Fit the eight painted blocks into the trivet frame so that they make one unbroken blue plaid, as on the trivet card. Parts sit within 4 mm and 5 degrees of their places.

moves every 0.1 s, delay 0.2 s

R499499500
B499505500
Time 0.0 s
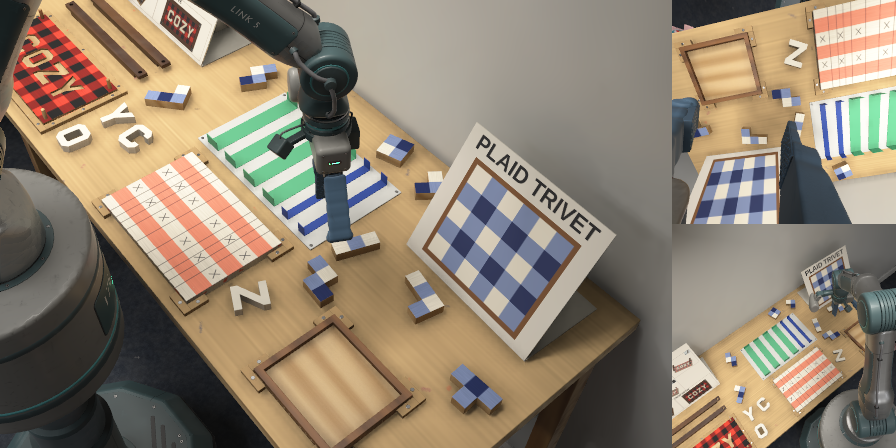C550 R493726455500600500480500598090e421601442

B495517500
B492529500
B491533500
B493526500
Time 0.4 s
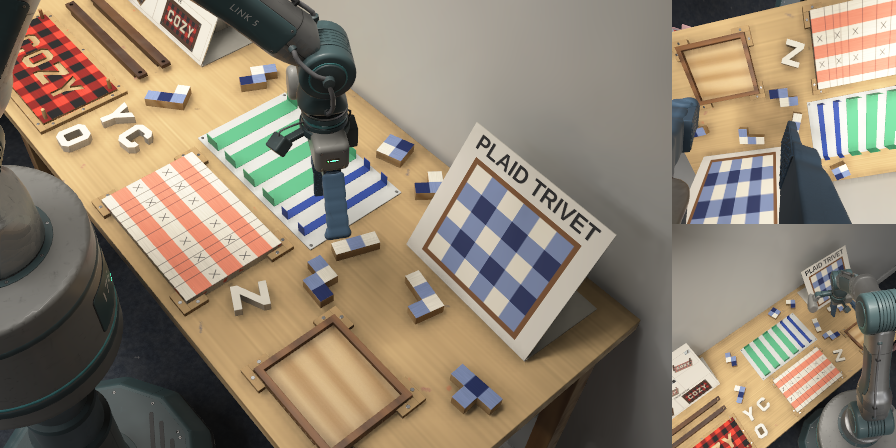C550 R491726460500600501480499598090e418601448

B496513500
hold
hold
hold
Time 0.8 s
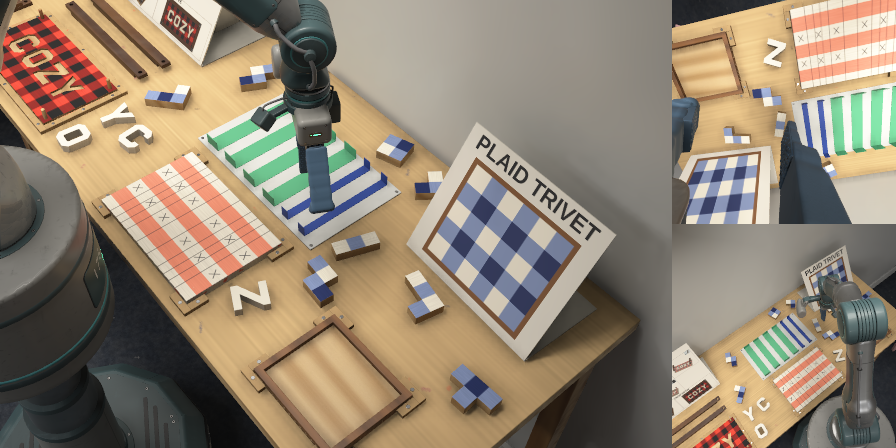C550 R487726467500600500480500598090e415601454

hold
R501506502500499500482
R505516503500499500465
R510530506500498500500
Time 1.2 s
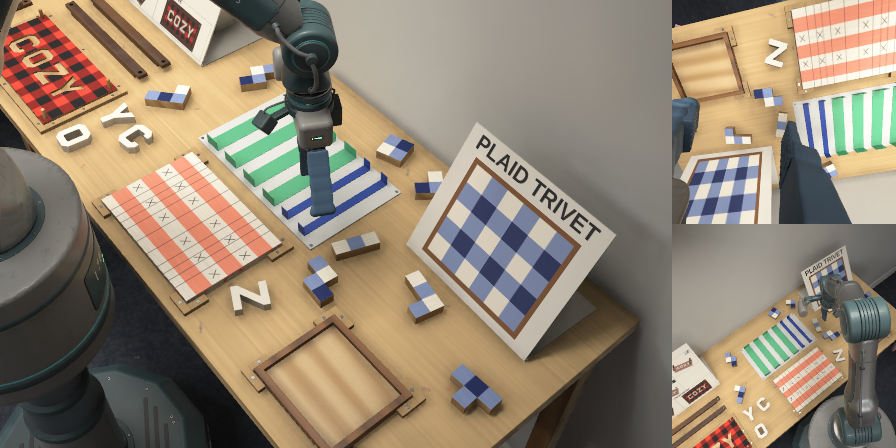C550 R487726467500600500480500598090e416601455

R513541509500496500460
R516550511500495500476
R518554512500495499500
R520554513500495499500
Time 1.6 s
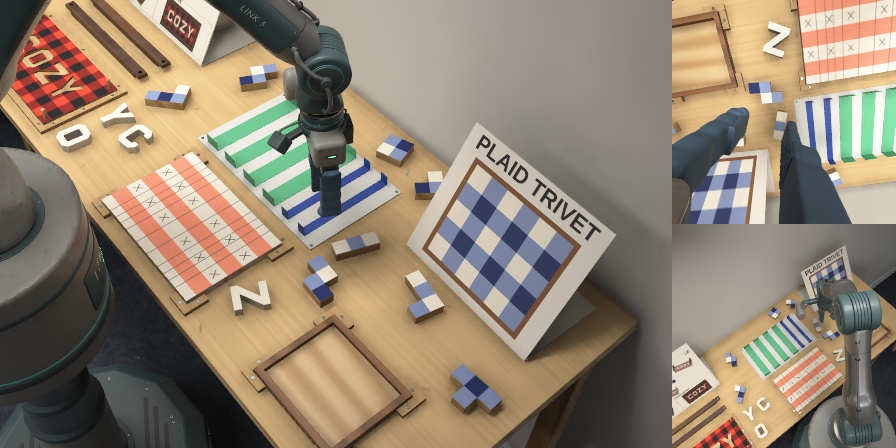C550 R493743470499600500475500597037e429611458

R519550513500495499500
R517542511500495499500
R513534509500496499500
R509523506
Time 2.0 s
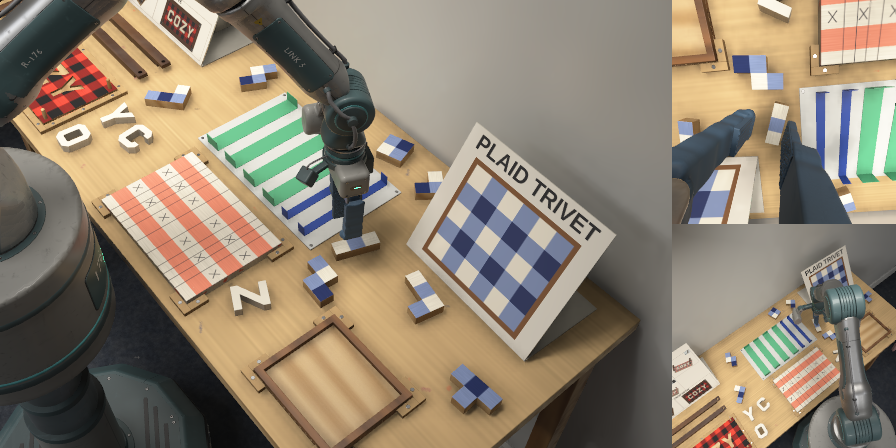C550 R501764476499600500468500595037e443626463

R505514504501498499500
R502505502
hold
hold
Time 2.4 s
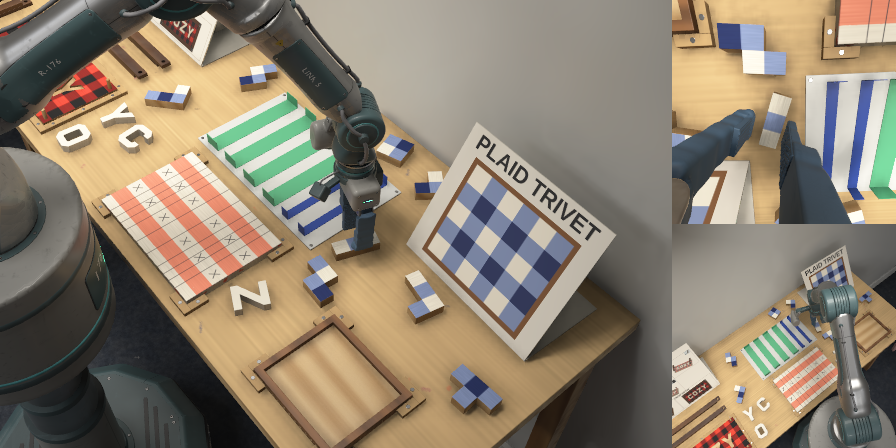C550 R504772478499600500465500594037e447632464

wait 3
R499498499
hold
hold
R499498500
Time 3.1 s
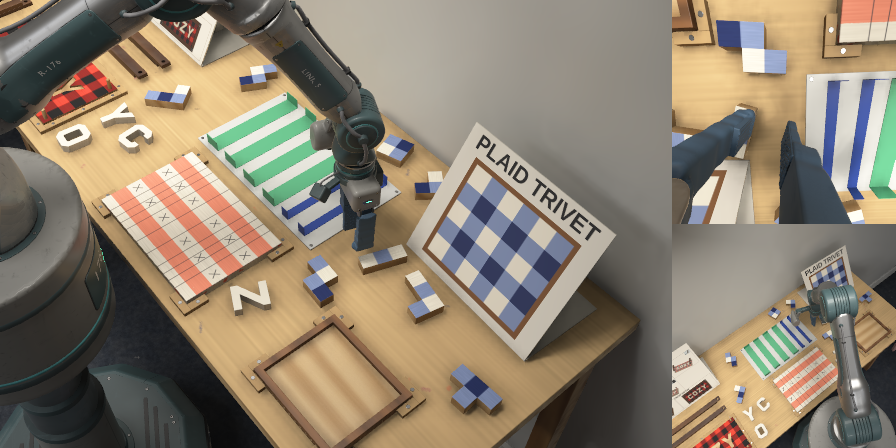C550 R504771478500600500465500594037e447632464

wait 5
R504492496
R511487492
R521491485
R526499482
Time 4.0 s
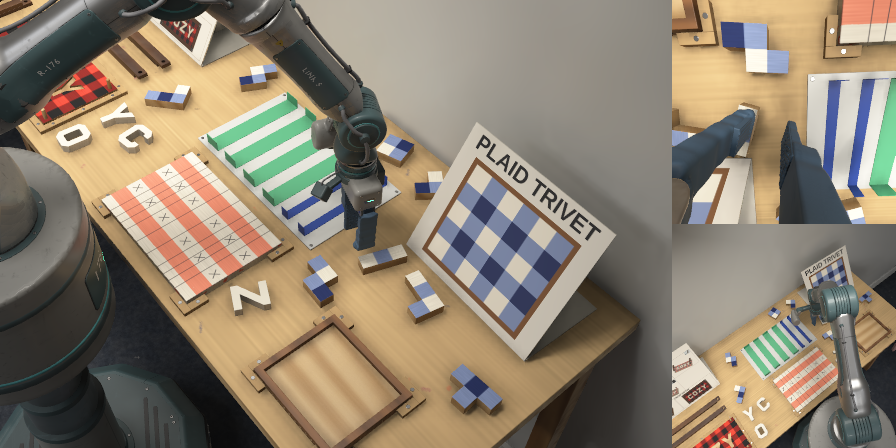C550 R507769476500600500465500594037e447632463

R522506485499499500500
R513508491
R504506497
hold
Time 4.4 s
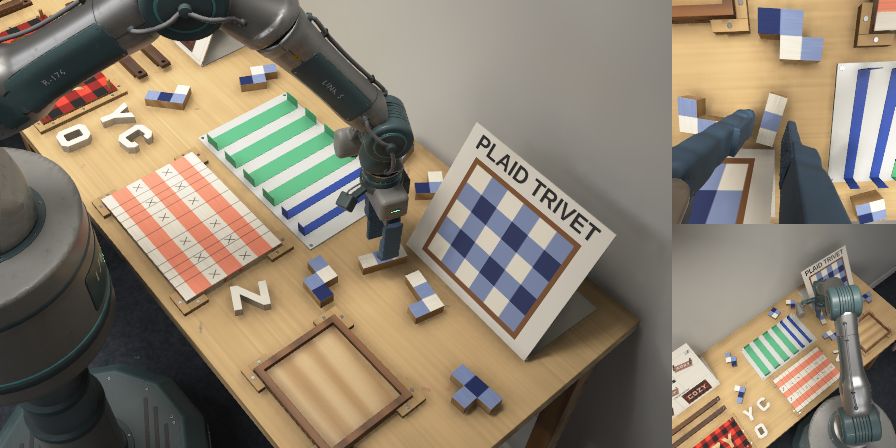C550 R516770471499600500464500593037e451637460

hold
hold
hold
hold
hold
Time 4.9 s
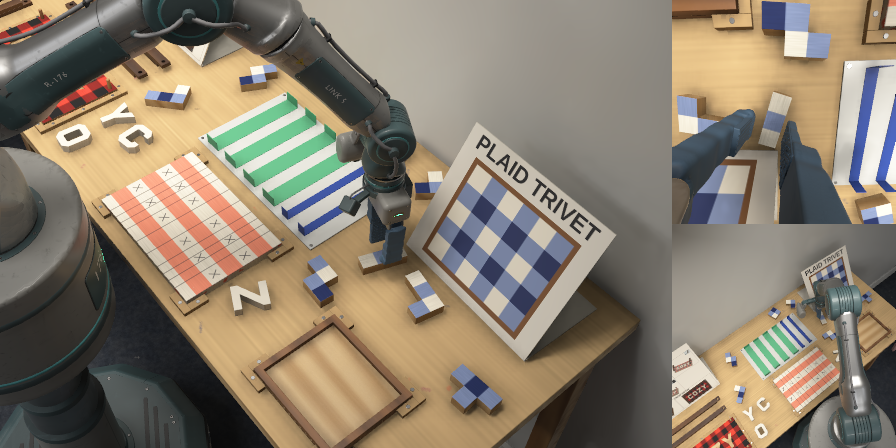C550 R516771470500600499465500593037e451638460

R499503500501501500500
R499507500
R499511500500501500500
R499512501500501499500
R499513501
R499512499
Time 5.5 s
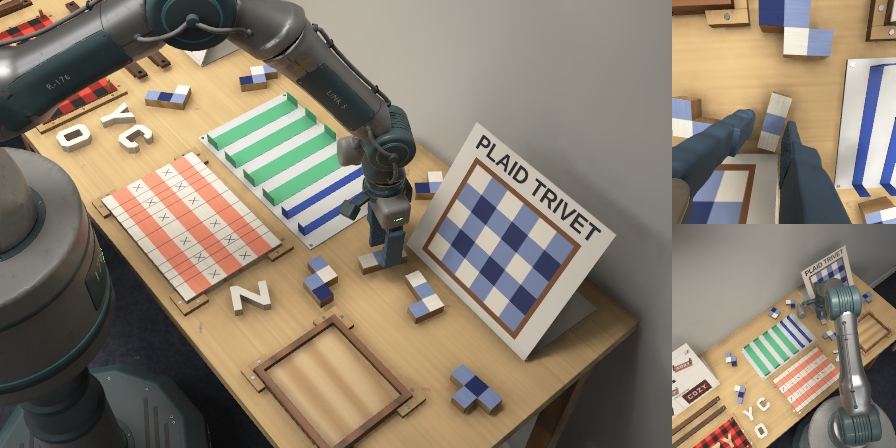C550 R516775470500600500466500594037e453641460

R500508498
R500504498
R499502499
hold
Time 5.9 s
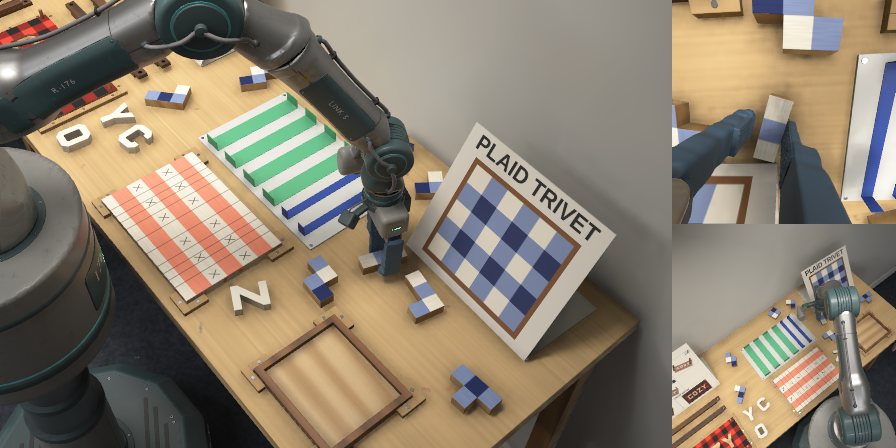C550 R516779470500600500466500594037e454644460

hold
R499498500500500500484
hold
hold
hold
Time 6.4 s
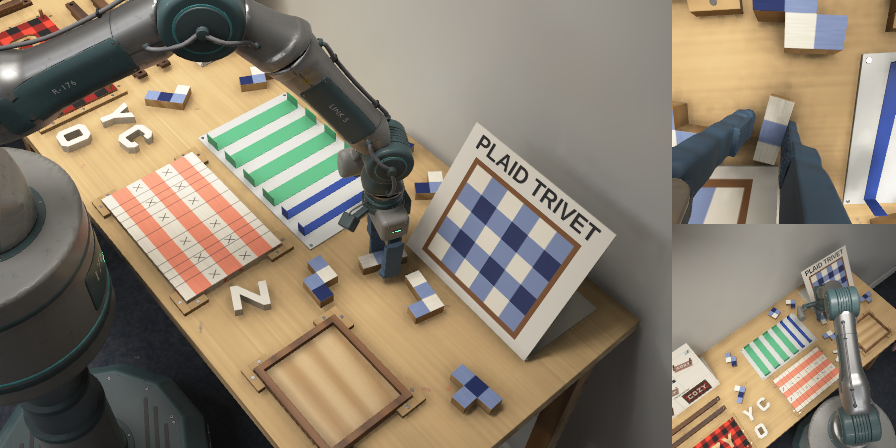C550 R516780470500600500466500594037e455644460

hold
hold
R499498500500500500493
R499494500
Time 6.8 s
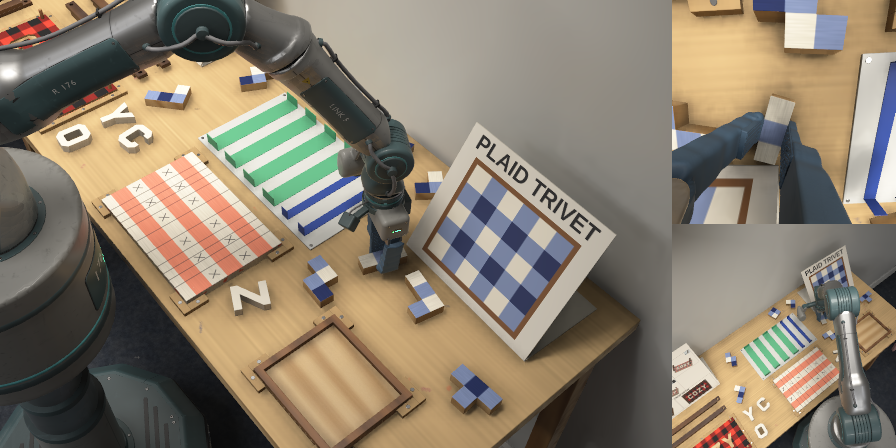C550 R516780470500600500466500594026e455644460

R499488500
R499481500500500500504
R499479500
R499485500
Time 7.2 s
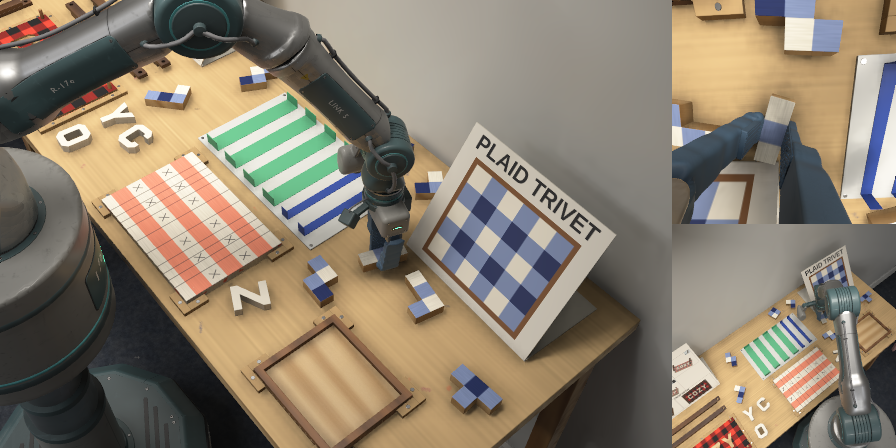C550 R516776470500600500466500594026e453641460

hold
hold
hold
R499498500
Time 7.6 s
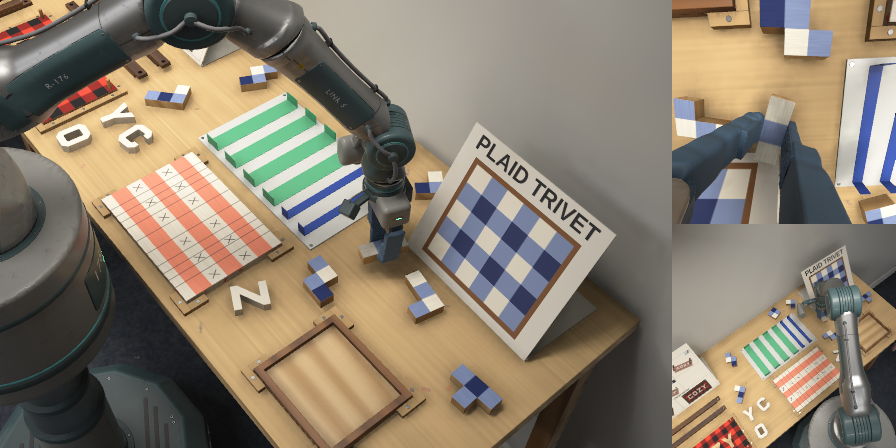C550 R516773470500600500466500594026e452639460

hold
hold
hold
R496494495500503500500
R492488487500507500500
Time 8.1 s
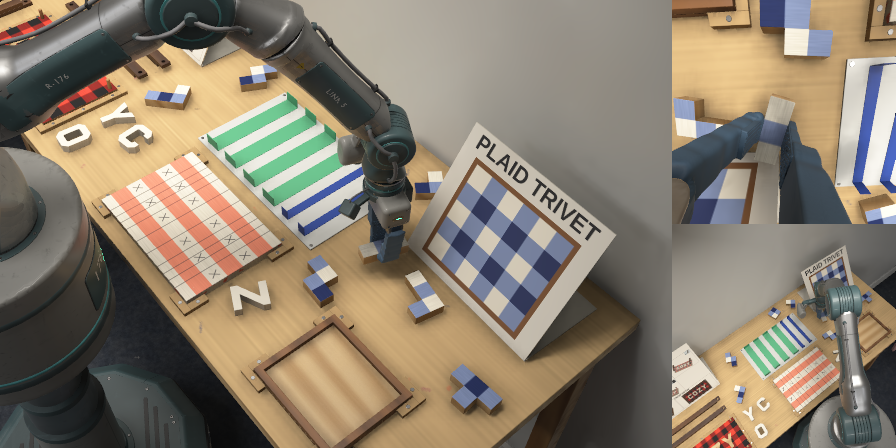C550 R516773470500600500466500594026e452639460

R485482475500514500500
R479480464500520500500
R473484453500525500500
R470490448499528500500
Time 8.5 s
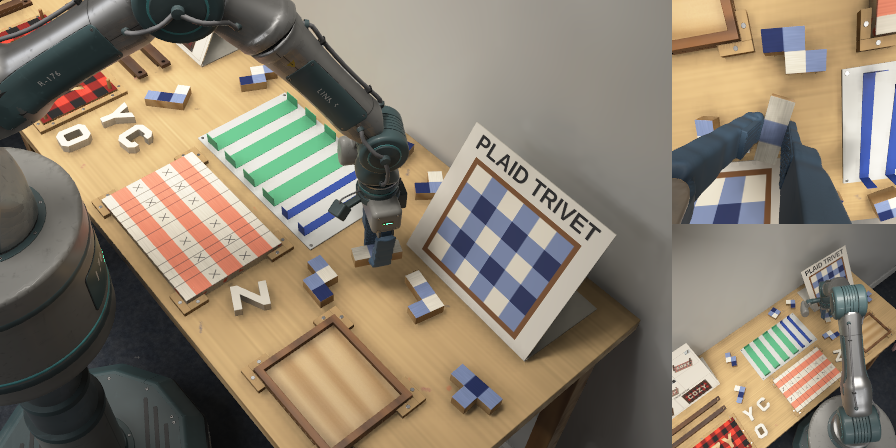C550 R511767461501600500484500599026e448631454

R469495446499530501500
R469497446499530501500
R468499446499530500500
R468500447499529500500
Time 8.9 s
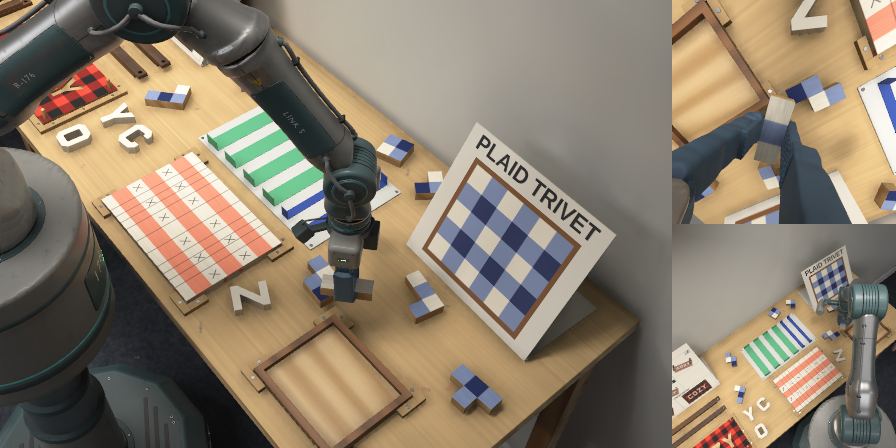C550 R499764438500600500526500596026e443624441

R469505449499529500500
R472510452499527501500
R477514460499522501500
R482516470499516500500
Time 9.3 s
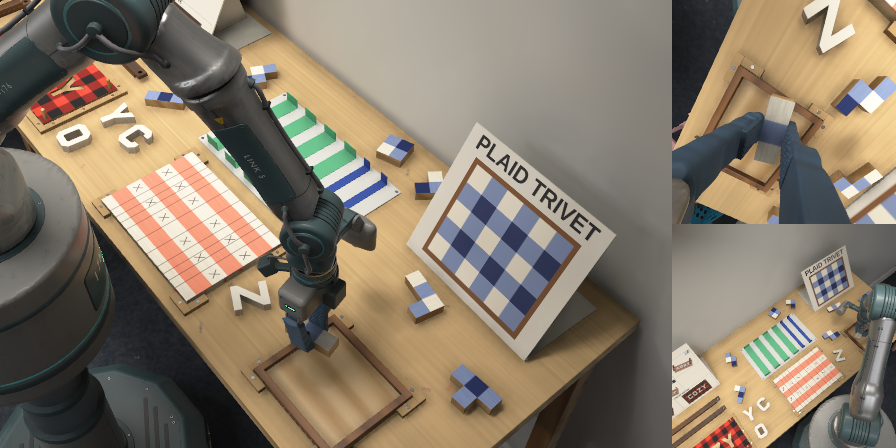C550 R487767416500600500564500577026e439622428

R488514482499511500500
R492509490499507500500
R496504495
hold
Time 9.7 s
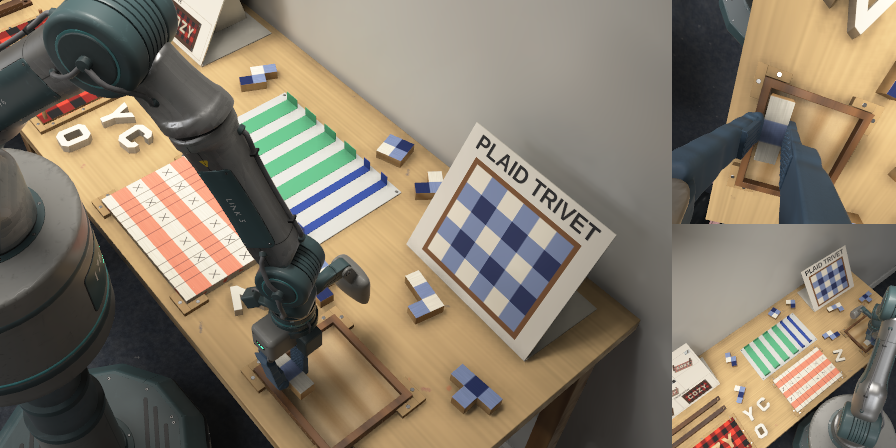C550 R482773407500600500577500564026e439625421

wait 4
R499498501
R499498502
hold
hold
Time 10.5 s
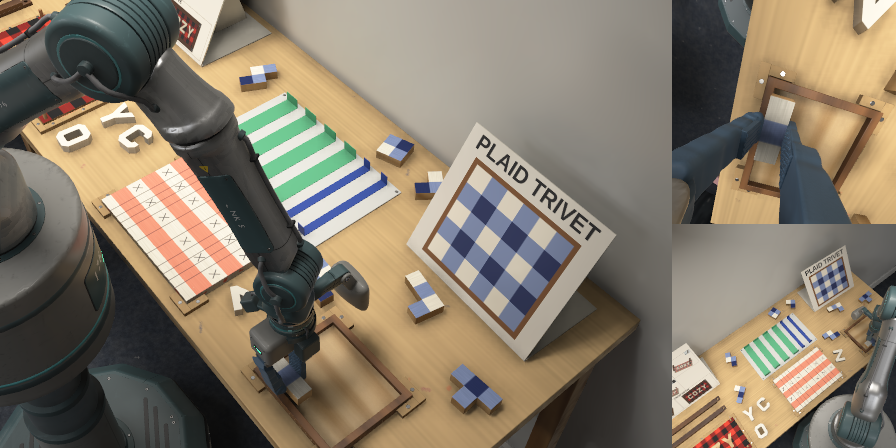C550 R482773406500600500577500564026e440625420

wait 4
R499503501500501499500
R499507502
R498508502
R499506501
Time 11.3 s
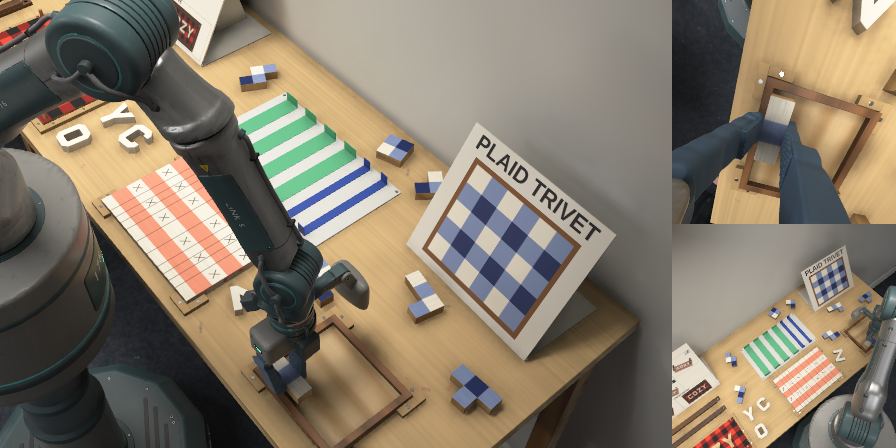C550 R482774407500600500577500563026e440626420

R498505501
R497505501
R496503501
R497502500500501500510
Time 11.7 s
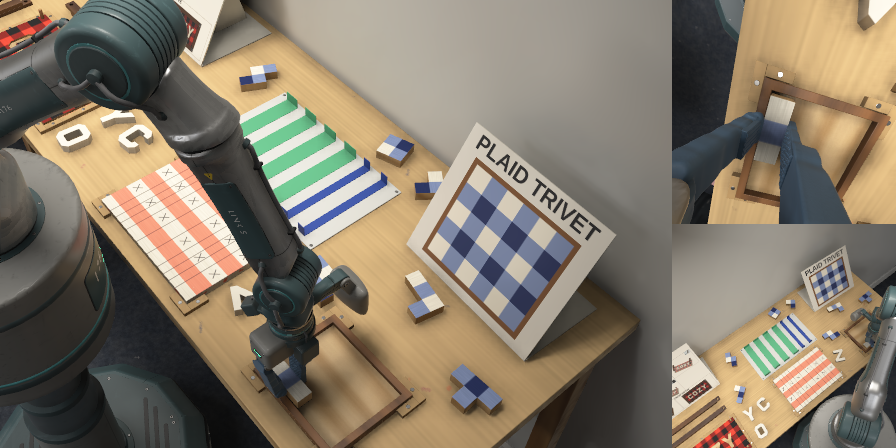C550 R482777407500600500577500563026e442628420

R498500500500501500507
hold
hold
hold
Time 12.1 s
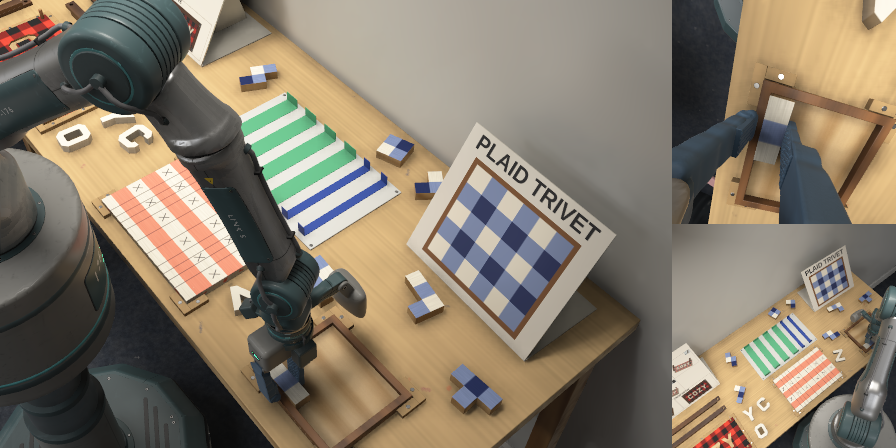C550 R481779407500600500578500563036e442629420

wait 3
R500497501
R500494502
R500484502
R499474504500499500500
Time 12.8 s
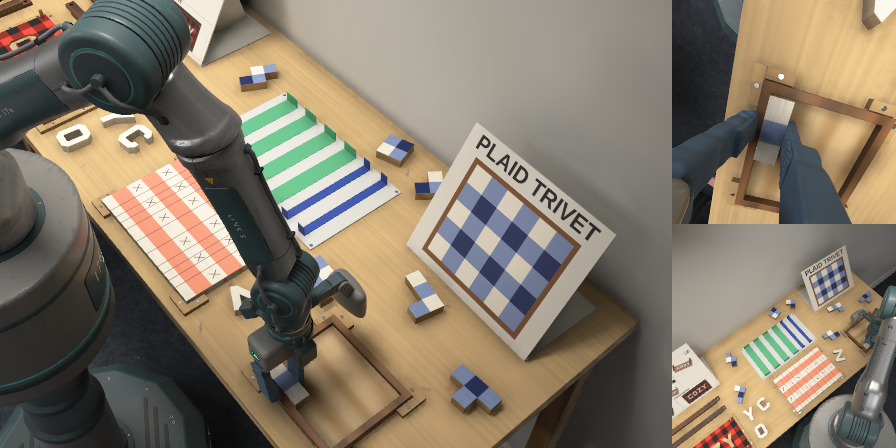C550 R481778407500600500578500563033e442628420

R495469514500494500500
R489469528500489500504
R482475545500484500500
R478483556500479500500
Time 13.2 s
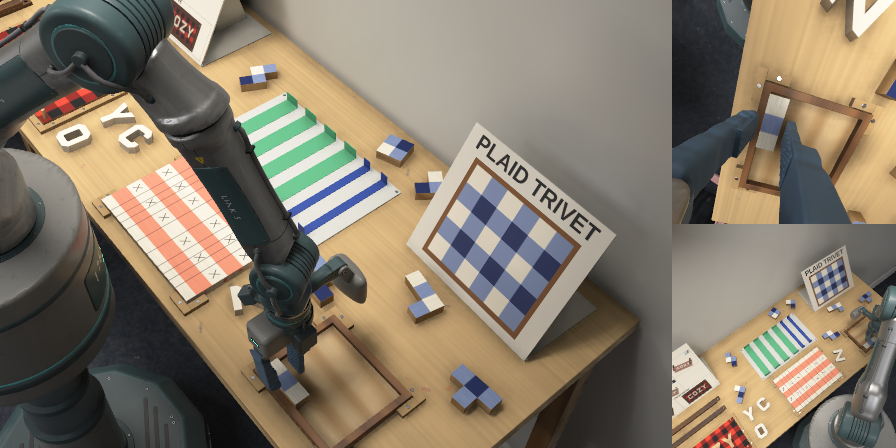C550 R480768411500600500574500567033e435619425

R475491562501477501500
R475495563501476501500
R475498563501476500500
R475499563501476500500
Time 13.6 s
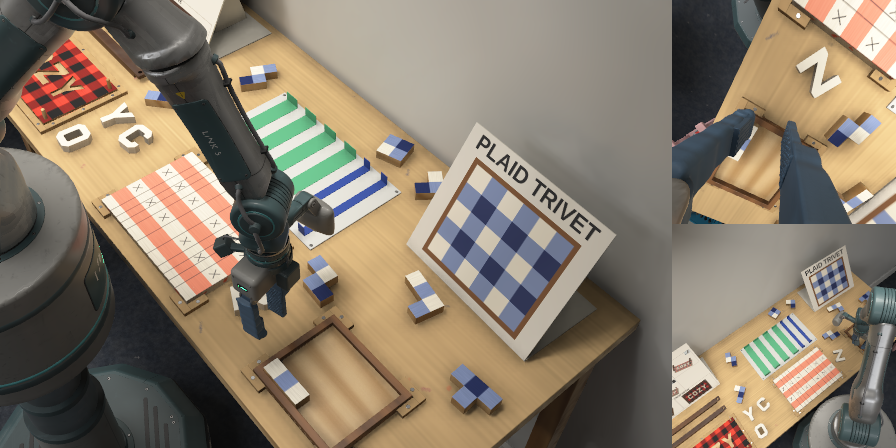C550 R471762434500600500551500586037e430611440

R474500564501476500500
R474499564501476501500
R474499564501476501500
R475499564501476500500
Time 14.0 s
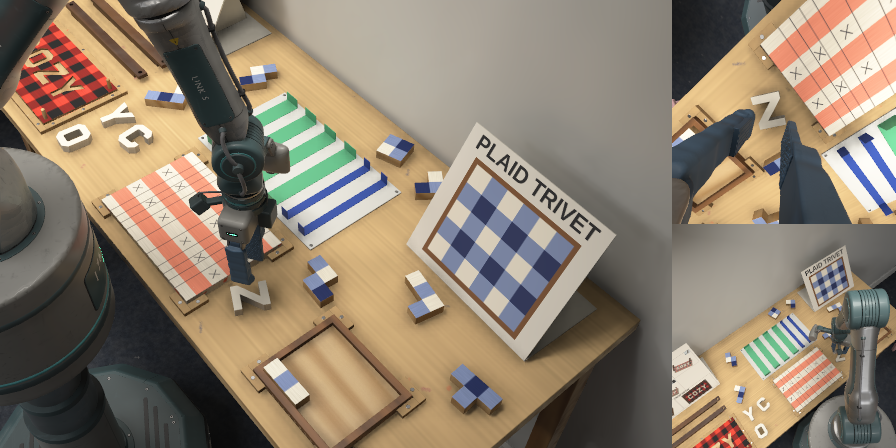C550 R460762459501600500519500598037e426609457

R475500563501476500500
R475500563501476501500
R475500563501476501500
R475499564502476501500
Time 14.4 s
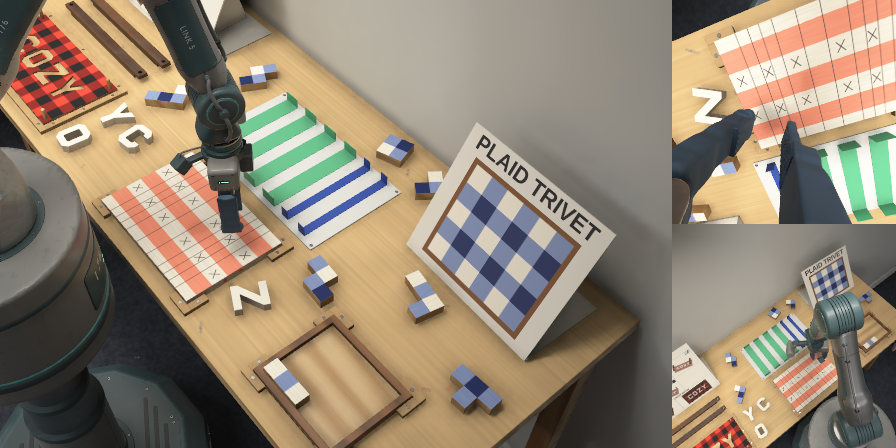C550 R449762485501600499484501599037e420608475

R475499564502476501500
R475499563501476501500
R475500563501477500500
R475500563501476500500
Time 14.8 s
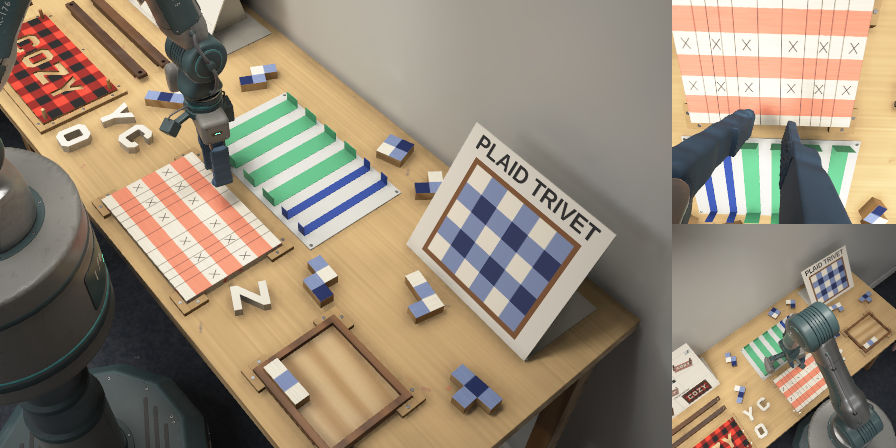C550 R439762511500600499451501587037e411610491

R475499563502476501500
R475499563502476501500
R475499563501476501500
R475501562501476501500
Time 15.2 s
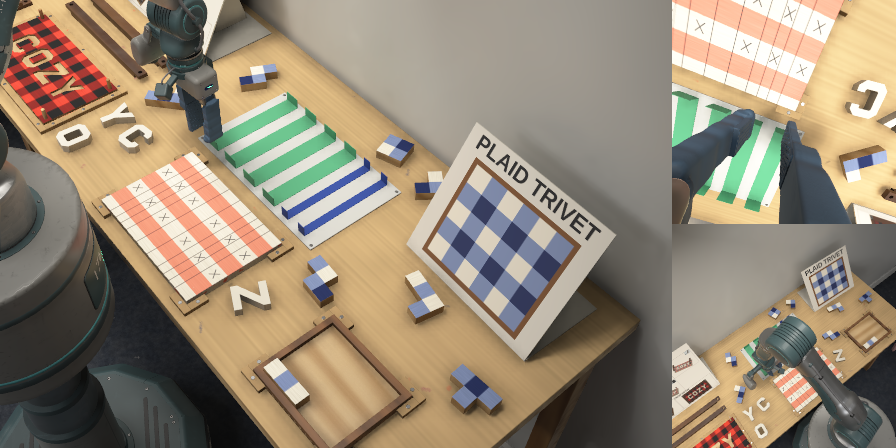C550 R428762537500600500425501566037e402614504

R475504561501477501500
R476508558501478501500
R480514550501481500500
R485517539501485500500
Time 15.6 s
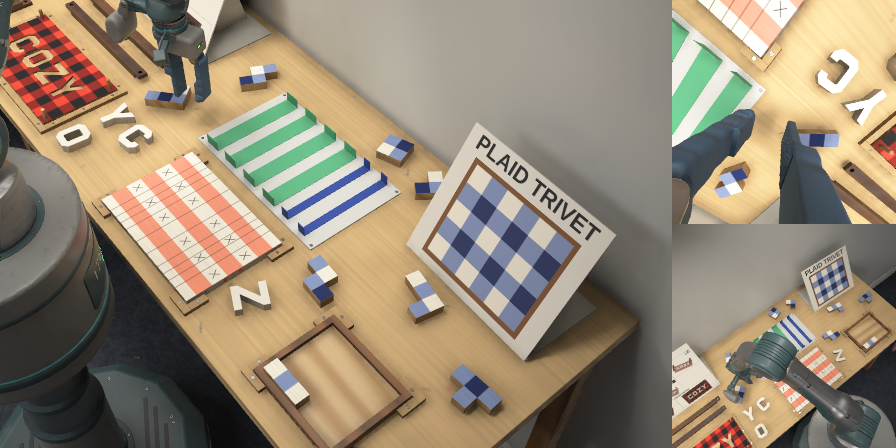C550 R417763563500600499407500537037e395622517

R490516526501490501500
R494512515501494501500
R497506506
R498501502501499500500
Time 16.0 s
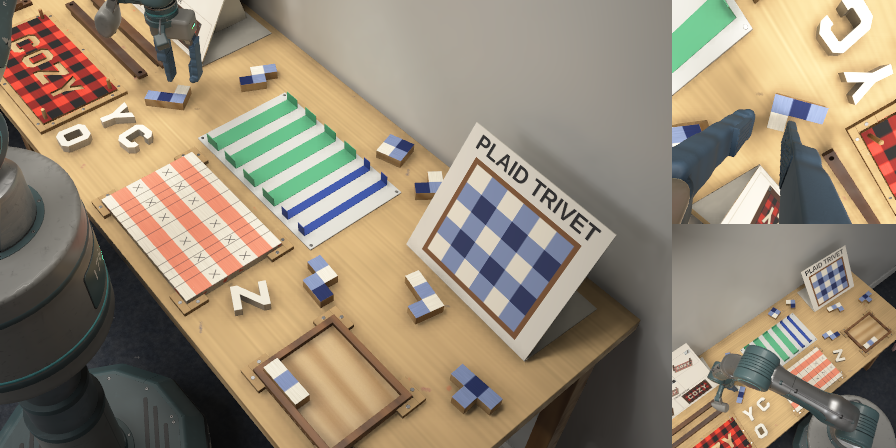C550 R411770578500600499402500518037e393630525

hold
hold
hold
hold
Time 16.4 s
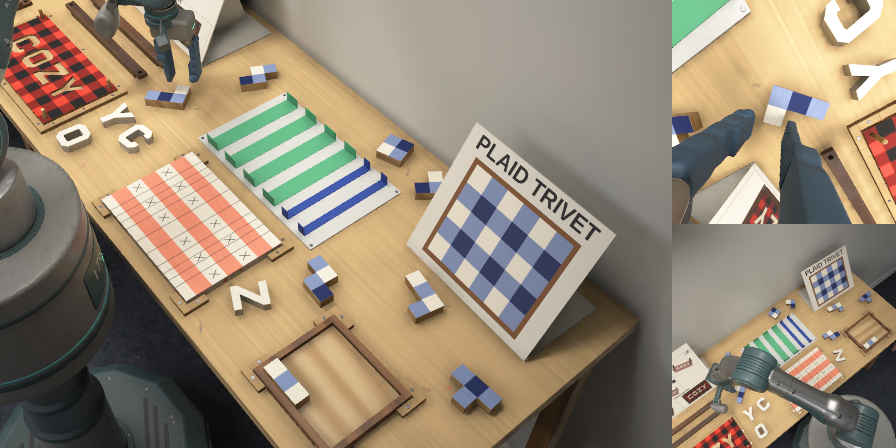C550 R411771579499600500401500516037e392631525

R500499497
hold
hold
hold
hold
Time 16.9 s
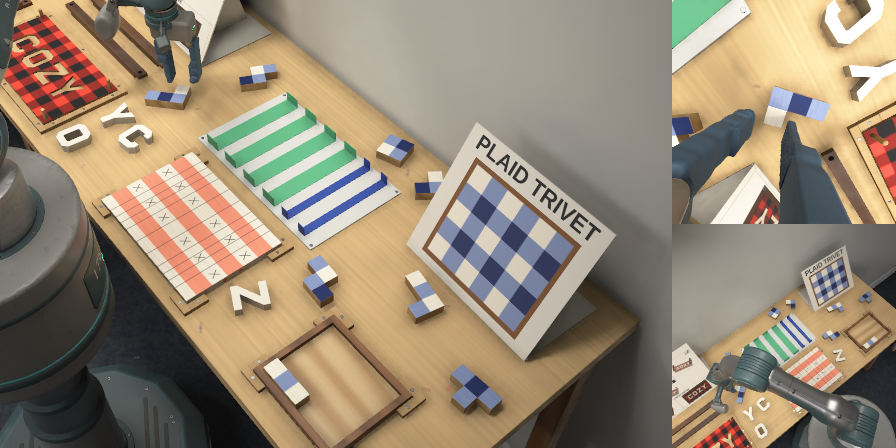C550 R411771578499600500401499516037e393631525

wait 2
R500502499
R499507499500501500500
R499511499
R499513499501501499500
R500513499
R500512499
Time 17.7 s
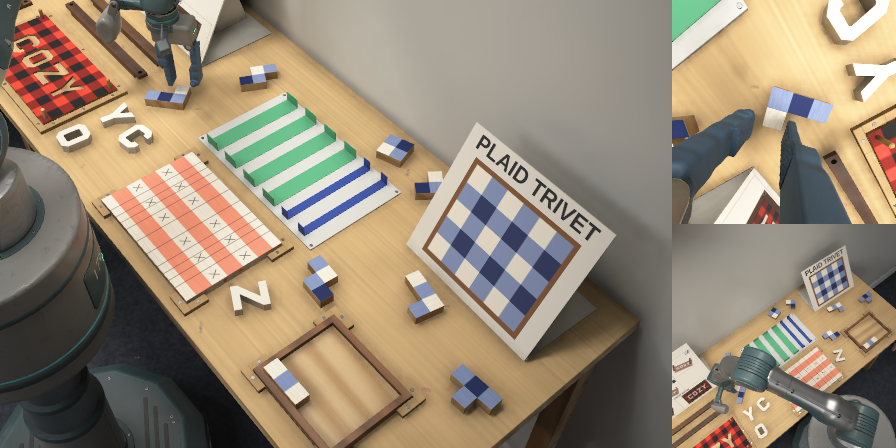C550 R411775579499600500402500517037e393634527

R501508499500500500500
R501505498
R500501499
hold
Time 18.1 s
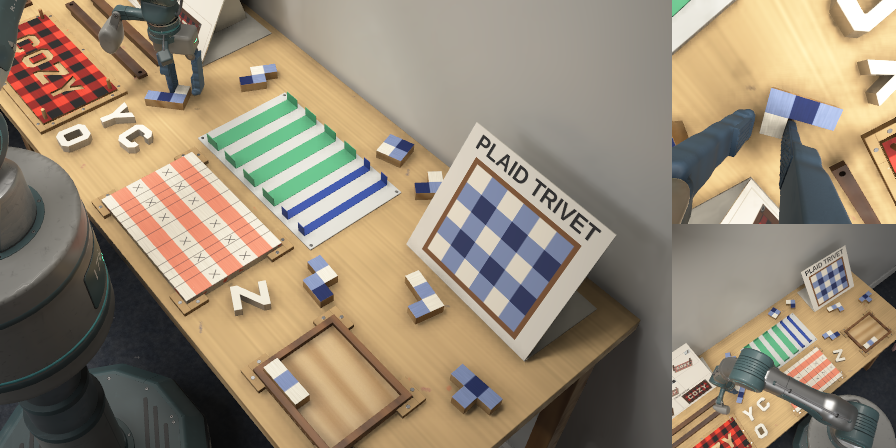C550 R412780578500600500402500518037e394637529

R499499500500500500484
R500499499
hold
hold
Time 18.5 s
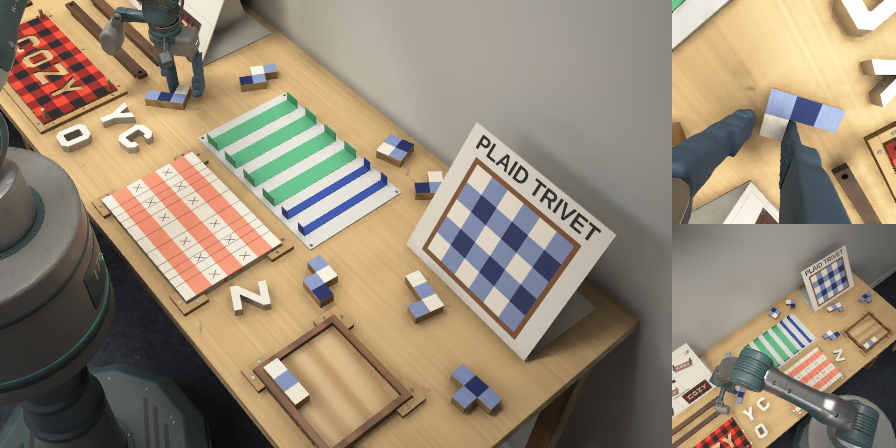C550 R412780579500600500402500518037e394637529

R499498499
hold
R499497499500500500493
R499493499
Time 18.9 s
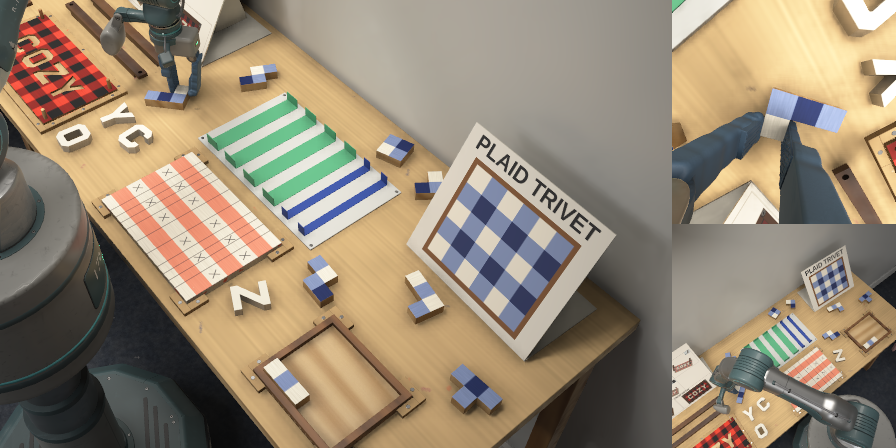C550 R412780578500600500402500518026e394637529

R499488499
R500482499
R500479499
R499484499
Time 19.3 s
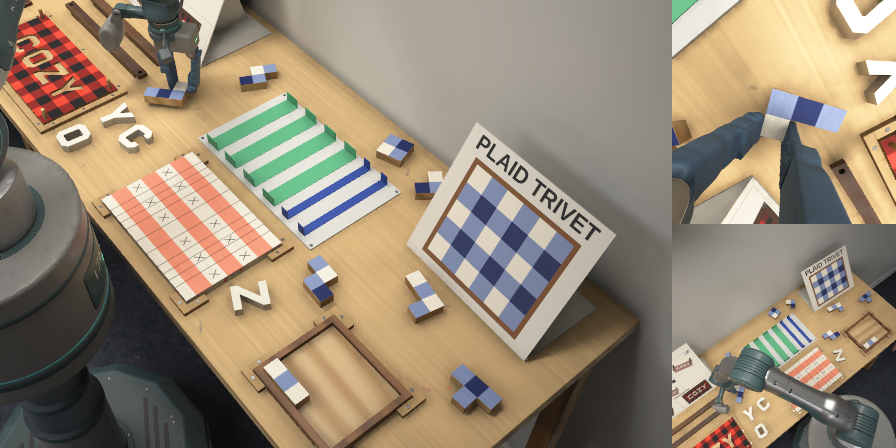C550 R412776579500600500402500518026e394634527

hold
hold
R500499499
R500497498
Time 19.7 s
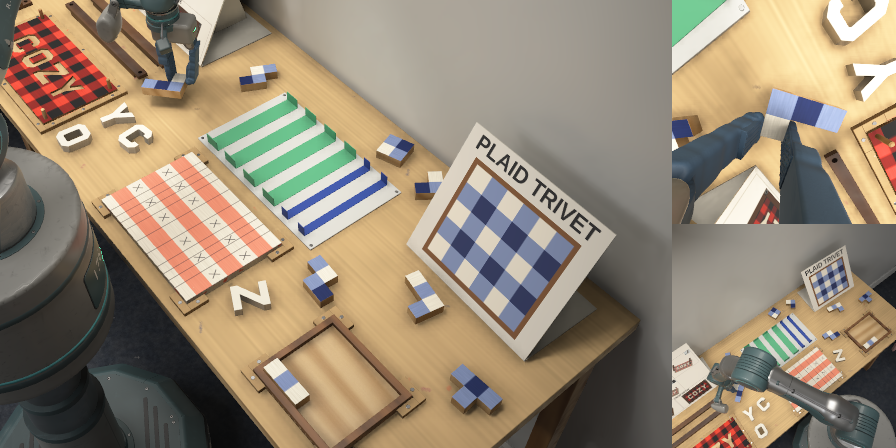C550 R412773579500600500402500518026e393632526

R502491493
R505484485501498500500
R511476472500496500500
R517472459500494500500
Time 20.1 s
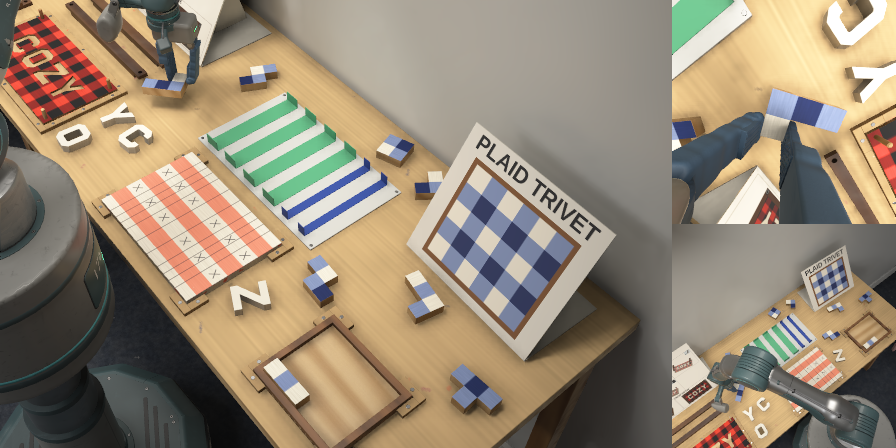C550 R413770576500600500401500517026e394629523

R522477448500493500500
R525486442499492500500
R526494439499492500500
R526498439499491500500
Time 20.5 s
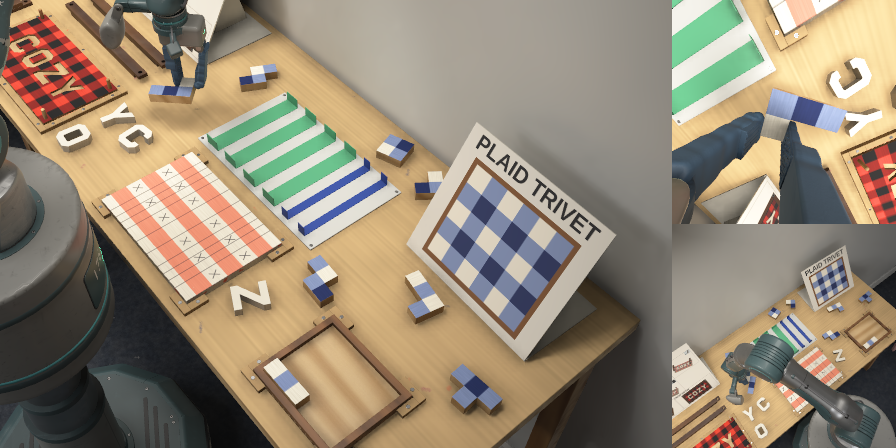C550 R422761556500600501400500507026e399617510

R526499438499491500500
R526499438499491499500
R526499437499492499500
R526499438499492499500
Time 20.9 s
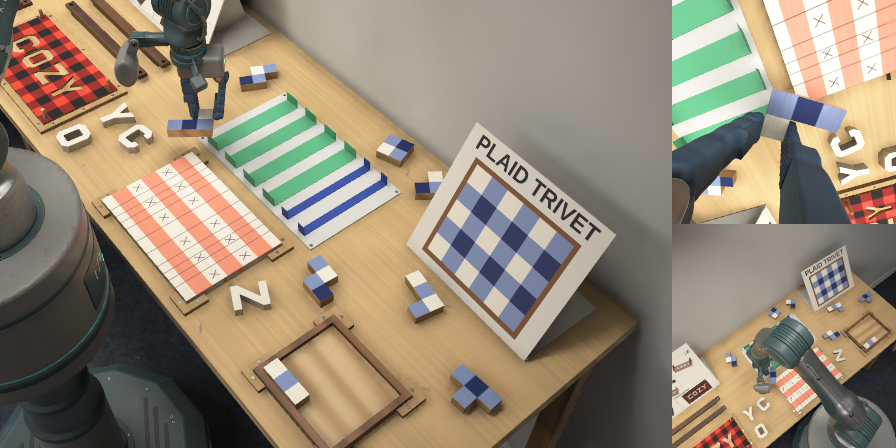C550 R434761531499600501400499494026e407612498

R527499438499492500500
R527499438499491500500
R527499438499491499500
R526499438499491499500
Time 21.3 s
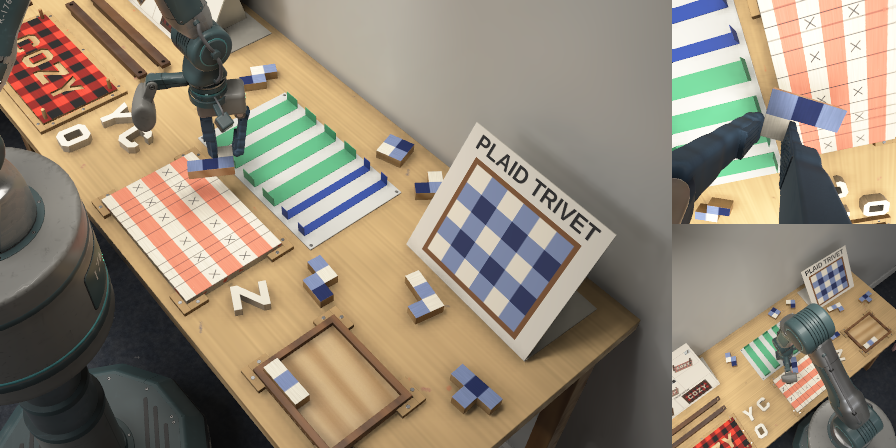C550 R445761506499600501402499481026e416609484

R526499437499492499500
R527499437498492500500
R527499437498491500500
R527499438499491500500
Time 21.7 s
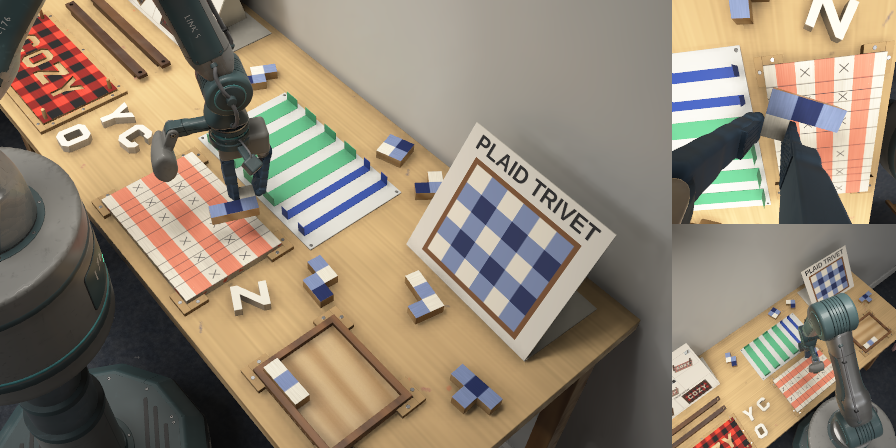C550 R457761481499600501405500469026e424609468

R527500438499492499500
R527500438499492499500
R527499438499491499500
R527499438498491499500
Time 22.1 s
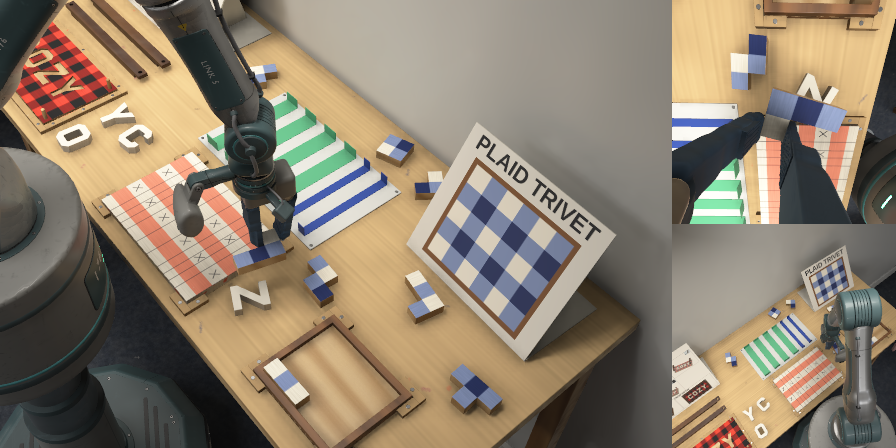C550 R468761456499600502409500458026e430611451

R526500438498491500500
R527501438499492500500
R526506440499492499500
R525512443499492499500
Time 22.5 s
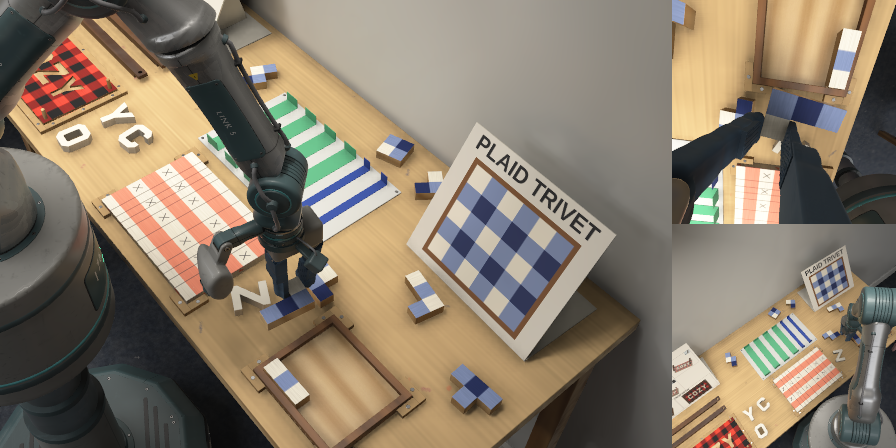C550 R480761430499600501416500446026e434615436

R520519454499493499500
R515522465499495500500
R510519478498497499500
R506513487
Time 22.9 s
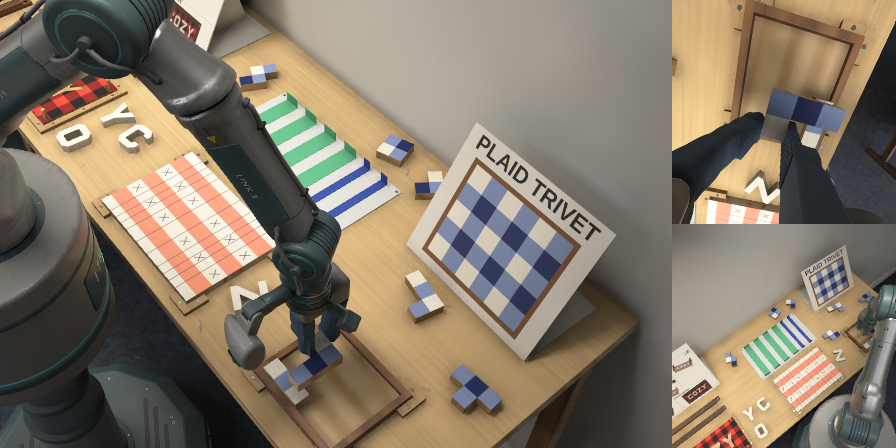C550 R489769411499600501421500438026e440624424

R502506495499499499500
R500502499
hold
hold
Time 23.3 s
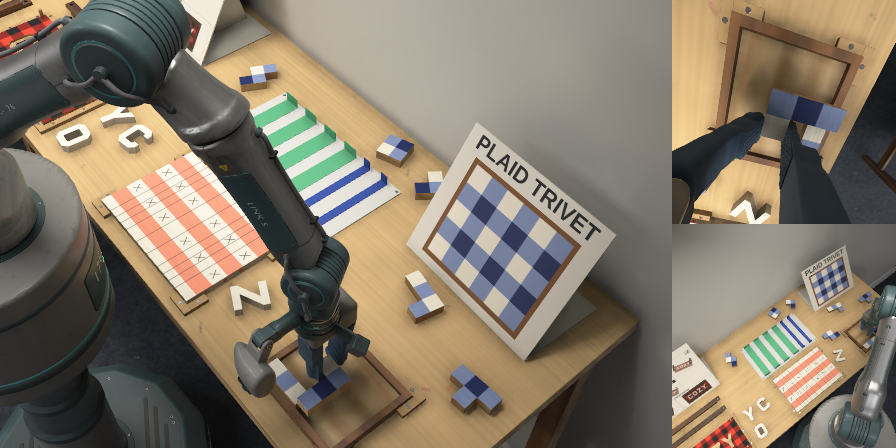C550 R491772407500600500423500437026e442628422

hold
hold
R499498501
R499498502
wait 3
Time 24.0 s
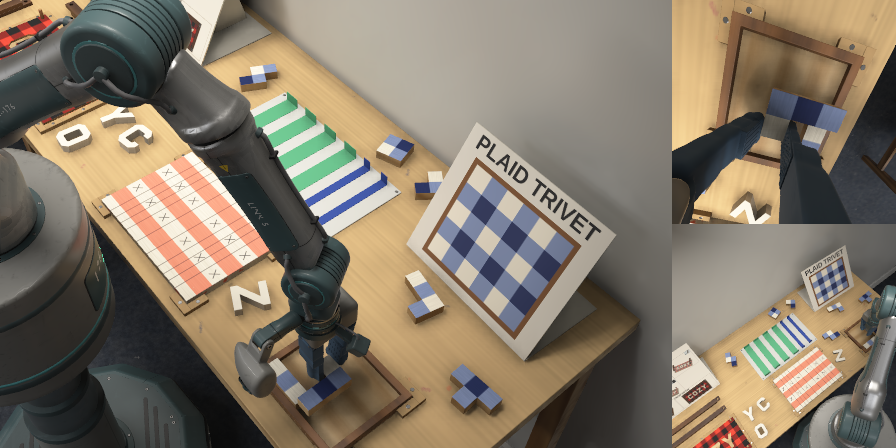C550 R491772407500600500422500437026e442628422

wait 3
R499500501499500501500
R499502501
R499505502499500501500
R499507501
R498508501
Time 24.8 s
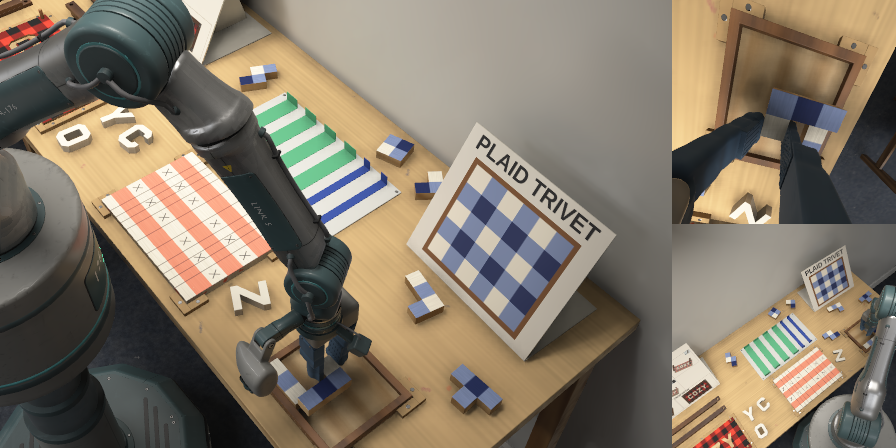C550 R491774408498600499423498437026e443629422

R498508500
R497506501
R497504502
R496503502
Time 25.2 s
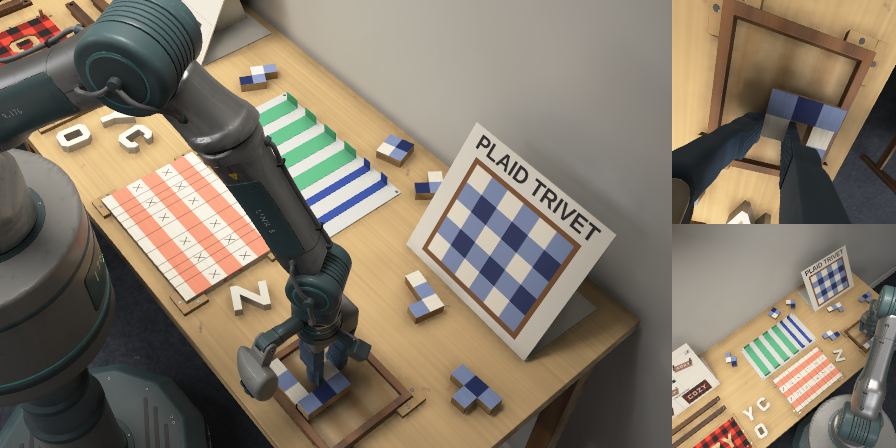C550 R490778408498600499423498437026e445632422

R497502501500500500510
R498500501500500500507
hold
hold
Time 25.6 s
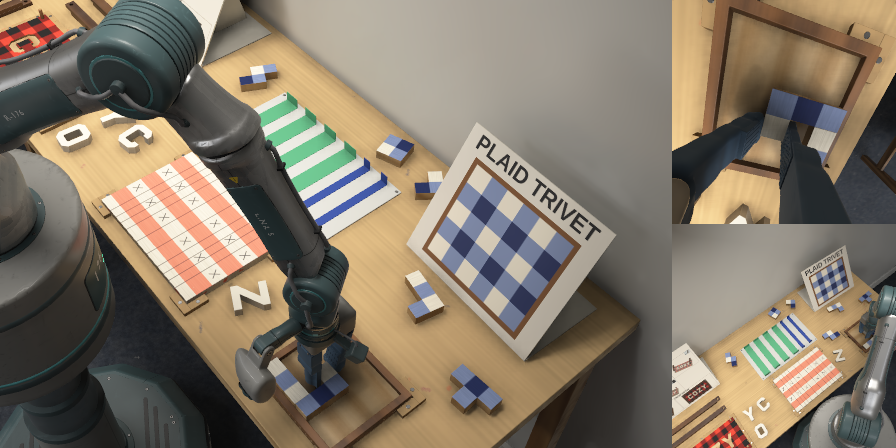C550 R490779408498600499423498437026e445632422

R499499500
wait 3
R498497500
R497494500
R498484500
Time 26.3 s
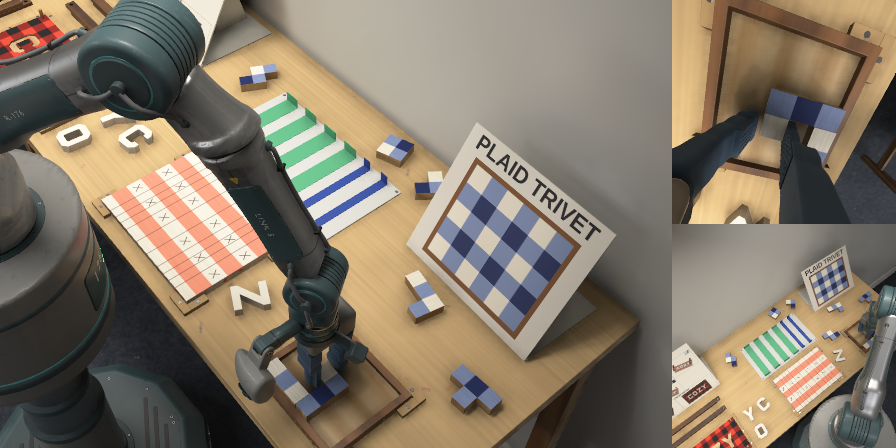C550 R490779408498600499423498437033e445632421

R501475499
R514473497
R530479493500499500511
R547486489500498500500
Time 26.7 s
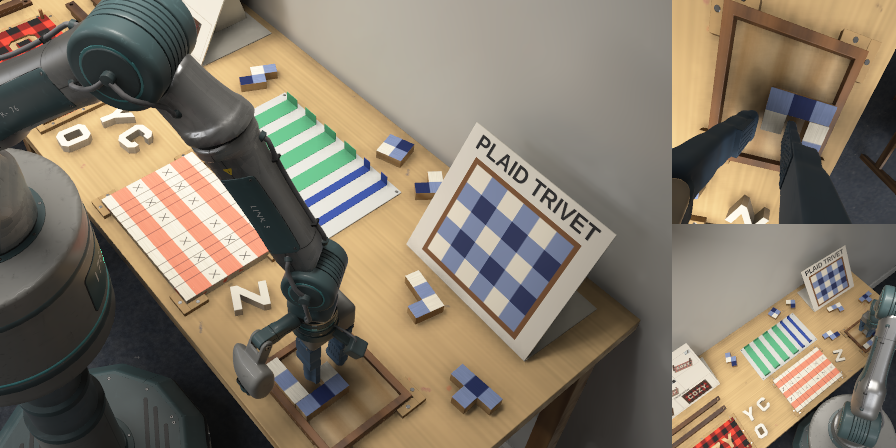C550 R490772407498600499423498437033e442627422

R555491487500498500521
R559495486500498499500
R560497486501499499518
R559500486501499498500
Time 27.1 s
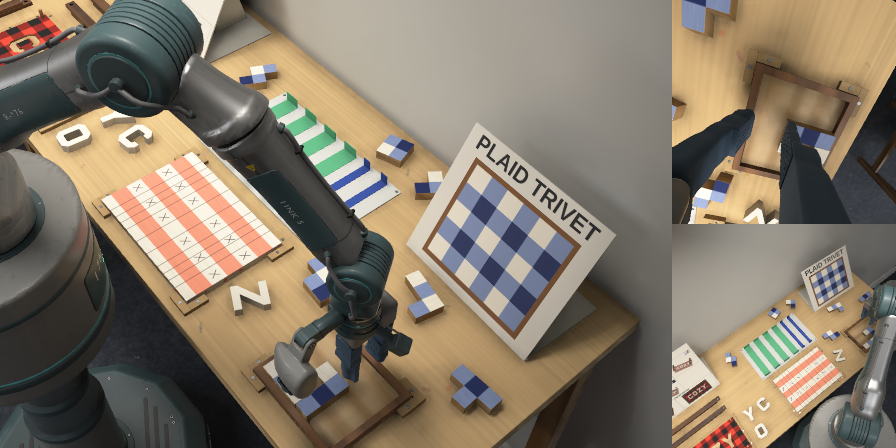C550 R510767403498600499424498435054e448637421

R556503486500498498500
R547507489
R537508492
R525507494500499498500
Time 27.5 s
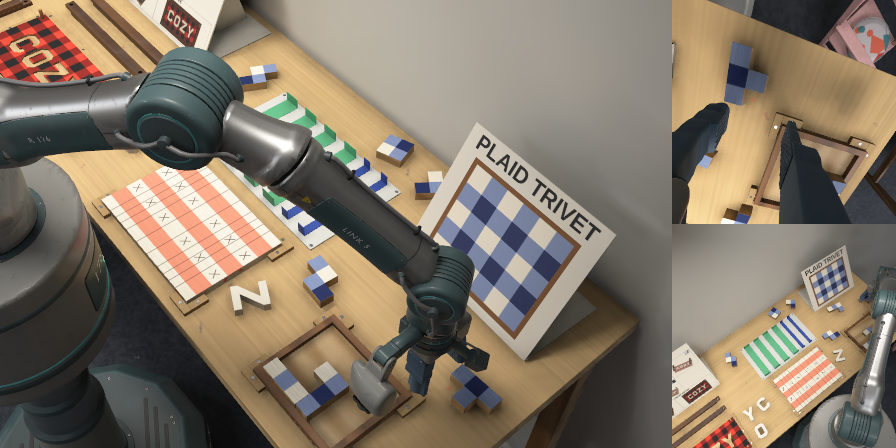C550 R535768397499600500426499433065e458658419

R515505496
hold
R501500500
R499498501
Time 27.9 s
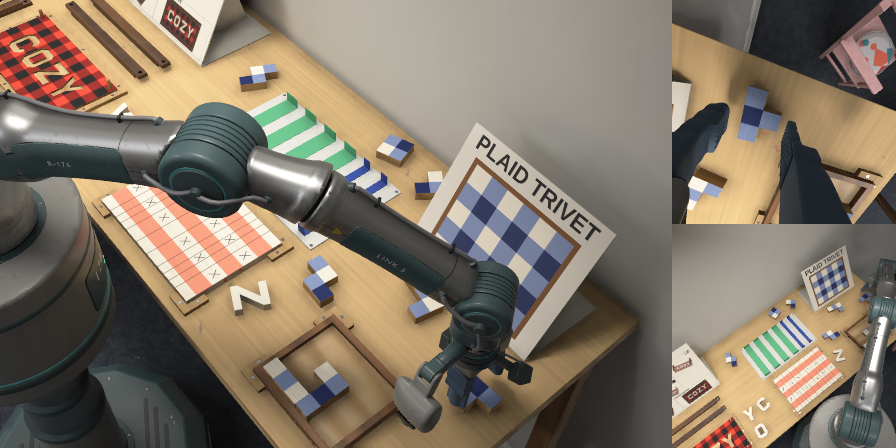C550 R545771395499600500426500432065e460670418

hold
hold
hold
hold
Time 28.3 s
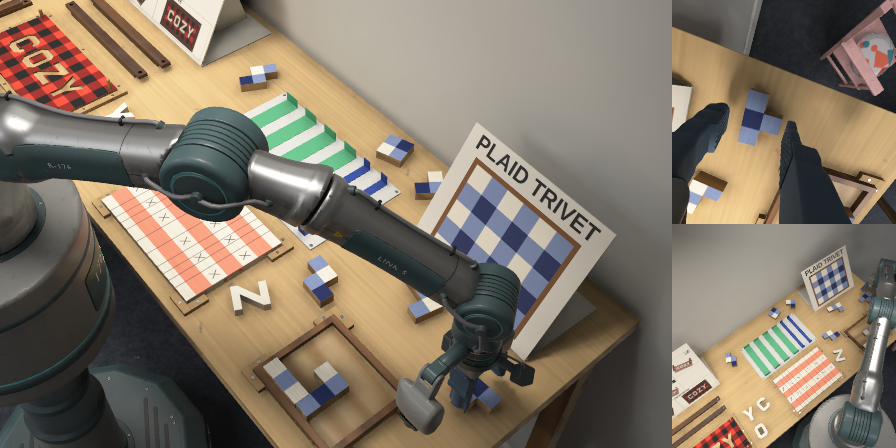C550 R545771395500600500426500432065e460670418

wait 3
R498498501
hold
hold
R499502501
R499506502500501500500
R499510502
R499511502
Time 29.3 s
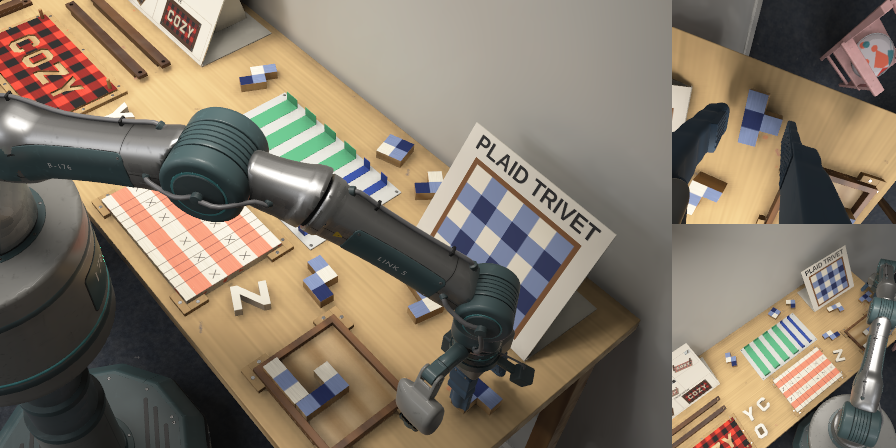C550 R545772395500600500426500433065e461671418

R499512502
R499510502
R499508502
R499504501
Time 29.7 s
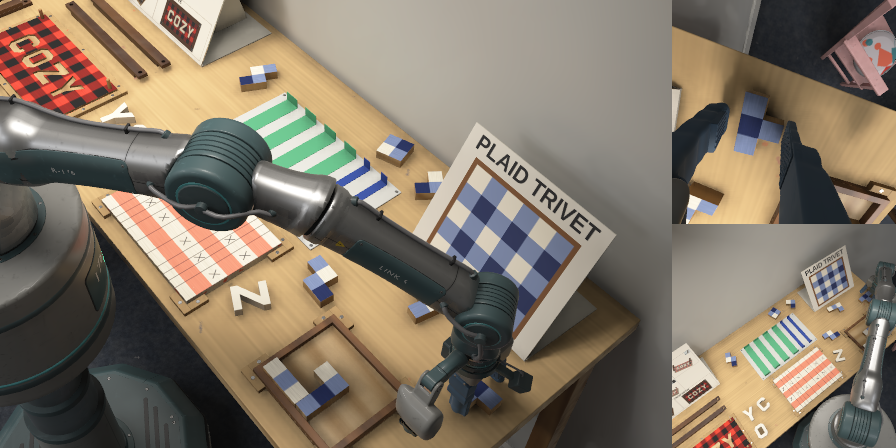C550 R546778396500600500426500433065e461676419

R499501501
hold
hold
R498498501499500500484
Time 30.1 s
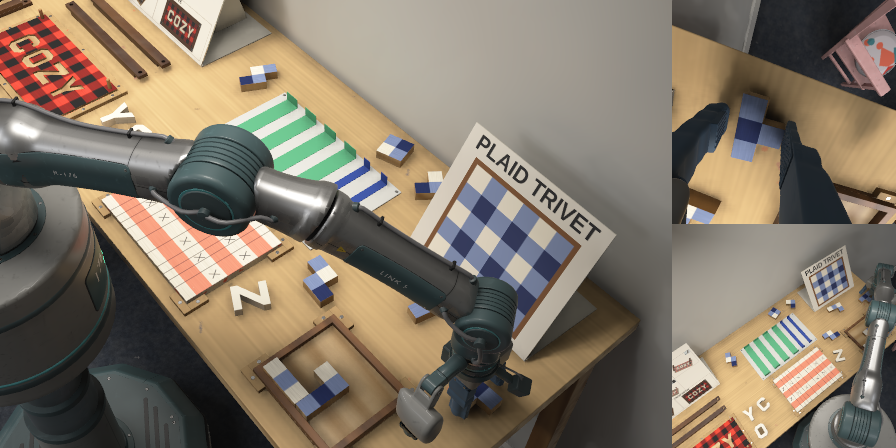C550 R546779396500600500426500433065e461677419

hold
R498498501500500500500
hold
R498503501500500501497
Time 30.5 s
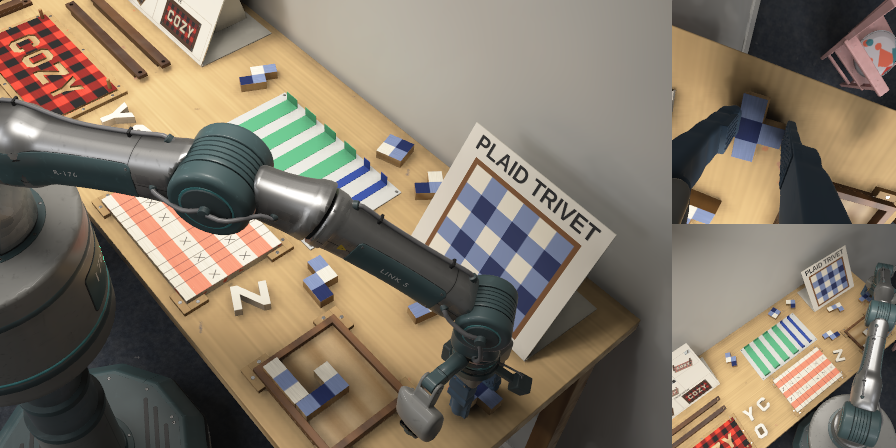C550 R546778396501600500426500433050e461677419

hold
R497503500
R497499500
R497493500
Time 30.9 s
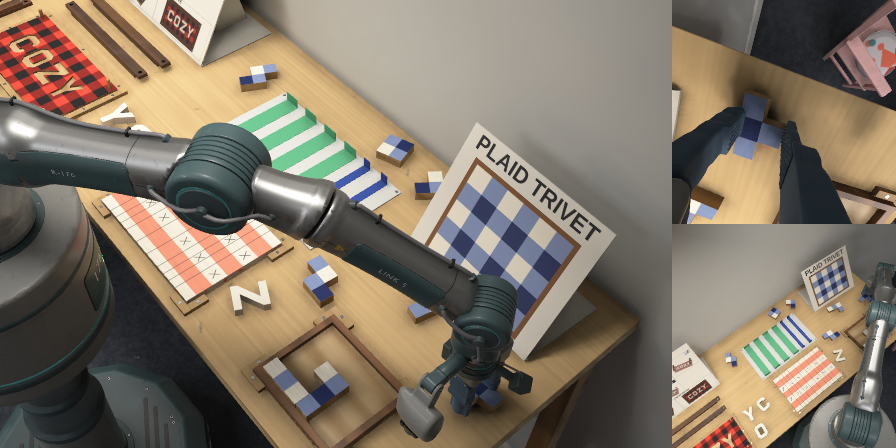C550 R546778396501600501426501433048e461677418

R497485500
R498478501499500500503
R497483502
hold
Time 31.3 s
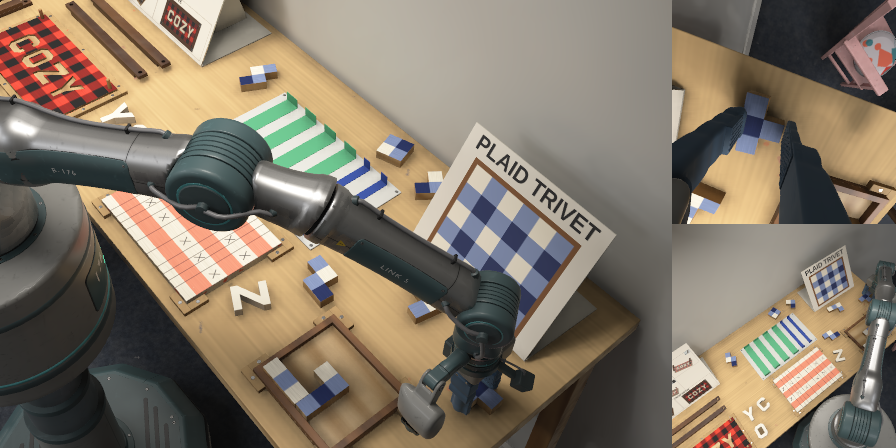C550 R546773396500600500426500433047e461673419

R498499501
hold
hold
hold
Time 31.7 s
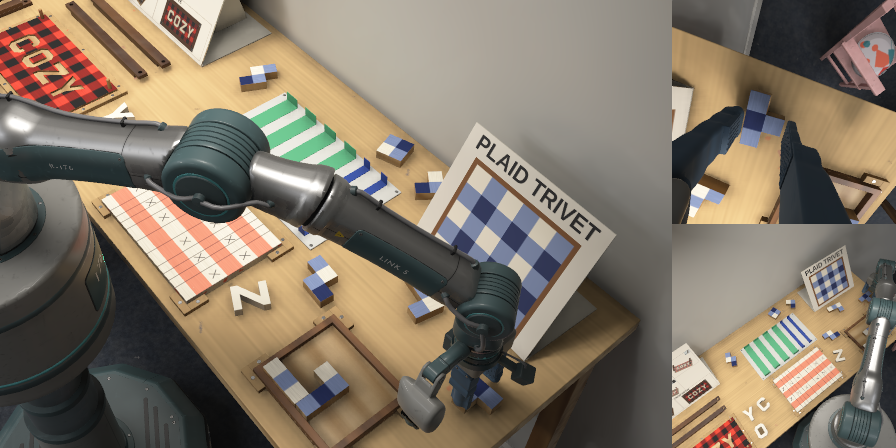C550 R546772396500600500426500433050e461671419

R498498501500500500515
hold
hold
hold
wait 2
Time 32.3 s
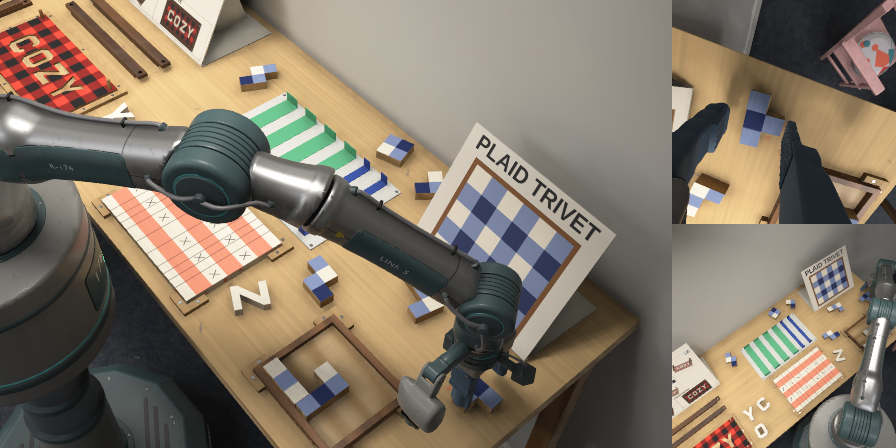C550 R546772396500600500426500433065e461672419

R499500500
R499503500
R498507500
R498510500
R498512500
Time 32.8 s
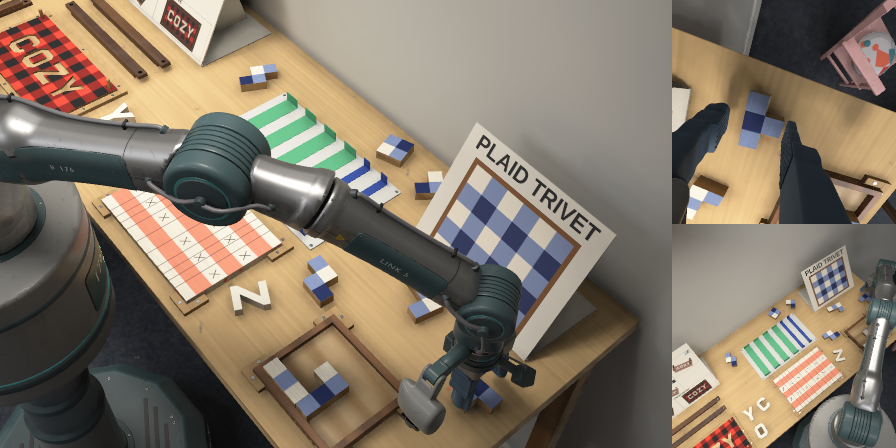C550 R546774396500600500426500433065e461673419

R499512501
R499509502
R500505502
R499502502
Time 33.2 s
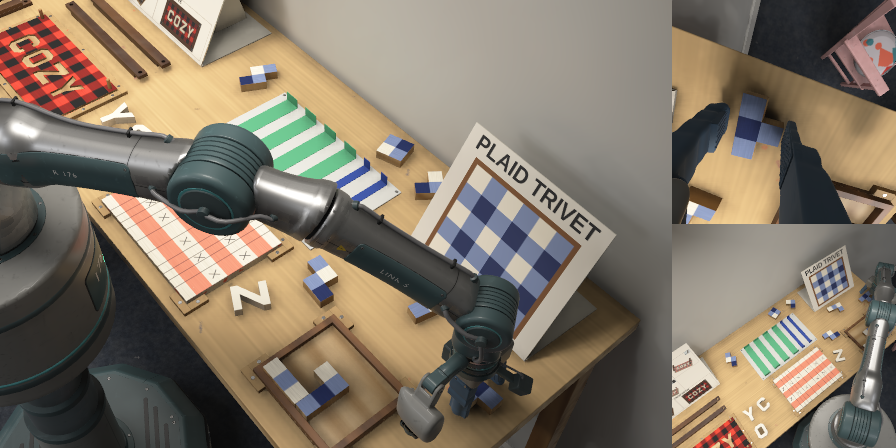C550 R546779396500600500426500433065e462678419

hold
hold
hold
R498498501500500500484
hold
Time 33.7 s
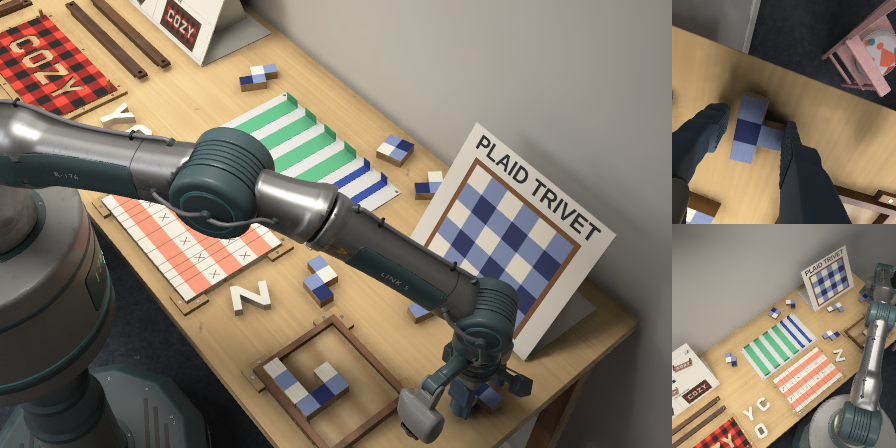C550 R546780396500600500426500433065e462679419

hold
hold
hold
R499498501500500500493
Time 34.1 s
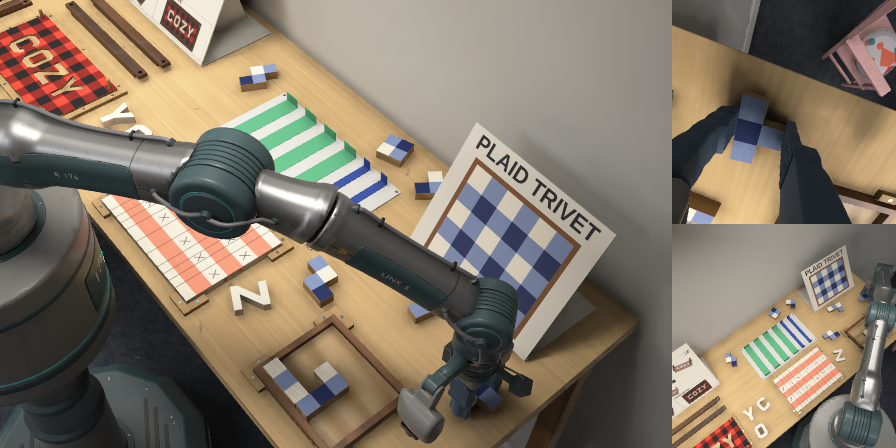C550 R546780396500600500426500433054e462679419

R499496501
R498491501
R498484501
R498478501
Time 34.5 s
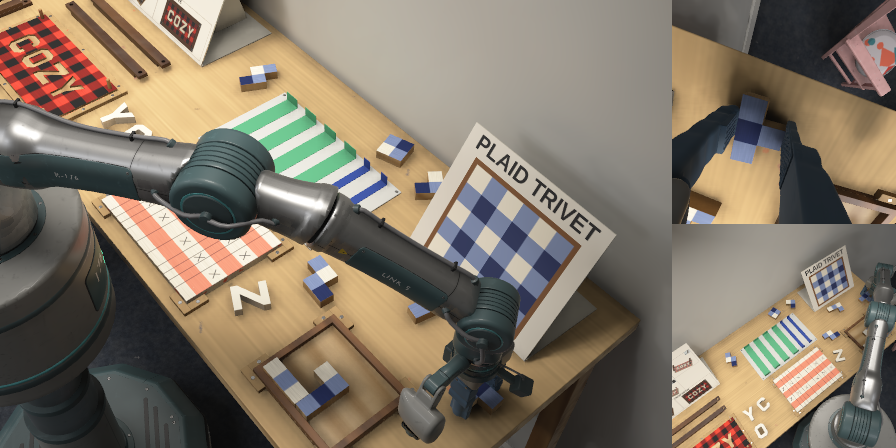C550 R547779396499600500426500433054e462678419

R498481501
R498488501
hold
hold
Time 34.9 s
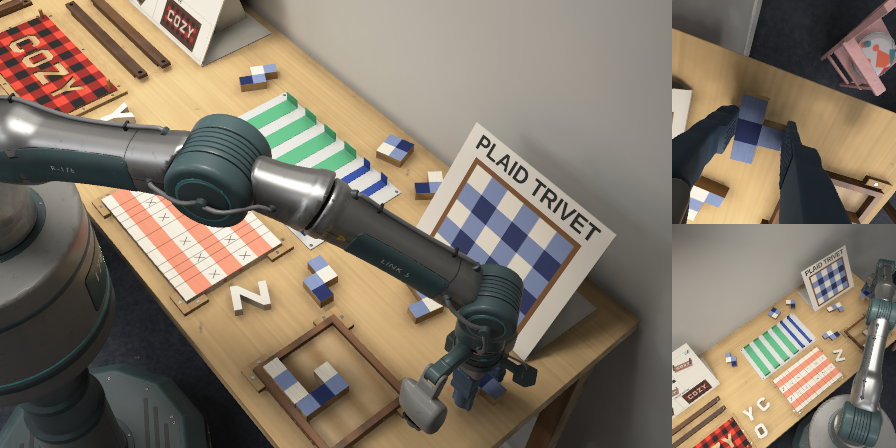C550 R546773396500600500426500433054e461673419

R495496502500506500500
R491492504499513500500
R485487506499522500500
R480486509500530500500
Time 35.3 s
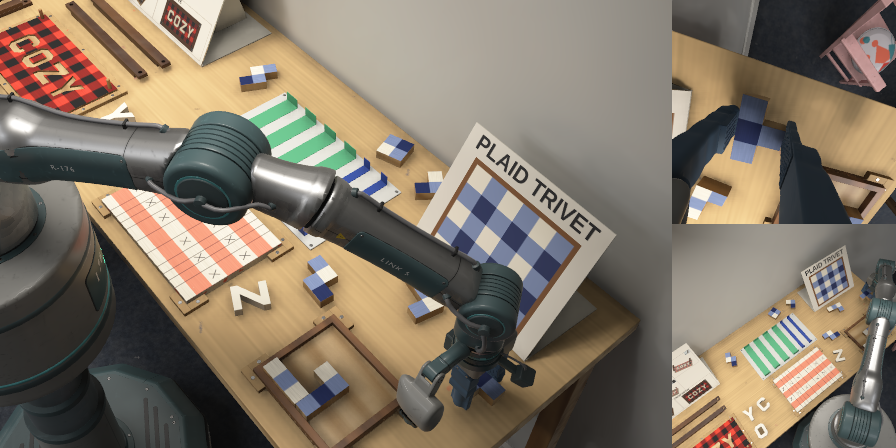C550 R545772396499600500420500440054e460670419

R476486510500536500500
R475488510500538500500
R475491511500539500500
R475493511500539500500
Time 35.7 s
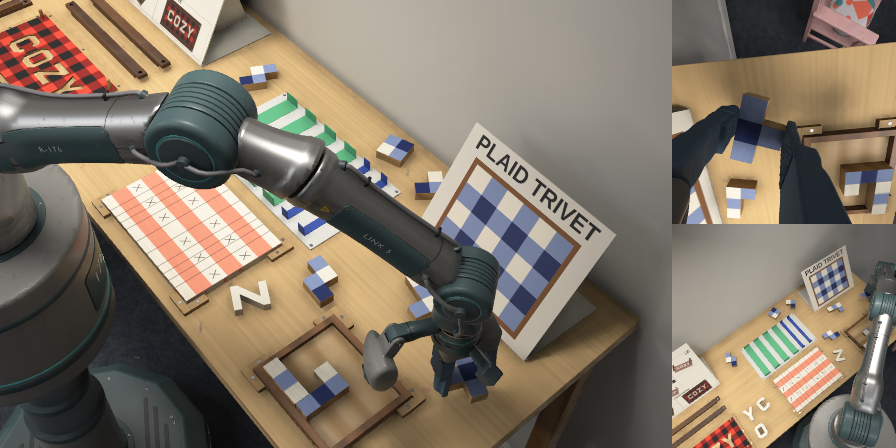C550 R536767400500600500401500485054e457654421

R475495511500539501500
R475496510501539501500
R475497510501539500500
R475497510500540500500
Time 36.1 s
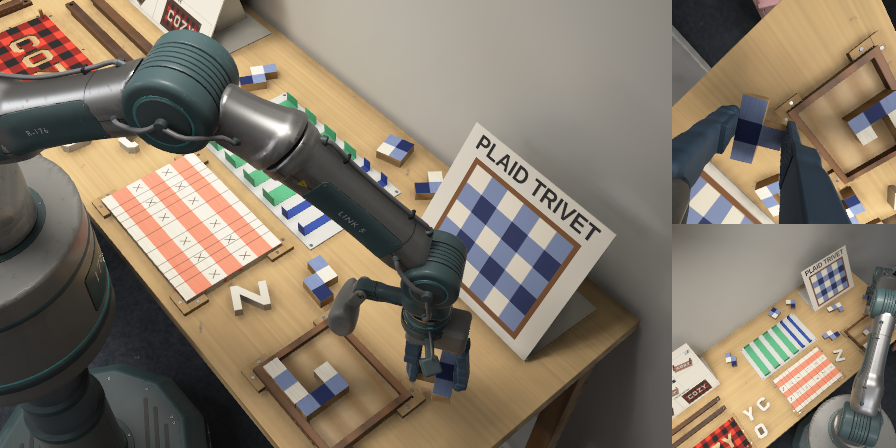C550 R526765404500600500409500541054e453644423

R475498511500540500500
R475499511500539500500
R475499510500539500500
R475498510500539501500
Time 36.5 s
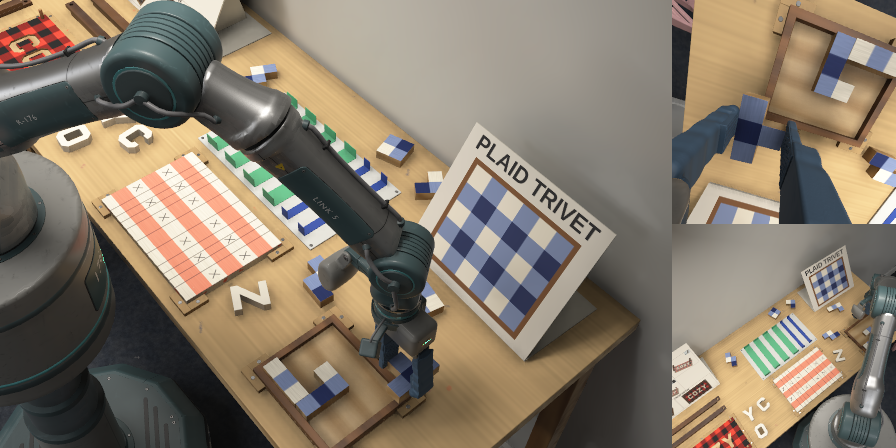C550 R516765408501600500446500584054e448636424

R475499511500539501500
R475500511500539500500
R475502511500539500500
R475504510500539500500
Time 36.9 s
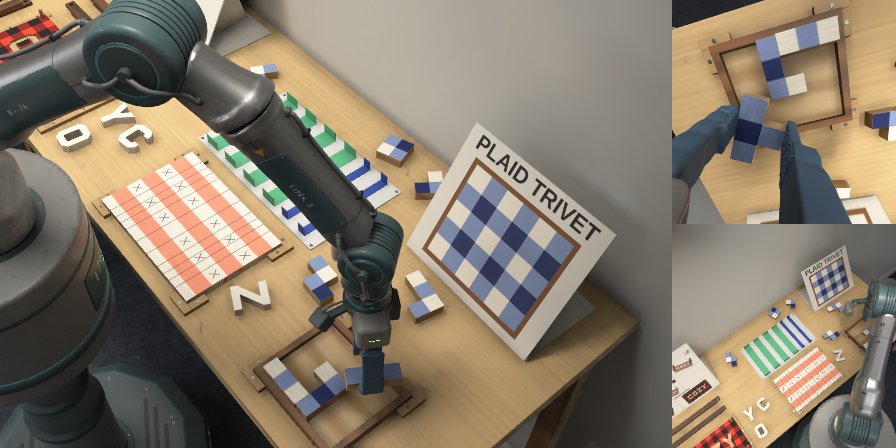C550 R506766412500600500500500600054e445630426

R475506510500538500500
R476508510500537500500
R479509509500533500500
R483508508500527500500
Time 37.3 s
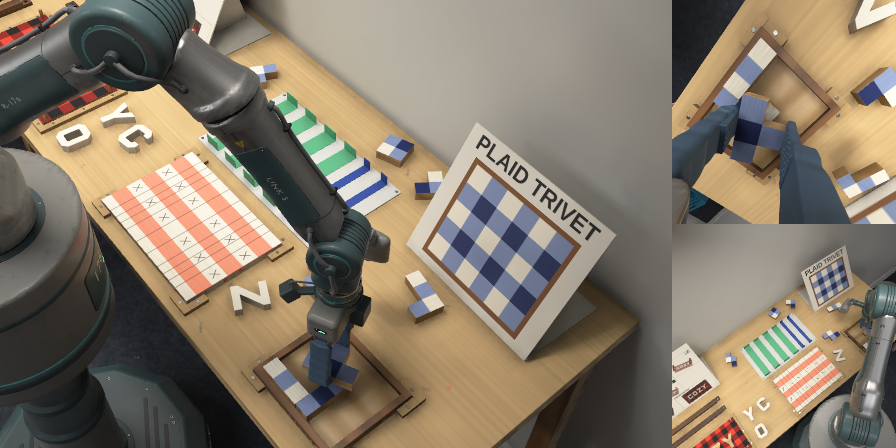C550 R496769415500600500553500585054e443627427

R487506506500519500500
R491504504500512500500
hold
R498499501499502500500
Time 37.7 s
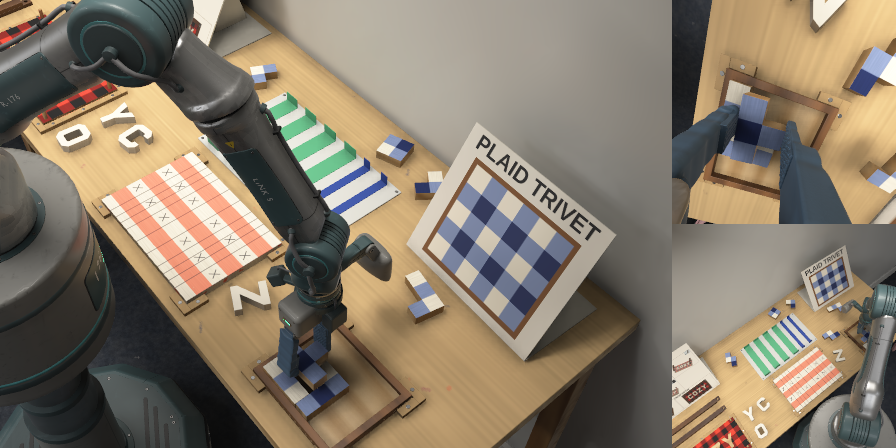C550 R491772418500600500576500565054e443626428

hold
hold
hold
hold
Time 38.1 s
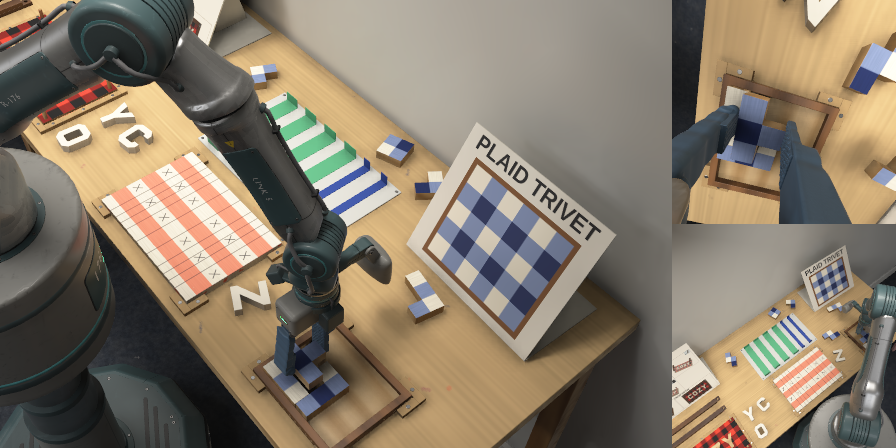C550 R490772418500600500577500563054e443626428

hold
R498500501
R498501501
R498502501
R499502500
R499502500
R499502501
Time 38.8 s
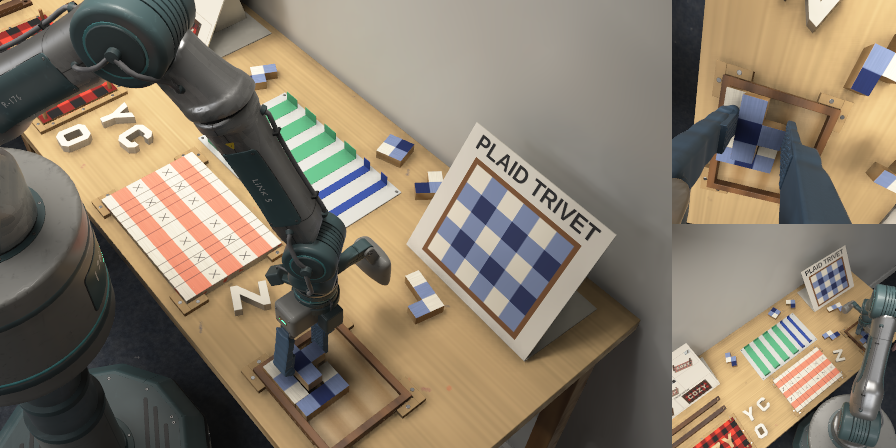C550 R490773418500600500577500563054e443627428

R499501501
R499501501
hold
hold
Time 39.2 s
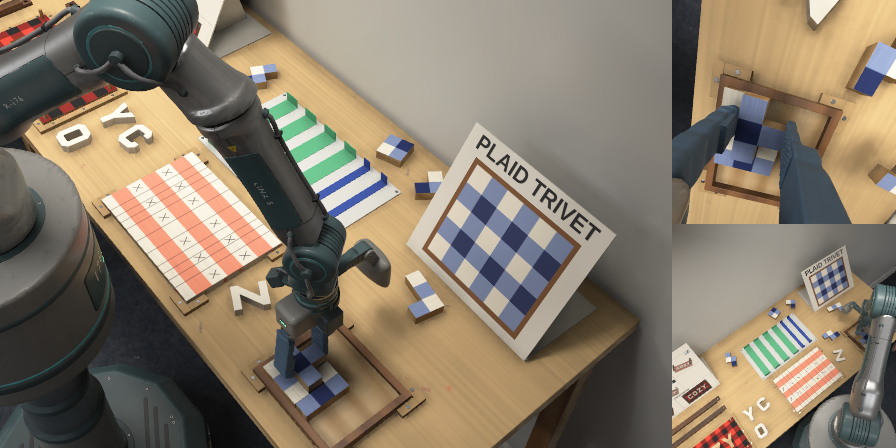C550 R490775418500600500577500563054e444628428

hold
R500500499
R501501498
R501502498
R500501500
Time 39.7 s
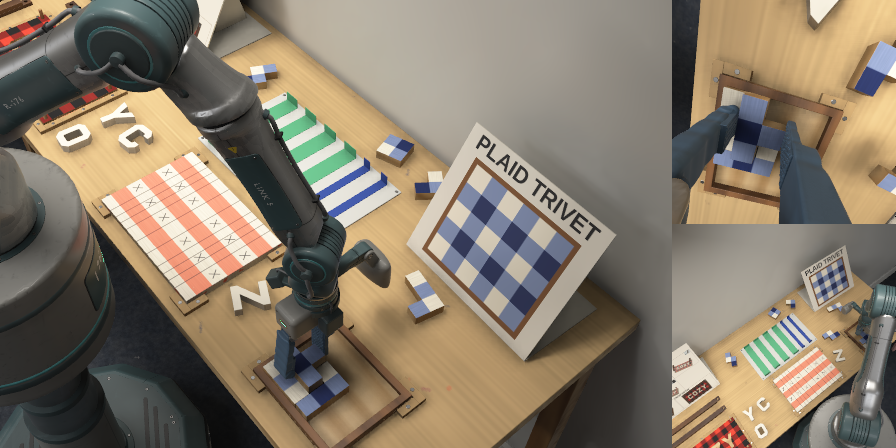C550 R490775417500600500577500563054e444629427

R499501502
R499500503500500499510
R499500502500500500507
hold
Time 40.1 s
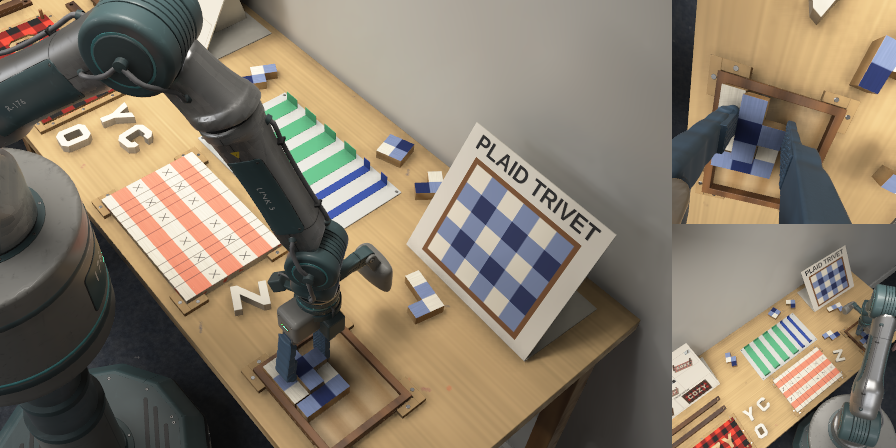C550 R491776417500600500577500563054e445629428

hold
hold
hold
hold
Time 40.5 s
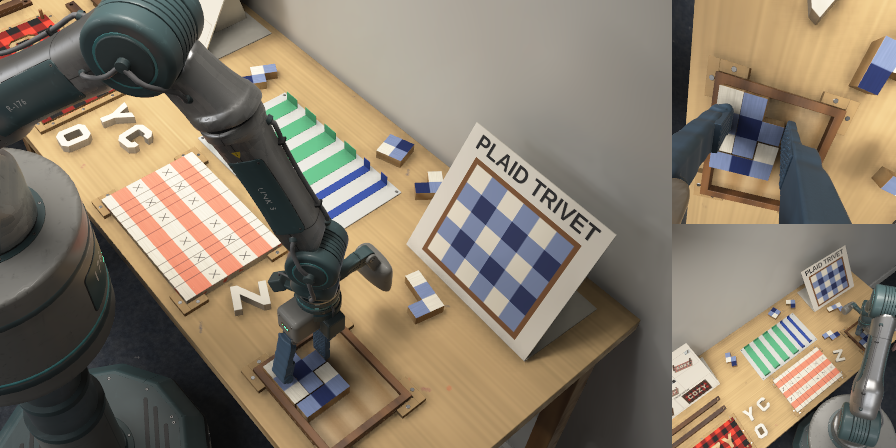C550 R491777417500600500577500563061e445630428

hold
R500497501
R501494502
R501484502
R502476502500498499500
R510477508500488499500
R521486515500477500492
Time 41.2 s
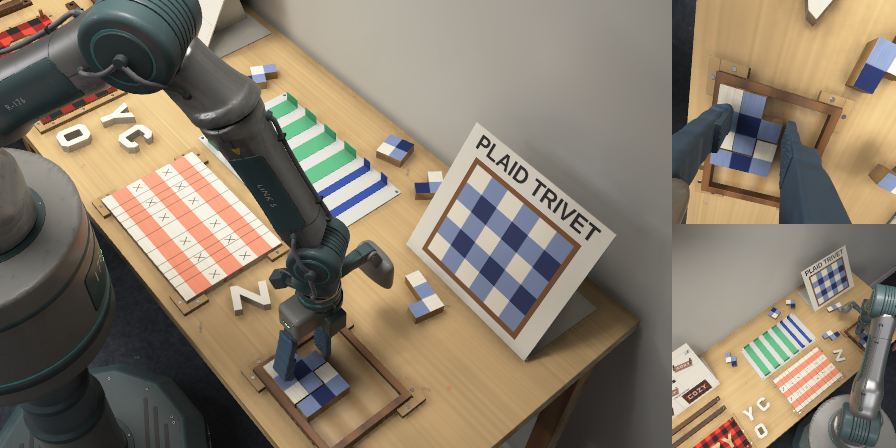C550 R492773418500600500577500563061e443626428

R532493521500467501500
R536496524500461501484
R537497525501459500500
R537499525501459500492
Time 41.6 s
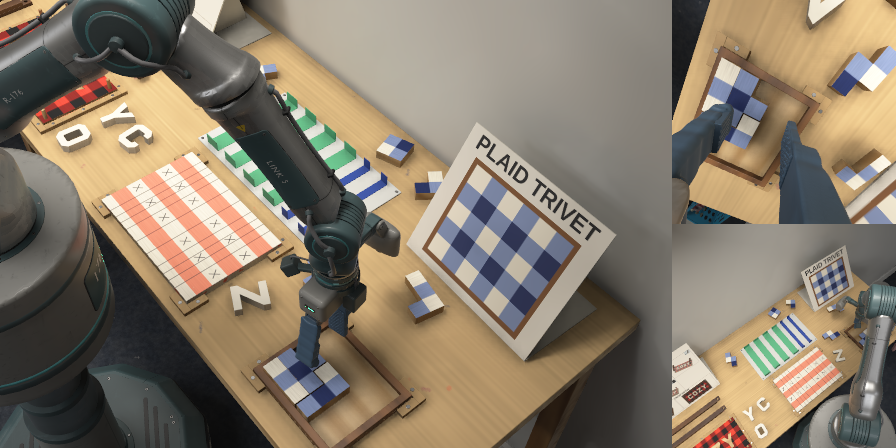C550 R502767424500600500549500587047e445628434

R537500524501460499500
R536502524500461499500
R532504521500465499500
R526507518500471500500
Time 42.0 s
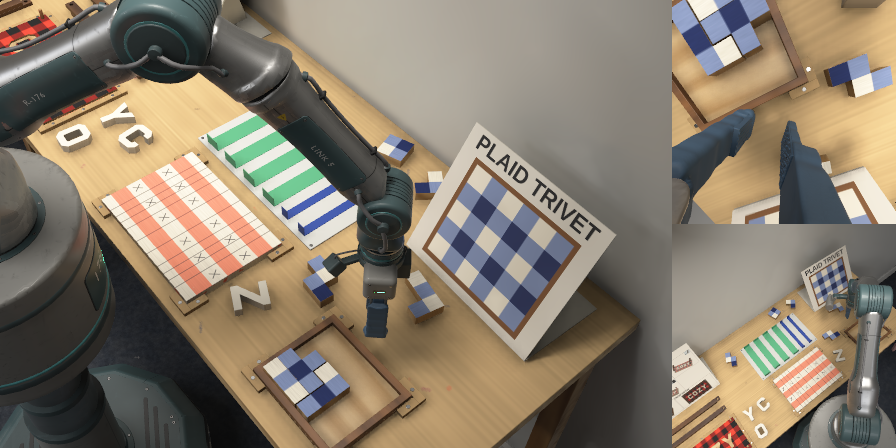C550 R517768435500600500492500600037e452637440

R518506513500480500500
R510504508500488499500
R504501504501494499500
hold
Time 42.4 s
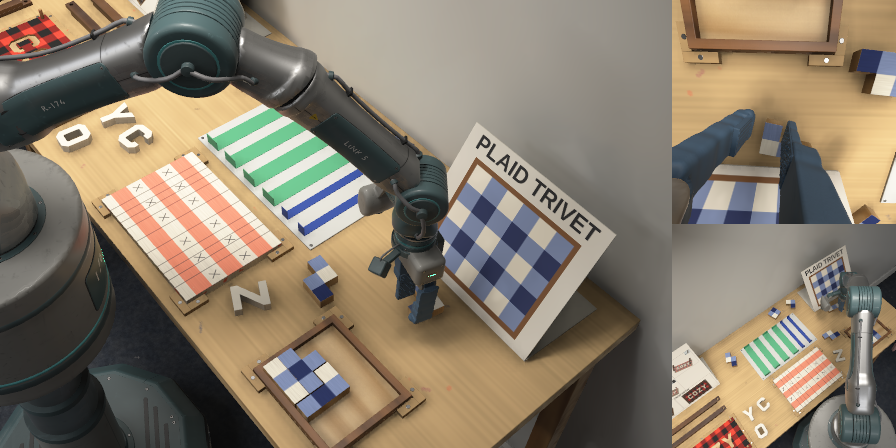C550 R528770442499600500456500590037e456644443

hold
hold
hold
hold
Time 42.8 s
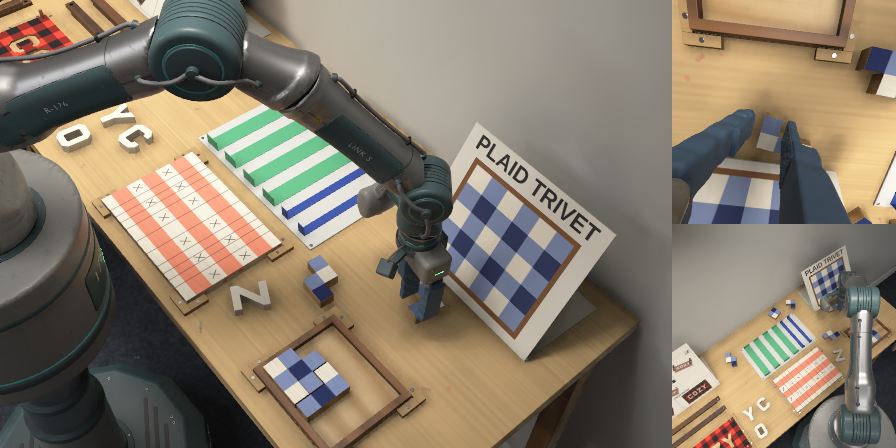C550 R528771442500600501453499588037e456645443

hold
R499502500499501500500
R499507501
R499511502
R499512501500501499500
R498512500
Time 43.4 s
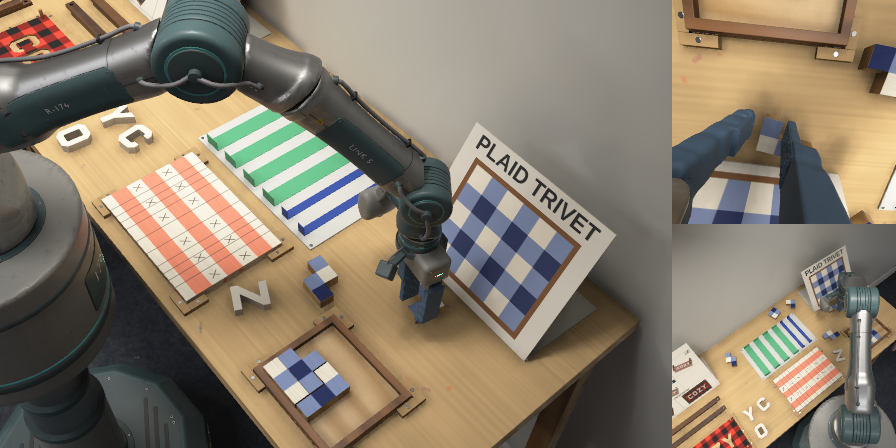C550 R528774442500600500454500589037e457647444

R499511499
R500508499500500500500
R500505499
R499502500
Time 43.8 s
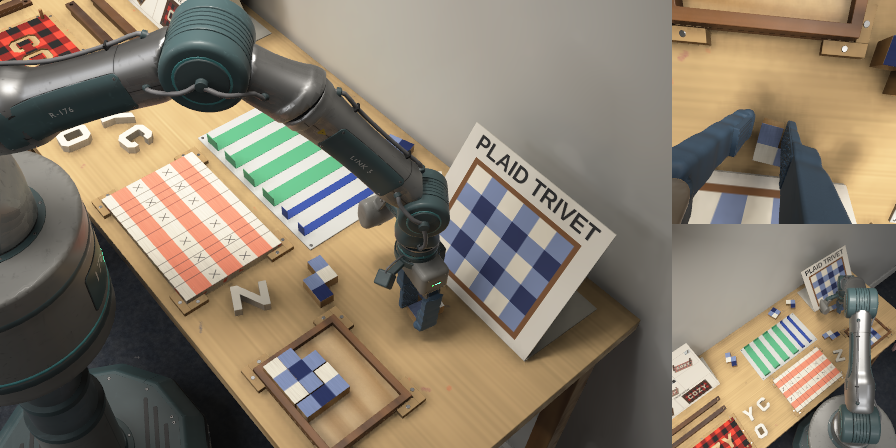C550 R529779442500600500454500589037e458650443

hold
hold
R498498501500500500484
hold
hold
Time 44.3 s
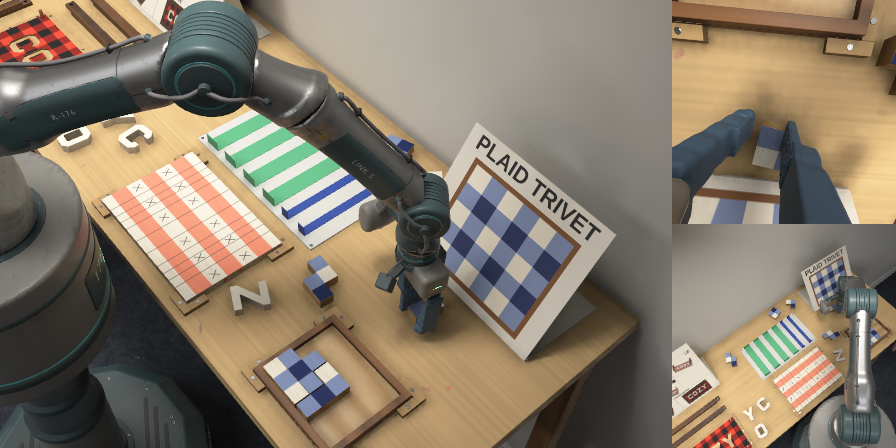C550 R529780442500600500454500589037e459651443

R499499500
hold
hold
R499496500499500500493
R499491500
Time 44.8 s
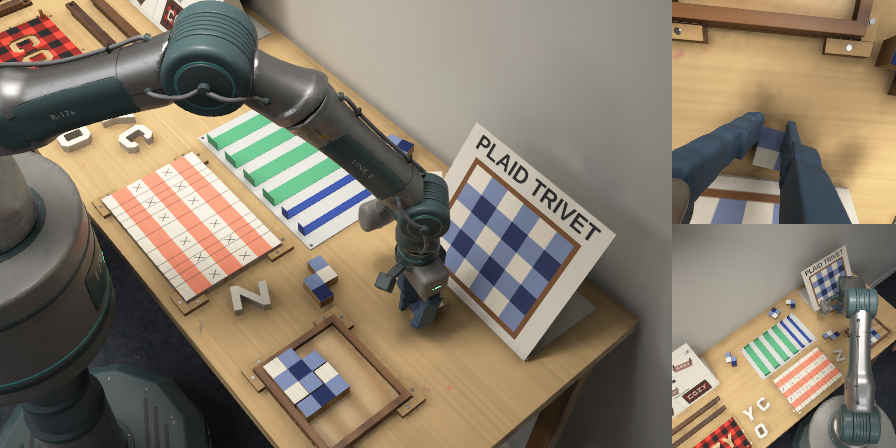C550 R528780442500600500454500589026e459651443

R499485501500500500504
R499479501
R499481501
R499488501
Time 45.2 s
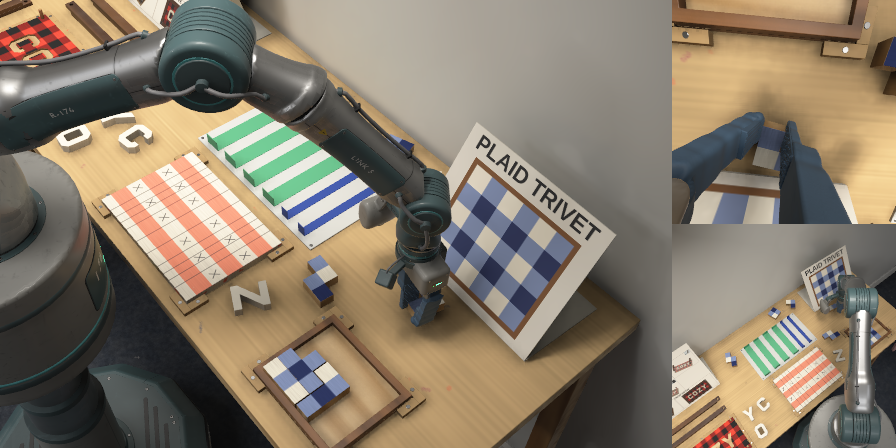C550 R528776442500600500454500589026e457647443

hold
hold
hold
hold
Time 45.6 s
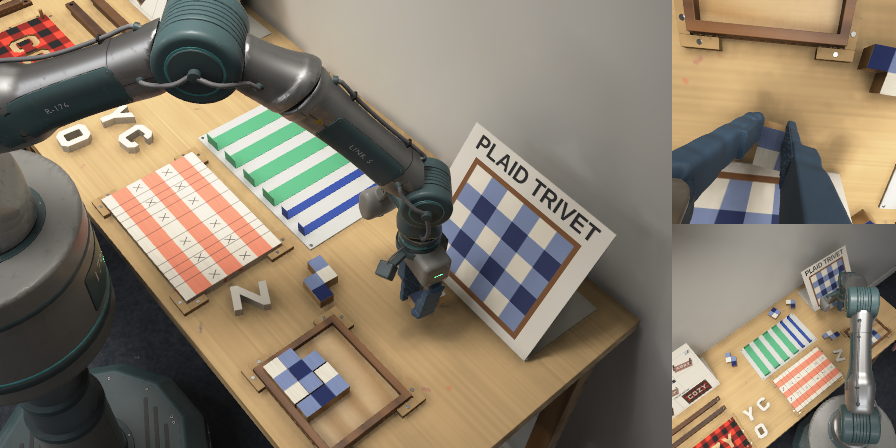C550 R528772442499600500454500589026e457646443

R496495498500495499500
R492491495500488499500
R485486490500477500500
R480485487500469501500
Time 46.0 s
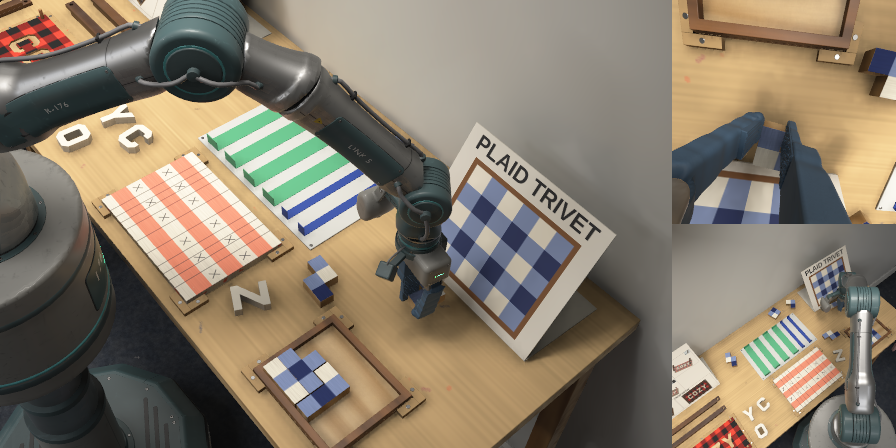C550 R527771441500600500447500585026e455644443

R477487485500463500500
R475491485500461500500
R474494484500460501500
R475497484500460501500
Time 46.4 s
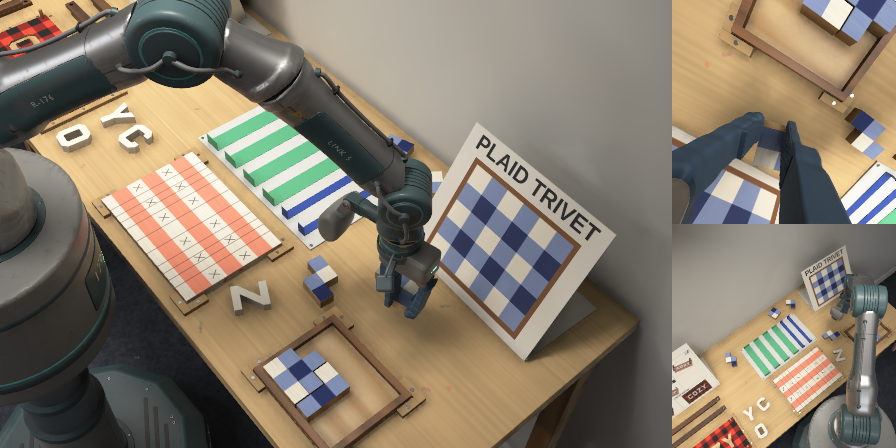C550 R519766434501600500413501549026e451635439

R476499484500460500500
R475501484500461500500
R475503484499461500500
R475506485499462500500
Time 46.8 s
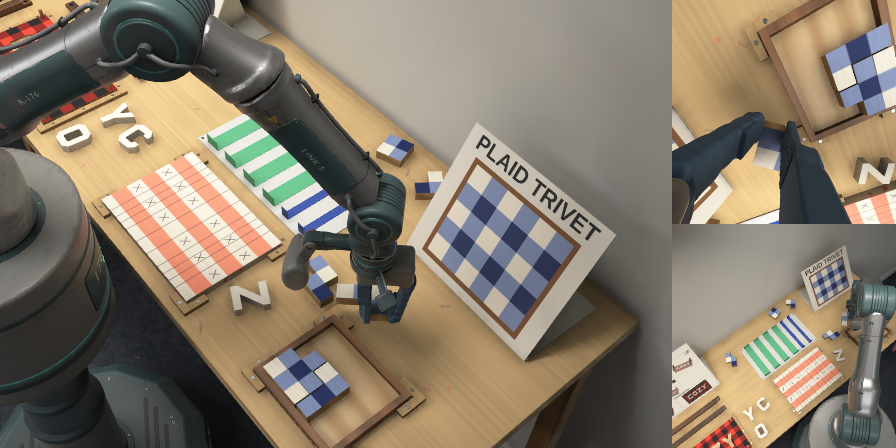C550 R509766427500600501400501493026e447630435

R479509487500466500500
R483509489500472501500
R487508493499481501500
R491506496499488500500
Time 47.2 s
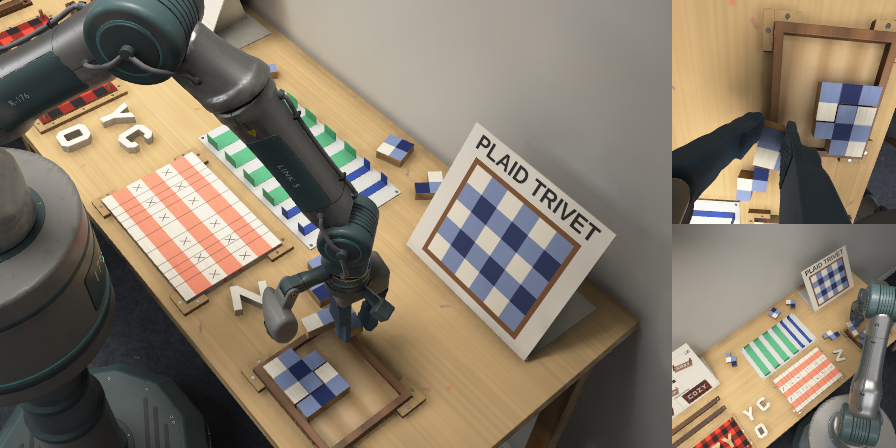C550 R500770421500600501416500446026e445629431

R495503498
R498500499500498500500
hold
hold
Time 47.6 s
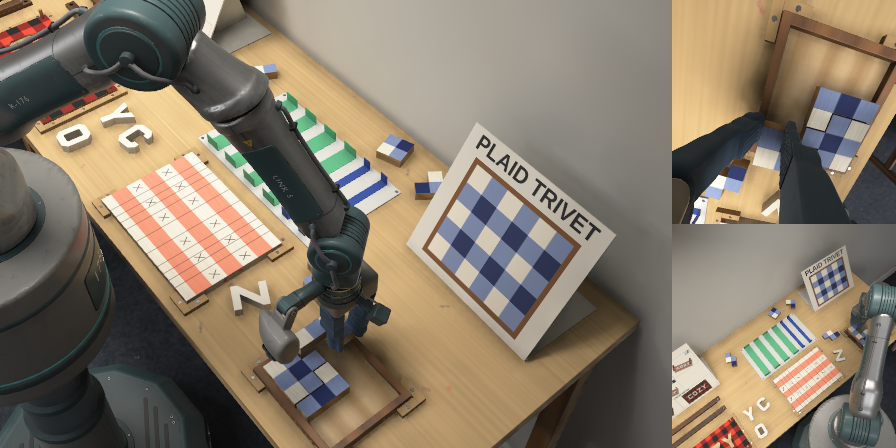C550 R498772420500600500422500437026e446630430

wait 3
R499499501
R499501502
R499504502
R499505501
R499505498
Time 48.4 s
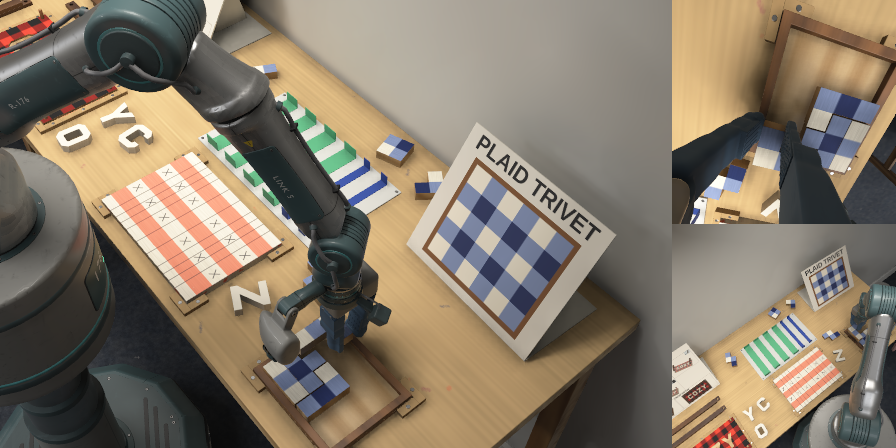C550 R498773420500600500422500437026e446630430

R499504497
R499504498
R500504500500501499500
R500504502
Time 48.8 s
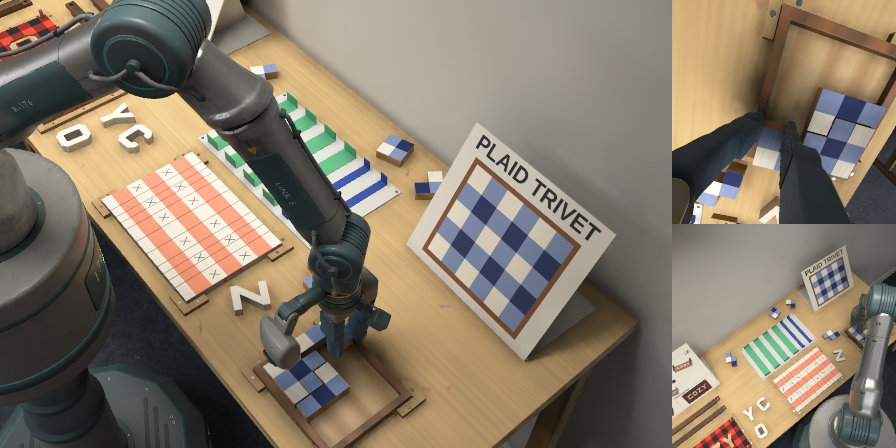C550 R498776419500600500422500437026e447632429

R499505502
R499504502
R499502502500500500510
R499500502500500500507
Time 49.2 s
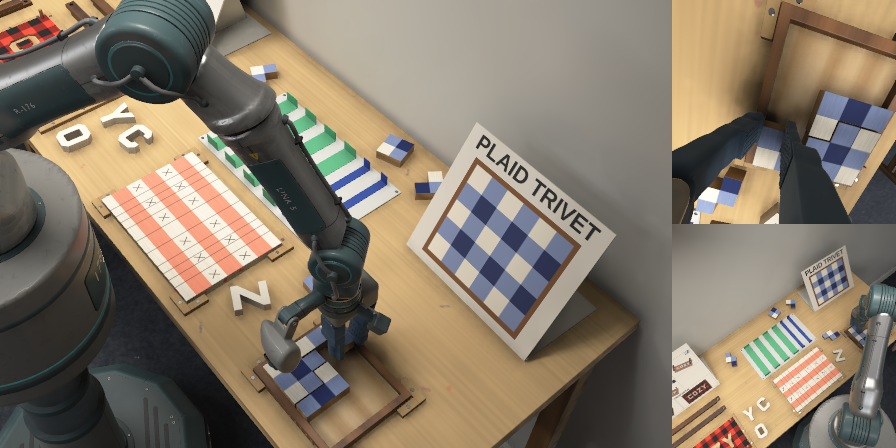C550 R499778419500600500422500438026e448634429

hold
hold
hold
hold
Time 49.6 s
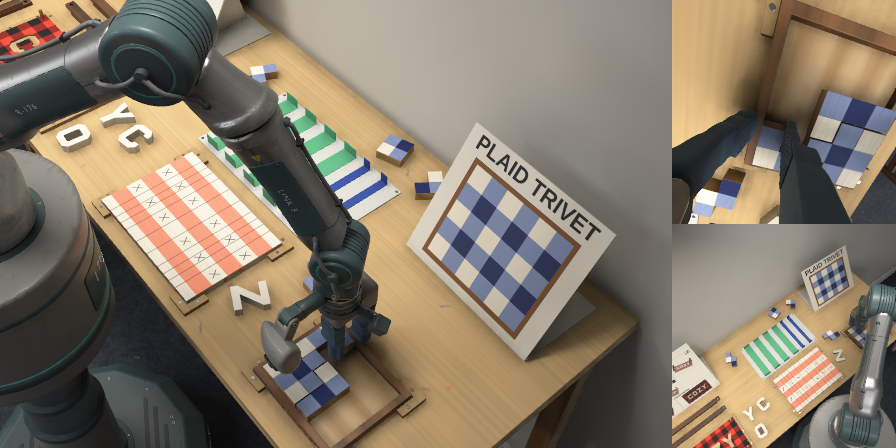C550 R499779419500600500422500437033e449634429

hold
hold
R500499500
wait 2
R499499501
hold
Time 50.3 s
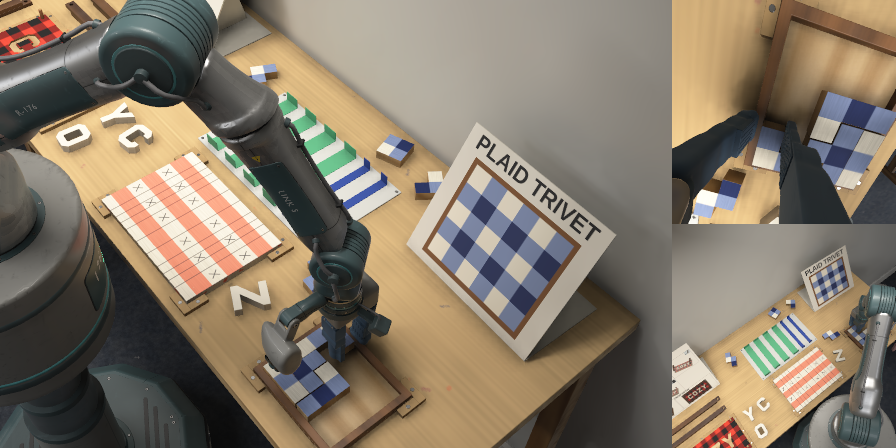C550 R499779419500600500422500437033e449634429

hold
R498497500
R497494500
R497484500
R498474503
R496468515500497500500
R494469531500494500504
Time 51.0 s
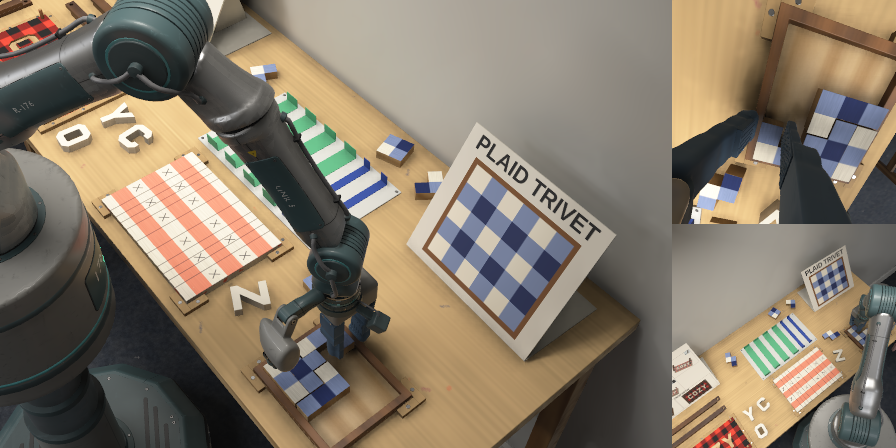C550 R498773419500600500422500438033e446630429

R490475548500491500500
R488483561500489500500
R487491567500488501500
R486496568500487501500
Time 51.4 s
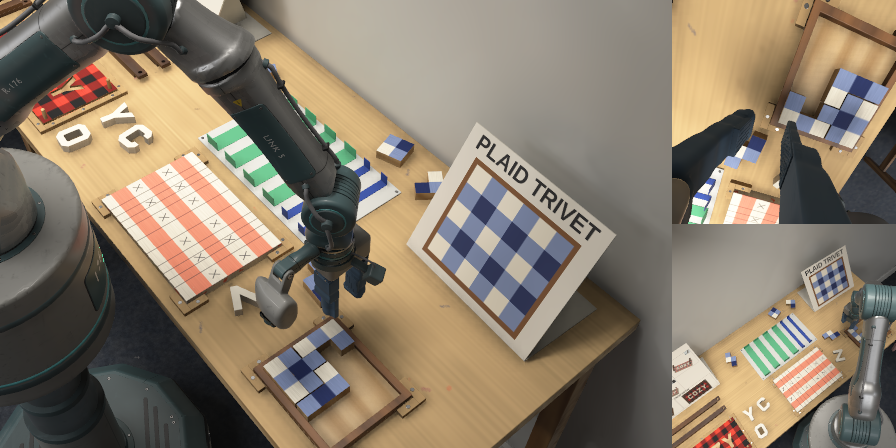C550 R495763437501600500430500429037e440621441

R486498567501487500500
R486499568501487500500
R486499568501487500500
R486500568501487500500
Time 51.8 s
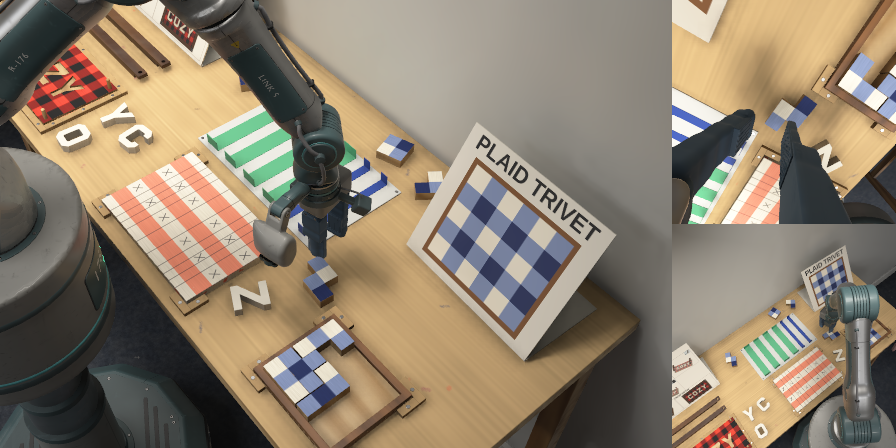C550 R489762465500600499444500417037e437618457

R486499568501488500500
R486499568501488500500
R486499568501487500500
R487499568501487500500
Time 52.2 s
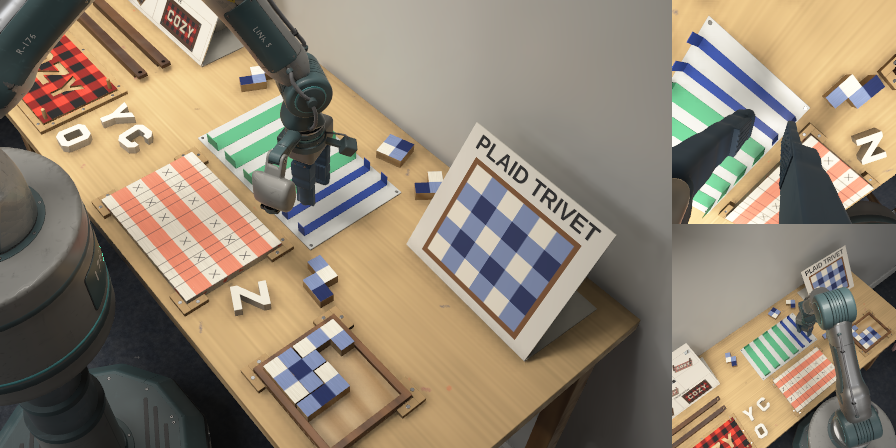C550 R483762493500600499460499408037e433619474

R487500567501487501500
R487500567501487501500
R486499567501488500500
R486499567501488500500
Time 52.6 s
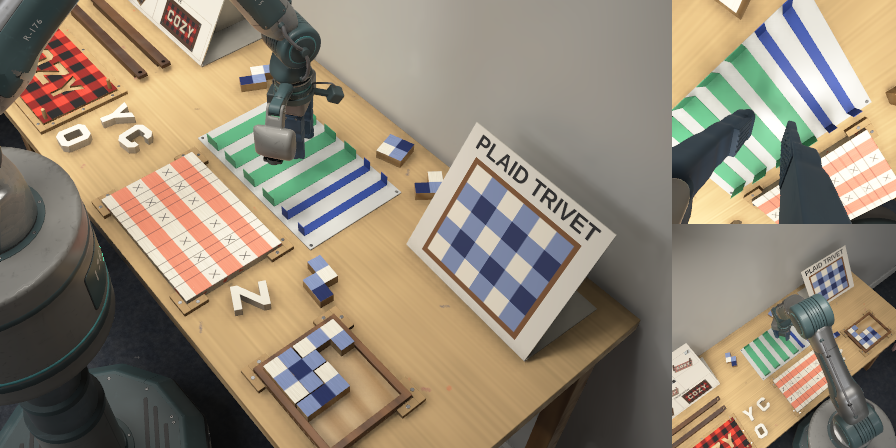C550 R477762521500600499478499402037e429623489

R487499567502487500500
R487500567502487500500
R487499566501487500500
R486500566501487500500
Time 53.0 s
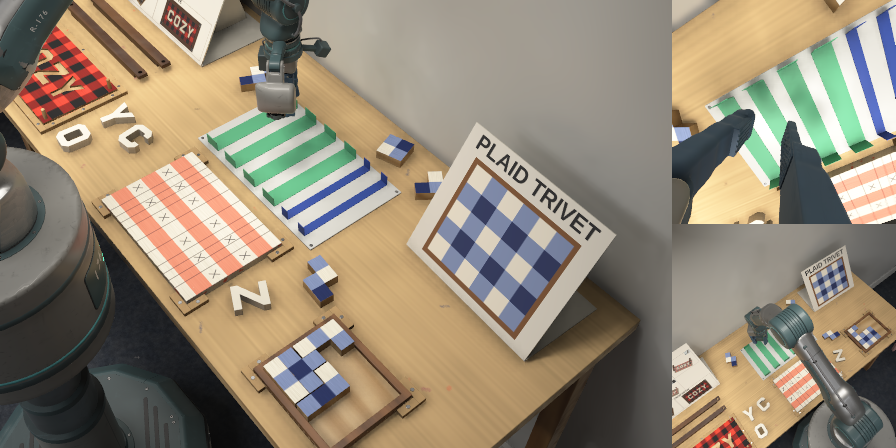C550 R471762550500600499496499400037e424629504

R487503566501488500500
R487507563501489500500
R489513553501490500500
R492517541502492500500
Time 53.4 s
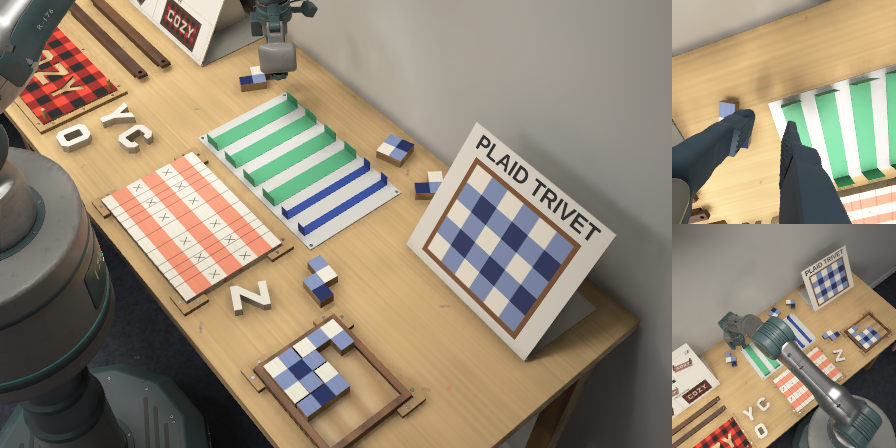C550 R465764577500600499513499401037e419642518

R495516527502494500500
R497512515
R498506506501499500500
hold
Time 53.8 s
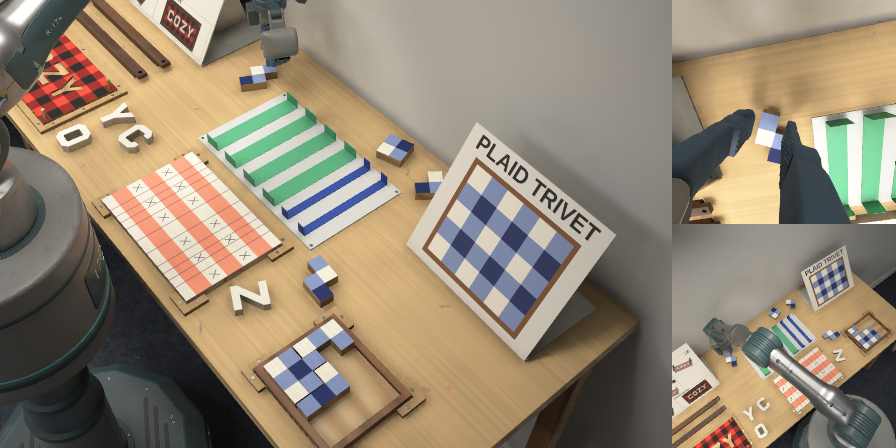C550 R462770591500600499523500403037e418653525

hold
hold
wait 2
R500498497
hold
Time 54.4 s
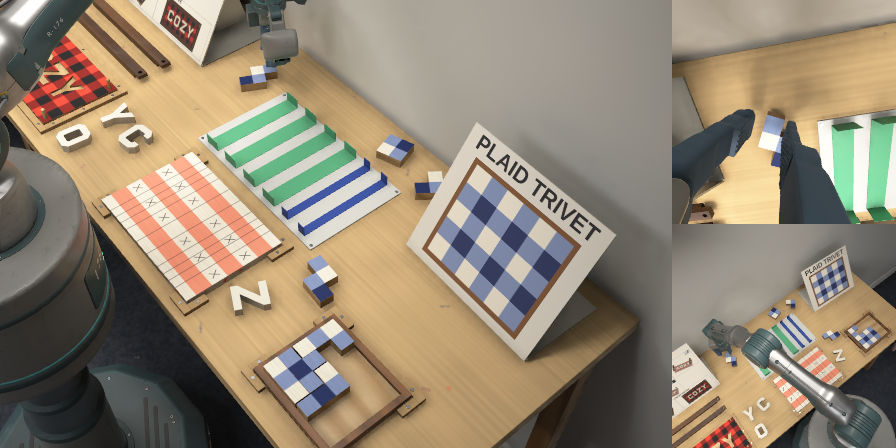C550 R462771591500600500523500403037e418654525

hold
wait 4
R499502498
R499507498
R500511499500501500500
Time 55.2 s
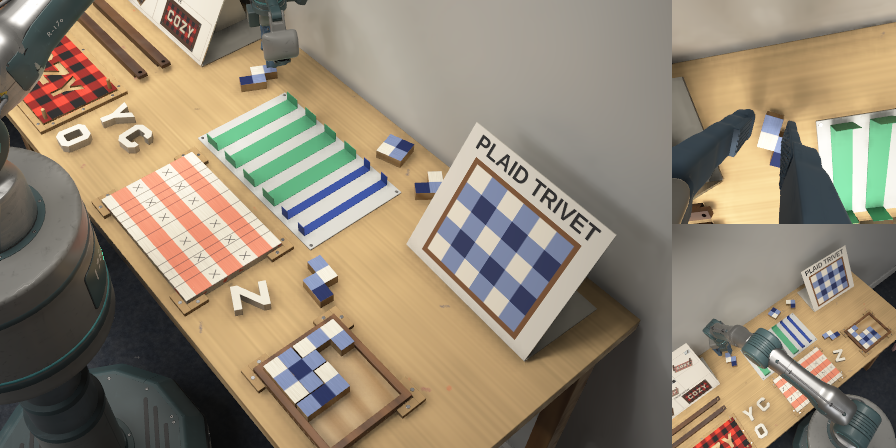C550 R462771591500600500523500403037e418654525

R500512500
R499513499
R499512499
R499508500
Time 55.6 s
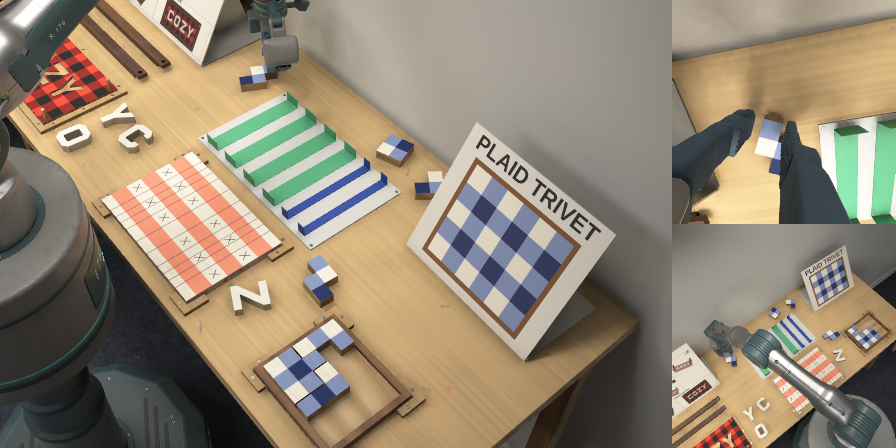C550 R462776591500600500522500402037e419658526

R499505501
hold
R499499499
hold
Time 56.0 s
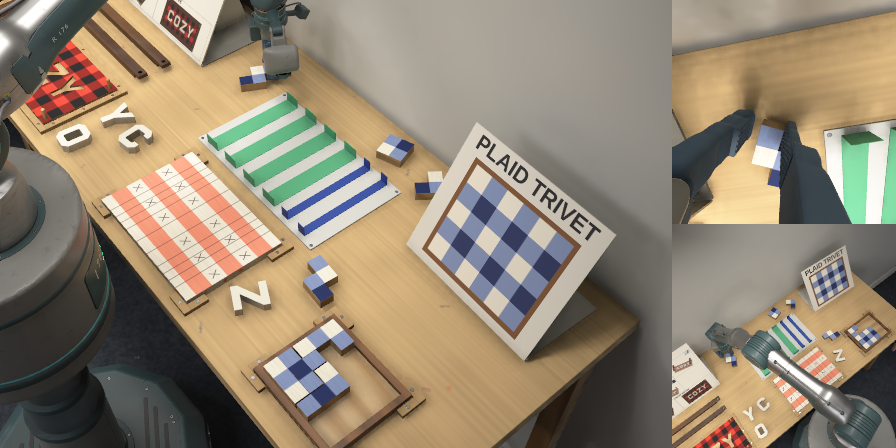C550 R462780591500600500522500402037e419660527

R499498498500500500484
hold
hold
hold
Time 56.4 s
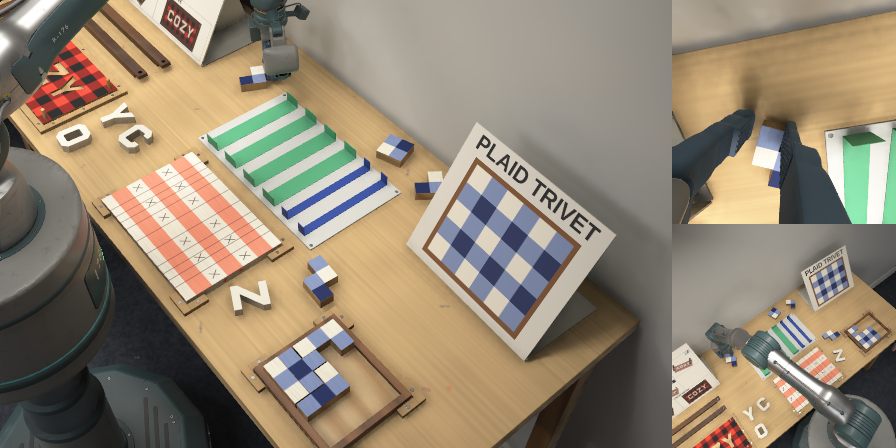C550 R462780591500600500522500402029e419660527

hold
hold
R499496499500500499493
R499491499
R499484499
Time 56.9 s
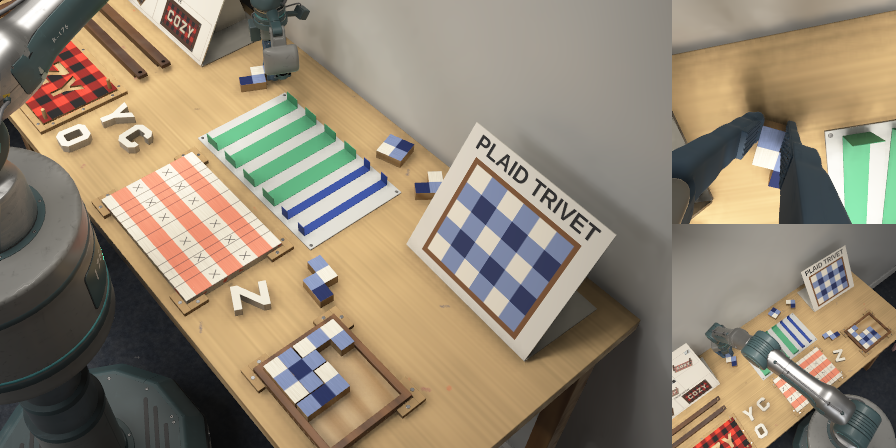C550 R462780591500600500522500402026e419660527

R499478499
R500481499
R500489499
R499497499500500501500
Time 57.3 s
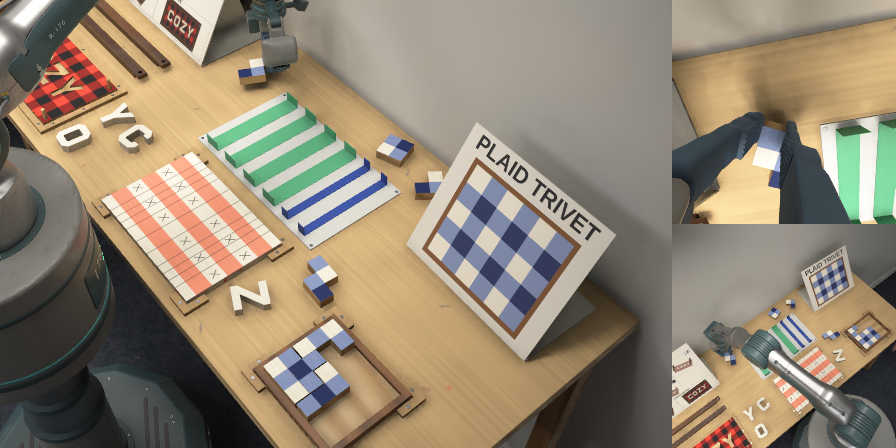C550 R462773591501600500522500402026e418655526

hold
hold
R501491492500501500500
R503483484500502500500
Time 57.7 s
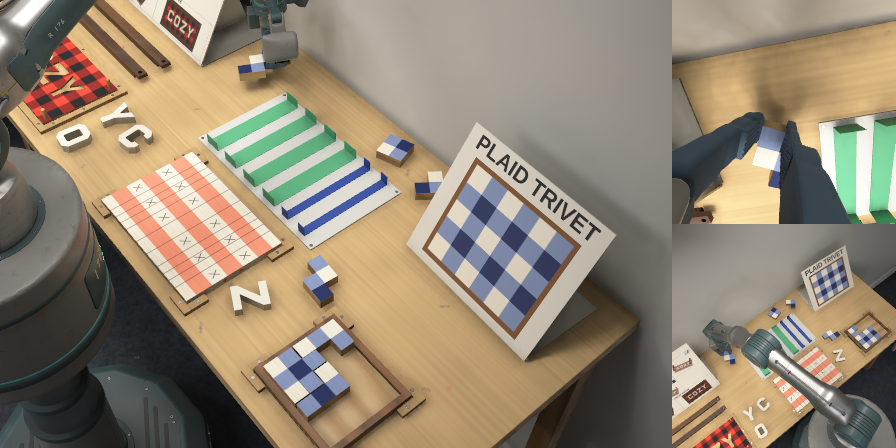C550 R462773591500600500522500402026e418655526

R506474469501505500500
R509471456500507500500
R512476444500509500500
R514486438499510500500
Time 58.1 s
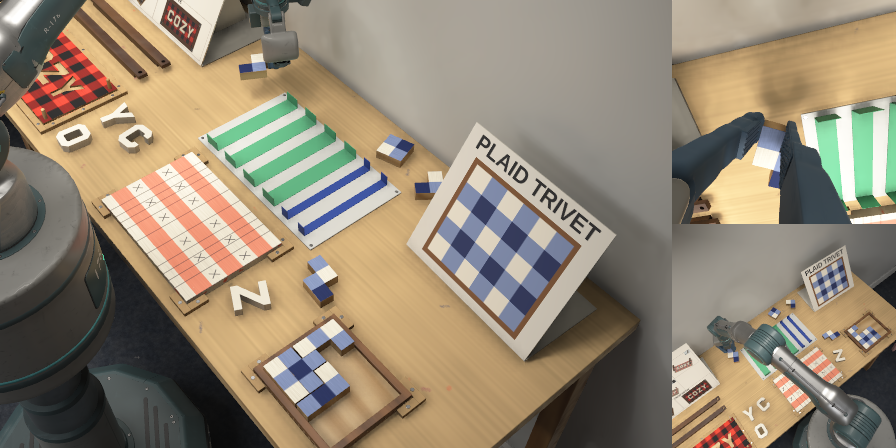C550 R465764580500600501515501401026e419643519

R514495435499511500500
R514497435499511500500
R514498434499511500500
R515498434499511500500
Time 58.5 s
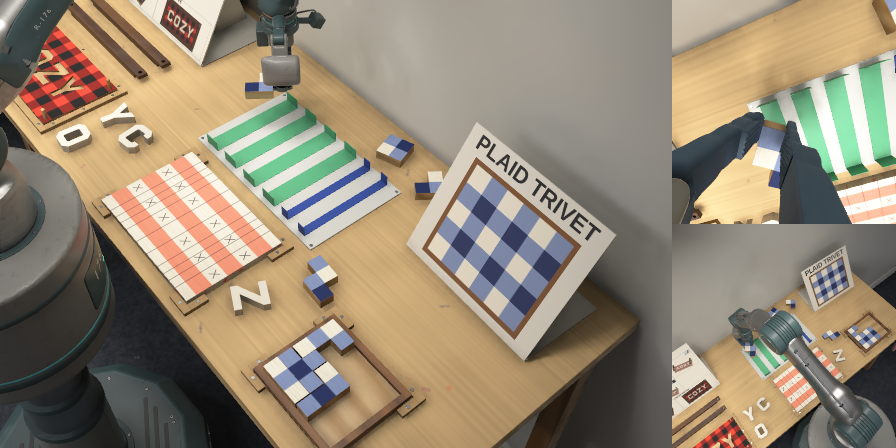C550 R472761554500600501500501400026e424630505

R515499434499511500500
R515499434499511500500
R514498434499511500500
R514498434499511500500
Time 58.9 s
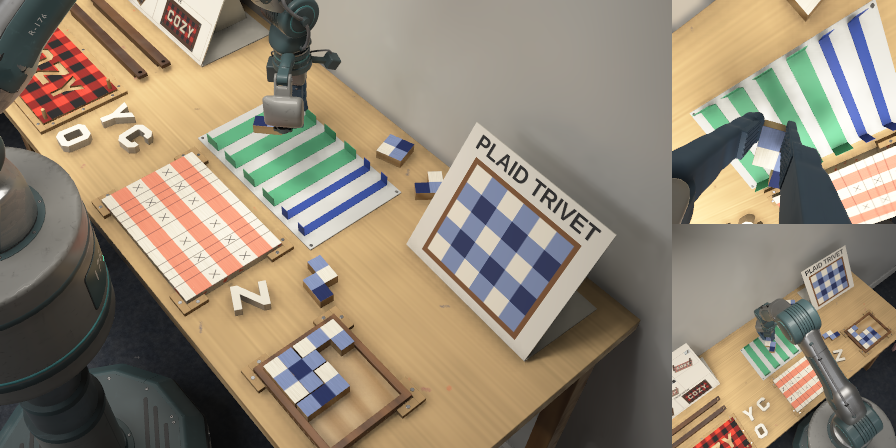C550 R479761527500600501484501401026e429624491

R515499434499511500500
R515499434499511500500
R515498434499510500500
R514498434499510500500
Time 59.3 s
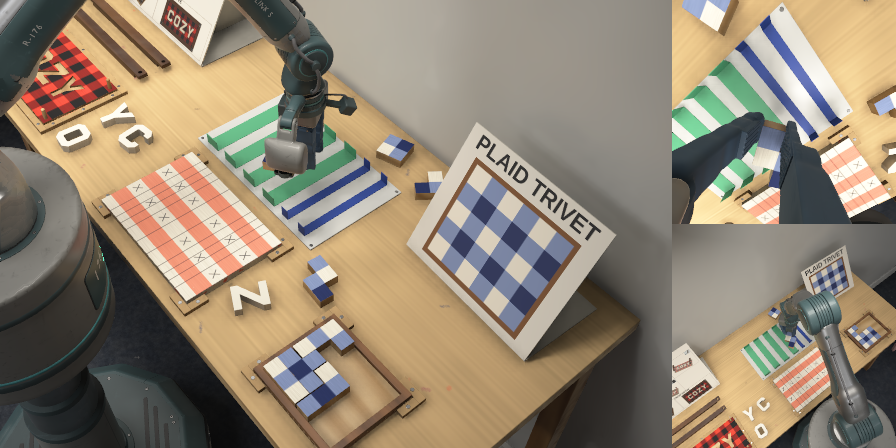C550 R485761500500600501468501405026e434621477

R515499434499511500500
R515499434499511500500
R515499434499511500500
R515499434499511500500
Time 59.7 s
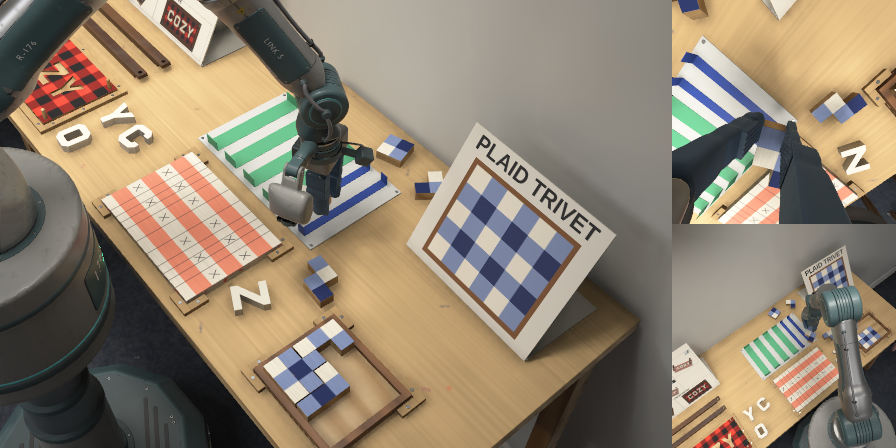C550 R492761473500600501454500411026e438620461

R515499434499511499500
R515499434499511499500
R515499435499511500500
R515500435499511500500
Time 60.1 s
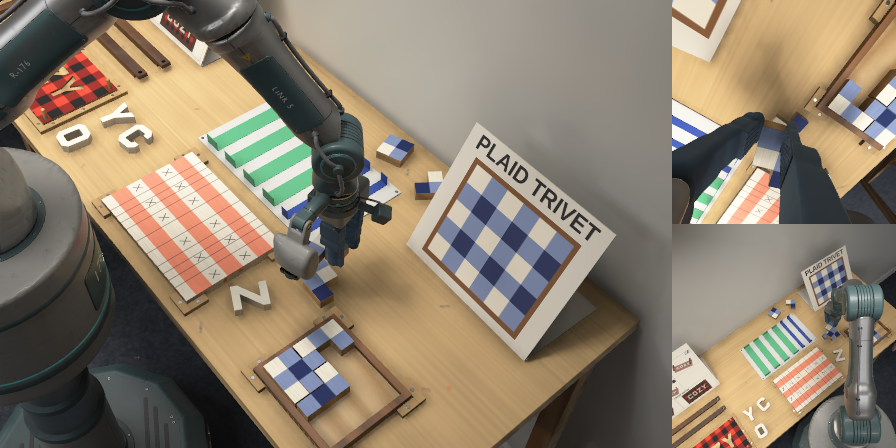C550 R499761446500600501441501420026e441621445

R515506437499510500500
R513512440499510500500
R511519451499508499500
R508522463499506499500
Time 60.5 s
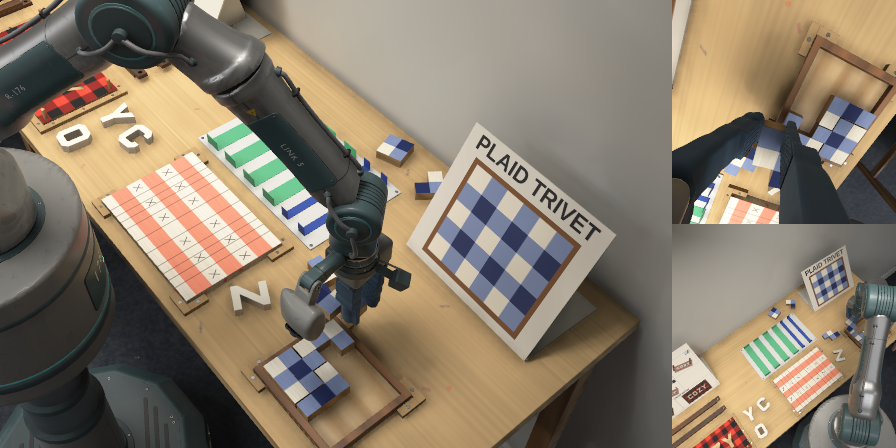C550 R505764420499600501429500429026e444628431

R505519477499504499500
R503513487499503500500
R501506494
hold
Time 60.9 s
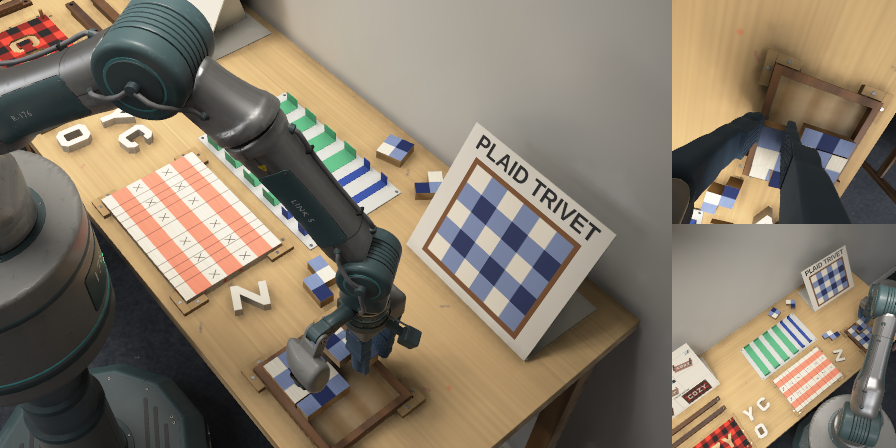C550 R508772408500600500424500435026e448636423

hold
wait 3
R499499503
hold
hold
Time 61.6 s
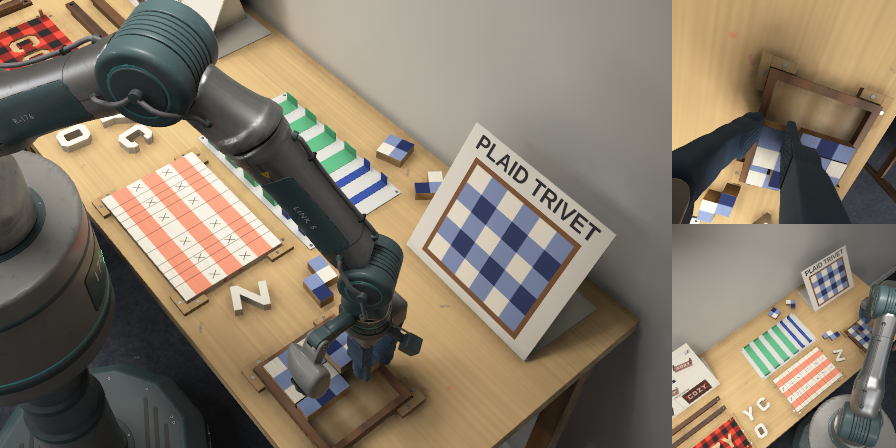C550 R509772407500600500424500435026e449636423

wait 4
R498499502
R497501503
R498502503
R498502502
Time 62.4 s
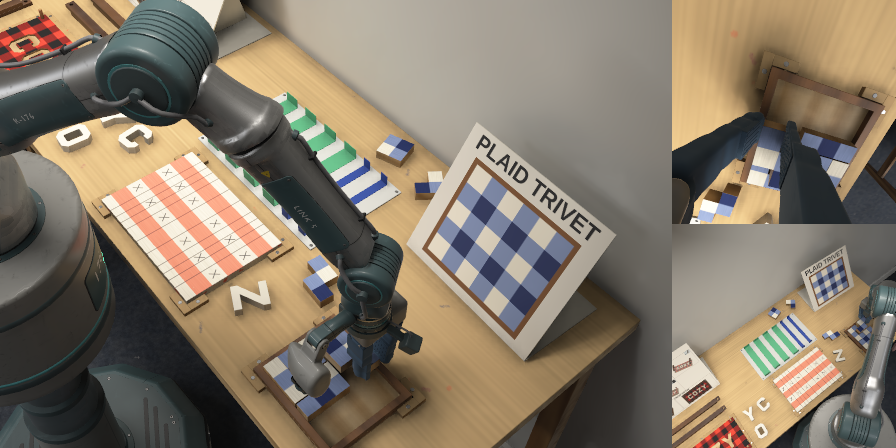C550 R508773408500600500424500435026e449636424

R499501501
R499501501
R499501500
R498501500
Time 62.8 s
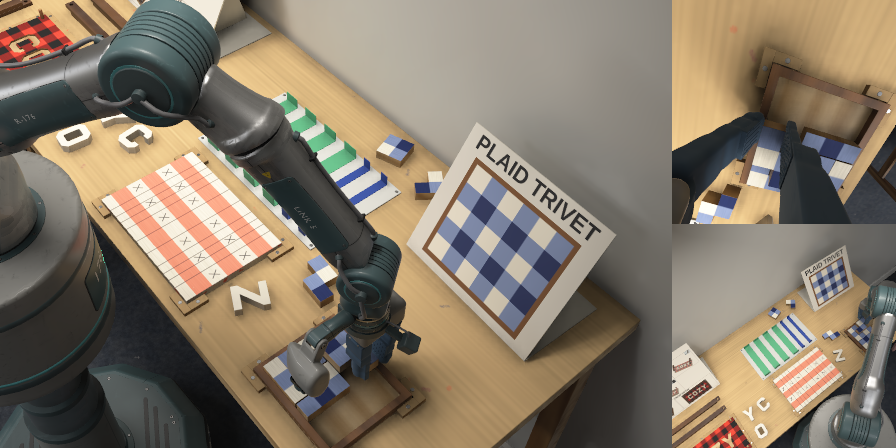C550 R508774409500600500424500435026e449637424

hold
R499499501
hold
hold
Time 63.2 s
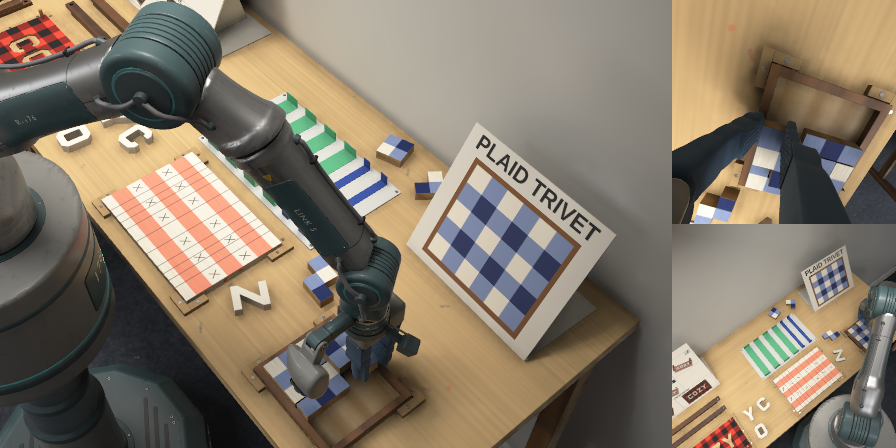C550 R508775409500600500424500435026e449637424

R498500500500501499500
R497502500
R498503500500501500500
R499504501
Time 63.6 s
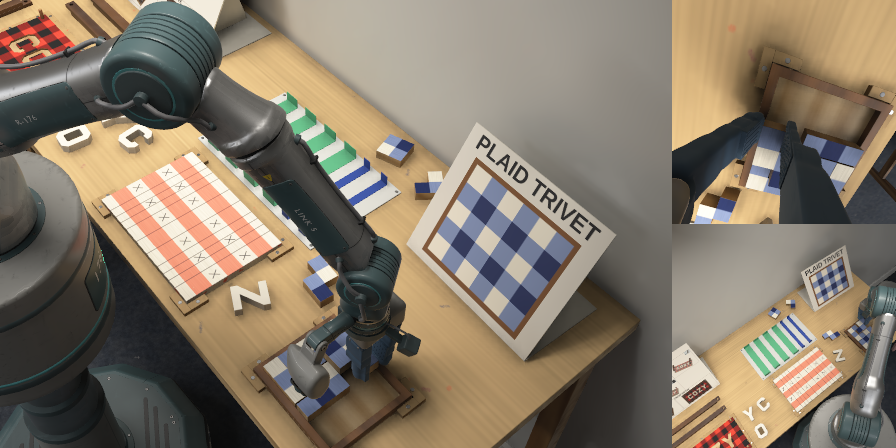C550 R508775408500600500424500435026e449638423

R499504502
R499504502
R499503502
R499502502500500500510
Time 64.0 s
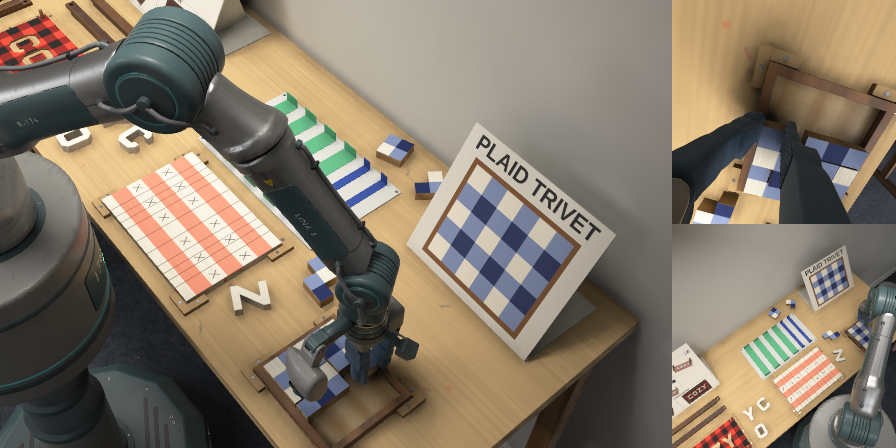C550 R508778409500600500423500436026e450639423

R499500501500500500507
hold
hold
hold
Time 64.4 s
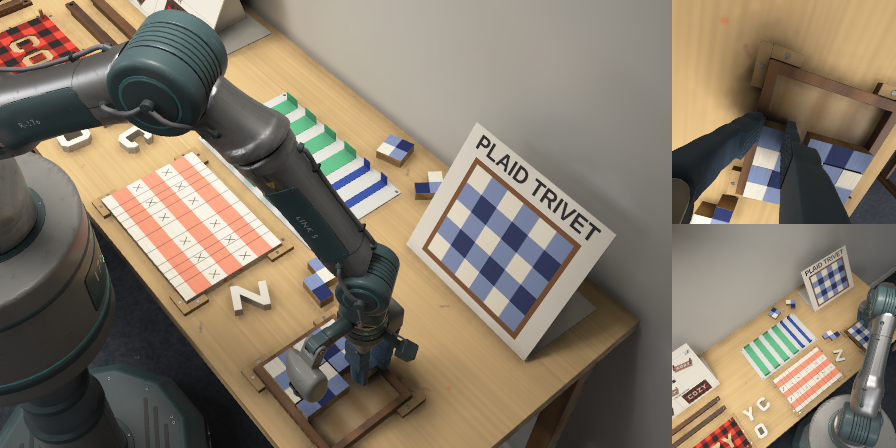C550 R508779409500600500423500436030e451640423

hold
R499499501
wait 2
R498498500
R498494500
R498484499
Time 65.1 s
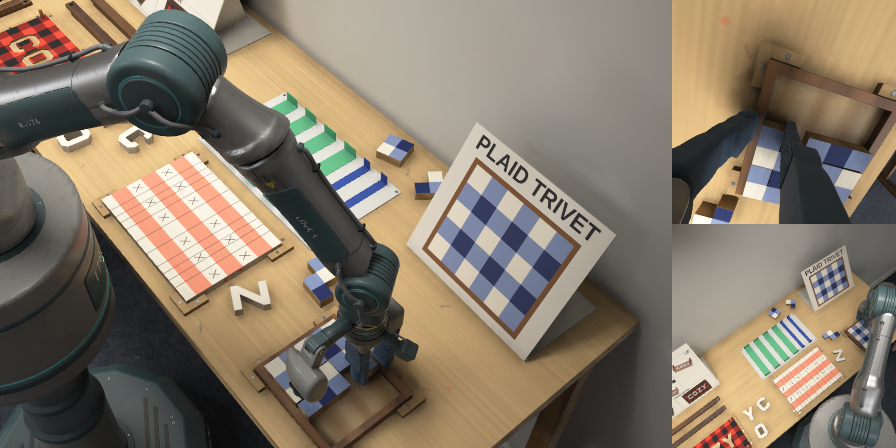C550 R508779409500600500423500436033e451640423

R498474502
R497468515500504499500
R497468532500508500511
R498474550500513500500
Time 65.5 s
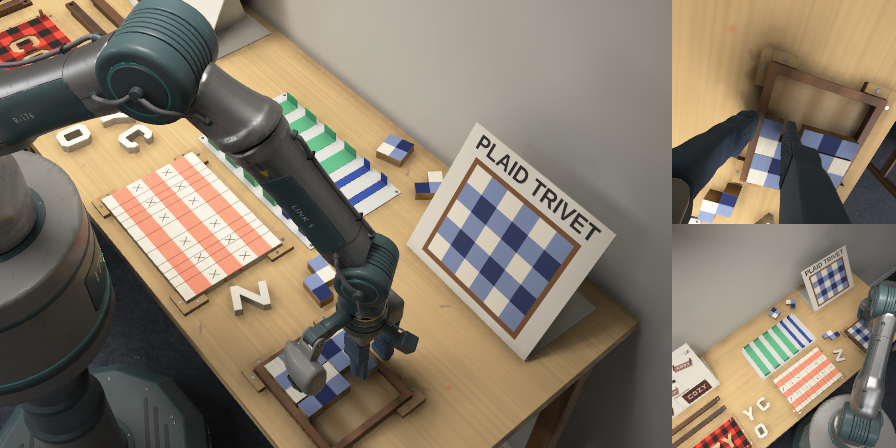C550 R507770411501600500422501437033e447633425

R499483562500516500521
R499491568500518500500
R500496569500519501511
R502498569500519500500
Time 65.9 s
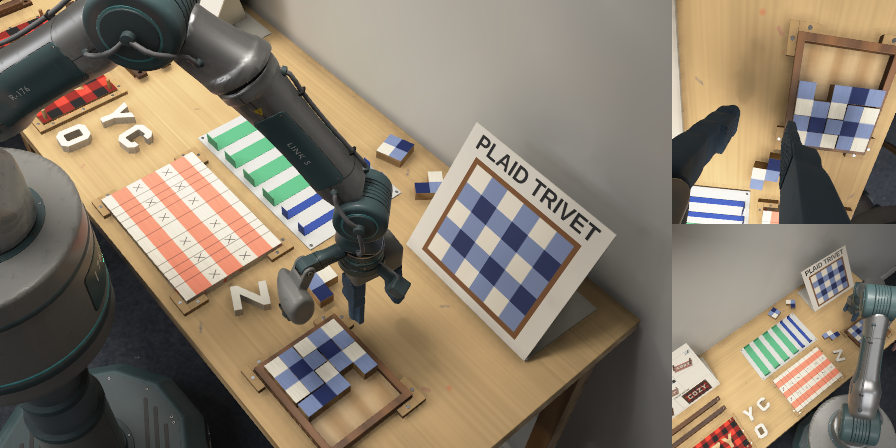C550 R506763434501600499410500456054e444626439

R503499569501518500500
R504498569501518500500
R506498569501518500500
R507499569501518500500
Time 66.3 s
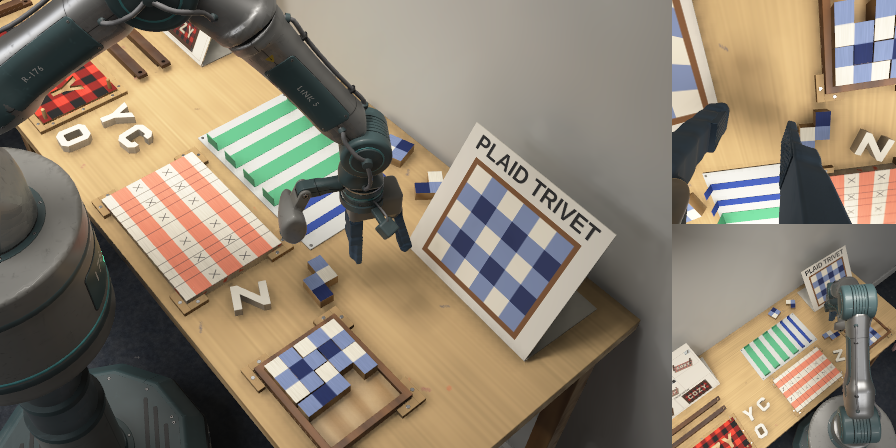C550 R507762463500600499402500482065e445627456

R508500568501518500500
R509499568501518500500
R510499568501518499500
R512499567501519499500
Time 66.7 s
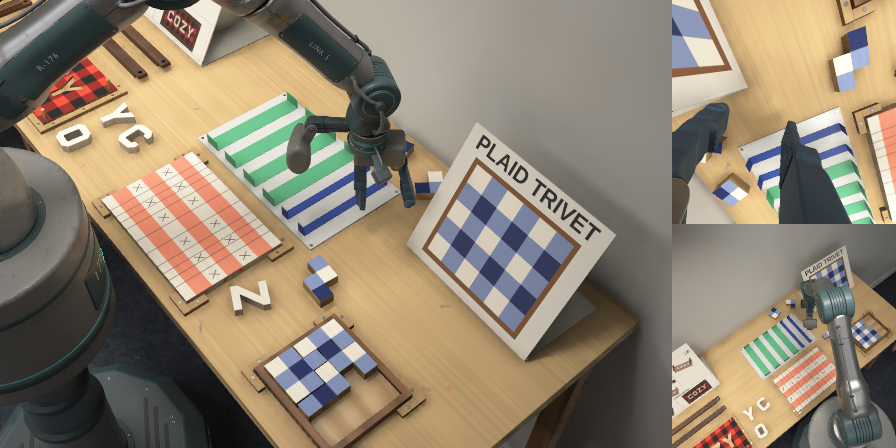C550 R510762492499600499400500509065e445632471

R512500566501519499500
R513503565501518500500
R513507563501517500500
R512513553501514499500
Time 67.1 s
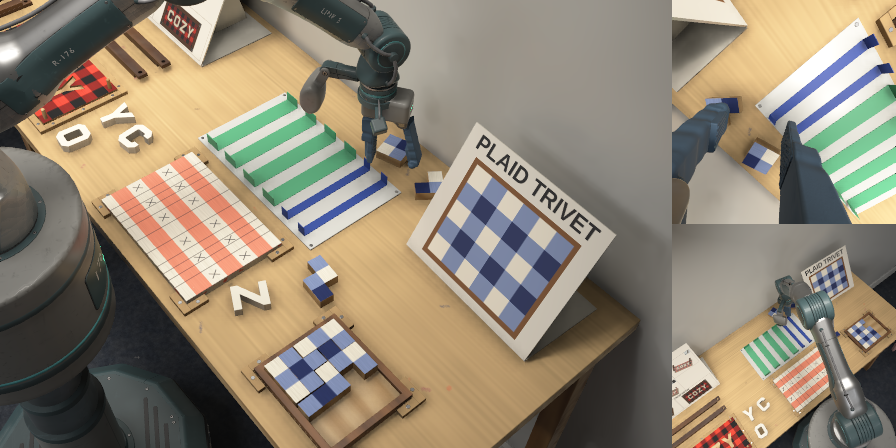C550 R515763520500600499406500535065e446643486

R509517541501511499500
R506516526501508499500
R504512515501505499500
R502505505
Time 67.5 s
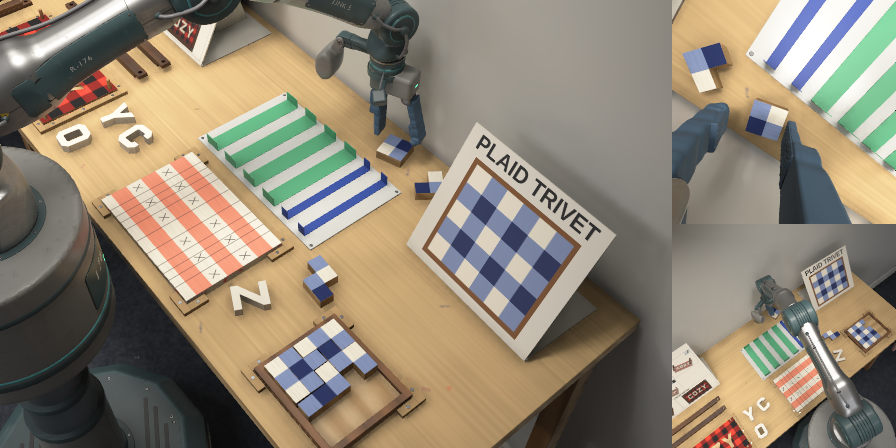C550 R519769539499600499414500551065e448659496

hold
hold
R499499499
hold
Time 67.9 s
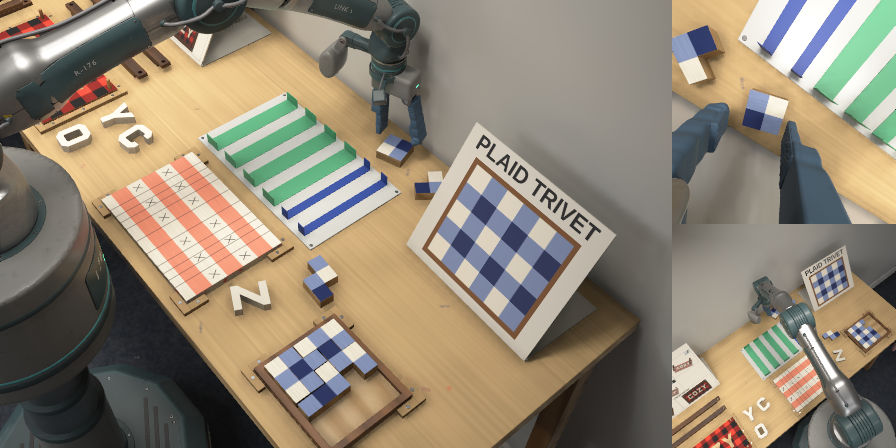C550 R520771540500600499415500552065e448661497

hold
R499498498
R499498497
hold
R499499498
hold
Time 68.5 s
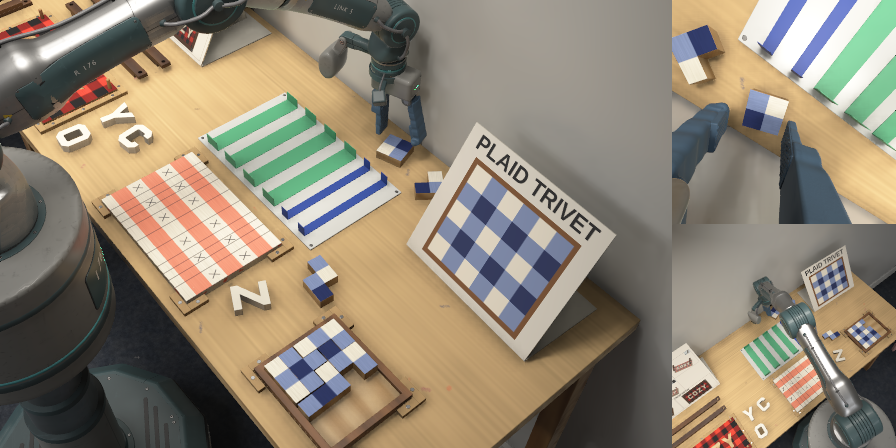C550 R520771540500600500415500552065e448661497

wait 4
R500502499
R500506499500501500500
R499511499
R499513499
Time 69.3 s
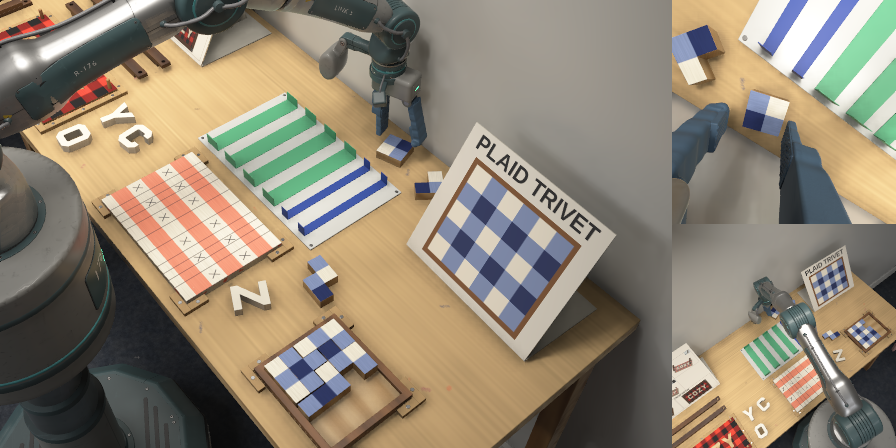C550 R520773540500600500415500553065e449663497

R499513498
R500511498
R500508498
R501504498
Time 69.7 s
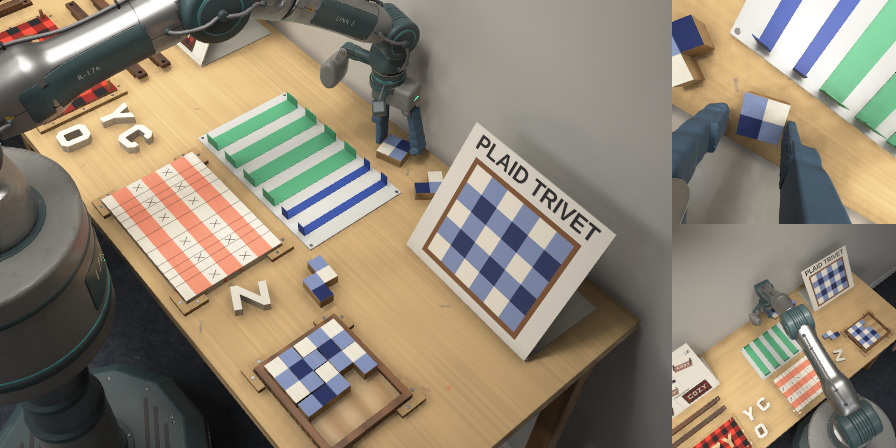C550 R520778540500600499415500553065e450667497

R500501498
hold
R499499499500501500484
hold
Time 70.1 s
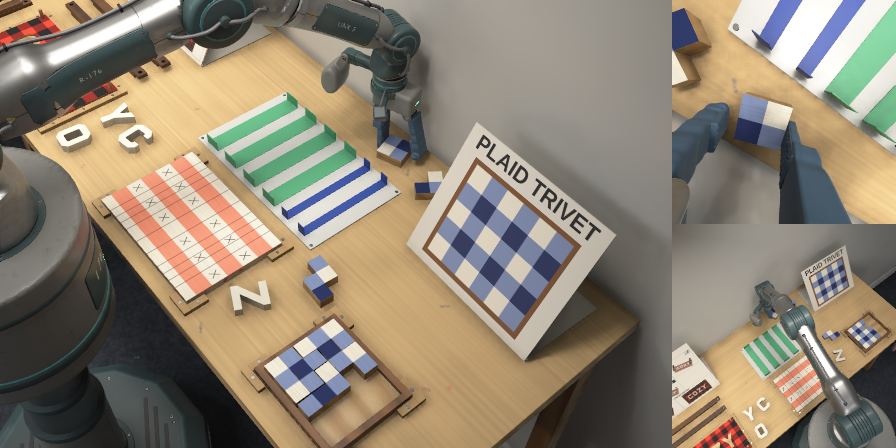C550 R521780540500600499415500553065e450668497

hold
hold
hold
hold
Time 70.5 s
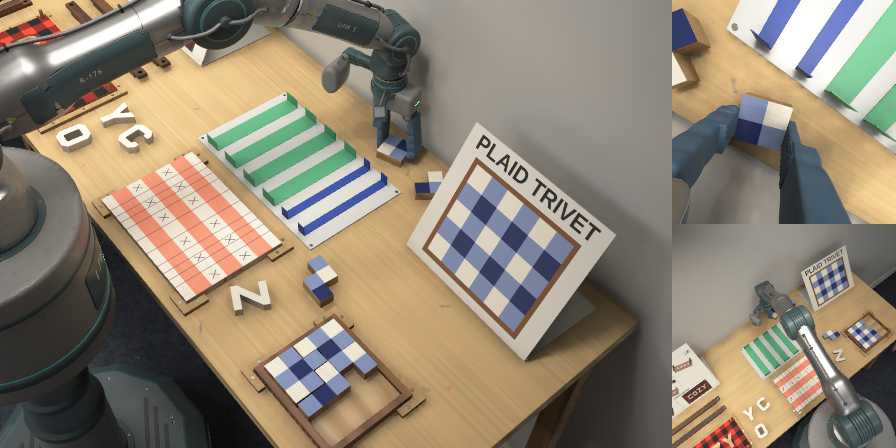C550 R521780540500600499416500554054e450669497

R499497499501500500492
R499493499
R499488498
R498481498
R499478499
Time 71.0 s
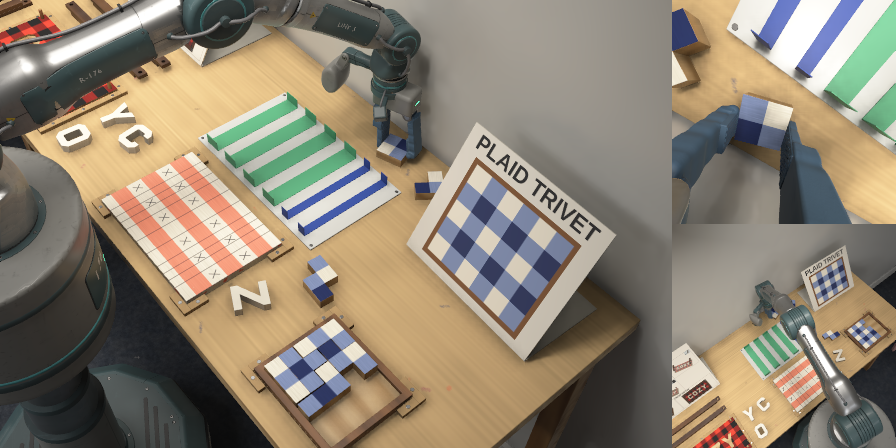C550 R521779540500600500416500554054e450667497

R499484499
R499494499
R499498499
hold
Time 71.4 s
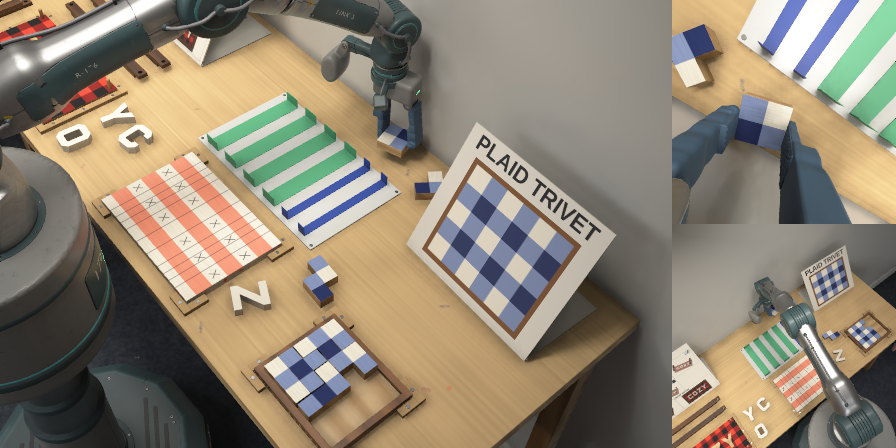C550 R521772540500600500416500554054e449663496

hold
hold
R499491492500502500500
R499483484500506500500
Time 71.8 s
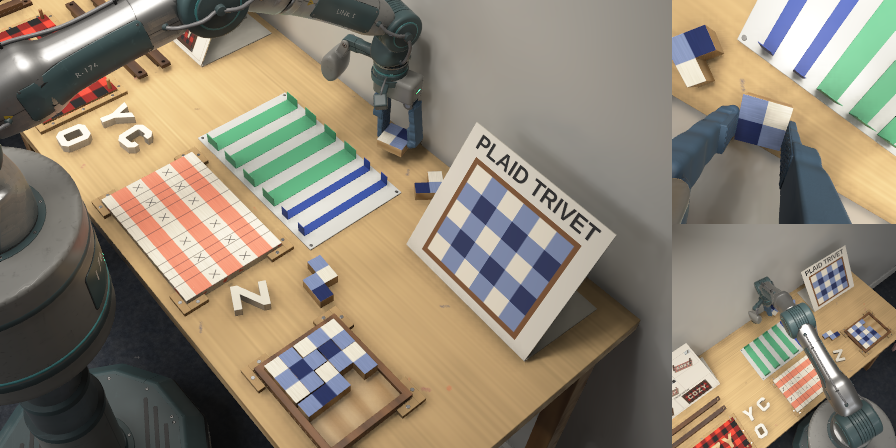C550 R521772540500600500416500554054e449663496

R499474468500512499500
R498472454500518500500
R498477442500523500500
R497487435499525501500
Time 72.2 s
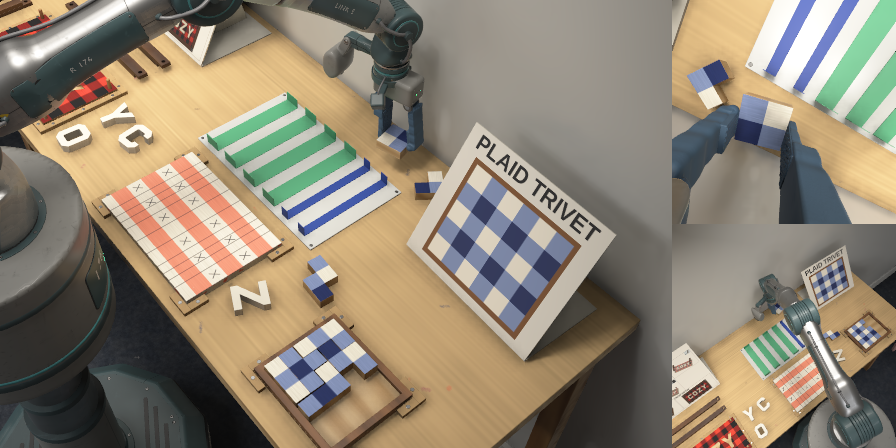C550 R521764528501600500426500567054e448651490

R497495432499527501500
R498498432499527500500
R498498432500527500500
R497498431500527500500
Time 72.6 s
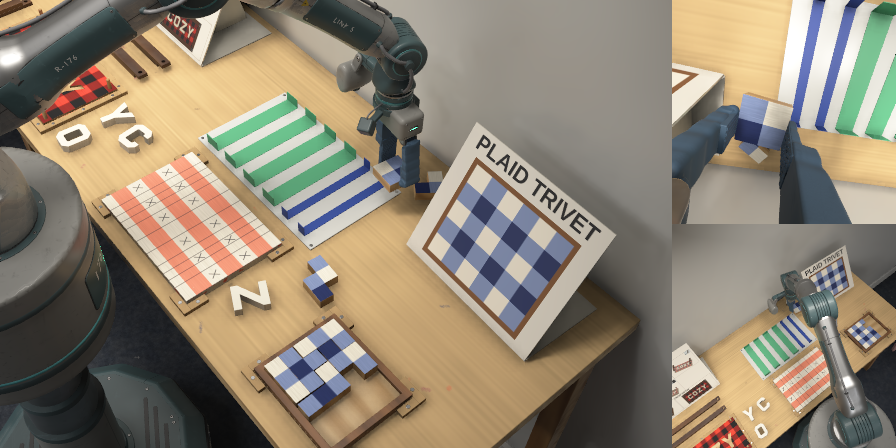C550 R521761501500600500456500590054e449640475

R497498431499527500500
R497499432499527500500
R497499433499527500500
R498498433499527500500
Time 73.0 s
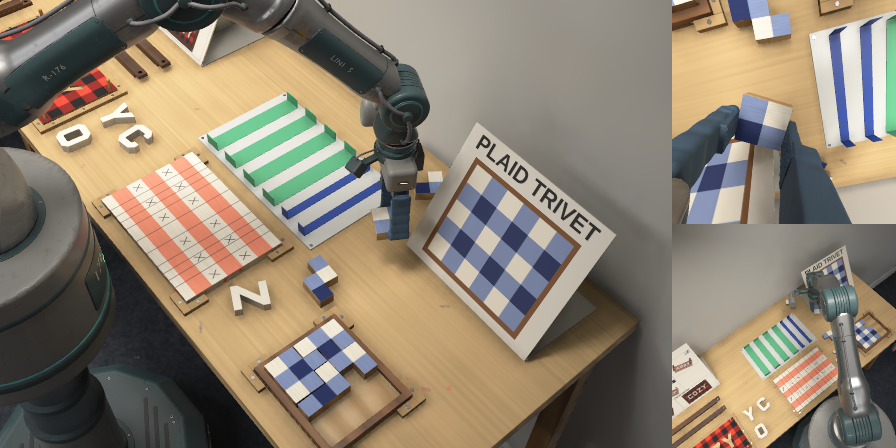C550 R520761472500600501494499600054e449635460

R497498432499526500500
R497498432499526500500
R497499433499527500500
R498500434499527500500
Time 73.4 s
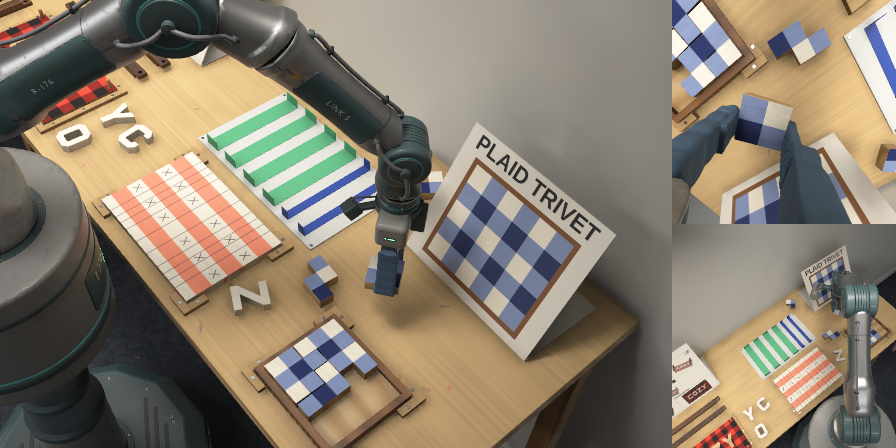C550 R520761444500600501533499594054e449633444

R497506435499526500500
R497511438499525500500
R497518449499521500500
R498522462499515499500
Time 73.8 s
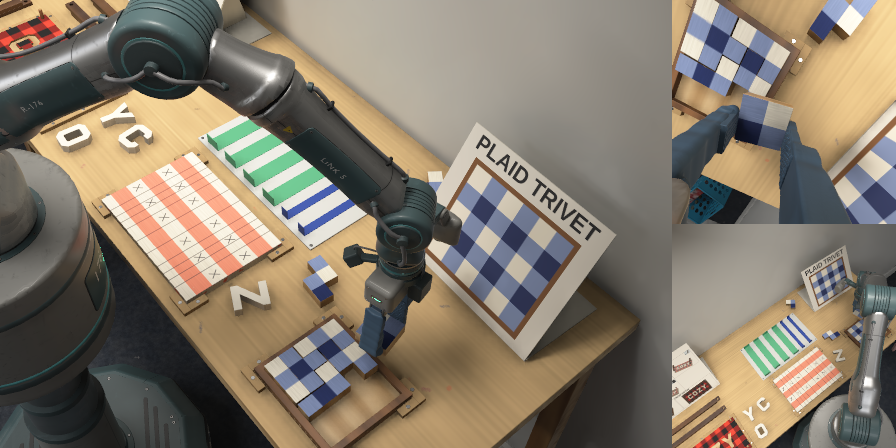C550 R520764416499600501566500575054e450637429

R498519477498509499500
R499513487499506500500
R499505495
R499501499
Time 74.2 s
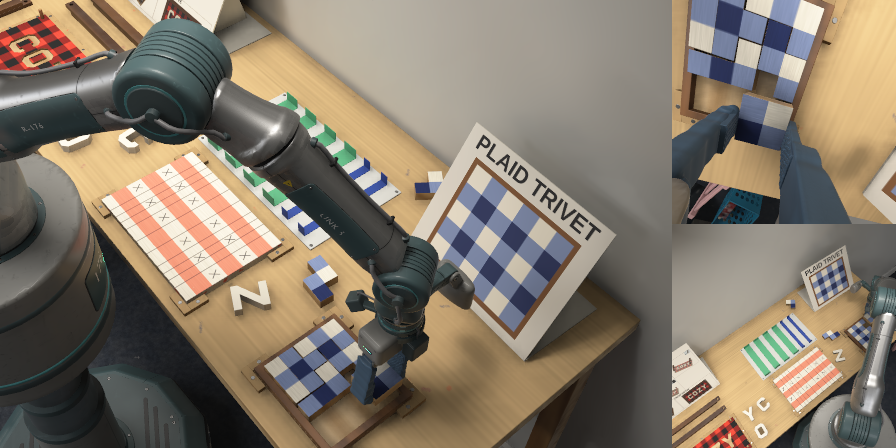C550 R520772404499600500578500563054e452643422

hold
hold
hold
hold
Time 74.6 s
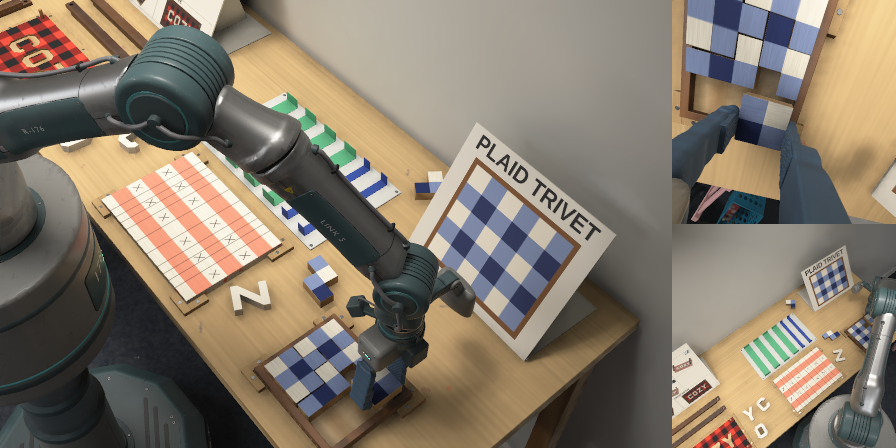C550 R520772404499600500578500562054e452644422

R499498502
hold
R499498502
hold
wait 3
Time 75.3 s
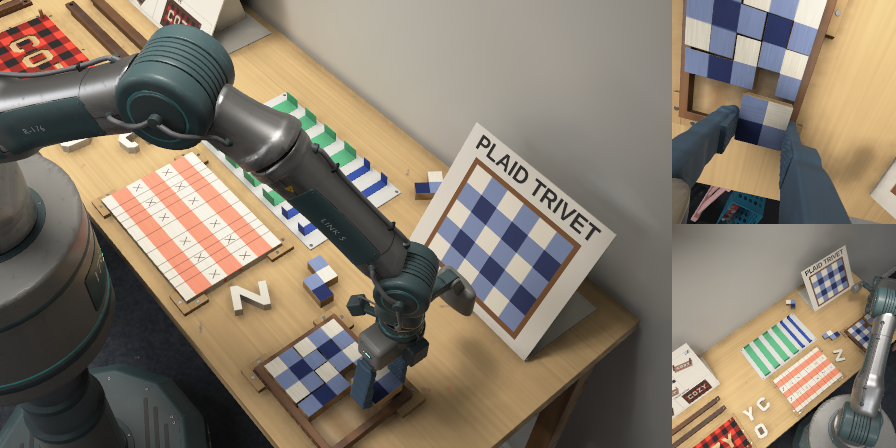C550 R520772404499600500578500562054e452644422

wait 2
R499500501
R500501502499500499500
R500503502
R499505501
R498505501
R498504501
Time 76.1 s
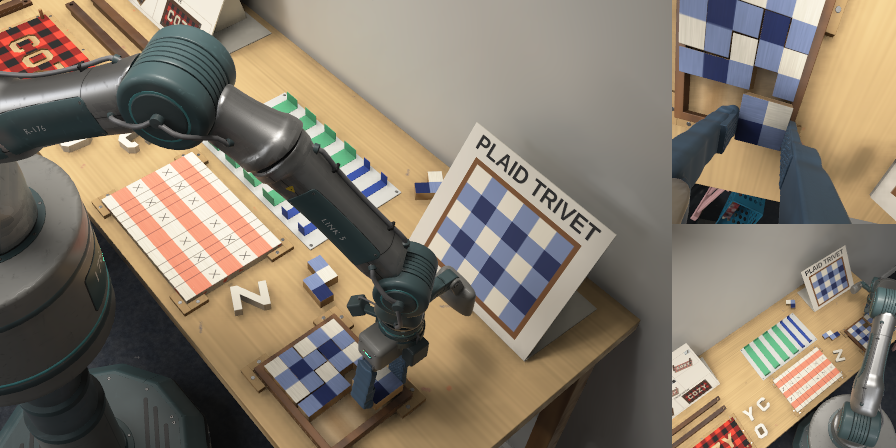C550 R520774405500600500578500562054e453645422

R498503502
R498504501
R499502501
R500500500
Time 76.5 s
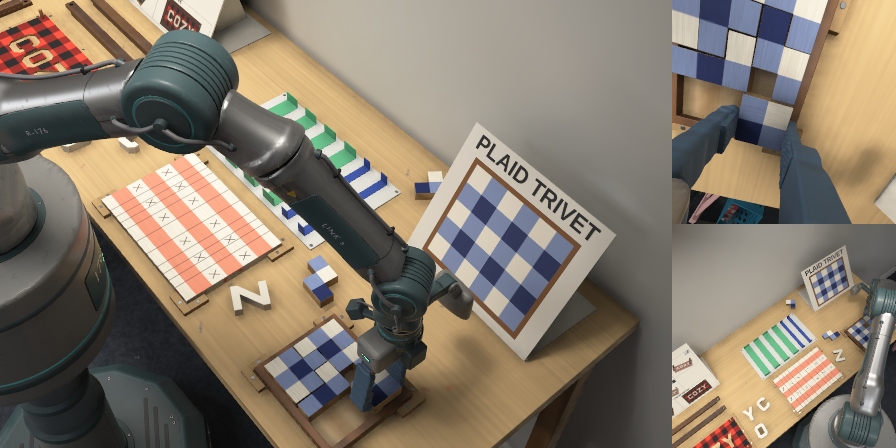C550 R520777405500600500578500562054e454646422

R501499501
R501500501500500500510
R501500501500500500507
hold
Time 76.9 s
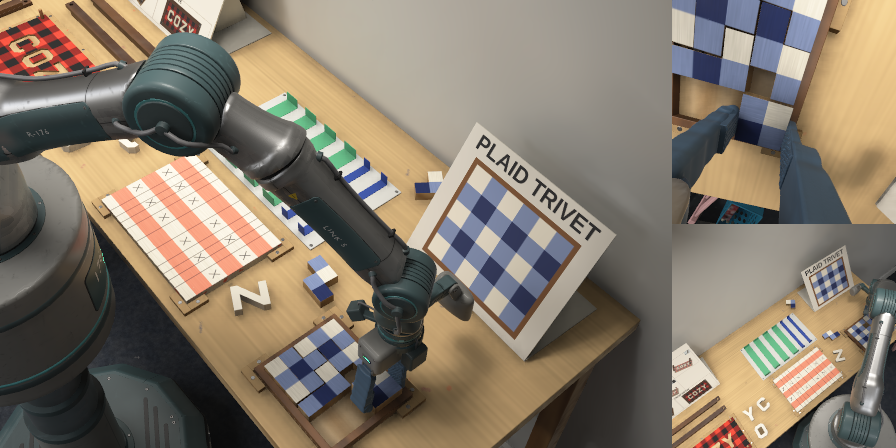C550 R520777405500600500578500563054e454647422

hold
hold
hold
hold
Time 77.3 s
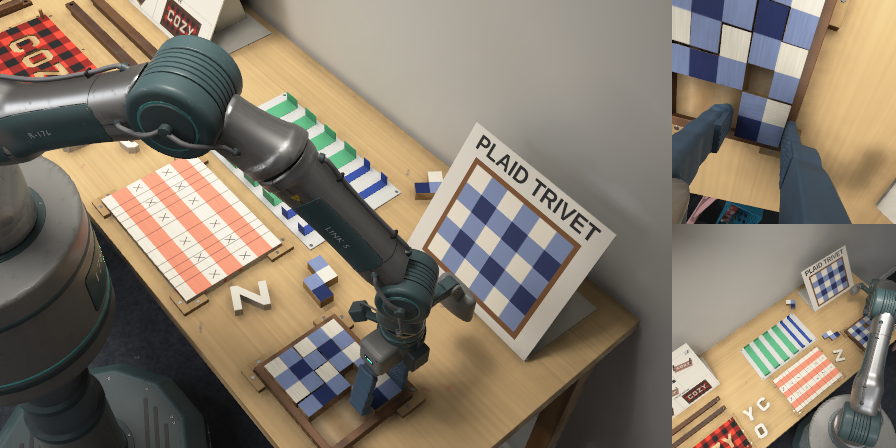C550 R521778405500600500578500563061e454647422

hold
R499497501
R500494502
R500484502
R499475504
R492475517
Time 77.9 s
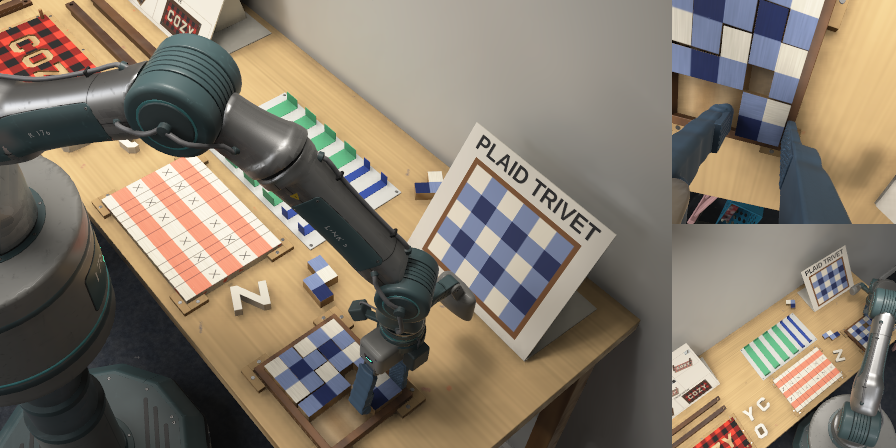C550 R521776405500600500578500562061e453646423

R485482533500501500504
R479488548500502500500
R475492557
R473495561500502500500
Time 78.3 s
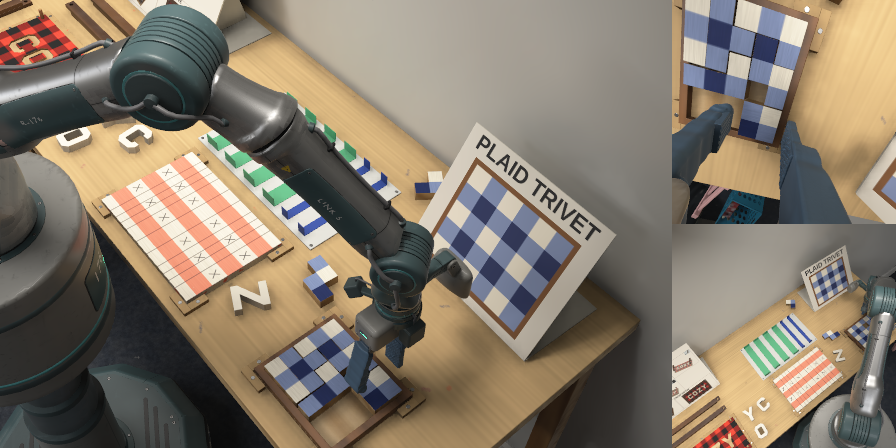C550 R517768414500600500579500562061e450636430

R472498561
R473500560501502500500
R474503557
R478505549
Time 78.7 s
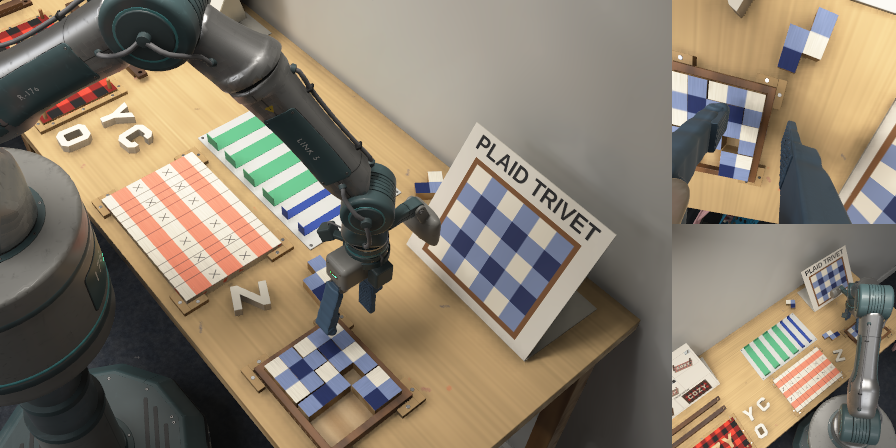C550 R505767439501600499580500560065e446627444

R482508540500501501500
R487507527
R492506517
R496502507
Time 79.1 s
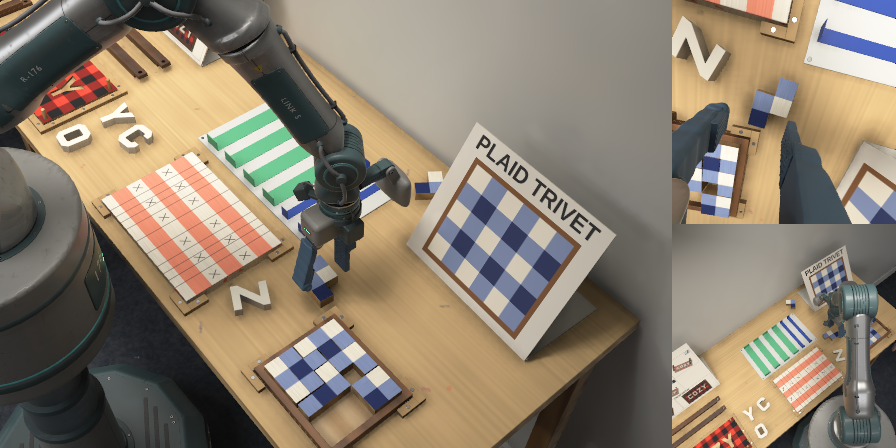C550 R497770458500600499581501558065e444626454

R498500502501500500500
hold
hold
hold
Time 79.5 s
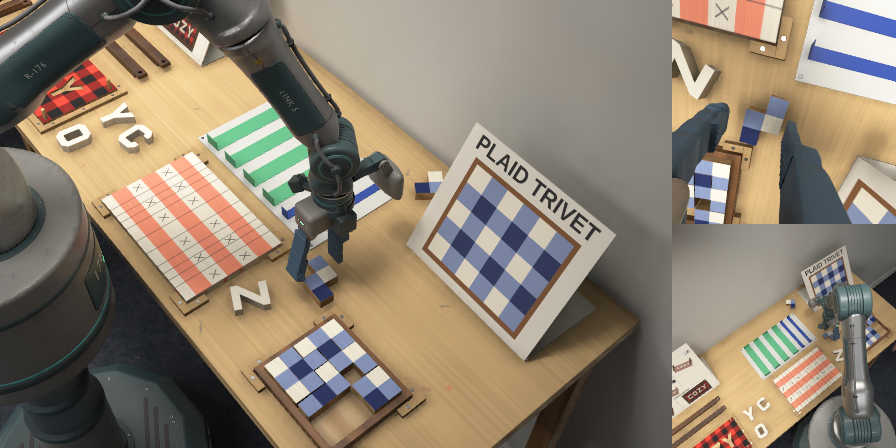C550 R496771461500600500581500558065e445627455

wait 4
R499499500
hold
hold
R499503500
R499507500500501500500
R499511500
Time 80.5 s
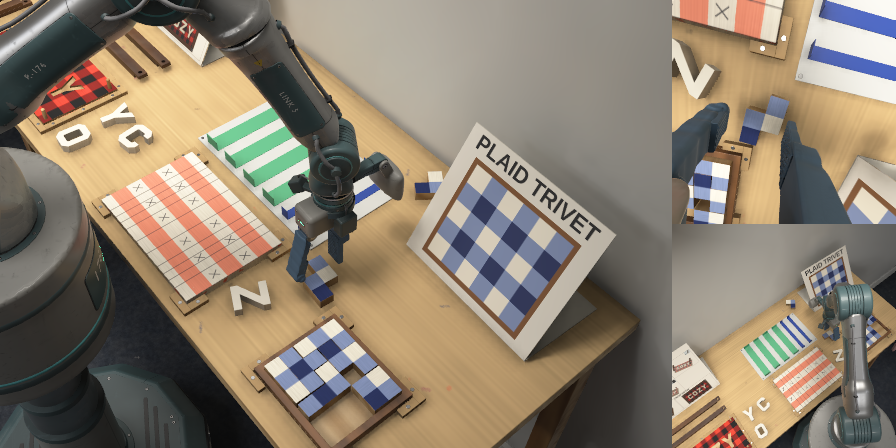C550 R496771461500600500581500558065e445627455

R499513500500501500500
R498513500
R498512499
R498508499
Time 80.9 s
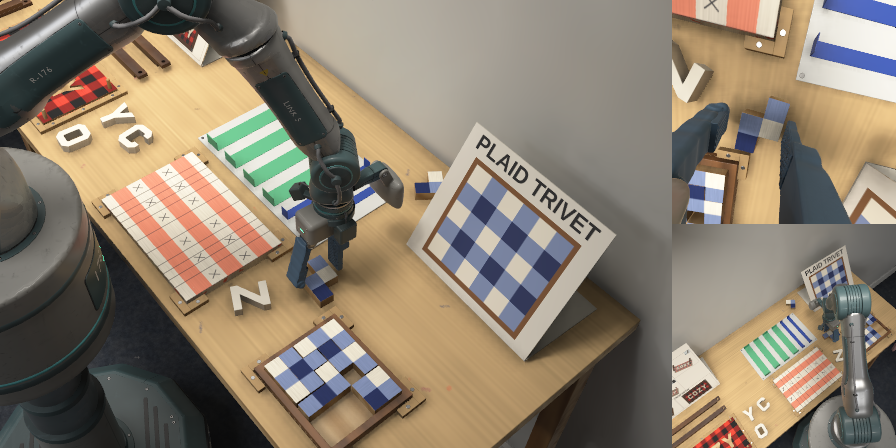C550 R495777461500600500582500557065e448631455

R498505499500500499500
hold
hold
hold
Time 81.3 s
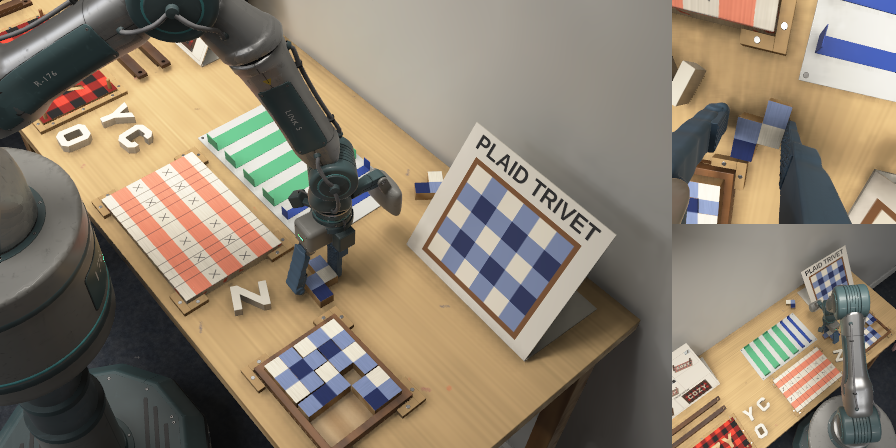C550 R495780460500600500582500557065e449633455

R499499500500500500484
hold
hold
hold
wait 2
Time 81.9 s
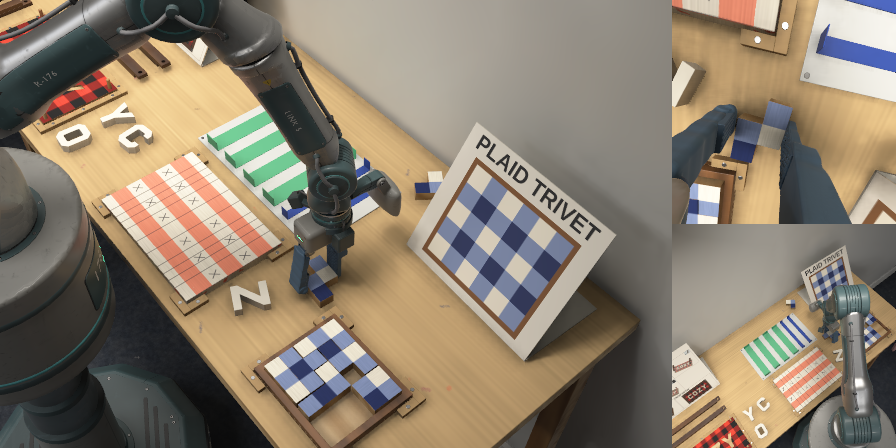C550 R495780460500600500582500557054e449633455

R499496500500500500492
R499491500
R499485500
R499479500
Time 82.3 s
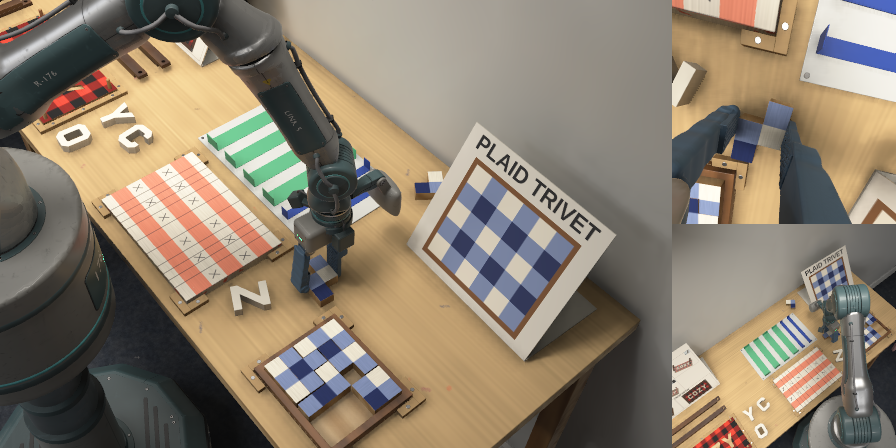C550 R495779460500600500582500557054e448632455

R499481501
R499489501
hold
hold
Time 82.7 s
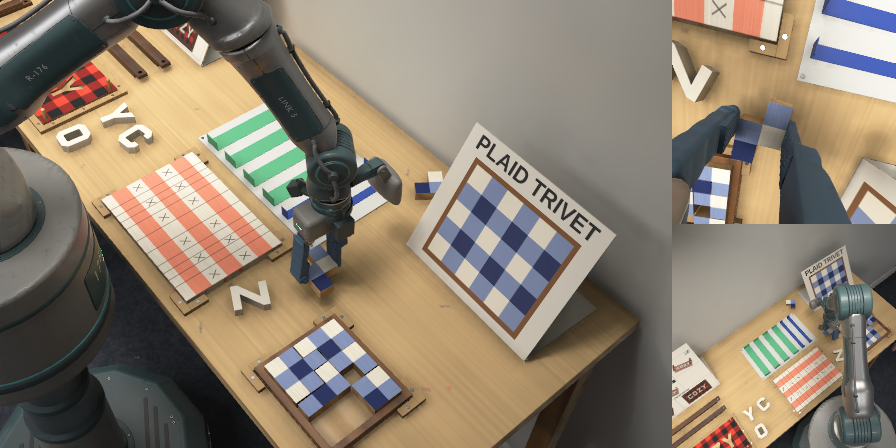C550 R495772460500600500582500557054e445627455

hold
R499496496500494500500
R500492490500487500500
R501487483500478500500
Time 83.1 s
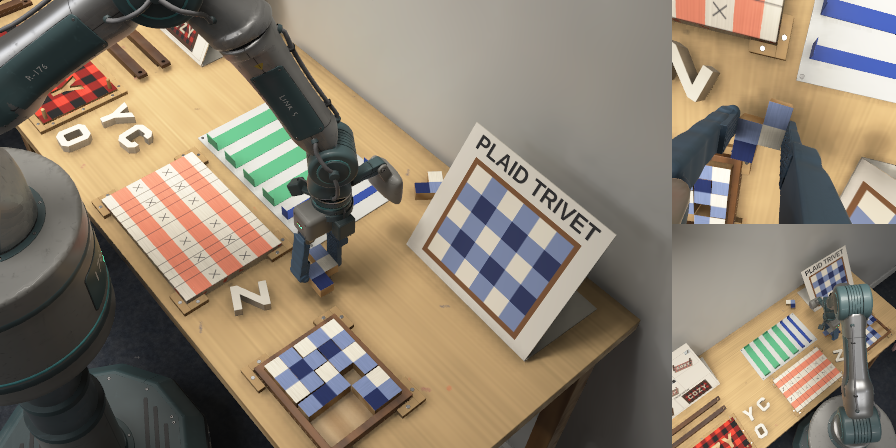C550 R495772460500600500580500559054e445627454

R501485477500470500500
R501486474500464500500
R501489472500461500500
R502492472500460500500
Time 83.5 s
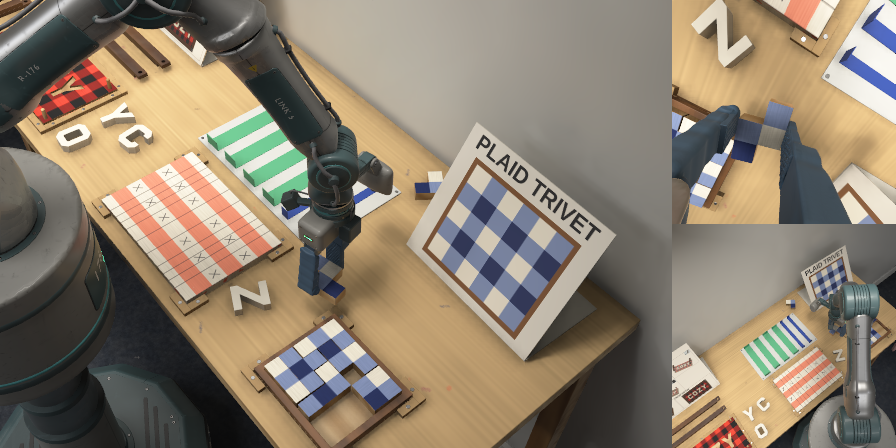C550 R496767451500600500550500586054e443624449

R502494472500460500500
R501496472500461501500
R501497472499461501500
R501498472499460500500
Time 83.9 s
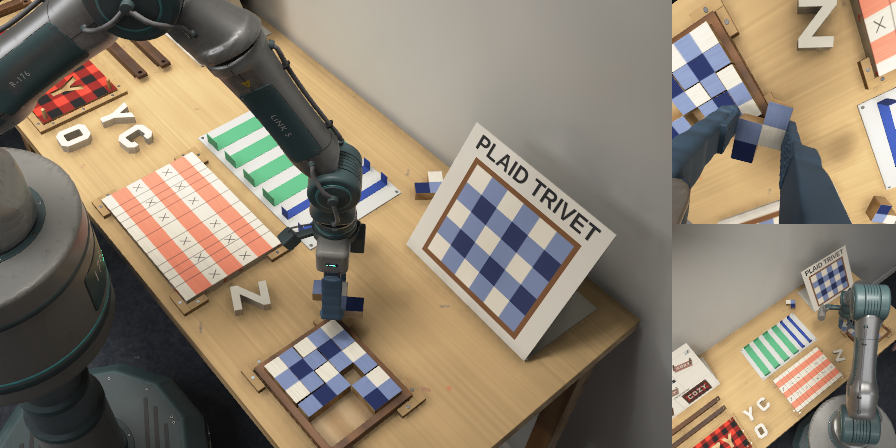C550 R497765439500600501495499600054e442623442

R501498472500460500500
R501498472500461500500
R501499473500461500500
R502499473500460500500
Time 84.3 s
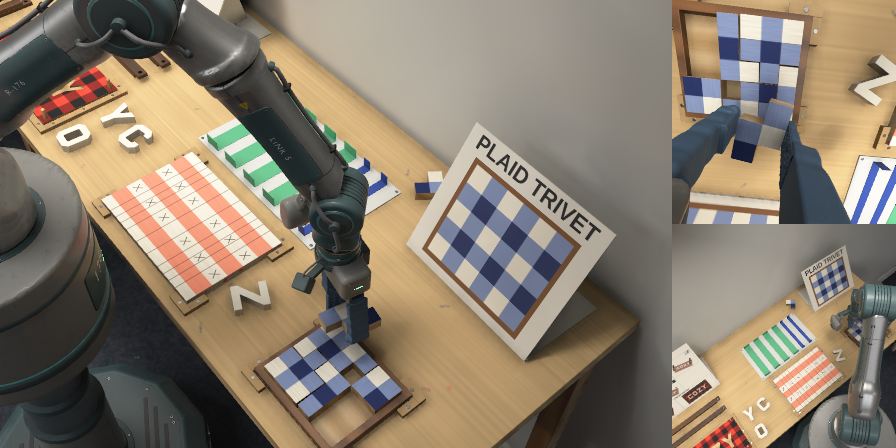C550 R498765428500600501441499581054e442624435

R502499472499460500500
R501499472499460499500
R501500473500460499500
R501502473500461500500
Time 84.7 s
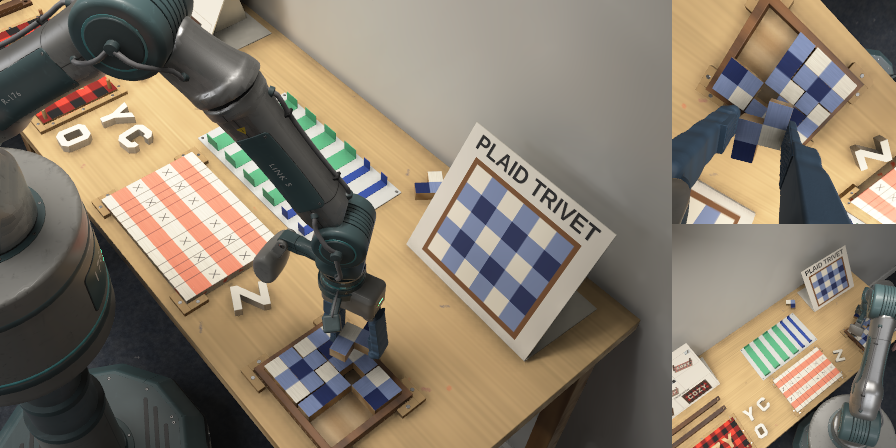C550 R500765416500600501406500535054e442626428

R501504472499461500500
R501506473499461500500
R501508474500462499500
R501509477500467500500
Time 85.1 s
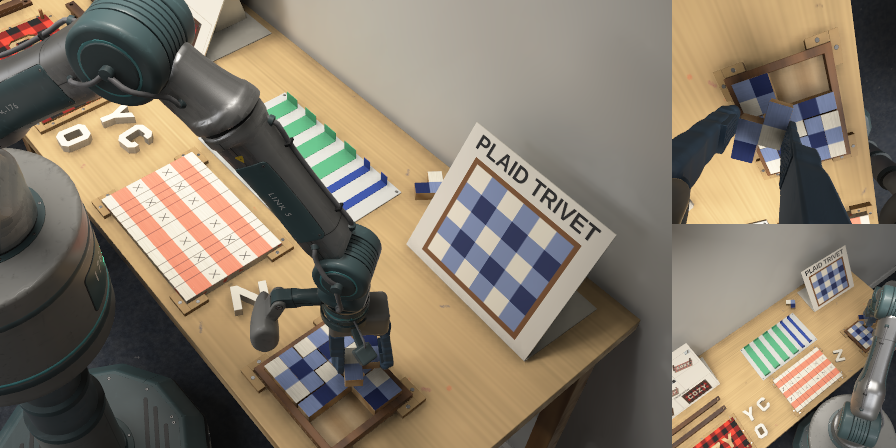C550 R501767404499600500402499478054e443630421

R500509481499473500500
R500507487499480499500
R499505492500487499500
R499501496
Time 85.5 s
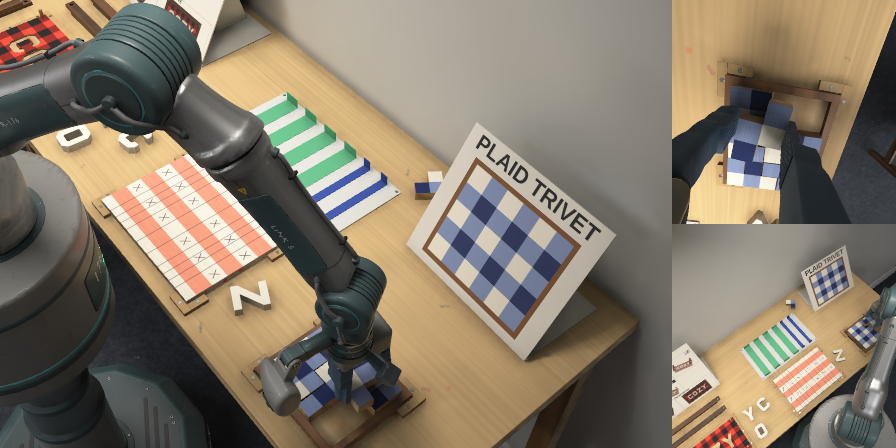C550 R502771396499600500419499441054e445634416

hold
hold
hold
hold
R499499501500499500500
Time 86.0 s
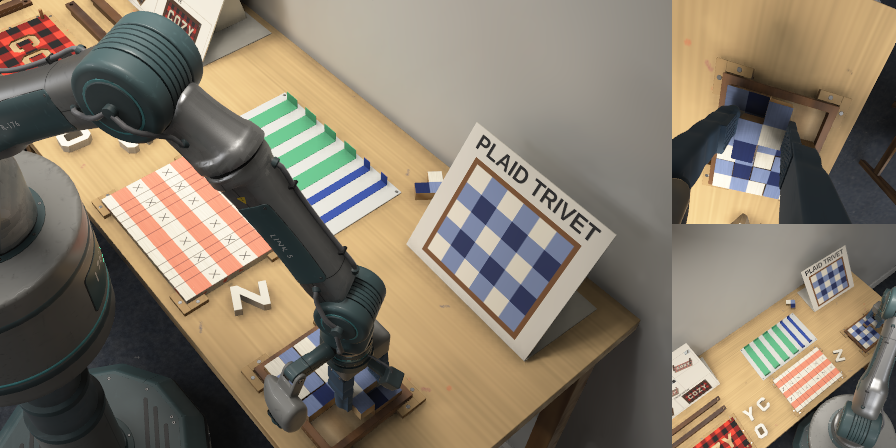C550 R502772395499600500422500437054e445635415

R499498502
hold
hold
hold
hold
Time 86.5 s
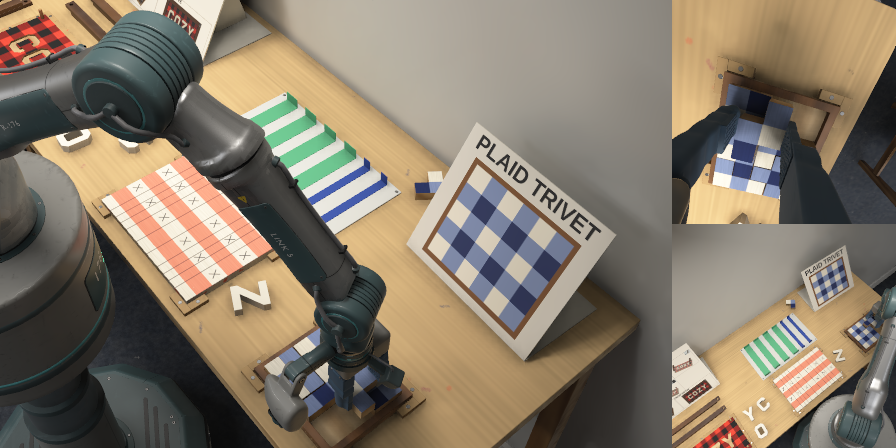C550 R502772395499600500423500437054e445635416

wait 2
R499500500
R499502500500501499500
R499503501
R498502501
R498501501
R499502501
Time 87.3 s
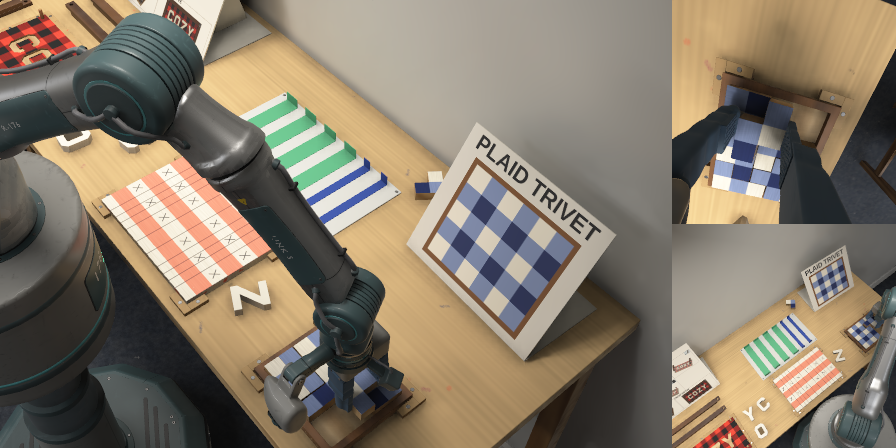C550 R502773395500600500422500437054e445635415

R499502501
R499503501
hold
hold
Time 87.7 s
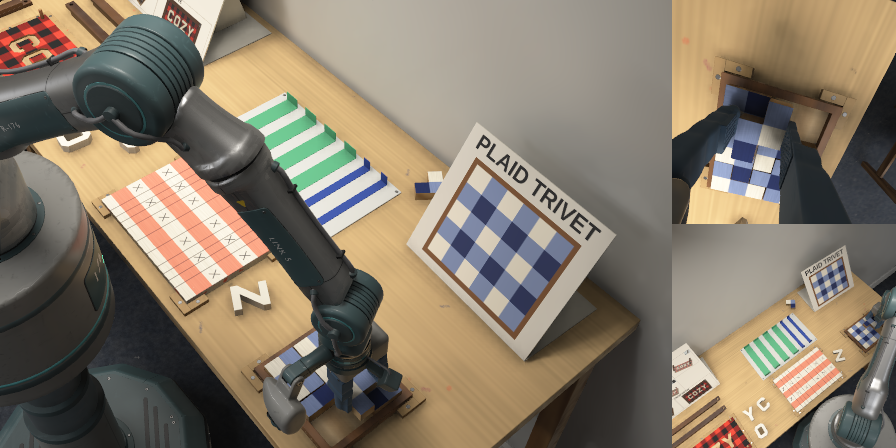C550 R502774395501600501422501437054e445636415

R499499501
R499496501
R499494500
R498493500
hold
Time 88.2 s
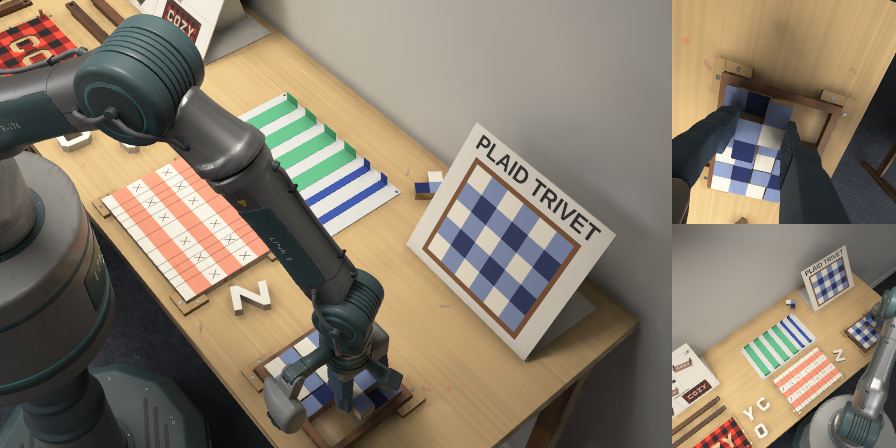C550 R502773395500600500422500437054e445635415

R499497501
hold
R499498501
hold
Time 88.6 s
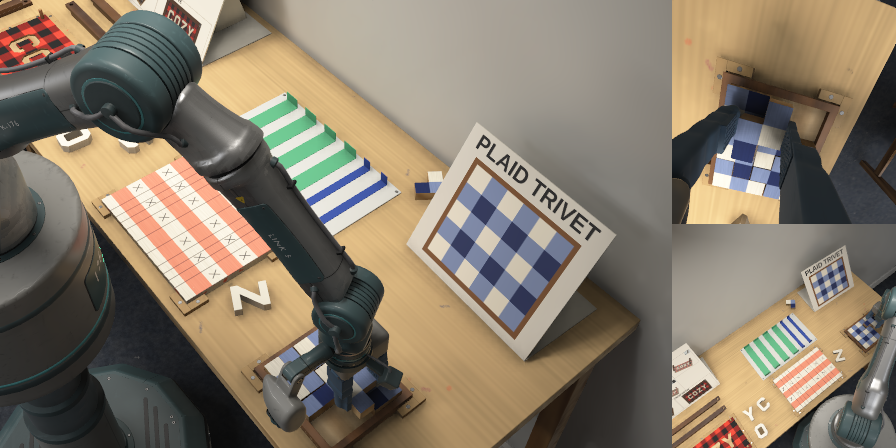C550 R502772395500600500422500437054e445635415

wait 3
R499500501
R499501501499499500500
R499502501
R499502501
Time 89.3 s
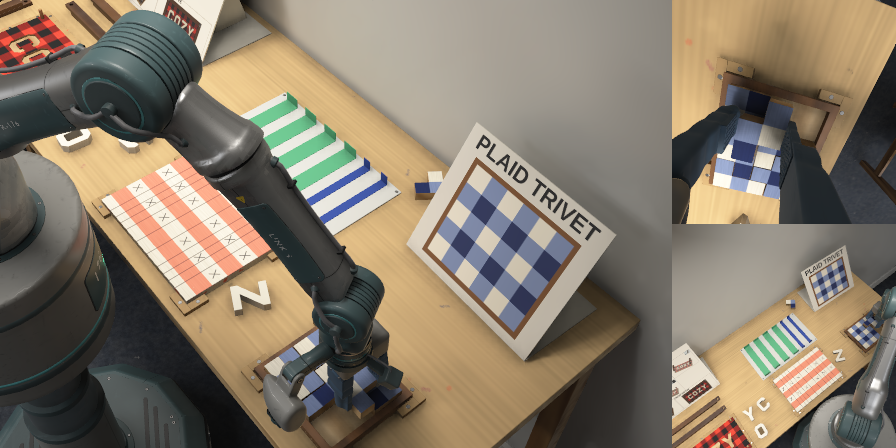C550 R502772395500600500422500437054e445635416

R499502500
R499502500
hold
R498502501
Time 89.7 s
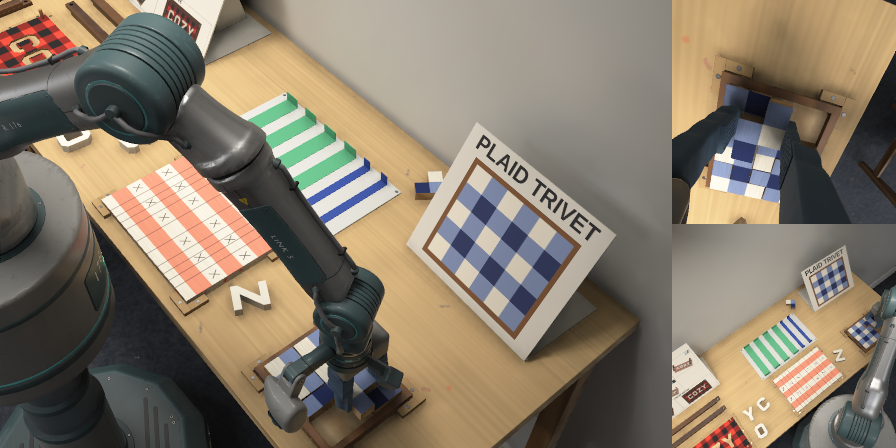C550 R502773395500600500423500436054e445635415

hold
R498502501
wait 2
R498499501
R498496501
R499494501
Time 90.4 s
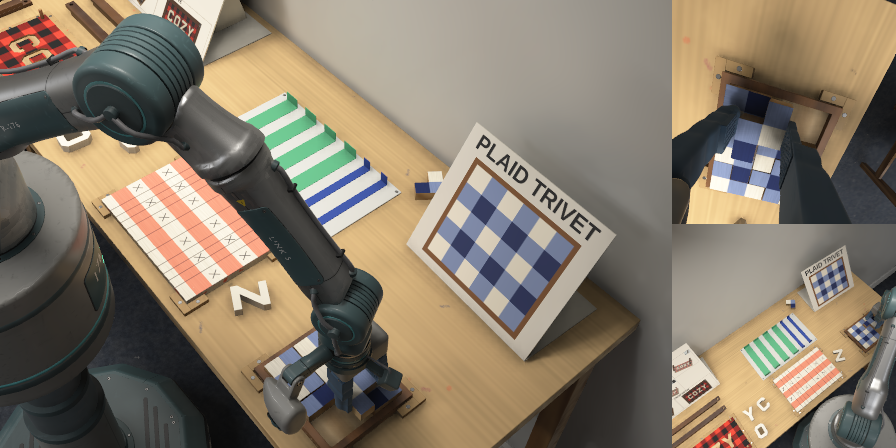C550 R502774395501600500423501437054e445635415

R499493501
hold
R499497500
R499498500
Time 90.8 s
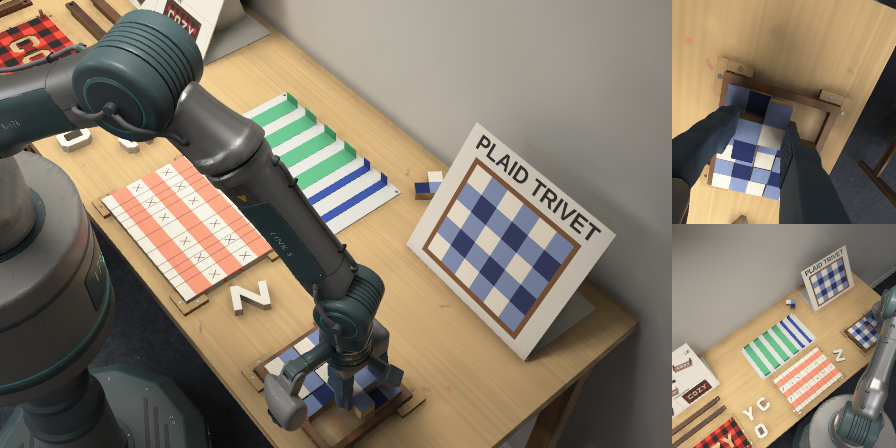C550 R502772395500600500423500437054e445634416

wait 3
R499498501
hold
hold
R499500501
R499502501
R499502501
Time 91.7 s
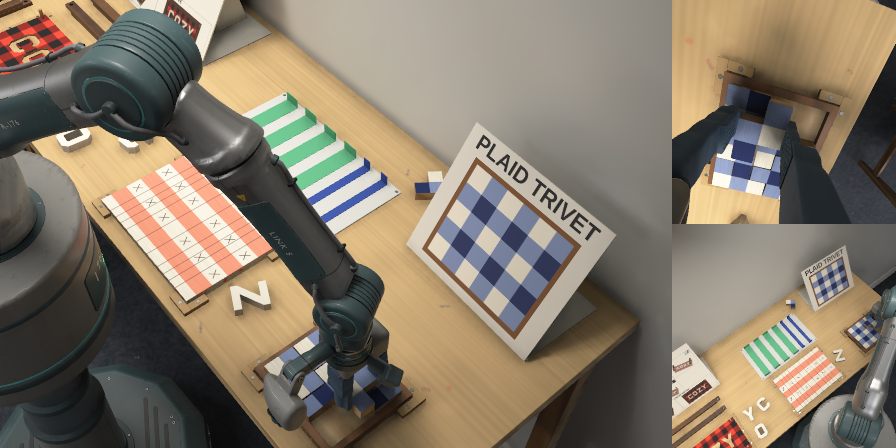C550 R502772395500600500423500437054e445634416

R499502500
R499502500
R499502501
R499502501500501500500
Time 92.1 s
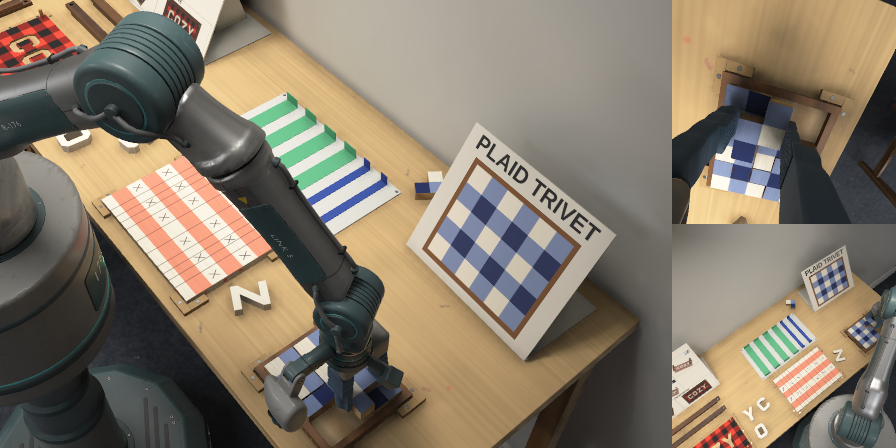C550 R502773395500600500423500437054e445635415

R499502501
hold
R499502501
hold
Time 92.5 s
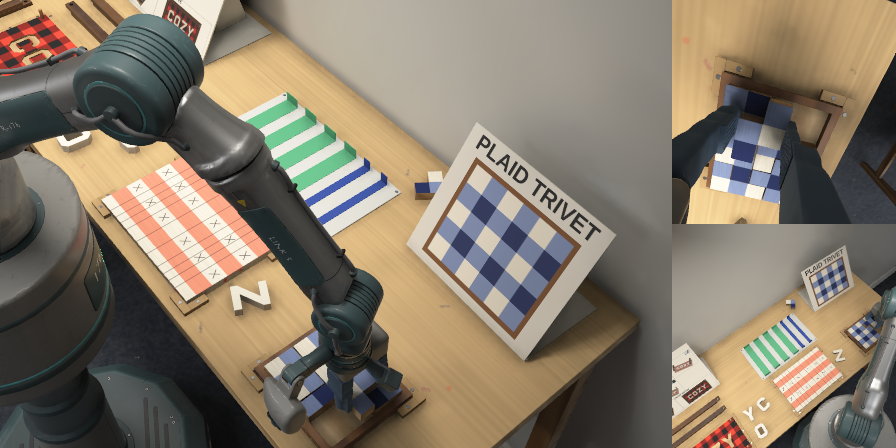C550 R502774395501600501422501437054e445636415

hold
R499499501
R499496501
R499494501
R498493501
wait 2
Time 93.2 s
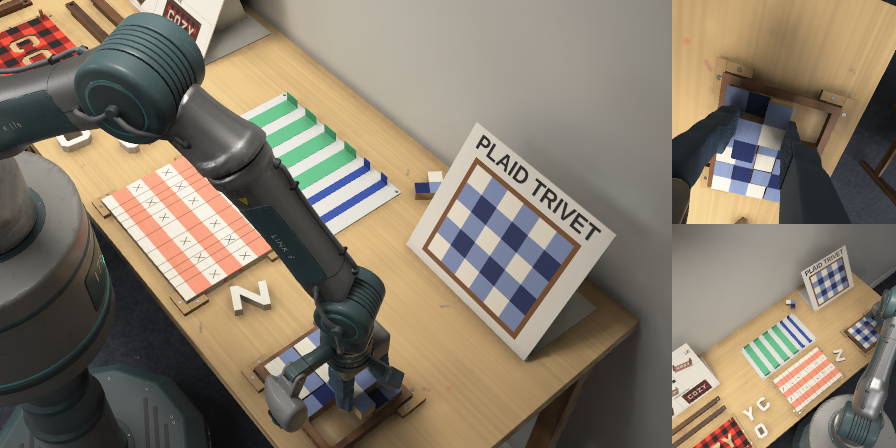C550 R502773395500600500422500437054e445635416

R499498500
hold
hold
R499498501
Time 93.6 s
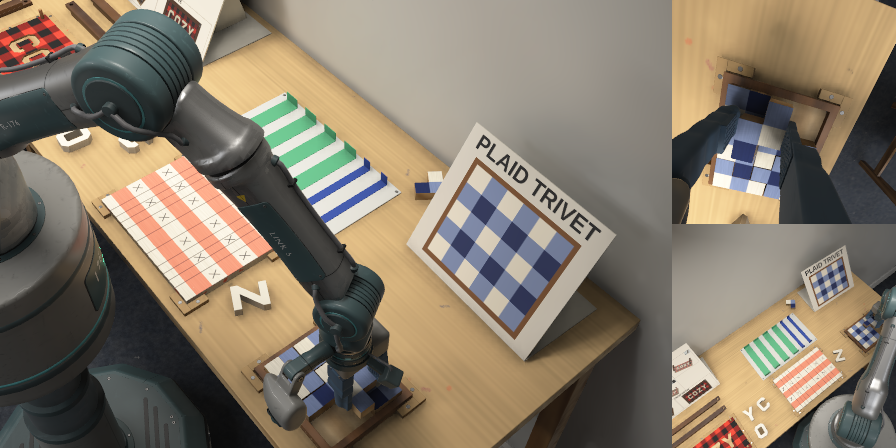C550 R502772395500600500422500437054e445634416

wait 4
R499500501
R499502501
R499502501
R499502501
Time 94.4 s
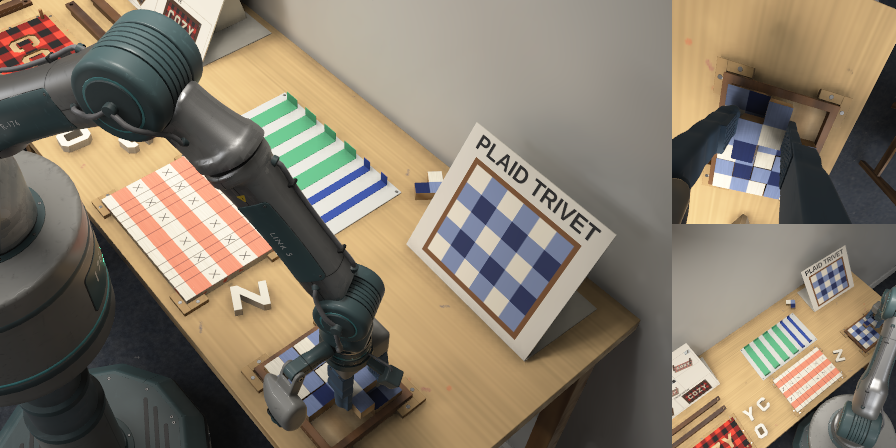C550 R502773395500600500422500437054e445635416

R499502501
R499502500
R499502500
R498503500500500500500
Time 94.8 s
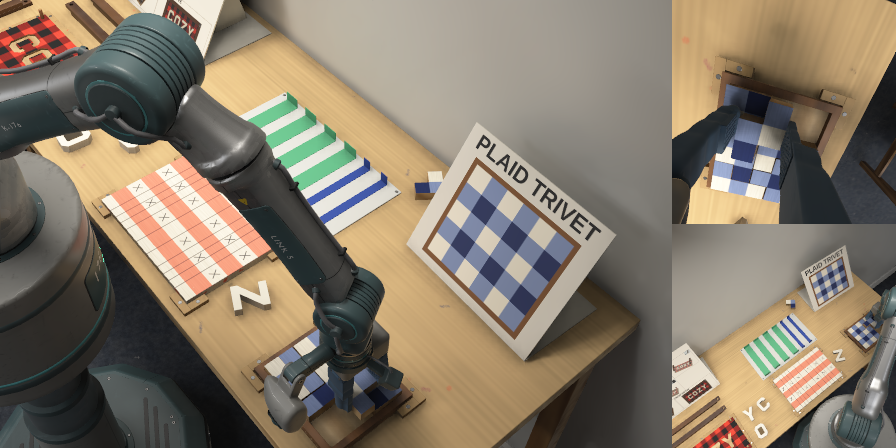C550 R502774395500600500422500437054e445635415

hold
hold
R498499501
R498496501
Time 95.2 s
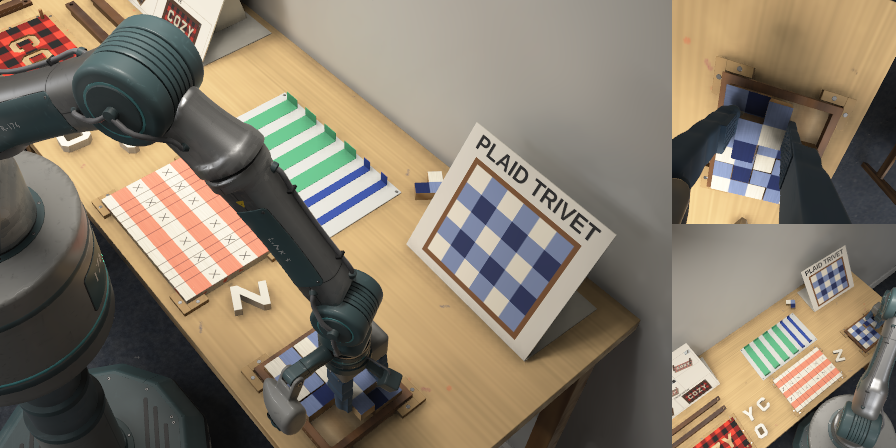C550 R502774395501600501422501437054e445636415

R499494501
R499493501
R499494500
hold
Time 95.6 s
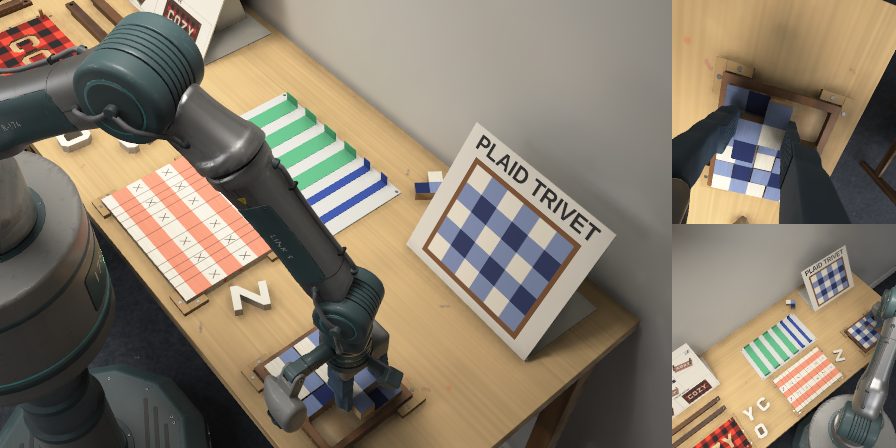C550 R502772395500600500422500437054e445635416

hold
hold
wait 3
R505496506
R512493512
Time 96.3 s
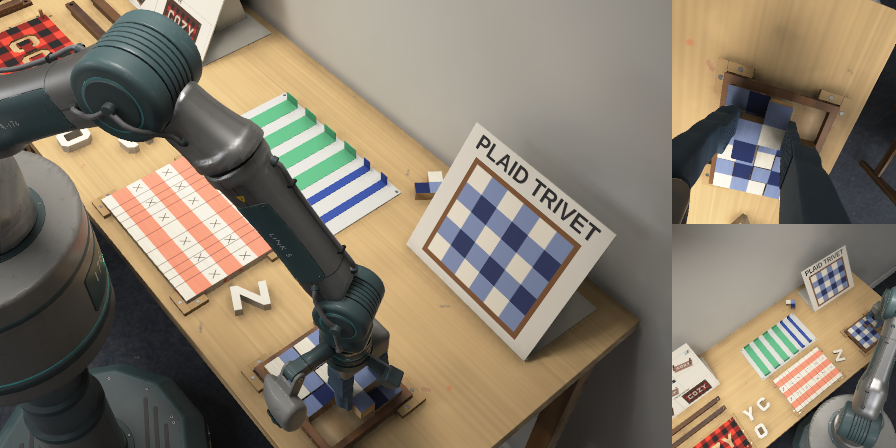C550 R502772395500600500422500437054e445634416

R525491523
R536492530
R542497536
R542503537
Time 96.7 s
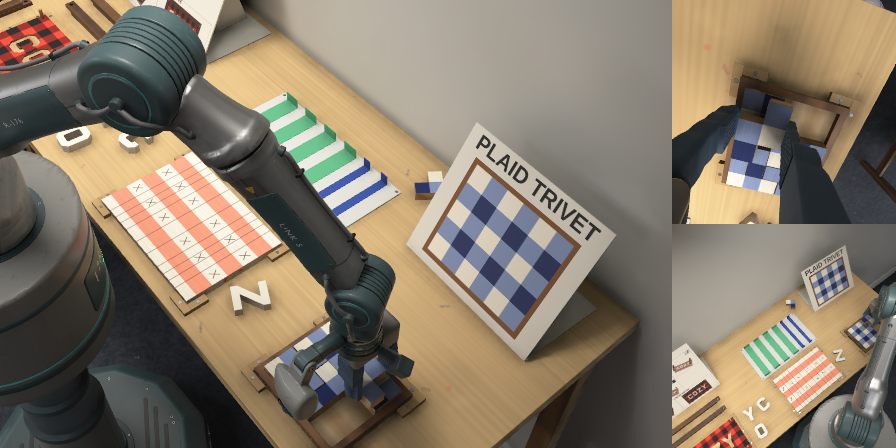C550 R509769401500600500422500437054e448637421

R536510532
R527515524
R516514515
R509511508
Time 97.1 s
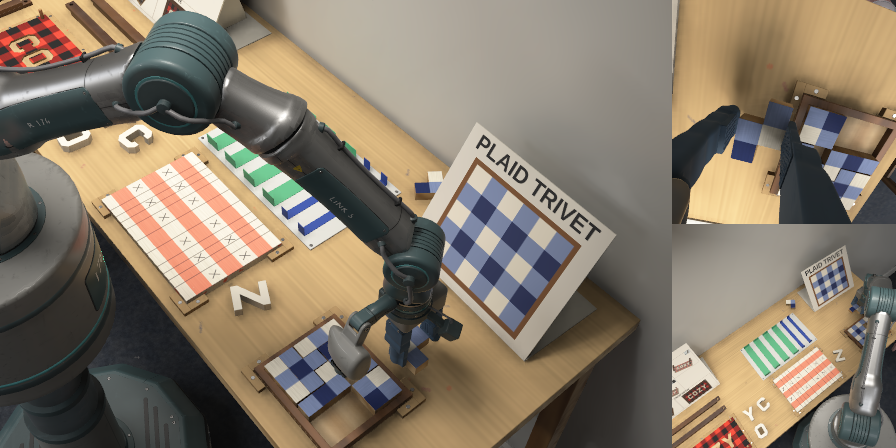C550 R526772415499600500422499437054e456647429

R503509504
R500510502
R499507501
R499504500500500500511
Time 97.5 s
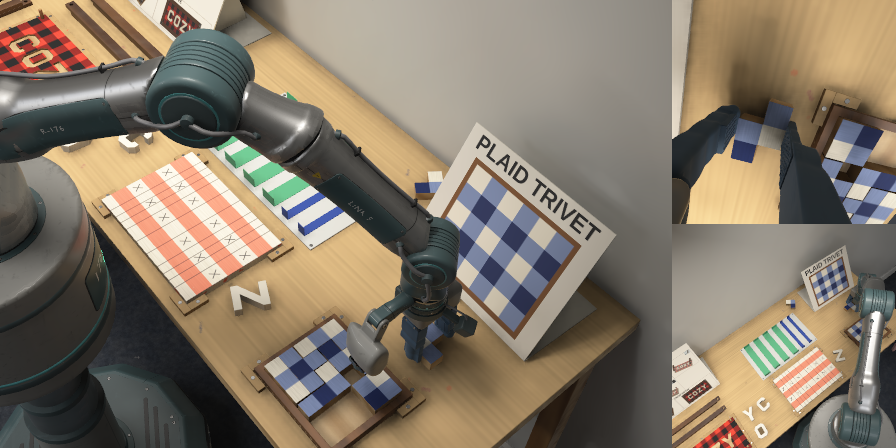C550 R529778418500600500422500437054e458652430

R498501500
hold
R499499501
hold
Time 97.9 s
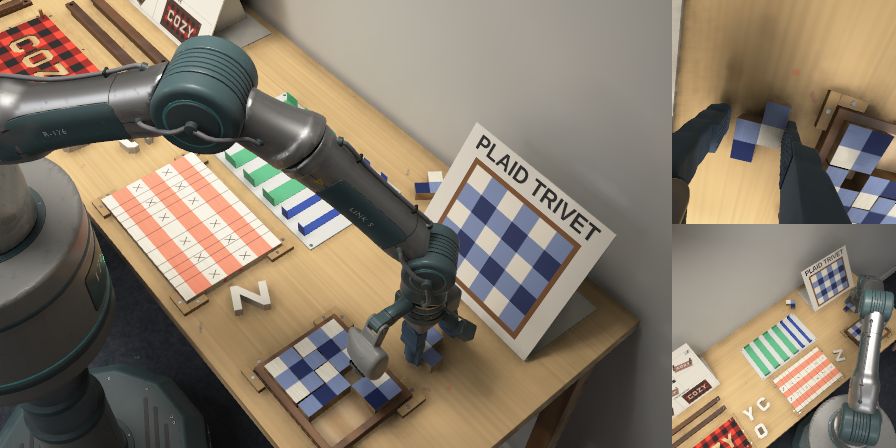C550 R529780418500600500422500437065e458653430

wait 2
R498497500
R497494499
R497484499
R496475499
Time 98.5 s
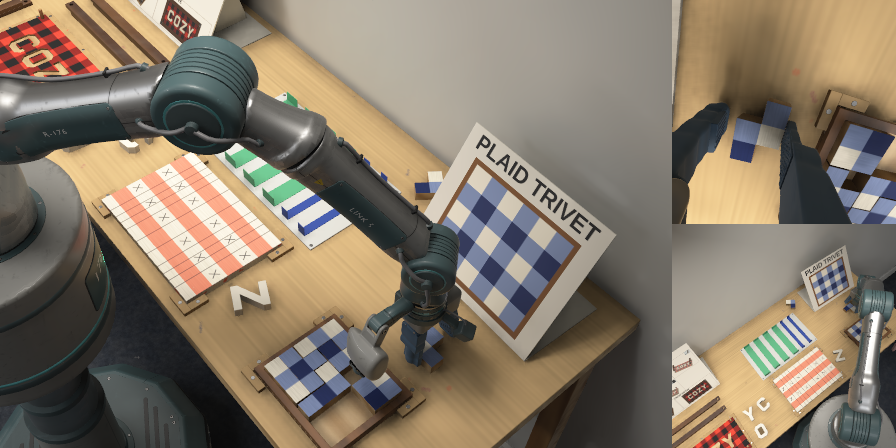C550 R529780418500600500422500437065e458653430

R489471491
R478475481
R468483470
R462491465
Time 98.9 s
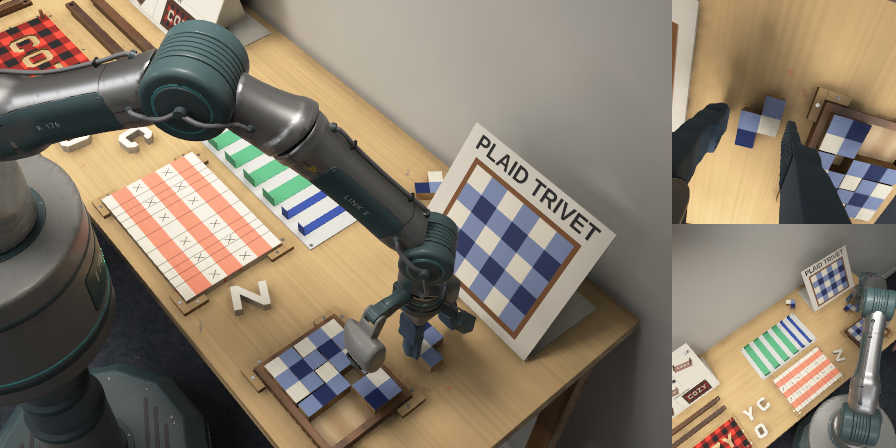C550 R526770415500600500422500437065e453643428

R463498467
R470502474
R479504483
R487503490
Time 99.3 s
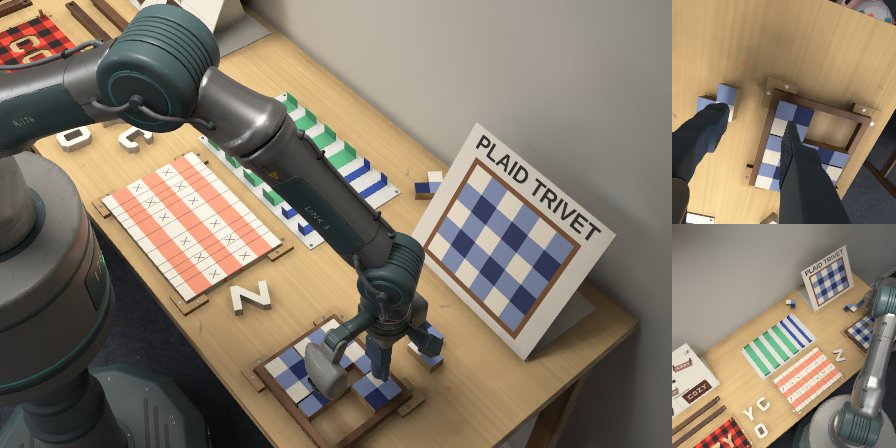C550 R512768402501600501422501437065e447636420

R493501496
hold
R499499501
hold
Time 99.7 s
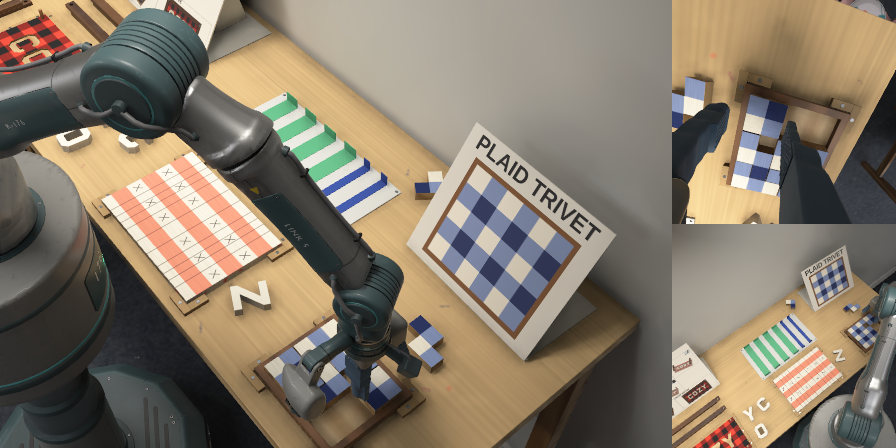C550 R508769397500600501422500437065e446635418

hold
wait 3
R499502500
R499506500
R499511500
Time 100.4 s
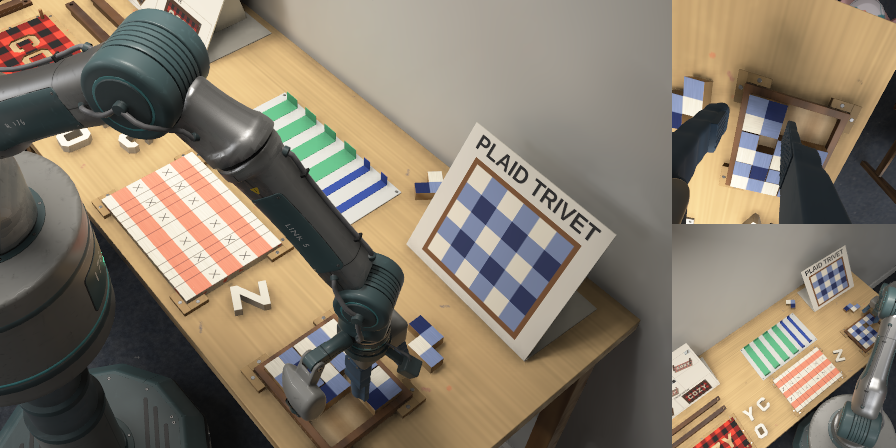C550 R508770397500600500422500437065e447636418

R499512501
R499512501
R500511502
R500508502
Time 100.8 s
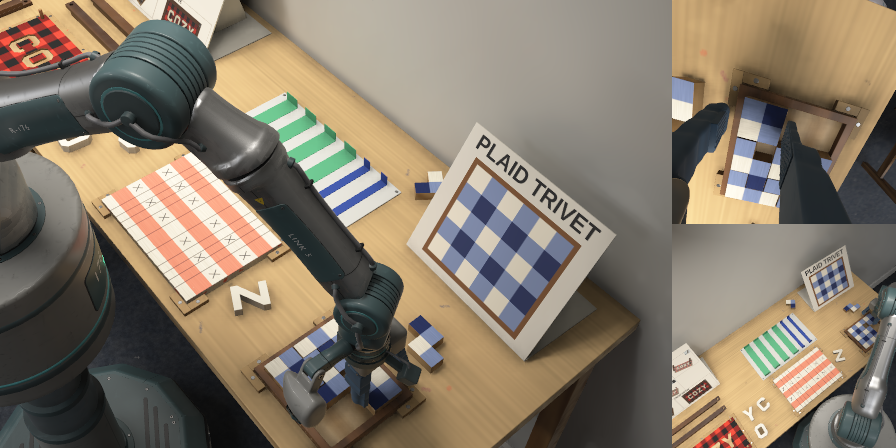C550 R508775397500600500422500437065e449640417

R500505502
hold
hold
R499499501499500499484
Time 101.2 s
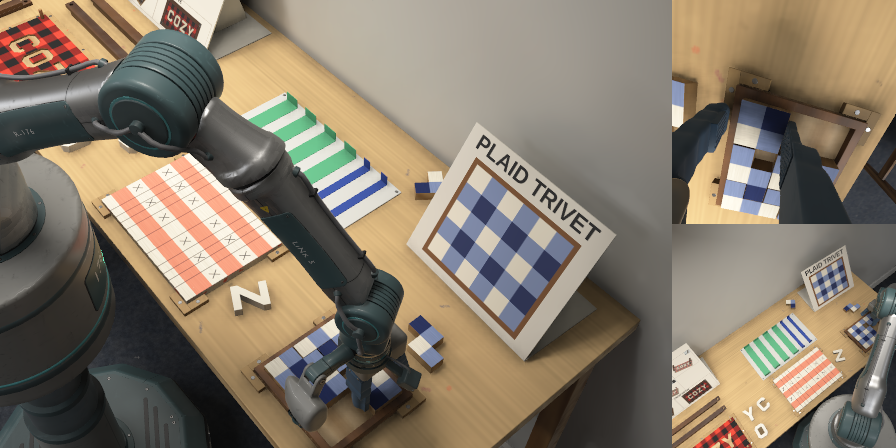C550 R508778398500600500422500437065e450642417

hold
R499499501500500500500
hold
R499498500
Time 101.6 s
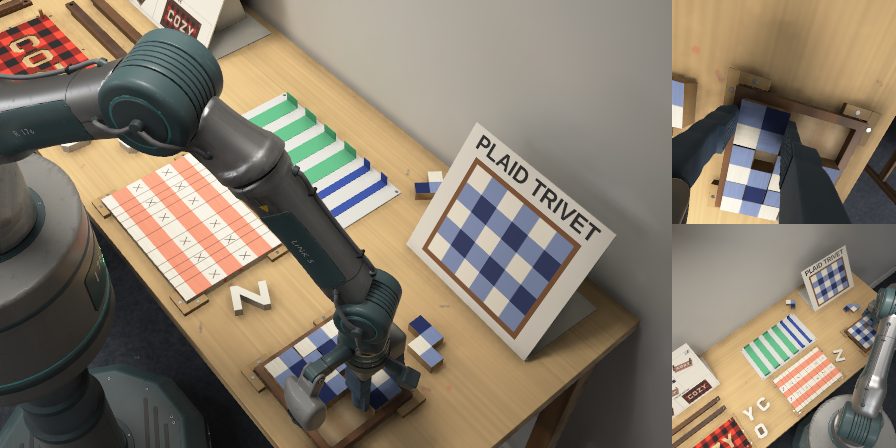C550 R508778398500600500422500437054e450642417

R499494500500500500492
R499488500
R499481500
R499478501
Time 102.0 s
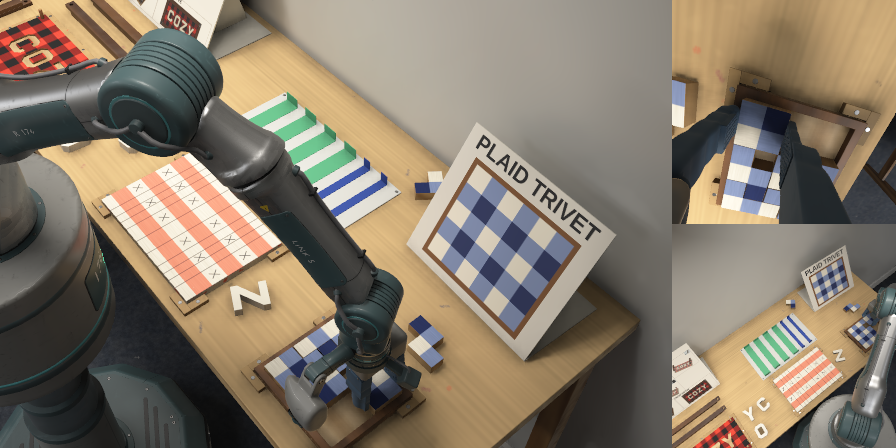C550 R508776398500600500423500437054e449640417

R499484501
hold
hold
hold
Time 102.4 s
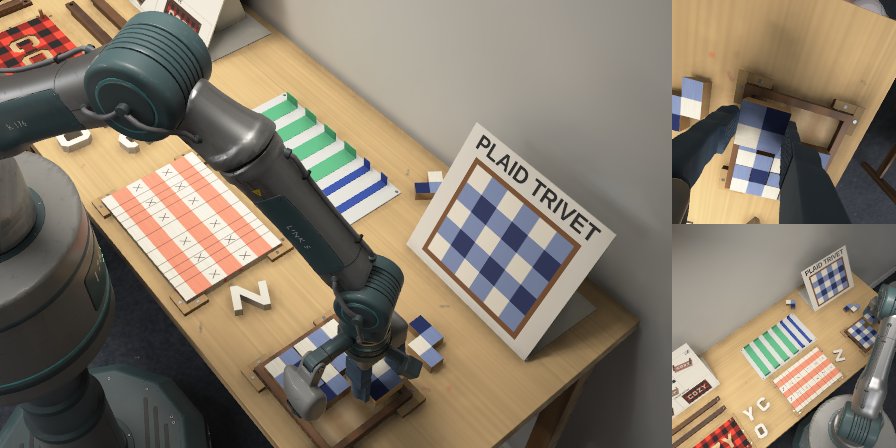C550 R508771398500600500423500437054e447637418

hold
R499496500499506500500
R498495499499513500500
R498494498500523500500
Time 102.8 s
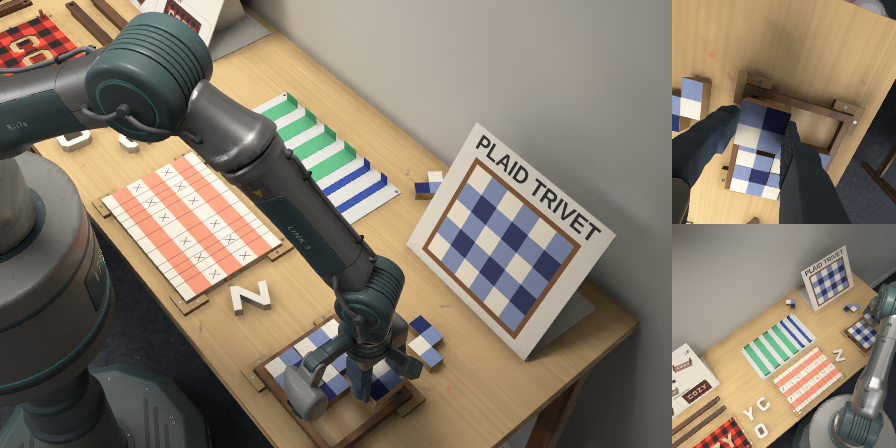C550 R508771398500600500421500439054e447637418

R497493497500531500500
R497492497500537500500
R496492497500539500500
R497494496500539500500
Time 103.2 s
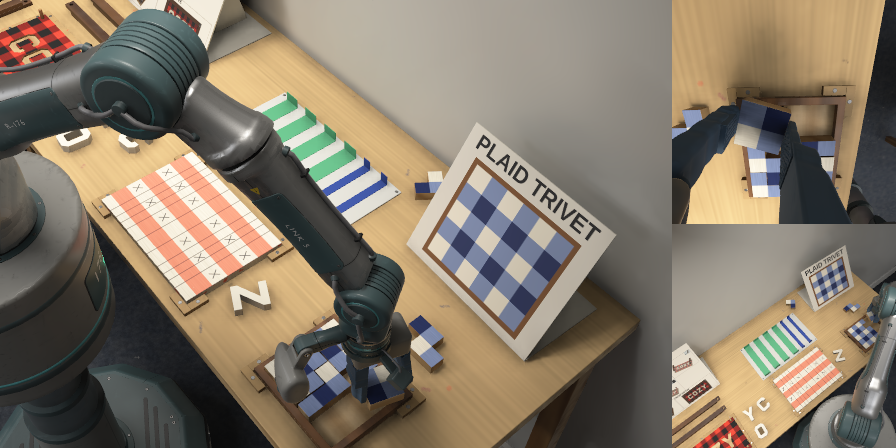C550 R508768396500600500403500477054e446635417

R497494496500539500500
R497495496500540500500
R497495496500540500500
R497496496500539500500
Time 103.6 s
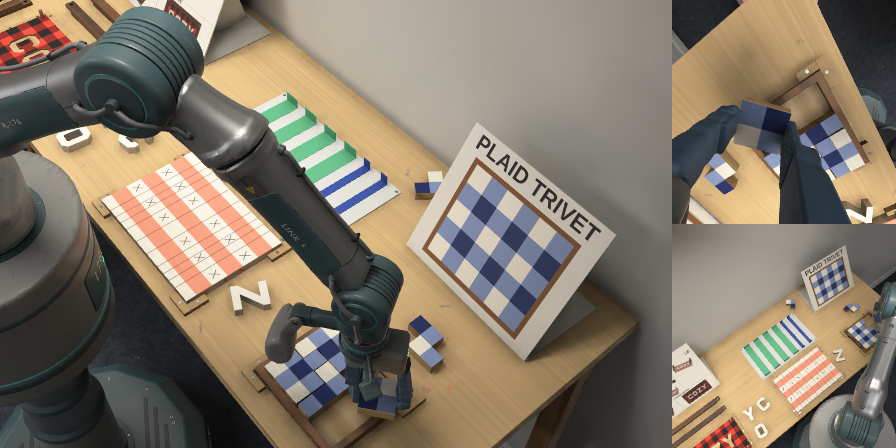C550 R507767394500600500406500534054e445634417

R497497497499539500500
R497497497499540500500
R497498497500540500500
R497498496500540499500
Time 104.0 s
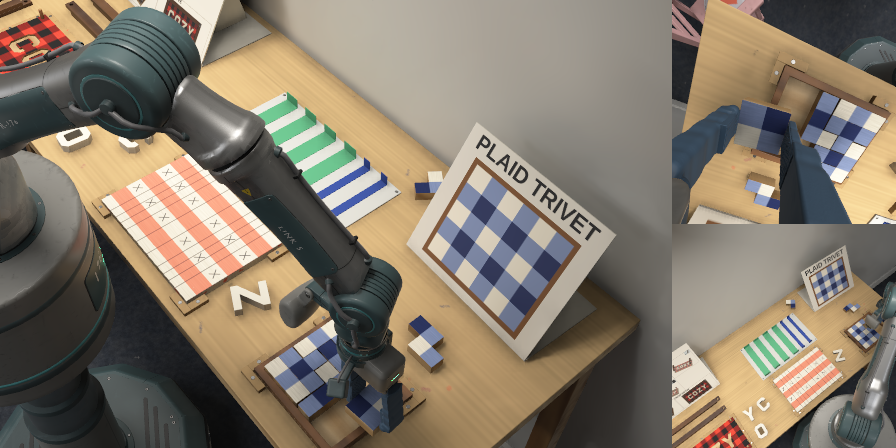C550 R506766393499600500440500580054e444634416

R497498496500540499500
R497498497500539500500
R496498497500539500500
R497499496499540500500
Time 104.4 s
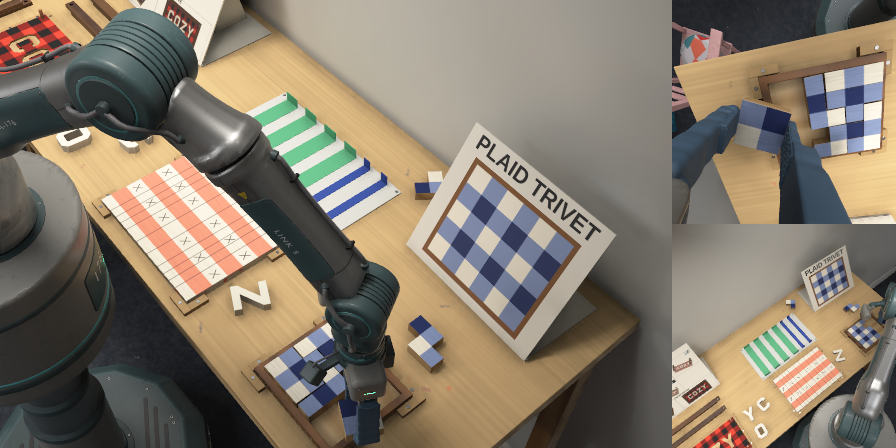C550 R505766391500600501494499600054e444633414

R497498496499540500500
R497499496500540500500
R497499496500540499500
R497499497499539499500
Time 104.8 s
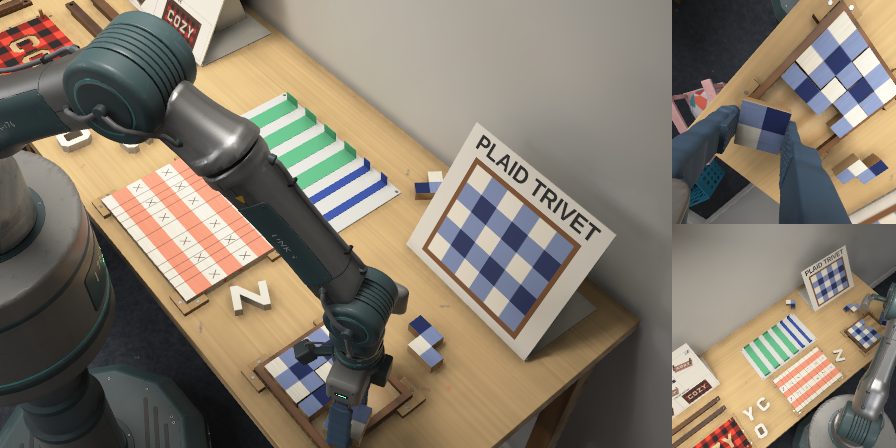C550 R505766389499600501550500587054e443634413

R497499497499539500500
R497500497499540500500
R497501496500540500500
R497501496500540500500
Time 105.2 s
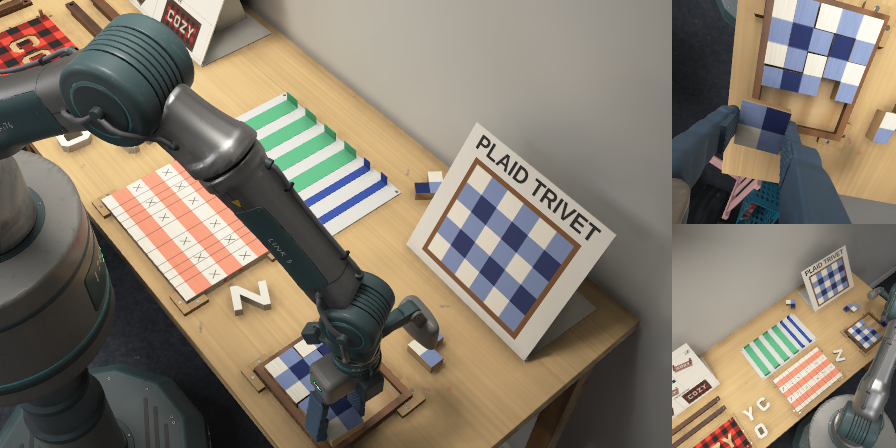C550 R504766387500600500589500545054e443634412

R497502496500540500500
R497503496499539500500
R497504496499539500500
R497504497499539500500
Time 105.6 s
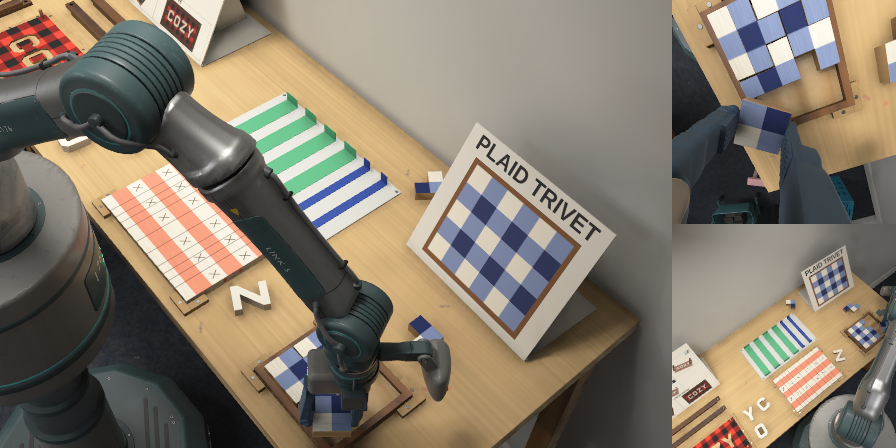C550 R503768385500600501599500488054e443635411

R496505497499538499500
R496505498499534500500
R497505498500528500500
R498504498500520500500
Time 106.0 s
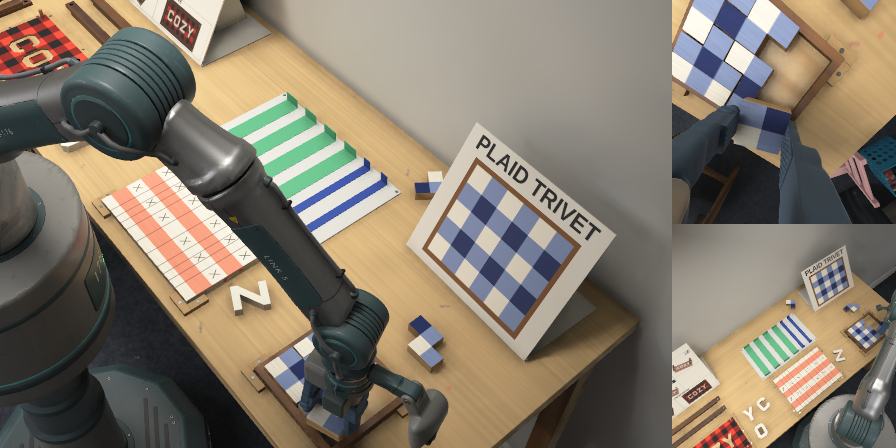C550 R502770384500600500579500438054e443636410

R499502499500513500500
R499499500500506500500
hold
hold
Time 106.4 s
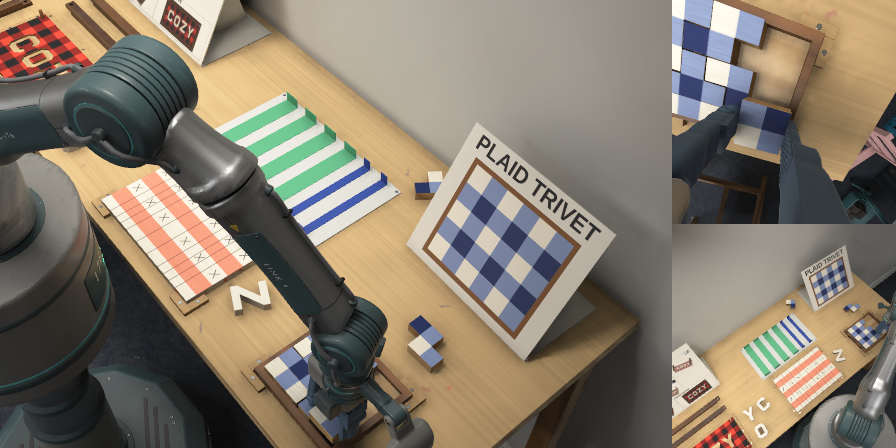C550 R502772383500600501564500423054e444637409

hold
R499499501500501500500
hold
hold
hold
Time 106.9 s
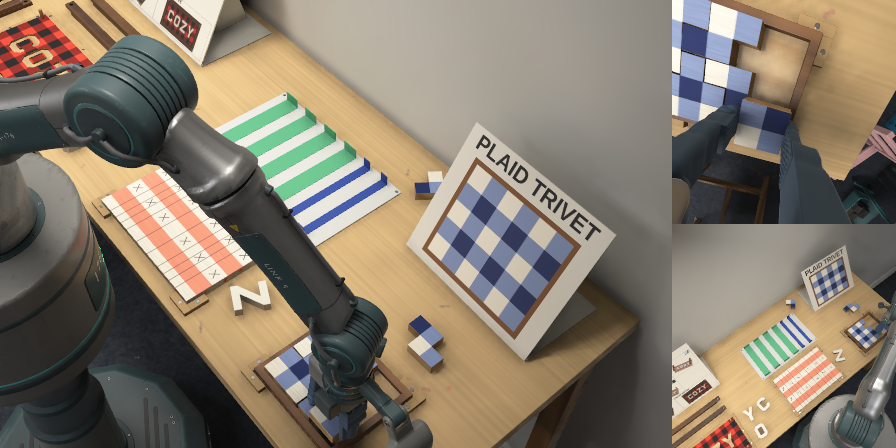C550 R502772383500600501563501423054e444637409

R499499500
R499501500499501499500
R499503500
R499505501
R498505503
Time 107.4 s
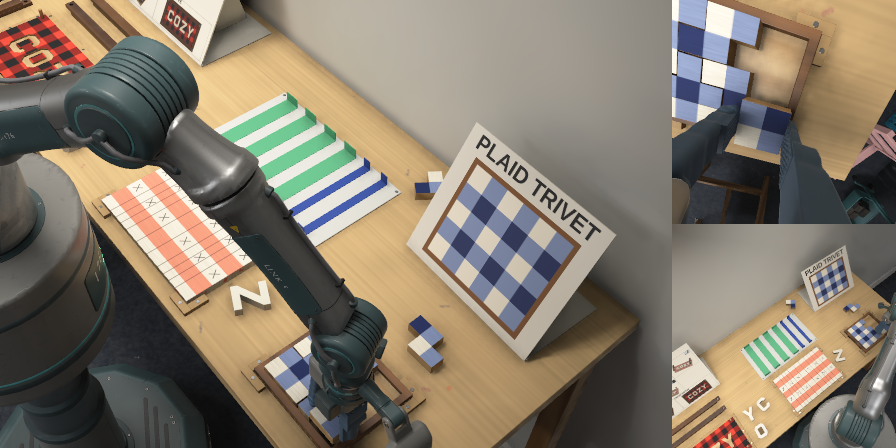C550 R502773383501600500563499422054e444638409

R497504504
R497503503500500500500
R497503502
R498502501
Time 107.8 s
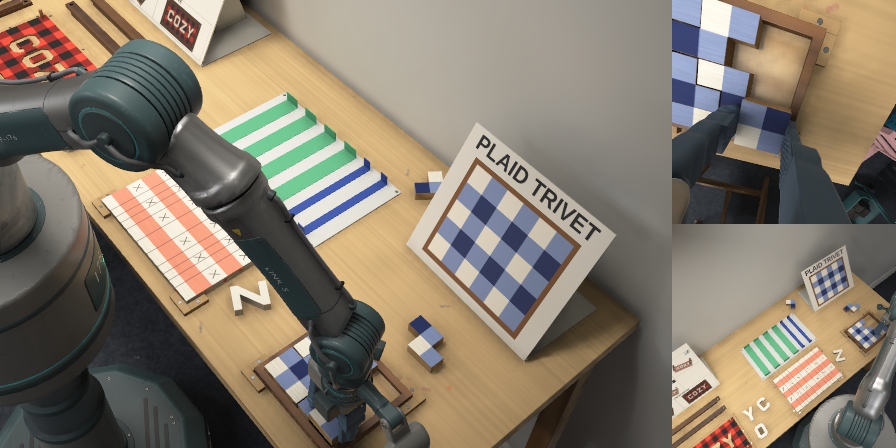C550 R502775383501600500563499422054e445639409

R499500500500500500510
R499499500500500500507
R499499500
hold
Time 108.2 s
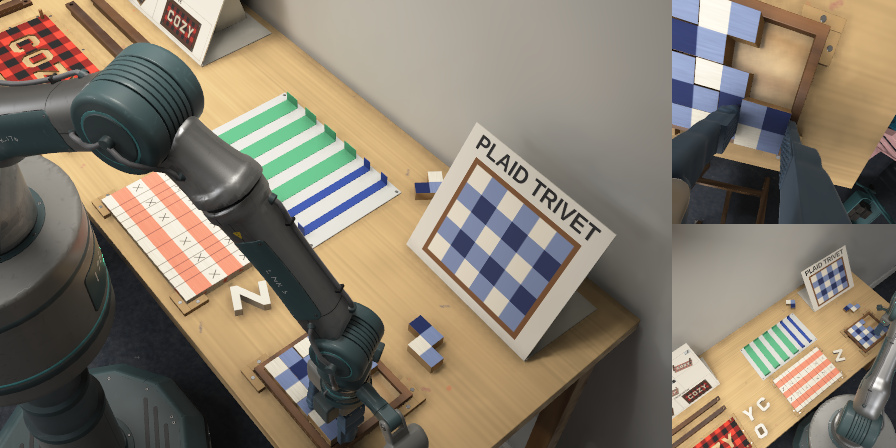C550 R501776383500600500563500422055e445640409

hold
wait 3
R500497500
R500494499
R500484499
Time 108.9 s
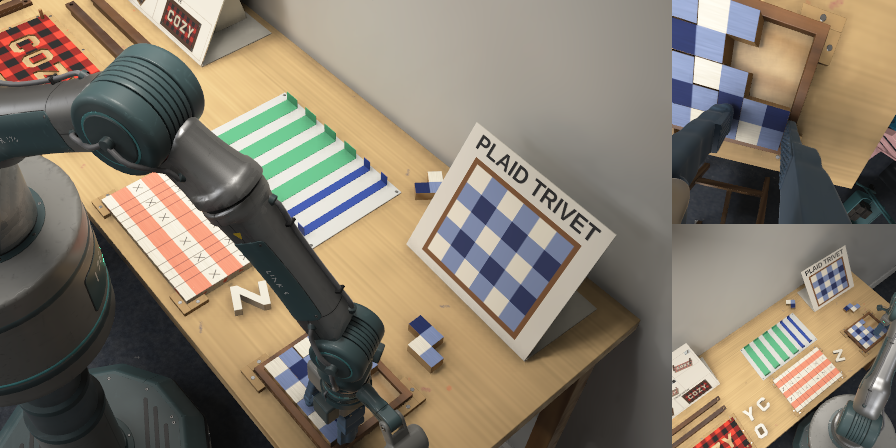C550 R502776383500600500563500422061e445640409

R498475501500498500500
R492472509500489499500
R485476518501478499504
R481482526502469499500
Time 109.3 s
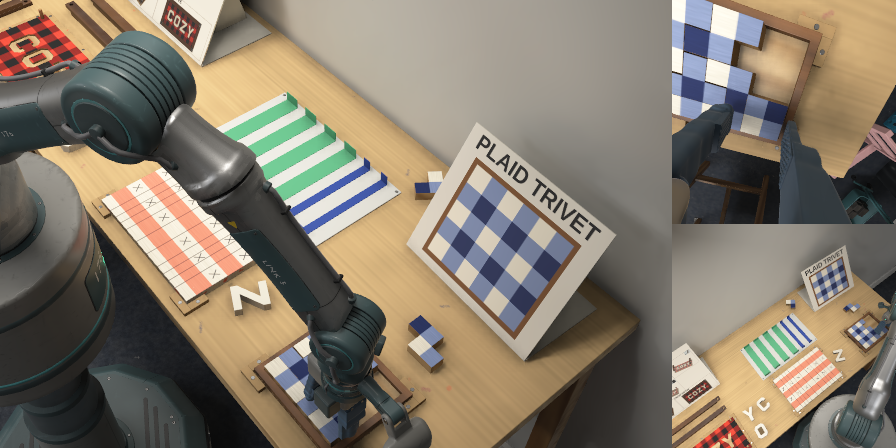C550 R501768384501600500567499426061e442633410

R480487531502464499500
R481492535502461500500
R484494537502461500500
R487496539503461500500
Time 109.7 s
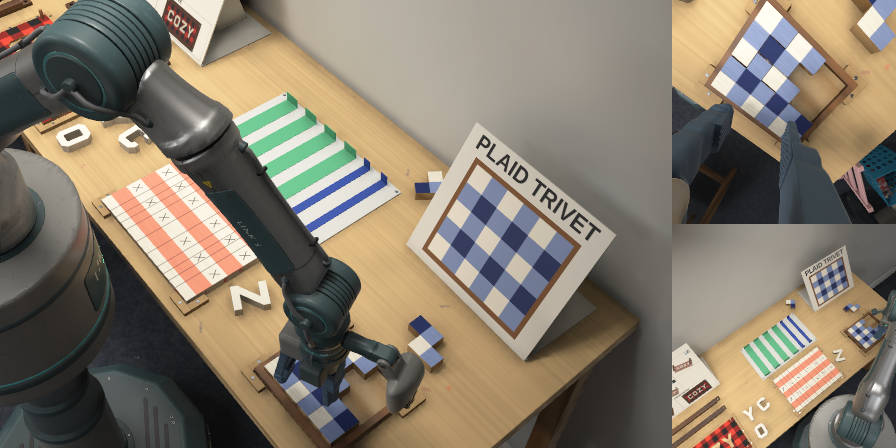C550 R493763396502600502595499467061e437624416

R489497539503461500500
R491498539503461501500
R493498540503461501500
R495499540503461501500
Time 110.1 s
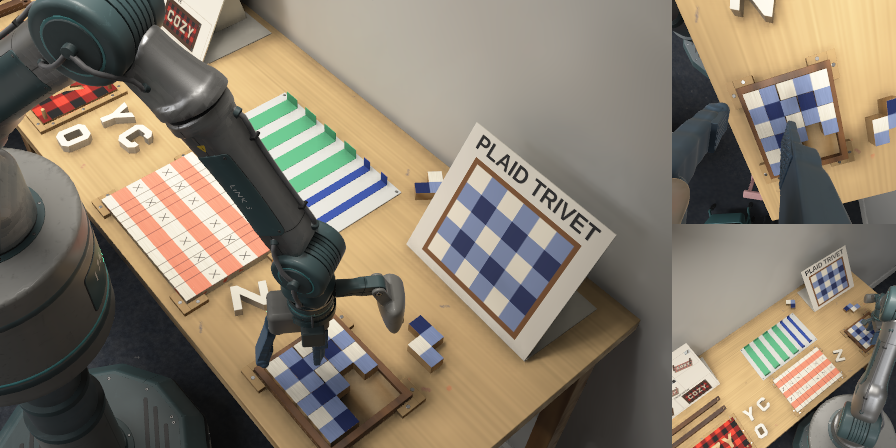C550 R488762412499600505597500524065e437620424

R497499540502461501500
R499499539502462501500
R500499539502462502500
R502499539502461502500
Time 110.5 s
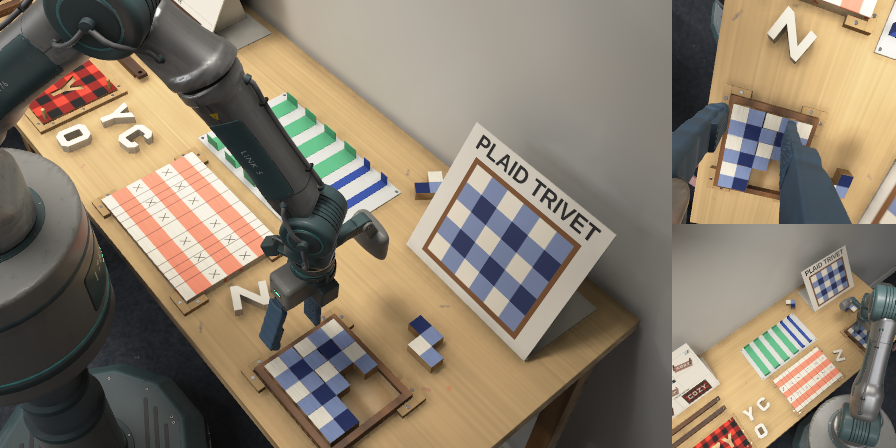C550 R487762428494600506569500572065e438620433

R505498539502461502500
R506498539501461502500
R507499538501462502500
R510499537501462502500
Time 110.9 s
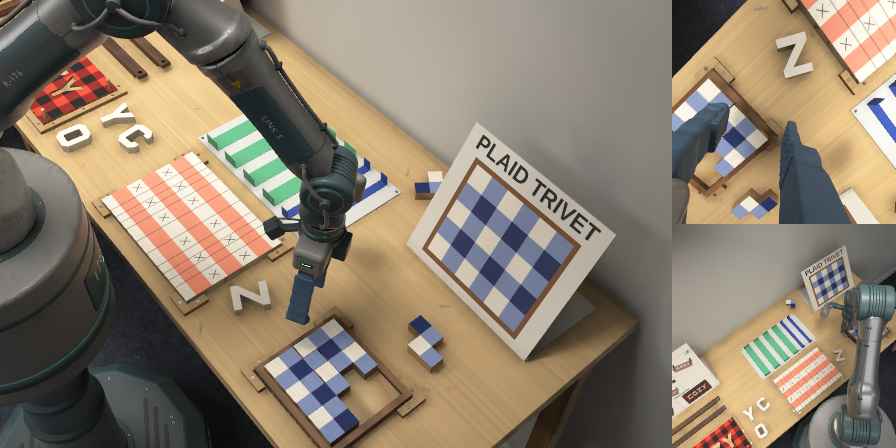C550 R489762444488599502518500598065e441621444

R511499536500462502500
R513499535500461502500
R514498535500461502500
R516499534499462502500
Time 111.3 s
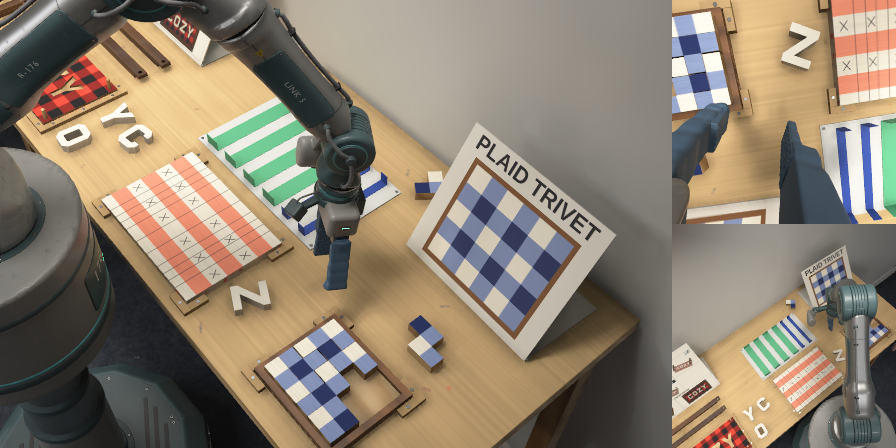C550 R493762460486599494463500593065e443625456

R517499534499462502500
R519499533499461501500
R520499532499461501500
R521499531499462501500
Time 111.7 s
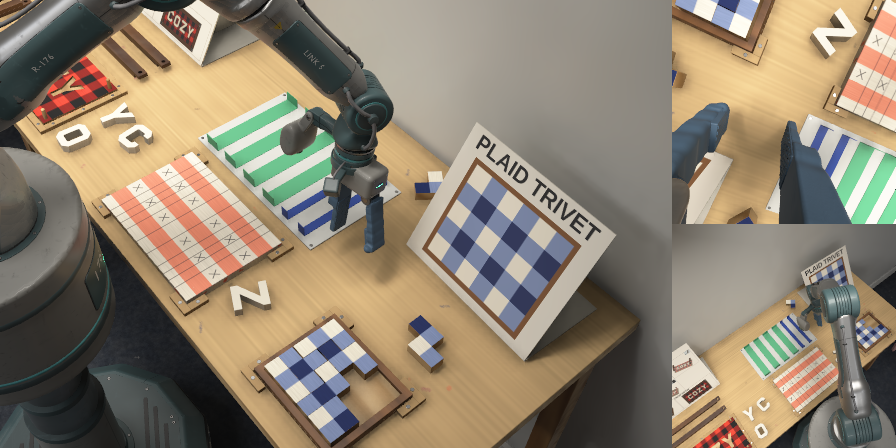C550 R501762474489598486418499558065e445630467

R523499531498463500500
R527498534499467500500
R531499537499474500500
R537503540499486499500
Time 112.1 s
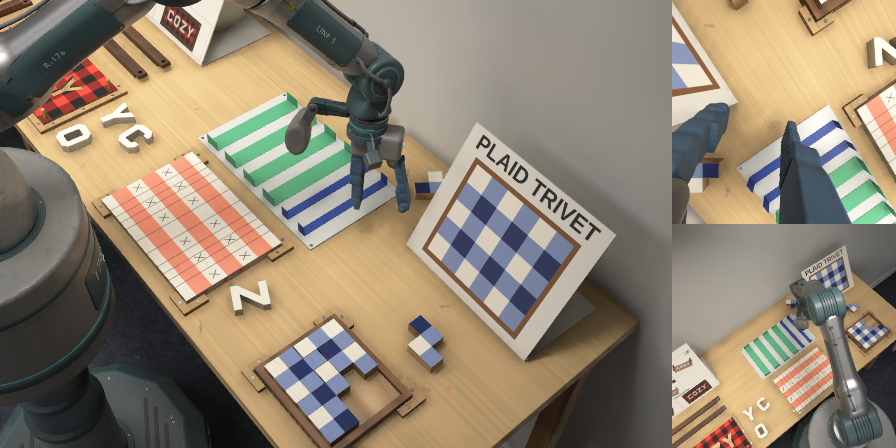C550 R511762488497598480400499508065e446636476

R541508541500495499500
R537514535
R530517526
R520516516
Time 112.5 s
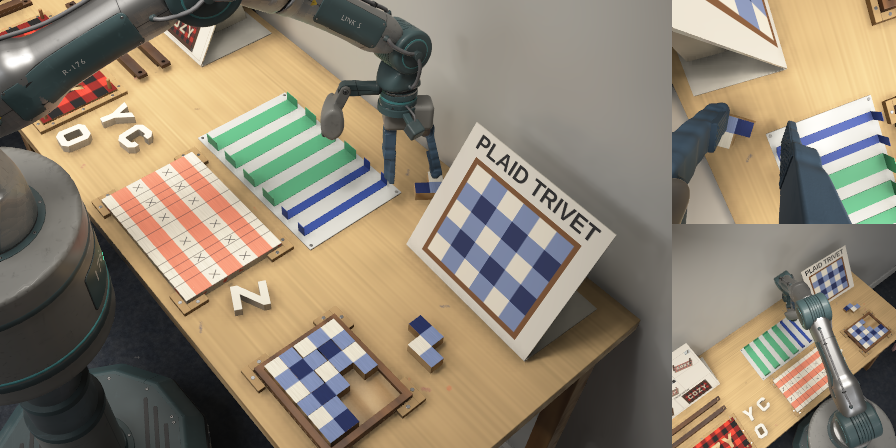C550 R527765505500598478400498495065e452654485

R512511509
R504505503
R500501500
hold
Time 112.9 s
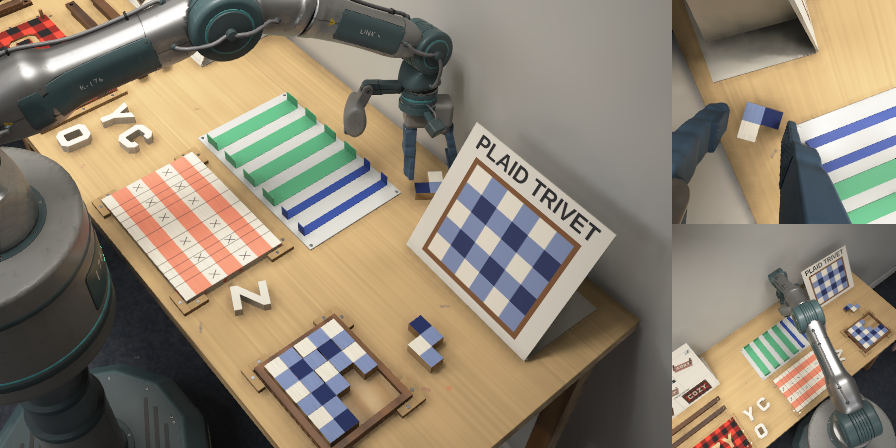C550 R533771510500598479400499495065e455667487

hold
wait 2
R500498497
hold
hold
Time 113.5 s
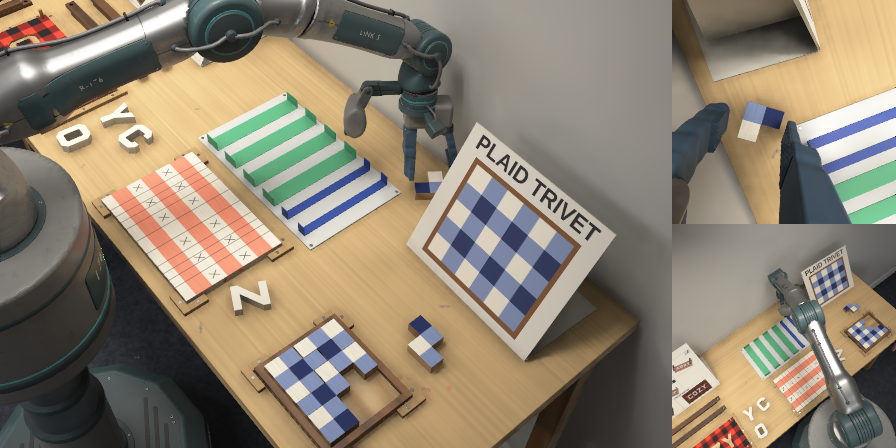C550 R533771510500598479400499495065e455666487

hold
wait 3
R499502499
R499507500500501500500
R499511500
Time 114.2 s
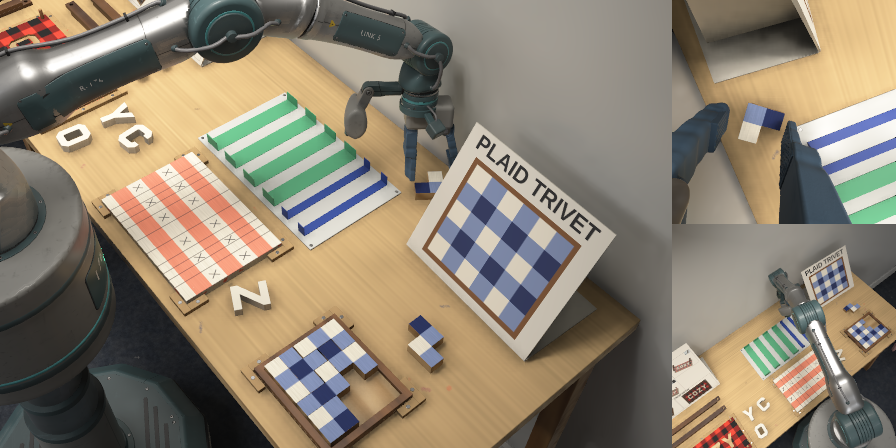C550 R533771510501598479400500495065e455667487

R499513500500501499500
R500513499
R500511499
R500508498
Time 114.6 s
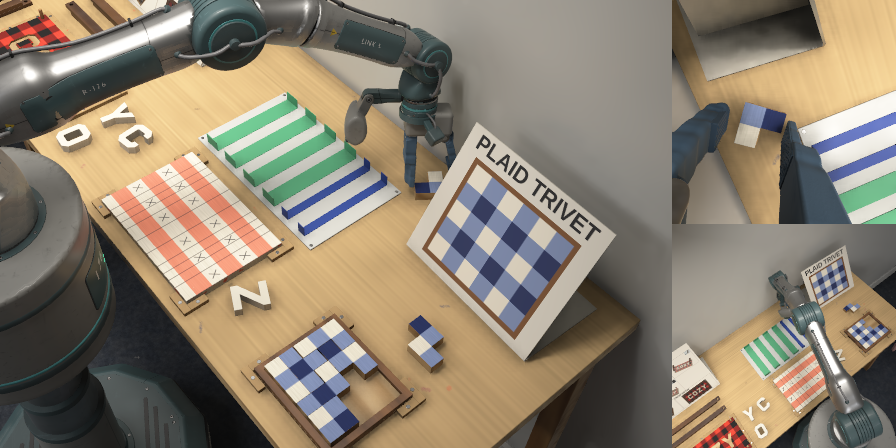C550 R533777510501598479400500497065e455671488

R500505498
hold
hold
R499498499500500500484
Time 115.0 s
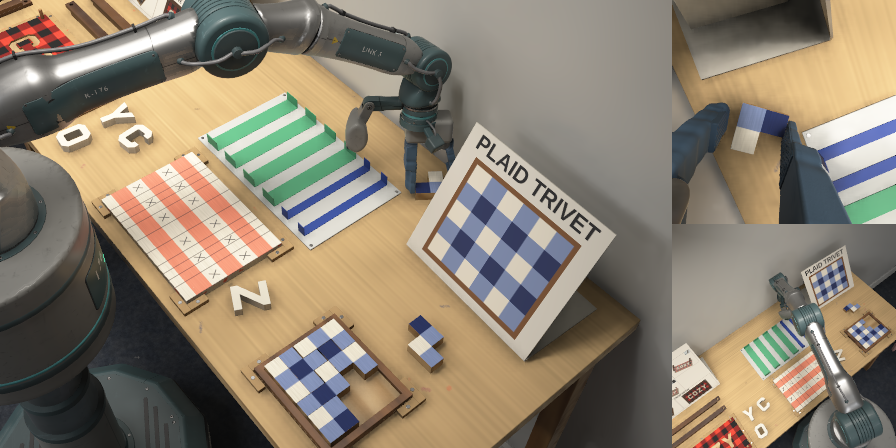C550 R534780510501598479400500497065e456674488

hold
hold
hold
R498498499
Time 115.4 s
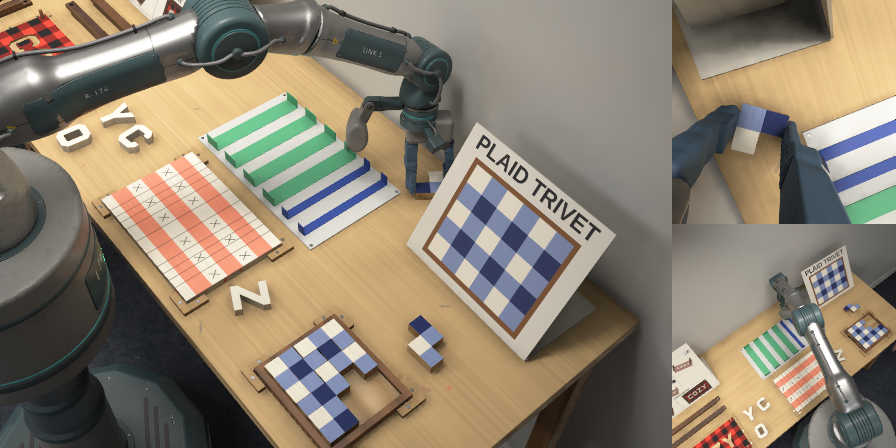C550 R534780510501598479400500497054e456674488

R498494499500500500492
R499488499
R499481499
R499478499
R498484499
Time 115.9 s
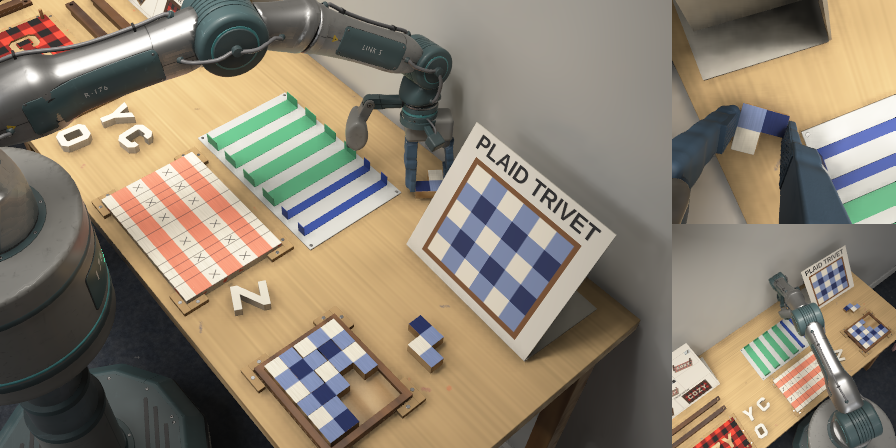C550 R534777510501598479400500497054e456671488

R499493499
hold
hold
R494491494500498500500
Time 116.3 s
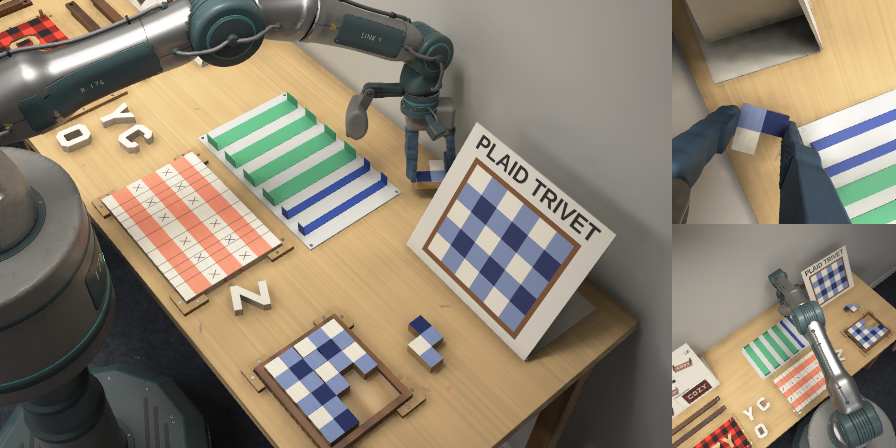C550 R534772510501598479400500497054e455669487

R488483488500496500500
R479474476501492500500
R471471465501489500500
R464476454500486501500
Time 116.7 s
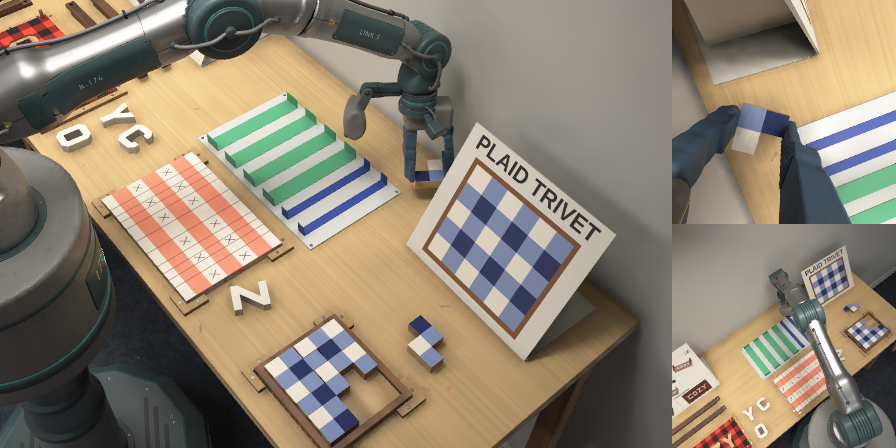C550 R531768507502598479400500492054e453656485

R462486447499484501500
R464495442499483501500
R468498439500483501500
R474499436500483501500
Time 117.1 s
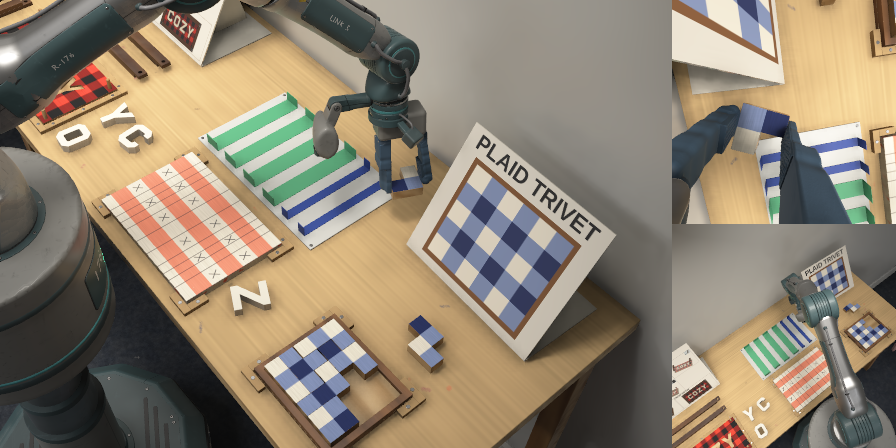C550 R517761487507598480404501471054e445633474

R480499435499483501500
R487498434499483501500
R493498433499485501500
R500498432499489500500
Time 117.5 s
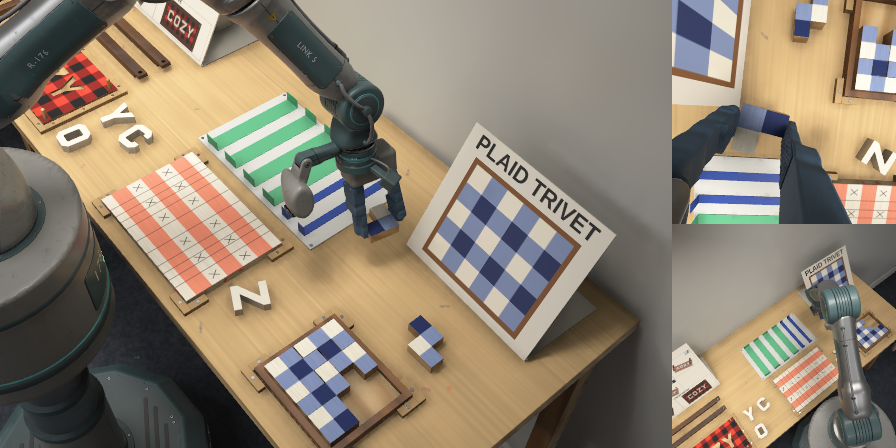C550 R508761461511598483415500448054e442623458

R504499432
R506499432499498500500
R507500433
R505504434
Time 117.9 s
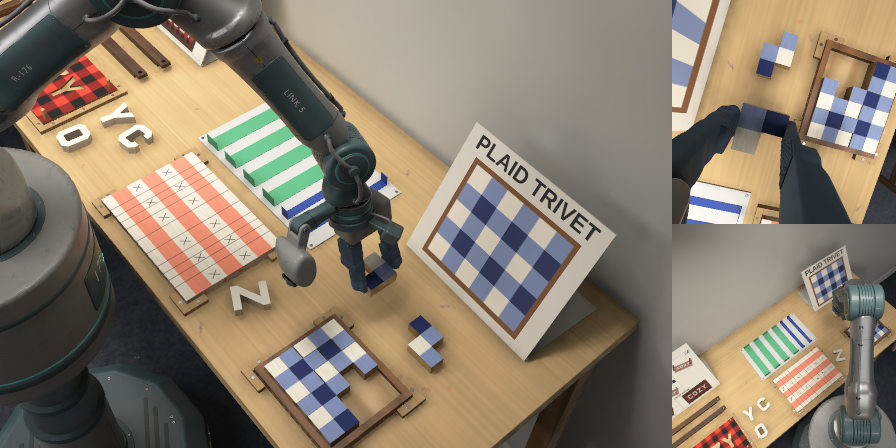C550 R508761432513598484423500437054e442623442

R501510437
R497518448
R495521461
R495519476
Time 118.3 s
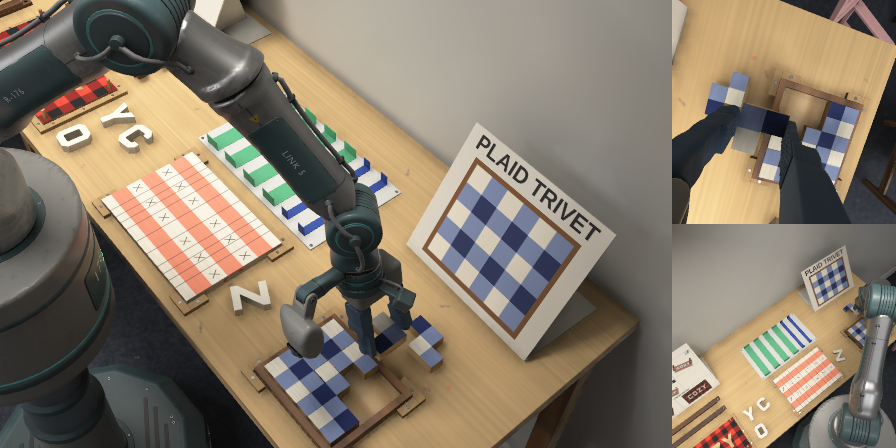C550 R511764405513598484423500436054e444628427

R497513487
R498506495
hold
hold
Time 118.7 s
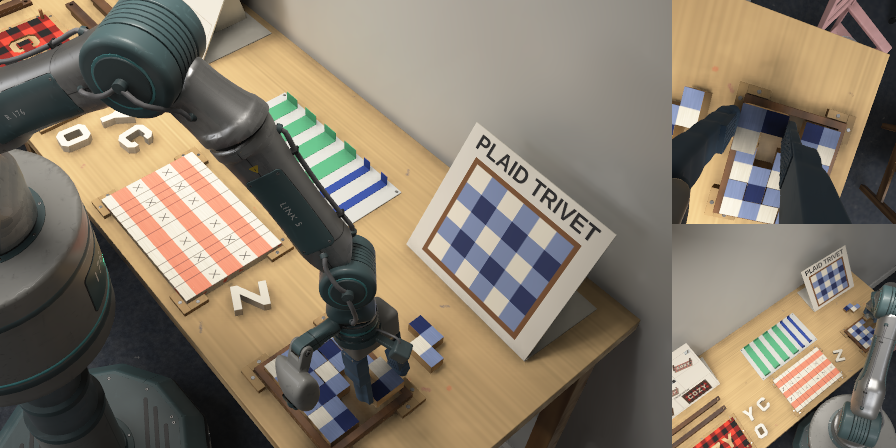C550 R510772396513598484423500436054e446633422

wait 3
R499498503
hold
hold
R498499501
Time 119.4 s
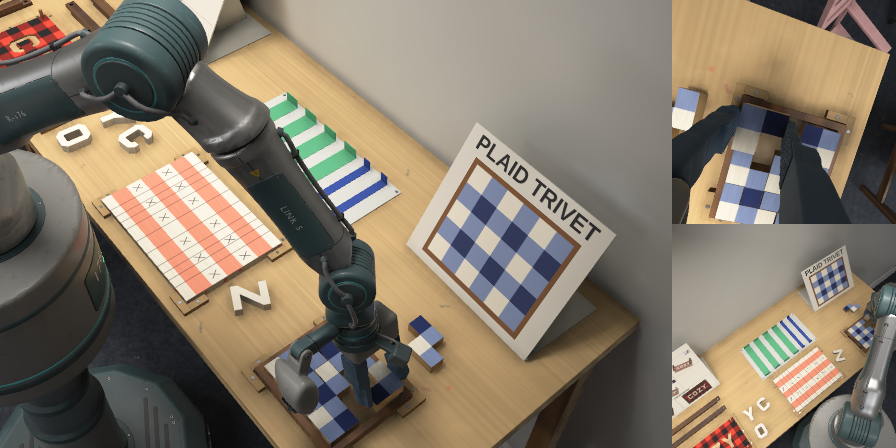C550 R510772396513598483423500436054e446633422

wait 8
R499499501
R498501501
R498503501
R498505501501500499500
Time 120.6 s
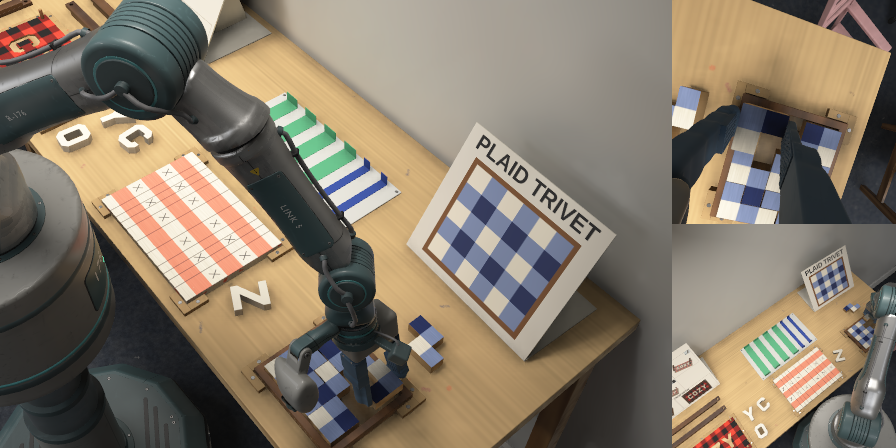C550 R509772396513598483423500436054e446633422

R498505502
R498504502500500500500
R499503502
R499504501
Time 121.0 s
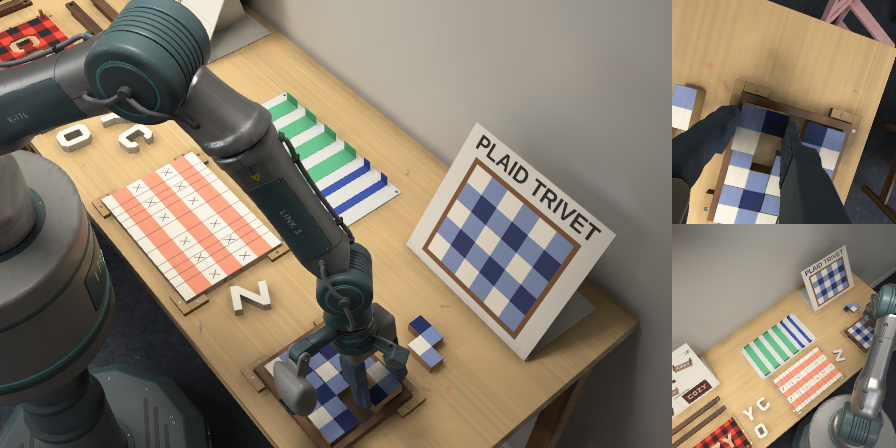C550 R509775396514598484423501437054e447635422

R499505501
R500505500
R500503500
R499502500500500500510
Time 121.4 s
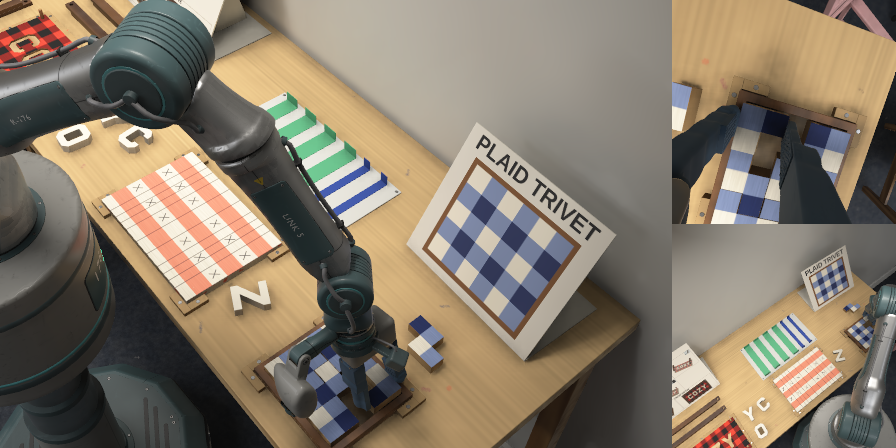C550 R509777397513598484423500436054e448637422

R499500500500500500507
hold
hold
hold
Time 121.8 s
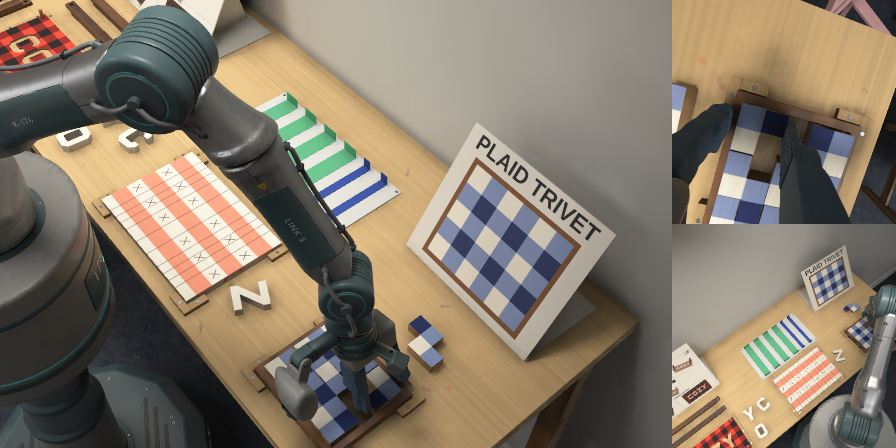C550 R509778396513598484423500436064e449637421

hold
hold
hold
hold
hold
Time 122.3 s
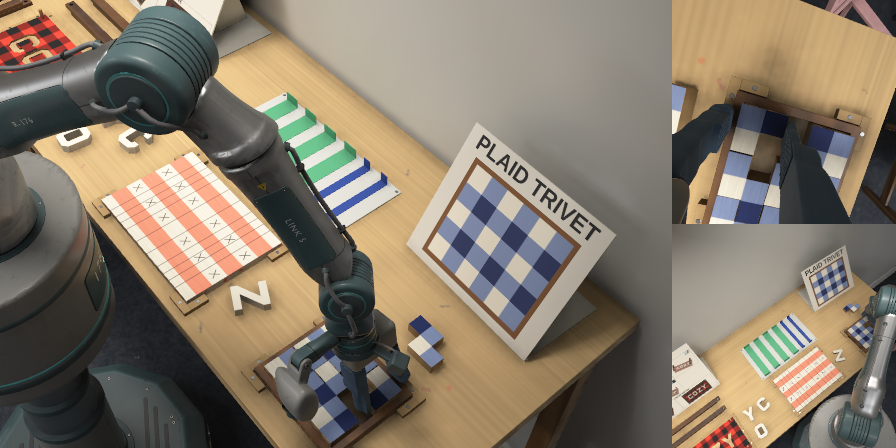C550 R509778396513598484423500436061e449637421

R498497500
R497494500
R498484500
R499475500500502500500
R501477501500512500500
R502486503501523500504
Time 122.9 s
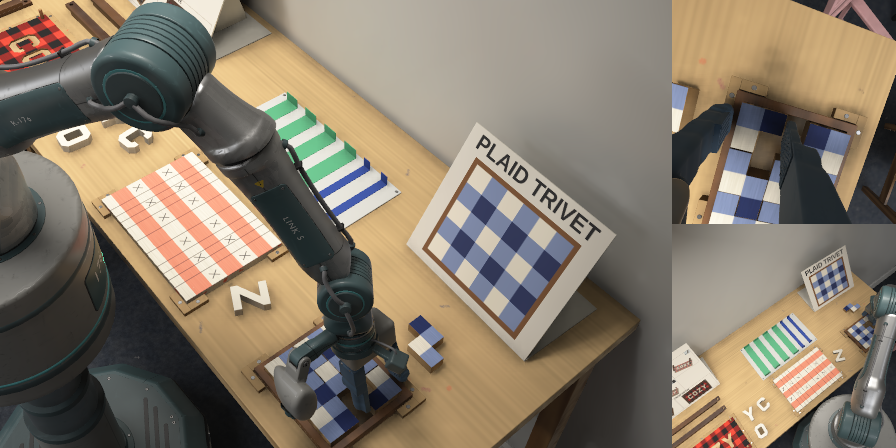C550 R509774396513598484423500437061e446633422

R505493504501532501500
R506495505501537501500
R506496506501538500500
R505496505501538500500
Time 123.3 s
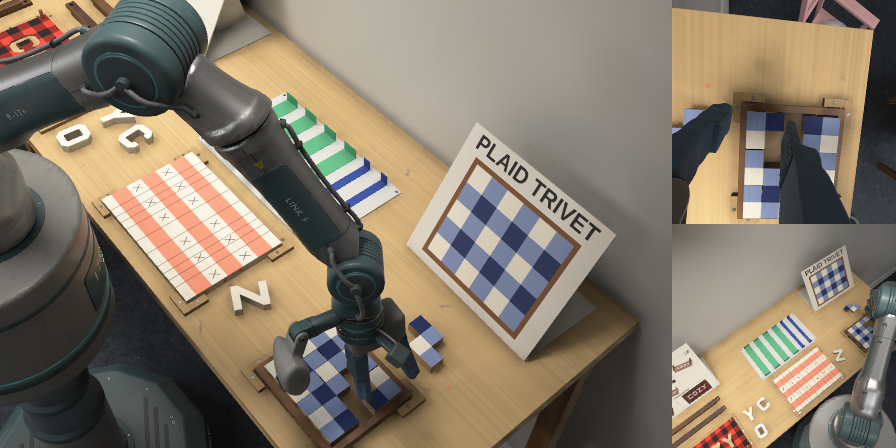C550 R511769397506598482405500468065e447634424

R505496505502539500500
R506497506502539499500
R506497506502539499500
R506497506501538499500
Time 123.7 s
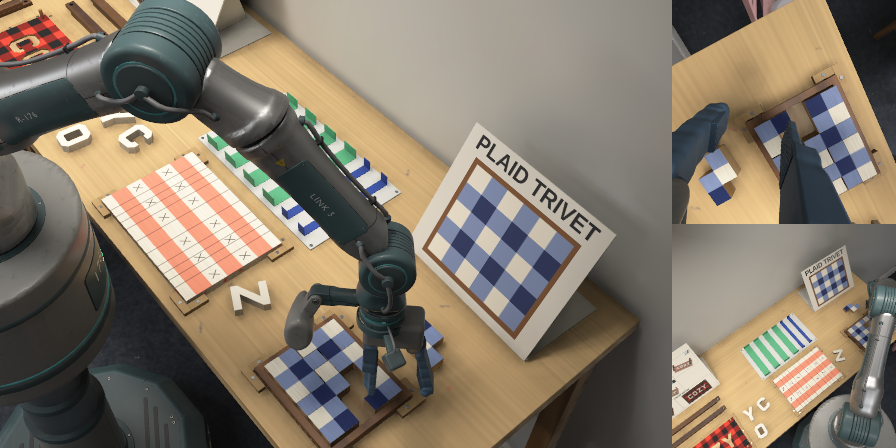C550 R513768399496599484403500524065e450639425

R506497505501538499500
R506498506501538498500
R506498506501539498500
R507498506501539498500
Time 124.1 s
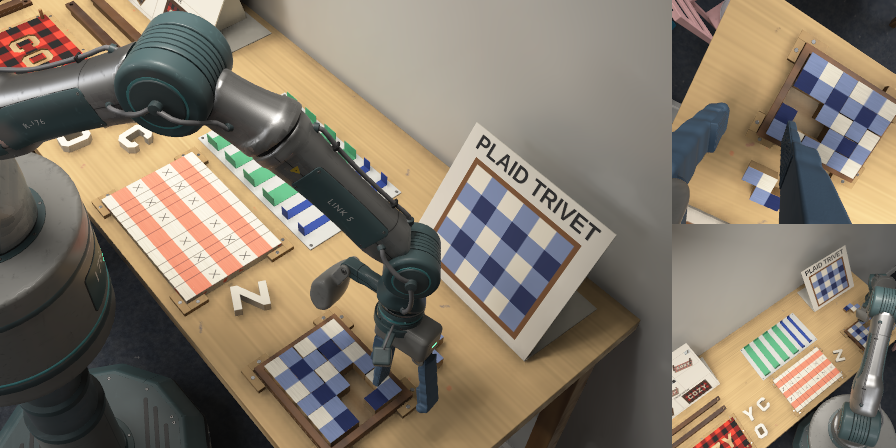C550 R516768401489599490431500572065e453643424

R507499506501538498500
R507499505500538498500
R507498505500539498500
R507498506500539497500
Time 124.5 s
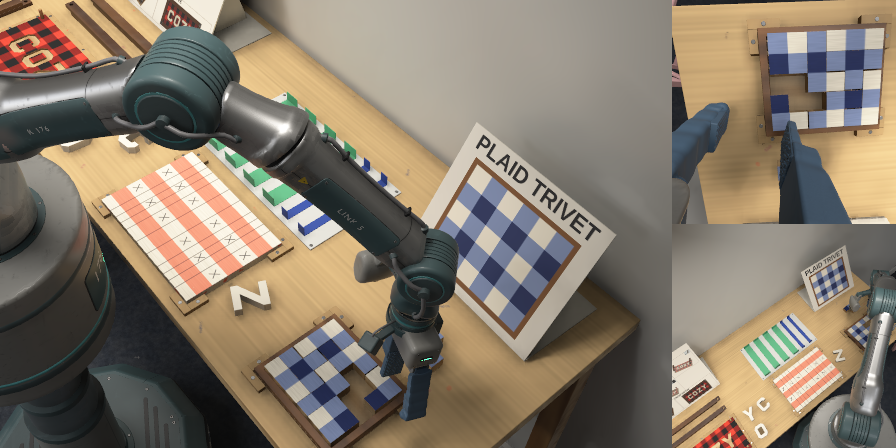C550 R520767404488599498480500598065e454647423

R508499506499538497500
R508498506499538498500
R508499505499538498500
R507499505499539498500
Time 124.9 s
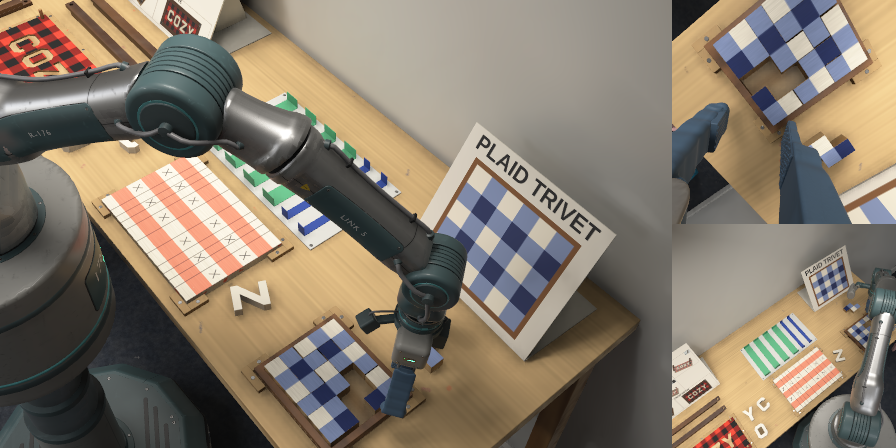C550 R524767406491600503536501593065e454648423

R507499505499539498500
R508499505498539498500
R508499505498538499500
R508500505498538499500
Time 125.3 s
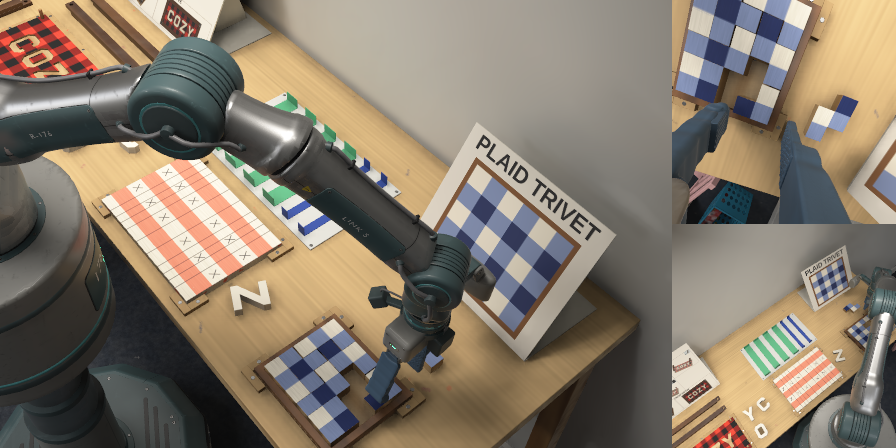C550 R527768407495600506581500559065e455648423

R508500505498538499500
R507500505498539499500
R507501505498539500500
R507502505498538500500
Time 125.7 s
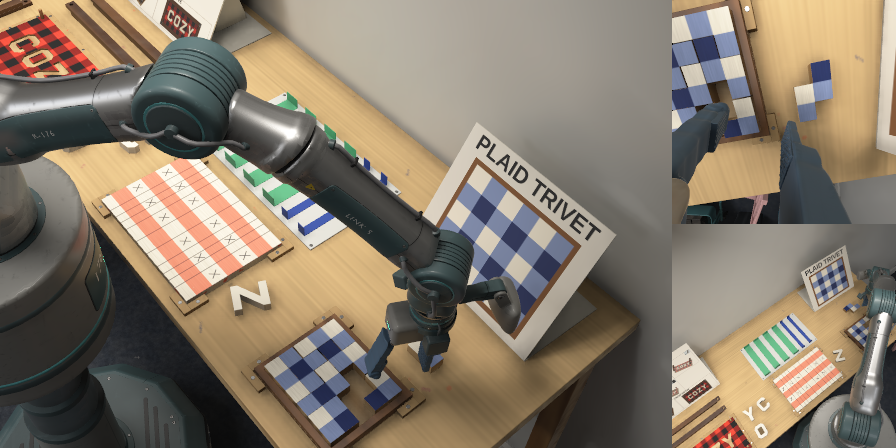C550 R531768409499600505600501507065e456649424

R507503504498538500500
R507502504498537500500
R505502504498532501500
R504502504498526501500
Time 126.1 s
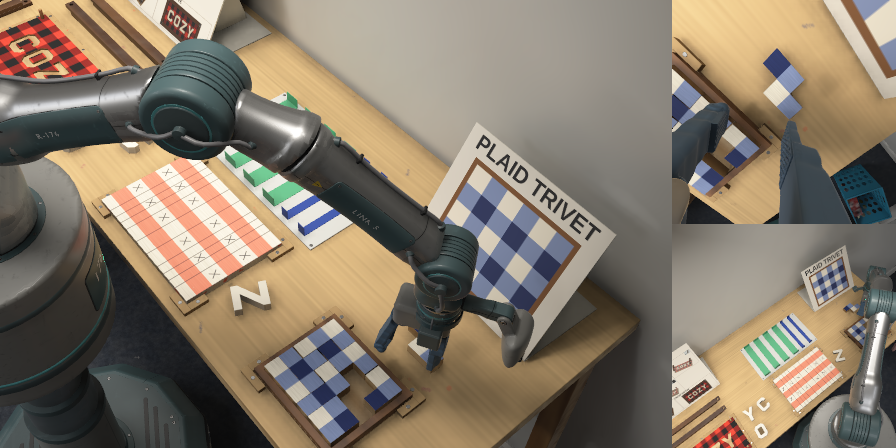C550 R534770411501600502588501452065e457652426

R502501503499519500500
R501500502499512500500
R500499501499506500500
hold
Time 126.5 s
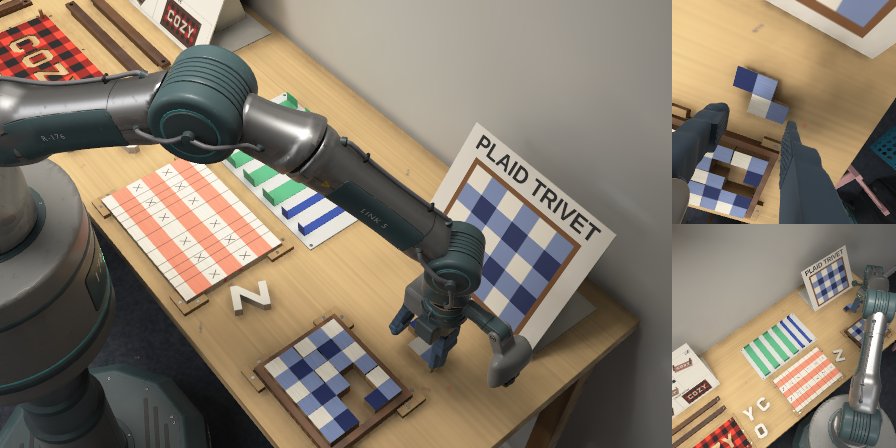C550 R536771412500600501566501425065e458654427

hold
hold
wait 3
R499502500
R498506500
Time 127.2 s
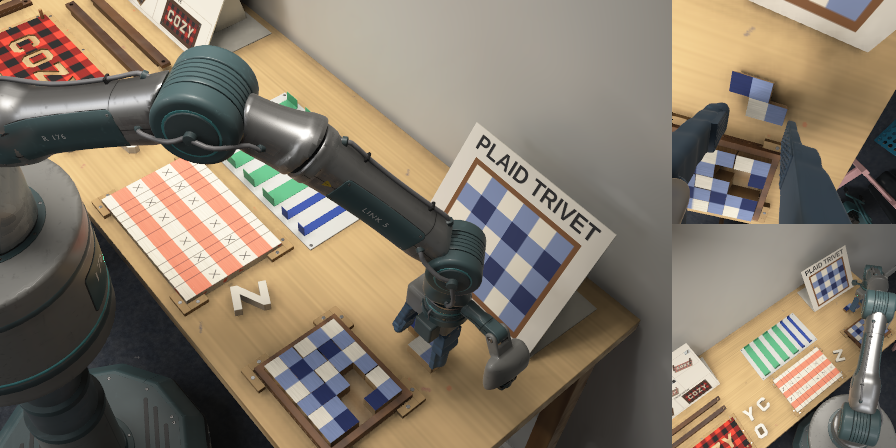C550 R536771412500600500564500423065e458655427

R498511501
R498513501
R498513501
R498511501
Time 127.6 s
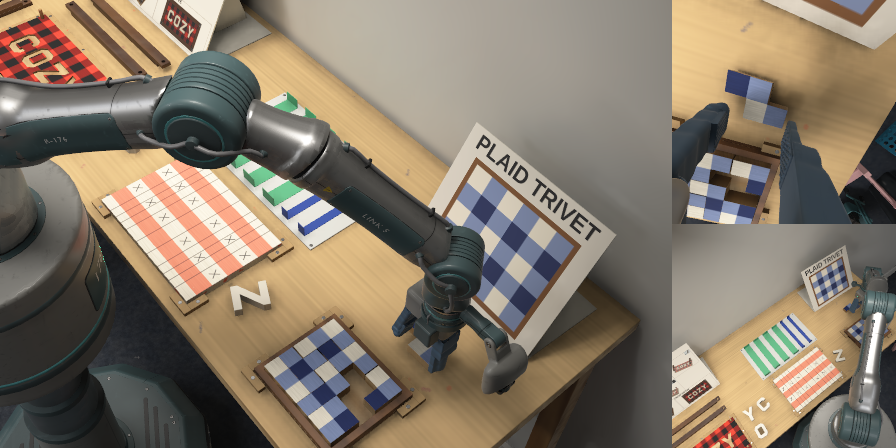C550 R536776412499600500564500423065e459658427

R498508502
R498505502500500499500
hold
R498499501
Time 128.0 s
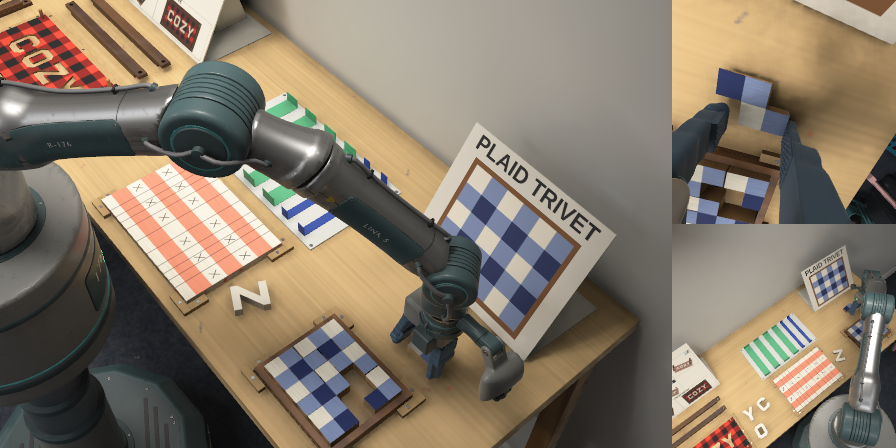C550 R536780412500600500564500423065e460660427

hold
R499498501500500500484
R499498501
hold
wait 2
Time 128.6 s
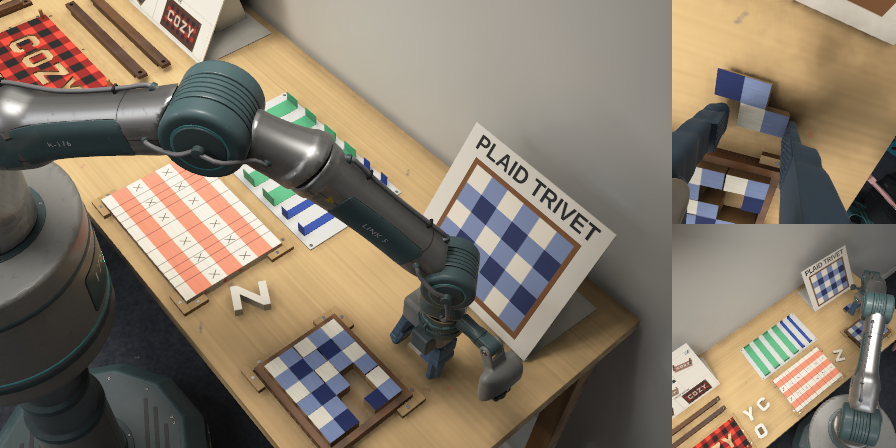C550 R536780412500600500564500423065e460660427

hold
hold
hold
hold
hold
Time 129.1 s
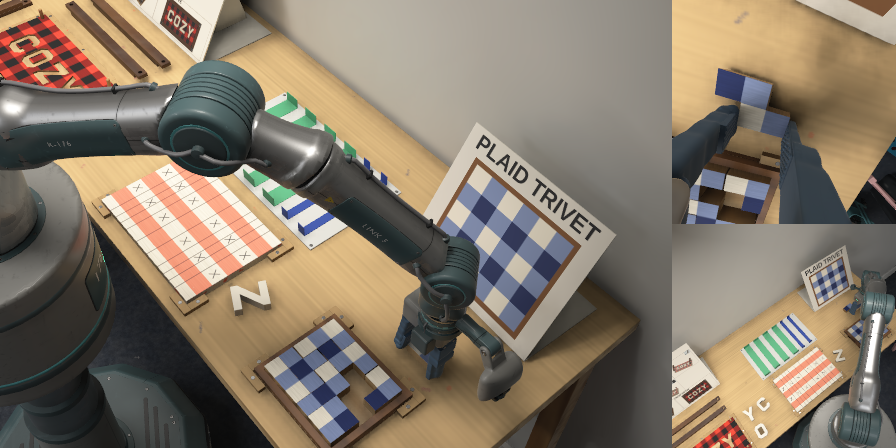C550 R536780412500600500564500423054e460660427

R499496501500500500492
R499491501
R499484501
R498479500
R498481500
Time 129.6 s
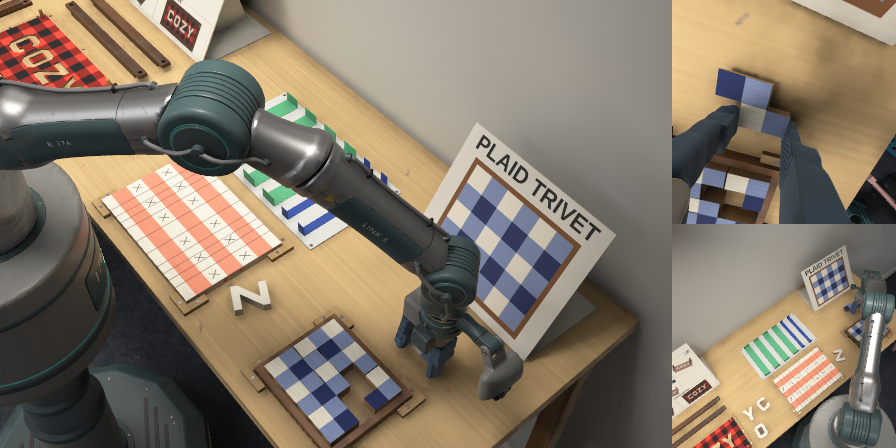C550 R536778413500600500564500423054e459658427

R499488500
hold
hold
hold
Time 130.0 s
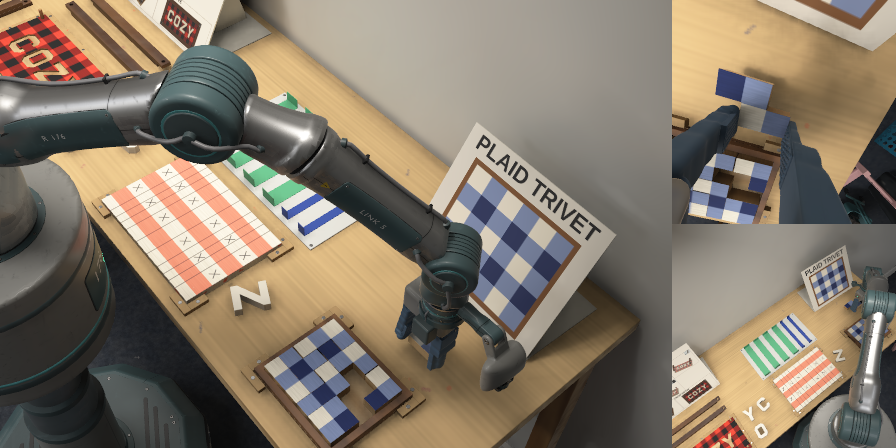C550 R536772412500600500564500423054e458655427

R494493497
R487487492
R475482481
R463482472
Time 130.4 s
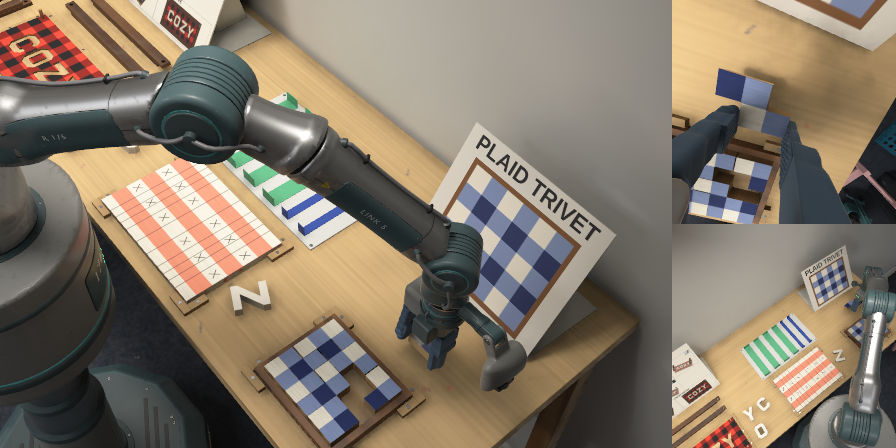C550 R535771411500600500564500423054e457652426

R455488465
R454497464
R460507469
R468512476
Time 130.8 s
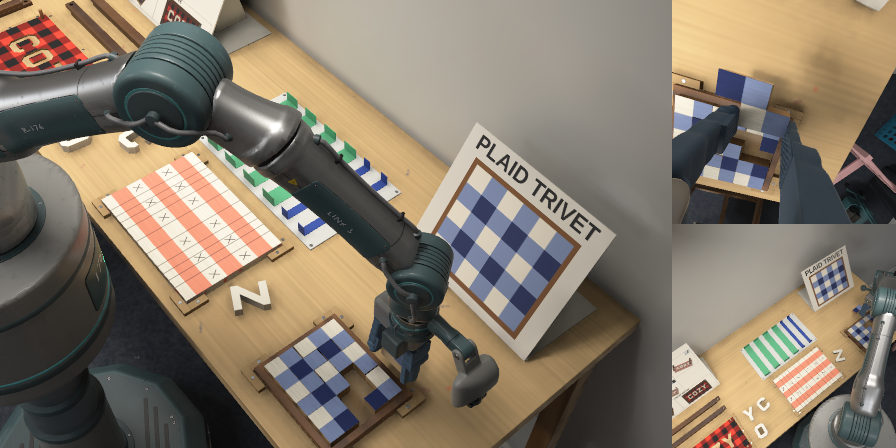C550 R520766399501600500564500423054e449639418

R478513485
R487509492
R494504497
hold
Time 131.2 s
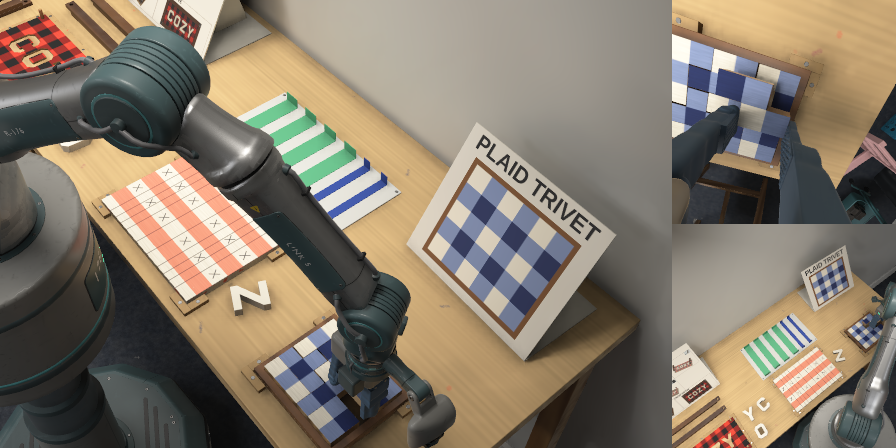C550 R508771389500600500564500423054e447639413

hold
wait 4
R499500500
R499501500500501500500
R499502500
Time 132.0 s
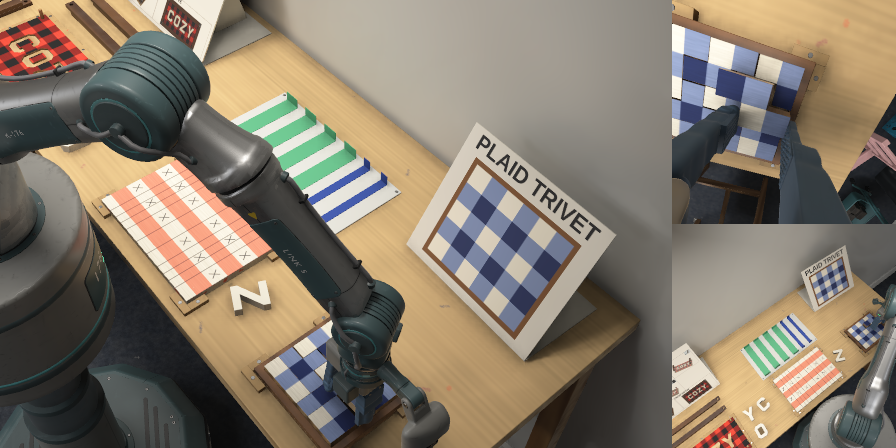C550 R508772389500600500564500423054e447639413

R499501501
R499501501
R499502501
hold
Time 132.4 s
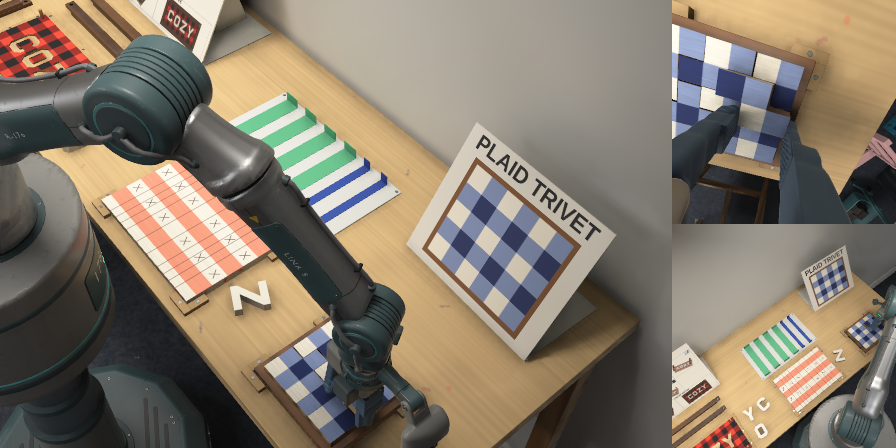C550 R508773389500600500563500423054e447640413

R499501501
hold
hold
hold
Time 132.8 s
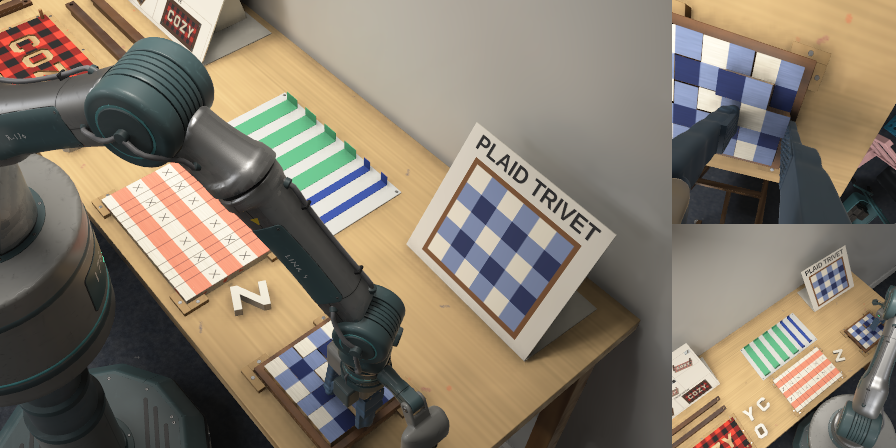C550 R508775389500600500563500423054e447641412

R499500500
R499501501
R499503501
R499503501
R499502500
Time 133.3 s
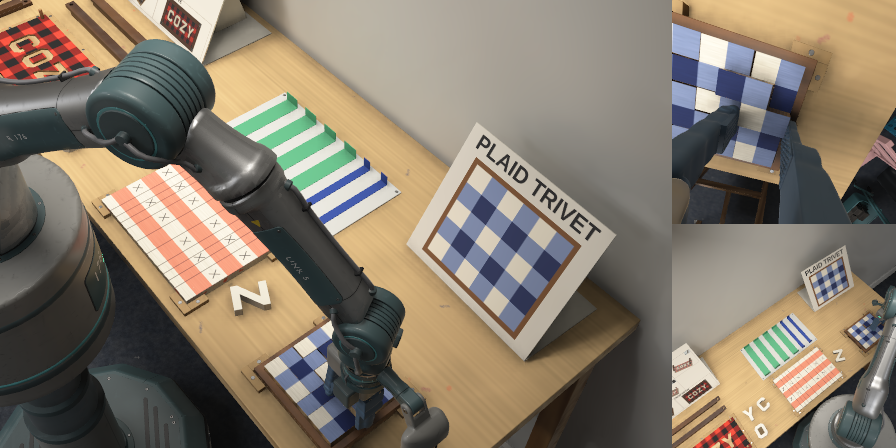C550 R508776389500600500563500423054e448641412

R499500499500500499510
R499499499500500499507
R499499500500500500500
hold
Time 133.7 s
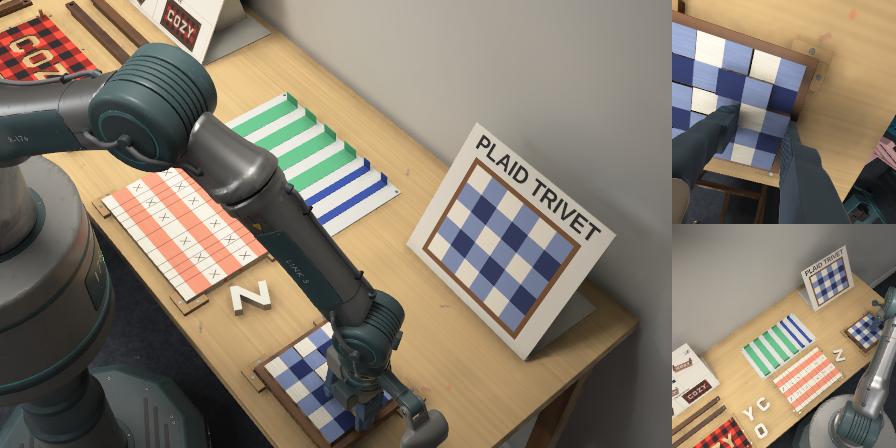C550 R508776388500600500563500423057e448642412

hold
hold
R500496500
R500493499
R500483499
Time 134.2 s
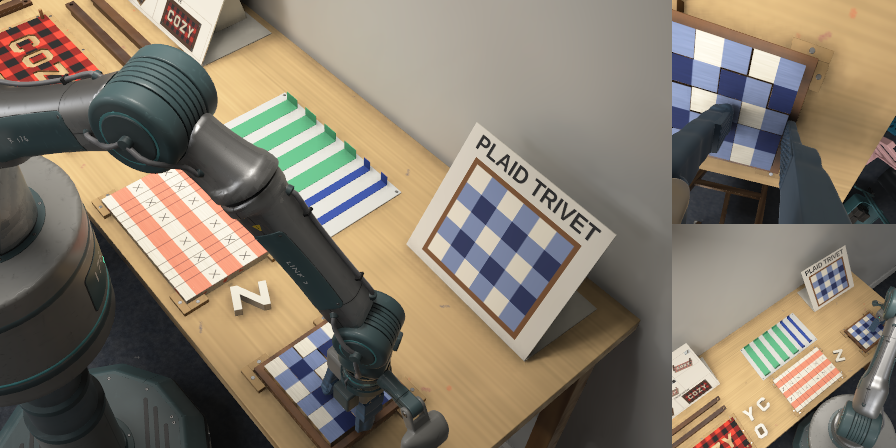C550 R508777388500600500563500423061e448642412

R499471500
R499453500
R499442501500500500519
R499443501
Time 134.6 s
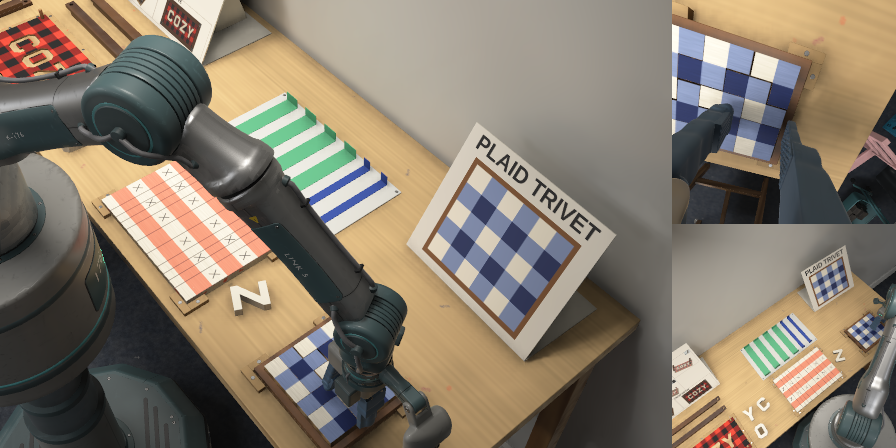C550 R508768388500600500563500423061e444635413

R499454501
R500473500
hold
R498499501
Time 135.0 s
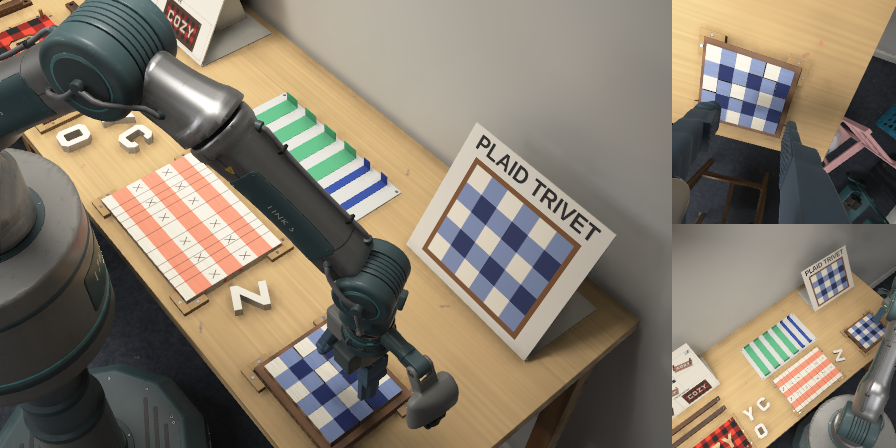C550 R508747388500600500563500423080e438625416

R498499501
hold
hold
hold
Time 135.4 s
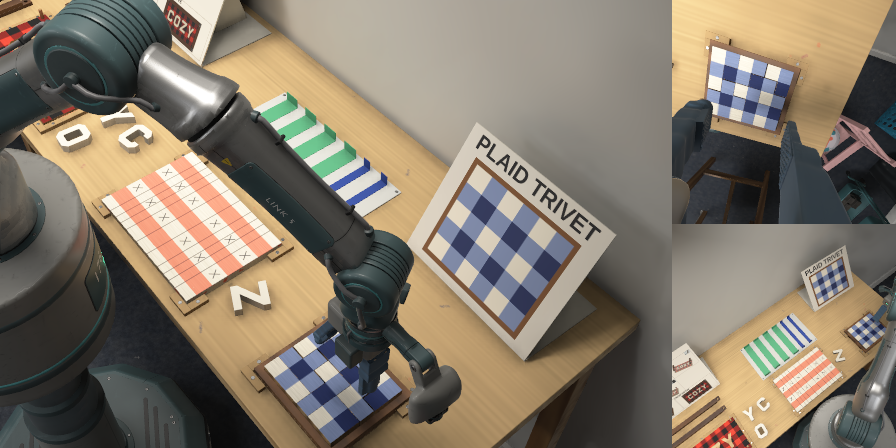C550 R508746388500600500563500423080e438625416

hold
hold
hold
hold
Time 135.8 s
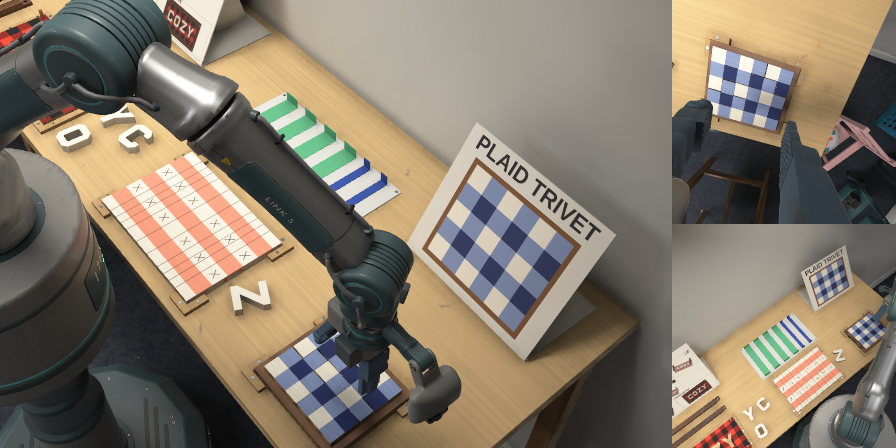C550 R508746388500600500563500423080e438625416

hold
hold
hold
hold
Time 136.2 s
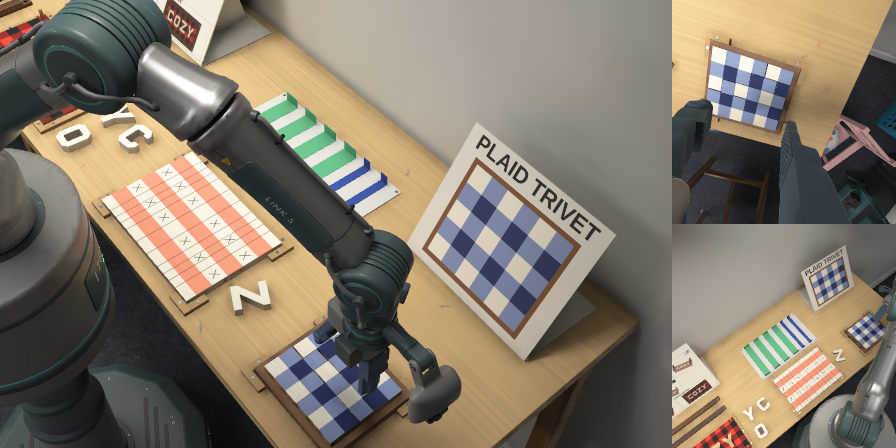C550 R508747388500600500563500423080e438625416

done
